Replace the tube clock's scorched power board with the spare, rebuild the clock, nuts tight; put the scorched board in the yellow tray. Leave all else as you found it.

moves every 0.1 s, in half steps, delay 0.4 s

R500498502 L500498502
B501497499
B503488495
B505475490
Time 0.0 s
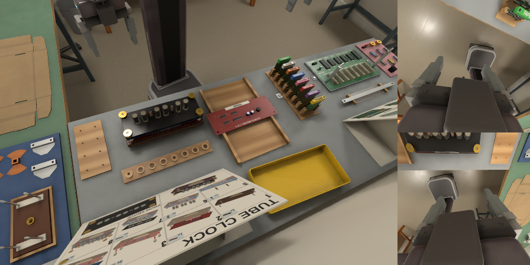C562 R450591360500600501416500445094e451480404 L603605449499600501416500445094e576487469

B508463485
B510454482
B512446479
B513441476
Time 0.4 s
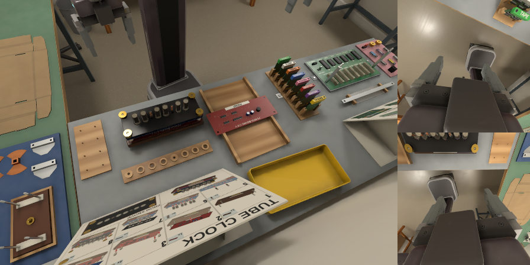C562 R445591358499600500415500447094e446480401 L600605445499600500416499446094e572487464

B513439475
B512439475
R498498504 L498498504 B512441476
B512445478
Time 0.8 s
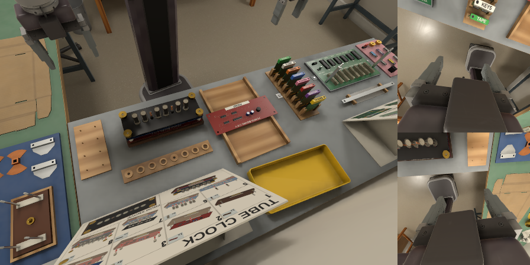C562 R419591343500600501412500452094e424480387 L579605420499600501412500452094e554486442

B510453481
B508463485
B506474490
B503486495
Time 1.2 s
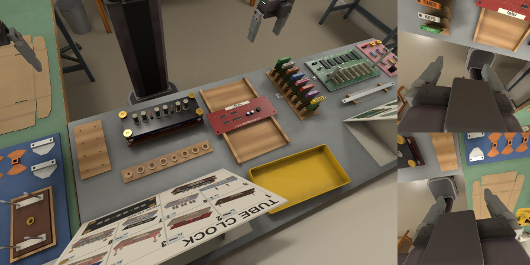C562 R389592330500600501409501459094e398480373 L555605395499600501409500458094e531486419

hold
hold
hold
hold
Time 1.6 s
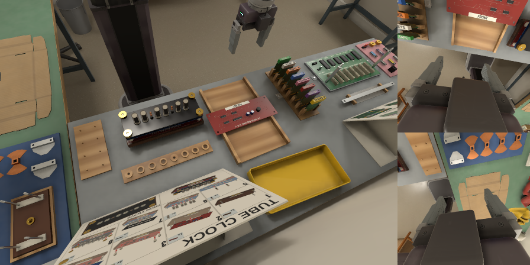C562 R375592324500600501408501462094e385480368 L543605384500600501408500461094e520487409

hold
hold
hold
hold
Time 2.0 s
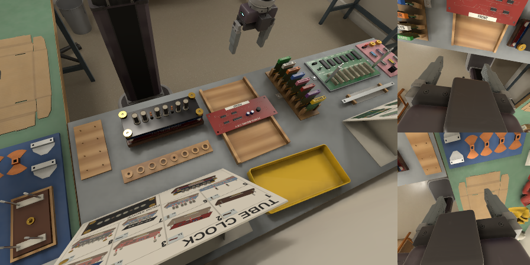C562 R376591325500600501408500462094e385480368 L544605384499600501408499461094e520486409

R512500502500510500460 L494498498500512500460
R526502499500522500460 L482498489500526500460
R544504496498538500460 L469498481498546500460
R562508494498552500484 L459496472498566498500
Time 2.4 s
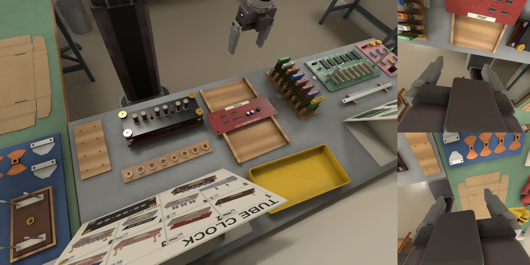C562 R376591325500600501408500462094e385480368 L543605384499600501408500461094e520486409

R584510493498570498500 L449496466500584498500
R600512490500586498500 L439496460500596500500
R612514490500596498500 L436496458500600502462
R618514491500598498500 L436494458500602502500
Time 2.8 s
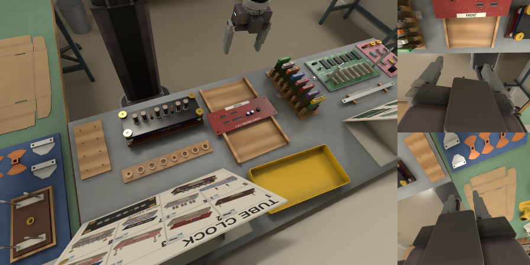C562 R385593324499600500401499488039e390480367 L537605380500600500400500494094e516486406

R619514489498600498500 L436494458500602500500
R621514489498602496500 L434496457500604500500
R620514491498600496500 L434496457500604502500
R618514491500598496500 L436496458500602502500
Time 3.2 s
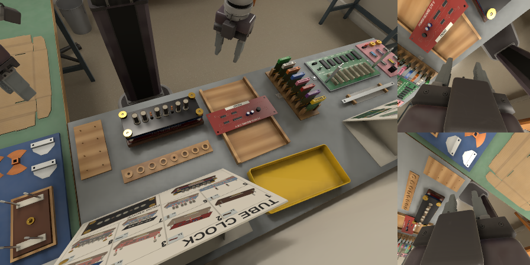C562 R409596321499600501416499554039e402483363 L524604371500600501423500564038e508486401

R612514490500596496500 L440498458498602502500
R604516490500592498500 L443506464500602502500
R580528493498584498500 L459526474500600500500
R554544496498578498500 L477546485498598500500
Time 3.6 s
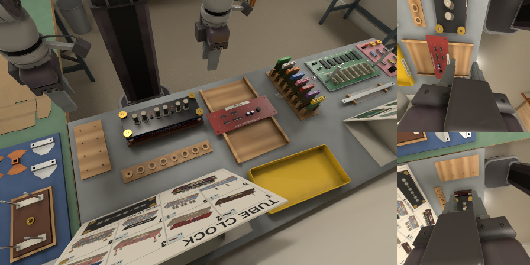C562 R434599319499600500476500597039e417489361 L510603361501600501491499600038e499486396

R528556499500568498500 L490552496498586502500
R510558500500558498500 L498548500500572500500
R500546500498542498500 L500536502500552500500
R498530502498526498500 L500522502498532500500
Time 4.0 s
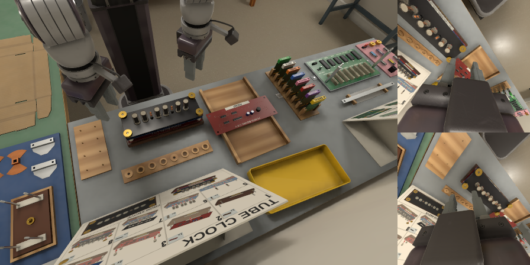C562 R452606317499600500539500592039e428498358 L501609355501600501562499578038e494491390

R498512502 L500510504498514500500
hold
hold
R500498502500500500500
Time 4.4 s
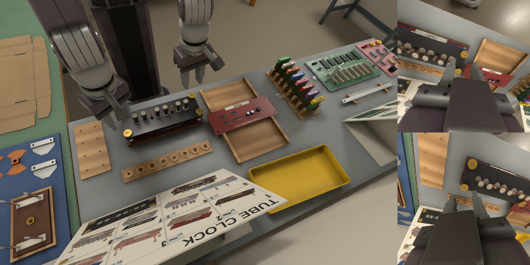C562 R453616317500600500567500574039e430505355 L501618355500600501588500547038e495498386

L500498502500500500500
hold
hold
hold
hold
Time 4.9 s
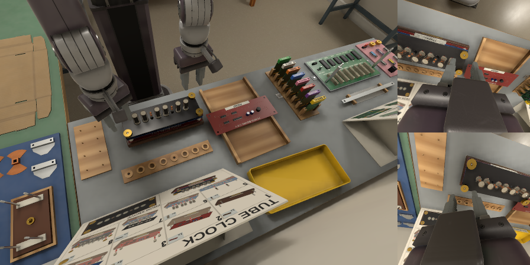C562 R453617317500600500568500573039e430505355 L501618355500600500589500545038e495498386

R498498504 L498496502
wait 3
R500510502500500500496 L500510502500500500496
R502526500 L500526502
R504542498 L500542502
R506552498 L500550502
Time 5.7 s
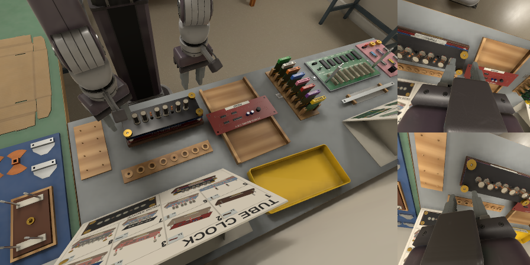C562 R453617317500600500568500573039e430505355 L501618355500600500589500545038e495498386

R506548500 L500546502
R502538502 L500536502
R500528504 L498526502
R498520502 L498520504
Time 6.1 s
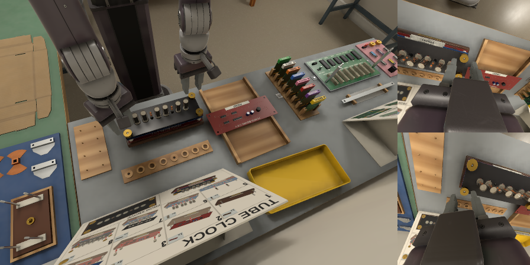C562 R454626317500600501568500573035e432512352 L501626355500600501589500545034e495505383

R498510502 L500510502
hold
hold
R500498502498500500477 L498498502500500500477
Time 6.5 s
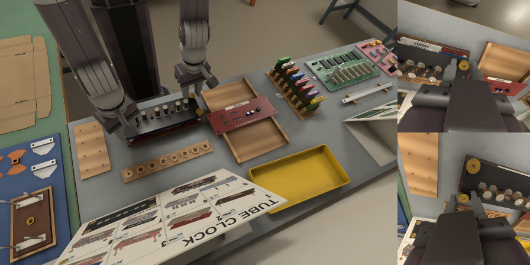C562 R454633317500600500568500573035e433518351 L501633355500600500589500545034e496510380

hold
hold
hold
hold
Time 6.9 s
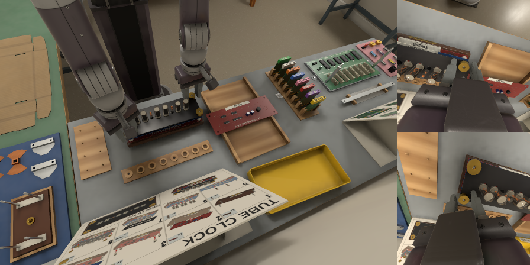C562 R454633317500600500568500573026e433518351 L501633355500600500589500545034e496511380

hold
R500498502500452500500 L498498500498450500500
R500498502500402500500 L498498500498402500500
R500498502500382500500 L498498502500384502500
R500498502500382500500 L498498502500382502500
R500498504500382502500 L498498502500380502500
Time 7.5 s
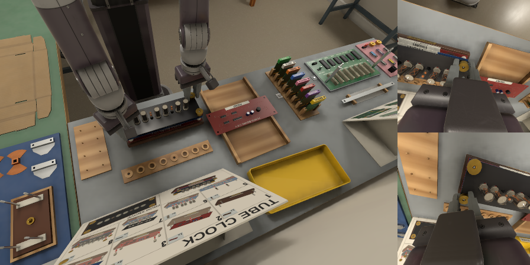C562 R454633317500600500557500582023e433518351 L501633355500600500582500558024e496511380

R500498504500382502500 L498498502498382502500
R500498504500382500500 L498498502498382502500
R500498504500382500500 L498498502498382502500
R500498504500382500500 L498498502500382502500
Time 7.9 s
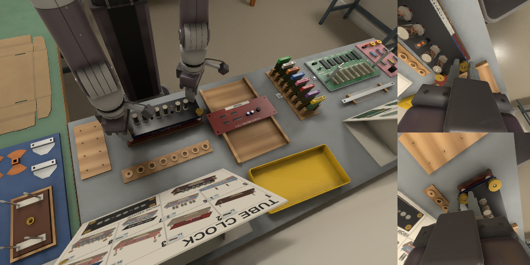C562 R454633316500600500472500596023e433518351 L501633355500600501507499600022e496511380

R500498504500382500500 L498498502500384502500
R500498504500382500500 L498498502498382502500
R500498504500382502500 L498498502498382502500
R500498504498380502500 L498498502500382502500
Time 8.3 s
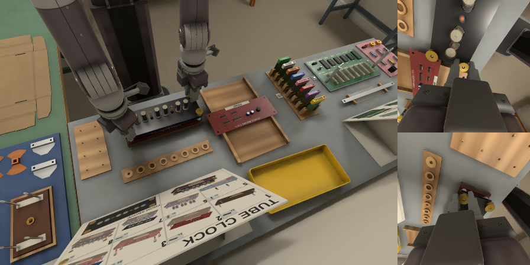C562 R454633316500600500408500539023e433518351 L501633355500600500427500568022e496511381

R500498504498382500500 L498498502500382502500
R498498504500382502500 L498498502500382502500
R498498504500382502500 L498498502500382502500
R498498504500382502500 L498498502498382502500
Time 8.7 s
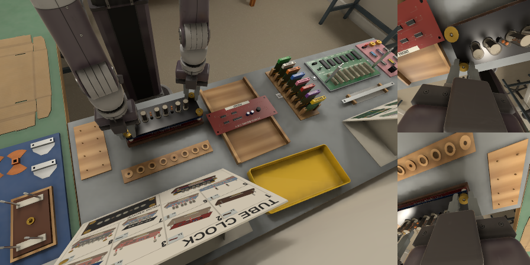C562 R454633316500600500412500452023e433518351 L501633355500600500401500487022e496511381

R498498504498382502500 L498498502498384502500
R498500504498380500500 L498498502498382502500
R498500504498382500500 L498498502498382502500
R498500504498382500500 L498498502498382502500
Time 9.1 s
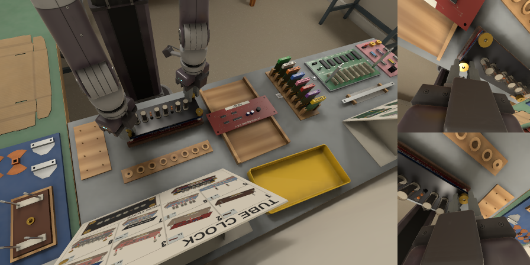C562 R455633316500600500482500402023e433518351 L501633355501600501448501415022e496511381

R498500502498382500500 L498498502498382502500
R498500502498382500500 L498498502498384500500
R498500502498382502500 L498500502498384500500
R498500502498382502500 L498500502498382500500
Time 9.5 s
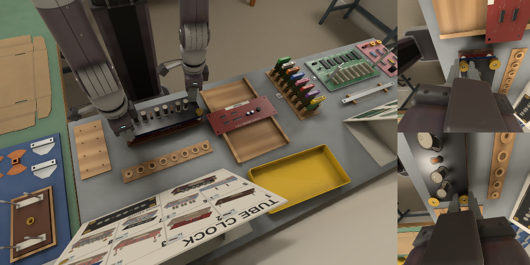C562 R455633317500600500565500424023e433518351 L501633355500600501534501406022e496511381

R500500502500390500500 L498500502498390500500
R500500502500432500500 L498500502500432500500
R500500502500476500500 L498500502500476500500
R500500502500496500500
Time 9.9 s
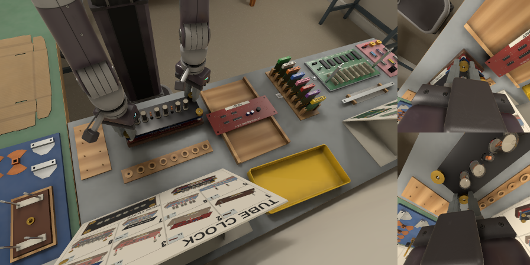C562 R454633317500600500600500504023e433518351 L501633355500600500594500467022e496511381

hold
R500498502 L500498502500500500500
hold
hold
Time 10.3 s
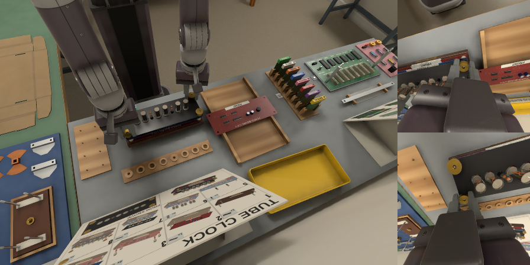C562 R454633317500600500594500534023e433518351 L501633355500600500600500497022e496511381

hold
R500498502500550500510 L498498502500552500510
R500498502500600500509 L498498502500602500509
R500498502500618500500 L498498500500618500500
R500498502500618500500 L500498500500618500500
R498498502500618498500 L500498502500618500500
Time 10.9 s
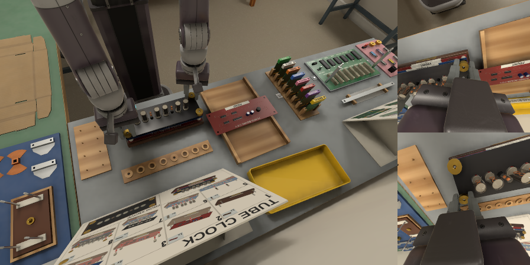C562 R454633317500600500598500520023e433518351 L501633355500600500598500482032e496511381

R498498502500618498500 L500498502500618498500
R500498502500618500500 L498498502500618498500
R500498502502618500500 L498498502500618500500
R500498502500618498500 L500498502500618500500
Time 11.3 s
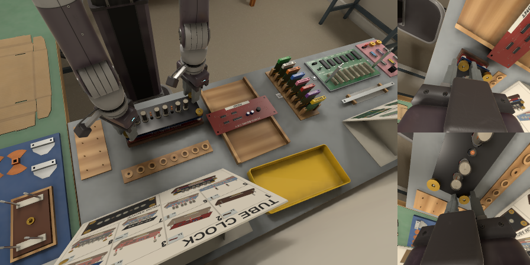C562 R454633317500600500577500436032e433518351 L501633355500600500548500412031e496511381

R500498502500618500500 L500500502500618500500
R500498502502618500500 L500500502500618498500
R498498502500618498500 L500498502500618498500
R498498502500618500500 L498498502500618498500
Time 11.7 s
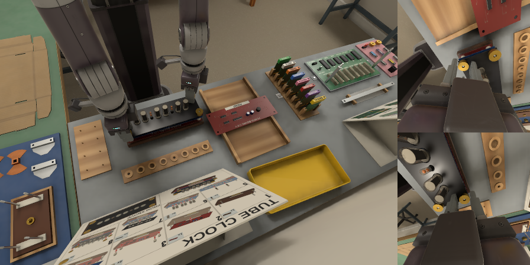C562 R454633317500600500498500400032e433518351 L501633355500600500462500408031e496510381

R500498502500618500500 L498498502500618498500
R500498500500618498500 L500498502502618498500
R498498502500618498500 L500498502502618500500
R498498502500618498500 L500498502500618500500
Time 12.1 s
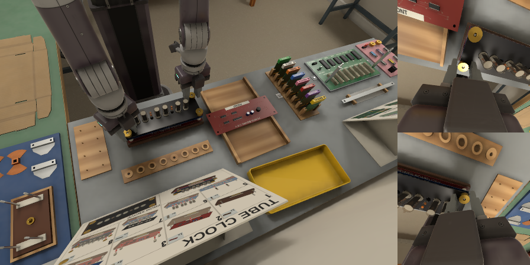C562 R454633317500600500421500438032e433518351 L501633355500600500404500472031e496511381

R500498502500618500500 L500498502500618498500
R500498502502620500500 L500498502500618498500
R500498502500618498500 L500498502500618500500
R500500502500618498500 L500498502500618500500
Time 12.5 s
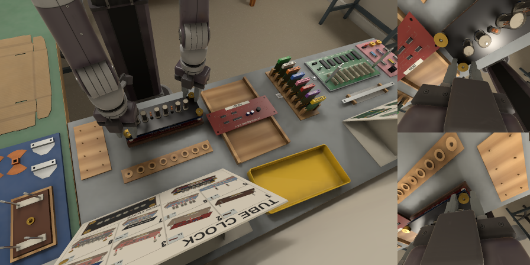C562 R454633317500600500403500523032e433518351 L501633355500600500418500557031e496511381

R500498502500618500500 L498498502500618498500
R498498502500618500500 L498498500500618498500
R498498502500618498500 L500500502500618500500
R500498502500618498500 L500500502500618500500
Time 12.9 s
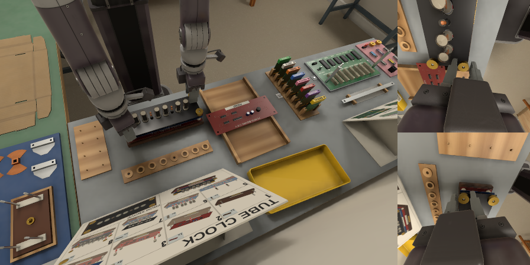C562 R454633317500600500457500590032e433518351 L501633355500600501493499600031e496511381

R500498502500610500482 L500498502498610500482
R500498502500570500500 L500498502498570500500
R500498502500520500500 L498498502500520500500
R500498502500458500500 L498498500500458500500
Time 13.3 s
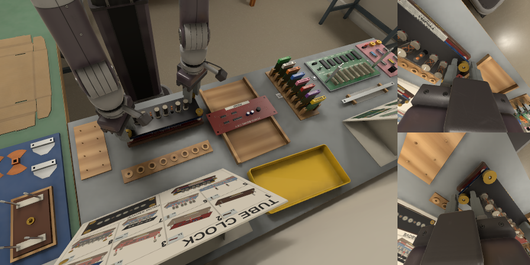C562 R454633317500600500544500590032e433518351 L501633355500600501573500568031e496511381

R500498502500406500500 L498498500500406500500
R500498502500384500500 L498498500500384500500
R500498502500380500500 L498498500500380500500
R500498502498380500500 L498498500498380500500
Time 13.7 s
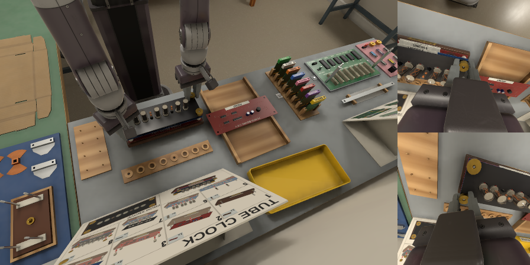C562 R454633317500600500559500581023e433518351 L501633355500600500584500554022e496511381

R500498504498380500500 L498498500498378502500
R500498504498382502500 L498498500498378502500
R500498504498382502500 L498498500498380502500
R500498504500382500500 L498498500498380502500
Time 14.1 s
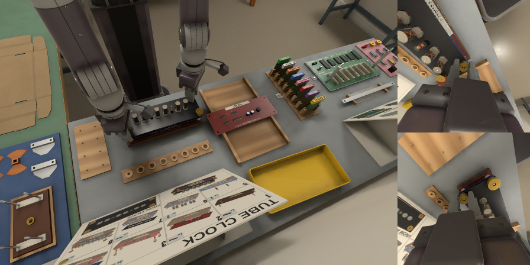C562 R454633316500600500475500597023e433518351 L501633355500600500513499599022e496511381

R500498504500382500500 L498498500498378502500
R500498504500380500500 L498498500498378502500
R500500504500382502500 L498498500498380502500
R500500504500382502500 L498498500498380502500
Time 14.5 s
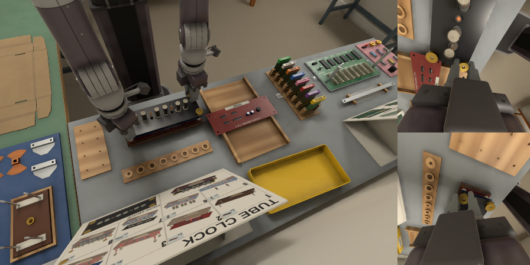C562 R454633316500600500409500541023e433518351 L501633355500600500431500572022e496511381

R500500504500380502500 L498498500500378502500
R500500504500382500500 L498498500500380502500
R500500504500382500500 L498498500498380502500
R498500504498382502500 L498498500498378502500
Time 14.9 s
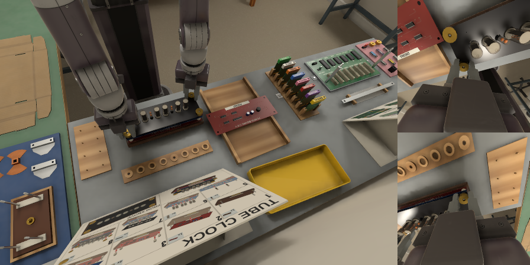C562 R454633316500600500411500454023e433518351 L501633355500600500400500491022e496511381

R498500504498382502500 L498498500498378502500
R498500504500382502500 L498498500498380502500
R498500504500382502500 L498498500498382502500
R498500504498380500500 L498498500498382502500
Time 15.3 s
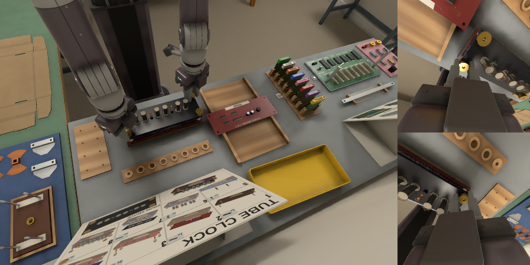C562 R454633316500600500480500402023e433518351 L501633355500600501446501416022e496511381

R500500502498382500500 L498498500498382500500
R500500502500382500500 L498498500498382500500
R500500502498382500500 L498498500498382500500
R500500502498382500500 L498498500498382500500
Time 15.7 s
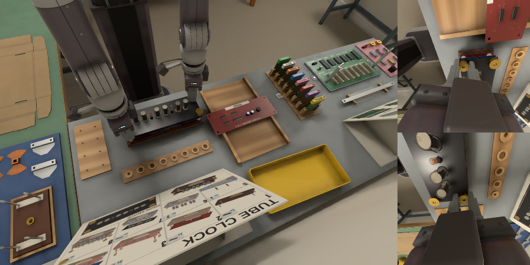C562 R454633317500600500564500423023e433518351 L501633355500600501532501405022e496511381

R500500502498390500500 L498498500498390500500
R500500502500430500500 L498498500498430500500
hold
hold
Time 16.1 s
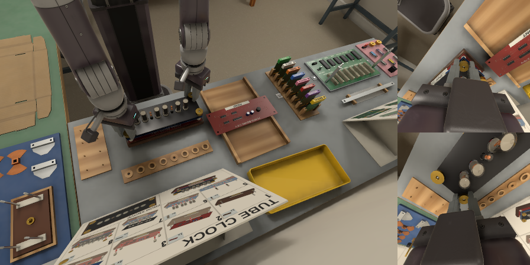C562 R454633317500600500600500502023e433518351 L501633355500600501594500465022e496511381

R500500502500500500500
R500500502500508500510 L498498500498508500510
R500498502500550500509 L498498500498550500509
R500498502500596500500 L498498502498596500500
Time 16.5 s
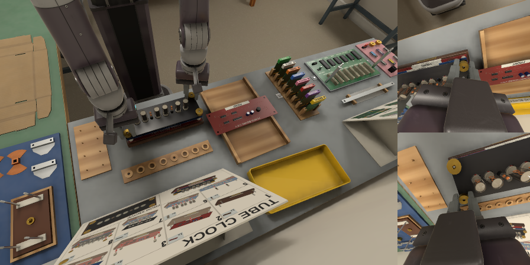C562 R454633317500600500595500532023e433518351 L501633355500600501600500496022e496511381

R500498502500616500500 L500498502500616500500
R500498502500618500500 L500498502500618498500
R500498502500618500500 L500498502500616498500
R498498502500618500500 L500498502500618500500
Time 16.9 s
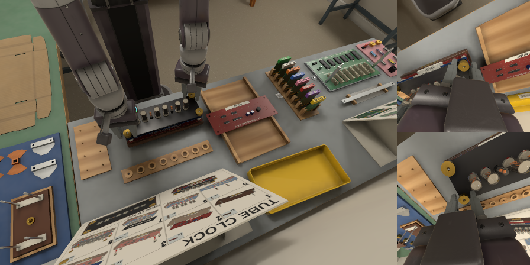C562 R454633317500600500600500497032e433518351 L501633355500600500592500460031e496511381

R498498502500618498500 L500498502500618500500
R500498502500618498500 L500498502500618500500
R500498502500618500500 L498498502500618498500
R500498502502618500500 L498500502500618498500
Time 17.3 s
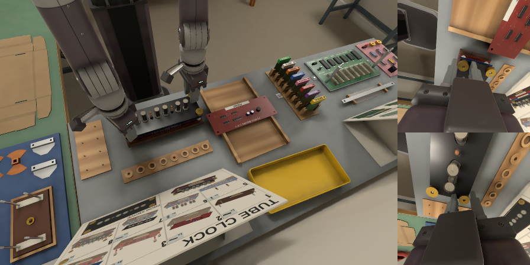C562 R454633317500600500560500420032e433518351 L501633355500600500527500404031e496510381

R498498502502618498500 L500500502500618500500
R498498500500618500500 L500498502500618500500
R500498502500618500500 L500498502500618498500
R500498502500618498500 L500498502500618498500
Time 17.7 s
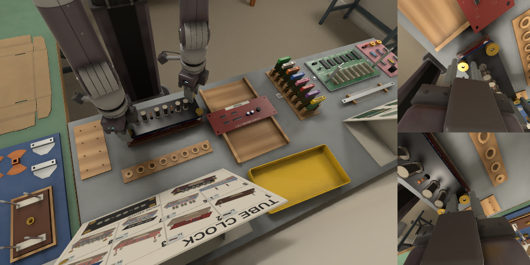C562 R455633317500600500476500403032e433518351 L501633355500600500442500418031e496510381

R498498502500618498500 L498498502500618498500
R498498502500618500500 L498498502500618498500
R500498502500618500500 L500498502500618498500
R500498502500618498500 L500498502502616498500
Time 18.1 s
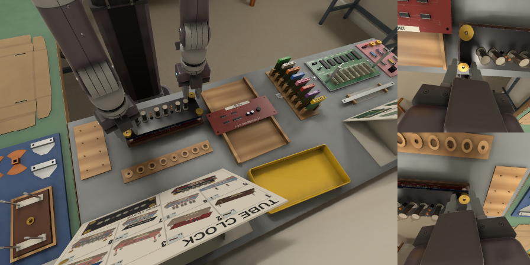C562 R454633317500600500409500458032e433518351 L501633355500600500400500494031e496511381

R500498502500618498500 L500498502502618498500
R500498502500618498500 L500498502500618500500
R500498502500618500500 L500498502500616500500
R500498502502618500500 L500500502500618500500
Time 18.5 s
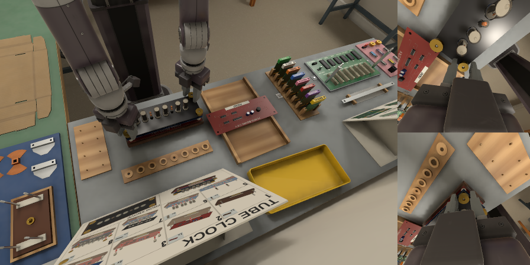C562 R454633317500600500411500545032e433518351 L501633355500600500432500574031e496510381

R500498502500618498500 L498500502500618500500
R498498502500618498500 L498498502500618498500
R498498502500618500500 L500498502498618498500
R498498502500610500482 L500498502500610500482
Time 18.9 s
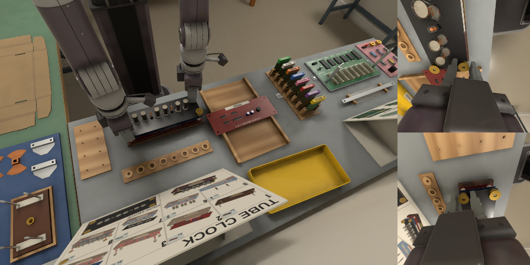C562 R454633317500600500478500598032e433518351 L501633355500600501515499599031e496511381

R500498502500570500500 L500498500500570500500
R500498500500520500500 L500498500500520500500
R502498502500458500500 L500498500498458500500
R500498502500406500500 L498498500498406500500
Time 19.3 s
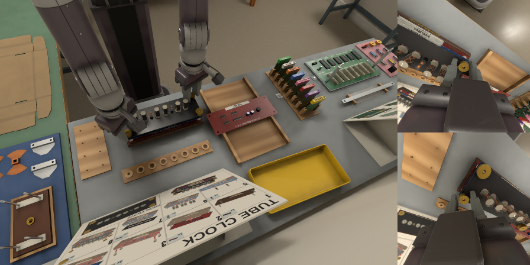C562 R454633317500600500561500579026e433518351 L501633355500600501585500553023e496511381

R502498502500384500500 L498498502500384500500
R502498502498380500500 L498498500500382502500
R502498502498380500500 L498498500500382502500
R500498504500380500500 L498498500498380502500
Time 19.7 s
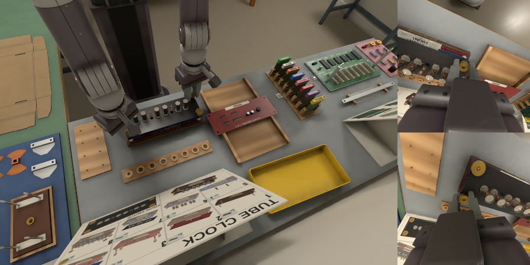C562 R454633317500600500541500591024e433518351 L501633355500600500570500571022e496511381

R500498502500382500500 L498498500498380500500
R500498502500382500500 L498498500498380500500
R500500502500382502500 L498498500498380502500
R500500502500380502500 L498498500498380502500
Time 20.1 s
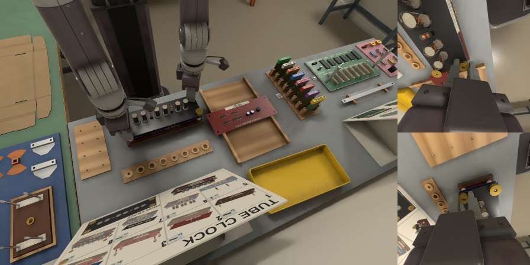C562 R454633317500600500454500589023e433518351 L501633355500600501489499599022e496511381

R500500502500380500500 L498498500498380502500
R500500502500382500500 L498498500498380502500
R500500502500382500500 L498498500498382502500
R500500502498382500500 L498498500500382502500
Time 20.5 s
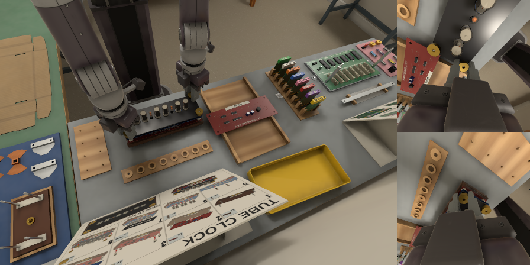C562 R454633317500600500402500519023e433518351 L501633355500600501415500553022e496511381

R500500502498382500500 L498498500500380502500
R500500502498382502500 L498498500498380502500
R500500502498382502500 L498498500498382502500
R500500502500380502500 L498498500498382502500
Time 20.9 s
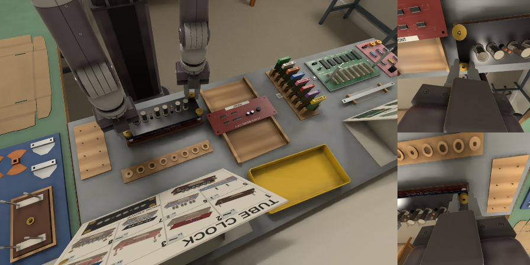C562 R454633317500600500423500436023e433518351 L501633355500600501406500467022e496511381

R500500502500380502500 L498498500498382502500
R500500502498382500500 L500498500498382502500
R500500504498382500500 L500498500498380502500
R500500504498382500500 L500498500498380500500
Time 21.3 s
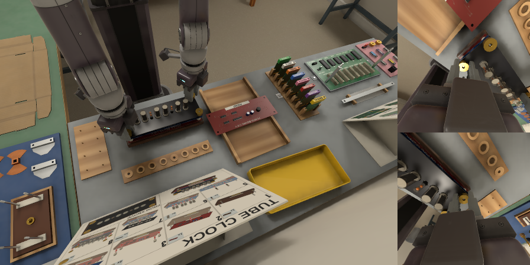C562 R454633316500600500503500400023e433518351 L501633355500600501467501406022e496511381

R500500504498382500500 L500498500498382500500
R500500504500382500500 L500498500498382500500
R500500504500382500500 L498498500498382500500
R500500504500390500500 L498498500498390500500
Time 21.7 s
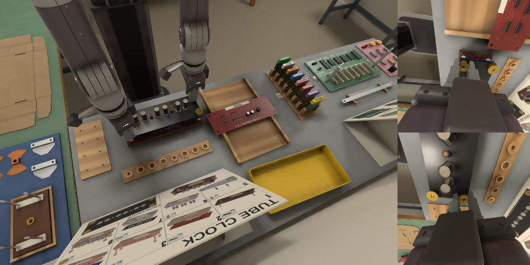C562 R454633316500600500580500439023e433518351 L501633355500600501553501415022e496511381

R500500504500430500500 L498500500498432500500
L498500500498476500500
hold
R500500504500500500500
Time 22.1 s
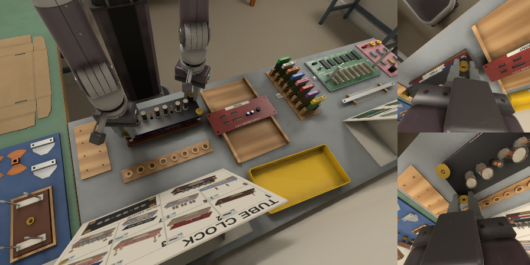C562 R454633316500600500598500521023e433518351 L501633355500600501599500486022e496511381

hold
R500500504500508500510 L498498500498508500510
R500500504500550500509 L498498500498550500509
R500498502500596500500 L498498502498596500500
R498496502500616500500 L500498504500616498500
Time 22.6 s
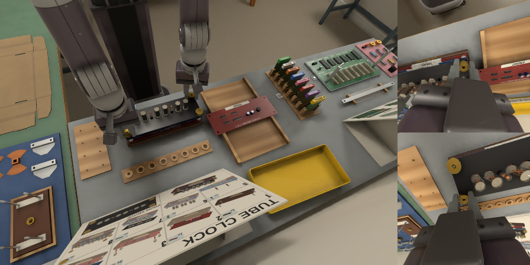C562 R454633316500600500595500533023e433518351 L501633355500600501600500497022e496511381

R498496502500618500500 L500498502500618498500
R500498502500618500500 L500498502500618500500
R500498502500618500500 L500500502500618500500
R500498502500618500500 L500500502500618500500
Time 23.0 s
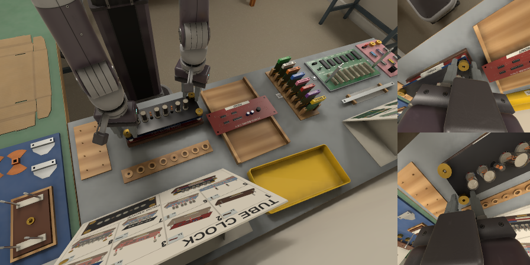C562 R454633317500600500599500485032e433518351 L501633355500600500587500451031e496510381

R500498502500618500500 L498498502500618498500
R498498502500618498500 L498498502500618498500
R498498502500618498500 L498498502500618498500
R500498502500618500500 L500498502500618500500
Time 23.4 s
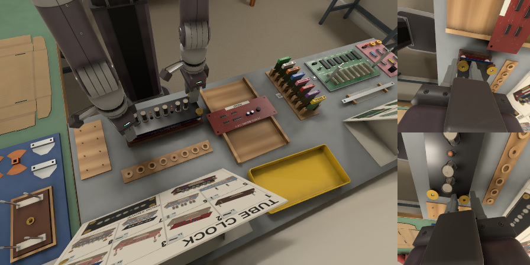C562 R454633317500600500551500414032e433518351 L501633355500600500517500401031e496511381

R500500502500618500500 L500498502502618500500
R500500500500618498500 L500498502500618498500
R498498500502618498500 L500498502500618498500
R498496502502618500500 L500498502500616498500
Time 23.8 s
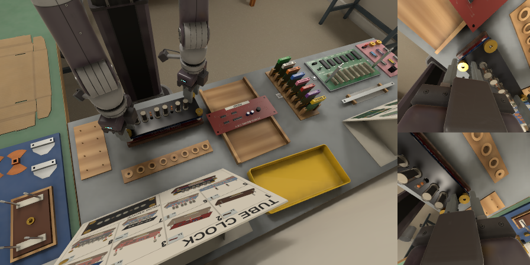C562 R454633317500600500465500406032e433518351 L501633355500600500434500425031e496510381

R500498502500618500500 L500498502500618498500
R500498502500618500500 L500500502500618498500
R500498502500618498500 L498500502500618500500
R500498502500618498500 L498498502500618500500
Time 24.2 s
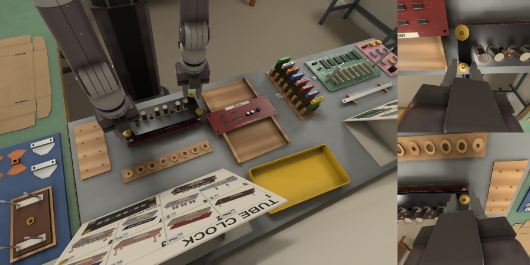C562 R454633317500600500405500469032e433518351 L501633355500600500400500504031e496510381

R498498502500616500500 L500498502500618498500
R498498502500618500500 L500498502500618498500
R500498502500618498500 L500498502500618498500
R500498502500618498500 L500498502500618498500
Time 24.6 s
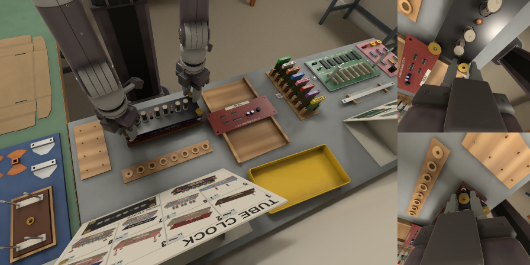C562 R454633317500600500416500555032e433518351 L501633355500600500441500580031e496510381

R500498502500618500500 L498498502500618500500
R500498502500618500500 L498498502500616500500
R500498502500610500482 L500498502500610498482
R498498502500570500500 L500498502500572498500
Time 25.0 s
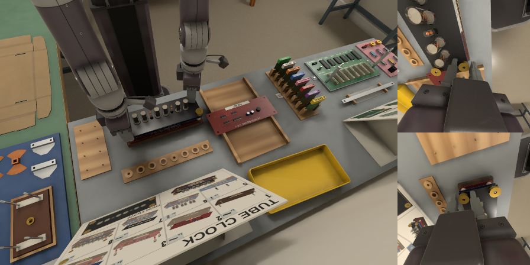C562 R454633317500600500490500599032e433518351 L501633355500600500526500597031e496510381

R498498502500520500500 L500498502500520500500
R500498502500456500500 L500498502500456500500
R500498502500406500500 L500498502500406500500
R500498502500386500500 L498498500498384502500
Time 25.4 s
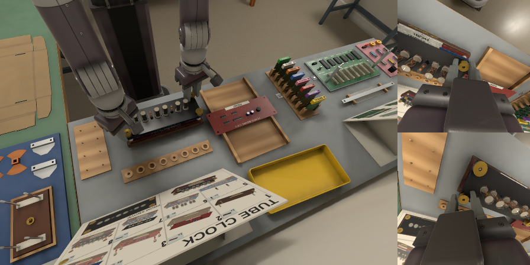C562 R454633317500600500566500575032e433518351 L501633355500600500588500547023e496510381

R500498502498382500500 L498498500498382502500
R500498502498380500500 L498498500498380502500
R500500502500382500500 L498498500498382502500
R500500504500382500500 L498498500498382502500
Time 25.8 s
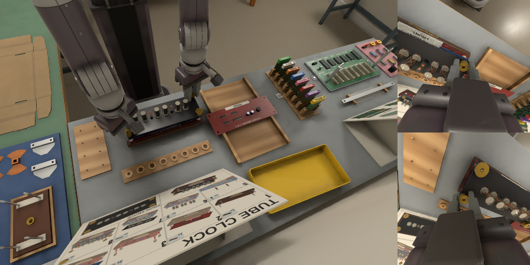C562 R454633317500600500530500595024e433518351 L501633355500600501562499579022e496510381

R500500504498380502500 L498498500498380502500
R500500504498380502500 L498498500498380502500
R500500504500382500500 L498498500498382502500
R500500504502382500500 L498498500498382502500
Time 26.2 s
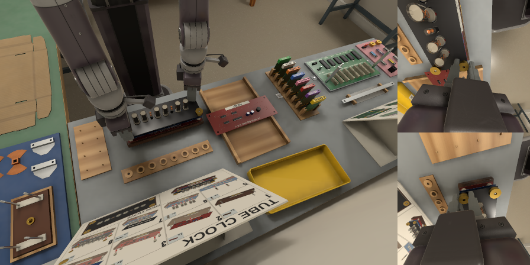C562 R454633316500600500445500583024e433518351 L501633355500600501478500597022e496510381

R500500504500382500500 L498500500498382502500
R500500504500382502500 L498500500498382502500
R500500504500382502500 L500500500498380502500
R500500504500380502500 L500500500498380502500
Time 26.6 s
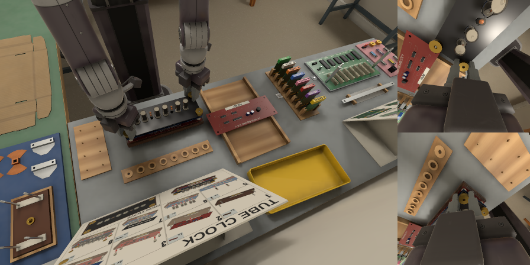C562 R454633316500600500400500508024e433518351 L501633355500600501410500543022e496510381

R500500504500380502500 L500500500498382502500
R500500504500382502500 L500500500498382502500
R500500504498382502500 L500500500498380502500
R500500504498382500500 L500500500498382502500
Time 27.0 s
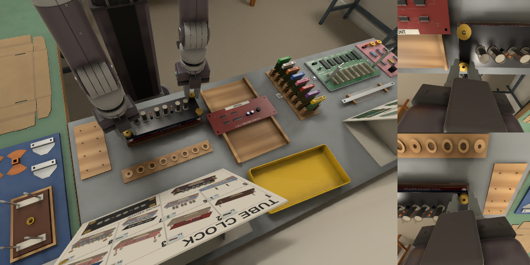C562 R454633316500600500431500427024e433518351 L501633355500600500410500456022e496510381

R500500502500382500500 L500500500498382502500
R500500502500382502500 L500500500498380502500
R500500502498380500500 L500500500498380500500
R500500502498382500500 L500500500498382500500
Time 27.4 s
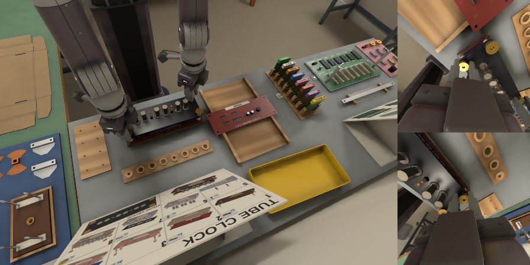C562 R454633316500600500514500401024e433518351 L501633355500600501478501402022e496510381

R500500502498382500500 L500500500498382500500
R500500502498382500500 L500500500498382500500
R500500502500390500500 L500500500498390500500
R500500502500430500500 L500500500498432500500
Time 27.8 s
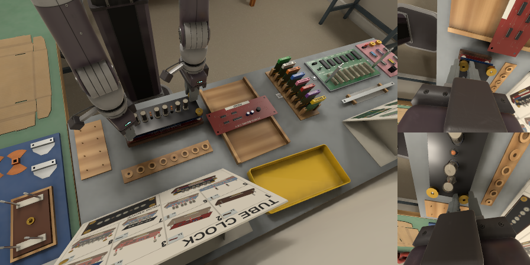C562 R454633317500600500586500449024e433518351 L501633355500600501562501422022e496511381

L500500500498476500500
R500500502500496500500
hold
hold
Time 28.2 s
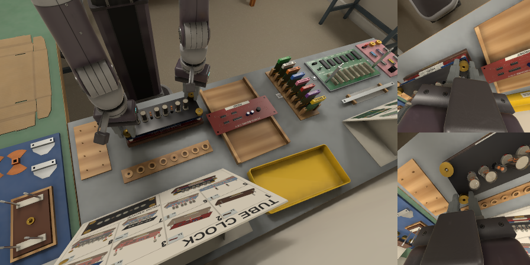C562 R454632317500600500596500528024e433518351 L501633355500600501600500492022e496511381

R500500502500546500510 L500500500498546500510
R500498502500592500507 L500498500498590500509
R500498502500608500500 L500498500500608500500
R500498502500608500500 L498498502500608498500
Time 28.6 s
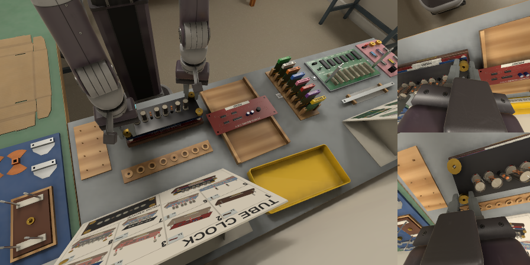C562 R454632317500600500594500533024e433518351 L501633355500600501600500497022e496511381

R500498502500608498500 L498498504498608498500
R498498502500608498500 L498498504500608500500
R498498502500608500500 L500498502500608500500
R500498502500608500500 L500498500500608500500
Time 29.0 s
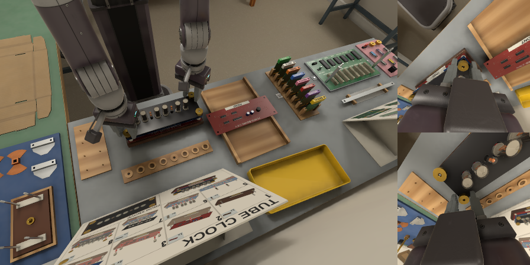C562 R454633317500600500595500470031e433518351 L501633355500600501579500438031e496510382

R500498502500608500500 L500498500500608500500
R500498502500608500500 L500498502500608498500
R500498502500608500500 L500500502500608498500
R498498502500608498500 L498498502500608500500
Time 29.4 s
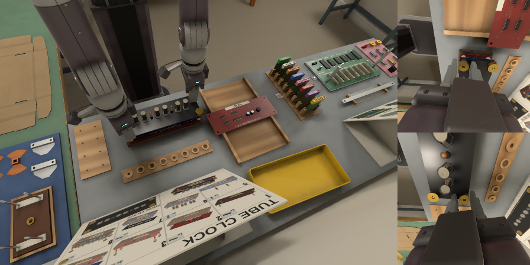C562 R454633317500600500543500410031e433518351 L501633355500600500509500400031e496510382

R498498502500608498500 L500498502500608500500
R500498502502606498500 L500498502500608498500
R500498502502606498500 L500498502500608498500
R500498500500608500500 L498498502500606498500
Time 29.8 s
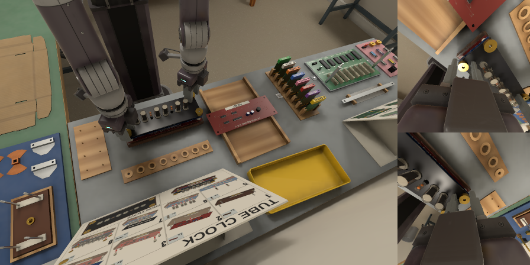C562 R454633317500600500464499407031e433518351 L501633355500600500433500425031e496510382

R500498500500608500500 L498498502500606498500
R500498502500608500500 L500500502500608500500
R498498502500608500500 L500498500500608500500
R500498502500600498483 L500498502500600498482
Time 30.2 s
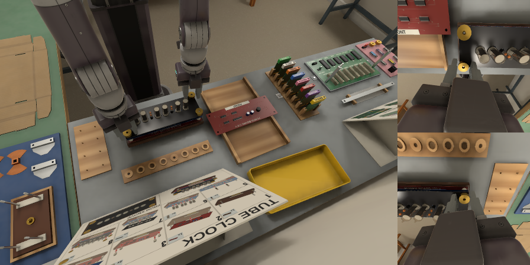C562 R454633317500600500407500462031e433518351 L501633355500600500400500497031e496510382

R500498502500564498500 L500498502500564498500
R498498502500518500500 L498498502500518500500
R500498502500460500500 L500498500500462500500
R500498502500414500500 L500498500500414500500
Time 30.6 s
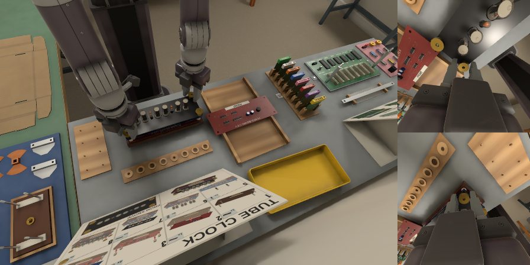C562 R454632317500600500409500541031e433518351 L501633355500600500429500570031e496510382

R500498502500396500500 L500498500500394500500
R500498502500392500500 L500498500500390500500
R500498502498392500500 L500498500498392502500
R500498502498392500500 L498498500498392502500
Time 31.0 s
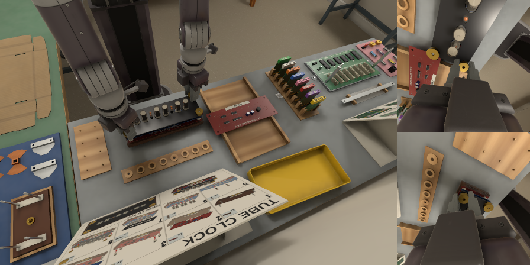C562 R454633317500600500408500538024e433518351 L501633355500600500427500568022e496510382

R500498502500390500500 L498498500498392500500
R500498502500390502500 L498498500498392502500
R502498502498392502500 L498498500498390502500
R502498502498392500500 L498498500498390502500
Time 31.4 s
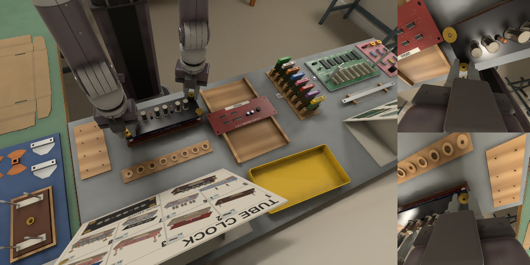C562 R454632317500600500409500459024e433518351 L501633355500600500400500494022e496510382

R502500502500392500500e500502502 L498500500498392502500e502500492
R502500502500392500500 L498500500498392502500
R502500502498392500500 L498500500498392502500
R502500504498392500500 L498500500498390502500
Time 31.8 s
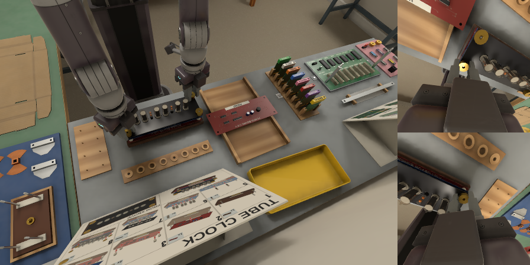C562 R454632317500600500468500405024e433518351 L501633355501600501437501422022e496510382

R502500504500392500500 L498500500498390502500
R500500504500392500500 L498500500498392500500
R500500502500392500500 L498500500498392500500
R498500502500390500500 L498500500498392500500
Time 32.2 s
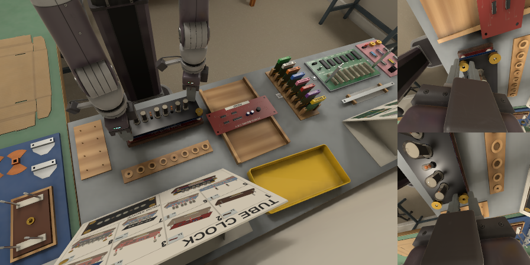C562 R454632316500600500547500412024e433518351 L501633355500600501513501401022e496510381

R498500502500390500500 L500500500498392500500
R500498502498400500500 L500498500498398500500
R500496502498438500500 L498496500498436500500
R500494502500478500500 L498494500
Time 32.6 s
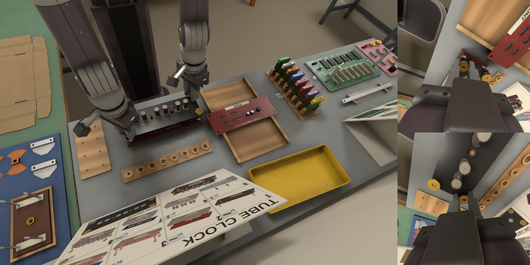C562 R454632317500600500597500474023e433518351 L501633355500600501582500442022e496510381

hold
hold
hold
hold
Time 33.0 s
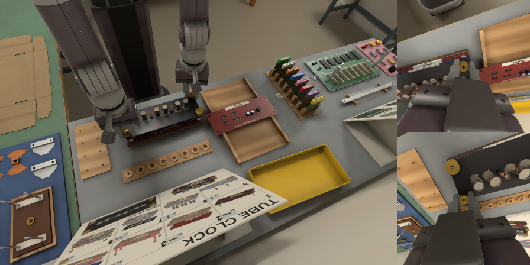C562 R454632317500600500595500532023e433518351 L501632355500600500600500497022e496510381

hold
R500492502500508500500 L500492500500514502500
R500486502500516500500 L500484502500534500500
R498484502500522500500 L500472502498558500500
R496482502500528500500 L498464502498578500500
R492480502500538500500 L498458504500594500500
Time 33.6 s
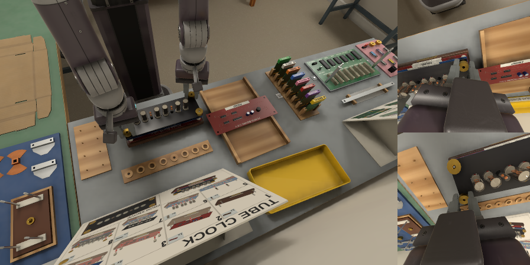C562 R454632317500600500595500532023e433517351 L501632355500600500600500496022e496509381

R488478500500546500500 L498454502502602498500
R480484499500552500500 L500458496502606498500
R470490501500554500500 L498464488500608498500
R464496501500558500500 L497478476500608500500
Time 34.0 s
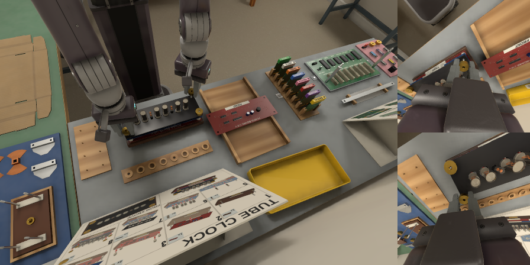C562 R454628317500600500599500513023e432514352 L501626355500600499587500450022e495503384

R460498498500562500500 L495492464500608500500
R458500498500562500500 L496498456500606498500
R456500498500564500500 L494498456500606498500
R456500498500564500500 L494498456500606498500
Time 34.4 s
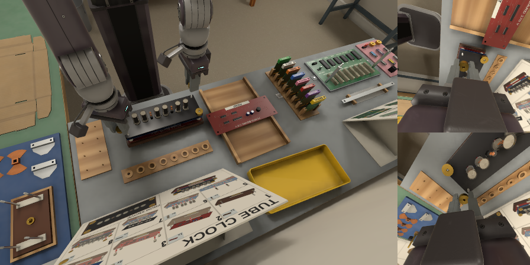C562 R449626316500600500596500473023e428511352 L501618353500600499524499403022e494499386

R456500500500564500500 L494498456500608500500
R456498500500564500500 L496498456500608500500
R456498500500564500500 L496496456498606498500
R458500500500564500500 L496498458498606498500
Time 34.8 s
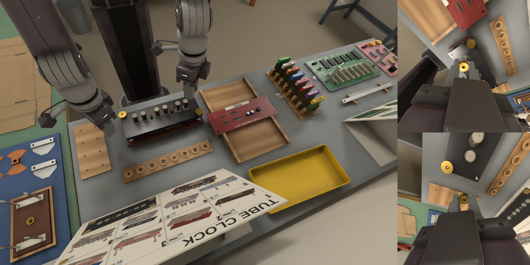C562 R440626315500600500573500431023e423510350 L500617343500600500446500416022e493503382

R458500498500564500500 L496498458498608500500
R458500498502564502500 L496498456500608500500
R458500498502564502500 L496500458500608498500
R460500500500562500500 L497512472498606498500
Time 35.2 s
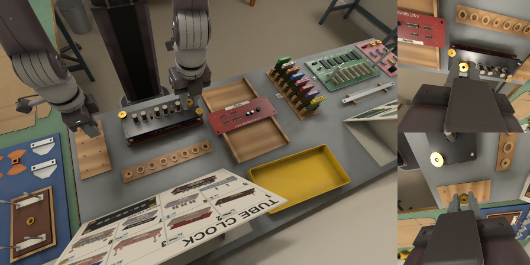C562 R430626315501600500531499405023e417508349 L499617333500600500402500481022e492508378

R464502501498562500500 L499526484498606500500
R474512501500560500500 L500536494498608500500
R482522501500560500500 L502542500498608498500
R490528502500558500500 L502544502498608498500
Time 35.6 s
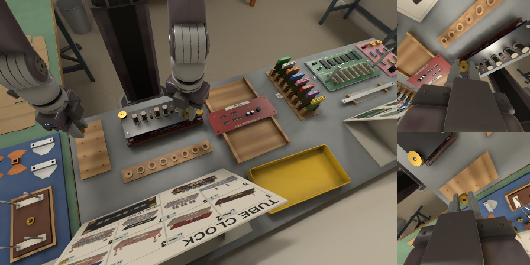C562 R421627314500600500483500401023e411508348 L498618323500600501419500558022e492514375

R494530502500556500500 L500544502500606498500
R498528502500552500500 L500544502500606498500
R500526502500546500500 L500542502498606500500
R500522502498538500500 L500538502498598500500
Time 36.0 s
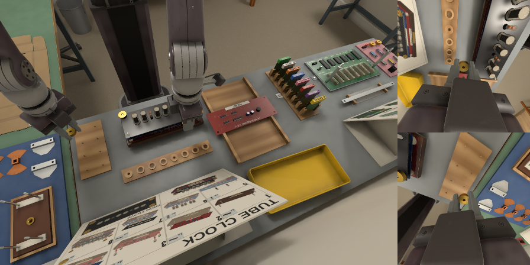C562 R416631314500600500441500419023e409512346 L498627322500600500487500599022e492522373

R502516502498530500500 L500534504500584500500
R502512504500522500500 L500524504500562500500
R500510502500516500500 L502514502498538500500
R500508502500510500500 L502510502498518500500
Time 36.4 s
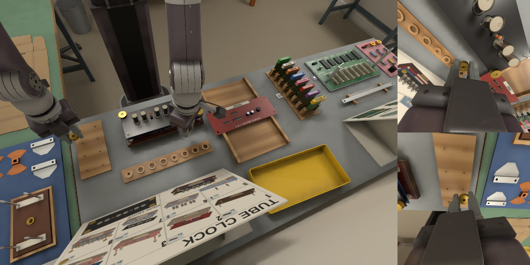C562 R415637314500600500416500447023e409517344 L498637322500600500561500579022e492531371

R500506502 L500508502500506500500
hold
hold
hold
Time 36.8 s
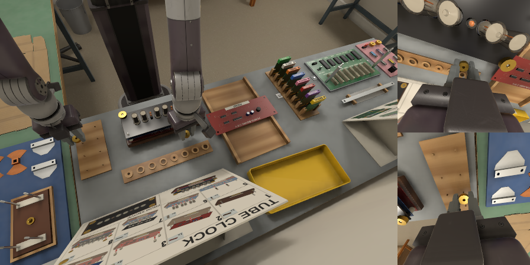C562 R415641314500600500408500461023e409520343 L498642322500600500588500548022e492535371

hold
hold
R502510506 L502512502
R502524508 L504524500
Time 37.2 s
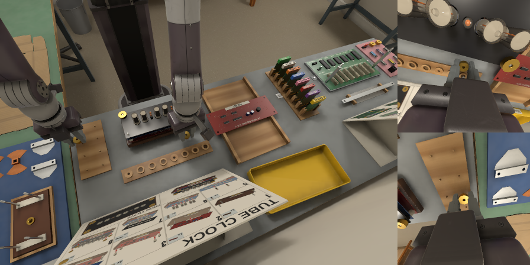C562 R415641314500600500408500461023e409520343 L498643322500600500588500547022e492536371

R502526506 L504526500
R502520502 L502520500
R500510502 L500512502
hold
hold
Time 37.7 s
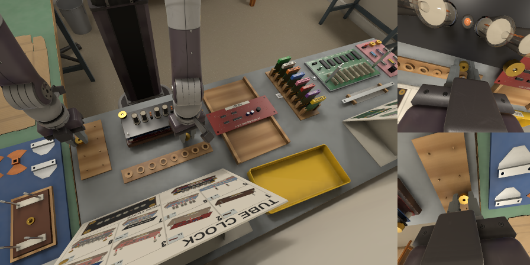C562 R415645315500600500408500461023e410524342 L498647321500600500588500547022e492540371

hold
hold
R500498502500500500512 L500498504500500500512
hold
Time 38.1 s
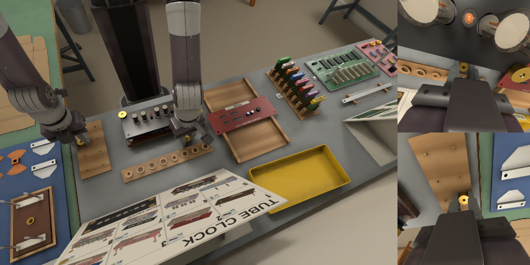C562 R415647315500600500408500461023e410525342 L498649321500600500588500547022e492542371

hold
hold
L502498502
hold
hold
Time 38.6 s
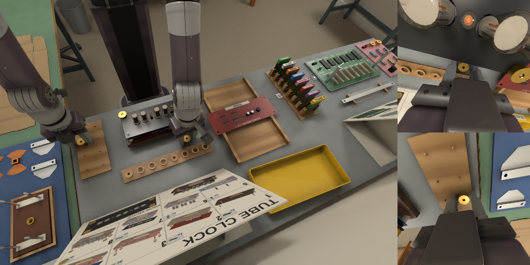C562 R415647315500600500408500461035e410525342 L498649322500600500588500547034e492542371

hold
R500490502498512500504 L500488502500500500504
R500478502498528500500 L500478502
R500460502500548500500 L500470502
R500446504502568498500 L500464504
R502434504500584498500 L500456504
R504430504500594500500 L500450504
R514440509502596500500 L502448506
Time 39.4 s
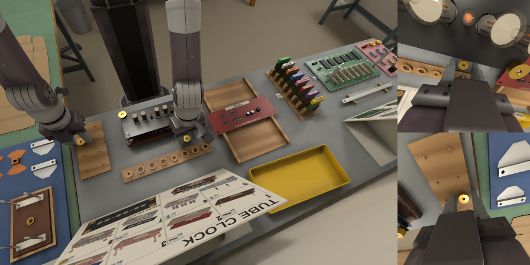C562 R415644315500600500403500475039e409521343 L498646321500600500588500547038e492538371

R527458517502594500500 L504450508
R547474528500596500500 L509456514
R563484534500602498500 L513460523
R568488541500604498500 L517468531500498500500
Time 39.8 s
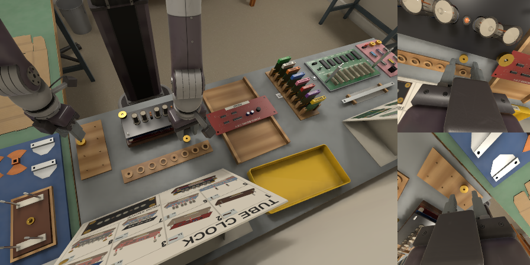C562 R416630315500600499408500539039e410509347 L498636322500600500588500547038e492529372

R568488541500604498500 L519474537
R568490541502604498500 L522480543
R567490539502604498500 L524484545
R557492534500592498500 L520488541
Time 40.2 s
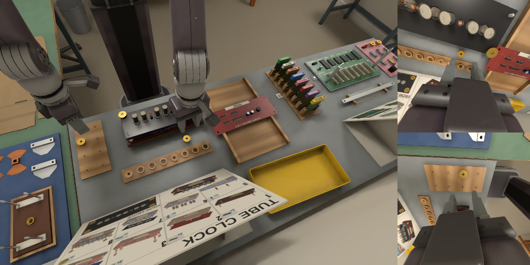C562 R427625321500600500459500591039e418505352 L500627325500600500588500547038e494519374

R547492530500574498500 L517490535
R533494521500552498500 L513492527
R522496513500534500500 L509494518
R510498506500516500500 L504496510
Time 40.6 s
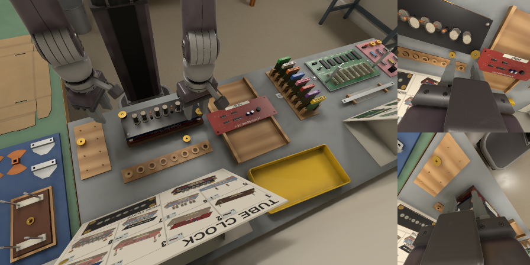C562 R441623329500600500534500594039e427503357 L505624334500600499588500548038e497511378

hold
R498498502
hold
hold
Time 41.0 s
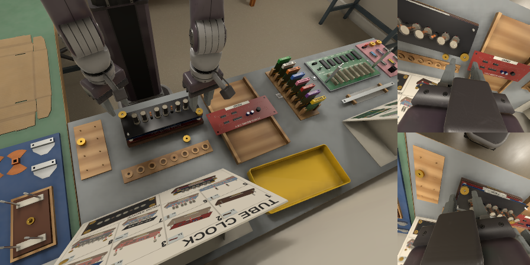C562 R448622333499600500564501576039e430502360 L508622339500600500588500548038e498509380

R500514502500500500496 L500514502500500500496
R498528500 L500530502
R498538500 L498538502
R498538500 L498538502
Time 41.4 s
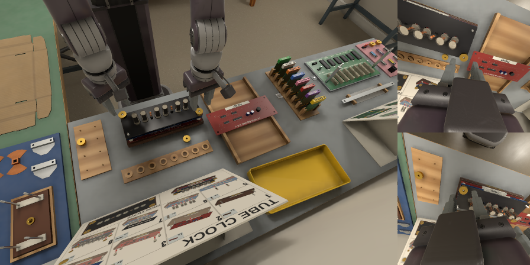C562 R448622333500600500565500576039e430502360 L508622339500600500588500548038e498509380

R498532502 L498534502
R500524502 L498526502
R500514502
L500502502
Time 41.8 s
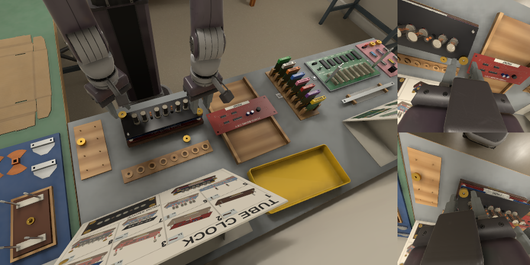C562 R448629333500600500565500576035e432509357 L508629339500600500588500548034e499515378

hold
hold
R498498502500500500477 L500498502500500500477
hold
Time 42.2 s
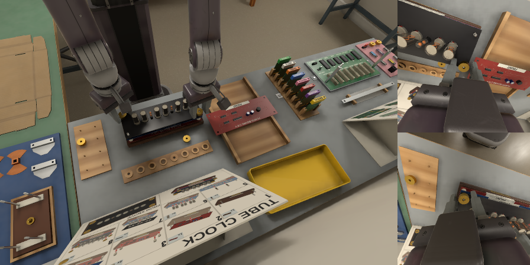C562 R448633333500600500565500576035e432512356 L507634339500600500588500548034e499518377

R500498502
hold
hold
hold
R500498502500450500500 L498498500500450500500
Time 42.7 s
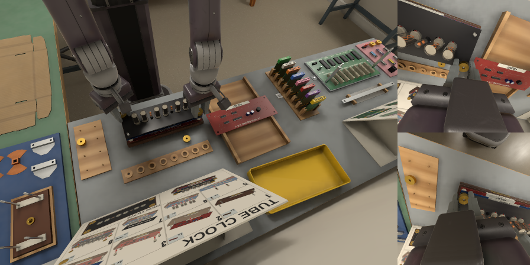C562 R448633333500600500565500576023e432512356 L508634339500600500588500548024e499518377

R500498502500402500500 L498498500500400500500
R500498502500384500500 L498498502498384502500
R500498502500382500500 L498498502498382502500
R500498502500382500500 L498498502500380502500
R500498502500382500500 L498498502500382502500
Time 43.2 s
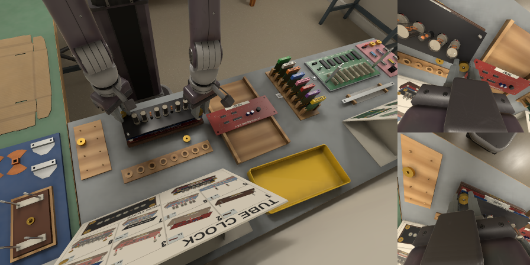C562 R448633333500600500534500594023e432512356 L508634339500600500565500576023e499518377

R500498502500382500500 L498498502500382502500
R500498502500382500500 L498498502498382502500
R500498502498382500500 L498498502498382502500
R500498500498382500500 L498498502498382502500
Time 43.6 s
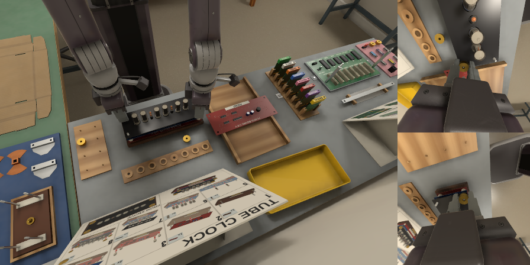C562 R448633333500600500448500585023e432512356 L508634339500600500482500598022e499518377

R500498500500382500500 L498498500498382502500
R500498500500382502500 L498498500498382502500
R500498500498382502500 L498498500498382502500
R500498500498382500500 L498498500498382502500
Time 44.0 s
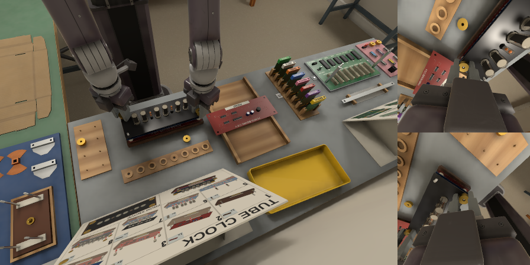C562 R448633333500600500401500513023e432512356 L508634339500600500412500547022e499518377

R500498502498382500500 L498498500498382502500
R500498502498380500500 L498498500498382504500
R500498502498382500500 L498498500498382504500
R500498502498382502500 L498498502498382502500
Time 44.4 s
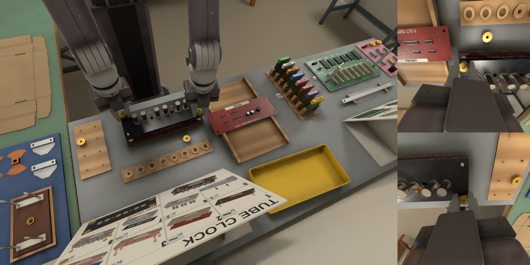C562 R448633333500600500427500431023e432512356 L508634339501600500408501461022e499518377

R500498502498382502500 L498498502498382502500
R500498502498382500500 L498498502498382502500
R500498502500382500500 L498498502498382502500
R500498502500382500500 L498498502498382502500
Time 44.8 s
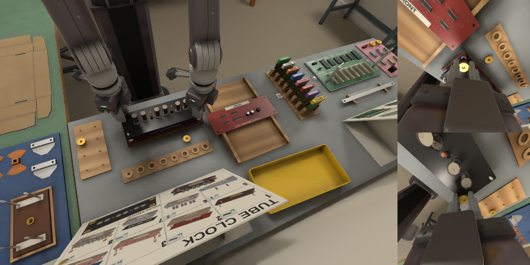C562 R448633333500600500508500400023e432512356 L508634339500600501472501404022e499518377

R500498502498382500500 L498498502498382502500
R500498502498382500500 L498498502498382500500
R500498502500382500500 L498498502498382500500
R500498502500390500500 L498498502498390500500
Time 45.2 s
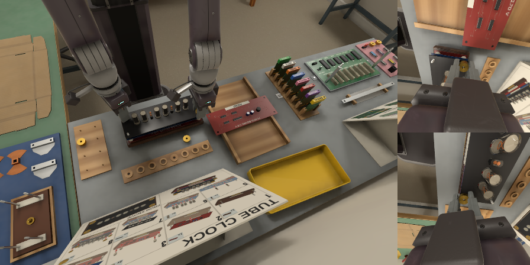C562 R448633333500600500583500444023e432512356 L508634339500600501557501418022e499518377

R500500502500432500500 L498498502498432500500
R500500502498476500500 L498498502498476500500
hold
R500500502500500500500
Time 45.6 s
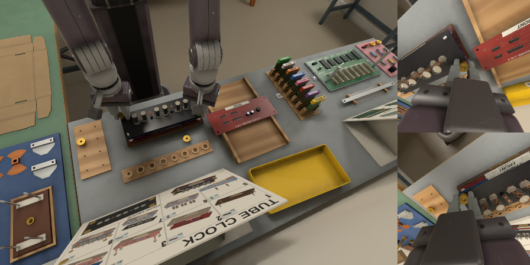C562 R448633333500600500596500527023e432512356 L508634339500600500600500491022e499518377

hold
hold
R500498502500552500510 L498498502500550500510
R500498502500600500509 L498498502500600500509
R500498502500618498500 L498498502500620500500
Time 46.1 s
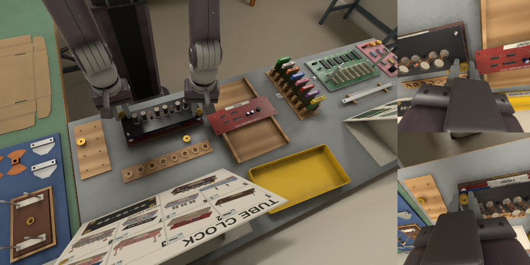C562 R448633333500600500593500538023e432512356 L508634339500600500600500502022e499518377

R498498502500620498500 L500498502500620498500
R498498502502620500500 L500498502500618498500
R498498502502618500500 L500498502500618500500
R500498502500618500500 L500498502500620500500
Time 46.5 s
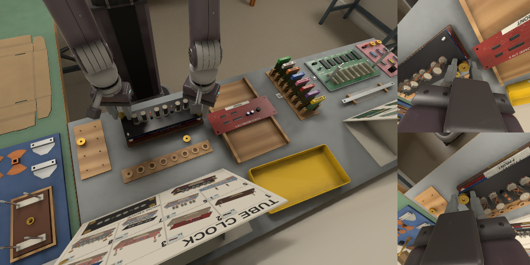C562 R448633333500600500598500480032e432511356 L507634339500600500584500446031e499518377

R500498502500618500500 L500498502500618498500
R500498502500618500500 L500498502500618498500
R498500502500620498500 L498496502500618500500
R498500502500620498500 L498498500500618500500
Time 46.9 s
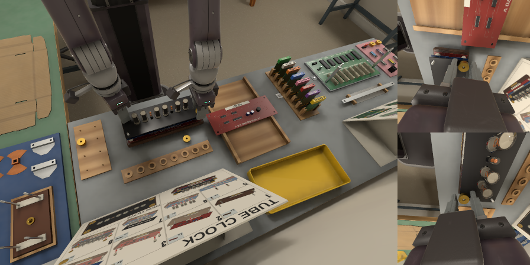C562 R448633333500600500545500411032e432511356 L508634339500600500510500400031e499518377

R500498502502618500500 L500498500500618498500
R500498502502618500500 L500498502500618498500
R500498502500618500500 L500498502500618498500
R500498502500618498500 L500498502500618498500
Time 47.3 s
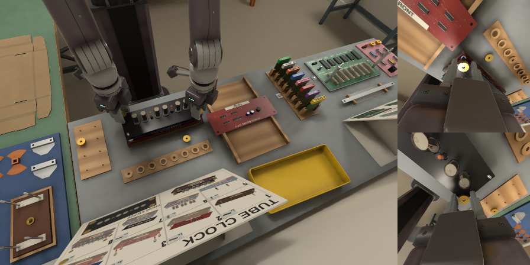C562 R448633333500600500458500409032e432511356 L507634339500600500429499430031e499518377

R500498502500618498500 L500498502500618498500
R498498502500618500500 L498498502500618498500
R498498502500618500500 L498498502500620498500
R500498502500618498500 L500498502500620498500
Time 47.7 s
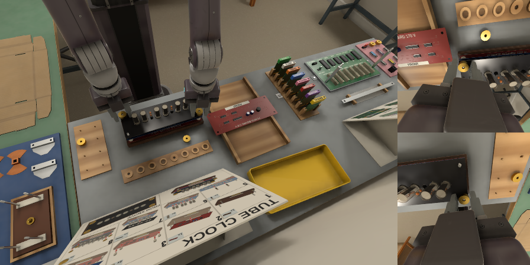C562 R448633333500600500403500476032e432511356 L508634339500600500401500512031e499518377

R500498502500618498500 L500498502500618498500
R500498502500620500500 L500498502500618498500
R498498502500620500500 L500498502500618498500
R500498502500618498500 L500498502500618498500
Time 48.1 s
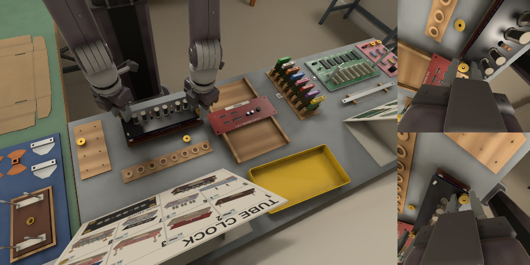C562 R448633333500600500420500560032e432511356 L507634339500600500447500585031e499518377

R500498502500618498500 L498498502500618498500
R498498502500618500500 L498498502500620498500
R498498502500610500482 L500498502500612500482
R500498502500572500500 L500498502500570500500
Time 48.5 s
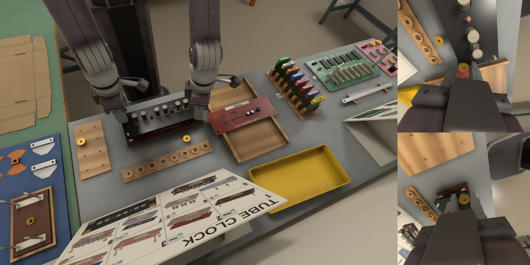C562 R448633333500600500497500600032e432511356 L508634339500600500533500594031e499518377

R500498500500520500500 L500498502500520500500
R500498500500456500500 L498498502500458500500
R500498500500406500500 L498498502500406500500
R500498500500386500500 L498498502500384502500
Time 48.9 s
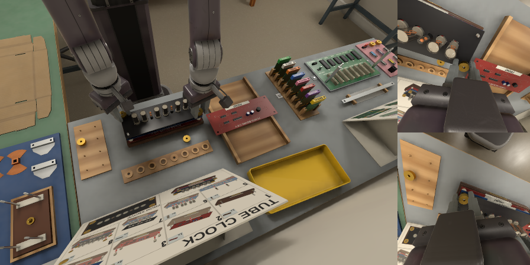C562 R448633333500600500566500575023e432511356 L508634339500600500588500547023e499518377

R500500502500382500500 L498498502500380502500
R500500502498380500500 L498498502500380502500
R500500502498380500500 L498498502498382502500
R500500502498382500500 L498498502498382502500
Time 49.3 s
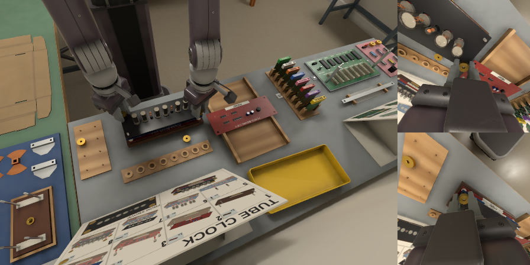C562 R448633333500600500516500599023e432511356 L508634339500600500551500586022e499518377

R500500502498382502500 L500498502498380502500
R500500502498380502500 L500498502500382502500
R500500502500380500500 L500498502500382502500
R500500502500382500500 L498500502498382502500
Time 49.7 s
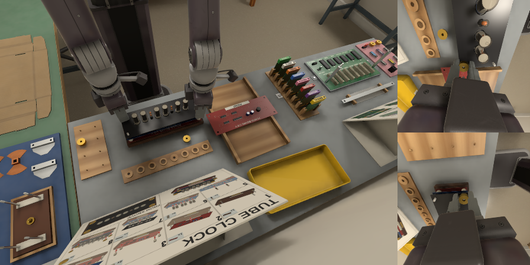C562 R448633333500600500433500574023e432511356 L508634339500600500464500593022e499518377

R500500502500382500500 L498500502498382502500
R500500502500380500500 L498500502500380502500
R500500502498382502500 L498500502500380502500
R500500502498382502500 L498500502500382502500
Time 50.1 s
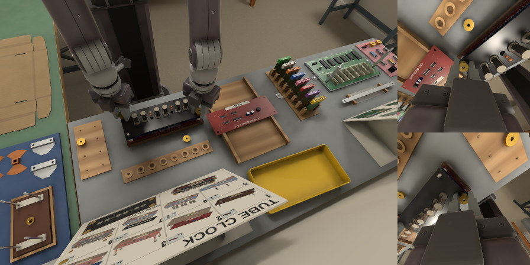C562 R448633333500600500400500494023e432511356 L508634339500600500405500531022e499518377

R500500502500382500500 L498500502498382504500
R500500502500380500500 L498500502498380504500
R500500502498382502500 L498500502498382502500
R500500502498382502500 L498500502498382502500
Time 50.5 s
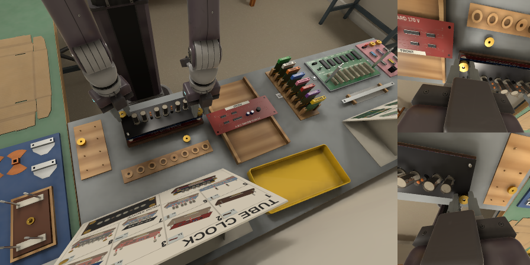C562 R448633333500600500442500419023e432511356 L508634339501600500417501445022e498518377

R500500502498382500500 L498500502498382502500
R500500502500382500500 L498500502498382502500
R500500502498380500500 L498500502498380502500
R500500500498380500500 L498500502498380502500
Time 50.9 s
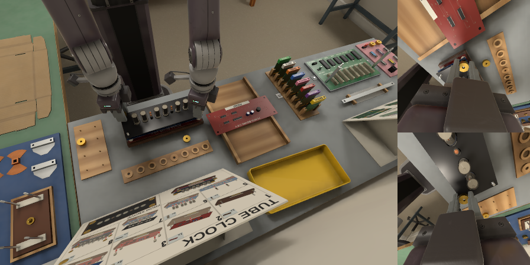C562 R448633333500600500527500404023e432511356 L508634339501600500491500400022e499518377

R500500500498382500500 L498500502498382502500
R500500500498382500500 L498500502498382502500
R500500500498390500500 L498500502498390502500
R500500500498430500500 L498500502498430502500
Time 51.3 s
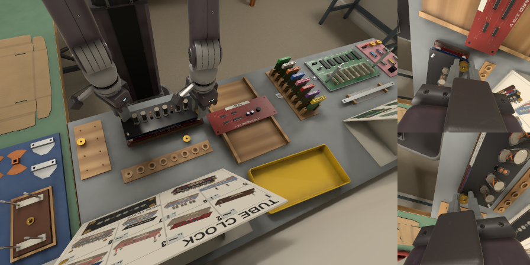C562 R448633333500600500592500462023e432511356 L508633339501600501572500431022e499518377

hold
L498500502500496500500
hold
hold
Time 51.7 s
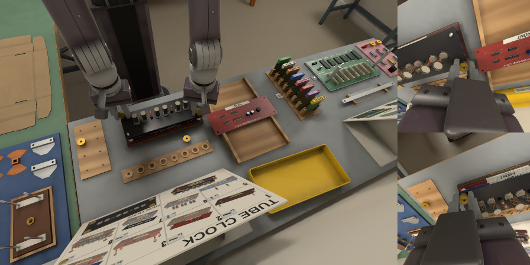C562 R448633333500600500594500534023e432511356 L508633339500600500600500498022e499518378

R500500500500550500510 L498498502500550500510
R500498500500600500509 L498498502500600500509
R500498502500618500500 L500498502500618498500
R500498502500618500500 L500498502500618498500
R498498502500618500500 L500498502500618498500
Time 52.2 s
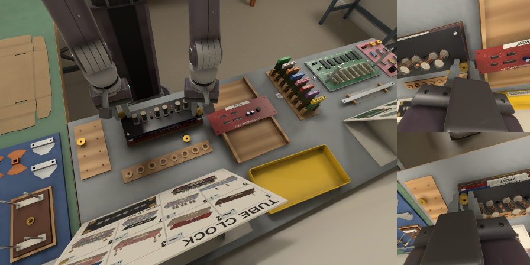C562 R448633333500600500595500531025e432511356 L508633339500600500600500495022e499518378

R498498502500618500500 L500498502500618500500
R500498502500618500500 L500498502500618500500
R500498502500618500500 L500498502500618498500
R500498502500618500500 L498498502500618498500
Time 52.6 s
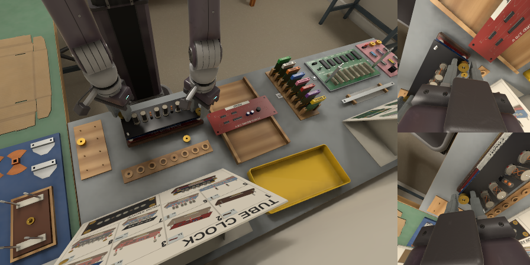C562 R448633333500600500585500447032e432511356 L507634339500600500560500420031e499518378

R500498502500618498500 L498498502500618498500
R500500502500618498500 L500498502500616498500
R498500502500618500500 L500498502502618498500
R498498502500618500500 L500498502502618498500
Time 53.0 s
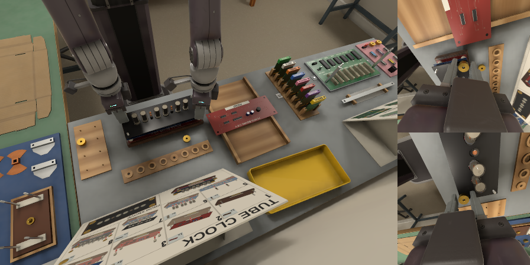C562 R448633333500600500511500401032e432511356 L508633339500600500475500403031e499518378

R500498502500618500500 L498500500500618500500
R500498502500618498500 L498498500500618500500
R500498502500618498500 L500498502500618498500
R498498502502618498500 L500498502500618498500
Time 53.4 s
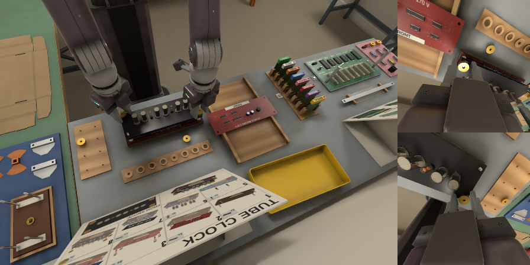C562 R448633333500600500430500428032e432511356 L508633339500600500409500458031e499518378

R498498502502618500500 L500498502500618498500
R500498500500618500500 L500498502500618498500
R500498502500618500500 L500498502500618500500
R500498502500618498500 L498498502500616500500
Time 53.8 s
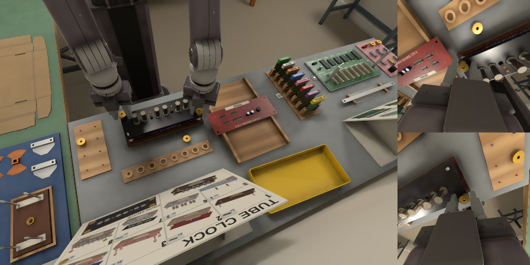C562 R448633333500600500400500510032e432511356 L507634339500600500410500544031e499518378

R500498502500618498500 L500498502498616498500
R498500502500618500500 L500498502498618498500
R498500502500618500500 L498498502500618498500
R500498502500618500500 L498498502500618498500
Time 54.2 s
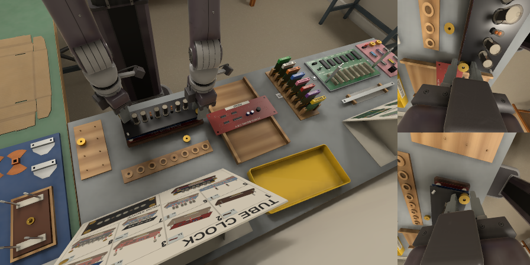C562 R448633333500600500445500584032e432511356 L508633339500600500478500598031e499518378

R500498502500610500482 L500498502500610498482
R500498502500570500500 L500498502500570500500
R500498502500518500500 L500498502500520500500
R500498502500456500500 L500498502500458500500
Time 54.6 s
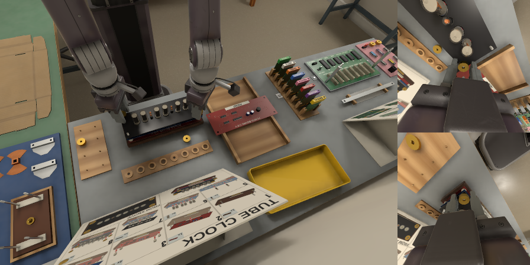C562 R448633333500600500531500595032e432511356 L507633339500600500562500578031e499518378

R500498502498408500500 L500498502500406502500
R500498502498386500500 L500498502500384502500
R500498502500380500500 L500498502500382502500
R500498502500380502500 L500498502500382502500
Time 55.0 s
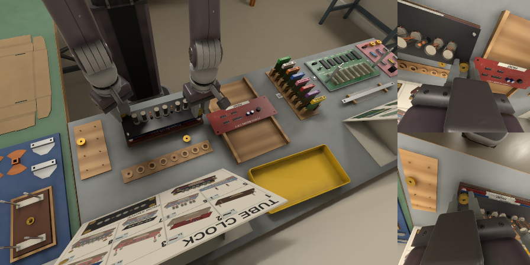C562 R448633333500600500563500578024e432511356 L507633339500600500586500551022e499518378

R500498502498382502500 L500498502498380502500
R500498500500382500500 L500498502498382502500
R500498500500380500500 L500500502500382502500
R500498500498382500500 L500500502500380502500
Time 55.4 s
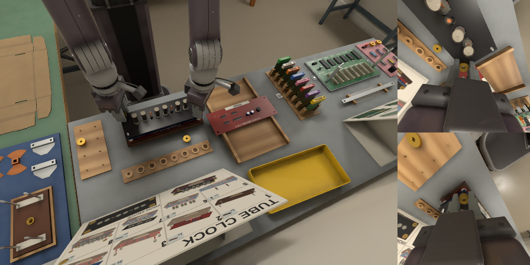C562 R448633333500600500482500598024e432511356 L507633339500600500519500598022e499518378

R500498500498382500500 L500500502500382502500
R500498500500382500500 L500500502500382502500
R500498500500382500500 L500500502500382502500
R500498500498382500500 L500500502500382502500
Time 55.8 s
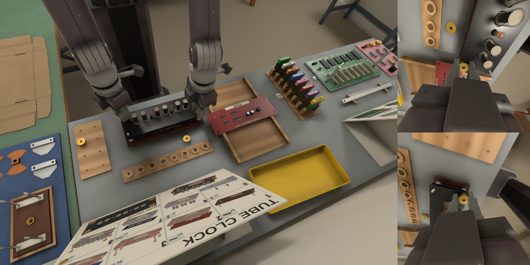C562 R448633333500600500412500548024e432511356 L507633339500600500435500576022e499518378

R500498500498382500500 L498500502500382502500
R500498500498380502500 L498500502500380502500
R500498500498380502500 L498500502500380502500
R500498500498382500500 L498500502498382502500
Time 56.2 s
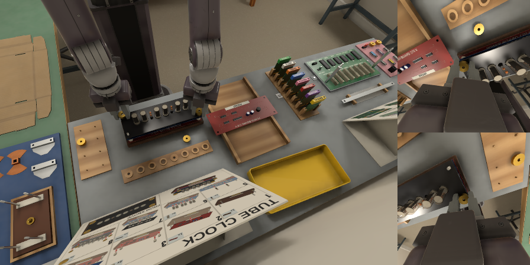C562 R448633333500600500408500462023e432511356 L508633339500600500400500497022e499518378

R500498502498382500500 L498500502498382502500
R500498502498382500500 L498500502498380502500
R500498502498382500500 L498500502498382502500
R500500502498382500500 L498500502498382504500
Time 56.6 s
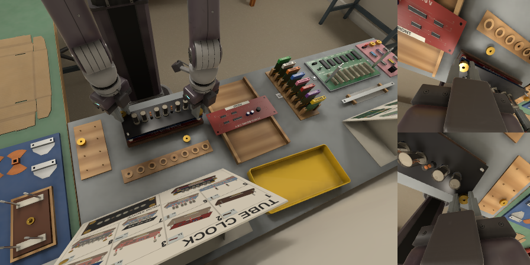C562 R448633333500600501472501404023e432511356 L508633339501600500440501420022e499518378

R500500502498380500500 L498500502498382502500
R500500502498380500500 L498500502498382502500
R500500502498382500500 L498500502498380502500
R500500502498382500500 L498500502498382500500
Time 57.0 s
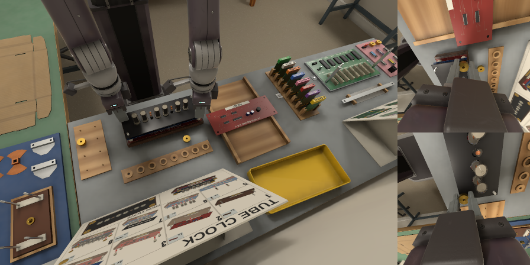C562 R448633333500600501557501418023e432511356 L508633339501600501525501403022e499518378

R500500502498390500500 L498500502500390500500
R500500502500432500500 L498500502500430500500
R500500502500476500500
hold
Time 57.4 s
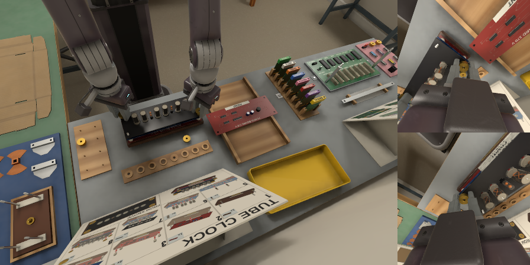C562 R448633333500600500600500494023e432511356 L508633339500600500591500459022e499518378

hold
R500498502500500500500
hold
hold
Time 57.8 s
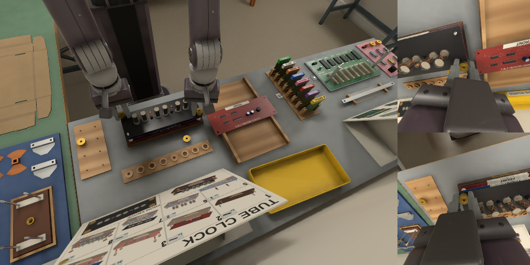C562 R448633333500600500594500535023e432511356 L508633339500600500600500500022e499518378

hold
R500498502500500500500
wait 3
R500498502500552498510 L498500502500550500510
R500498502500602498509 L498498502500600500509
R500498502500616500500 L500498500500618500500
R500498502500616500500 L500498500500618500500
R498498502500618500500 L500498502500618498500
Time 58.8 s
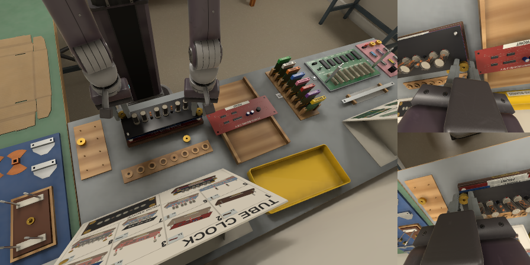C562 R448633333500600500598500521033e432511356 L507633339500600500599500486032e499518378

R498498502500620498500 L500498502498620498500
R500498502500618498500 L498498502500618500500
R500500502502618500500 L500498502500618500500
R500500500502618500500 L500498502500618498500
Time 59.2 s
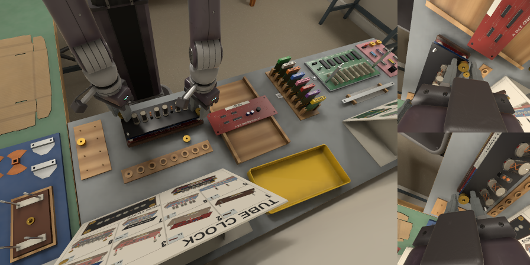C562 R448633333500600500579500438032e432511356 L508633339500600500552500414031e499518378

R498498500500618500500 L500498502500618498500
R498498502500616498500 L498498502500618498500
R500498504500616498500 L498498502500618498500
R500498502500618500500 L498498502502618498500
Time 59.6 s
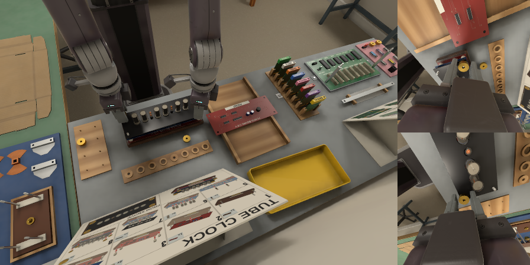C562 R448633333500600500501500400032e432511356 L508633339500600500465500406031e499518378

R500498502500618500500 L500498502502618498500
R500498502500618498500 L500498502500618500500
R500498502500618498500 L500498502500618500500
R498498502502618498500 L500498502500618498500
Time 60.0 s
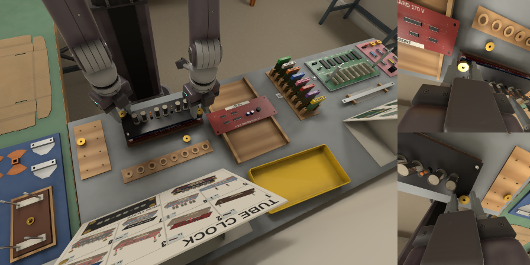C562 R448633333500600500423500436032e432511356 L507633339500600500405500468031e499518378

R498500502502618498500 L500498502500618498500
R500500502500618500500 L500498502500618498500
R500498502500616500500 L500498502500618498500
R500498502500616500500 L498498502500618498500
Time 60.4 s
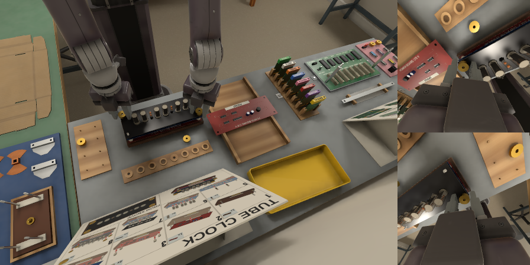C562 R448633333500600500402500520032e432511356 L508633339500600500416500554031e499518378

R498498502500618500500 L498498502500618500500
R498498502500618498500 L500500502500618500500
R500498500500618498500 L500500502500618498500
R500498502500618500500 L500498502500618498500
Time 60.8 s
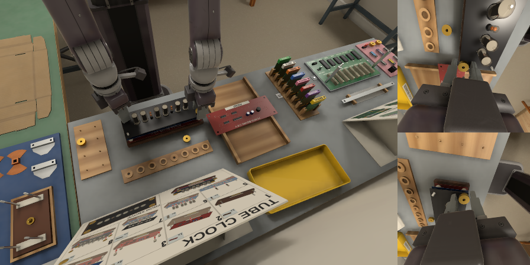C562 R448633333500600500453500588032e432511356 L507633339500600500489500599031e499518378

R500498502500610500482 L500496500500610500482
R500498502500570500500 L500498500498570500500
R500498502500520500500 L498498502498520500500
R500498502500458500500 L498498502500458500500
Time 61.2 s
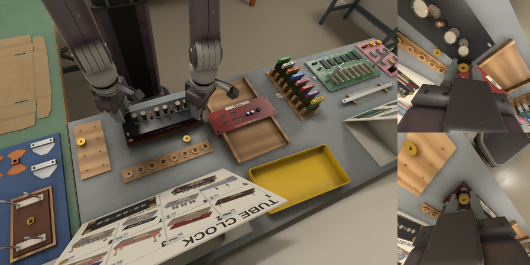C562 R448633333500600500539500592032e432511356 L507633339500600500571500571031e499518378

R500498502500406500500 L498498502500406502500
R500498502498384500500 L498498502500384502500
R500498502498382500500 L498498502500380502500
R500498502500382500500 L498498502500382502500
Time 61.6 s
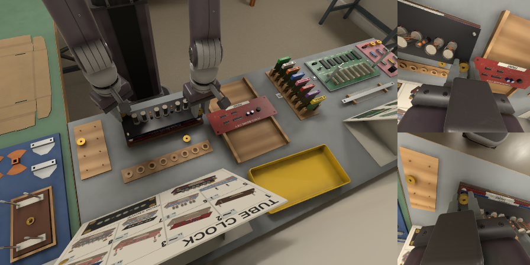C562 R448633333500600500555500584023e432511356 L508633339500600500582500557023e499518378

R500498500500382502500 L498498502500382502500
R500498500498382502500 L498498502498380502500
R500498500498380500500 L498500502498380502500
R500498500500380500500 L498500502498382502500
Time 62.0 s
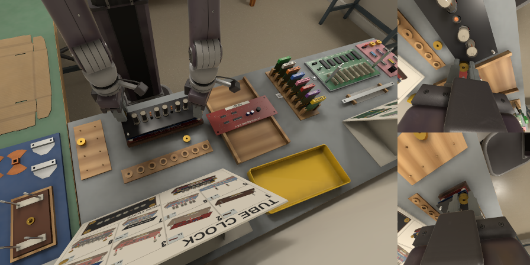C562 R448633333500600500470500595023e432511356 L508633339500600500508500600022e499518378

R500498500500382500500 L498500502498382502500
R500498500500382500500 L498500502500382502500
R500498500498382500500 L498500502500382502500
R500498500498382500500 L498500502498380502500
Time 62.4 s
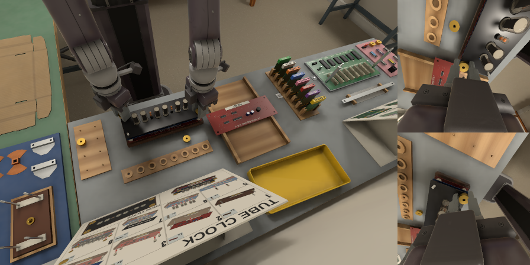C562 R448633333500600500407500536023e432511356 L508633339500600500427500568022e499518378

R500498500500382500500 L498500502498380502500
R500498500500382500500 L498500502498382504500
R500498500498382500500 L498500502498382504500
R500498500498380500500 L498500502500382502500
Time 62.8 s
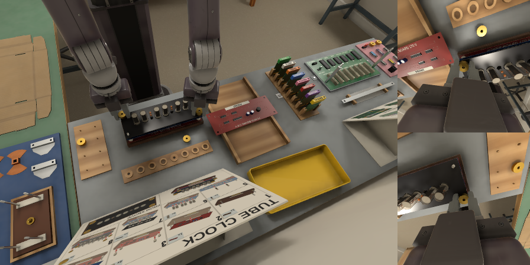C562 R448633333500600500413500450023e432511356 L508633339501600500401501486022e498518378

R500498500498380500500 L498500502500382502500
R500500500498380500500 L498500502498380502500
R500500500498382500500 L498500502498382502500
R500500502498382500500 L498500502498382502500
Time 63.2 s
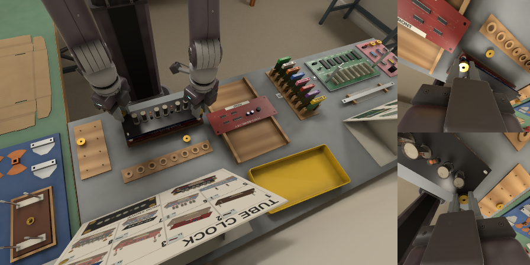C562 R448633333500600501485501401023e432511356 L508633339501600500449501414022e498518378

R500500502498382500500 L498500502498382502500
R500500502498382500500 L498500502498382502500
R500500502498380500500 L498500502498380502500
R500500502498380500500 L498500502498380502500
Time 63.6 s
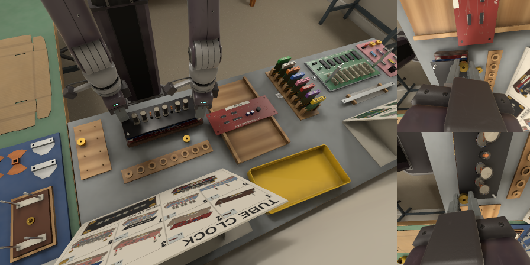C562 R448633333500600501568501426023e432511356 L508633339501600501535500406022e498518378

R500500502498390500500 L498500502498390502500
R500500502500432500500 L498500502498430502500
R500500502500476498500
hold
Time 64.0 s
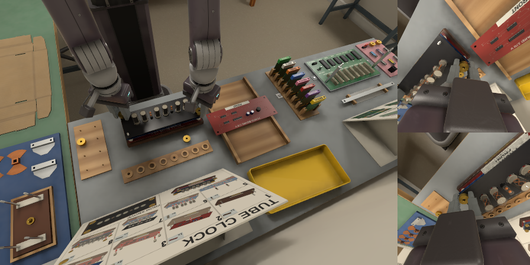C562 R448633333500600500600500507023e432511356 L508633339500600500595500469022e499518378

L498500502500500500500
hold
hold
R500498502500546500510 L498500502500546500510
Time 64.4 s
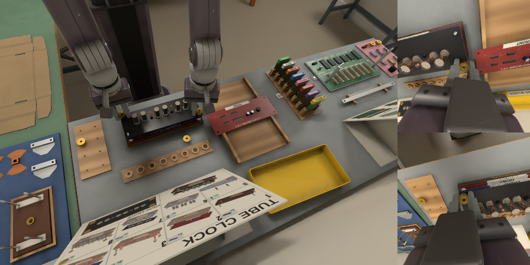C562 R448633333500600500593500537023e432511356 L508633339500600500600500500022e499518378

R500498502500592500509 L498498502500592500509
R500498502500608498500 L498498502500608500500
R500498502500608498500 L500498502500608498500
R498498502500606500500 L500498502500606498500
R498498502500606500500 L500498500500606500500
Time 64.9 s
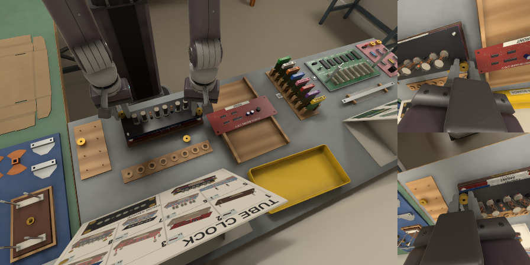C562 R448633333500600500599500515033e433511356 L507633339500600500597500477032e499518378

R500498502500608500500 L500498500500608500500
R500498502500608498500 L500498502500608500500
R500500502500608498500 L500498502500606500500
R498500502502608500500 L500498502500606498500
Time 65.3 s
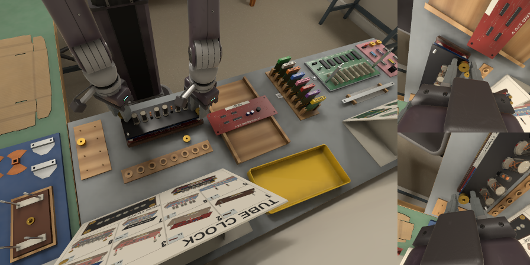C562 R448633333500600500579500438032e432511356 L507633339500600500550500414031e499518378

R500498502502608500500 L500498502500608498500
R500498502500608500500 L498498502500608500500
R500498502500606500500 L498498502500606500500
R498498502500608498500 L500498502500606498500
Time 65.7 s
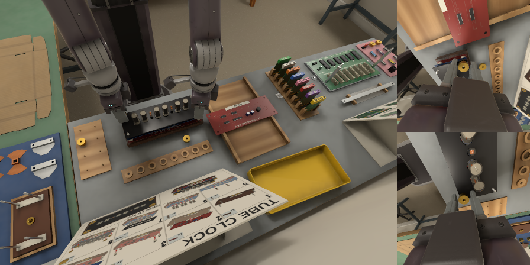C562 R448633333500600500509500400032e432511356 L508633339500600500472500404031e499518378

R498498500500608498500 L500498502500608498500
R500498502500608500500 L498498502500608498500
R500498502500608500500 L500498502500608498500
R500498502500606498500 L500498502500606500500
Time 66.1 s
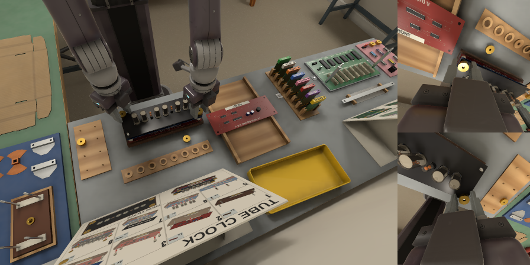C562 R448633333500600500434500425032e432511356 L507633339500600500411500454031e499518378

R498498502500606498500 L500498502500606500500
R498498502500600500482 L500498502500600498482
R500500502500566500500 L500498502500564498500
R500500502500520500500 L498498502500518500500
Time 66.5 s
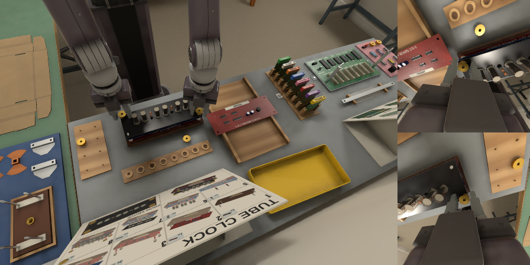C562 R448633333500600500400500497032e432511356 L507633339500600500406500533031e499518378

R500500502500460500500 L498498502500462500500
R500500502500414500500 L498498502500416500500
R500500502500394500500 L498498502500394502500
R500500502500392500500 L498498502500390502500
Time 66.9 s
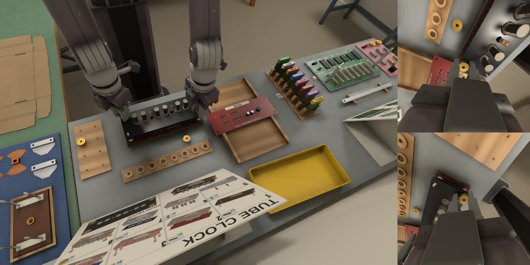C562 R448633333500600500415500553023e432511356 L508633339500600500439500579022e499518378

R500500502500392500500 L498498502498392502500
R500500502500390500500 L498498502498392502500
R500500502498390500500 L498500502500392502500
R500500502498390502500 L498500502500392502500
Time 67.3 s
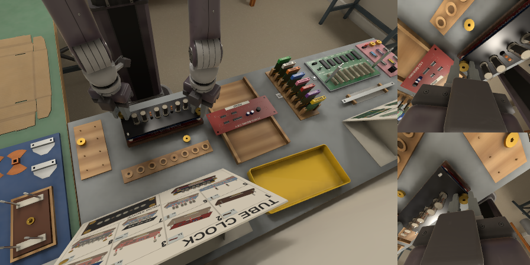C562 R448633333500600500400500494023e432511356 L508633339500600500405500530022e499518378

R500500502500392502500 L498500502498392502500
R500500502500392500500 L500500502498392502500
R500500502498392500500 L500500502498392504500
R500500502498392502500 L500500502498392502500
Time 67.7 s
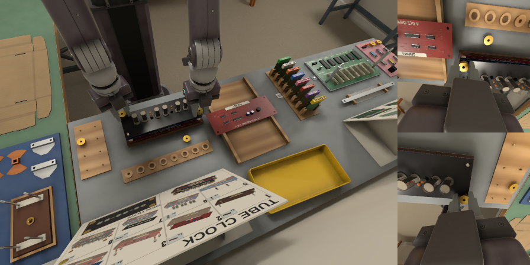C562 R448633333500600500436500423023e432511356 L508633339501600500413501451022e498518378

R500500500498392500500 L500500502498392502500
R500500500498392500500 L500500502498392502500
R500500500498392500500 L500500502500392502500
R500500500498392500500 L500500502500392502500
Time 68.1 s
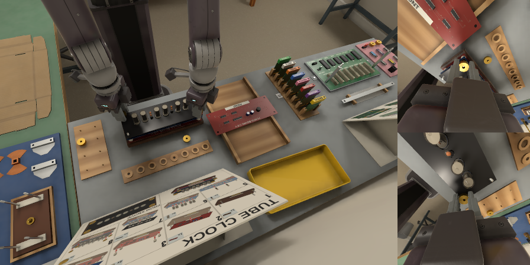C562 R448633333500600500512500401023e432511356 L507633339500600500476500403022e499518378

R500500500498392500500 L500500502500392500500
R500500502498392500500 L500500502500392500500
R500500500498392500500 L500500502498392502500
R500500500498400500500 L500500502498400502500
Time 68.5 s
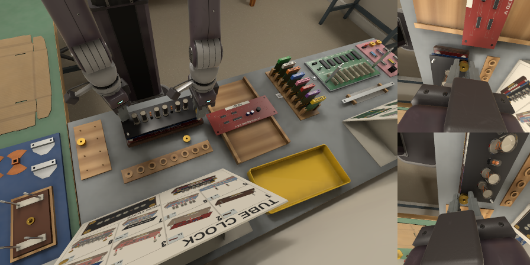C562 R448632333500600501581500441023e432511356 L507633339500600500554500416022e499518378

R500498500500438500500 L498496502500438500500
R500494500500478500500 L498494502500478500500
hold
L500496502500500500500
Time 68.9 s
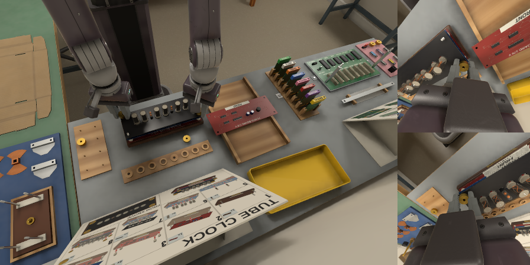C562 R448632333500600500598500518023e432511356 L508633339500600499598500481022e499518378

hold
hold
hold
R500490502498514500500 L500492502500514500500
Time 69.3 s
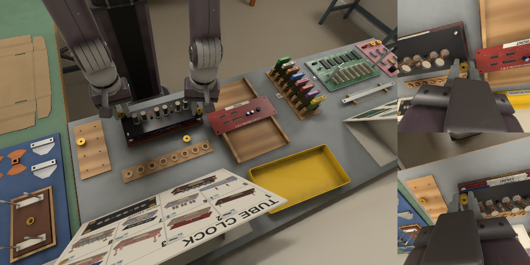C562 R448632333500600501593500536023e432510356 L507632339500600500600500500022e499517378

R498480500498530500500 L500486502500532500500
R494470496500550500500 L498476502500554500500
R488468492500568500500 L498472500500572498500
R475478477500584500500 L500476492500584498500
R461492462502594500500 L505484480500592500500
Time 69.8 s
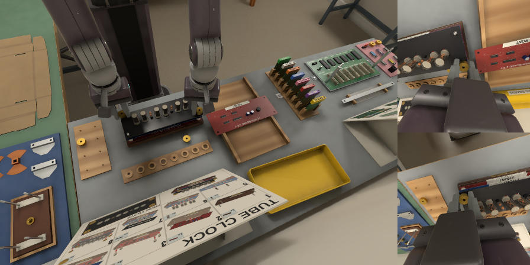C562 R448631333500600500596500529023e432509357 L508632339500600500600500492022e499516378

R454500452500600498500 L507492472500598500500
R450500448500604500500 L507498466500600498500
R450500450500604500500 L505500466500602498500
R450500452500604500500 L505502468500602498500
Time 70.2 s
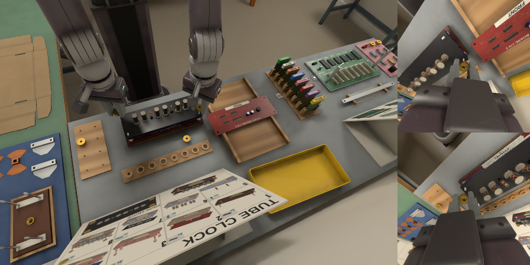C562 R444626329500600500597500474023e427506355 L508627337500600500580500440022e499514379

R452498450498606502500 L505510474500600500500
R452500452500606502500 L505518480500600500500
R454502452500602500500 L504526488498600498500
R458506458500602500500 L502532496498602498500
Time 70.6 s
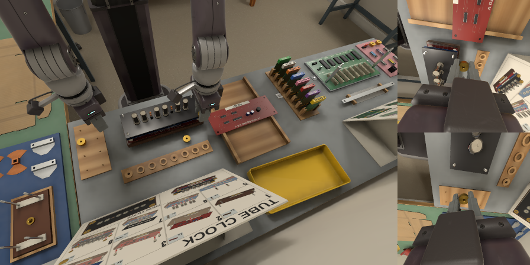C562 R433626317501600500550500414023e419508349 L509627330500600500517500401022e499519376

R471522473500598500500 L500536500500600498500
R484540487498594500500 L500534502500596500500
R494548496498586500500 L500532502500588500500
R500546500500576500500 L502528502498578498500
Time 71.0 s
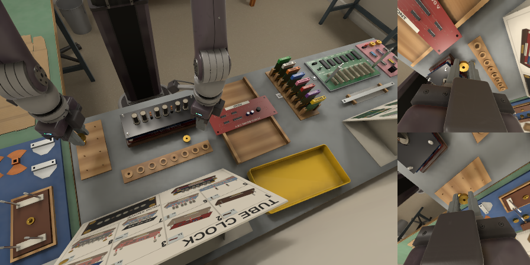C562 R423627306500600501474501404023e412512344 L510632326500600500444500417022e499526374

R502534502500556500500 L500520502498558498500
R502520504498534500500 L500512504500536500500
R500512504498516500500 L500508502500518500500
R500506502 L500506502
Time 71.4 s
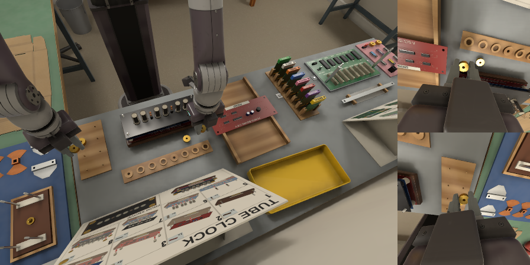C562 R420636303500600500419500442023e411521341 L510640325500600500404500472022e500532373

R500502502 L500504504
hold
L500498502500500500500
hold
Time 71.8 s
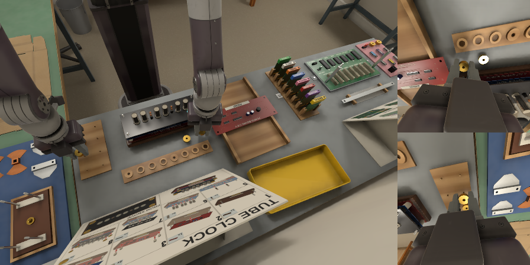C562 R420641303500600500408500462023e412525340 L510643325500600500400500497022e500535373

hold
R500510504 L500510506
R500524506 L502524510
R500526506 L502526508
R500520504 L500520504
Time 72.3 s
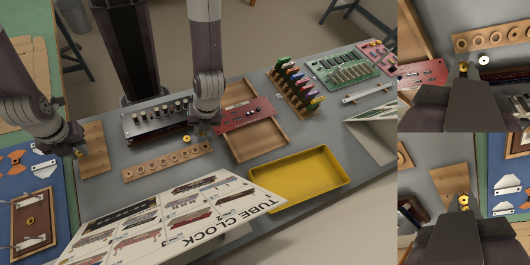C562 R420641303500600500408500462023e412525340 L510643325500600500400500497022e500535373

R500510502 L500510502
hold
hold
hold
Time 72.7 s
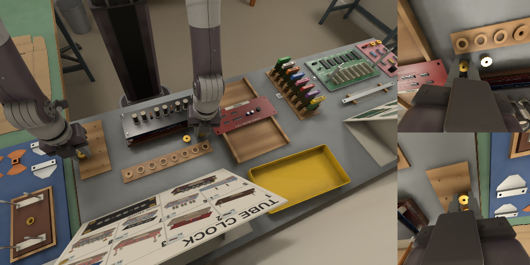C562 R420646304500600500408500462023e412529340 L510648326500600500400500497022e500540373

hold
R500498502500500500512 L500498502500500500512
hold
hold
hold
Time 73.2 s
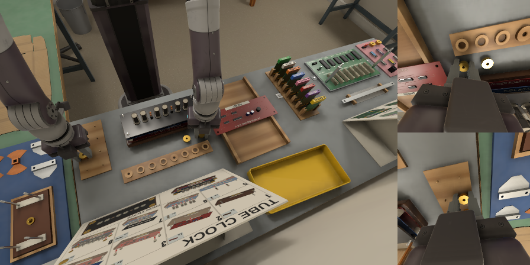C562 R420647304500600500408500462023e412530339 L510649326500600500400500497022e500540373

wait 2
R500494502500490500497 L500480502
R500488502500480500500 L500458502
R500482502500468500500 L500434504
R500478504500456500500 L500416504
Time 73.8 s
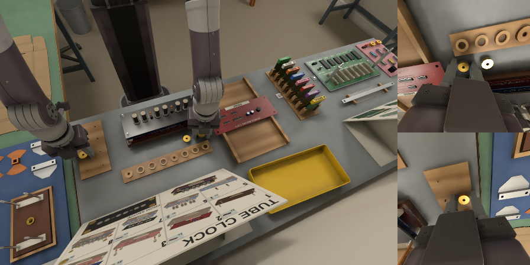C562 R420647304500600500408500462035e412530339 L510649326500600500400500497034e500540373

R500472504500446500500 L500406502
R500468502500440500500 L498406504502502500500
R500464502500432500500 L488418508502512500500
R500464502500428500500 L476438509500526500540
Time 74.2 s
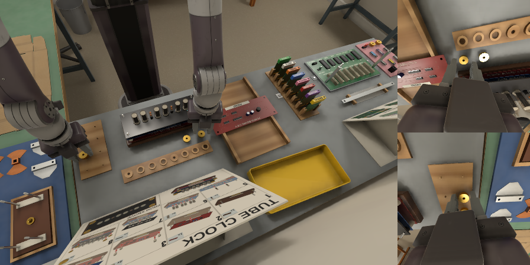C562 R420644304500600500419500441032e412527340 L510636326500600499400500497034e500528374

R500462502500424502500 L453464516500550500540
R500462502500426502500 L429486521502574500540
R500466502500430500500 L411496527502592500521
R500470502500436500500 L403498530500602500500
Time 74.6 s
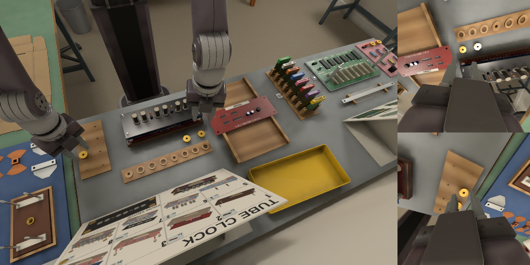C562 R420637304501600500458500409032e411521341 L508619327500600499400500506043e497513377

R500472502500446500500 L411498529500594500500
R500476504500456500500 L427498523500578500500
R500482502500466500500 L449498516500554500500
R502488502500476500500 L469500513500534500500
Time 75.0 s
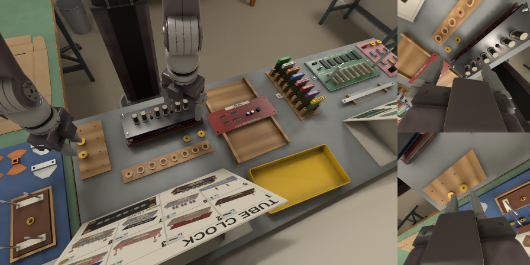C562 R420630304500600500510500400032e411515343 L490618332500600500425500566094e487507379

R502492502 L486500507500516500500
hold
L500498502
hold
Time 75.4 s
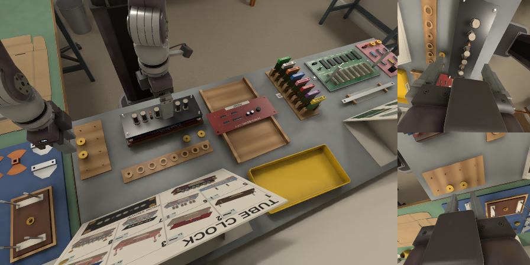C562 R420626304500600500536500407032e411512344 L478617336500600500461501592094e480505380

hold
hold
hold
R502498502 L502498502
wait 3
L502514502
L500532502
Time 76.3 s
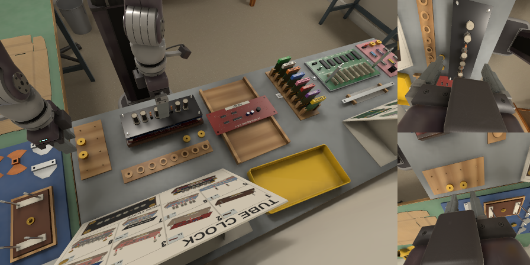C562 R420626304500600500537500407032e411511344 L477618336500600500462500593094e479505380

L498552500
L498562500
L500554500
L500538502
L500530504
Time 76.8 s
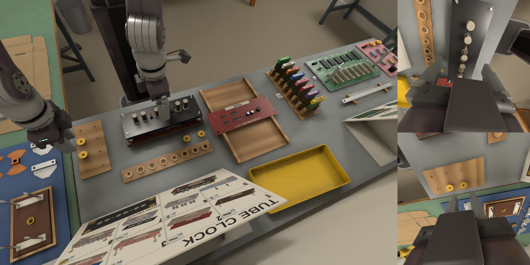C562 R420626304500600500537500407032e411511344 L477624336500600500462500593094e479511378

L500528502
L500526502
L500522502
L502512502
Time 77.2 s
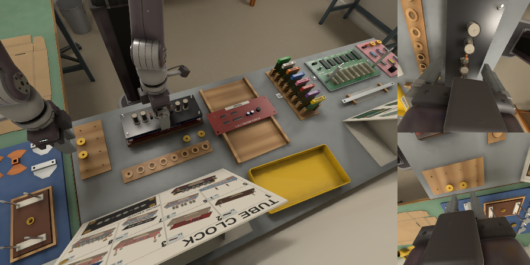C562 R420626304500600500537500407032e411511344 L477634336500600500462500593094e479519376

hold
hold
L500498502500500502484
L500498502
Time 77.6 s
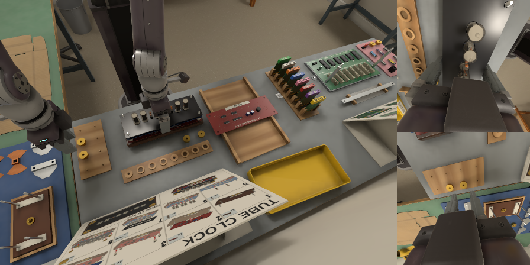C562 R420626304500600500537500407032e411511344 L477639336500600500462500593094e479523375

L500498502500500500500
hold
hold
hold
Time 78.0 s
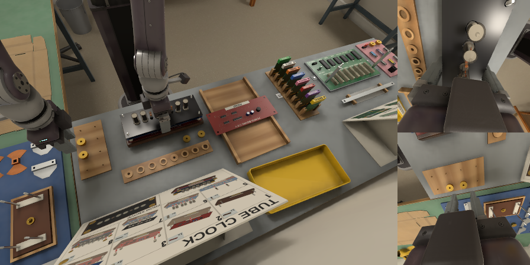C562 R420626304500600500537500407032e411511344 L477639336500600500462500593090e479523375

L500486502
L502474502
L502468502
L502466502
L504466504
L508468508
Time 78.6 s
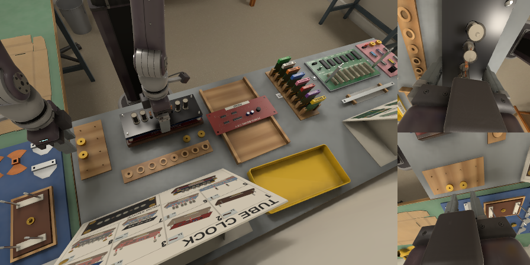C562 R420626304500600500537500407032e411511344 L477637336500600500462500593090e479521375

L521472517
L539478526
L563488538
L582496551
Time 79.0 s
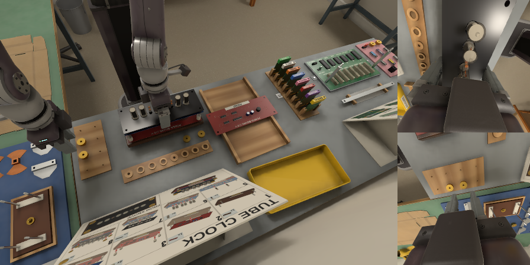C562 R420626304500600500537500407032e411511344 L478630336500600500462500593090e480515377

L594498558
L598498560500498498500
L598498562
L598500562
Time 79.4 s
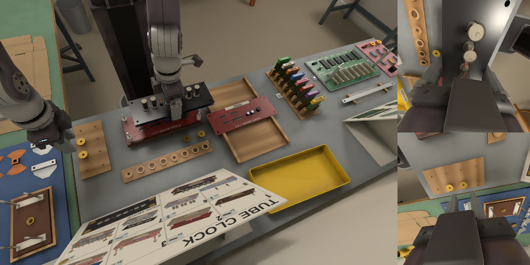C562 R420626304500600500537500407032e411511344 L490628344499600500462500593090e488510380

L598500562
L596498562
L594500560
L588504555
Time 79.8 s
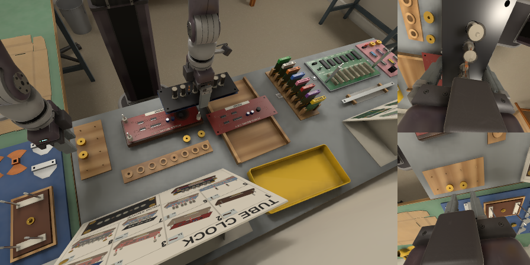C562 R420626304500600500537500407032e411511344 L511628356499600499462500592090e503507385

L566520545
L543536528
L522540513
L506532504
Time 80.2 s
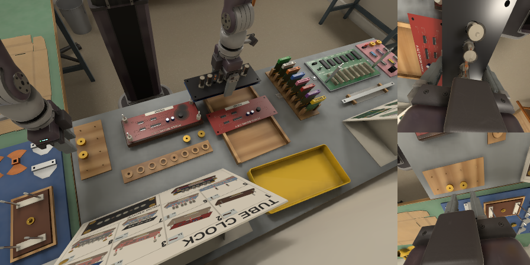C562 R420626304500600500537500407032e411511344 L531629369499600499461500592090e517507393

L498520502
L498510502
hold
hold
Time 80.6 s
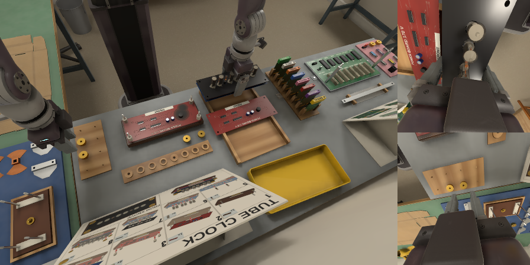C562 R420626304500600500537500407032e411511344 L537637372499600500461500592090e522514393

hold
hold
L498498502
hold
hold
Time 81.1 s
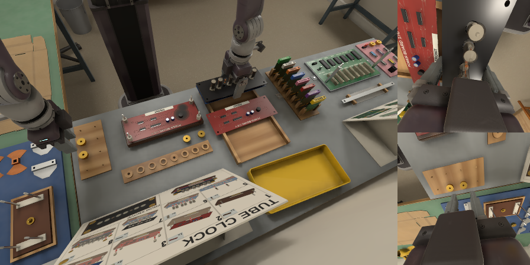C562 R420626304500600500537500407032e411511344 L537639372500600500461500592090e523516393

hold
hold
hold
L498496500
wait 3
L498508502500498500500
L498520502
L498524502
L498520500
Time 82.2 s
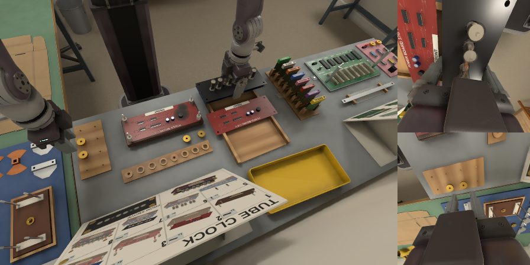C562 R420626304500600500537500407032e411511344 L537639372500600500461500592090e523516393

L498516502
L500514502
L500508502
hold
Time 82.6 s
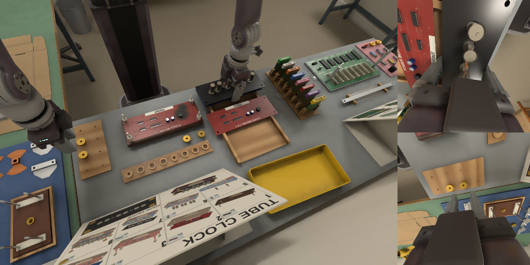C562 R420626304500600500537500407032e411511344 L536644372499600500461500592090e523520392

hold
hold
hold
R500498502 L500496502
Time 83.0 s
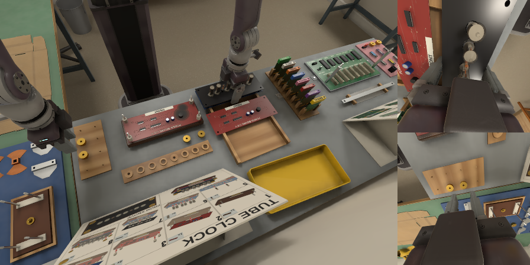C562 R420626304500600500537500407032e411511344 L536646372499600500461500592090e524522391

hold
hold
hold
L498498502500500500510
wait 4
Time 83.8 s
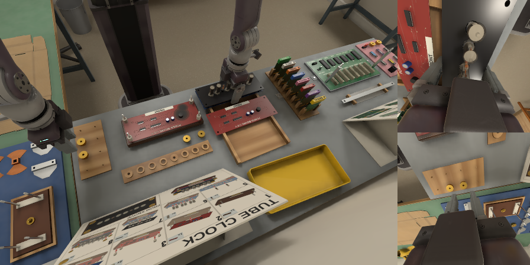C562 R420626304500600500537500407032e411511344 L537646372500600500461500592090e524522391

hold
R508498504498498500497 L500482502
R520498509 L500462502
R529500515 L500438502
R537500517 L498420502
R549500520 L492418498
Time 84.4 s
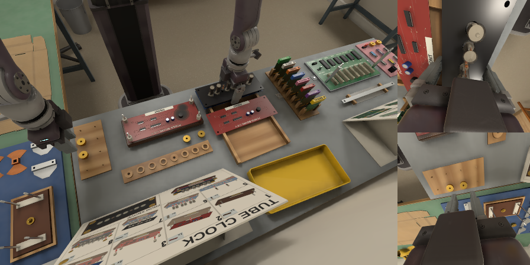C562 R421626304500600500537500407029e411511344 L536645372499600500461500592094e523521391

R557500522 L480430493500500500460
R565500527 L457460482500500500460
R569500527 L431486469502502500460
R565500525 L406502456502502500468
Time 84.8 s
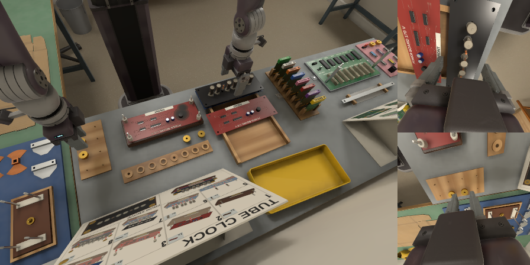C562 R429626307500600499537499407029e417511346 L536630372500600499460500592094e520507395

R557500522 L390508448
R547500520502498498500 L392510450498502502500
R539500518 L404508458
R532498513 L429506469
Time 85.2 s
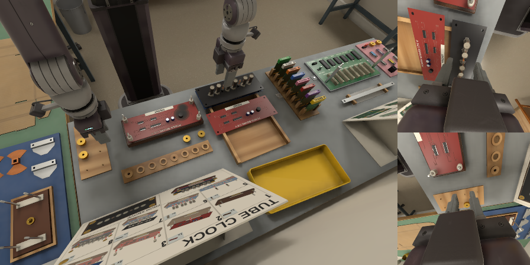C562 R444626312500600499537499407029e426512349 L522625365501600500461500592029e510503391

R522498511 L455504480
R512498506 L478502491
L492498498
L498498500
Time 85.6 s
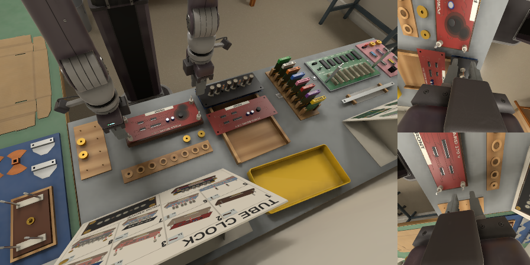C562 R453627316500600500538500408029e432513351 L503627356501600500462500593029e496506385

hold
hold
hold
hold
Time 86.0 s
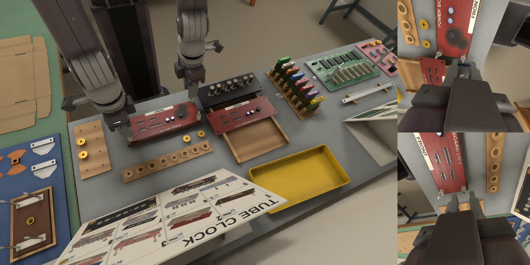C562 R455627316500600500538500408029e432513352 L500627355500600500462500592029e495506384

hold
hold
R498498500
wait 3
R500518502 L502516502500500500497
R500538502 L504536502
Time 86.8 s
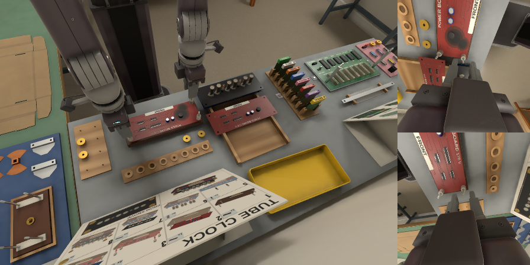C562 R454627316500600500538500408029e432513352 L500627355500600500462500593029e495506384

R500548500 L504550502
R498550500 L504550502
R498544502 L502542504
R500530502498500500500 L500530502
R500514502 L498516502
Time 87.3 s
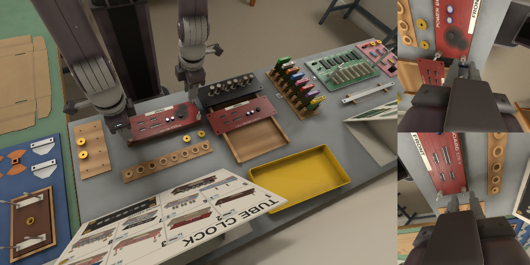C562 R454632316500600500538500408029e433519350 L501633355500600500462500593026e496512382

hold
R498498502
R498498502500500500480 L500498502500500500483
L500498502
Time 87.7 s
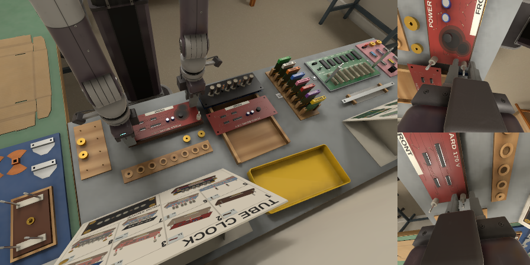C562 R454641316500600500538500408029e434525349 L501641355500600500462500593026e496518380

hold
hold
hold
R500498502500500500494 L500498502500500500490
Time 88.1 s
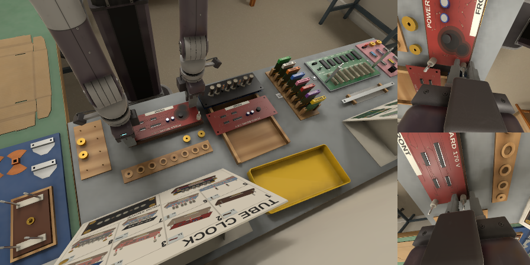C562 R454641316500600500538500408014e434525349 L501642355500600500462500593013e496519380

hold
hold
R500488502 L500484502500494500500
R500478502 L500468502500486500500
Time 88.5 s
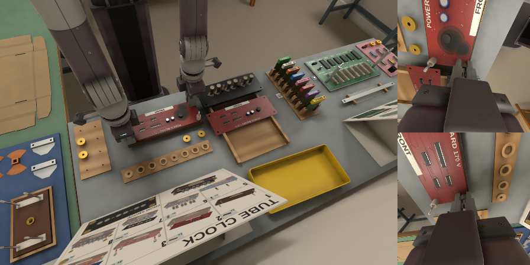C562 R454641316500600500538500408013e434525349 L501642355500600500462500593013e496519380

R500472502 L500456502500480500500
R500472502 L498450502500476500500
R500470502 L498446502500474500500
R498468502 L500444502500474500500
R494466502 L500446502500476500500
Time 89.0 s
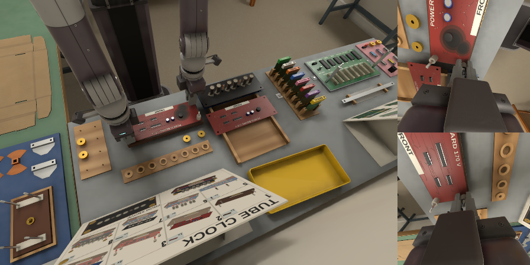C562 R454638316500600500538500408013e434522350 L501637355500600500456500590013e496513381

R490468502 L500448500500476500500
R484472503 L496450494502472502500
R480474505 L491454480502468502500
R466484507 L482470453500462500500
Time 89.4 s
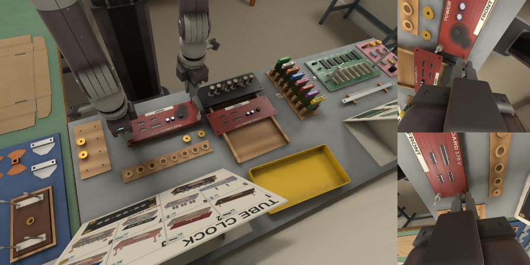C562 R454632316500600500538500408013e433516351 L501626355500600499439501579013e495503385

R452494508 L473486425500456500500
R442500508 L464496403500450500500
R440502508 L460498390498446502500
R440504510 L462500394498446502500
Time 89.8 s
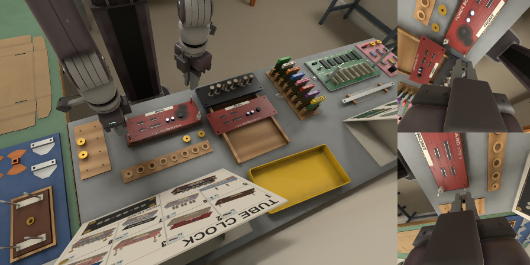C562 R450626317500600500538500408013e429511351 L500616351500600500423500564013e493499387

R444508510 L465502409498450500500
R454514508 L475520433498454500500
R462520507 L486540459496458502500
R474528505 L495564480496460502500
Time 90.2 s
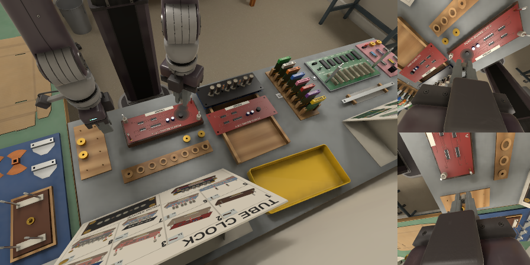C562 R438627318501600500538500408013e422508350 L492615330500600501405500530013e488509377

R486534505 L500580494498460500500
R494534504 L500584502498460500500
R496530502 L500578504498464500500
R498524502 L502558504498472500500
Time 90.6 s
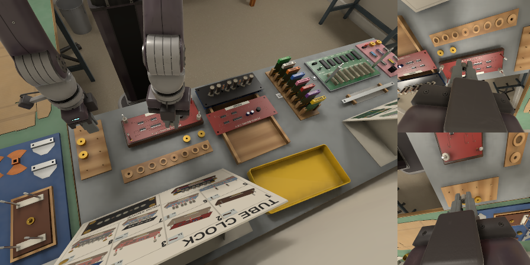C562 R428631319500600500538500408013e418511348 L488621317500600500400500496013e486524372

R500518502 L502538504498482500500
R502512502 L502522502498492500500
R502508502 L502512502
R500504504
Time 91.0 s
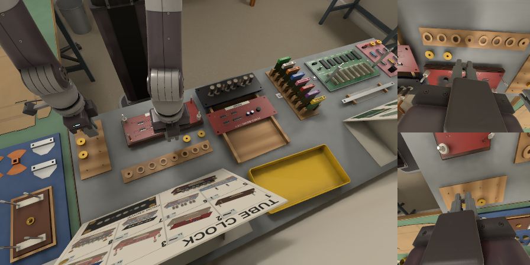C562 R427638319500600501538500408013e417517346 L487638316500600501405500468013e485538370

L500500504
R500498502
hold
hold
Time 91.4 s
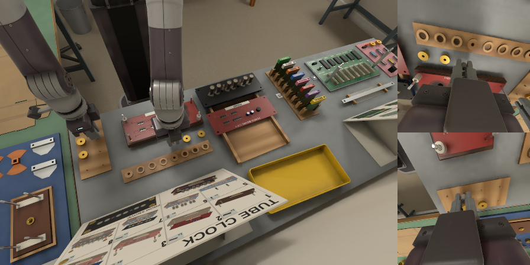C562 R427641319500600500538500408013e418519345 L488643316500600500407500463013e485541370

hold
hold
L502498504
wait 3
R498508502 L500508504
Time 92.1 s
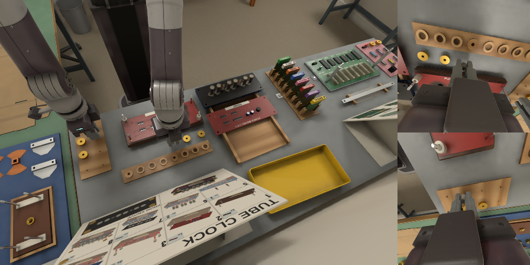C562 R427641319500600500538500408013e418519345 L487643316500600500407500463013e485541370

R496516500 L500518506
R496518498 L500520506
R496518500 L500516504
R498516502498500500500 L500514504
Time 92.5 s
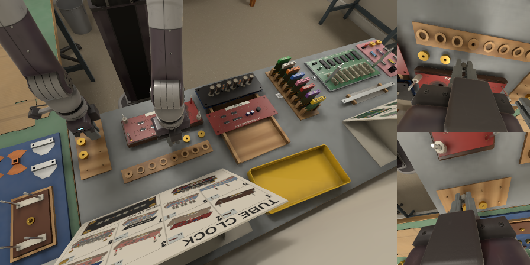C562 R426642320500600500538500408013e418520345 L488644317500600500407500463013e486541370

R500512502 L500510502
L500506502
R502500502
hold
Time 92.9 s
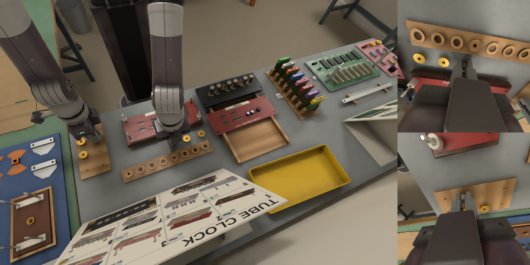C562 R426647319500600500538500408013e417524344 L487648317500600500407500463013e485545371

hold
hold
R500500502500500500514 L502498504500500502514
hold
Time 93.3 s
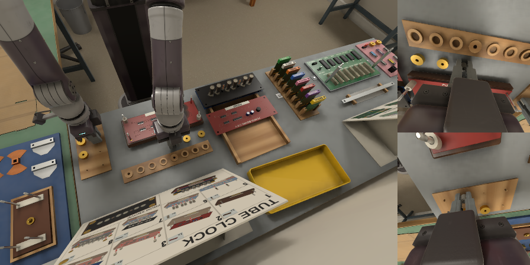C562 R426647319500600500538500408013e418525344 L487649317500600500407500463013e485547371

hold
hold
hold
L500498502
hold
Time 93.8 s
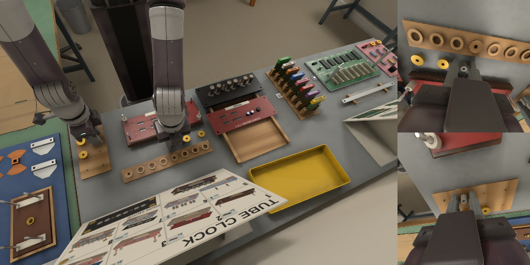C562 R426647319500600500538500408027e417525344 L488649317499600500407499463027e486546371

hold
R502486502500500500503 L500486502500510500503
R502470502 L500470502500524498500
R500452502 L500448504500542498500
R500440504 L500432506500558500500
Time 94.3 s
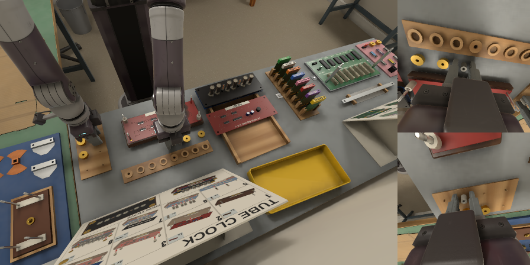C562 R426647319500600500538500408027e417525344 L488649317499600500407499463027e486546371

R506438506 L502422504500568500500
R514442511 L508426508500572500500
R525454517 L521446525502572498500
R537466525 L538470543502572498500
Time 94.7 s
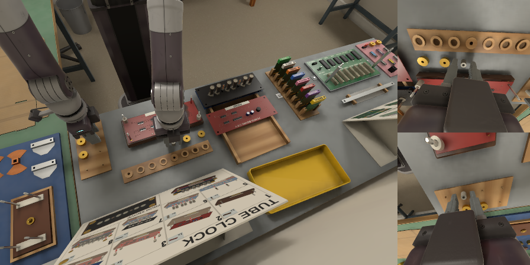C562 R426640319500600500538500408030e417516346 L487641317500600500401500486030e486536371

R551480534 L556486558500578500500
R561490538 L565494571500584500500
R564494540 L561498568500580498500
R559496538 L552498558502566498500
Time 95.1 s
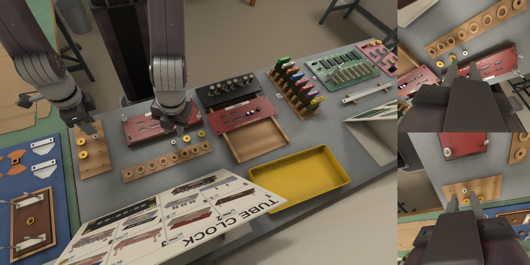C562 R430629322500600500538500408030e420507351 L490628321500600500408500539030e488522373

R543498528 L536498541502546498500
R527500519 L523500527500530498500
R512500510 L510498512500516498500
hold
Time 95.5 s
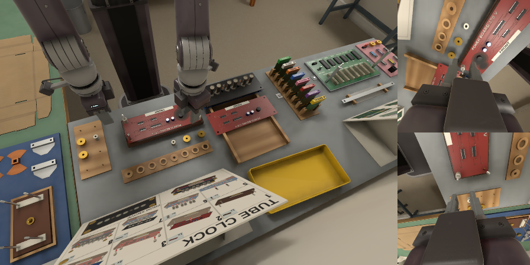C562 R442627329500600500538500408030e429506356 L503627334499600499445500583030e496514378

L498498502
hold
hold
hold
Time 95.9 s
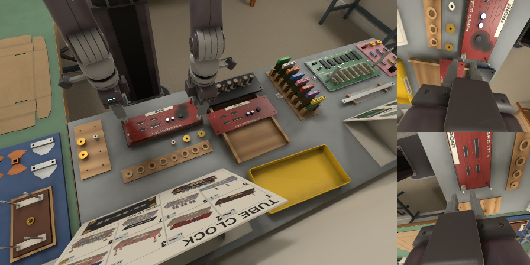C562 R448627333500600500538500408030e431506358 L508627339500600500463500593030e498513380

R500516500500500500497 L500516502500500500497
R500536500 L500536500
R500548500 L500550500
R500550502 L500552500
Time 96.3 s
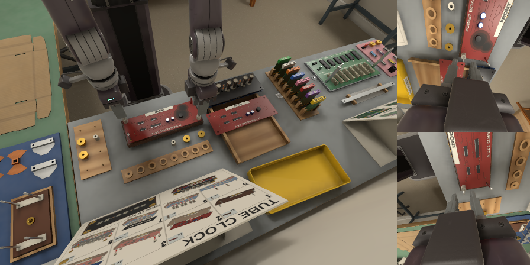C562 R448627333500600500538500408030e431506358 L508627339500600500462500593030e498513379

R500542502 L500542502
R500530502 L500530504
R500514502 L498514504
L498502502
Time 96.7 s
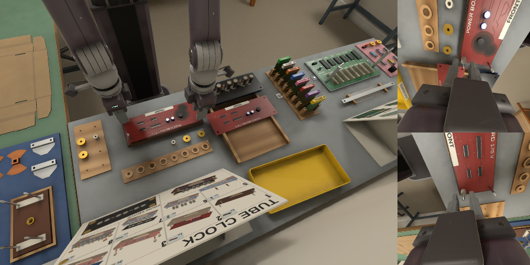C562 R448637332500600500538501408027e433515355 L508637339500600500462500593027e499522377

hold
R500498502500500500482 L500498502500500500482
hold
hold
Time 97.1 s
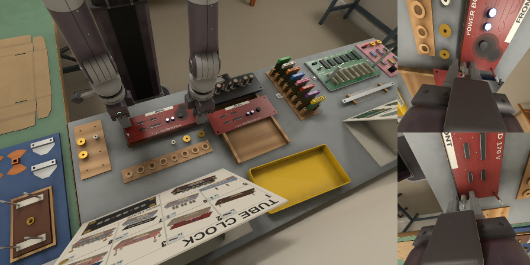C562 R448641333500600500538500408027e434518354 L508641339500600500462500593027e499525376

hold
R498498500500500500494 L500498502500500500494
hold
R500498502
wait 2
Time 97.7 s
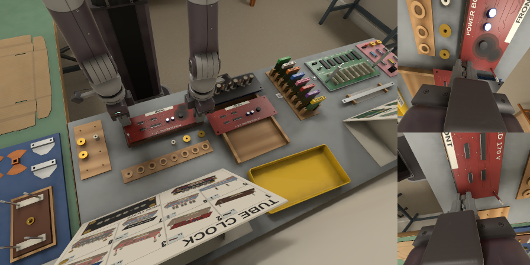C562 R448641333500600500538500408013e434518354 L508641339500600500462500593013e499525376

R500490502 L500484502500492500500
R500480502 L500470502500484500500
R498472502 L500456502500480500500
R498470502 L500448502500478500500
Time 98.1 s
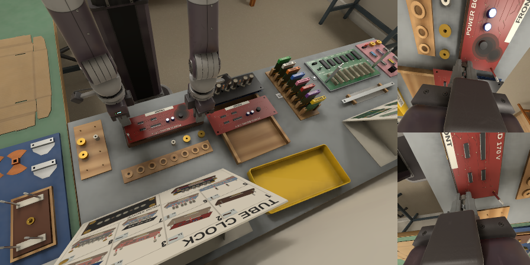C562 R448641333500600500538500408013e434518354 L508641339500600500462500593013e499525376

R500468502 L500446502500476500500
R500468502 L500446502500474500500
R498468498 L498446502500474500500
R494468494 L498448502500474500500
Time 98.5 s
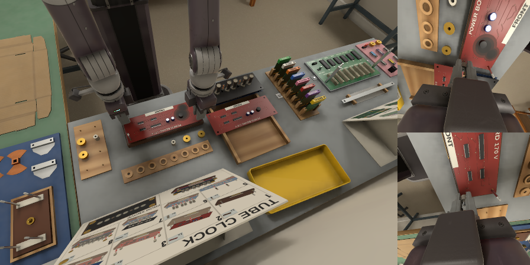C562 R448637332500600500538500408013e433514355 L508634339500600500451500587013e499518378

R488472488 L492450498502472502500
R485478481 L482454487502468502500
R479486473 L463470469500462500500
R473492465 L442484450500458500500
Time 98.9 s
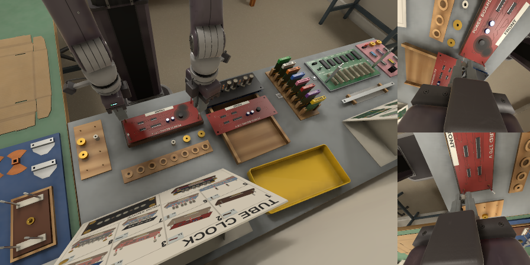C562 R448630332500600500538500408013e431508356 L508623339500600499435501576013e498509381

R466498453 L424494435500450500500
R460502444498500500500 L415498427498444502500
R462504447 L417500427498446502500
R466506453 L426502435498450502500
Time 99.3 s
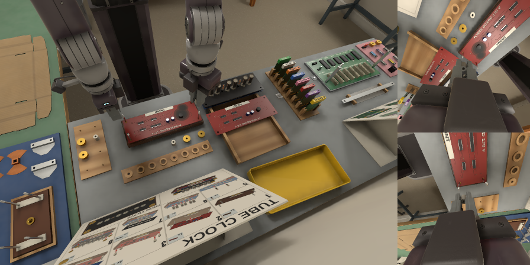C562 R444626327500600501538501408013e427507354 L502615334500600500418500557013e493507380

R471510461 L448520456498456502500
R475514467 L467542475498458502500
R485526479 L486564489498458502500
R494538492 L498578498498458502500
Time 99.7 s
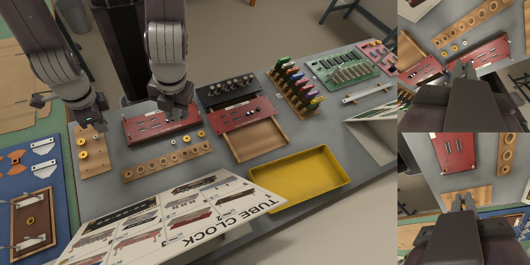C562 R436627315500600500538500408013e421510348 L485615318500600501402500520013e483517373

R498538498 L502582502498460500500
R500532500 L502576502498464500500
R500524500 L502558502498472500500
R500518502 L502538502498482500500
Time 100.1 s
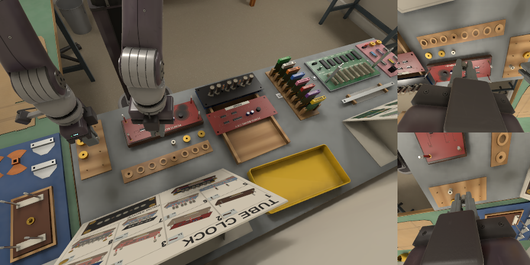C562 R432632309500600500538500408013e419517345 L478626313500600501401500488013e480531370

R500514504 L502520504
R502508504 L502512504500498502500
R502502502
hold
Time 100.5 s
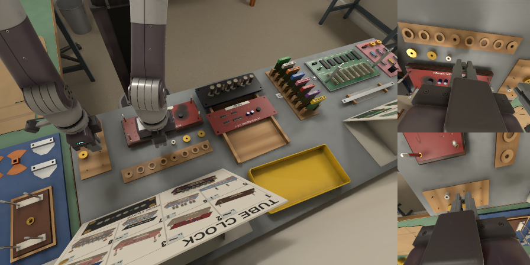C562 R431639308500600500538500408013e419522343 L478640312500600500407500464013e480544370

R500498502
hold
hold
hold
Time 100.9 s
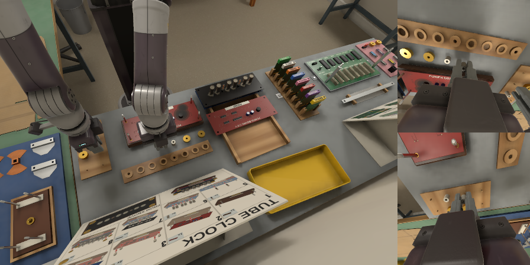C562 R431641308500600500538500408013e419524343 L478643312499600500407500462013e480546370

R498508502 L500508506
R496516502 L500516508
R496518500 L500518506
R498518502 L500518504
R500516502 L500516504
R502512502 L502512506
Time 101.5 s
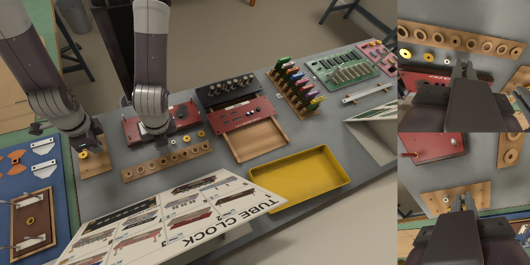C562 R431643308500600500538500408013e419526343 L478644313499600500407500462013e480547370

L502504502
R500500504
hold
hold
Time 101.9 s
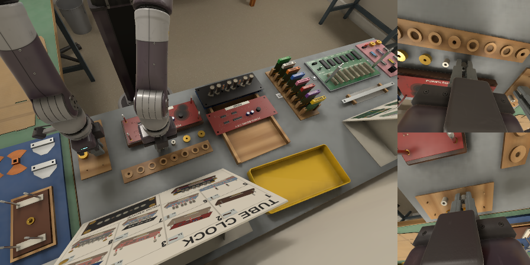C562 R431647308500600500538500408013e419529342 L478648313499600501407500463013e480551370

hold
R500500504500500500514 L500498504498500498514
hold
L500498504500500500500
hold
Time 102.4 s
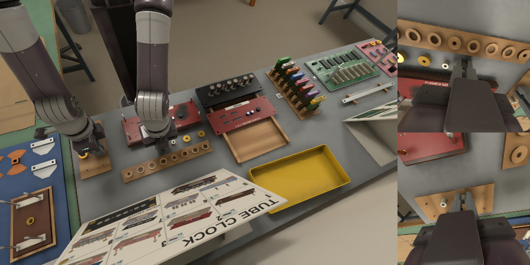C562 R431647308500600500538499408013e419529342 L478649313499600500407500462013e480552371

hold
hold
hold
R500486502 L500482502
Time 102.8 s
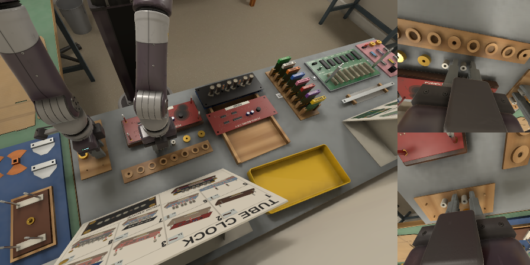C562 R431647308500600500538500408027e419529342 L478649313500600500407500463027e480551371

R500472502 L500462502
R500464502 L500438504
R502458504 L502424506
R502450504 L502422508500508500500
R504444506500500500540 L502430512502518500540
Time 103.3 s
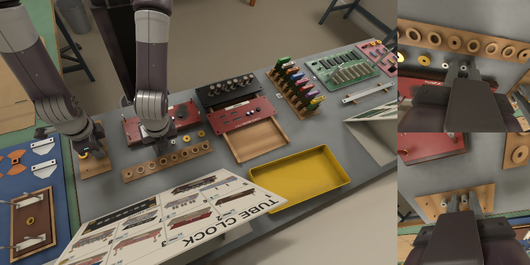C562 R431646308500600500538500408027e419527342 L478647313500600500407500462027e480547370

R512438512500500500540 L499454524502542500540
R517436521502500500540 L499476536500566500540
R523438527502500500527 L498488546500586498540
R527438531 L498492552500600498540
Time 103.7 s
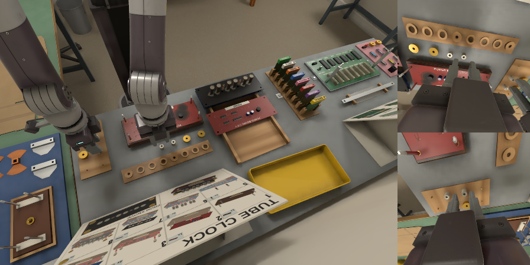C562 R431636308500600499538499408028e418518344 L478632314500600499406500466027e480531371

R527440533 L498494556502606498540
R527444533 L498496554502604498527
R523454527 L498496548500594500500
R519462521 L498496542500580500500
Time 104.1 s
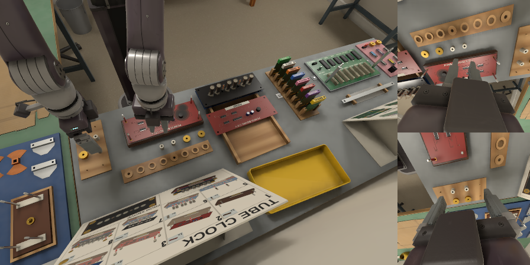C562 R435623313500600500538499408094e420505350 L478627322500600499402500519054e480520374

R515470517 L499496530500558498500
R511478514 L499496520500538498500
R506488508 L500498512502518500500
hold
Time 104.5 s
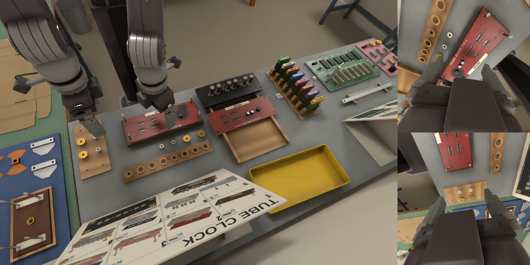C562 R440612319500600499538499408094e422497356 L477626332500600499441500581094e480514377

hold
hold
hold
L500512502
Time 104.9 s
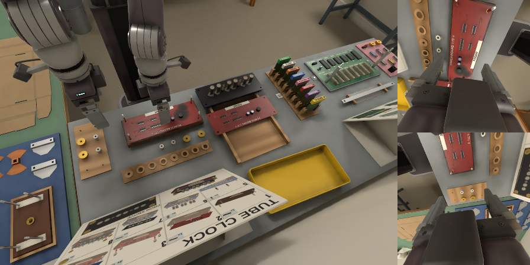C562 R442608321500600500538500408094e423494358 L477626336500600500462500593094e479512378

L502530502
L504548502
L504558502
L502552504
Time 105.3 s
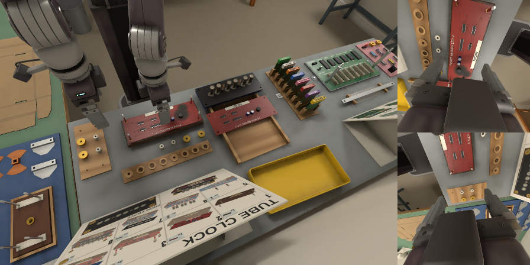C562 R442608321500600500538500408094e423495358 L477626336500600500462500592094e479513378

L502538502
L500526502
L500520504
L500512502
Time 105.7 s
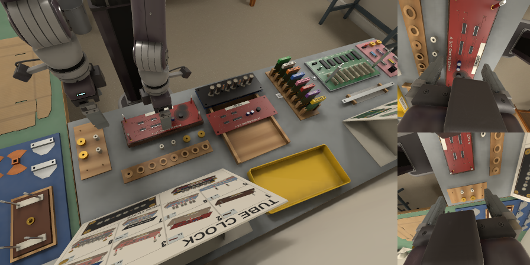C562 R442608321500600500538500408094e423495358 L478637336500600501462499592094e480523375

hold
hold
L500498502498498500484
hold
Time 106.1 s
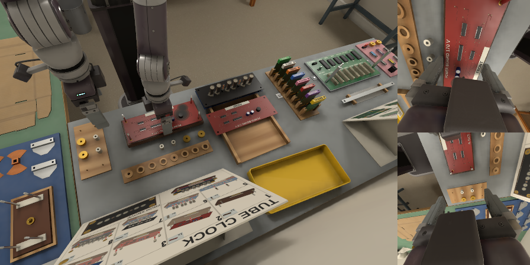C562 R442608321500600500538500408094e423495358 L478643336500600501462500592094e480527374

L500498502500500500500
hold
hold
hold
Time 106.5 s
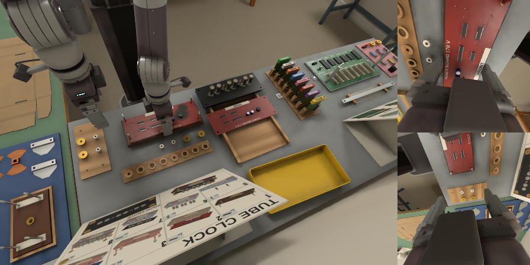C562 R442608321500600500538500408094e423495358 L478643336500600500461500592089e480527374

L500486504
L500474502
L500468502
L500466502
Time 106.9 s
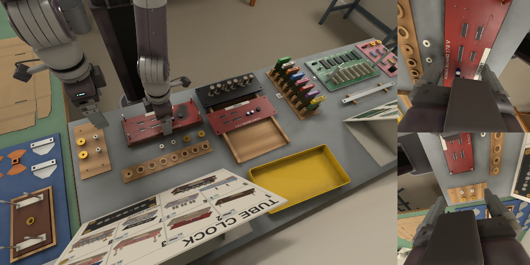C562 R442608321500600500538500408094e423495358 L478643336500600500461500592089e480527374

L500464502
L500466502
L502468502
L502466502
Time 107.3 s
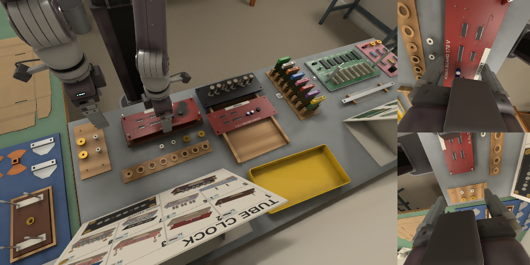C562 R442608321500600500538500408094e423495358 L478637336500600500461500592089e480522375

L506466502
L514470503
L534476501
L558482500500502500500
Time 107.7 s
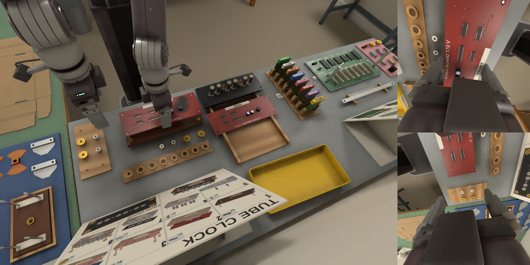C562 R442608321500600500538500408094e423495358 L478630336500600500461500592089e480516377

L588490499
L612496500500502500500
L624498501500502498500
L628498501500504498500
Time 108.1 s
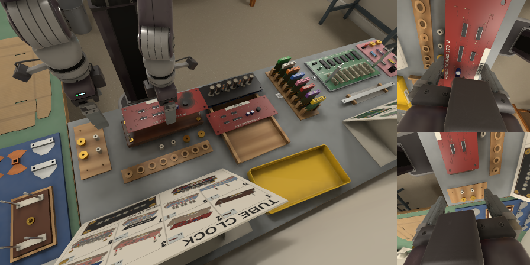C562 R442608321500600500538500408094e423495358 L485625336500600500462500592089e485512378

L630498499
L630498499498502498500
L630498499498504496500
L626496499
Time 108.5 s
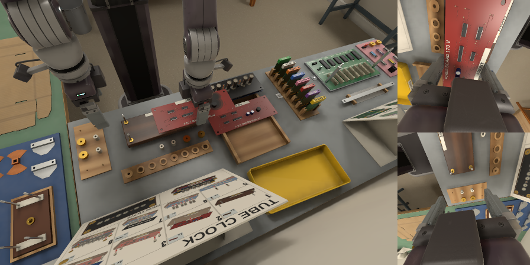C562 R442608321500600500538500408094e422495358 L511625335499600500464499593089e500514379

L616496500500502498500
L600498502500502498500
L570498501
L542498500
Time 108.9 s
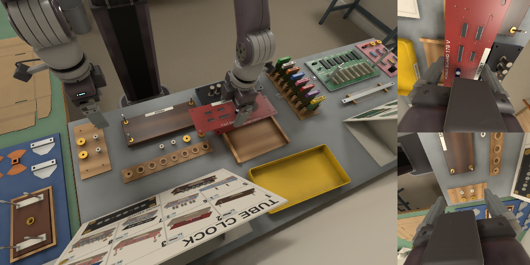C562 R442608321500600500538500408094e422494358 L539625335499600500466500594089e516521381

L518498501
hold
hold
hold
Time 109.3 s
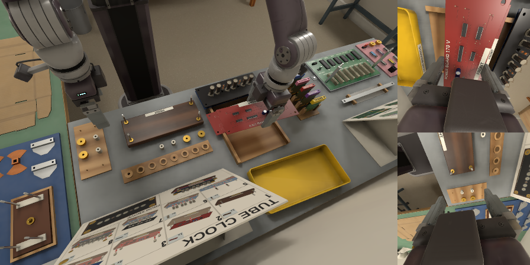C562 R442608321500600500538500408094e422494358 L555625335499600500467500594089e524528383

hold
hold
L496496500
hold
hold
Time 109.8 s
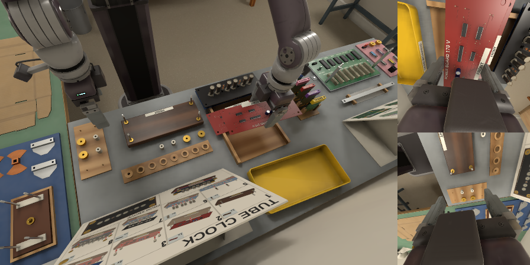C562 R442608321500600500538500408094e422494358 L556625335500600500467500594089e525528383

hold
L498498502 B503501500
B511502500
B522504500
B533506500
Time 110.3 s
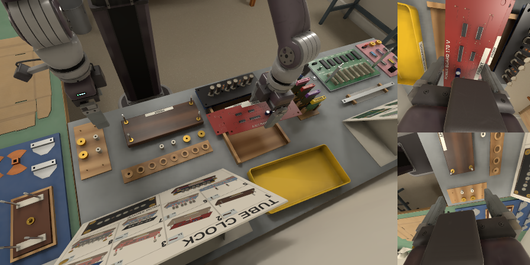C562 R442608321500600500538500408094e422494358 L555625334500600500467500594089e524528383

B542508500
B549510500
B553511500
B554510500
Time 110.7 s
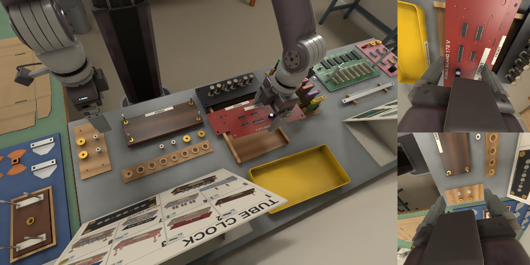C562 R446608314501600500538500408094e427495351 L560625328500600500467500594089e529529376

B552510500
B547509500
B540508500
B531506500
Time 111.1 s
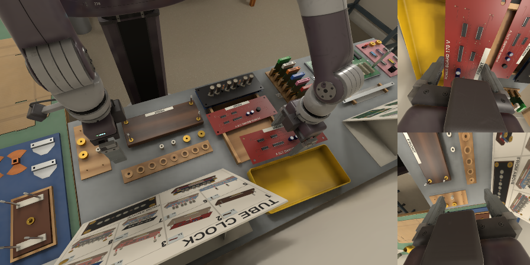C562 R460608294500600500538500408094e440495332 L573626307500600500467500594089e542529357

B520504500
B509502500
hold
hold
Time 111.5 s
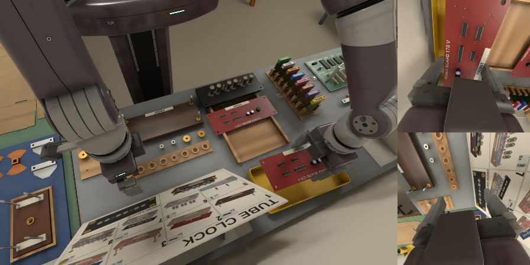C562 R470608279500600500538500408094e450494317 L583626292500600500467500594089e552528342

hold
hold
hold
hold
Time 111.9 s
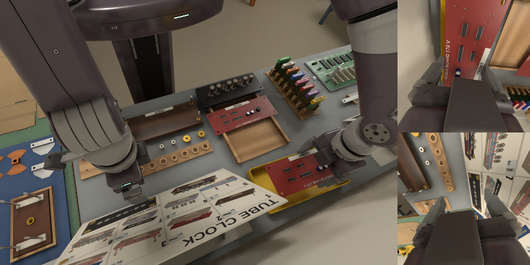C562 R471608278500600500538500408094e451494315 L584625291500600500467500594089e553528340

hold
hold
R498498502 L498508502
L498522502
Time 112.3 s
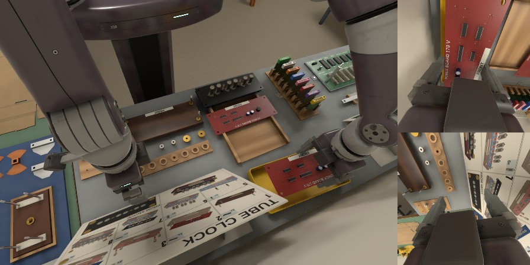C562 R471608277500600500538500408094e451495315 L585625290500600500467500594089e553529340

L498536502
L498542502
L500536502
L498524502
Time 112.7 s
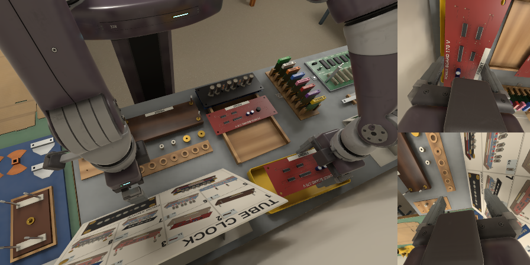C562 R471608277500600500538500408094e451495315 L584628291500600500467500594089e553531339

L498510502
hold
hold
hold
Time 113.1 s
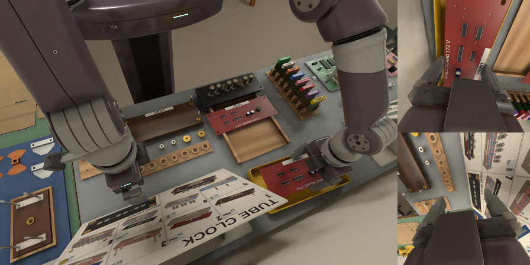C562 R471608277500600500538500408094e451494315 L584636291500600500467500594089e554538339

hold
L500508498
L502520494
L500532496
L498536500
L498532502
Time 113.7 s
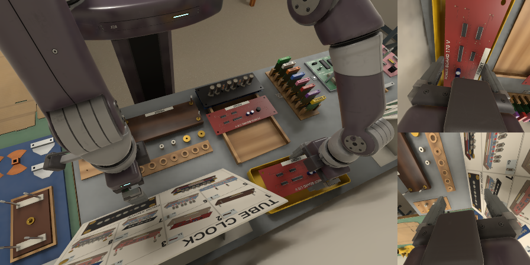C562 R471608277500600500538500408094e451495315 L584637291500600500467500594089e554540339

L498524502
L500516502
L498512502
hold
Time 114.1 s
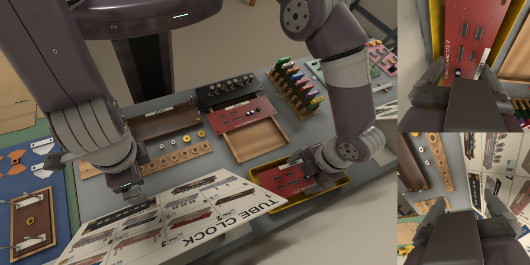C562 R471608277500600500538500408094e451495315 L585644290500600500467499594089e553549339

hold
hold
hold
hold
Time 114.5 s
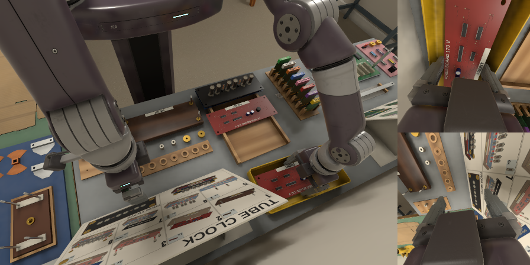C562 R471608277500600500538500408094e451495315 L585648290500600500467500594089e553554339

hold
L498498502500500500510
hold
L498498504
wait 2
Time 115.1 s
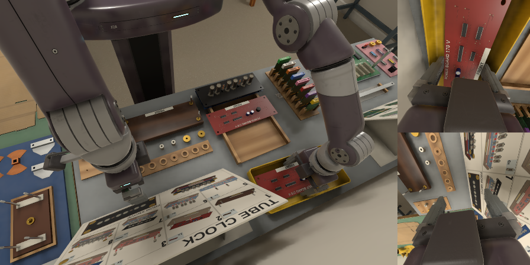C562 R471608277500600500538500408094e451495315 L585648289500600500467500594094e553554339

hold
L498482502
L498464502
L498444502
L498430504
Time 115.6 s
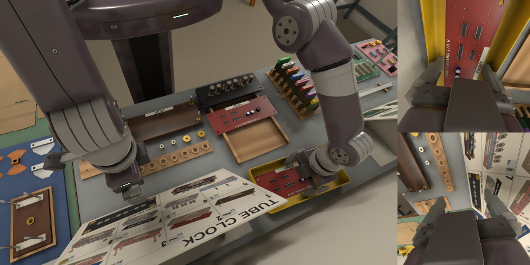C562 R471608277500600500538500408094e451495315 L585648290500600500467500594094e553554339

L498420504
L498424504
L498440502
L498462502
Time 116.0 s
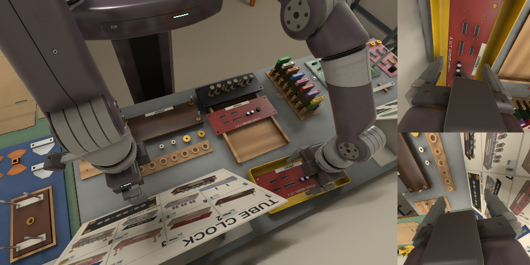C562 R471608277500600500538500408094e451495315 L585638289500600500467500594094e554541339

L498480502
hold
hold
hold
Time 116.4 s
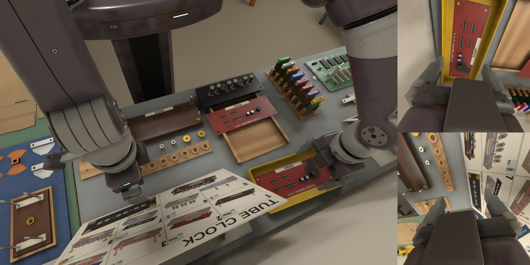C562 R471608277500600500538500408094e451495315 L585625290500600500467500594094e553530339

B497499500
B487497500
B474495500
B461493500
B451490500
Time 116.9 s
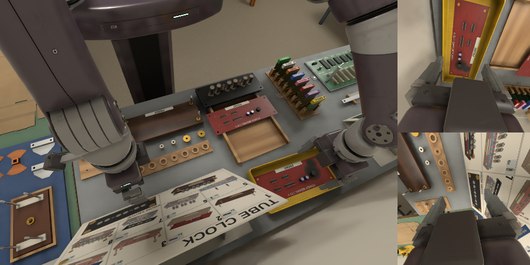C562 R471608277500600500538500408094e451495315 L585625290500600500467500594094e553529340

B444489500
B441488500
B441488500
B446489500
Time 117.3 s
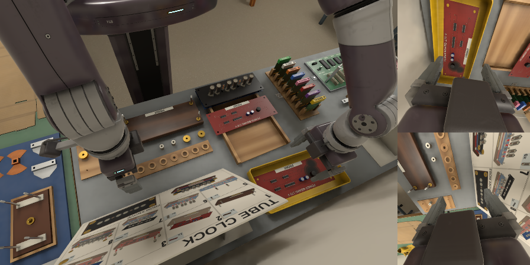C562 R464608288500600500538500408094e442494329 L578625300500600500467500594094e544528353

B453491500
B462492500
B475495500
B489498500
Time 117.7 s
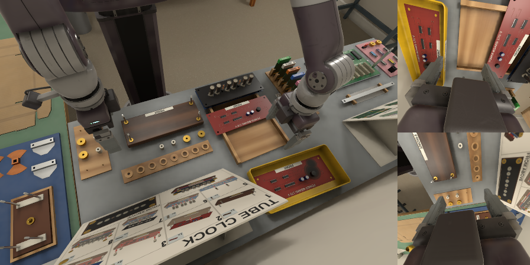C562 R449608310500600500538500408094e428495349 L563624323500600500467500594094e530529374

hold
hold
hold
hold
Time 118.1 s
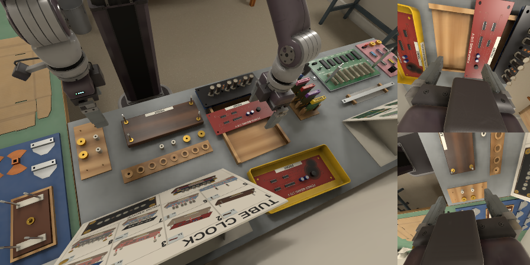C562 R440608323501600500538499408094e421495359 L554624335500600500467500594094e523530384

hold
hold
hold
hold
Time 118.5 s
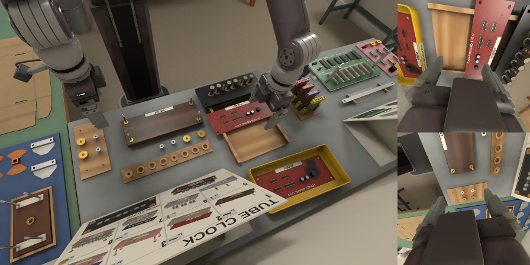C562 R442608321500600500538500408094e422495359 L555625334500600500467499594094e523529384

L491500514500498500500
L483502529500496500500
L474502545500492500500
L468504553500490500500
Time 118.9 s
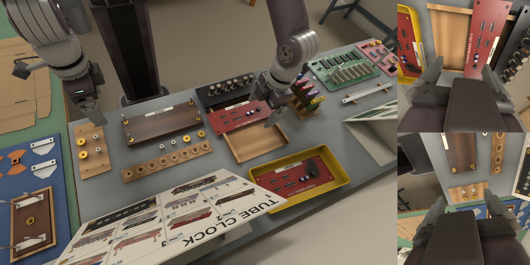C562 R441608322500600500538500408094e422495359 L555625334500600500467500594094e523529384

L472504545500492500500
L481502531500494500500
L489502516
hold
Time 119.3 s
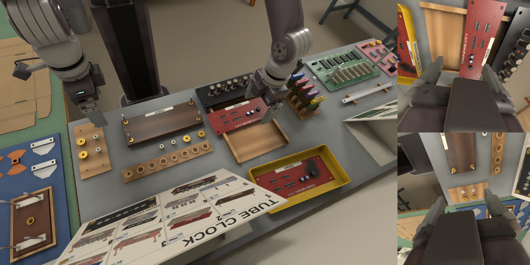C562 R441608322500600500538500408094e422495359 L551626341500600500463500593094e522521387

L498498502
hold
hold
hold
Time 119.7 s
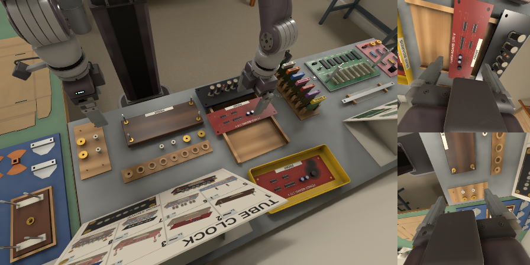C562 R441608322500600500538500408094e422495359 L548626347500600500459500591094e521518388

L498514502
L498532500
L498552500
L498562500
L496556500
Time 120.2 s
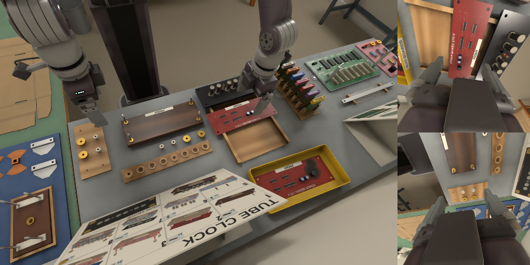C562 R441608322500600500538500408094e422495359 L548627347500600500459500591094e521519387

L496540500
L498528502
L498522502
L498512502
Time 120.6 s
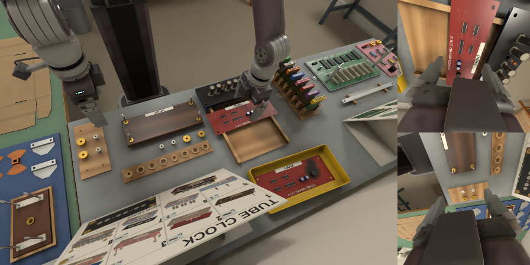C562 R441608322500600500538500408094e422495359 L547639346500600500459499591094e522530386

L500502502
hold
hold
L498498502500500500484
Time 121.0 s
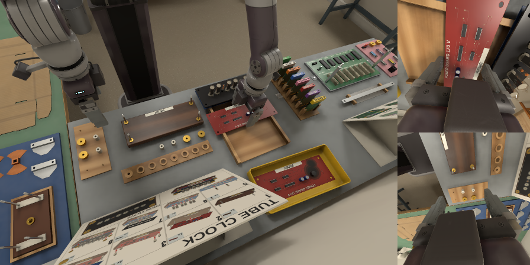C562 R441608322500600500538500408094e422495359 L547645346500600500459500591094e522535385

hold
hold
hold
hold
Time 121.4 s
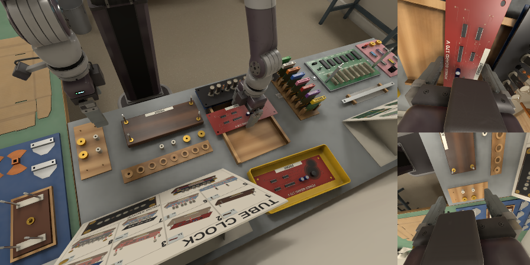C562 R441608322500600500538500408094e422495359 L547645346500600500459500591094e523535385

hold
L498482500
L498464502
L500446502
L498434502
L492432500
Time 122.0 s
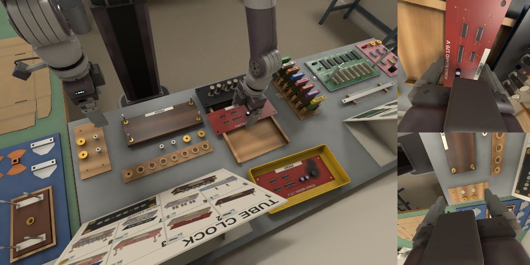C562 R441608322500600500538500408094e422495359 L547644346500600500459500591089e522534385

L484438499
L458456496
L432474491
L408488486
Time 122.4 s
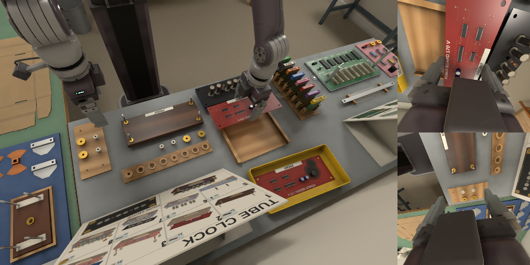C562 R441608322500600500538500408094e422495359 L547632346500600500459500591089e521522387

L395496484
R498498502 L389498484
L388498486
L389498484
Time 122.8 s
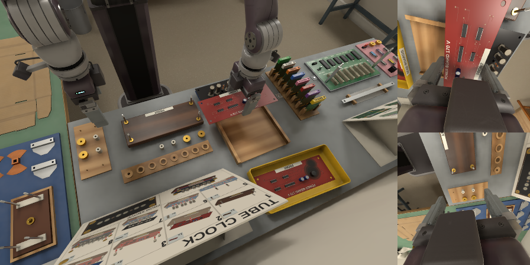C562 R441608322500600500538500408094e422495359 L533625344500600500459500591089e513514385

L388498486
L388498486
L391498484
L400498486
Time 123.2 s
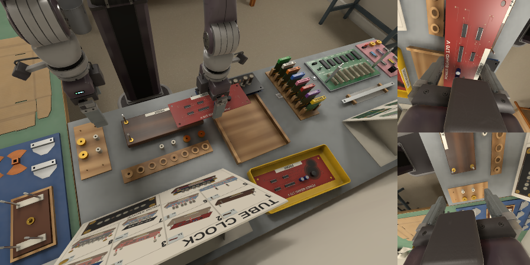C562 R441608322500600500538500408094e422495359 L510625341501600500459500591089e499512382

L414498489
L442502492
L468508497
L486510499
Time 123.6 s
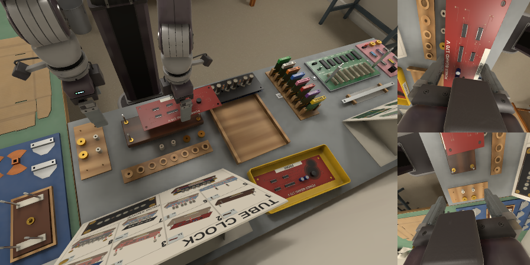C562 R441608322500600500538500408094e422495359 L487625337501600500459500591089e485512379

L496508500
L500504502500500502500
L502502502
hold
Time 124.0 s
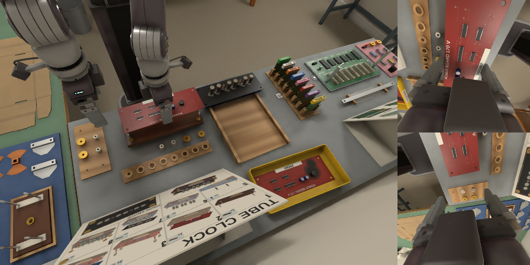C562 R441608322500600500538500408094e422495359 L478627336501600500459500591089e479514378

hold
hold
hold
hold
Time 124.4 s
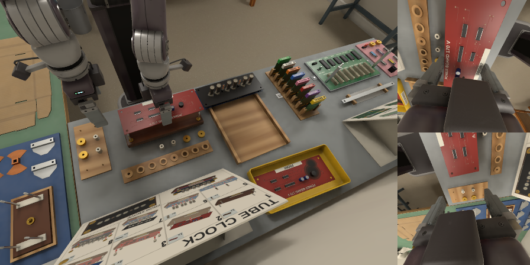C562 R441608322500600500538500408094e422495359 L478628336500600500459499591089e480515378

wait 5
L502498504
hold
L500498502
hold
hold
L500500502500502500500
L498502502
L496504502498502500500
L496506502
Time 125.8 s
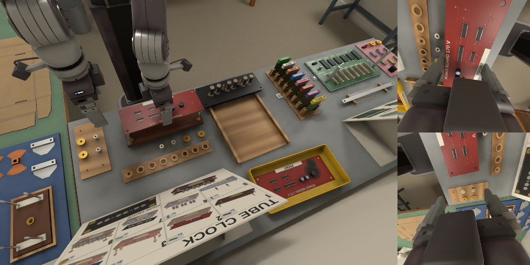C562 R441608322500600500538500408094e422495359 L478628336500600500459499591089e480515378

L498508502
L500508502
L500508502
L500508502
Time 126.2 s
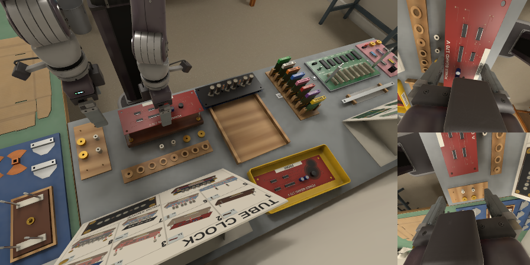C562 R441608322500600500538500408094e422495359 L478629336500600500461500592089e479516378

L500508502
L502508502
L502508502
L500508502
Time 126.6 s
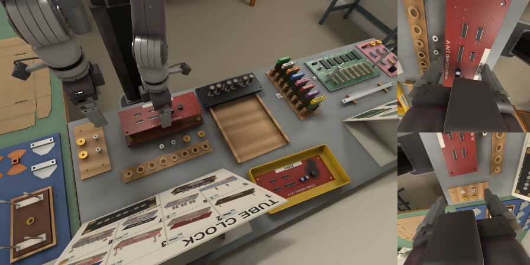C562 R441608322500600500538500408094e422495359 L478632336500600500461500592089e479518377

L500506502
hold
hold
L500500502
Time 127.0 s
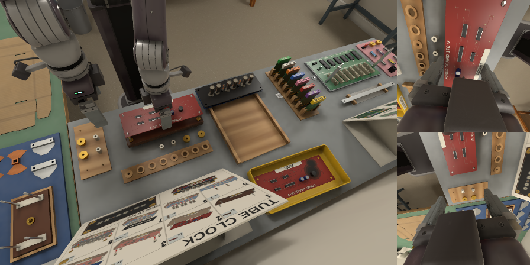C562 R441608322500600500538500408094e422495359 L478634336500600500461500592089e479519377

hold
L500500502
hold
L500500502
hold
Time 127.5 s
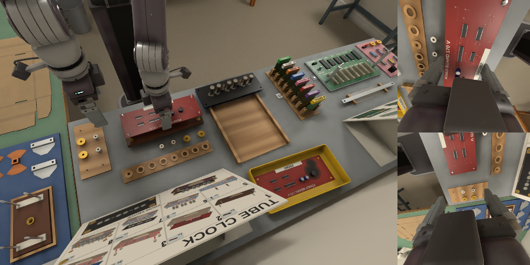C562 R441608322500600500538500408094e422495359 L478635336500600500461500592089e479520377

hold
L502502502
L500508502
L500496502
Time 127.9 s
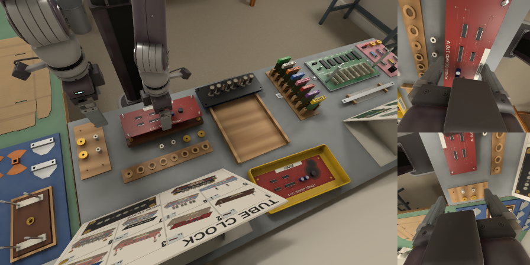C562 R441608322500600500538500408094e422495359 L478635336499600500461500592089e479520377

hold
hold
L500498502
hold
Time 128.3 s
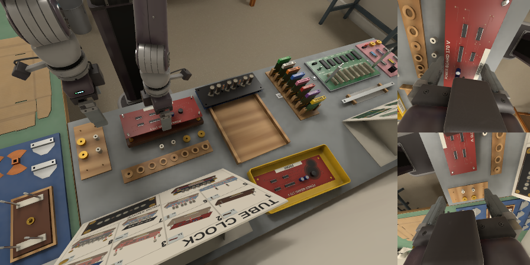C562 R441608322500600500538500408094e422495359 L478636336499600500461500592089e480521376

hold
hold
hold
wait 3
L500500502
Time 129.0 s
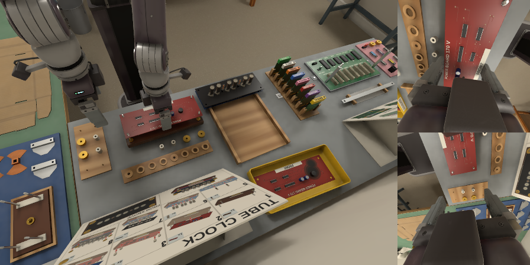C562 R441608322500600500538500408094e422495359 L478635336500600500461500592089e479520377

hold
L502500502
L502500502
hold
L500500502
L500502502
hold
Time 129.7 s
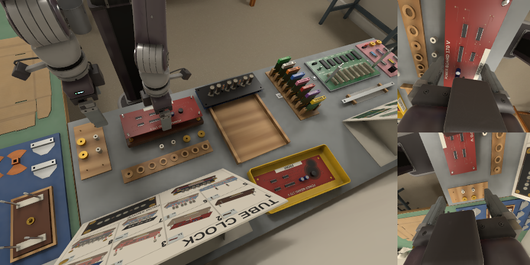C562 R441608322500600500538500408094e422495359 L478636336499600500461500592089e479521376

L502496502
hold
L500498502
hold
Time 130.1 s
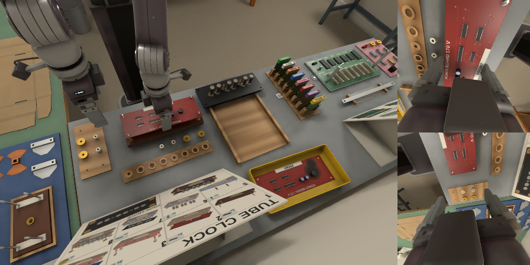C562 R441608322500600500538500408094e422495359 L478636336499600500461500592089e480521376

hold
hold
hold
hold
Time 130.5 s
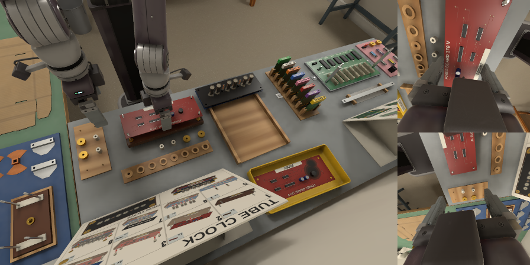C562 R441608322500600500538500408094e422495359 L478636336499600500461500592089e479521376

L500498504
hold
hold
L500500502
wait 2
L500498502
L500500502
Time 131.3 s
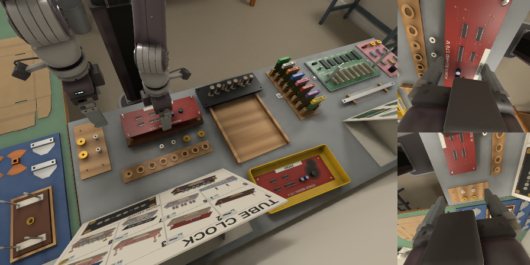C562 R441608322500600500538500408094e422495359 L478636336500600500461500592089e479521376

L500502502
L500504502
L500506502
L500508502
L500508502
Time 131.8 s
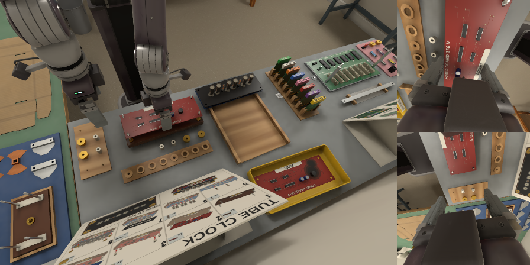C562 R441608322500600500538500408094e422495359 L478636336500600500461500592089e479522376

L500508502
L500506502
L500506502
L500508502
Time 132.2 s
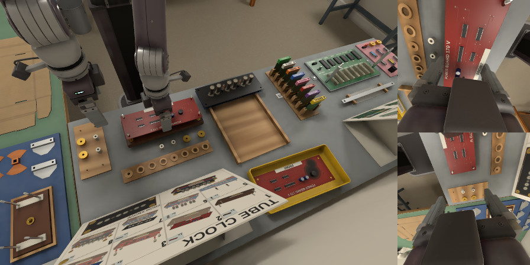C562 R441608322500600500538500408094e422495359 L478638336500600500461500592089e479523376

L500508502
L500506502
L500506502
L500508502
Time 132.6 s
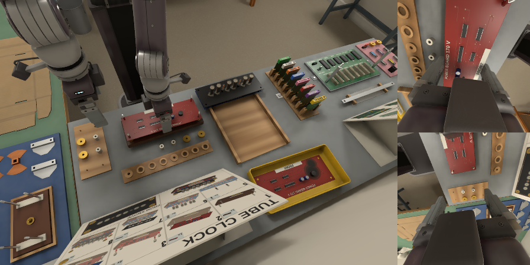C562 R441608322500600500538500408094e422495359 L478640336500600500461500592089e479525376

L500508502
L500496502
hold
hold
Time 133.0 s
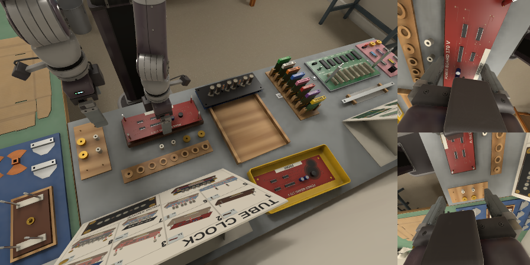C562 R441608322500600500538500408094e422495359 L478643336500600500461500592089e479527375

hold
hold
hold
hold
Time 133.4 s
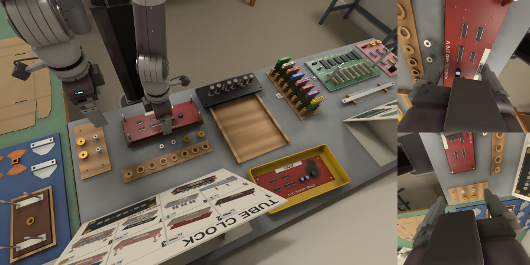C562 R441608322500600500538500408094e422495359 L478643336500600500461500592089e479527375

L502500502
L502502502
L500504502
L500504502
L500504502
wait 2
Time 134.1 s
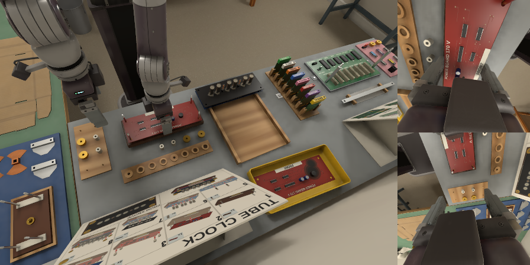C562 R441608322500600500538500408094e422495359 L478643336501600500461500592089e479527375

L500498502500500500500
hold
hold
hold
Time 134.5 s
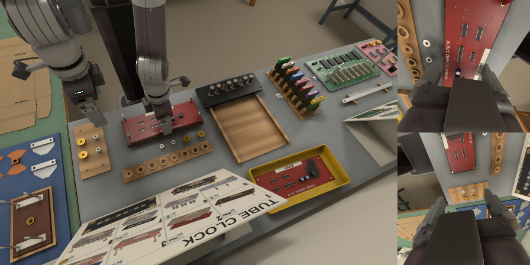C562 R441608322500600500538500408094e422495359 L478643336501600500461500592089e479528375

L500498502500500500510
hold
hold
hold
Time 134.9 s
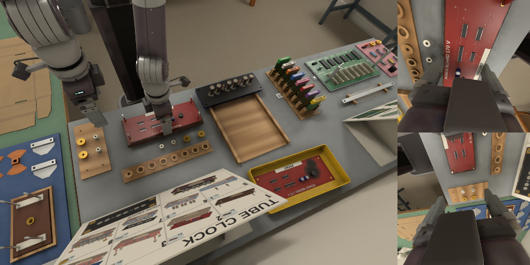C562 R441608322500600500538500408094e422495359 L478643336501600500461500592089e479528375

R496506502500500500460 L500486502500500502500
R490512500500500500460 L500470502
R488514500500500500460 L502452500500496500500
R488516500498500500477 L502440498500490500460
R482526499 L506450490500472500460
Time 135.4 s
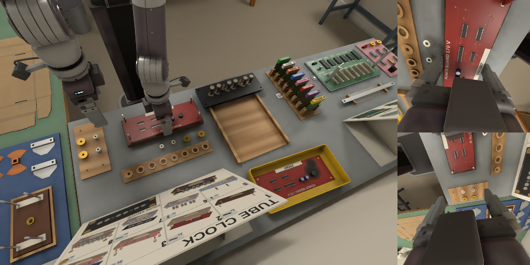C562 R441609322500600500538500408076e421495359 L478642336500600500461500592094e479527375

R474538497500500500500 L513472482500450500460
R472542495 L517488471500428500477
R472542495 L519496463500410502500
R472542497 L522498461500402502500
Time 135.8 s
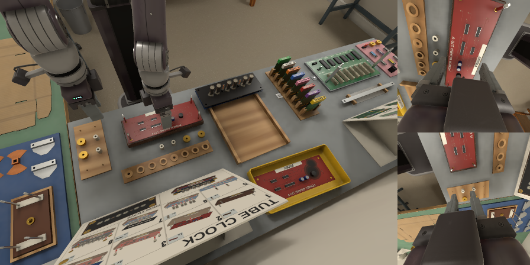C562 R437613321500600500538500408031e421498357 L478632335500600500451500587054e480518377

R474540497 L524498461500400500500
R476540499 L521498463500402500500
R476540499 L519500465500408500500
R484530499 L517508471498426500500
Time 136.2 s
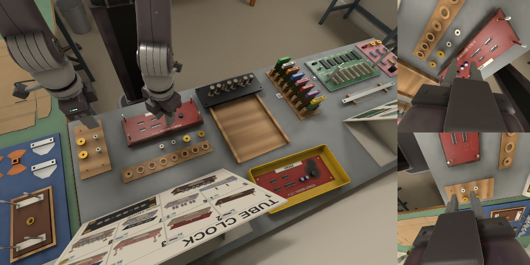C562 R431623320501600500538500408031e418505352 L482630327500600500409500541031e482522375

R494520502 L513518480498446500500
R500516502 L508524490498468500500
R500514502 L504524498
R498508502 L500516502500498500500
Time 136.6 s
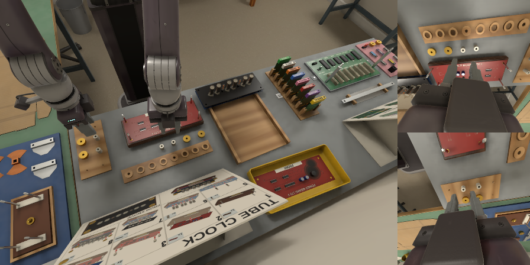C562 R426632319501600500538500408031e416511349 L487631319500600501403500476031e485529372

hold
L500498502
L500496502498500500500
hold
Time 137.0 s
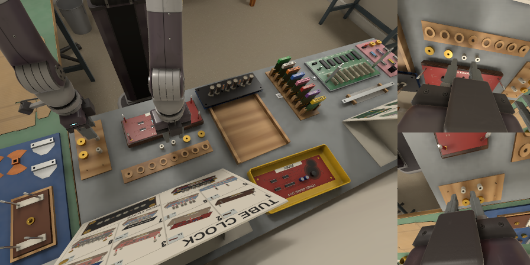C562 R426635319500600500538500408031e416514348 L488636317500600501407500462031e485535372

hold
hold
R502514502500500500496 L500516504500500502496
R502530502 L500532502
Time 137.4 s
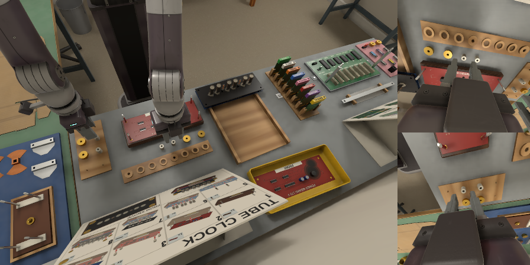C562 R426635319500600500538500408031e416514348 L488636317500600500407500462031e485535372

R500540502 L500542502500500500500
R500540504 L498542502
R500534504 L498538502
R500526502 L500528502
R500514502 L500514504
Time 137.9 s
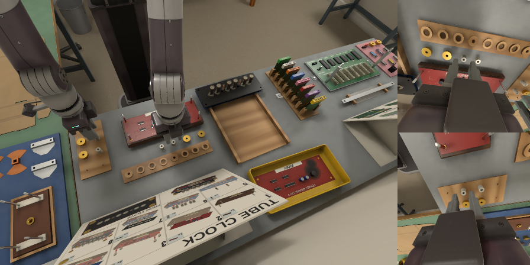C562 R426640319500600500538500408027e417520346 L488641317500600500408500462027e485541371

hold
hold
hold
R500498502500500500482 L500498502500500500481
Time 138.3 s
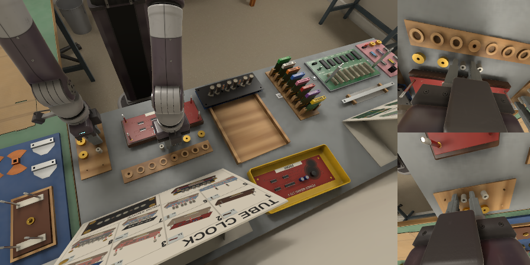C562 R426647319500600501538500408027e417525345 L487649317500600501407500462027e485548372

hold
hold
hold
hold
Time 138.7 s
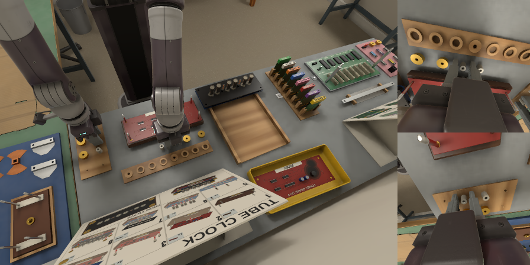C562 R426647319501600500538500408014e417525345 L487649317500600500407500462025e485548372

R502498502498500500492 L502498502498500500494
hold
L500496504500500500500
hold
R500496502 L500496504500502500500
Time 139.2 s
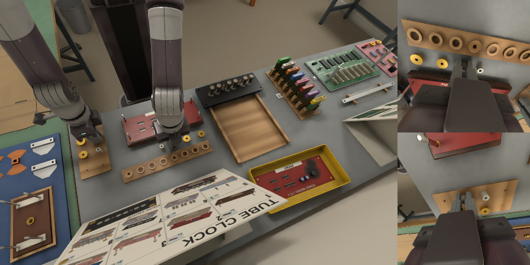C562 R426647319501600500538500408013e417525345 L487649317500600500407500462013e485548372

R500484502 L502486502500508500500
R500472502 L502472502500518500500
R500460502 L500454504500534500500
R500452504 L500436504500546500500
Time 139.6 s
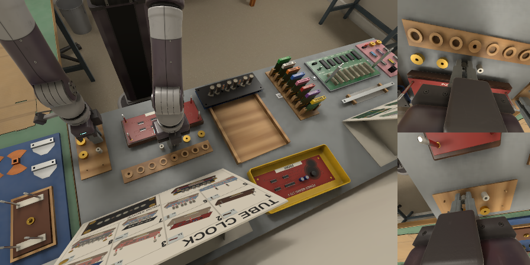C562 R426647319501600500538500408013e417525345 L487649317500600500407500462013e485548372

R502446504 L500426504502552500500
R508444502 L502428508502554500500
R516446501 L509444526500556498500
R524454501 L516464547500558498500
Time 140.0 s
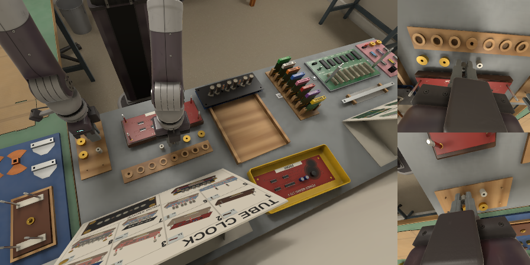C562 R426641319501600499538499408013e417518347 L487642317500600500402500481013e485538372

R546468498 L523480571502566500500
R568484497 L531488591502572500500
R576490497 L536492601500576500500
R576492497 L536494603500578498500
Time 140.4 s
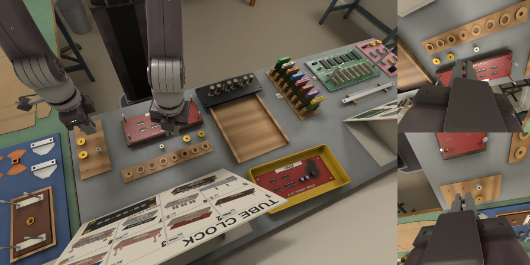C562 R429629319501600499538499408013e418509350 L488628320500600499402500522013e486523374

R568492497 L530496593502570498500
R558494496 L523496575502556498500
R544494498 L516496551502538498500
R530498499 L511498530502522498500
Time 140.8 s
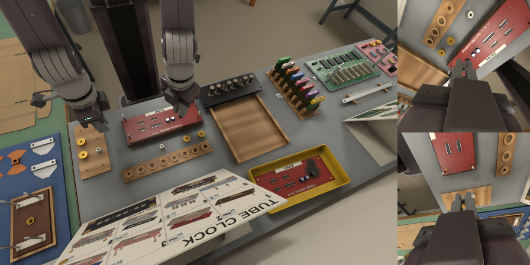C562 R443626318500600500538500408013e426510352 L495626340499600499428500570013e491510382

R514500499 L505502516500510500500
R504504500 L502506506500504500500
R500506502 L498506502
R498504502 L498504500
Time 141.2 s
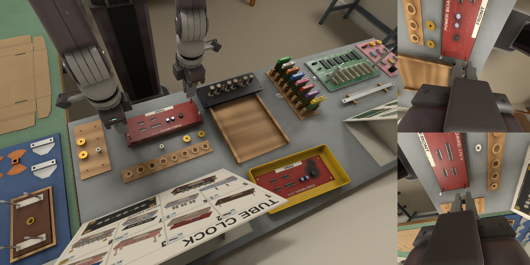C562 R454625317500600500538500408013e432512353 L500625354500600500459500591013e494505386

hold
hold
hold
hold
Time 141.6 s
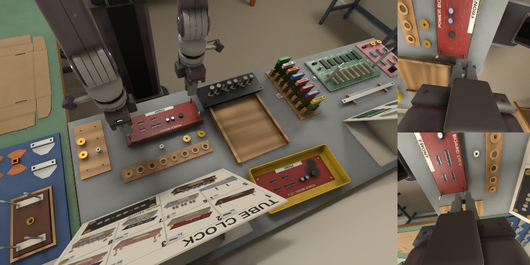C562 R456626317500600500538500408013e432513353 L500627355500600500462500592013e494506385

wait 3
R496508502 L502508504
R492518500 L504516504
R494520500 L504520504
R498518500 L502518502
R498516500 L500516502
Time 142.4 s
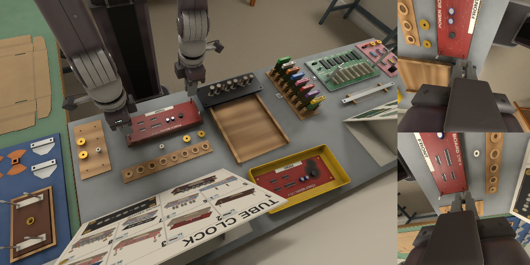C562 R455626317500600500538499408013e432514353 L500627355500600500462500592013e494507385

R498516502 L500516502
R500516502 L498514502
R500518502 L498516502
R500522502 L500522502
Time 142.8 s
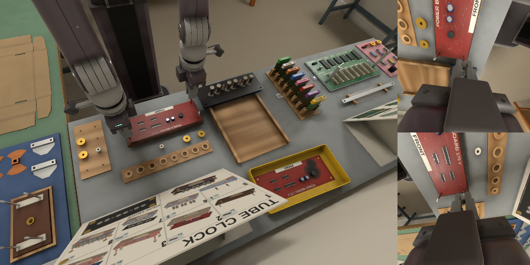C562 R455631316500600500538500408013e432518352 L501631355500600500462500592013e495511384

R498526502 L500528502
R500528502 L500528502
R500526502 L498524502
R498514502 L498514502
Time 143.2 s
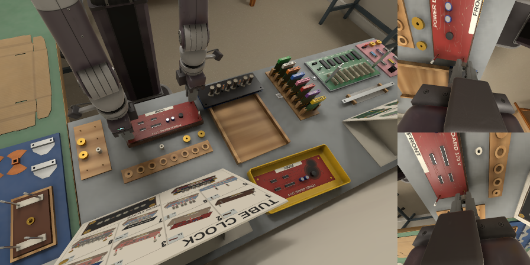C562 R455635316500600500538500408013e433522351 L501635355500600500462500592013e495514382

hold
hold
hold
hold
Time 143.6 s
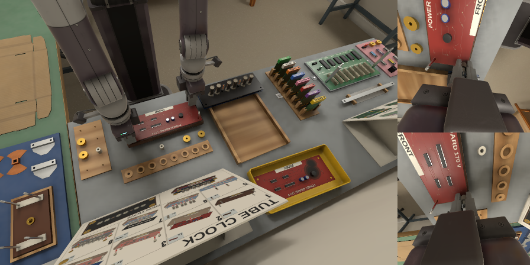C562 R455641316500600500538500408013e433526350 L501641355500600500462500592013e496519381

L500498502
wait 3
R500498502500500500514 L498498500500500500514
hold
hold
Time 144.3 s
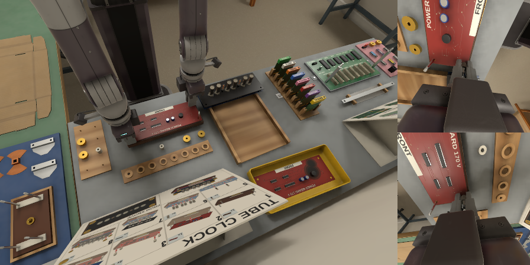C562 R454641316500600500538500408013e433526350 L501641355500600500462500592013e496519381

L500498502
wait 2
R498486502500500500504 L500484502500490500504
R498472502 L500466502500478500500
R498458502 L500444504500466500500
R498452502 L498430500500456500500
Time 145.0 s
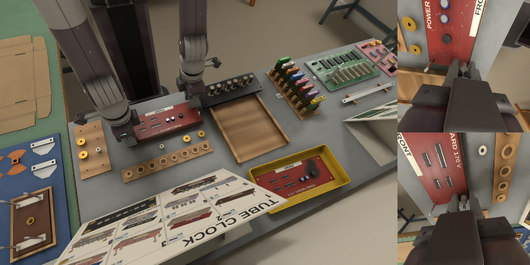C562 R455641316500600500538500408027e433526350 L501641355500600500462500592027e496519381

R492448500 L489440484500450500500
R484452497 L477460463500448502500
R474466491 L464482435500442502500
R462480487 L451498412500434500500
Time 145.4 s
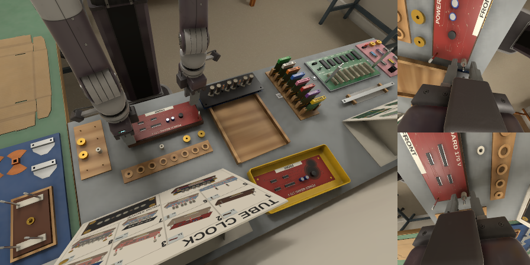C562 R454635316500600500538499408031e432519351 L501633355500600500444500583031e495509384

R443492482 L442504396500426500500
R429502477 L438504390500422502500
R433512479 L440504398498426502500
R445518484 L447506408498430502500
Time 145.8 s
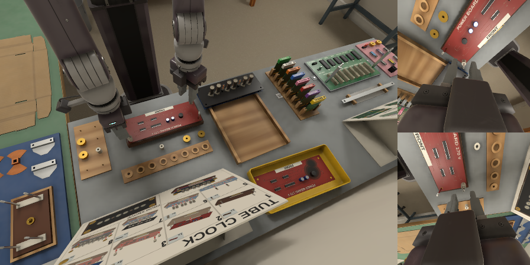C562 R450626315501600500538499408031e428513351 L495626344500600500415500553031e489511381

R458522488 L464522435498438502500
R470526493 L479540461498448500500
R484526497 L491542484498462500500
R494522500 L498532498498476502500
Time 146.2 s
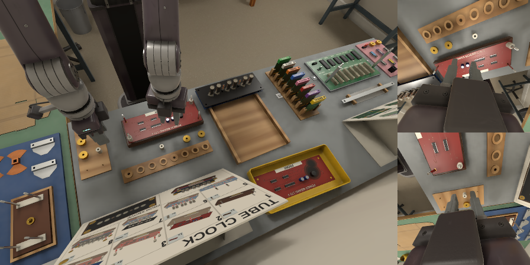C562 R436628310501600500538500408031e420514347 L483627321500600501400500499031e482526373

R498512502 L502518502498488502500
hold
L500498502498500500500
hold
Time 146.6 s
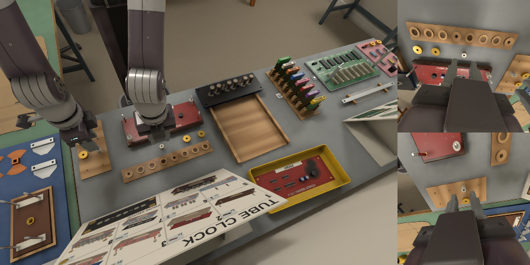C562 R431634308501600500538500408031e418518345 L478635313500600501406501465031e480539371

hold
L502500504
hold
hold
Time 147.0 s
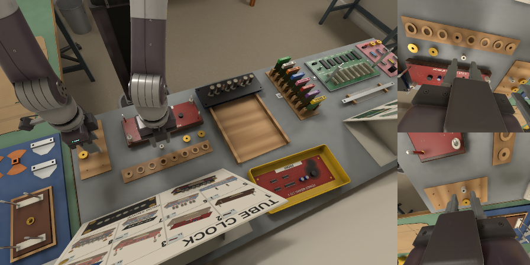C562 R431635308500600500538500408031e418519345 L478636313500600500408500462031e480539371

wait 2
R502514502500500500496 L500514502500500500496
R502530502 L500532502
R500540502 L500542502
R500542502 L500544504
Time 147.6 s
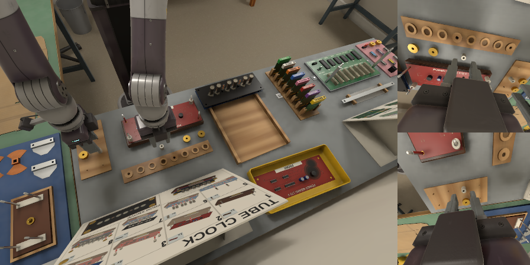C562 R431635308500600500538500408031e418519345 L478636313500600500408500462031e480539371

R500536502 L500536504
R502526502 L500526504
R500514504 L500514504
hold
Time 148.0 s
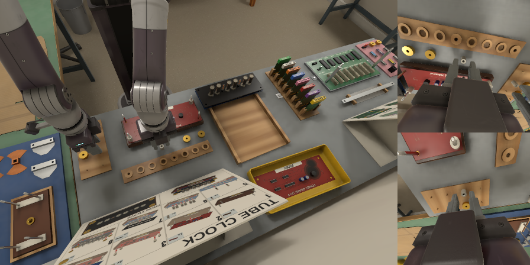C562 R431642308500600500538500408027e418526343 L478644313500600501408500462027e480549371

hold
L502496502
R502496502500500500482 L502496502500500500482
hold
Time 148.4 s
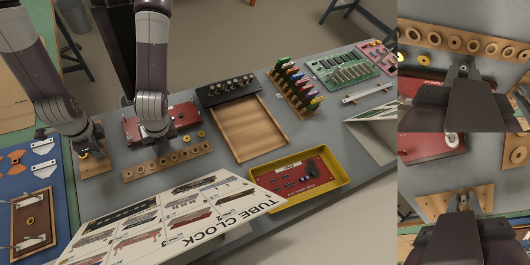C562 R431647308500600500538500408027e418530343 L478649313500600501408500462027e480554372

hold
R500498502 L500498504
L500498504498500500494
R500498502500500500494
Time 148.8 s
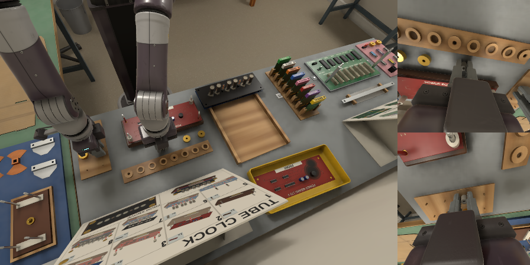C562 R431647308501600500538500408014e418530343 L478649313500600501408500462013e480554372

hold
hold
R500484502 L502486504500510500500
R500470502 L502472504500520500500e500468492
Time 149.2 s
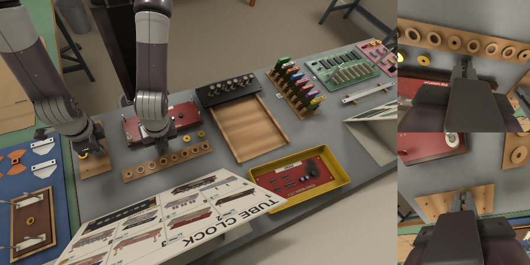C562 R431647308501600500538500408013e418530343 L478649313500600500408500462013e480553372

R500458502e500486504 L500452502500532500500e500448490
R500450504 L500436504500544500500
R504444506 L500426504500554500500
R506444510 L504428508502556498500
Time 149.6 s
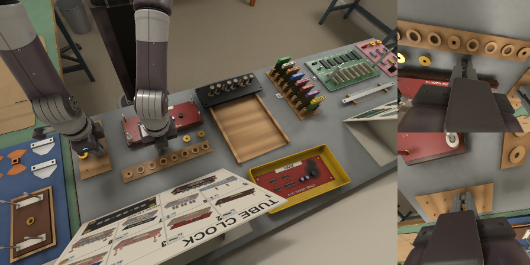C562 R431644308501600500538500408013e418527343 L478646313500600500405500469013e480549371

R509448514 L517442519502556498500
R515454525e512456510 L533460529500558500500e508472504
R530470543 L554478548500566500500
R544484560 L572488565500572498500
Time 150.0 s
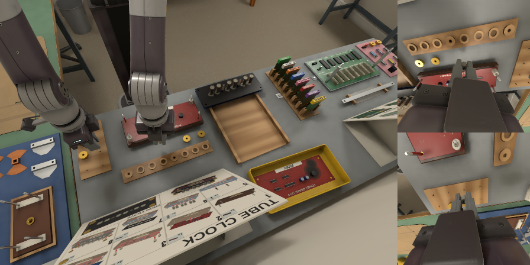C562 R431633309501600500538500408013e418518346 L478632314500600500400500506013e480533370

R550490566 L579492573502578498500
R548492566 L579492571502578498500
R542492558 L568492561500568498500
R534494549 L554494550500554498500
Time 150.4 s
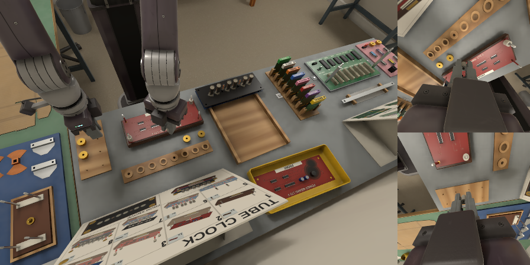C562 R437626317500600500538500408013e422509351 L489627323500600499415500553013e486522375

R527496539 L537496535502538498500
R517498527 L523498521502524498500
R507502514 L510502510500512500500
R502506506 L502504502
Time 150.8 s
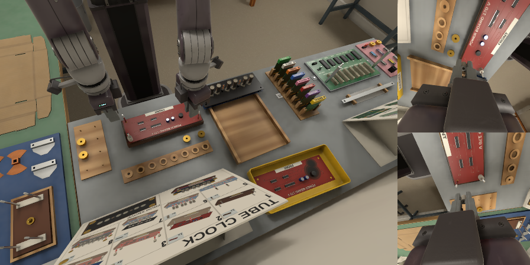C562 R446625329500600500538500408013e429506357 L504625336500600499452500588013e495514381

R500506502 L500504502
L500504502
hold
R498500502
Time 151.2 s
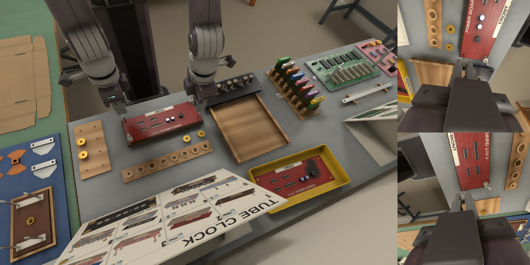C562 R449626333500600500538500408013e431506359 L507626339500600500462500592013e497514382

hold
hold
hold
hold
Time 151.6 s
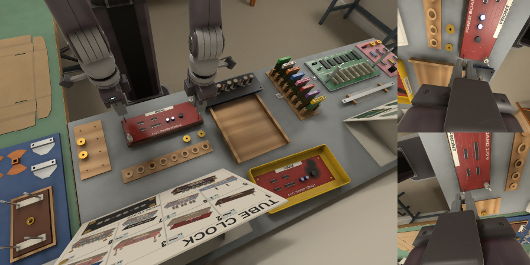C562 R449626333500600500538500408013e431506359 L507627339500600500462500592013e497514381

hold
R498506500 L502508502
R494516500 L504516502
R494520500 L502518502
R498518500 L500516502
R500516500 L500516504
R500514502 L500516502
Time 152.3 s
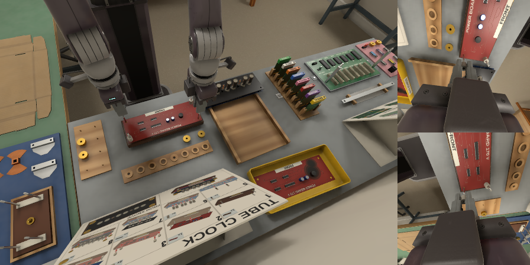C562 R448628333500600500538500408013e431508358 L507628339500600500462500592013e498516381

R498516502 L500516502
R498518502 L500518502
R500522502 L500522502
R500526502 L498526502
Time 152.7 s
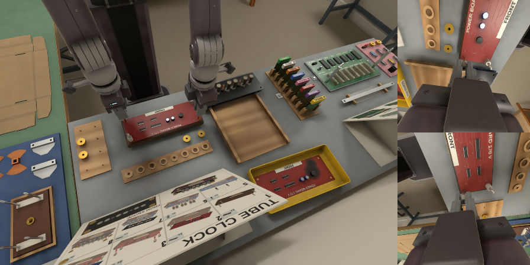C562 R448632332500600500538500408013e431511357 L508632339500600500462500592013e498519380

R500526500 L498526502
R500524502 L500524502
R500514502 L500514502
hold
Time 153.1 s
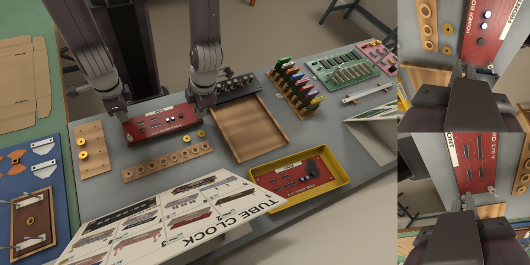C562 R448637333500600500538500408013e432516356 L508637339500600500462500592013e498523379

hold
hold
hold
R498498502500500500514 L500498502500500500514
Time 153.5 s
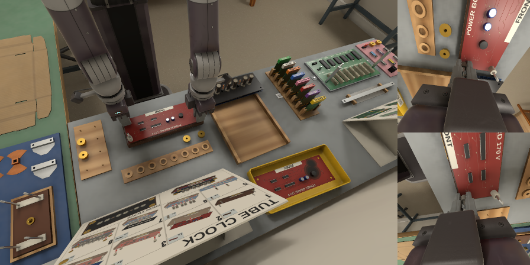C562 R448641332500600500538500408013e433519355 L508641339500600500462500592013e499527379

hold
hold
hold
hold
hold
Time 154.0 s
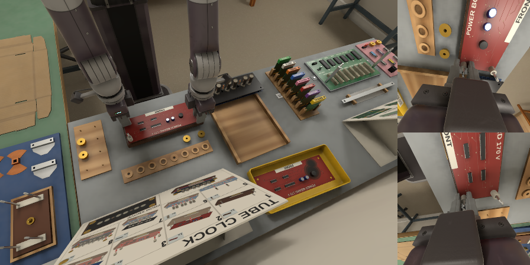C562 R448641332500600500538500408027e433519355 L508641339500600500462500592027e499527379

R500488502 L498482500
R500476502 L498462502
R500462502 L500440504
R498454502500500500540 L504428506500500500540
R498446498500500500540 L515436519500500500540
R496442494500500500540 L529456535502500500540
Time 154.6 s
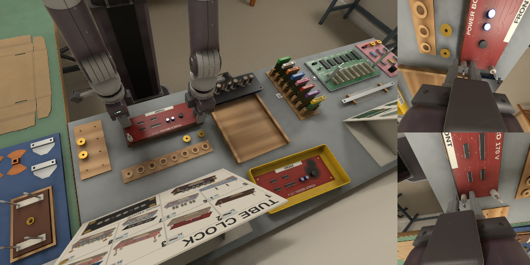C562 R448639332500600500538500408027e432517355 L508638339500600500462500592027e498523379

R491440486500500500527 L550478558502498500531
R487438477 L565492577
R485440471 L575498589
R483446471 L579500591500498498500
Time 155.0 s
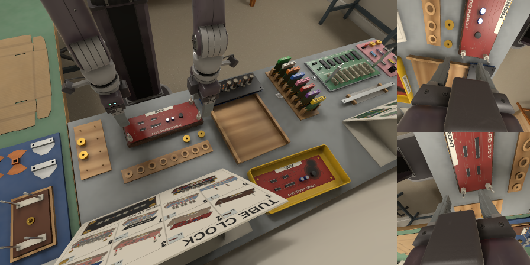C562 R447628332501600500538500408085e430507358 L511625343500600500462500592072e500511384

R483452471 L571500585
R485460475 L559500572502498498500
R489468480 L542500550
R491478486 L525500531
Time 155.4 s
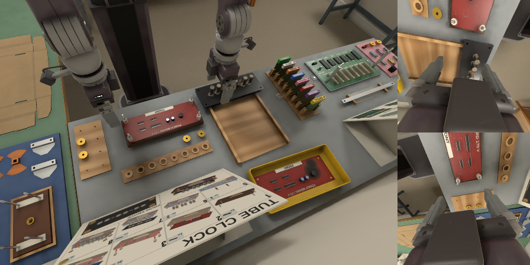C562 R445615326501600500538500408094e425499359 L526624360499600499460501592094e511506392

L511500514
R498496500
hold
hold
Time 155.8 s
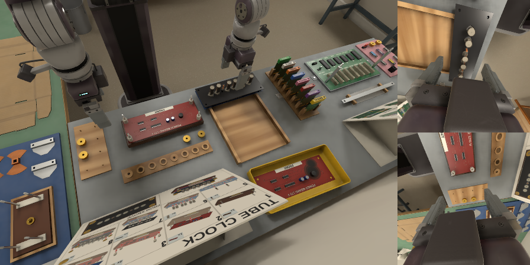C562 R442608321501600500538500408094e422495359 L536624372500600500460500592094e518504398

L498498502
hold
hold
hold
hold
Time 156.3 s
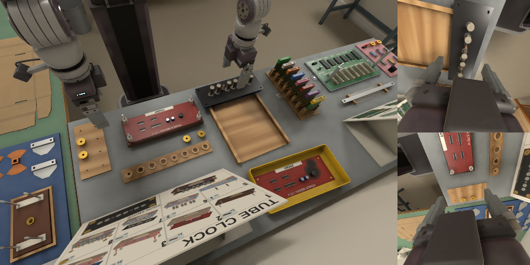C562 R442608321501600500538500408094e422495359 L536624372500600500460500591094e518505398

hold
L498498500
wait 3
L500514502
L500532502
L502550502
L502560502
L502552504
L500538504
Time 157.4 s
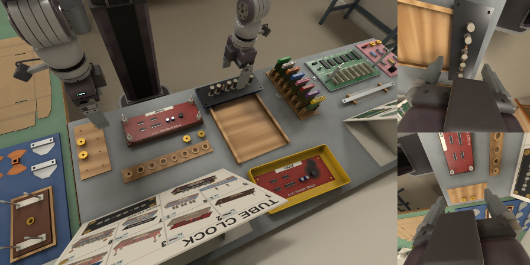C562 R442608321501600500538500408094e422495359 L536627372500600500460500591094e519508397

L500530502
L498528502
L498526502
L500522500
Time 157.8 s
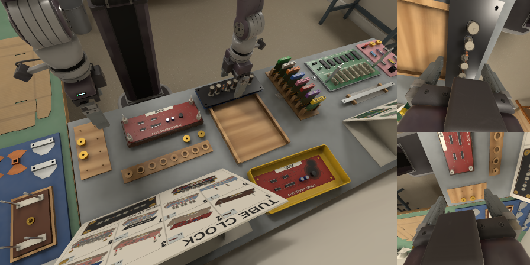C562 R442608321501600500538500408094e422495359 L537638372500600500460500592094e521517395

L498512502
hold
hold
hold
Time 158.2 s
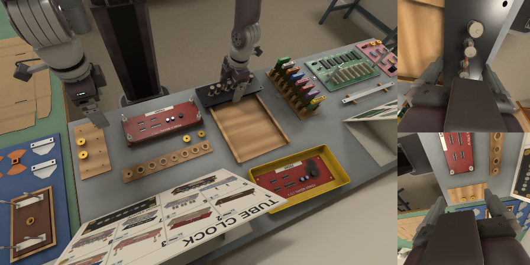C562 R442608321501600500538500408094e422495359 L537645372500600500460500591094e522523394

L500498502500502500484
hold
hold
hold
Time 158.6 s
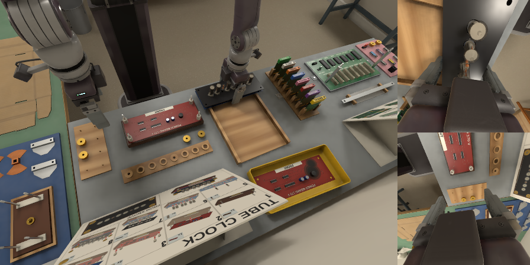C562 R442608321501600500538500408094e422495359 L537646372500600500460500591094e522523393

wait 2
L498482500
L498464500
L498448502
L498436502
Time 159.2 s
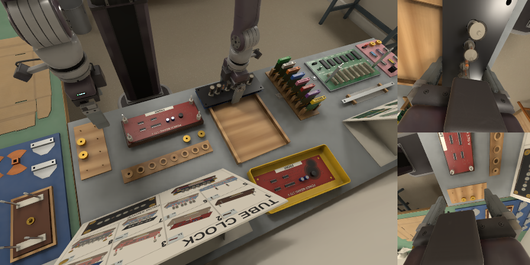C562 R442608321501600500538500408094e422495359 L537646372500600500460500592090e522523394

L494432498
L484438491
L463458479
L439476466
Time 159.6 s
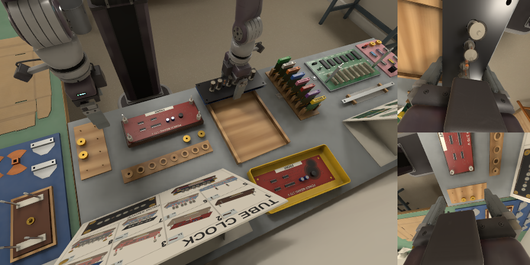C562 R442608321501600500538500408094e422495359 L537636372500600500460500592090e520514396

L422488453
L410494447
L404498444
L404498444498500502500
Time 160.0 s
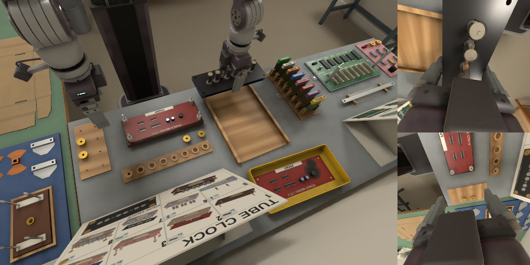C562 R442608321500600500538500408094e422495359 L530627368500600500460500592090e514507394

L404498442
L404498444
L404496442
L406496444
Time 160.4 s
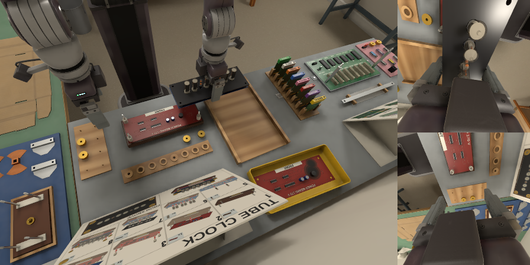C562 R442608321501600500538500408094e422495359 L510627356501600500460500592090e500507387

L414498451
L426498457
L447498470
L469502483
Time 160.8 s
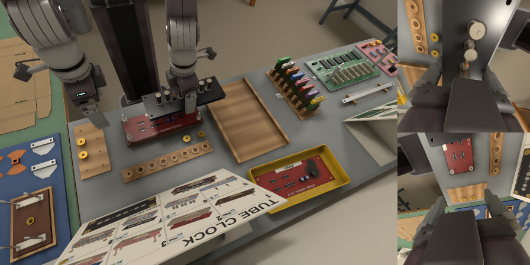C562 R442608321501600500538500408094e422495359 L490627343501600500460500592090e487511382

L486504493
L498506500500500502500
L500504500
hold
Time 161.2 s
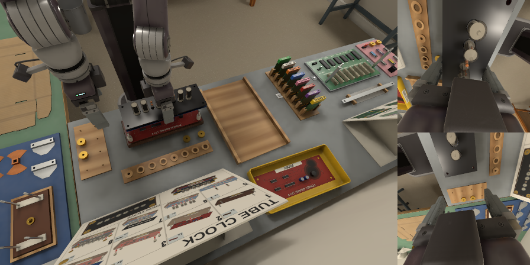C562 R442608321501600500538500408094e422495359 L478627336501600500460500592090e479514379

L500498502
hold
hold
hold
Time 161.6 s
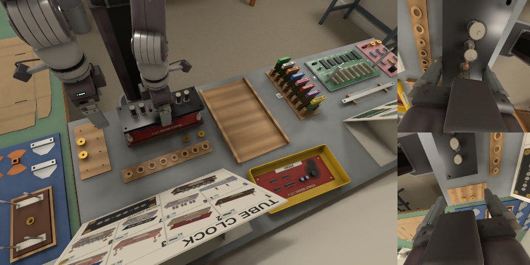C562 R442608321501600500538500408094e422495359 L478629336500600500460500592090e479516379

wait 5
L502498504
hold
hold
hold
hold
L500494502
L500496502
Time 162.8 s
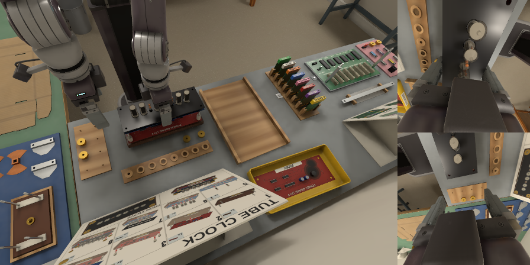C562 R442608321501600500538500408094e422495359 L478629336500600500460500592090e480516379

L498500502
L496504502500502500500
L498506502
L498506502
L498506502
L500506502
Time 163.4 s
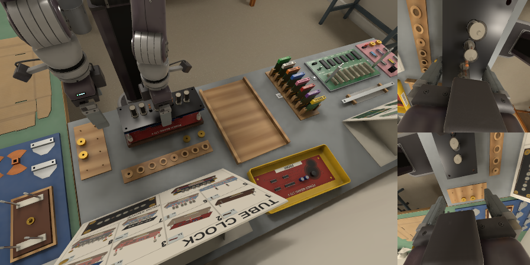C562 R442608321501600500538500408094e422495359 L478629336500600500461500592090e479516379

L500508502
L500508502
L500506502
L500506502
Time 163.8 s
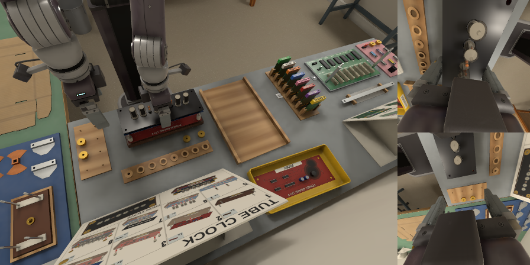C562 R442608321501600500538500408094e422495359 L477632336500600500461500592090e479518378

L500506502
L500506502
L500504502
hold
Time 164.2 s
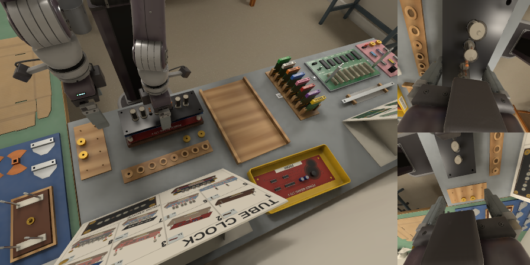C562 R442608321501600500538500408094e422495359 L477634336500600500461500592090e479520377

L500498502
hold
L500498502
L500498502
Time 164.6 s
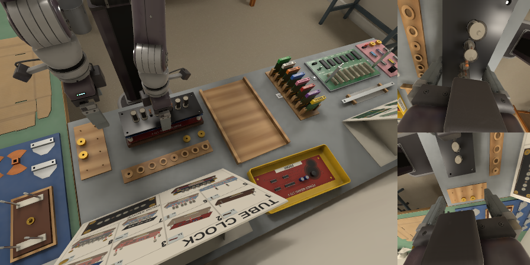C562 R442608321501600500538500408094e422495359 L477636336500600500461500592090e479522377

hold
L502500502
hold
L500496502
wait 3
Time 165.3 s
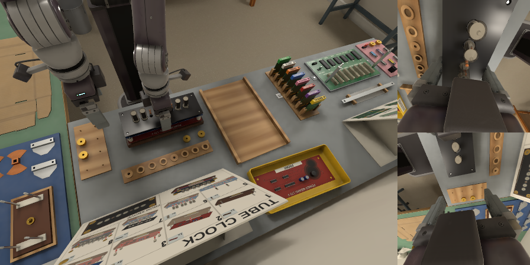C562 R442608321501600500538500408094e422495359 L477636336500600500461500592090e479522377

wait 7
L500498502
hold
L500498502
L500498502
L500502502
L500504502
L500506502
L500506502
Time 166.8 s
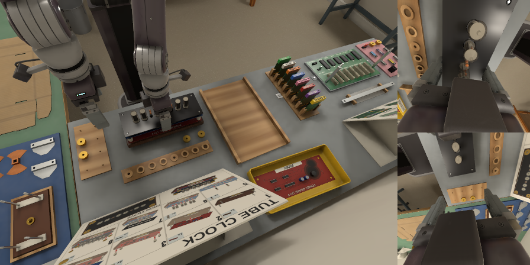C562 R442608321501600500538500408094e422495359 L477636336500600500461500592090e479522377

L500506502
L500506502
L500504502
L500496502
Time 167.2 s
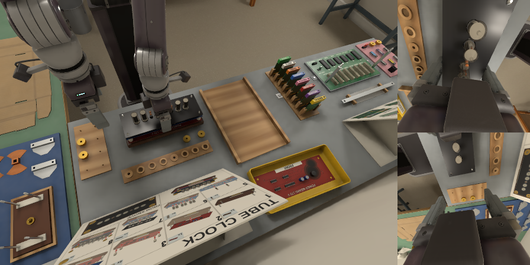C562 R442608321501600500538500408094e422495359 L477638336500600500461500592090e479524377

hold
hold
L500496502
hold
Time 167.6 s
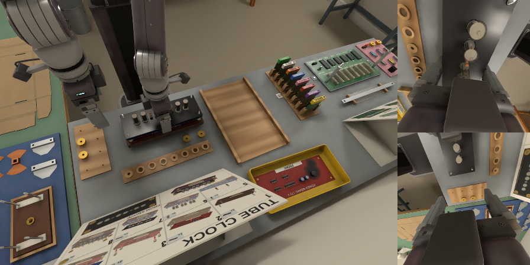C562 R442608321501600500538500408094e422495359 L477639336500600500461500592090e479525376

hold
L500498502500500500510
hold
hold
hold
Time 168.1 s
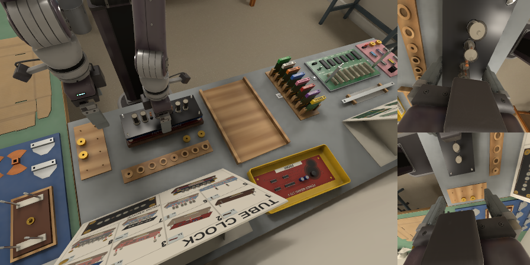C562 R442608321501600500538500408094e422495359 L477639336500600500461500592090e479525376

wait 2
R496502502500508500460 L500482502
R490506500500518500460 L500462502
R484508499500528500460 L500440504
R478512497500534500477 L500424504
R474516497500542500500 L502420502500504500500
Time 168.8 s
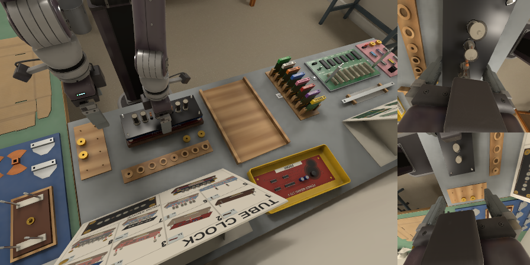C562 R442608321501600500538500407094e422495359 L477639336500600501461499592094e479524377

R470520497500550500500 L508430498500514500460
R464524495500560500500 L518454491500534500460
R460526492500566500500 L529478483500556498460
R458528492500570500500 L541492474502580498474
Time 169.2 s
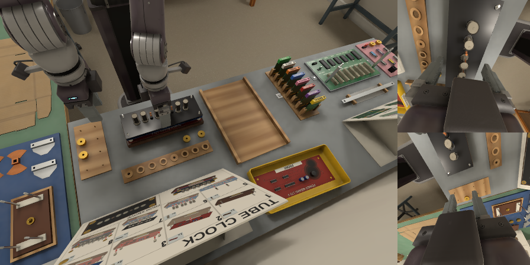C562 R438611320501600500516500401038e420497357 L477625336500600500461500592094e479511380

R458528492500570500500 L549498470502596498500
R460526492500570500500 L551500468500604500500
R462526495500568500500 L551500468498604500500
R464524495500564500500 L547502472498596498500
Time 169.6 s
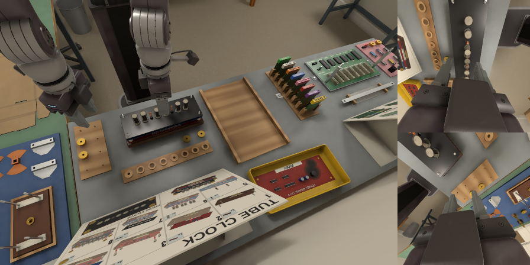C562 R430616318501600500470501405038e416501353 L482617333500600500493500600054e483509380

R466524497500556500500 L539508475498582498500
R474530497500542502500 L529526483498558500500
R482536497500530502500 L516550491498534500500
R490536500500520500500 L508568496500514500500
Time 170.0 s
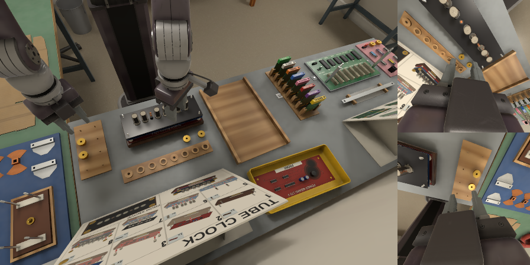C562 R421623316501600500426501433038e411505349 L493617325499600500564500577038e489515377

R494532500498512500500 L502574500
R496526502 L500560502
R498520502 L498540504
R500510504500500500500 L498518504
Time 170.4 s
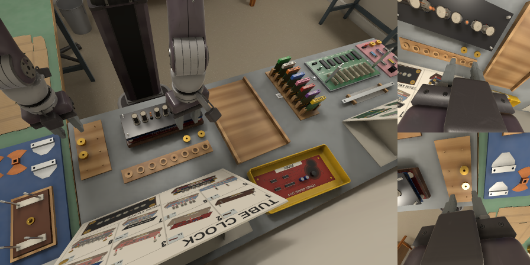C562 R416630315501600501409501458038e409512346 L498625321499600500588500547038e492525374

hold
hold
hold
hold
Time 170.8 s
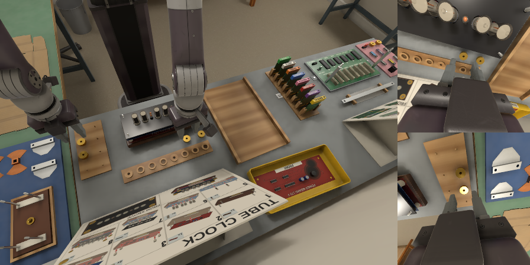C562 R415636315501600500408501461038e409516345 L498637321499600501588500547038e492534373

R500512500500500500496 L500514502498500500496
R502528500 L500530502
R502536500 L500538500
R502536502 L500538500
R500532502 L500532502
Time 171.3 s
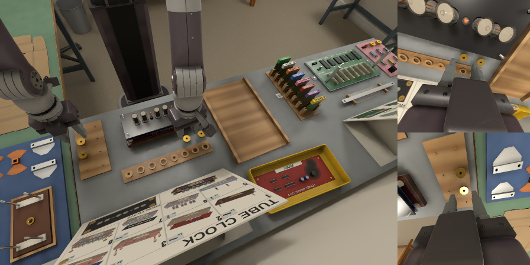C562 R416636315501600500408501461035e409517345 L498638321500600500588500547037e492535373

R500524502 L500524502
R500512502 L500512502
hold
hold
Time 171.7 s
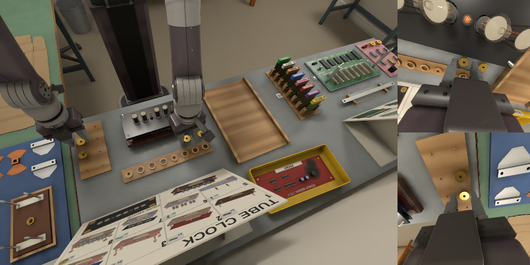C562 R416645315501600501408501461034e409524343 L498646321499600500588500547034e492543373

hold
R500498504500500500480 L500498504500500500480
hold
hold
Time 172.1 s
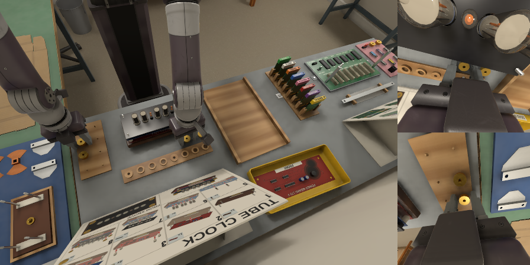C562 R416647314501600500408501461034e409526343 L498649321500600500588501547034e492545373

L502498502
hold
hold
hold
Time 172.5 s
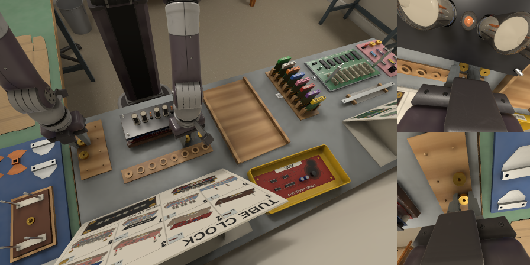C562 R416647315501600501408501461023e409526343 L498649321500600500588500547022e492545373

R502492500498492500500 L500492502500486500500
R502486500498484500500 L500484502500468500500
R500482502500478500500 L500472502500444500500
R500478504500472500500 L500462502500424500500
R500474504500464500500 L500456504500408500500
R500468502500456500500 L500452504500398502500
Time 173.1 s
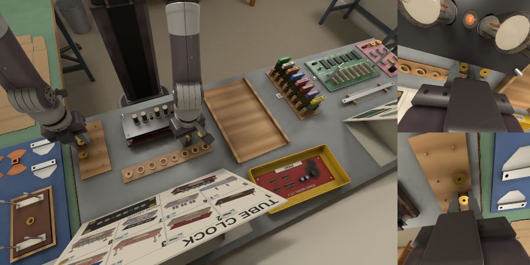C562 R416647314501600500409501458023e409525343 L498648321500600500584500554022e492543373

R500462502500450502500 L500450502500394502500
R500458502500444502500 L502452504502394502500
R502458502500440500500 L500452504502394502500
R502458502500438500500 L500450502500394500500
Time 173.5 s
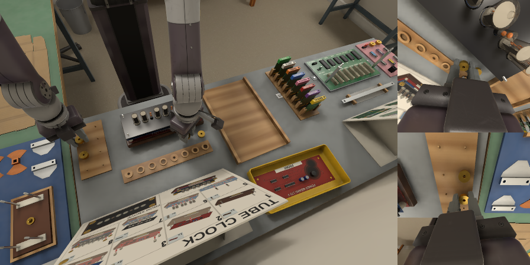C562 R416642315501600500422501437023e409520344 L498640321500600499539500592022e492534373

R504462502500440500500 L500452502500394500500
R510466502498440500500 L500452504500392502500
R518474505500440500500 L502454506500392502500
R528480503500440502500 L502458510500394502500
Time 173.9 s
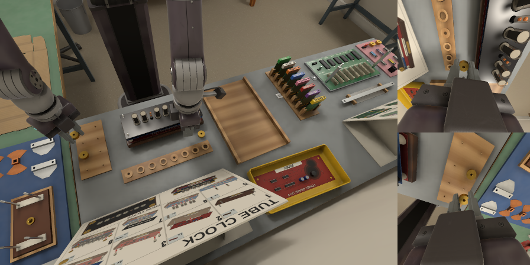C562 R416633315501600500456500410023e409512346 L498630321500600500460500592022e491525374

R534488503500440500500 L503474524500394502500
R538492503498440500500 L505488538500394502500
R542494506498438500500 L504496546500394502500
R544494506500436500500 L502496548502394502500
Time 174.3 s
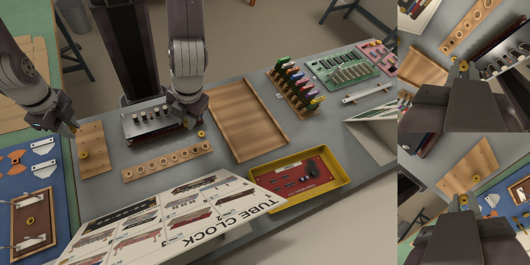C562 R419627315501600500500500400023e411508348 L498620322500600500406500534022e491517376

R544496506500438500500 L502498548502394502500
R544496506500438500500 L504498548500394500500
R544494506500436498500 L504498548500394500500
R544494506498436498500 L504498550500392502500
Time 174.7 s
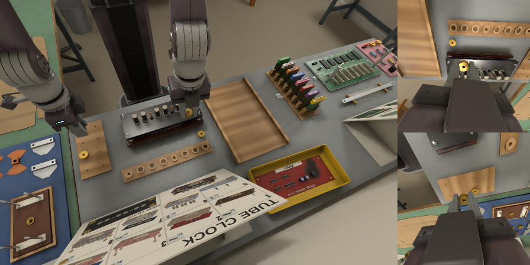C562 R427626315500600500546500411023e416508350 L499617329500600499410500456022e492510380

R542494504498436500500 L504500550500392502500
R542494504500438500500 L504498548500394502500
R542494506500440500500 L504498548500394500500
R540496504498442498500 L502500548500394500500
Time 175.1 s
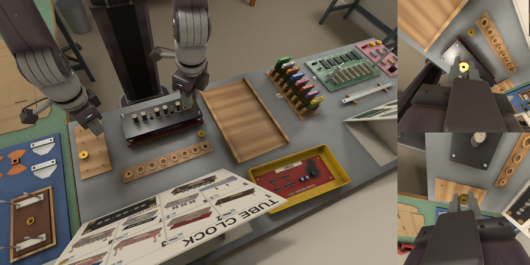C562 R437625316501600500582500443023e422509351 L500617340500600500470500405022e493505384

R534496503498448498500 L502504542500394502500
R528496505500454500500 L503510534500396502500
R524496503500462500500 L501522522502404500500
R520496501500472500500 L500528508500416500500
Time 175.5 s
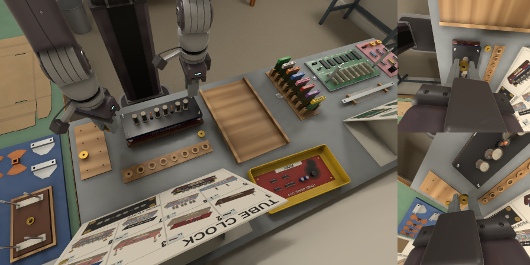C562 R446624317500600500599500486023e427510353 L501617350500600500548500412022e493500388

R514496503500478500500 L498524502500438500500
R510498504500484500500 L498516502500462500500
R506502504500492498500 L498508502498482500500
R502504502 L500506502
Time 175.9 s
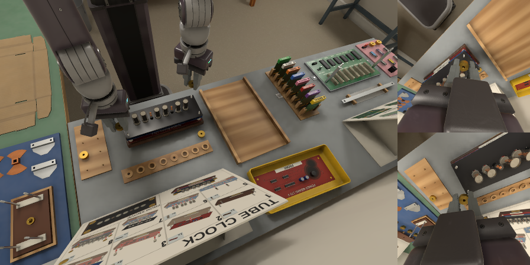C562 R452624317500600500598500519023e430511353 L501621356500600500595500469022e494502388

R498504500498500500500 L500506502
R498504500
L498500502500500500500
hold
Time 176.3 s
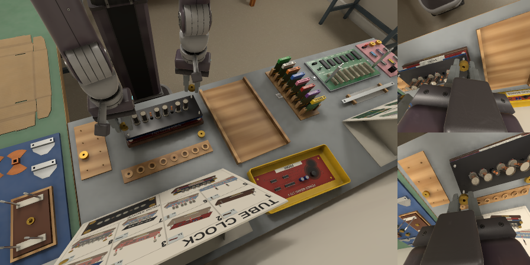C562 R454624317501600500596499528023e431512354 L501625356500600500600500493022e495505387

hold
L500498502
hold
hold
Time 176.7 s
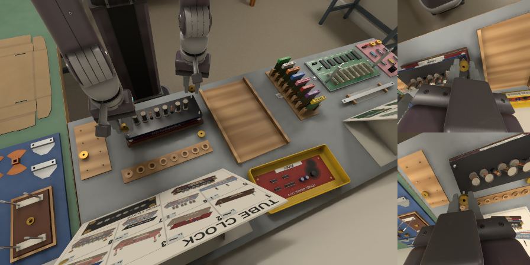C562 R454625317501600500596499528023e431512353 L501626356500600500600500493022e495505387

hold
R500510500 L500510498
R500520496 L500520496
R500522496 L500520496
R500516498500500500500 L500514496
R500512502 L500512500
R500510502 L500510502
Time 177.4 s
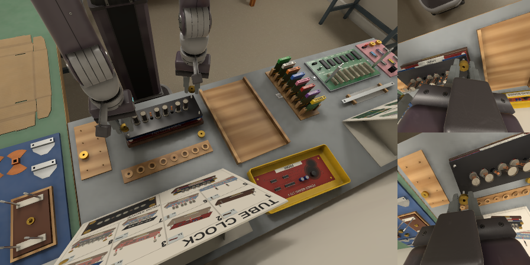C562 R454627317501600500596499528023e432514353 L501627356500600500600500493022e495508386

R500510502 L500510502
R500510500 L500514502
R500506500
R500500500
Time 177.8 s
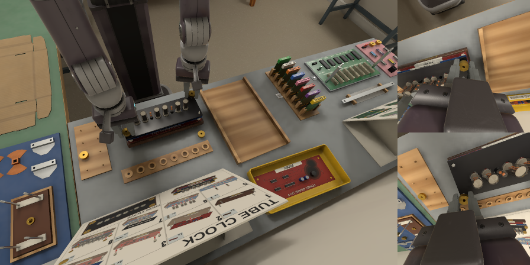C562 R454631316500600500596500528023e432518352 L501631355500600500600500493022e495510385

hold
hold
hold
R500498500500548500500 L500502502500548500500
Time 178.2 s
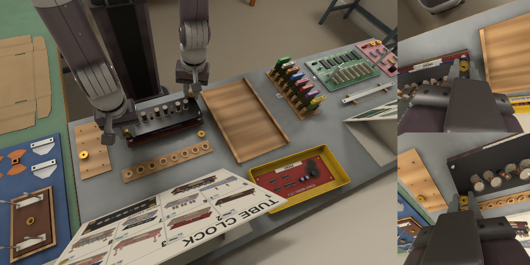C562 R454633316500600500596500528023e432519351 L501633355500600500600500493022e495512384

R500498500500598500500 L500502502500598498500
R500498500500618498500 L500502502500616498500
R500498500500618498500 L502502502500618498500
R500498500500618498500 L502502500500620498500
R500498500500618498500 L502502500500620498500
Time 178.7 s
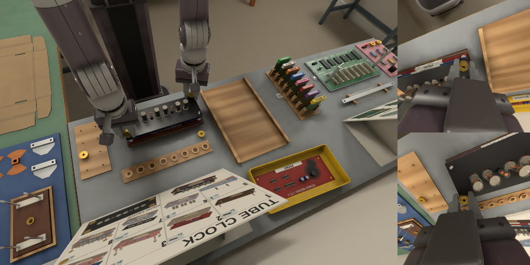C562 R454633316500600500600500504023e432519351 L501633355500600500595500469022e495512384

R498496500500618500500 L502500500500620498500
R498496500502618500500 L502500500498620498500
R498496500502618498500 L502500500498620498500
R498496500500618498500 L502500500498618496500
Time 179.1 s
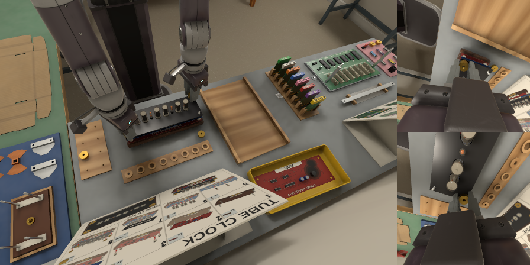C562 R455633316500600500566500425023e432519351 L501633355499600500537500407022e495512384

R498496500500620500500 L502500500498618496500
R498496500502618500500 L502500500500620498500
R498496502502618498500 L502500500500620498500
R500496502502618498500 L502500498498620498500
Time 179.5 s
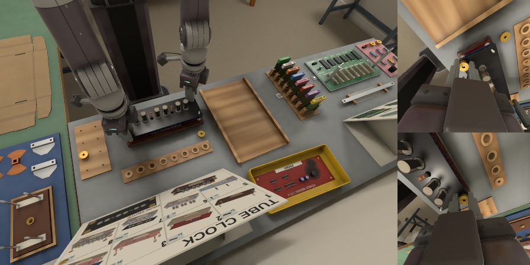C562 R455633316501600500483500401023e432519351 L501633355499600500451500413022e495512384

R500496502502618498500 L500500498498620498500
R500496502500618498500 L500500498498620498500
R500496502500618498500 L500500498498618498500
R500496502502618498500 L500500498498618498500
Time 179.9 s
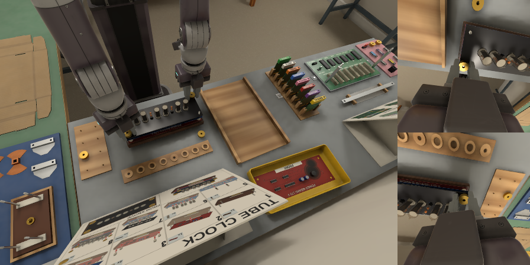C562 R454633316500600500413500451023e432519351 L501633355499600500401499483022e495512384

R500496502502620498500 L500500498498620498500
R500496502500618498500 L500500498498620498500
R500496502500618498500 L500500500498620498500
R500496500500618498500 L500500500496620498500
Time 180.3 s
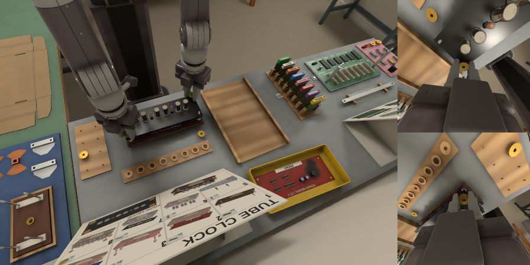C562 R454633316500600500407500537023e432519351 L501633355499600501425499566022e496512384

R500496500500618498500 L500500500498618498500
R500496500500618498500 L500500500498618498500
R500496500500618498500 L500500500498620498500
R500496500500610498500 L500500500498612498500
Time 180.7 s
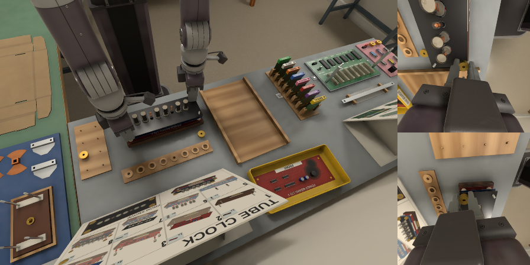C562 R454633316500600500471500596023e432519351 L501633355499600501504499600022e495512384

R500496500500568498500 L500500500498568500500
R500496500500524500500 L500500500500524500500
hold
hold
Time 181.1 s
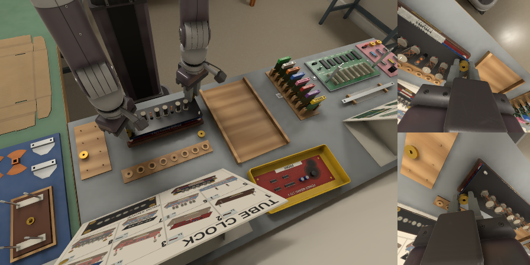C562 R454633316500600500556500583023e432519351 L501633355500600500580500560022e495512384

R500498502500500500500 L500498502
hold
hold
hold
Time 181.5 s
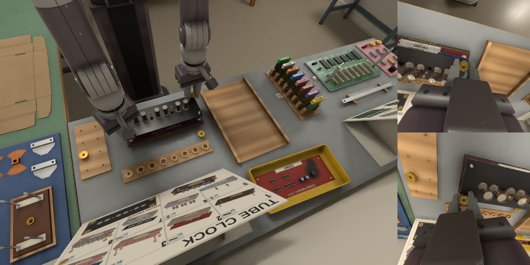C562 R454633316500600500572500570023e432519351 L501633355500600500590500543022e495512384

R500498500500450500510 L500500500500450500510
R500498500500400500509 L500500500500402500509
R500498502500382500500 L500500502500384500500
R498498502498382500500 L500500502500382500500
R498498502498382500500 L498498504500382502500
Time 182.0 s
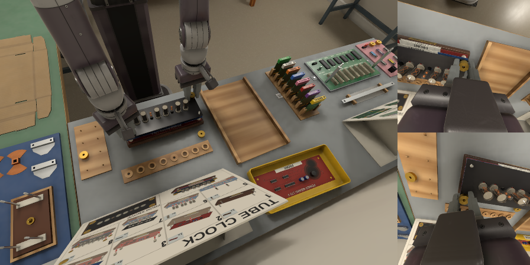C562 R454633316500600500561500579033e432519351 L501633355500600500583500555032e495512384

R498498502500382500500 L498498502498382502500
R500498502500382502500 L500498502500382500500
R500500502498382500500 L500498502500382500500
R500500502498382500500 L500498502500382500500
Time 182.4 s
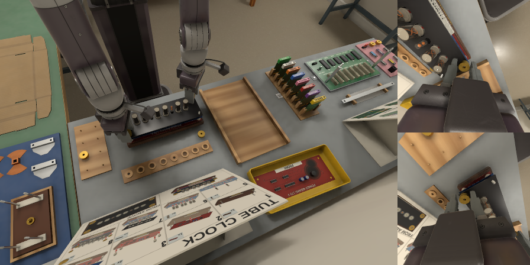C562 R454633316501600500477500597032e432519351 L501633355500600500510500599031e495512384

R498498502498382500500 L498498502500382502500
R498496502500382502500 L498498502500382502500
R500498502500382502500 L500498502500382502500
R500498502498382500500 L500500502500382500500
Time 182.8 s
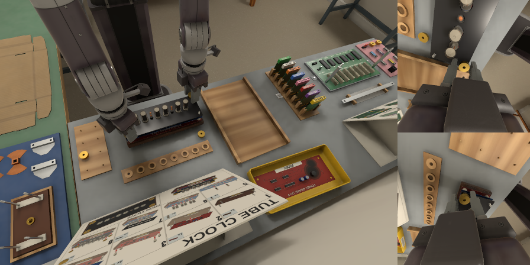C562 R455633316501600500410501543032e432519351 L501633355500600500429500570031e495512384

R500498502498382500500 L500500502500382500500
R498498502500382502500 L498498502500382502500
R498498502500382502500 L498498502498382502500
R500498502498382500500 L500498502500382500500
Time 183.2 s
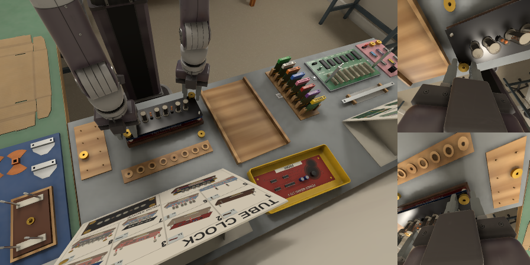C562 R455633316501600500410501456032e432519351 L501633355500600500401500489031e495512383

R500498502498382500500 L500498502500384500500
R500498502498382500500 L500498500498382500500
R500498502500382500500 L500498502498382502500
R498498502500382502500 L498498502500382502500
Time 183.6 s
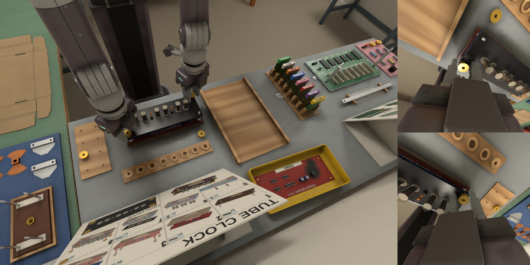C562 R454633316500600500477500403032e432519351 L501633355500600500446500416031e495512383

R498498502498382500500 L498498502500382502500
R500498502498382500500 L500498500500382500500
R500498502498382500500 L500498502500382500500
R500498502498382500500 L498498502500382500500
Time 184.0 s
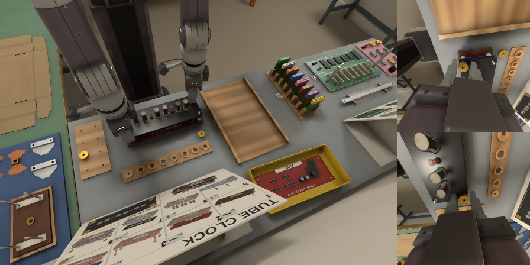C562 R454633316500600500562500422032e432519351 L501633355500600500532500405031e495512383

R498498502498390500482 L500498502498390500482
R498498502500428500500 L500498502498430500500
R500498502500480500500 L500498502500480500500
R500498500500544500500 L500498502500544500500
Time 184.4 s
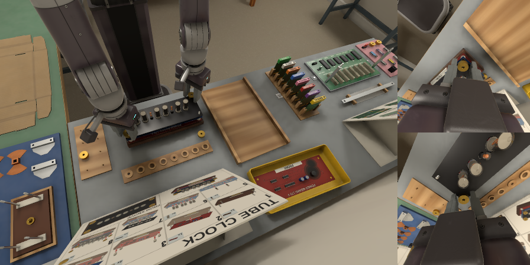C562 R455633316501600500600499499032e432519351 L501633355500600501594500465031e495512383

R500498502500594500500 L500498502500594500500
R500498502500614500500 L500498502500614498500
R500498502500618498500 L500498502500618498500
R500498502500620498500 L500498502500618498500
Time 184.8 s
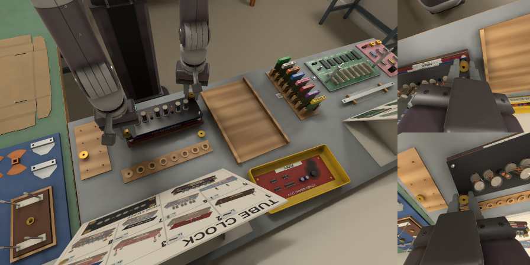C562 R454633316500600500599500516023e432519351 L501633355500600500598500482022e495512383

R500498502502618498500 L500498502500618498500
R500498502502618498500 L502498500500620498500
R502498500500620498500 L502498500500620498500
R502498500500620500500 L502498500500618498500
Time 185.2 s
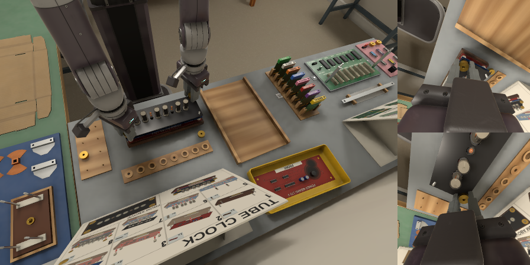C562 R454633316500600500575500434023e432519352 L501633355500600500549500413022e495512383

R502498500500618498500 L502498500500618498500
R502498500500618498500 L502498500500618498500
R502498498502618498500 L500498500500618498500
R502498498502618498500 L500498498500618498500
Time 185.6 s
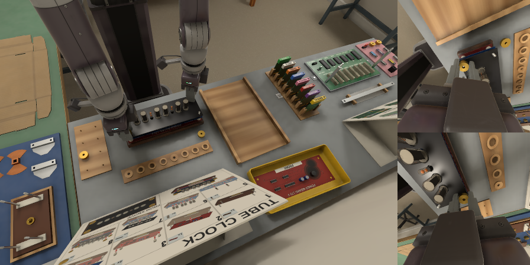C562 R454633316500600500495500400023e432519351 L501633355500600500462500407022e495512383

R502498498500618498500 L500498498500620498500
R500498498500618498500 L500498498500620498500
R500498498500620498500 L500498498500618498500
R500498498500620498500 L500498498498618498500
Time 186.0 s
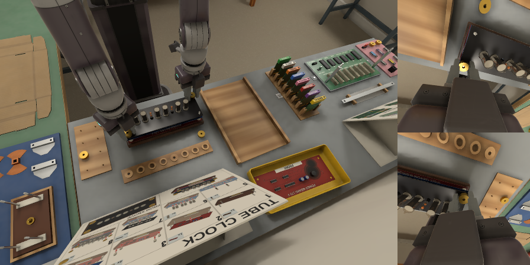C562 R454633316500600500419500441023e432519351 L501633355500600500404500471022e495512383

R500498498500618498500 L500498498498618498500
R500498498500618498500 L498498498500618498500
R498498498500618498500 L498498500498618498500
R498498498500618498500 L498498500498618498500
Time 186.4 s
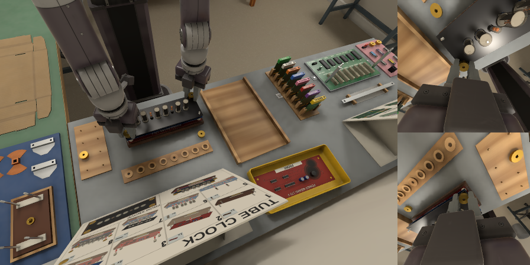C562 R454633317500600500403500526023e433519351 L501633355499600500418499557022e496512383

R498498498500618498500 L498498500498618498500
R498498498500620498500 L498498500498620498500
R498498500500620500500 L498498500498620498500
R498498500500618500500 L498498500498618498500
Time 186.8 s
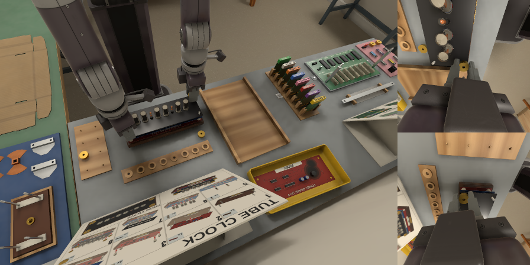C562 R455633316500600501459499591023e433519351 L501633355499600501493499600022e496512383

R498498500500610500500 L498498500500610498500
R498498500500568500500 L498498502500568500500
R498498500500526500500 L498498502500524500500
L498498502500504500500
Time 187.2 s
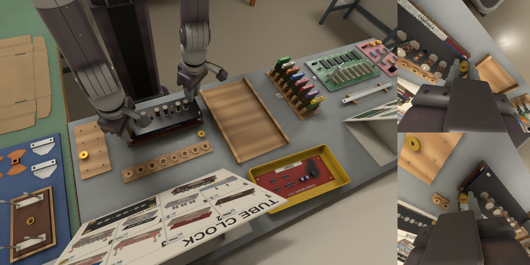C562 R455633316500600500546500589023e432519351 L501633355500600500574500568022e495512383

hold
hold
R498498500500448500510 L498498502500450500510
R498498500500400500509 L498498502500400500509
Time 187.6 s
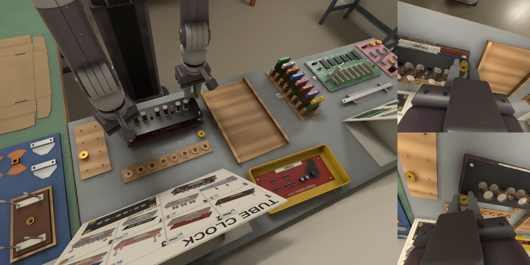C562 R455633316500600500572500570023e432519351 L501633355500600500591500542022e495512383

R498498502498382500500 L500498500500384500500
R498500504498380500500 L500500500498384502500
R500498502500382502500 L500500502498382502500
R500498502500382502500 L500498504500382500500
R500498502500382500500 L500498502500382500500
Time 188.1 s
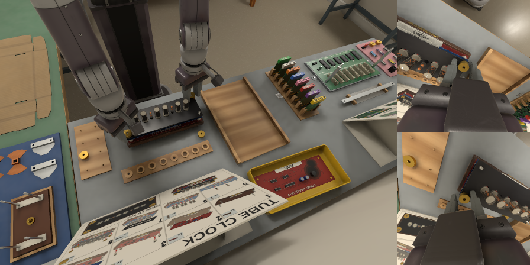C562 R455633316501600500532500595032e432519351 L501633355500600500561500579031e495512383

R498498502500382500500 L498498502500382502500
R498498502498382500500 L498498502500382502500
R498498502498382500500 L500498502500382502500
R500498502500382500500 L500498502500382502500
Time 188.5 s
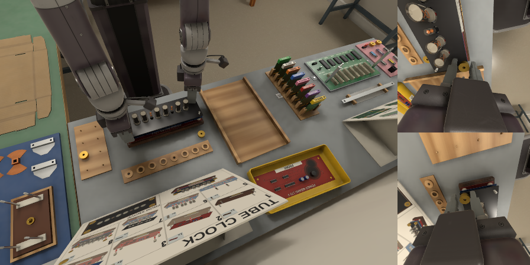C562 R455633316500600500445500584032e432519351 L501633355500600500477500597031e495512383

R500498502500382500500 L500498502500382500500
R500500502498382500500 L500498502500382500500
R498498502498382502500 L498498502500382502500
R498498502498382502500 L498498502500382502500
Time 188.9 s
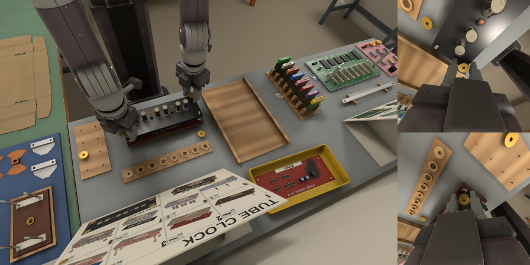C562 R454633316501600500401501510032e432519351 L501633355500600500410500544031e496512383

R500498502498382500500 L500498502500382502500
R500498502500382500500 L500498502500382500500
R500498502500382502500 L500498502500382500500
R498498502498382500500 L498500502498382500500
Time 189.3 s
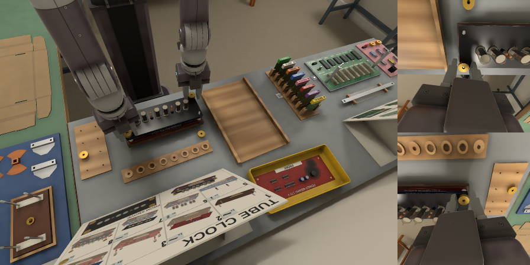C562 R454633316500600500430500429032e432519351 L501633355500600500410500457031e495512383

R498498502498382500500 L498500502498382502500
R500498502498382500500 L498498502500382502500
R500498502498382500500 L500496500500382502500
R500498502498382502500 L500498500500382500500
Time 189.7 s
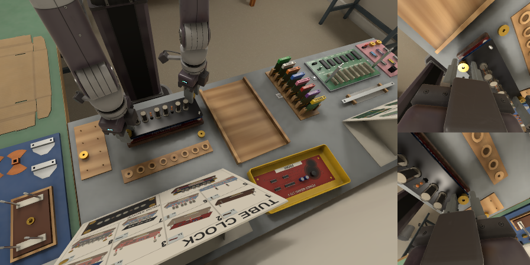C562 R455633316500600500511500401032e432519351 L501633355500600500476500403031e495512383

R500498502498382502500 L500498502500382500500
R500498502500382500500 L500498502500382500500
R498498502500390500482 L500498502498390500482
R498498500498428500500 L498500502498428500500
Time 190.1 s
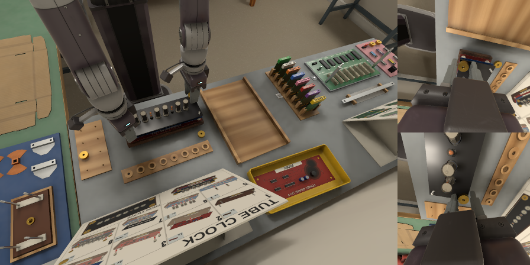C562 R454633316501600500584500446032e432519351 L501633355500600500561500421031e495512383

R498498500498480500500 L500500502500480500500
R498498502500544500500 L500500502500544500500
R498498502500594500500 L500500502500594500500
R498498502500616498500 L500498502500616498500
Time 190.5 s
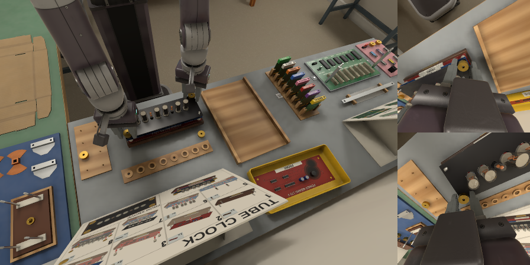C562 R455633316500600500597500525023e432519351 L501633355500600500600500491023e495512383

R500498502500618498500 L500498502500618498500
R500498502502618498500 L500498502500620498500
R500498500502618498500 L500498502500620498500
R500498500502620498500 L500498502500618498500
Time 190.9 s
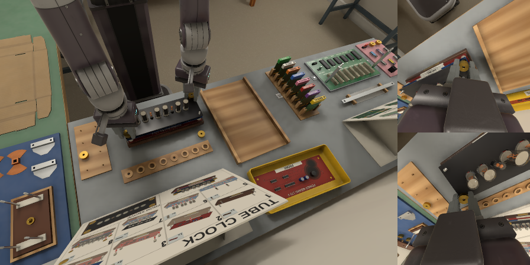C562 R454633316500600500599500484023e432519351 L501633355500600500588500452022e496512383

R500498500500620500500 L500498500500618498500
R500498500500618500500 L500498500500618498500
R500498500500618500500 L500498500500618498500
R502498500502618498500 L500498500500620498500
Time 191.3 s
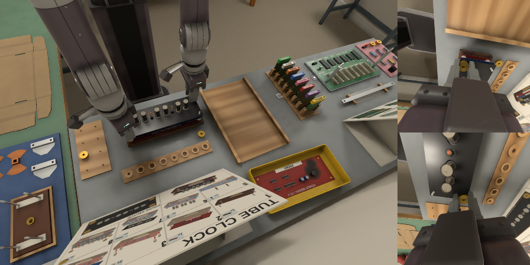C562 R454633316500600500550500413023e432519351 L501633355500600500517500401022e495512383

R502498498502618498500 L500498500500620498500
R500498498500618498500 L500498500500618498500
R500498498500618498500e498500496 L500498500500618500500e500504506
R500498498500620498500 L500498498500618498500
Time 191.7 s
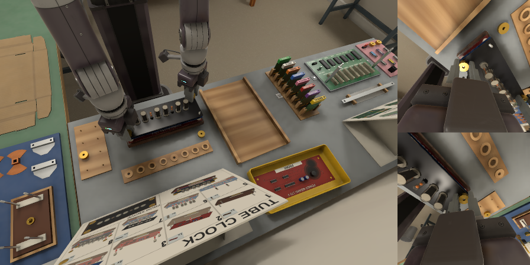C562 R454633316500600500463500407023e432519351 L501633355500600500434500425022e495512383

R500498498500620498500 L500498498500618498500
R500498498500618498500 L498498498500620498500
R500498498500618498500 L498498500498618498500
R498498498500620498500 L498498500498618498500
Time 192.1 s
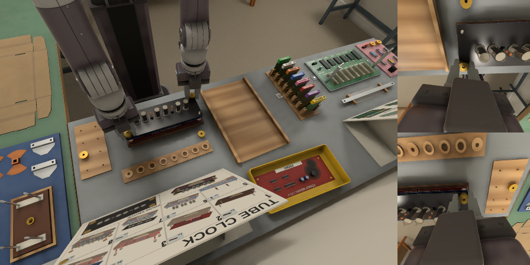C562 R454633317500600500405500470023e433519351 L501633355500600500400500505022e495512384

R498498498500620498500 L498498500500620498500
R498498498500618498500 L498498500500620498500
R498498498500618498500 L498498500498618498500
R498498498500618498500 L498498500498618498500
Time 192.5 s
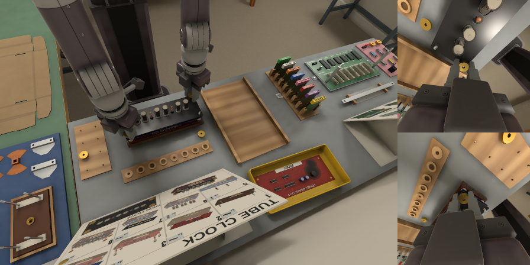C562 R455633317500600500417499556023e433519351 L501633355499600500441499581022e496512383

R498498498500618498500 L498498500498618498500
R498498500500620500500 L498498500498618498500
R498498500500612500500 L498498502500610498500
R498498500500568500500 L498498502500570500500
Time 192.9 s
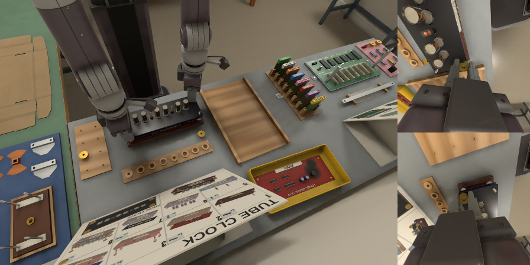C562 R455633316500600501492499600023e433519351 L501633355500600500527500596022e495512383

R498496500500524500500
L498498502500504500500
hold
R498498500500490500510 L498498502500492500510
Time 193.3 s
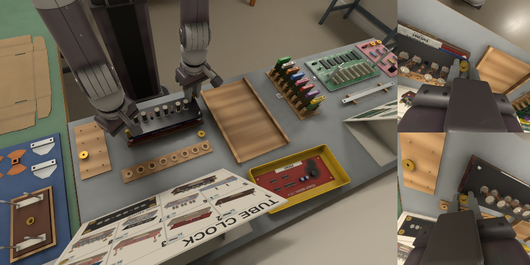C562 R455633316500600500568500573023e433519351 L501633355500600500589500546022e495512383

R498498500500448500509 L498498502500450500509
R498498502500406500500 L498498502500406500500
R498498502498386500500 L500500502500386502500
R500498502498382500500 L500500502500382502500
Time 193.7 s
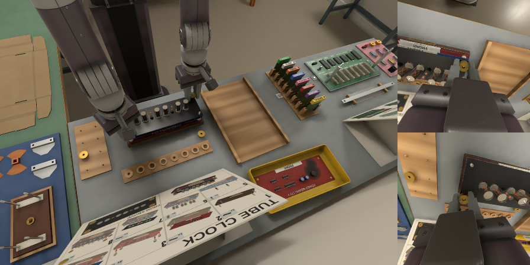C562 R455633316500600500571500571024e433519351 L501633355500600500591500542023e495512383

R500500502500382502500 L500498502500382500500
R500500502500382502500 L500498502500382500500
R498498502498382500500 L498498500500382500500
R498496502498382500500 L498498502500382500500
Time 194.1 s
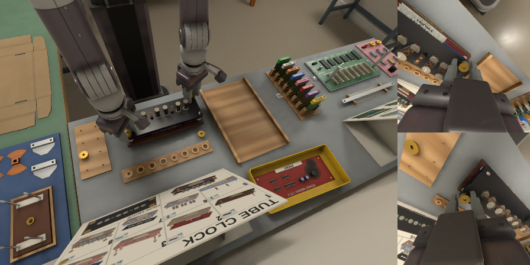C562 R454633316501600500509500600032e432519351 L501634355499600500543500590031e496512383

R498498502500382500500 L500498502500382502500
R500498504500382500500 L500498502498382502500
R500498502500382500500 L500498502500382500500
R500498502498382502500 L498498502500382500500
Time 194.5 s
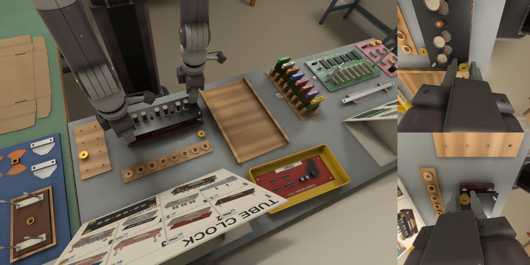C562 R454633316500600500428501569032e432519351 L501634355500600500456500590031e495512383

R500498502498382500500 L498498502500382502500
R500498502500382500500 L500498502500382502500
R498498502500382502500 L500498502500382500500
R498498502498382502500 L500498502500382500500
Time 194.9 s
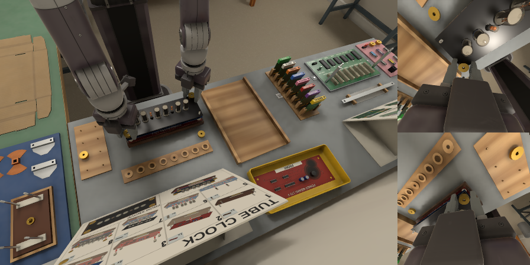C562 R454633316501600500401501488032e432519351 L501633355500600500403500522031e495512383

R500498502498384500500 L500498502498382502500
R500498502498382500500 L500498502498382502500
R498498502498382500500 L498498502500382502500
R498498502500382500500 L498498500500382500500
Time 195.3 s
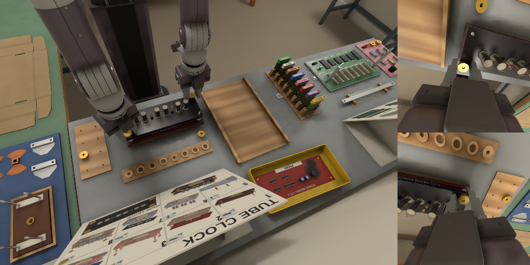C562 R454633316500600500447500415032e432519351 L501633355500600501421501438031e495512383

R500498502500382502500 L500500500500382500500
R500500500498382500500 L500500502500382502500
R500498502498382500500 L500498502498382502500
R498498502498384500500 L498496502498382500500
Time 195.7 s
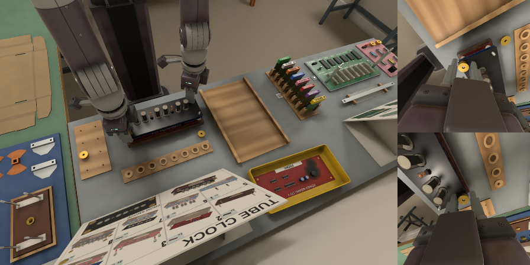C562 R454633316501600500533500406032e432519351 L501633355500600500499500400031e495512383

R500498502498382500500 L498498502500382500500
R500498502498390500482 L500498502500392500482
R500498502500428500500 L500498502500430500500
R498498502500480500500 L500498502500480500500
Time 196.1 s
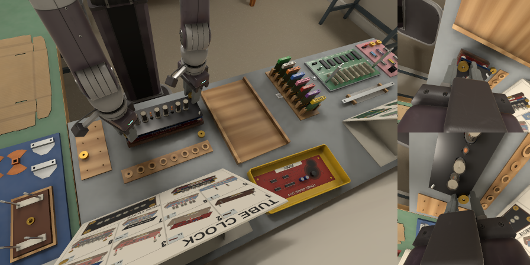C562 R455633316500600500594500466032e432519351 L501634355500600500577500437031e495512383

R498498502500544500500 L498498502500542500500
R498498502500594500500 L498498502500594500500
R498498502500616500500 L500498502500616500500
R500498502502618500500 L500498502500618498500
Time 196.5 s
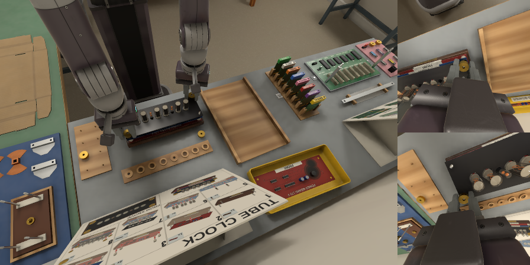C562 R455633316501600500596499530024e432519351 L501633355500600500600500495023e495512383

R500498502502618498500 L500498502500618498500
R500498502500620498500 L500498502500618498500
R500498500500618500500 L500498500500618500500
R500498500500618500500 L500498500500618500500
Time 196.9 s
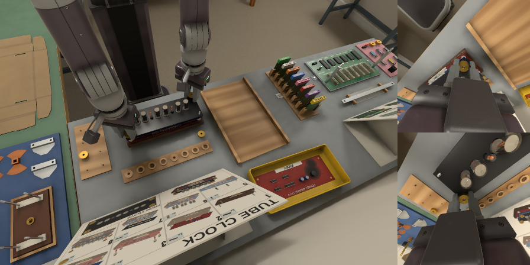C562 R454633316500600500593500463024e432519351 L501634355500600500575500433023e495512383

R502498500500618498500 L500498500500618498500
R502498500500618498500 L500498500500618498500
R502498500500618498500 L500498500500618498500
R502498498502618498500 L500498500500618498500
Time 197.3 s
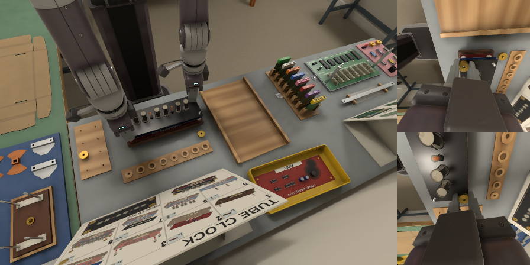C562 R454633316500600500529500404024e432519351 L501634355500600500495500400022e495512383

R502498498502620498500 L500498500500620498500
R500498498500620498500 L500498500500620498500
R500498500500618500500 L500498500500618498500
R500498500500618500500 L500498500500618498500
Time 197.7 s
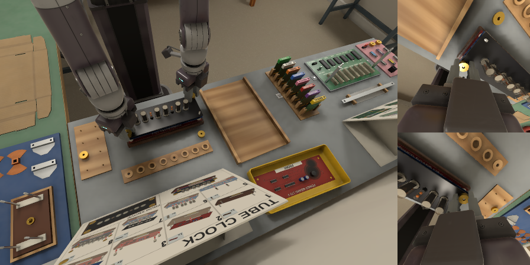C562 R454633316500600500444500417024e433519351 L501634355500600500419500441022e495512383

R500498500500618498500 L498498500498618498500
R500498500500620498500 L498498500498620498500
R500498500500618498500 L498498500498620498500
R500498500500618498500 L498498500498620498500
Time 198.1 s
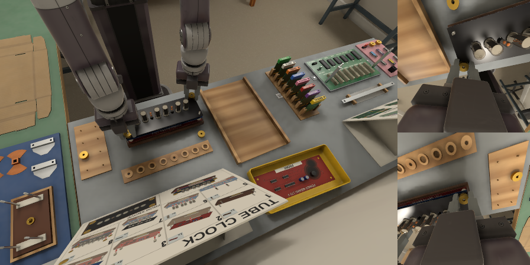C562 R454633316500600500400500493023e433519351 L501634355499600500404499527022e496512383

R500498500500620498500 L498498500498618498500
R500498500500620498500 L498498500498618498500
R500498500500618498500 L498498500498620498500
R500498500500618498500 L498498500498620498500
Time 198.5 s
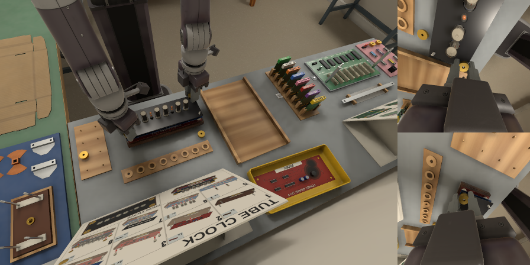C562 R454633316500600500432500573023e433519351 L501634355499600500461499592022e496512383

R500498500500620498500 L498498500498618498500
R500498500500612498500 L498498502498610498500
R500498500500568498500 L498496502500568498500
R500498500500524500500 L498496502500524500500
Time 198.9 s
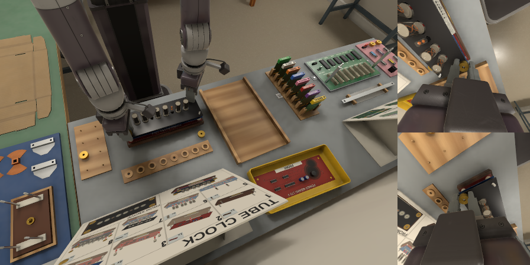C562 R454633316500600500514500599023e433519351 L501634355499600500548500588022e496512383

hold
hold
R500498500500450500510 L498498502500452500510
R500498500500402500509 L498498502500404500509
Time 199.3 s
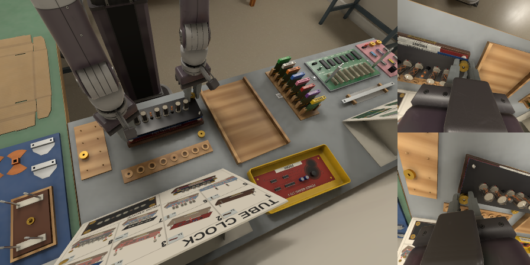C562 R454633316500600500571500571023e433519351 L501634355500600500590500543022e495512383

R500498500498384500500 L500498502500386502500
R498500502498384500500 L500500502500384502500
R498498502500384500500 L500498502500384500500
R498498502500386500500 L498498502500386500500
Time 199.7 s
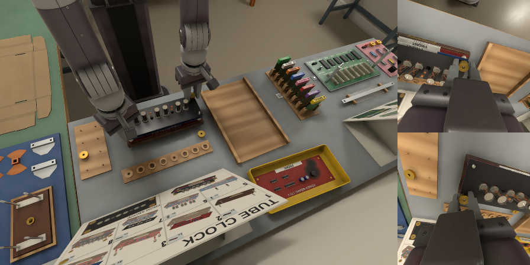C562 R455633316500600500552500585032e433519351 L501634355500600500578500563032e495512383

R498498502500386500500 L498498502500386502500
R500498502500384500500 L500498502500386502500
R500498502498384500500 L500498502500384500500
R500498502498384500500 L500500502500384500500
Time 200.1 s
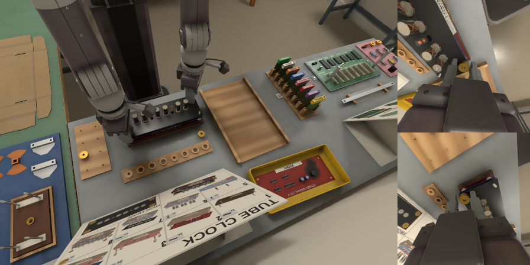C562 R454633316501600500468500595032e432519351 L501634355500600500502500600031e495512383

R498498502498386502500 L498498502500386500500
R498498502498386502500 L500498502500386502500
R500498502500384500500 L500498500498384502500
R500498502500386500500 L500498502500384500500
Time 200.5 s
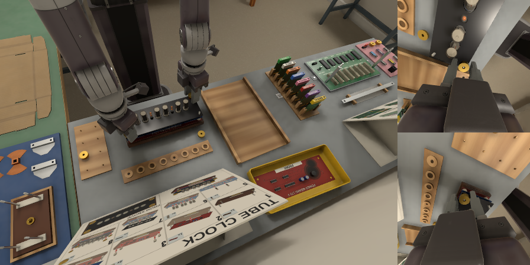C562 R455633316501600500407501537032e432519351 L501634355500600500425500566031e495512383

R500498502498386500500 L498498502500386500500
R498498502498386502500 L498498502500386502500
R498498502498384502500 L500498502500384502500
R500498502500384500500 L500498502500386500500
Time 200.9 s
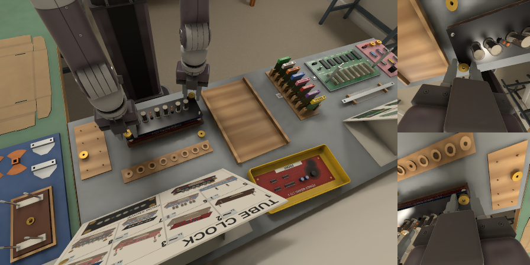C562 R455633316501600500412501453032e432519351 L501634355500600500401500485031e495512383

R500498502500384500500 L500498502498386500500
R500500502498386500500 L498498502498386500500
R500498502498386500500 L498498502500386502500
R498498502498392500480 L500498500500392502480
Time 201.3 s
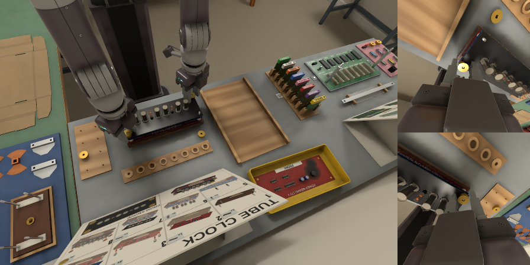C562 R454633316500600500479500402032e432519351 L501634355500600500447500415031e495512383

R498498500498430500500 L500500500500430500500
R500498500498480500500 L500500502500480500500
R500498500500540500500 L500500500498540500500
R500498500500588500500 L500500500498586500500
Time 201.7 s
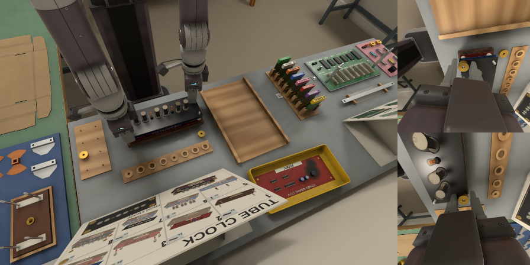C562 R455633316501600500561500421032e432519351 L501634355500600500530500404031e496512383

R500498500500608500500 L500498500500608498500
R500498500500610500500 L500498500500612498500
R500498500500610498500 L500498500500612498500
R500498500502610498500 L500498500500610498500
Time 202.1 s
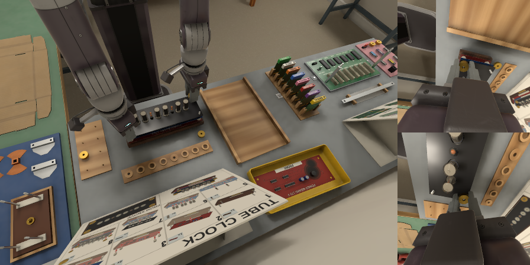C562 R454633316501600500559500420023e432519351 L501634355500600500529500404022e496512383

R500498500502612498500 L500498500500610498500
R500498500500612500500 L500498500500610498500
R500498500500610500500 L500498500500610498500
R500498500500610498500 L500498500500610498500
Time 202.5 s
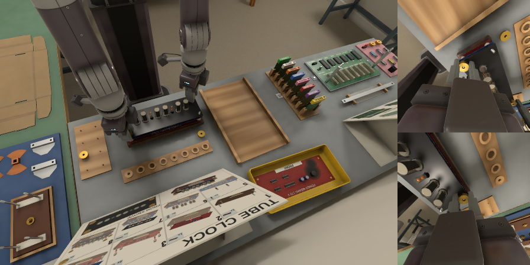C562 R454633316500600500481500402023e432519351 L501634355500600500448500415022e496512383

R500498500500610498500 L500498500498610498500
R500498500500602498500 L500498500498604498500
R500498500500564498500 L500498500500566498500
R500498500500524498500
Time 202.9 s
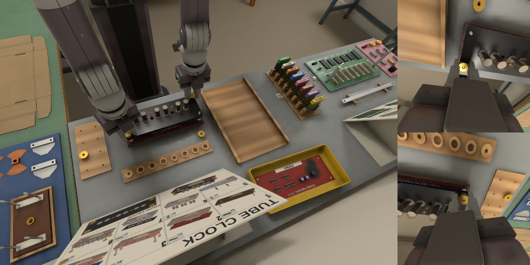C562 R454633316500600500414500448023e433520351 L501634355499600500402499481022e496512383

hold
hold
R500498500500518498500 L498498500498518498500
R500498500500536498500 L498498500498536498500
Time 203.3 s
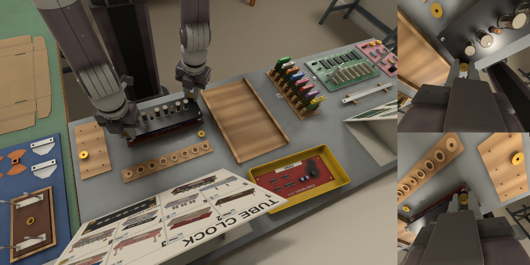C562 R454633316500600500400500505023e433520351 L501634355499600501408499540022e496512383

R500498500500544498500 L498498500498542500500
R500498500500544498500 L498498500500544500500
R500498500500544498500 L498498500500544498500
R500498500500544498500 L498498500500544498500
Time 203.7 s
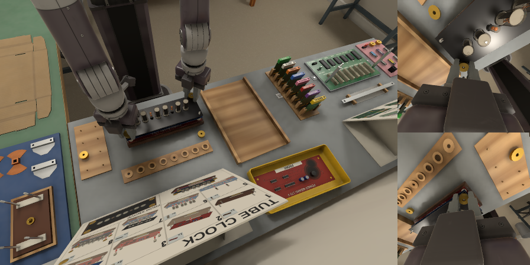C562 R454633316500600500401500515023e433520351 L501634355500600500412500548022e496512383

R500498500500544500500 L498498500498544500500
R500498500500542500500 L498498500498542500500
R500498500500532500500 L498498500498532500500
R500498500500522500500 L498498500500520500500
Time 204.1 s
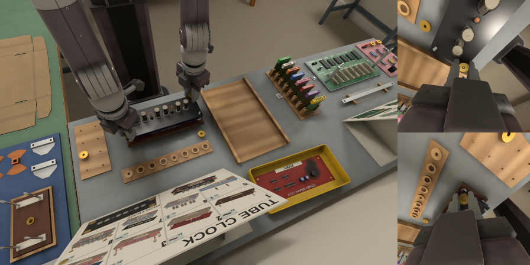C562 R454634316500600501411500546023e432520351 L501634355500600501432500574022e495512383

R500498500500516500500 L498498500500516500500
R500498500498516500500 L498498500498516500500
R500498500498516500500 L498498500498516500500
R500498500500516498500 L498498500500516500500
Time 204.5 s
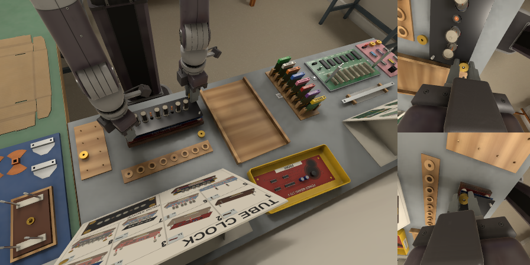C562 R454634316500600500426500568023e432520351 L501634355500600500454500589022e496512383

R498498502500496500500 L500498502500496500500
hold
hold
hold
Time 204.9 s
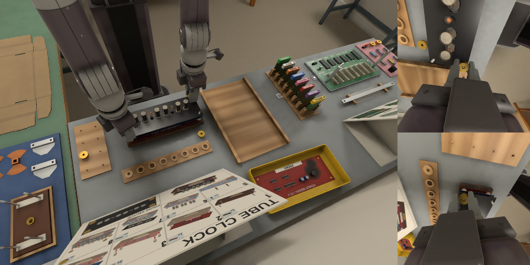C562 R454634316500600500434500575023e432520351 L501634355500600500464500593022e496512383

hold
R500498502500514500500
R500498502500532500500
R500498502500542500500
R500498502500542500500
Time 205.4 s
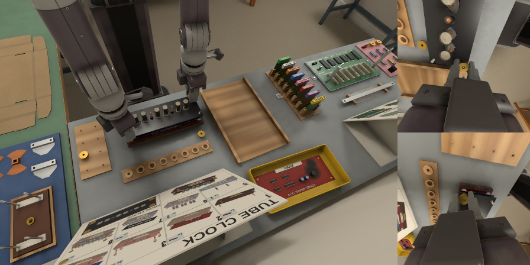C562 R454634316500600500432500574023e433519351 L501634355500600500462499592022e496512383

R500498502500496500500 L500498502500500500500
hold
hold
hold
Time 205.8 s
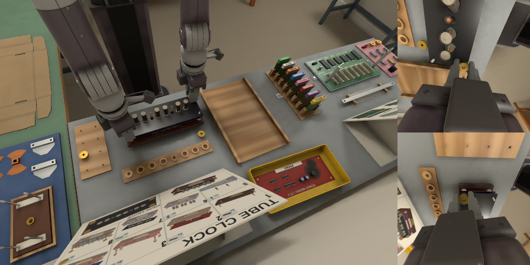C562 R454634316500600501450499586023e433520351 L501634355500600500461499592022e496512383

hold
R500498502500514500500 L500498502500518500500
R500498502500532500500 L500498502500536500500
R498498502500542500500 L500498502500544500500
R498498502500540500500 L500498502500542500500
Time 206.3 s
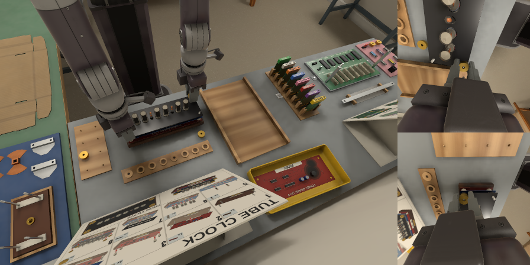C562 R454634316500600501446499584023e433520351 L501634355500600501461499592022e496512383

R498498502500526500500 L500498502500528500500
hold
hold
R500498502500504500511 L498498502498502500512
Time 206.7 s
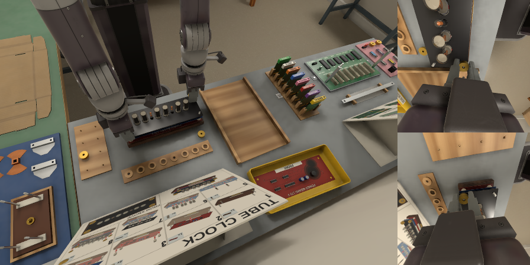C562 R455634316500600501464499593023e433520351 L501634355499600501484499599022e496512383

hold
hold
L500498502500502498500
hold
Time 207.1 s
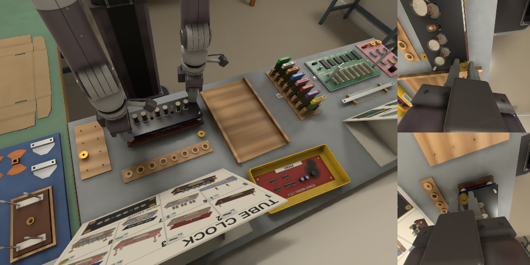C562 R454634316500600501471499596026e433520351 L501634355499600501491499600022e496512383

hold
R498486502498490500504 L500484502500490500504
R498474502498478500500 L500466502500478500500
R492466500500466500500 L498444502498464500500
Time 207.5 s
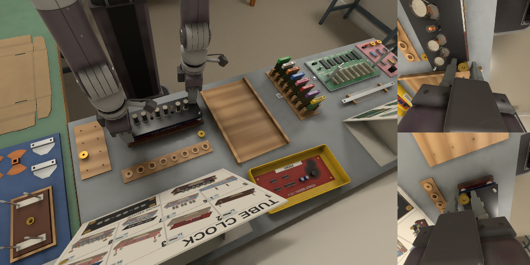C562 R454633316500600501472499596034e433520351 L501634355500600500492500600034e496512383

R484464495500454500500 L500430498498452500500
R466472491500444500500 L505438482500446502500
R447486484500436500500 L514458458502444502500
R429496475500428500500 L523480427502436502500
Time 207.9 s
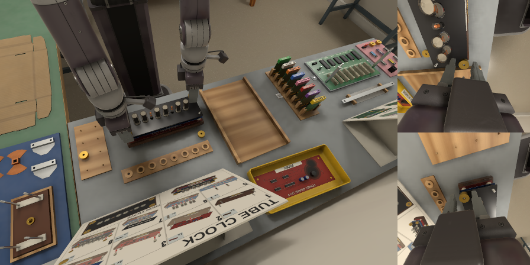C562 R454630316500600500462500592038e432516352 L501629355500600500481500598038e495506385

R417502471500420502500 L530494405500430500500
R413504469498416502500 L530500405500430500500
R415504471498416502500 L527506417498434500500
R425508475500422502500 L518528445498438500500
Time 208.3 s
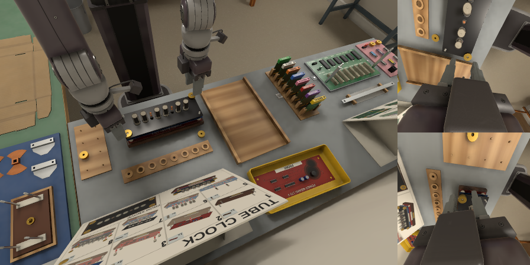C562 R445625313501600500426500567038e425512350 L504618348500600500443500582038e496503385

R441514482500432502500 L509554472498442500500
R462526489498440502500 L504570490498444500500
R482536495498448502500 L502574498498448500500
R494534498500462502500 L502560502498462500500
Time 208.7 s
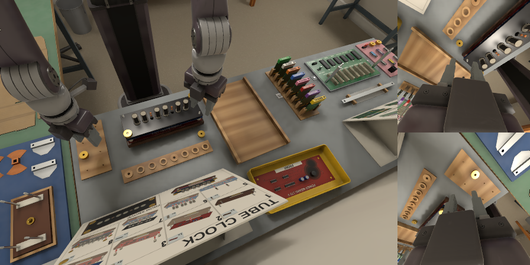C562 R427627306501600500401501511038e414513345 L510619329500600500410500543038e498515378

R498524502500474500500 L500540504498476500500
R500510502 L500518504498488500500
R500502504
hold
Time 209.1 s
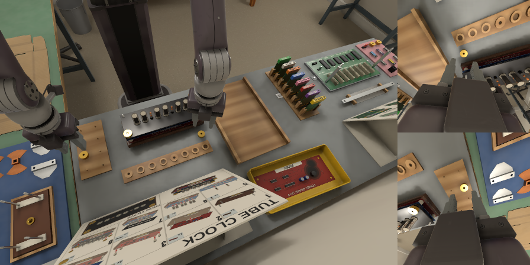C562 R420633304500600500405500469038e411519342 L510634326500600501400500504038e499529375

L500500504500500500500
L500500502
hold
hold
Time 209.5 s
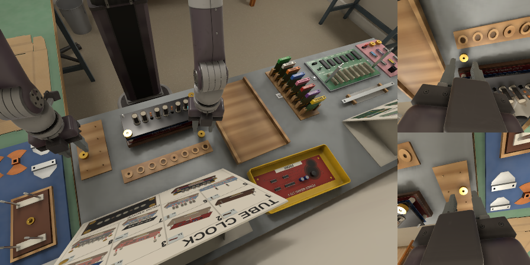C562 R420636304500600500408500461038e411521342 L510637326500600500400500496038e499530375

hold
R502512502500498500496 L500512502500500500496
R502528502 L498528502
R502536500 L498538502
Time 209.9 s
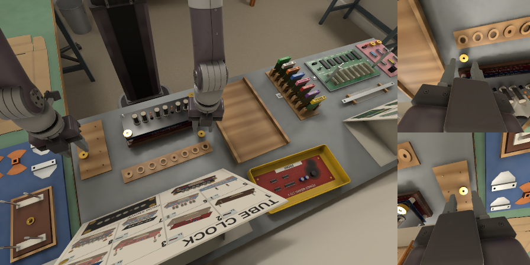C562 R420636303500600500408500461038e411521342 L510638326500600500400500496038e499531375

R502538500 L498538502
R502534502 L500534502
R500524504 L500524502
R500512504 L500512504
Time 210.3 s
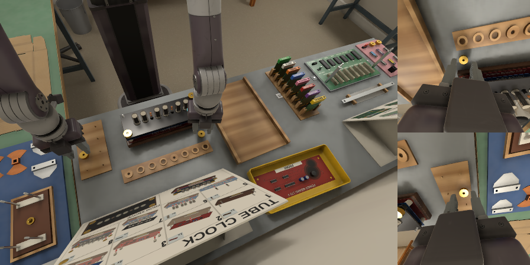C562 R420641303500600500408500461034e411525341 L510643326500600500400500496034e499536374

hold
R500498502
R500498502498500500480 L500498502498500500479
hold
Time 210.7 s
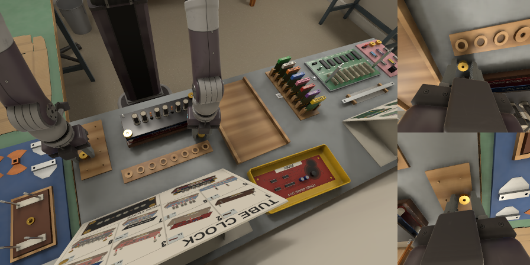C562 R421647303500600500408500461034e411531340 L510649326500600500400500496034e499541374

L500498504500500500500
hold
L500498502
hold
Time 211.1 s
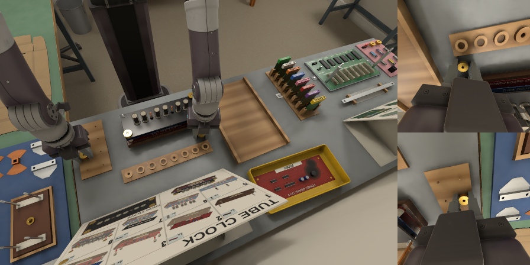C562 R421647303500600499408500461023e411531340 L510649326500600500400500496022e499541374

hold
R500488502500488500500 L500492502500486500500
R500478502500474502500 L500486502500468500500
R500464502500454502500 L500476502500448500500
R500450502500432500500 L500468502500430502500
R500438502500414500500 L500462504500416502500
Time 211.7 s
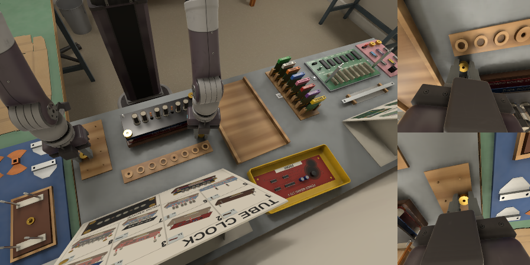C562 R421647303500600499410500457023e411530341 L510648326500600500400500492022e499541374

R500432504500404502500 L500458504500408500500
R506438508500402502500 L500458504500402500500
R513448515500404502500 L500458502498400502500
R527468531500404502500 L502458502498400502500
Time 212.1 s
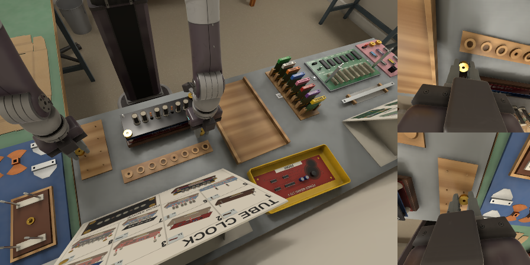C562 R421637303500600499440500420023e411521342 L510643326500600500417500445022e499535374

R540486546502402502500 L502458504500400502500
R546494552502398500500 L500462508500400502500
R548494554500396500500 L497468514500400502500
R548492556500398500500 L495476524500402500500
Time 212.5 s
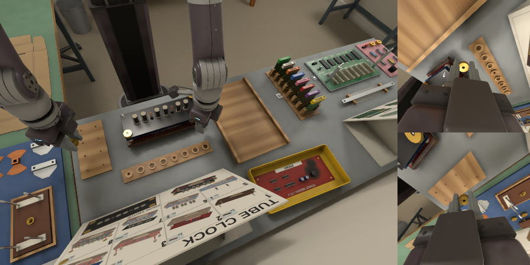C562 R424626307500600499509499400023e413511346 L510634326500600499476500403022e499527375

R548492556500398500500 L495482530500402500500
R546494556500396500500 L495486536500402502500
R546494554500398500500 L495490538500404502500
R542494548502410500500 L495492536500412502500
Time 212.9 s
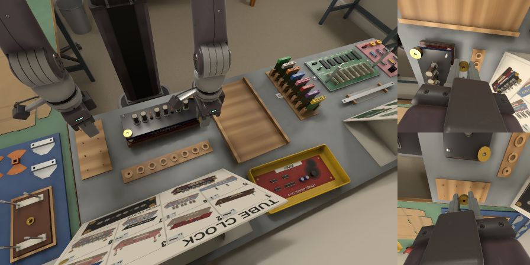C562 R434625318500600499576500435023e420507351 L510627329500600500549500413022e499519377

R533496539502428500500 L495492532500424500500
R523496527500448500500 L495494526502442500500
R513498517500468498500 L495496516502464500500
R506502508500484498500 L498500508500482500500
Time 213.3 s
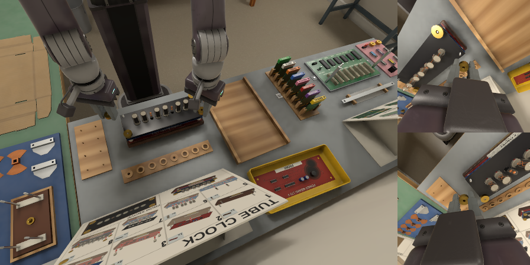C562 R444624329499600500600501504023e427504357 L509625336500600499594500466022e498513380

R502506504 L498504504
R500506502 L498506502
hold
L500500502
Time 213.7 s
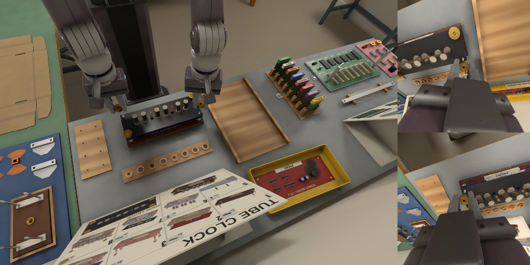C562 R447624333500600500595500532023e430504360 L508624340500600500600500497022e498511381

R498498502
hold
hold
hold
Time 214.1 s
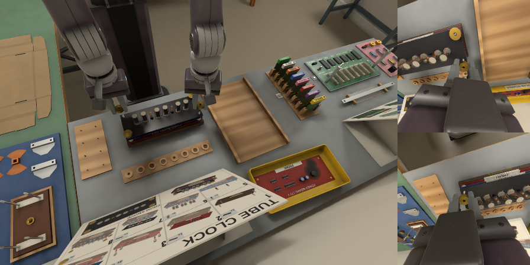C562 R447625333500600500595500532023e430505359 L508626340500600500600500497022e498512381

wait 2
R502510500 L498510498
R502522498 L498520494
R502522496 L500520494
R500514498 L500514498
R500512502 L498512502
R500510504 L498510502
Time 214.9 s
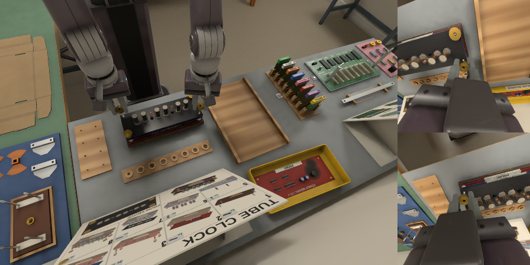C562 R448628333500600500595500532023e431507358 L508628339500600500600500497022e498514380

R500510502 L500510502
R498512500 L500510500
L500506500
R500500500
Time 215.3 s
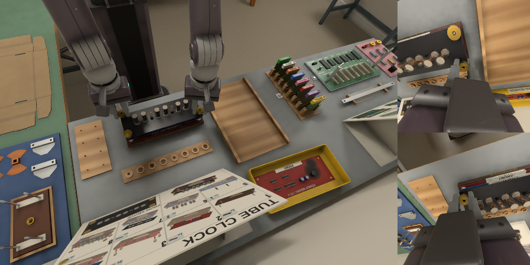C562 R448631333500600500595500532023e431510357 L508631339500600500600500497022e498517379

hold
hold
hold
R500498500500550500500 L500498500500550500500
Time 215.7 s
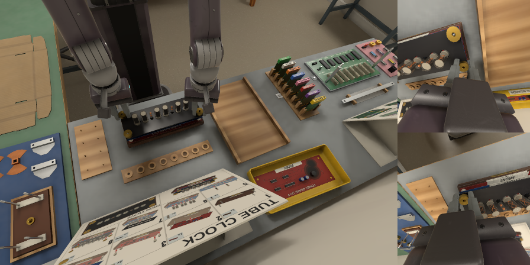C562 R448633333500600500595500532023e432511357 L508633339500600500600500497022e498519379

R500498500500598500500 L500498500500598500500
R500498500500616500500 L500498500500616498500
R498498500500618500500 L500498500500618498500
R498498500500618500500 L500498500500618498500
R498498500500618498500 L500498500500618498500
R496498500500618498500 L500498500500618498500
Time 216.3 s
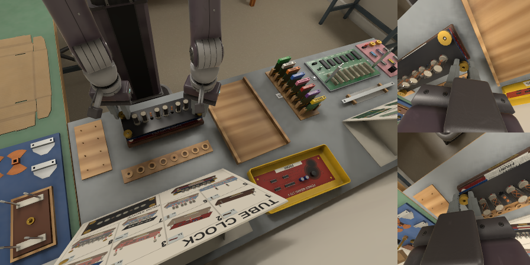C562 R448633333500600500599500485023e432511357 L508633339500600500588500452022e498519379

R496498502500618498500 L498498502498618498500
R496498502500618500500 L498498502498618498500
R496498502500618500500 L498498502500618498500
R496498504500618498500 L500498502500618498500
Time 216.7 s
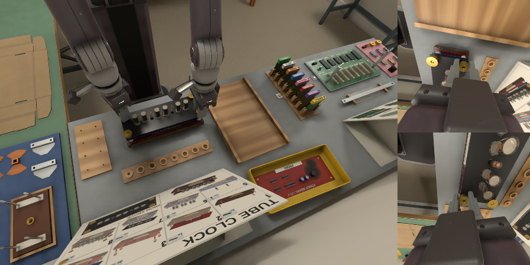C562 R448633333500600500550500414023e432511357 L508633339499600500517500401022e499519379

R496498504500618498500 L500498502500618498500
R496498504502620498500 L500498502500618496500
R496498506502618500500 L500498502498618496500
R496498506502618500500 L500498502500618498500
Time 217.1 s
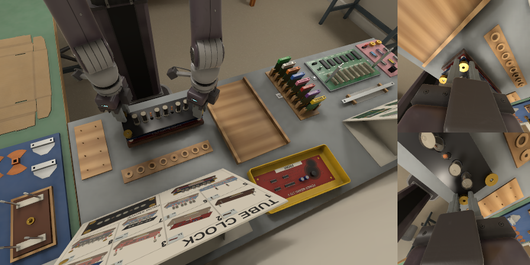C562 R448633332500600499465499406023e432511357 L508633338499600500434500425022e499519379

R498498506502618498500 L500498504500618498500
R498498506502618498500 L500498504500618498500
R498498506502618498500 L500498502500618496500
R500498506500618498500 L502498502500618496500
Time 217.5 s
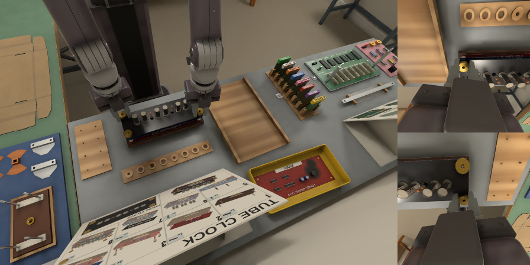C562 R448633332500600499405500469023e432512357 L508633338500600500400500504022e499519379

R500498506500620498500 L502498502500618498500
R500498506500620498500 L502498502498618498500
R502498506500618498500 L502498502498618498500
R502498504500618498500 L502498502500618498500
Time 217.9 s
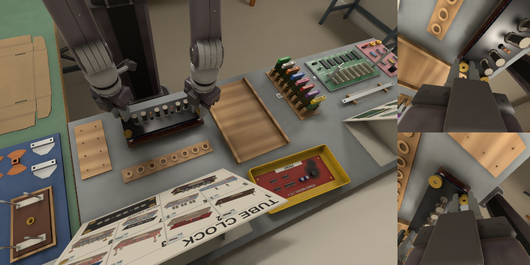C562 R448633332500600500416500554023e432512357 L508633338500600500440500580022e498519379

R502498504500618498500 L502498502498618498500
R502498502500618498500 L502498500498618498500
R502498502498610498500 L502498500498610498500
R502498502498568498500 L502498500498568498500
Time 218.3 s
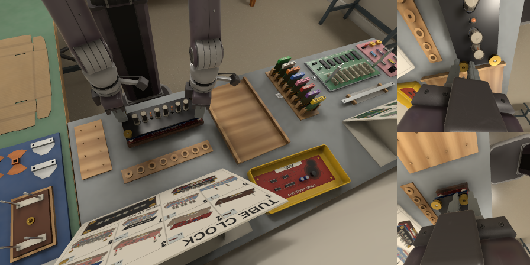C562 R447633332499600500490500599023e432512357 L508633339499600500525500597022e498519379

R502496502500524498500 L502498500500524498500
hold
hold
L500498502500500500500
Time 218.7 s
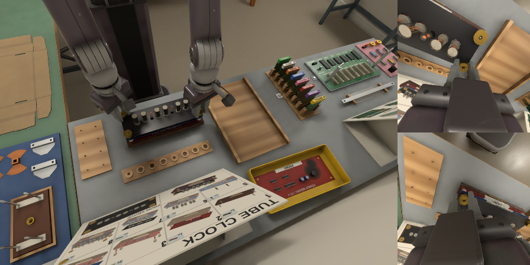C562 R448633333499600500566500575023e432512357 L508633339499600500588500548022e499519379

hold
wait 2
R502498500500454500510 L500498500498448500510
R502498500500408500509 L500498500498400500509
R500500502500390500500 L500500502500384500500
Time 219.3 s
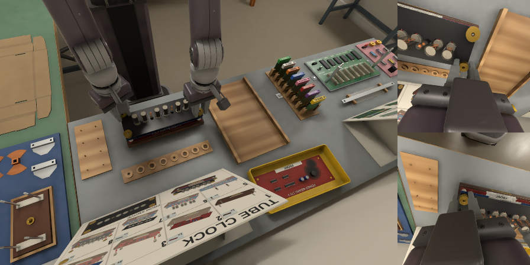C562 R448633333500600500569500572023e432512357 L508633339500600500590500543022e499519379

R498500502500390500500 L500500502500382502500
R498498502500390500500 L500498502500382502500
R498498502500390500500 L500498502500380502500
R498498504500390500500 L498498502500382500500
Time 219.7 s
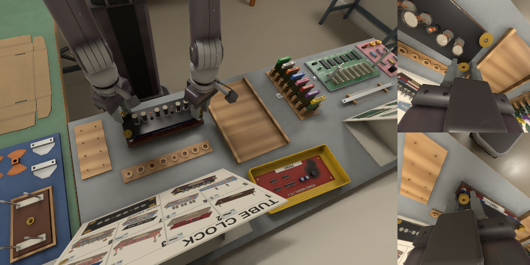C562 R448633332500600500522500598032e432512357 L508633338500600500551500586031e498519379

R500498502500390502500 L498498502500382500500
R500498502498390502500 L500498502500382502500
R500498502500390500500 L500498502500382502500
R500498502500390500500 L500498502500382502500
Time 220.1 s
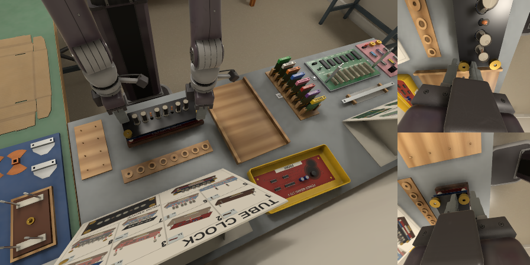C562 R448633333500600500442500582032e431512357 L508633338500600500464500593031e498519379

R498498502500390500500 L498498502500382502500
R498498502500390502500 L500498502500382500500
R500498502500390502500 L500498502500382500500
R500500502500390500500 L498498502498382502500
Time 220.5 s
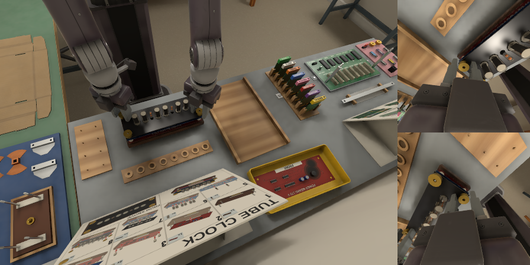C562 R448633332500600500401500513032e432512357 L508633338500600500405500531031e498519379

R500500502500390500500 L498498502498382502500
R498498502498390500500 L500498502500382502500
R498498502498390500500 L500498502500382502500
R500498502500390502500 L500498502500380500500
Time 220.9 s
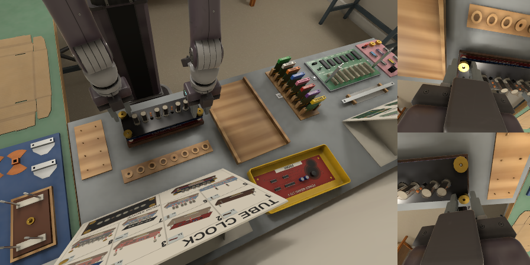C562 R448633333500600500424500435032e432512357 L508633338500600500416500445031e498519379

R500498502500390502500 L498498502500382500500
R500498500498390500500 L498498502498382502500
R498498500498390500500 L500498502498382502500
R498498502500390502500 L500498502500382500500
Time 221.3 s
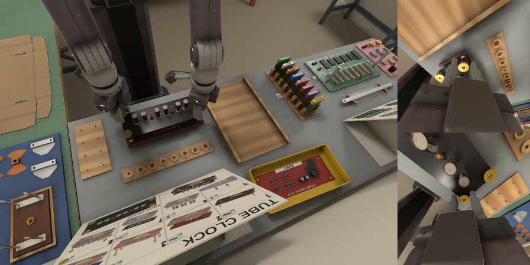C562 R448633333500600500497500400032e432512357 L508633339500600500491500400031e498519379

R500498502500390502500 L500498502500382500500
R500498502500390500500 L500498500500382502500
R498498502500392500500 L500498502500390502482
R498498502498390500500 L498498502500428500500
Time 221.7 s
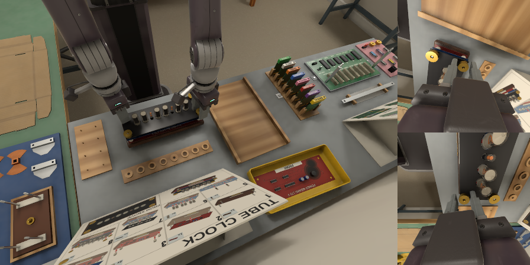C562 R448633332500600500572500431032e432512357 L508633339500600500572500430031e498519379

R500498502498396500482 L500498502498480498500
R500498502500434500500 L500498502498544498500
R500498502500482500500 L500498502500594498500
R498498502500544500500 L500498502502616498500
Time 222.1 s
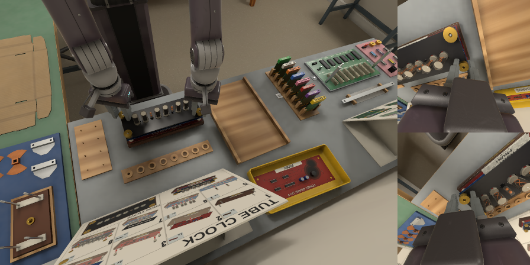C562 R448633332500600500600500506032e432512357 L508633339500600500600500498023e499519379

R498498502500594500500 L500498502500618498500
R498498502500616500500 L500498502500618498500
R498498502500620498500 L500498502500618498500
R498498502500618498500 L500498502500618498500
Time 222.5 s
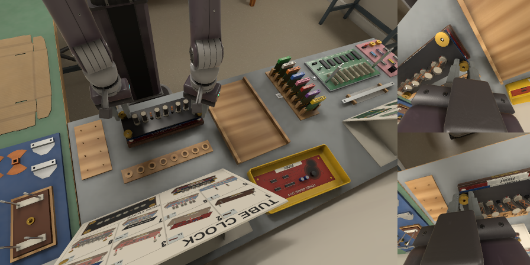C562 R448633333500600500598500522024e432512357 L508633339500600500583500445022e498519379

R498498502500618498500 L500498502500618498500
R498498502500618500500 L500498502500620498500
R498498502502618498500 L500498502498618498500
R498498502500620498500 L500498502498618498500
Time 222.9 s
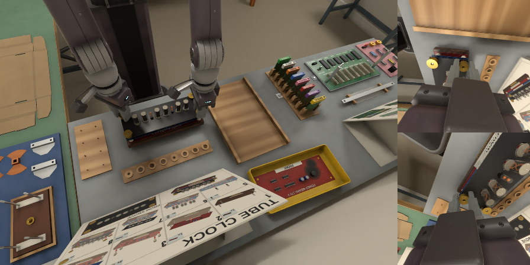C562 R448633332500600499579500438023e432511357 L508633339499600500510500400022e499519379

R498498502500618500500 L500498502500618498500
R498498504500618500500 L500498502500618498500
R498498504500620498500 L500498502500620496500
R498498504500618498500 L500498502498618496500
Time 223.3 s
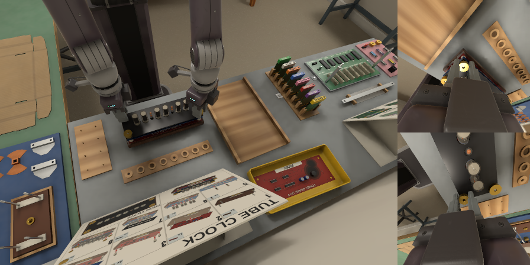C562 R448633332500600500501500400023e432512357 L508633339499600500428499430022e499519379

R498498504502618498500 L500498502500618498500
R498498504502618498500 L500498502500620498500
R498498504502618498500 L500498502500618498500
R498498504500618498500 L500496502500618498500
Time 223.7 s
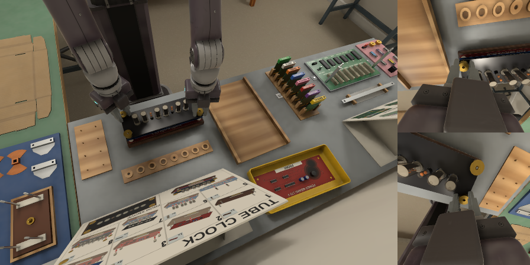C562 R448633332500600499423499437023e432512357 L508633339500600500401500512022e499519379

R498498504500618498500 L500496502498620498500
R498498504500618498500 L500496502498618496500
R498498504500620498500 L500498502498618496500
R498498504500618498500 L500498500498618498500
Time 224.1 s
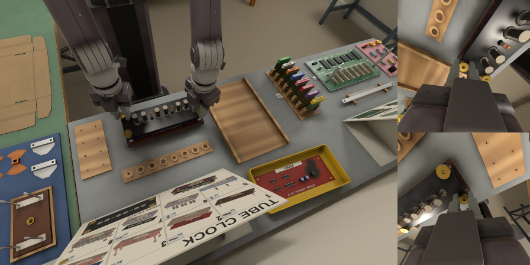C562 R448633332500600499402500521023e432512357 L508633339499600500448499585022e499519379

R498498504500618498500 L500496502500618498500
R500498504500618498500 L500496502498618498500
R500498504500618498500 L500496502498610498500
R500498504500620498500 L500496502500570498500
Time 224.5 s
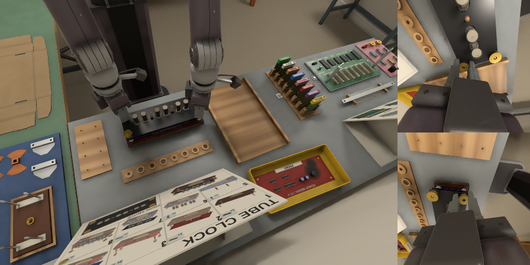C562 R448633332499600500455500589023e432512357 L508633339500600500534500594022e498519379

R500498502500610498500
R498498502500568498500 L500496502500504500500
R498498502500524500500
hold
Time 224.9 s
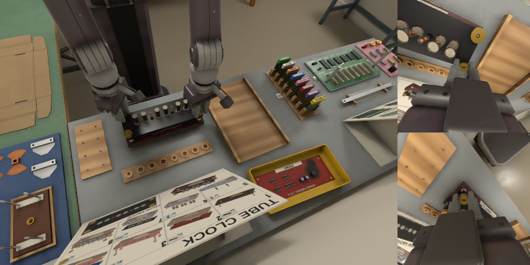C562 R448633332500600500542500591023e432512357 L508633339500600500589500546022e498519379

R498498502500500500500
hold
hold
R498498502500450500510 L500498502500450500510
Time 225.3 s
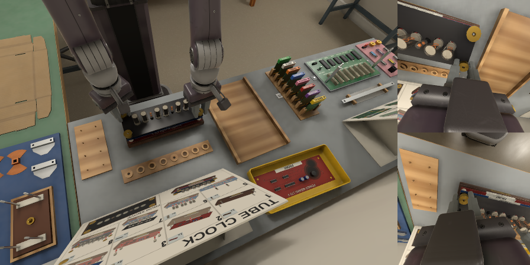C562 R448633332500600500567500574023e432512357 L508633339500600500589500545022e498519379

R498498502500400500509 L500498502500400500509
R500498502498382500500 L500498502500382500500
R500500502498382502500 L500498502500382502500
R500500502500384502500 L498498502498382502500
R500498500500382500500 L498498502500382500500
R500496500500382500500 L498498502500382500500
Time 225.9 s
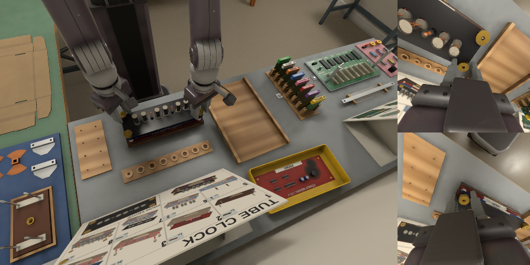C562 R448633332500600500526500597032e431512357 L508633339500600500559500581031e498519379

R500498502500382502500 L500498502500382502500
R500498502500382502500 L500498502500382502500
R498498502500384500500 L500500502500382502500
R498498502500384500500 L498498502500382500500
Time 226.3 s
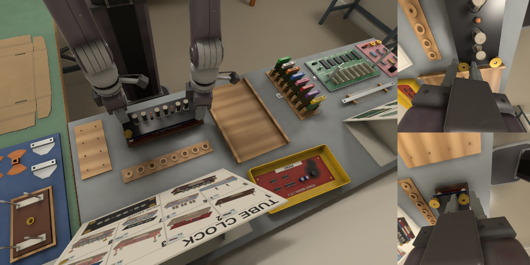C562 R448633332500600500441500581032e432512357 L508633338500600500474500597031e498519379

R500498502500382500500 L498498502500382500500
R500498502500382500500 L500498502498384502500
R498498502498382502500 L500498502498382502500
R498500502498382502500 L500498502500382502500
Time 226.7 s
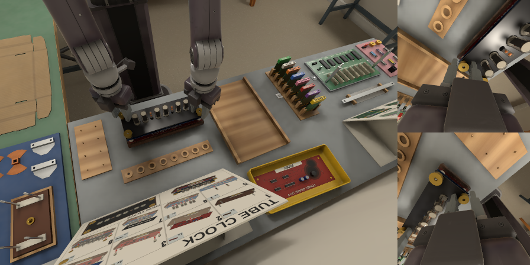C562 R448633332500600500400500506032e432512357 L508633339500600500408500540031e498519379

R500498502500382502500 L498498502500382502500
R500498502500382500500 L500498502500382502500
R500498502500382500500 L500498502500382500500
R498498502500382502500 L498498502500382500500
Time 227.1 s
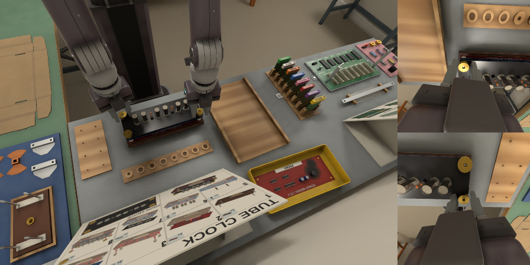C562 R448633332500600499433500426032e432512357 L508633338500600500411500454031e498519379

R498498502498382502500 L498498500498382502500
R500498502498382500500 L500498502498382502500
R500498502500384500500 L500498502500382502500
R500498502500382502500 L500498502500382500500
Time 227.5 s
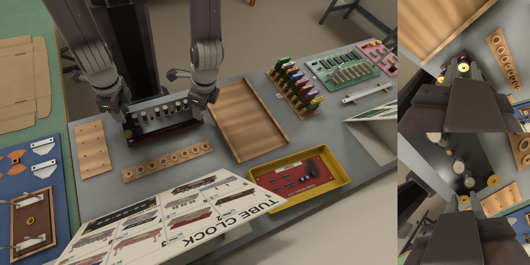C562 R448633332500600500515500401032e432512357 L508633339500600500480500402031e498519379

R500500500500382500500 L500498502500382500500
R498498502500382500500 L498498502500382502500
R498498502498390500482 L498498502498390502482
R500498502498430500500 L500498502498430500500
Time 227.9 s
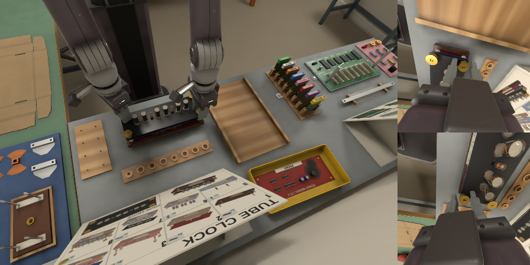C562 R448633333500600500586500450032e432512357 L508633338500600500564500423031e498519379

R500498502500482500500 L500498502500480500500
R498498502500544500500 L500498502500544498500
R498498502500594500500 L500498502500594498500
R498498502500614500500 L500498502500616498500
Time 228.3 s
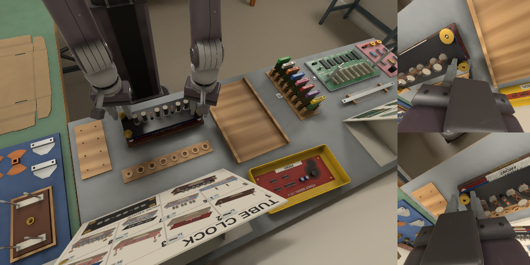C562 R448633332500600500596500529024e432512357 L508633339500600500600500494023e499519379

R498498502500618498500 L500498502500620498500
R498498502500620498500 L500498502500620498500
R498498502500620498500 L500498502500620496500
R498498502500618498500 L500498502500620496500
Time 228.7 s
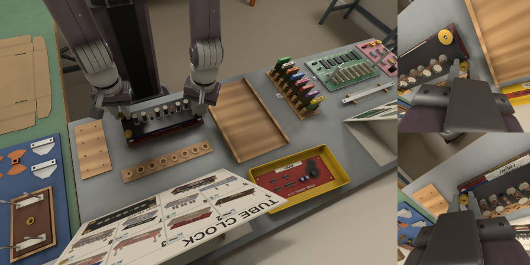C562 R448633333500600500599500488023e432512357 L508633339500600500589500455022e498519379

R496498502500618498500 L500498502500618498500
R496498502500620498500 L500498502500618498500
R496498504500620500500 L500498502500618498500
R496498504502618500500 L500498500500618498500
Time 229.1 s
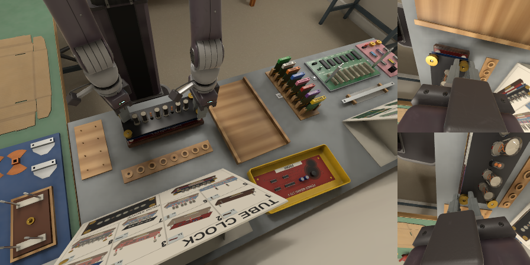C562 R448633332500600500553500415023e432512357 L508633339500600500520500402022e498519379

R496498504502618498500 L500498500500618498500
R496498504500620498500 L500498500500620498500
R496498506502620500500 L500498500498618498500
R498498506502618498500 L500498500498618498500
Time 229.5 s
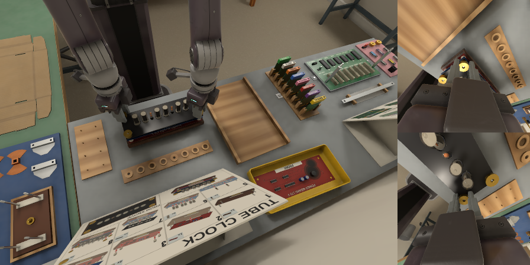C562 R448633332500600499467499406023e432512357 L508633339500600500436500423022e498519379

R498498506502618498500 L500496500500618498500
R498498506502620498500 L500496500500620498500
R498498506502620498500 L500496500498620498500
R498498506500618498500 L500496500498618498500
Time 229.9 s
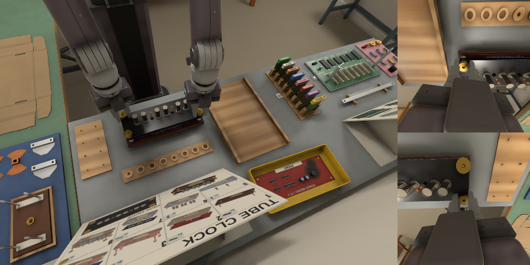C562 R448633332500600499406500467023e432512357 L508633339499600500400499501022e499519379

R500498506500618498500 L500496500498618498500
R500498504500620498500 L500496500498618498500
R500498504500618498500 L500496500498618498500
R500498504500618498500 L500496500498618498500
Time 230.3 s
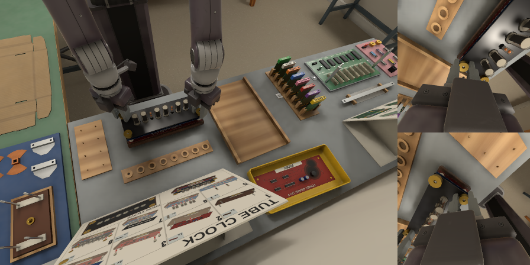C562 R448633332499600499415500553023e432512357 L508633339499600501439499579022e499519379

R500498504500620498500 L500496502498618498500
R500498504500620498500 L500496502498618498500
R500498502498610498500 L500496502498610498500
R500496502498568498500 L500496502498570500500
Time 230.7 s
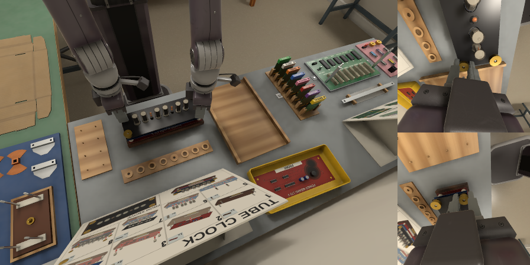C562 R448633332499600500488500599023e432512357 L508633339499600501524499597022e499519379

R500496502500524498500
L500496502500504500500
hold
hold
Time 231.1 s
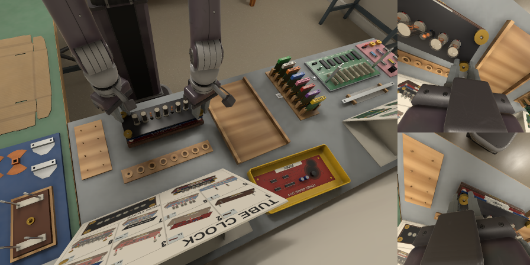C562 R448633332500600500565500576023e432512357 L508633339500600500587500549022e498519379

hold
hold
hold
hold
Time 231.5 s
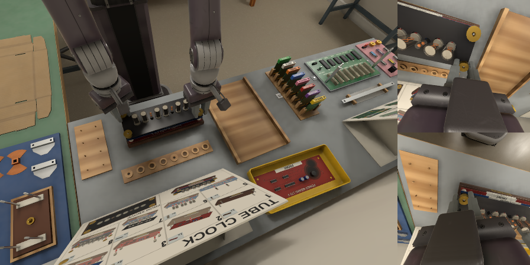C562 R448633332500600500568500573023e432512357 L508633339500600500590500545022e498519379

hold
R500496502500450500510 L500498502498450500510
R500496502500402500509 L500498502498400500509
R500496502500384500500 L500498502500384502500
R500498504500382500500 L500498502500382502500
R500500502498382500500 L498498502500382502500
R498500502498382500500 L498500502500382502500
R498498502500382502500 L498500504500382500500
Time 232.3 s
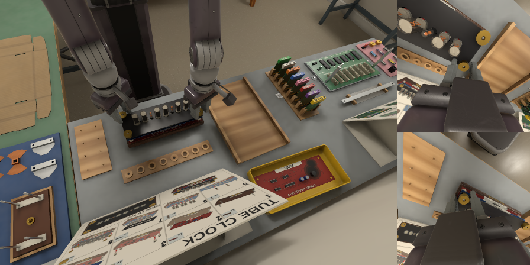C562 R448633332500600500528500596032e432512357 L508633338500600500559500581031e498519379

R500498502500382502500 L500498502500382500500
R500498502500382500500 L500496502500382502500
R500498502500382500500 L500498502500382502500
R500498502500382502500 L498498502500382502500
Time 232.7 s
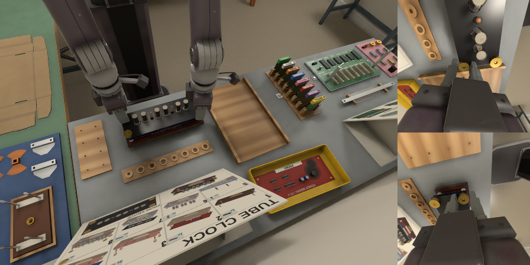C562 R448633333500600500442500582032e432512357 L508634338500600500474500597031e498519379

R498498502500382502500 L498498502500382502500
R498498502500382500500 L500498502500382500500
R498498502500382500500 L500498502500382500500
R500498502498382500500 L498498502498382502500
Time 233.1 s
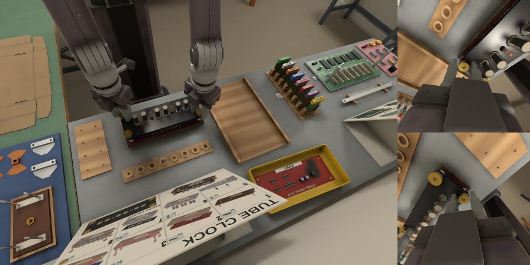C562 R448633333500600500400500507032e432512357 L508633338500600500409500541031e498519379

R500498502498382500500 L500498502498382502500
R500498502500382502500 L500498502500382502500
R498498500500382502500 L500498502500382502500
R500498500498382500500 L498498502500382500500
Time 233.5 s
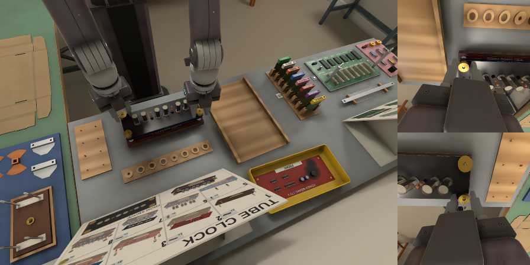C562 R448633333500600500432500426032e432512357 L508633338500600500411500454031e498519379

R500498502498382500500 L498498502500384500500
R498498502500382502500 L498498502498384502500
R498498502500382502500 L500498502498382502500
R500498502498382500500 L500498502500382502500
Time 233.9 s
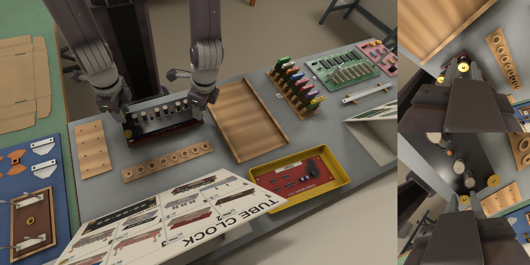C562 R448633332500600500515500401032e432512357 L508633339500600500480500402031e498519379

R500498502498382500500 L500498502500382500500
R500498502500384502500 L500498502500382500500
R498498502500390502482 L498498502500390500482
R498498502500428500500 L500498500500430500500
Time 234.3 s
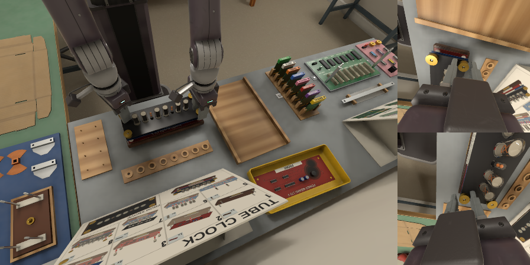C562 R448633332500600500587500450032e432512357 L508633339500600500563500423031e499519379

R500498502500480498500 L500498500498480500500
R500498502500544498500 L500498500498542500500
R500498502500594500500 L500498500500594500500
R500498502500616498500 L500498500500616498500
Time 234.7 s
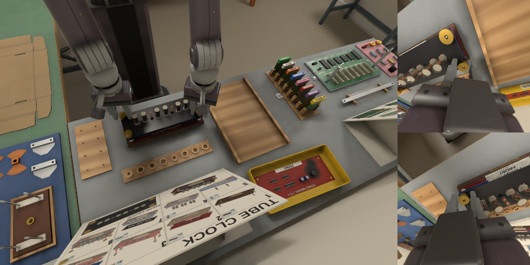C562 R448633333500600500596501529023e432512357 L508633339500600500600500494023e498519379

R498498502500620498500 L500498500500620498500
R498498502500618498500 L500498500500618498500
R498498502500618498500 L500498502500618498500
R498498502500618498500 L500498502500620498500
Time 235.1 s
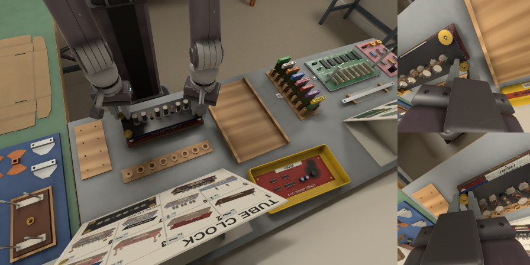C562 R448633333500600500599500488023e432512357 L508633339500600500589500454022e498519379

R498498502500618498500 L500498502500620498500
R496498504500618498500 L500498502498618498500
R496498504500618498500 L500498502498618498500
R496498504502618498500 L500498502498618498500
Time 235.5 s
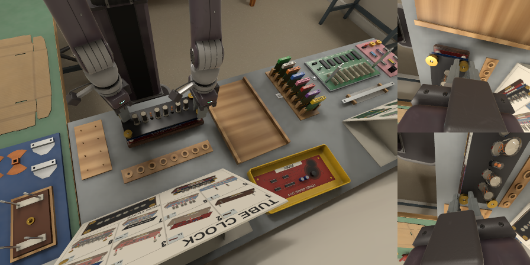C562 R448633332500600500553500415023e432512357 L508633339499600500520500402022e499519379

R496498504502620500500 L500498502500618498500
R496498506502620500500 L500498502500618498500
R496498506502618500500 L500498502500618498500
R498498506502618498500 L500498502498620496500
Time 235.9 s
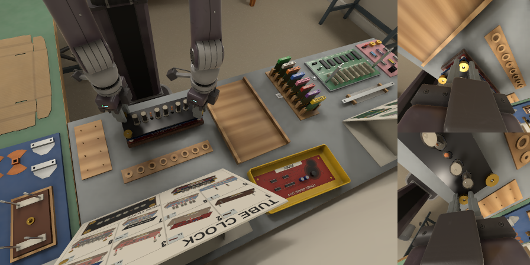C562 R448633332500600499467499406023e432512357 L508633339499600500436500423022e499519379

R498498506502618498500 L500498502498620496500
R498498506502620498500 L500498502500618498500
R498498506500618498500 L500498502500618498500
R500498506500618498500 L500498502500620498500
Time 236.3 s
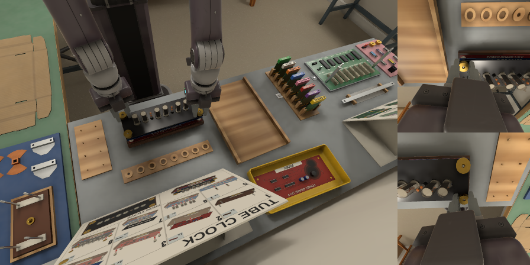C562 R448633332500600499406499467023e432512357 L508634338499600500400499502022e499519379

R500498506500620498500 L500498502500618496500
R500498506500620496500 L500496502498618496500
R500498506500618496500 L500496502498618498500
R500498504500618498500 L500498500500618498500
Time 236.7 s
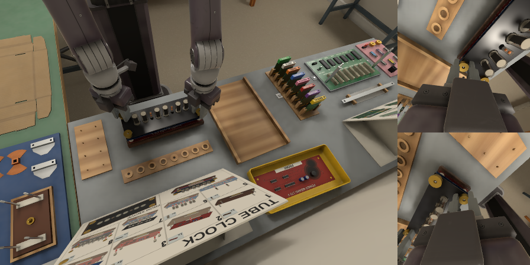C562 R448633332499600499415500553023e432512357 L508634339499600500439499579022e499519379

R502498504500618498500 L500498500500618498500
R502498504500620498500 L500496500498620498500
R502498504500610498500 L500496500498610500500
R500498502500568498500 L500496500500568500500
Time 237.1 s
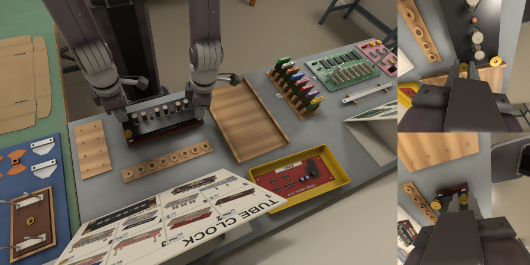C562 R448633332500600500488500599023e432512357 L508634339500600500524500597022e498519379

R500498502500524498500 L500496500500524500500
hold
hold
hold
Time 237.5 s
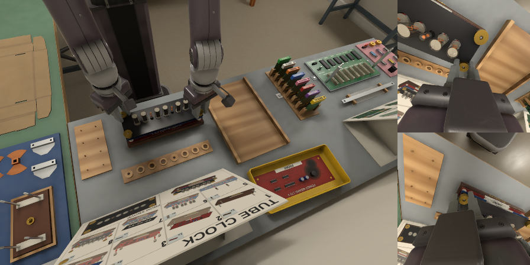C562 R448633332499600500565501576023e432512357 L508634339500600500587500549022e498519379

hold
hold
R500500502
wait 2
R500500502500452500510 L500498500498452500510
R500500502500404500509 L500498500498404500509
R500500502500388500500 L500498502500384500500
R500500502500386500500 L500498504500384502500
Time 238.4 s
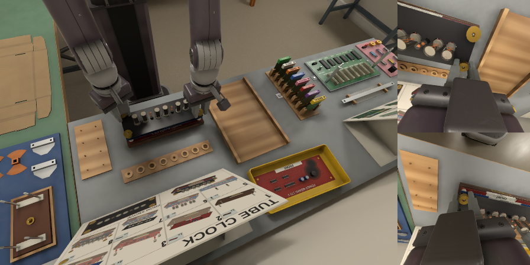C562 R448633332500600500568500573023e432512357 L508634339500600500590500544022e498519379

R500498502500386500500 L500498502500386502500
R500498502498386500500 L498498502500386502500
R500498502498386500500 L498498502500386500500
R498498502500386502500 L500498504500386500500
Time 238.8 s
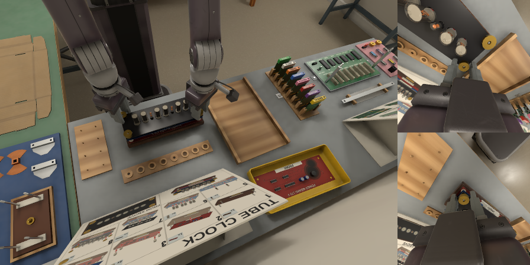C562 R448633332500600500508500600032e432512357 L508634338500600500542500591031e498519379

R498498502500386502500 L500498502500386502500
R500498502500386500500 L500498502500386502500
R500498502500386500500 L498498502500386500500
R500498500500386502500 L498498502500386500500
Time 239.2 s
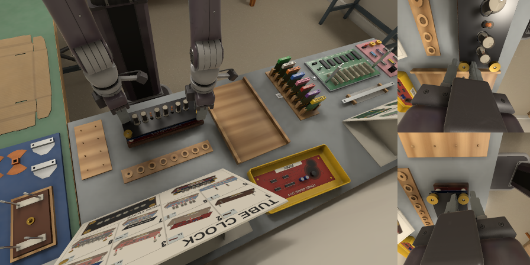C562 R448633333500600500429500571032e432512357 L508633338500600500458500591031e498519379

R498498502500386502500 L498498502500386502500
R498498502500386500500 L500498502498386502500
R500498502500386500500 L500498502498386500500
R500498502498386500500 L500498502500386502500
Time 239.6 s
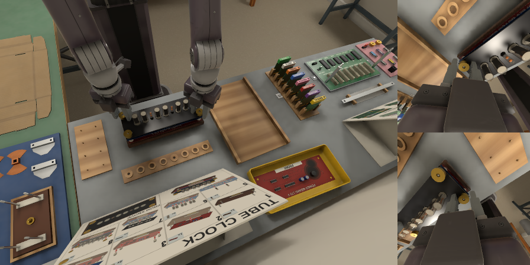C562 R448633333500600500400500492032e432512357 L508633338500600500404500527031e498519379

R500498502498386500500 L500498502500386502500
R498498502500386502500 L500498502500386502500
R498498502500384502500 L498498502500386500500
R500500502498386500500 L498498502500386500500
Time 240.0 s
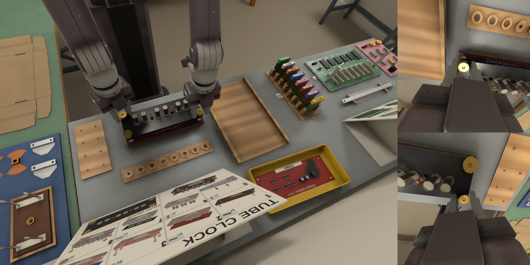C562 R448633333500600500441500419032e432512357 L508633338500600500417500445031e498519379

R500500502498386500500 L498498502498386502500
R500498502500394502480 L500498502498394502480
R500498502500432502500 L500498502500432500500
R498498500500480500500 L500498502500480500500
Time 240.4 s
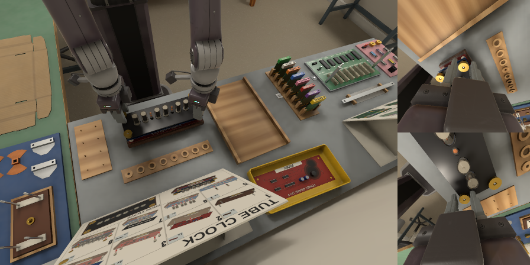C562 R448633333500600500524500403032e432512357 L508633339500600500488500401031e498519379

R498498502500540498500 L500498502500538500500
R498498502500586498500 L500498502500586498500
R498498502500606500500 L500498502500606498500
R498498502500610500500 L500498502500610498500
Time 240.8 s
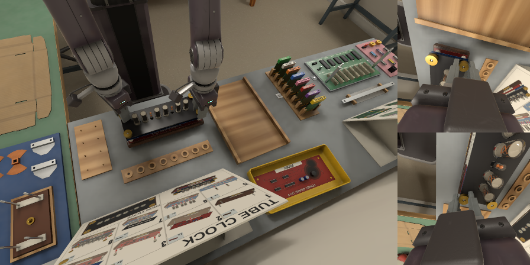C562 R448633333500600500576500435024e432512357 L508633339500600500548500412023e498519379

R498498502500610500500 L500498502500608498500
R498498502500608500500 L500498502500608498500
R498498502500610500500 L500498502500610498500
R498498502500610498500 L500498502500610498500
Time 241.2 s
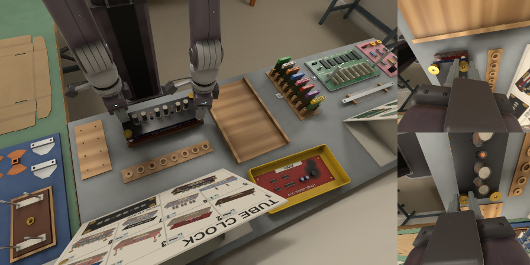C562 R448633332500600500524500403023e432512357 L508633339500600500488500401023e498519379

R498498504500608498500 L500498502502608498500
R498498504500608498500 L500498502502608498500
R498498502502608500500 L500498502500610498500
R500498502502602498500 L500498502498602498500
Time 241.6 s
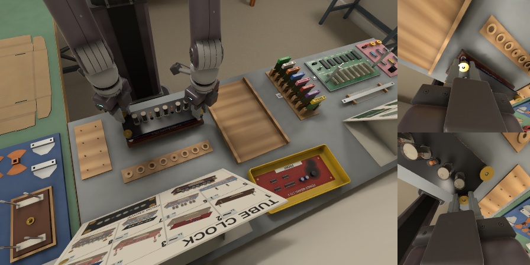C562 R448633332500600500444499417023e432512357 L508634338500600499419499442023e499519379

R500498502500564498500 L500498502498562498500
L500498502500522498500
hold
hold
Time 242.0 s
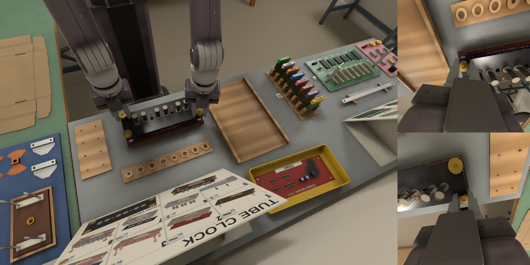C562 R448633332500600500401500483023e432512357 L508634338499600500402499519023e499519379

R498498502500518500500 L500498502500518500500
R498498502500538500500 L500498502500536498500
R500498502500544500500 L500498502500542498500
R500498502500544500500 L500498502500544500500
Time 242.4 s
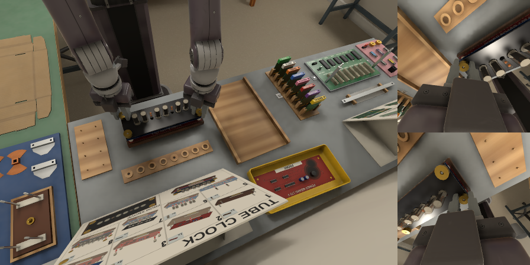C562 R448633332500600500400500501023e432512357 L508634338500600500407500537023e498519379

R498498502500542500500 L500498502498544500500
R498498502500542500500 L500498502498544500500
R498498502500544500500 L500498502500542498500
R498498502500544498500 L500498502500542498500
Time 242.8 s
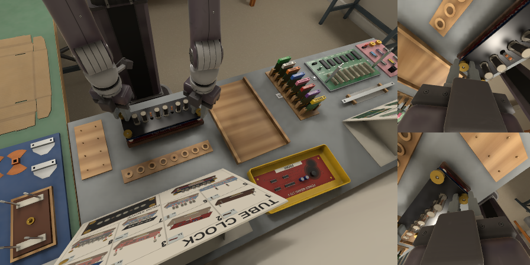C562 R448633332500600500404500528023e432512357 L508634339500600500419500559023e498519379

R498498502500542498500 L500498502500544498500
R498498502500542500500 L500498502500544500500
R498498502500544500500 L500498502500542500500
R498498502500542500500 L500498502500540500500
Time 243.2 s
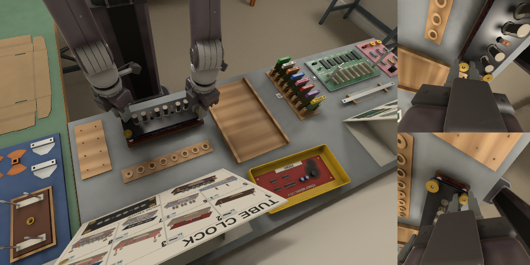C562 R448634332500600500418500557023e432512357 L508634339500600500443500582023e498519379

R498498502500532500500 L500498502500532498500
R498498502500522500500 L500498502500522498500
R500498502500492500500 L500498502500492500500
hold
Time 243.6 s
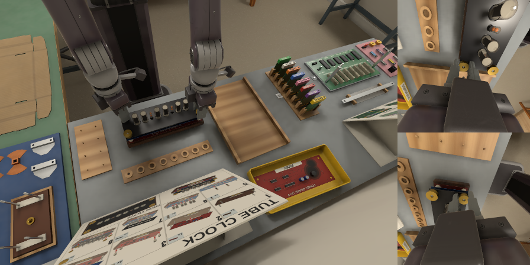C562 R448634332500600500440500580023e432512357 L508634339500600500472500596023e499519379

L498498502
hold
hold
L498498502500518500500
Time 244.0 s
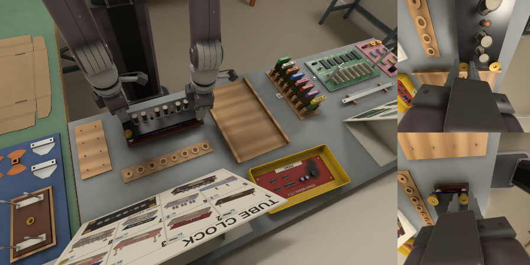C562 R448634332500600500445500584023e432512357 L508634339500600500477500597023e499519379

L498498502500536500500
L498498502500546500500
R500498502500500500500 L500498502500488500500
hold
hold
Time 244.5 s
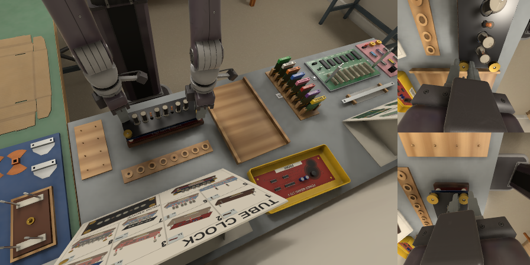C562 R448634332500600500445500583023e432512357 L508634339500600500485500599022e498519379

hold
hold
R498498502500518500500 L500498502500514500500
R498498502500536500500 L500498502500528500500
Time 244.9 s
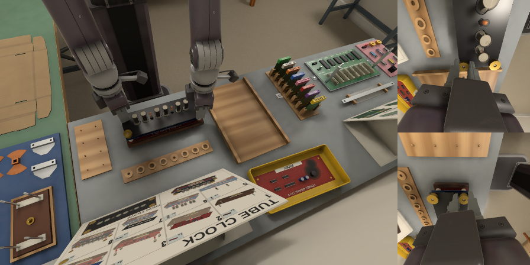C562 R448634332500600500444500583023e432512357 L508634339500600501484499599022e499519379

R500498502500544500500 L498498502500522500500
R500498502500542500500
R500498502500528500500
hold
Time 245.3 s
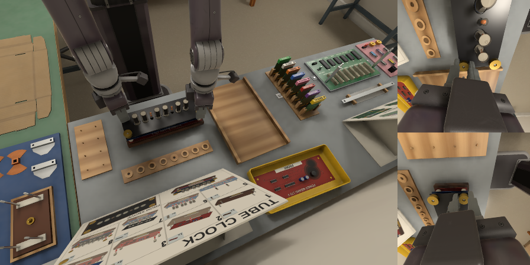C562 R448634332500600500455500589023e432512357 L508634339500600501493499600022e499519379

hold
R498498502500504498512 L498498502500504500512
hold
hold
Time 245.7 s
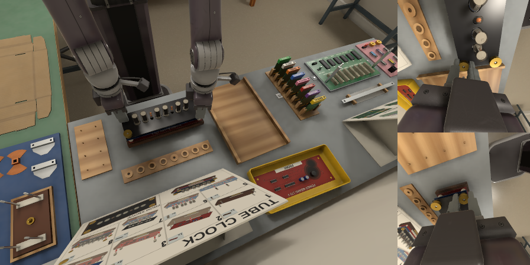C562 R448634332500600500472499596023e432512357 L508634339500600501496499600022e499519379

hold
hold
hold
R500486502 L500482502498500500500
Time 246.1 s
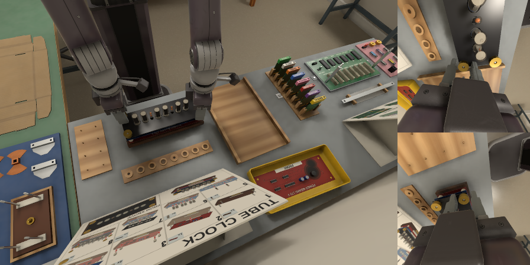C562 R448633333500600501473500596035e432512356 L508634339500600501497499600034e498519378

R500470502 L500464502
R500454502 L500442504
R498444504498500502536 L498426506
R492436506 L497420520
R486432507500500500500 L497424538500500500536
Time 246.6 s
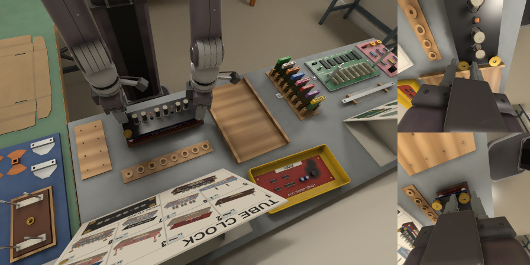C562 R448631332501600500474500596035e431510357 L508630338500600500497500600034e498516379

R476432509 L493434568
R467436515 L491446590
R465442517 L490456596
R463450517 L493464586
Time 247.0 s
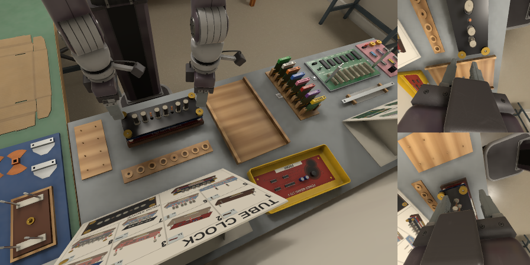C562 R446617333500600499474501596071e428498362 L508614342500600499497501600034e497502386

R471464513 L494476562
R480476509 L497486538
R490488504 L499492518
hold
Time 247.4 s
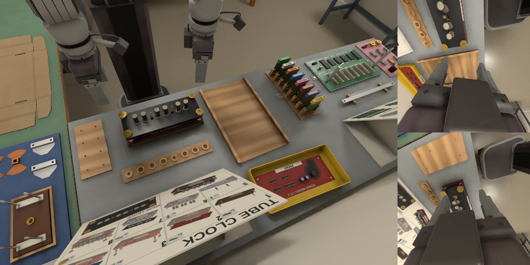C562 R439605336501600499474501596071e421487368 L506604361500600499497501600070e496488398

hold
hold
hold
hold
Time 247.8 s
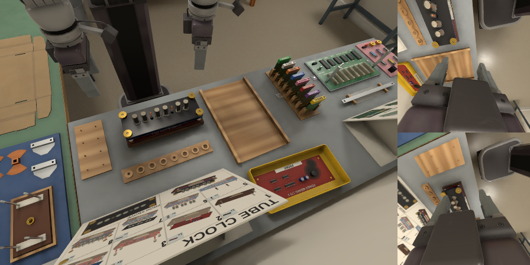C562 R437602337500600500474500596071e418485369 L505602366500600499497501600070e495485401

hold
hold
hold
hold
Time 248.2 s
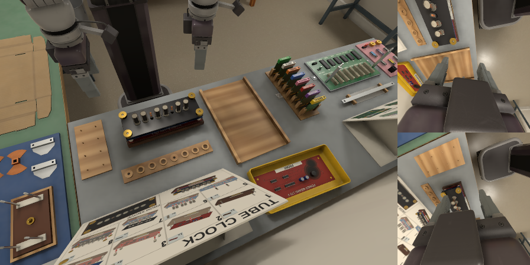C562 R437602337500600500474500596071e418485369 L505602366500600500497500600070e495485401

hold
hold
hold
hold
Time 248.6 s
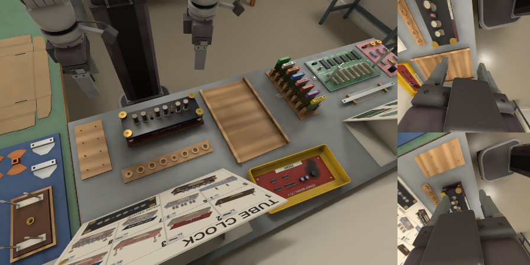C562 R437602337500600500474500596071e419485369 L505602366500600500497500600070e495485401

done
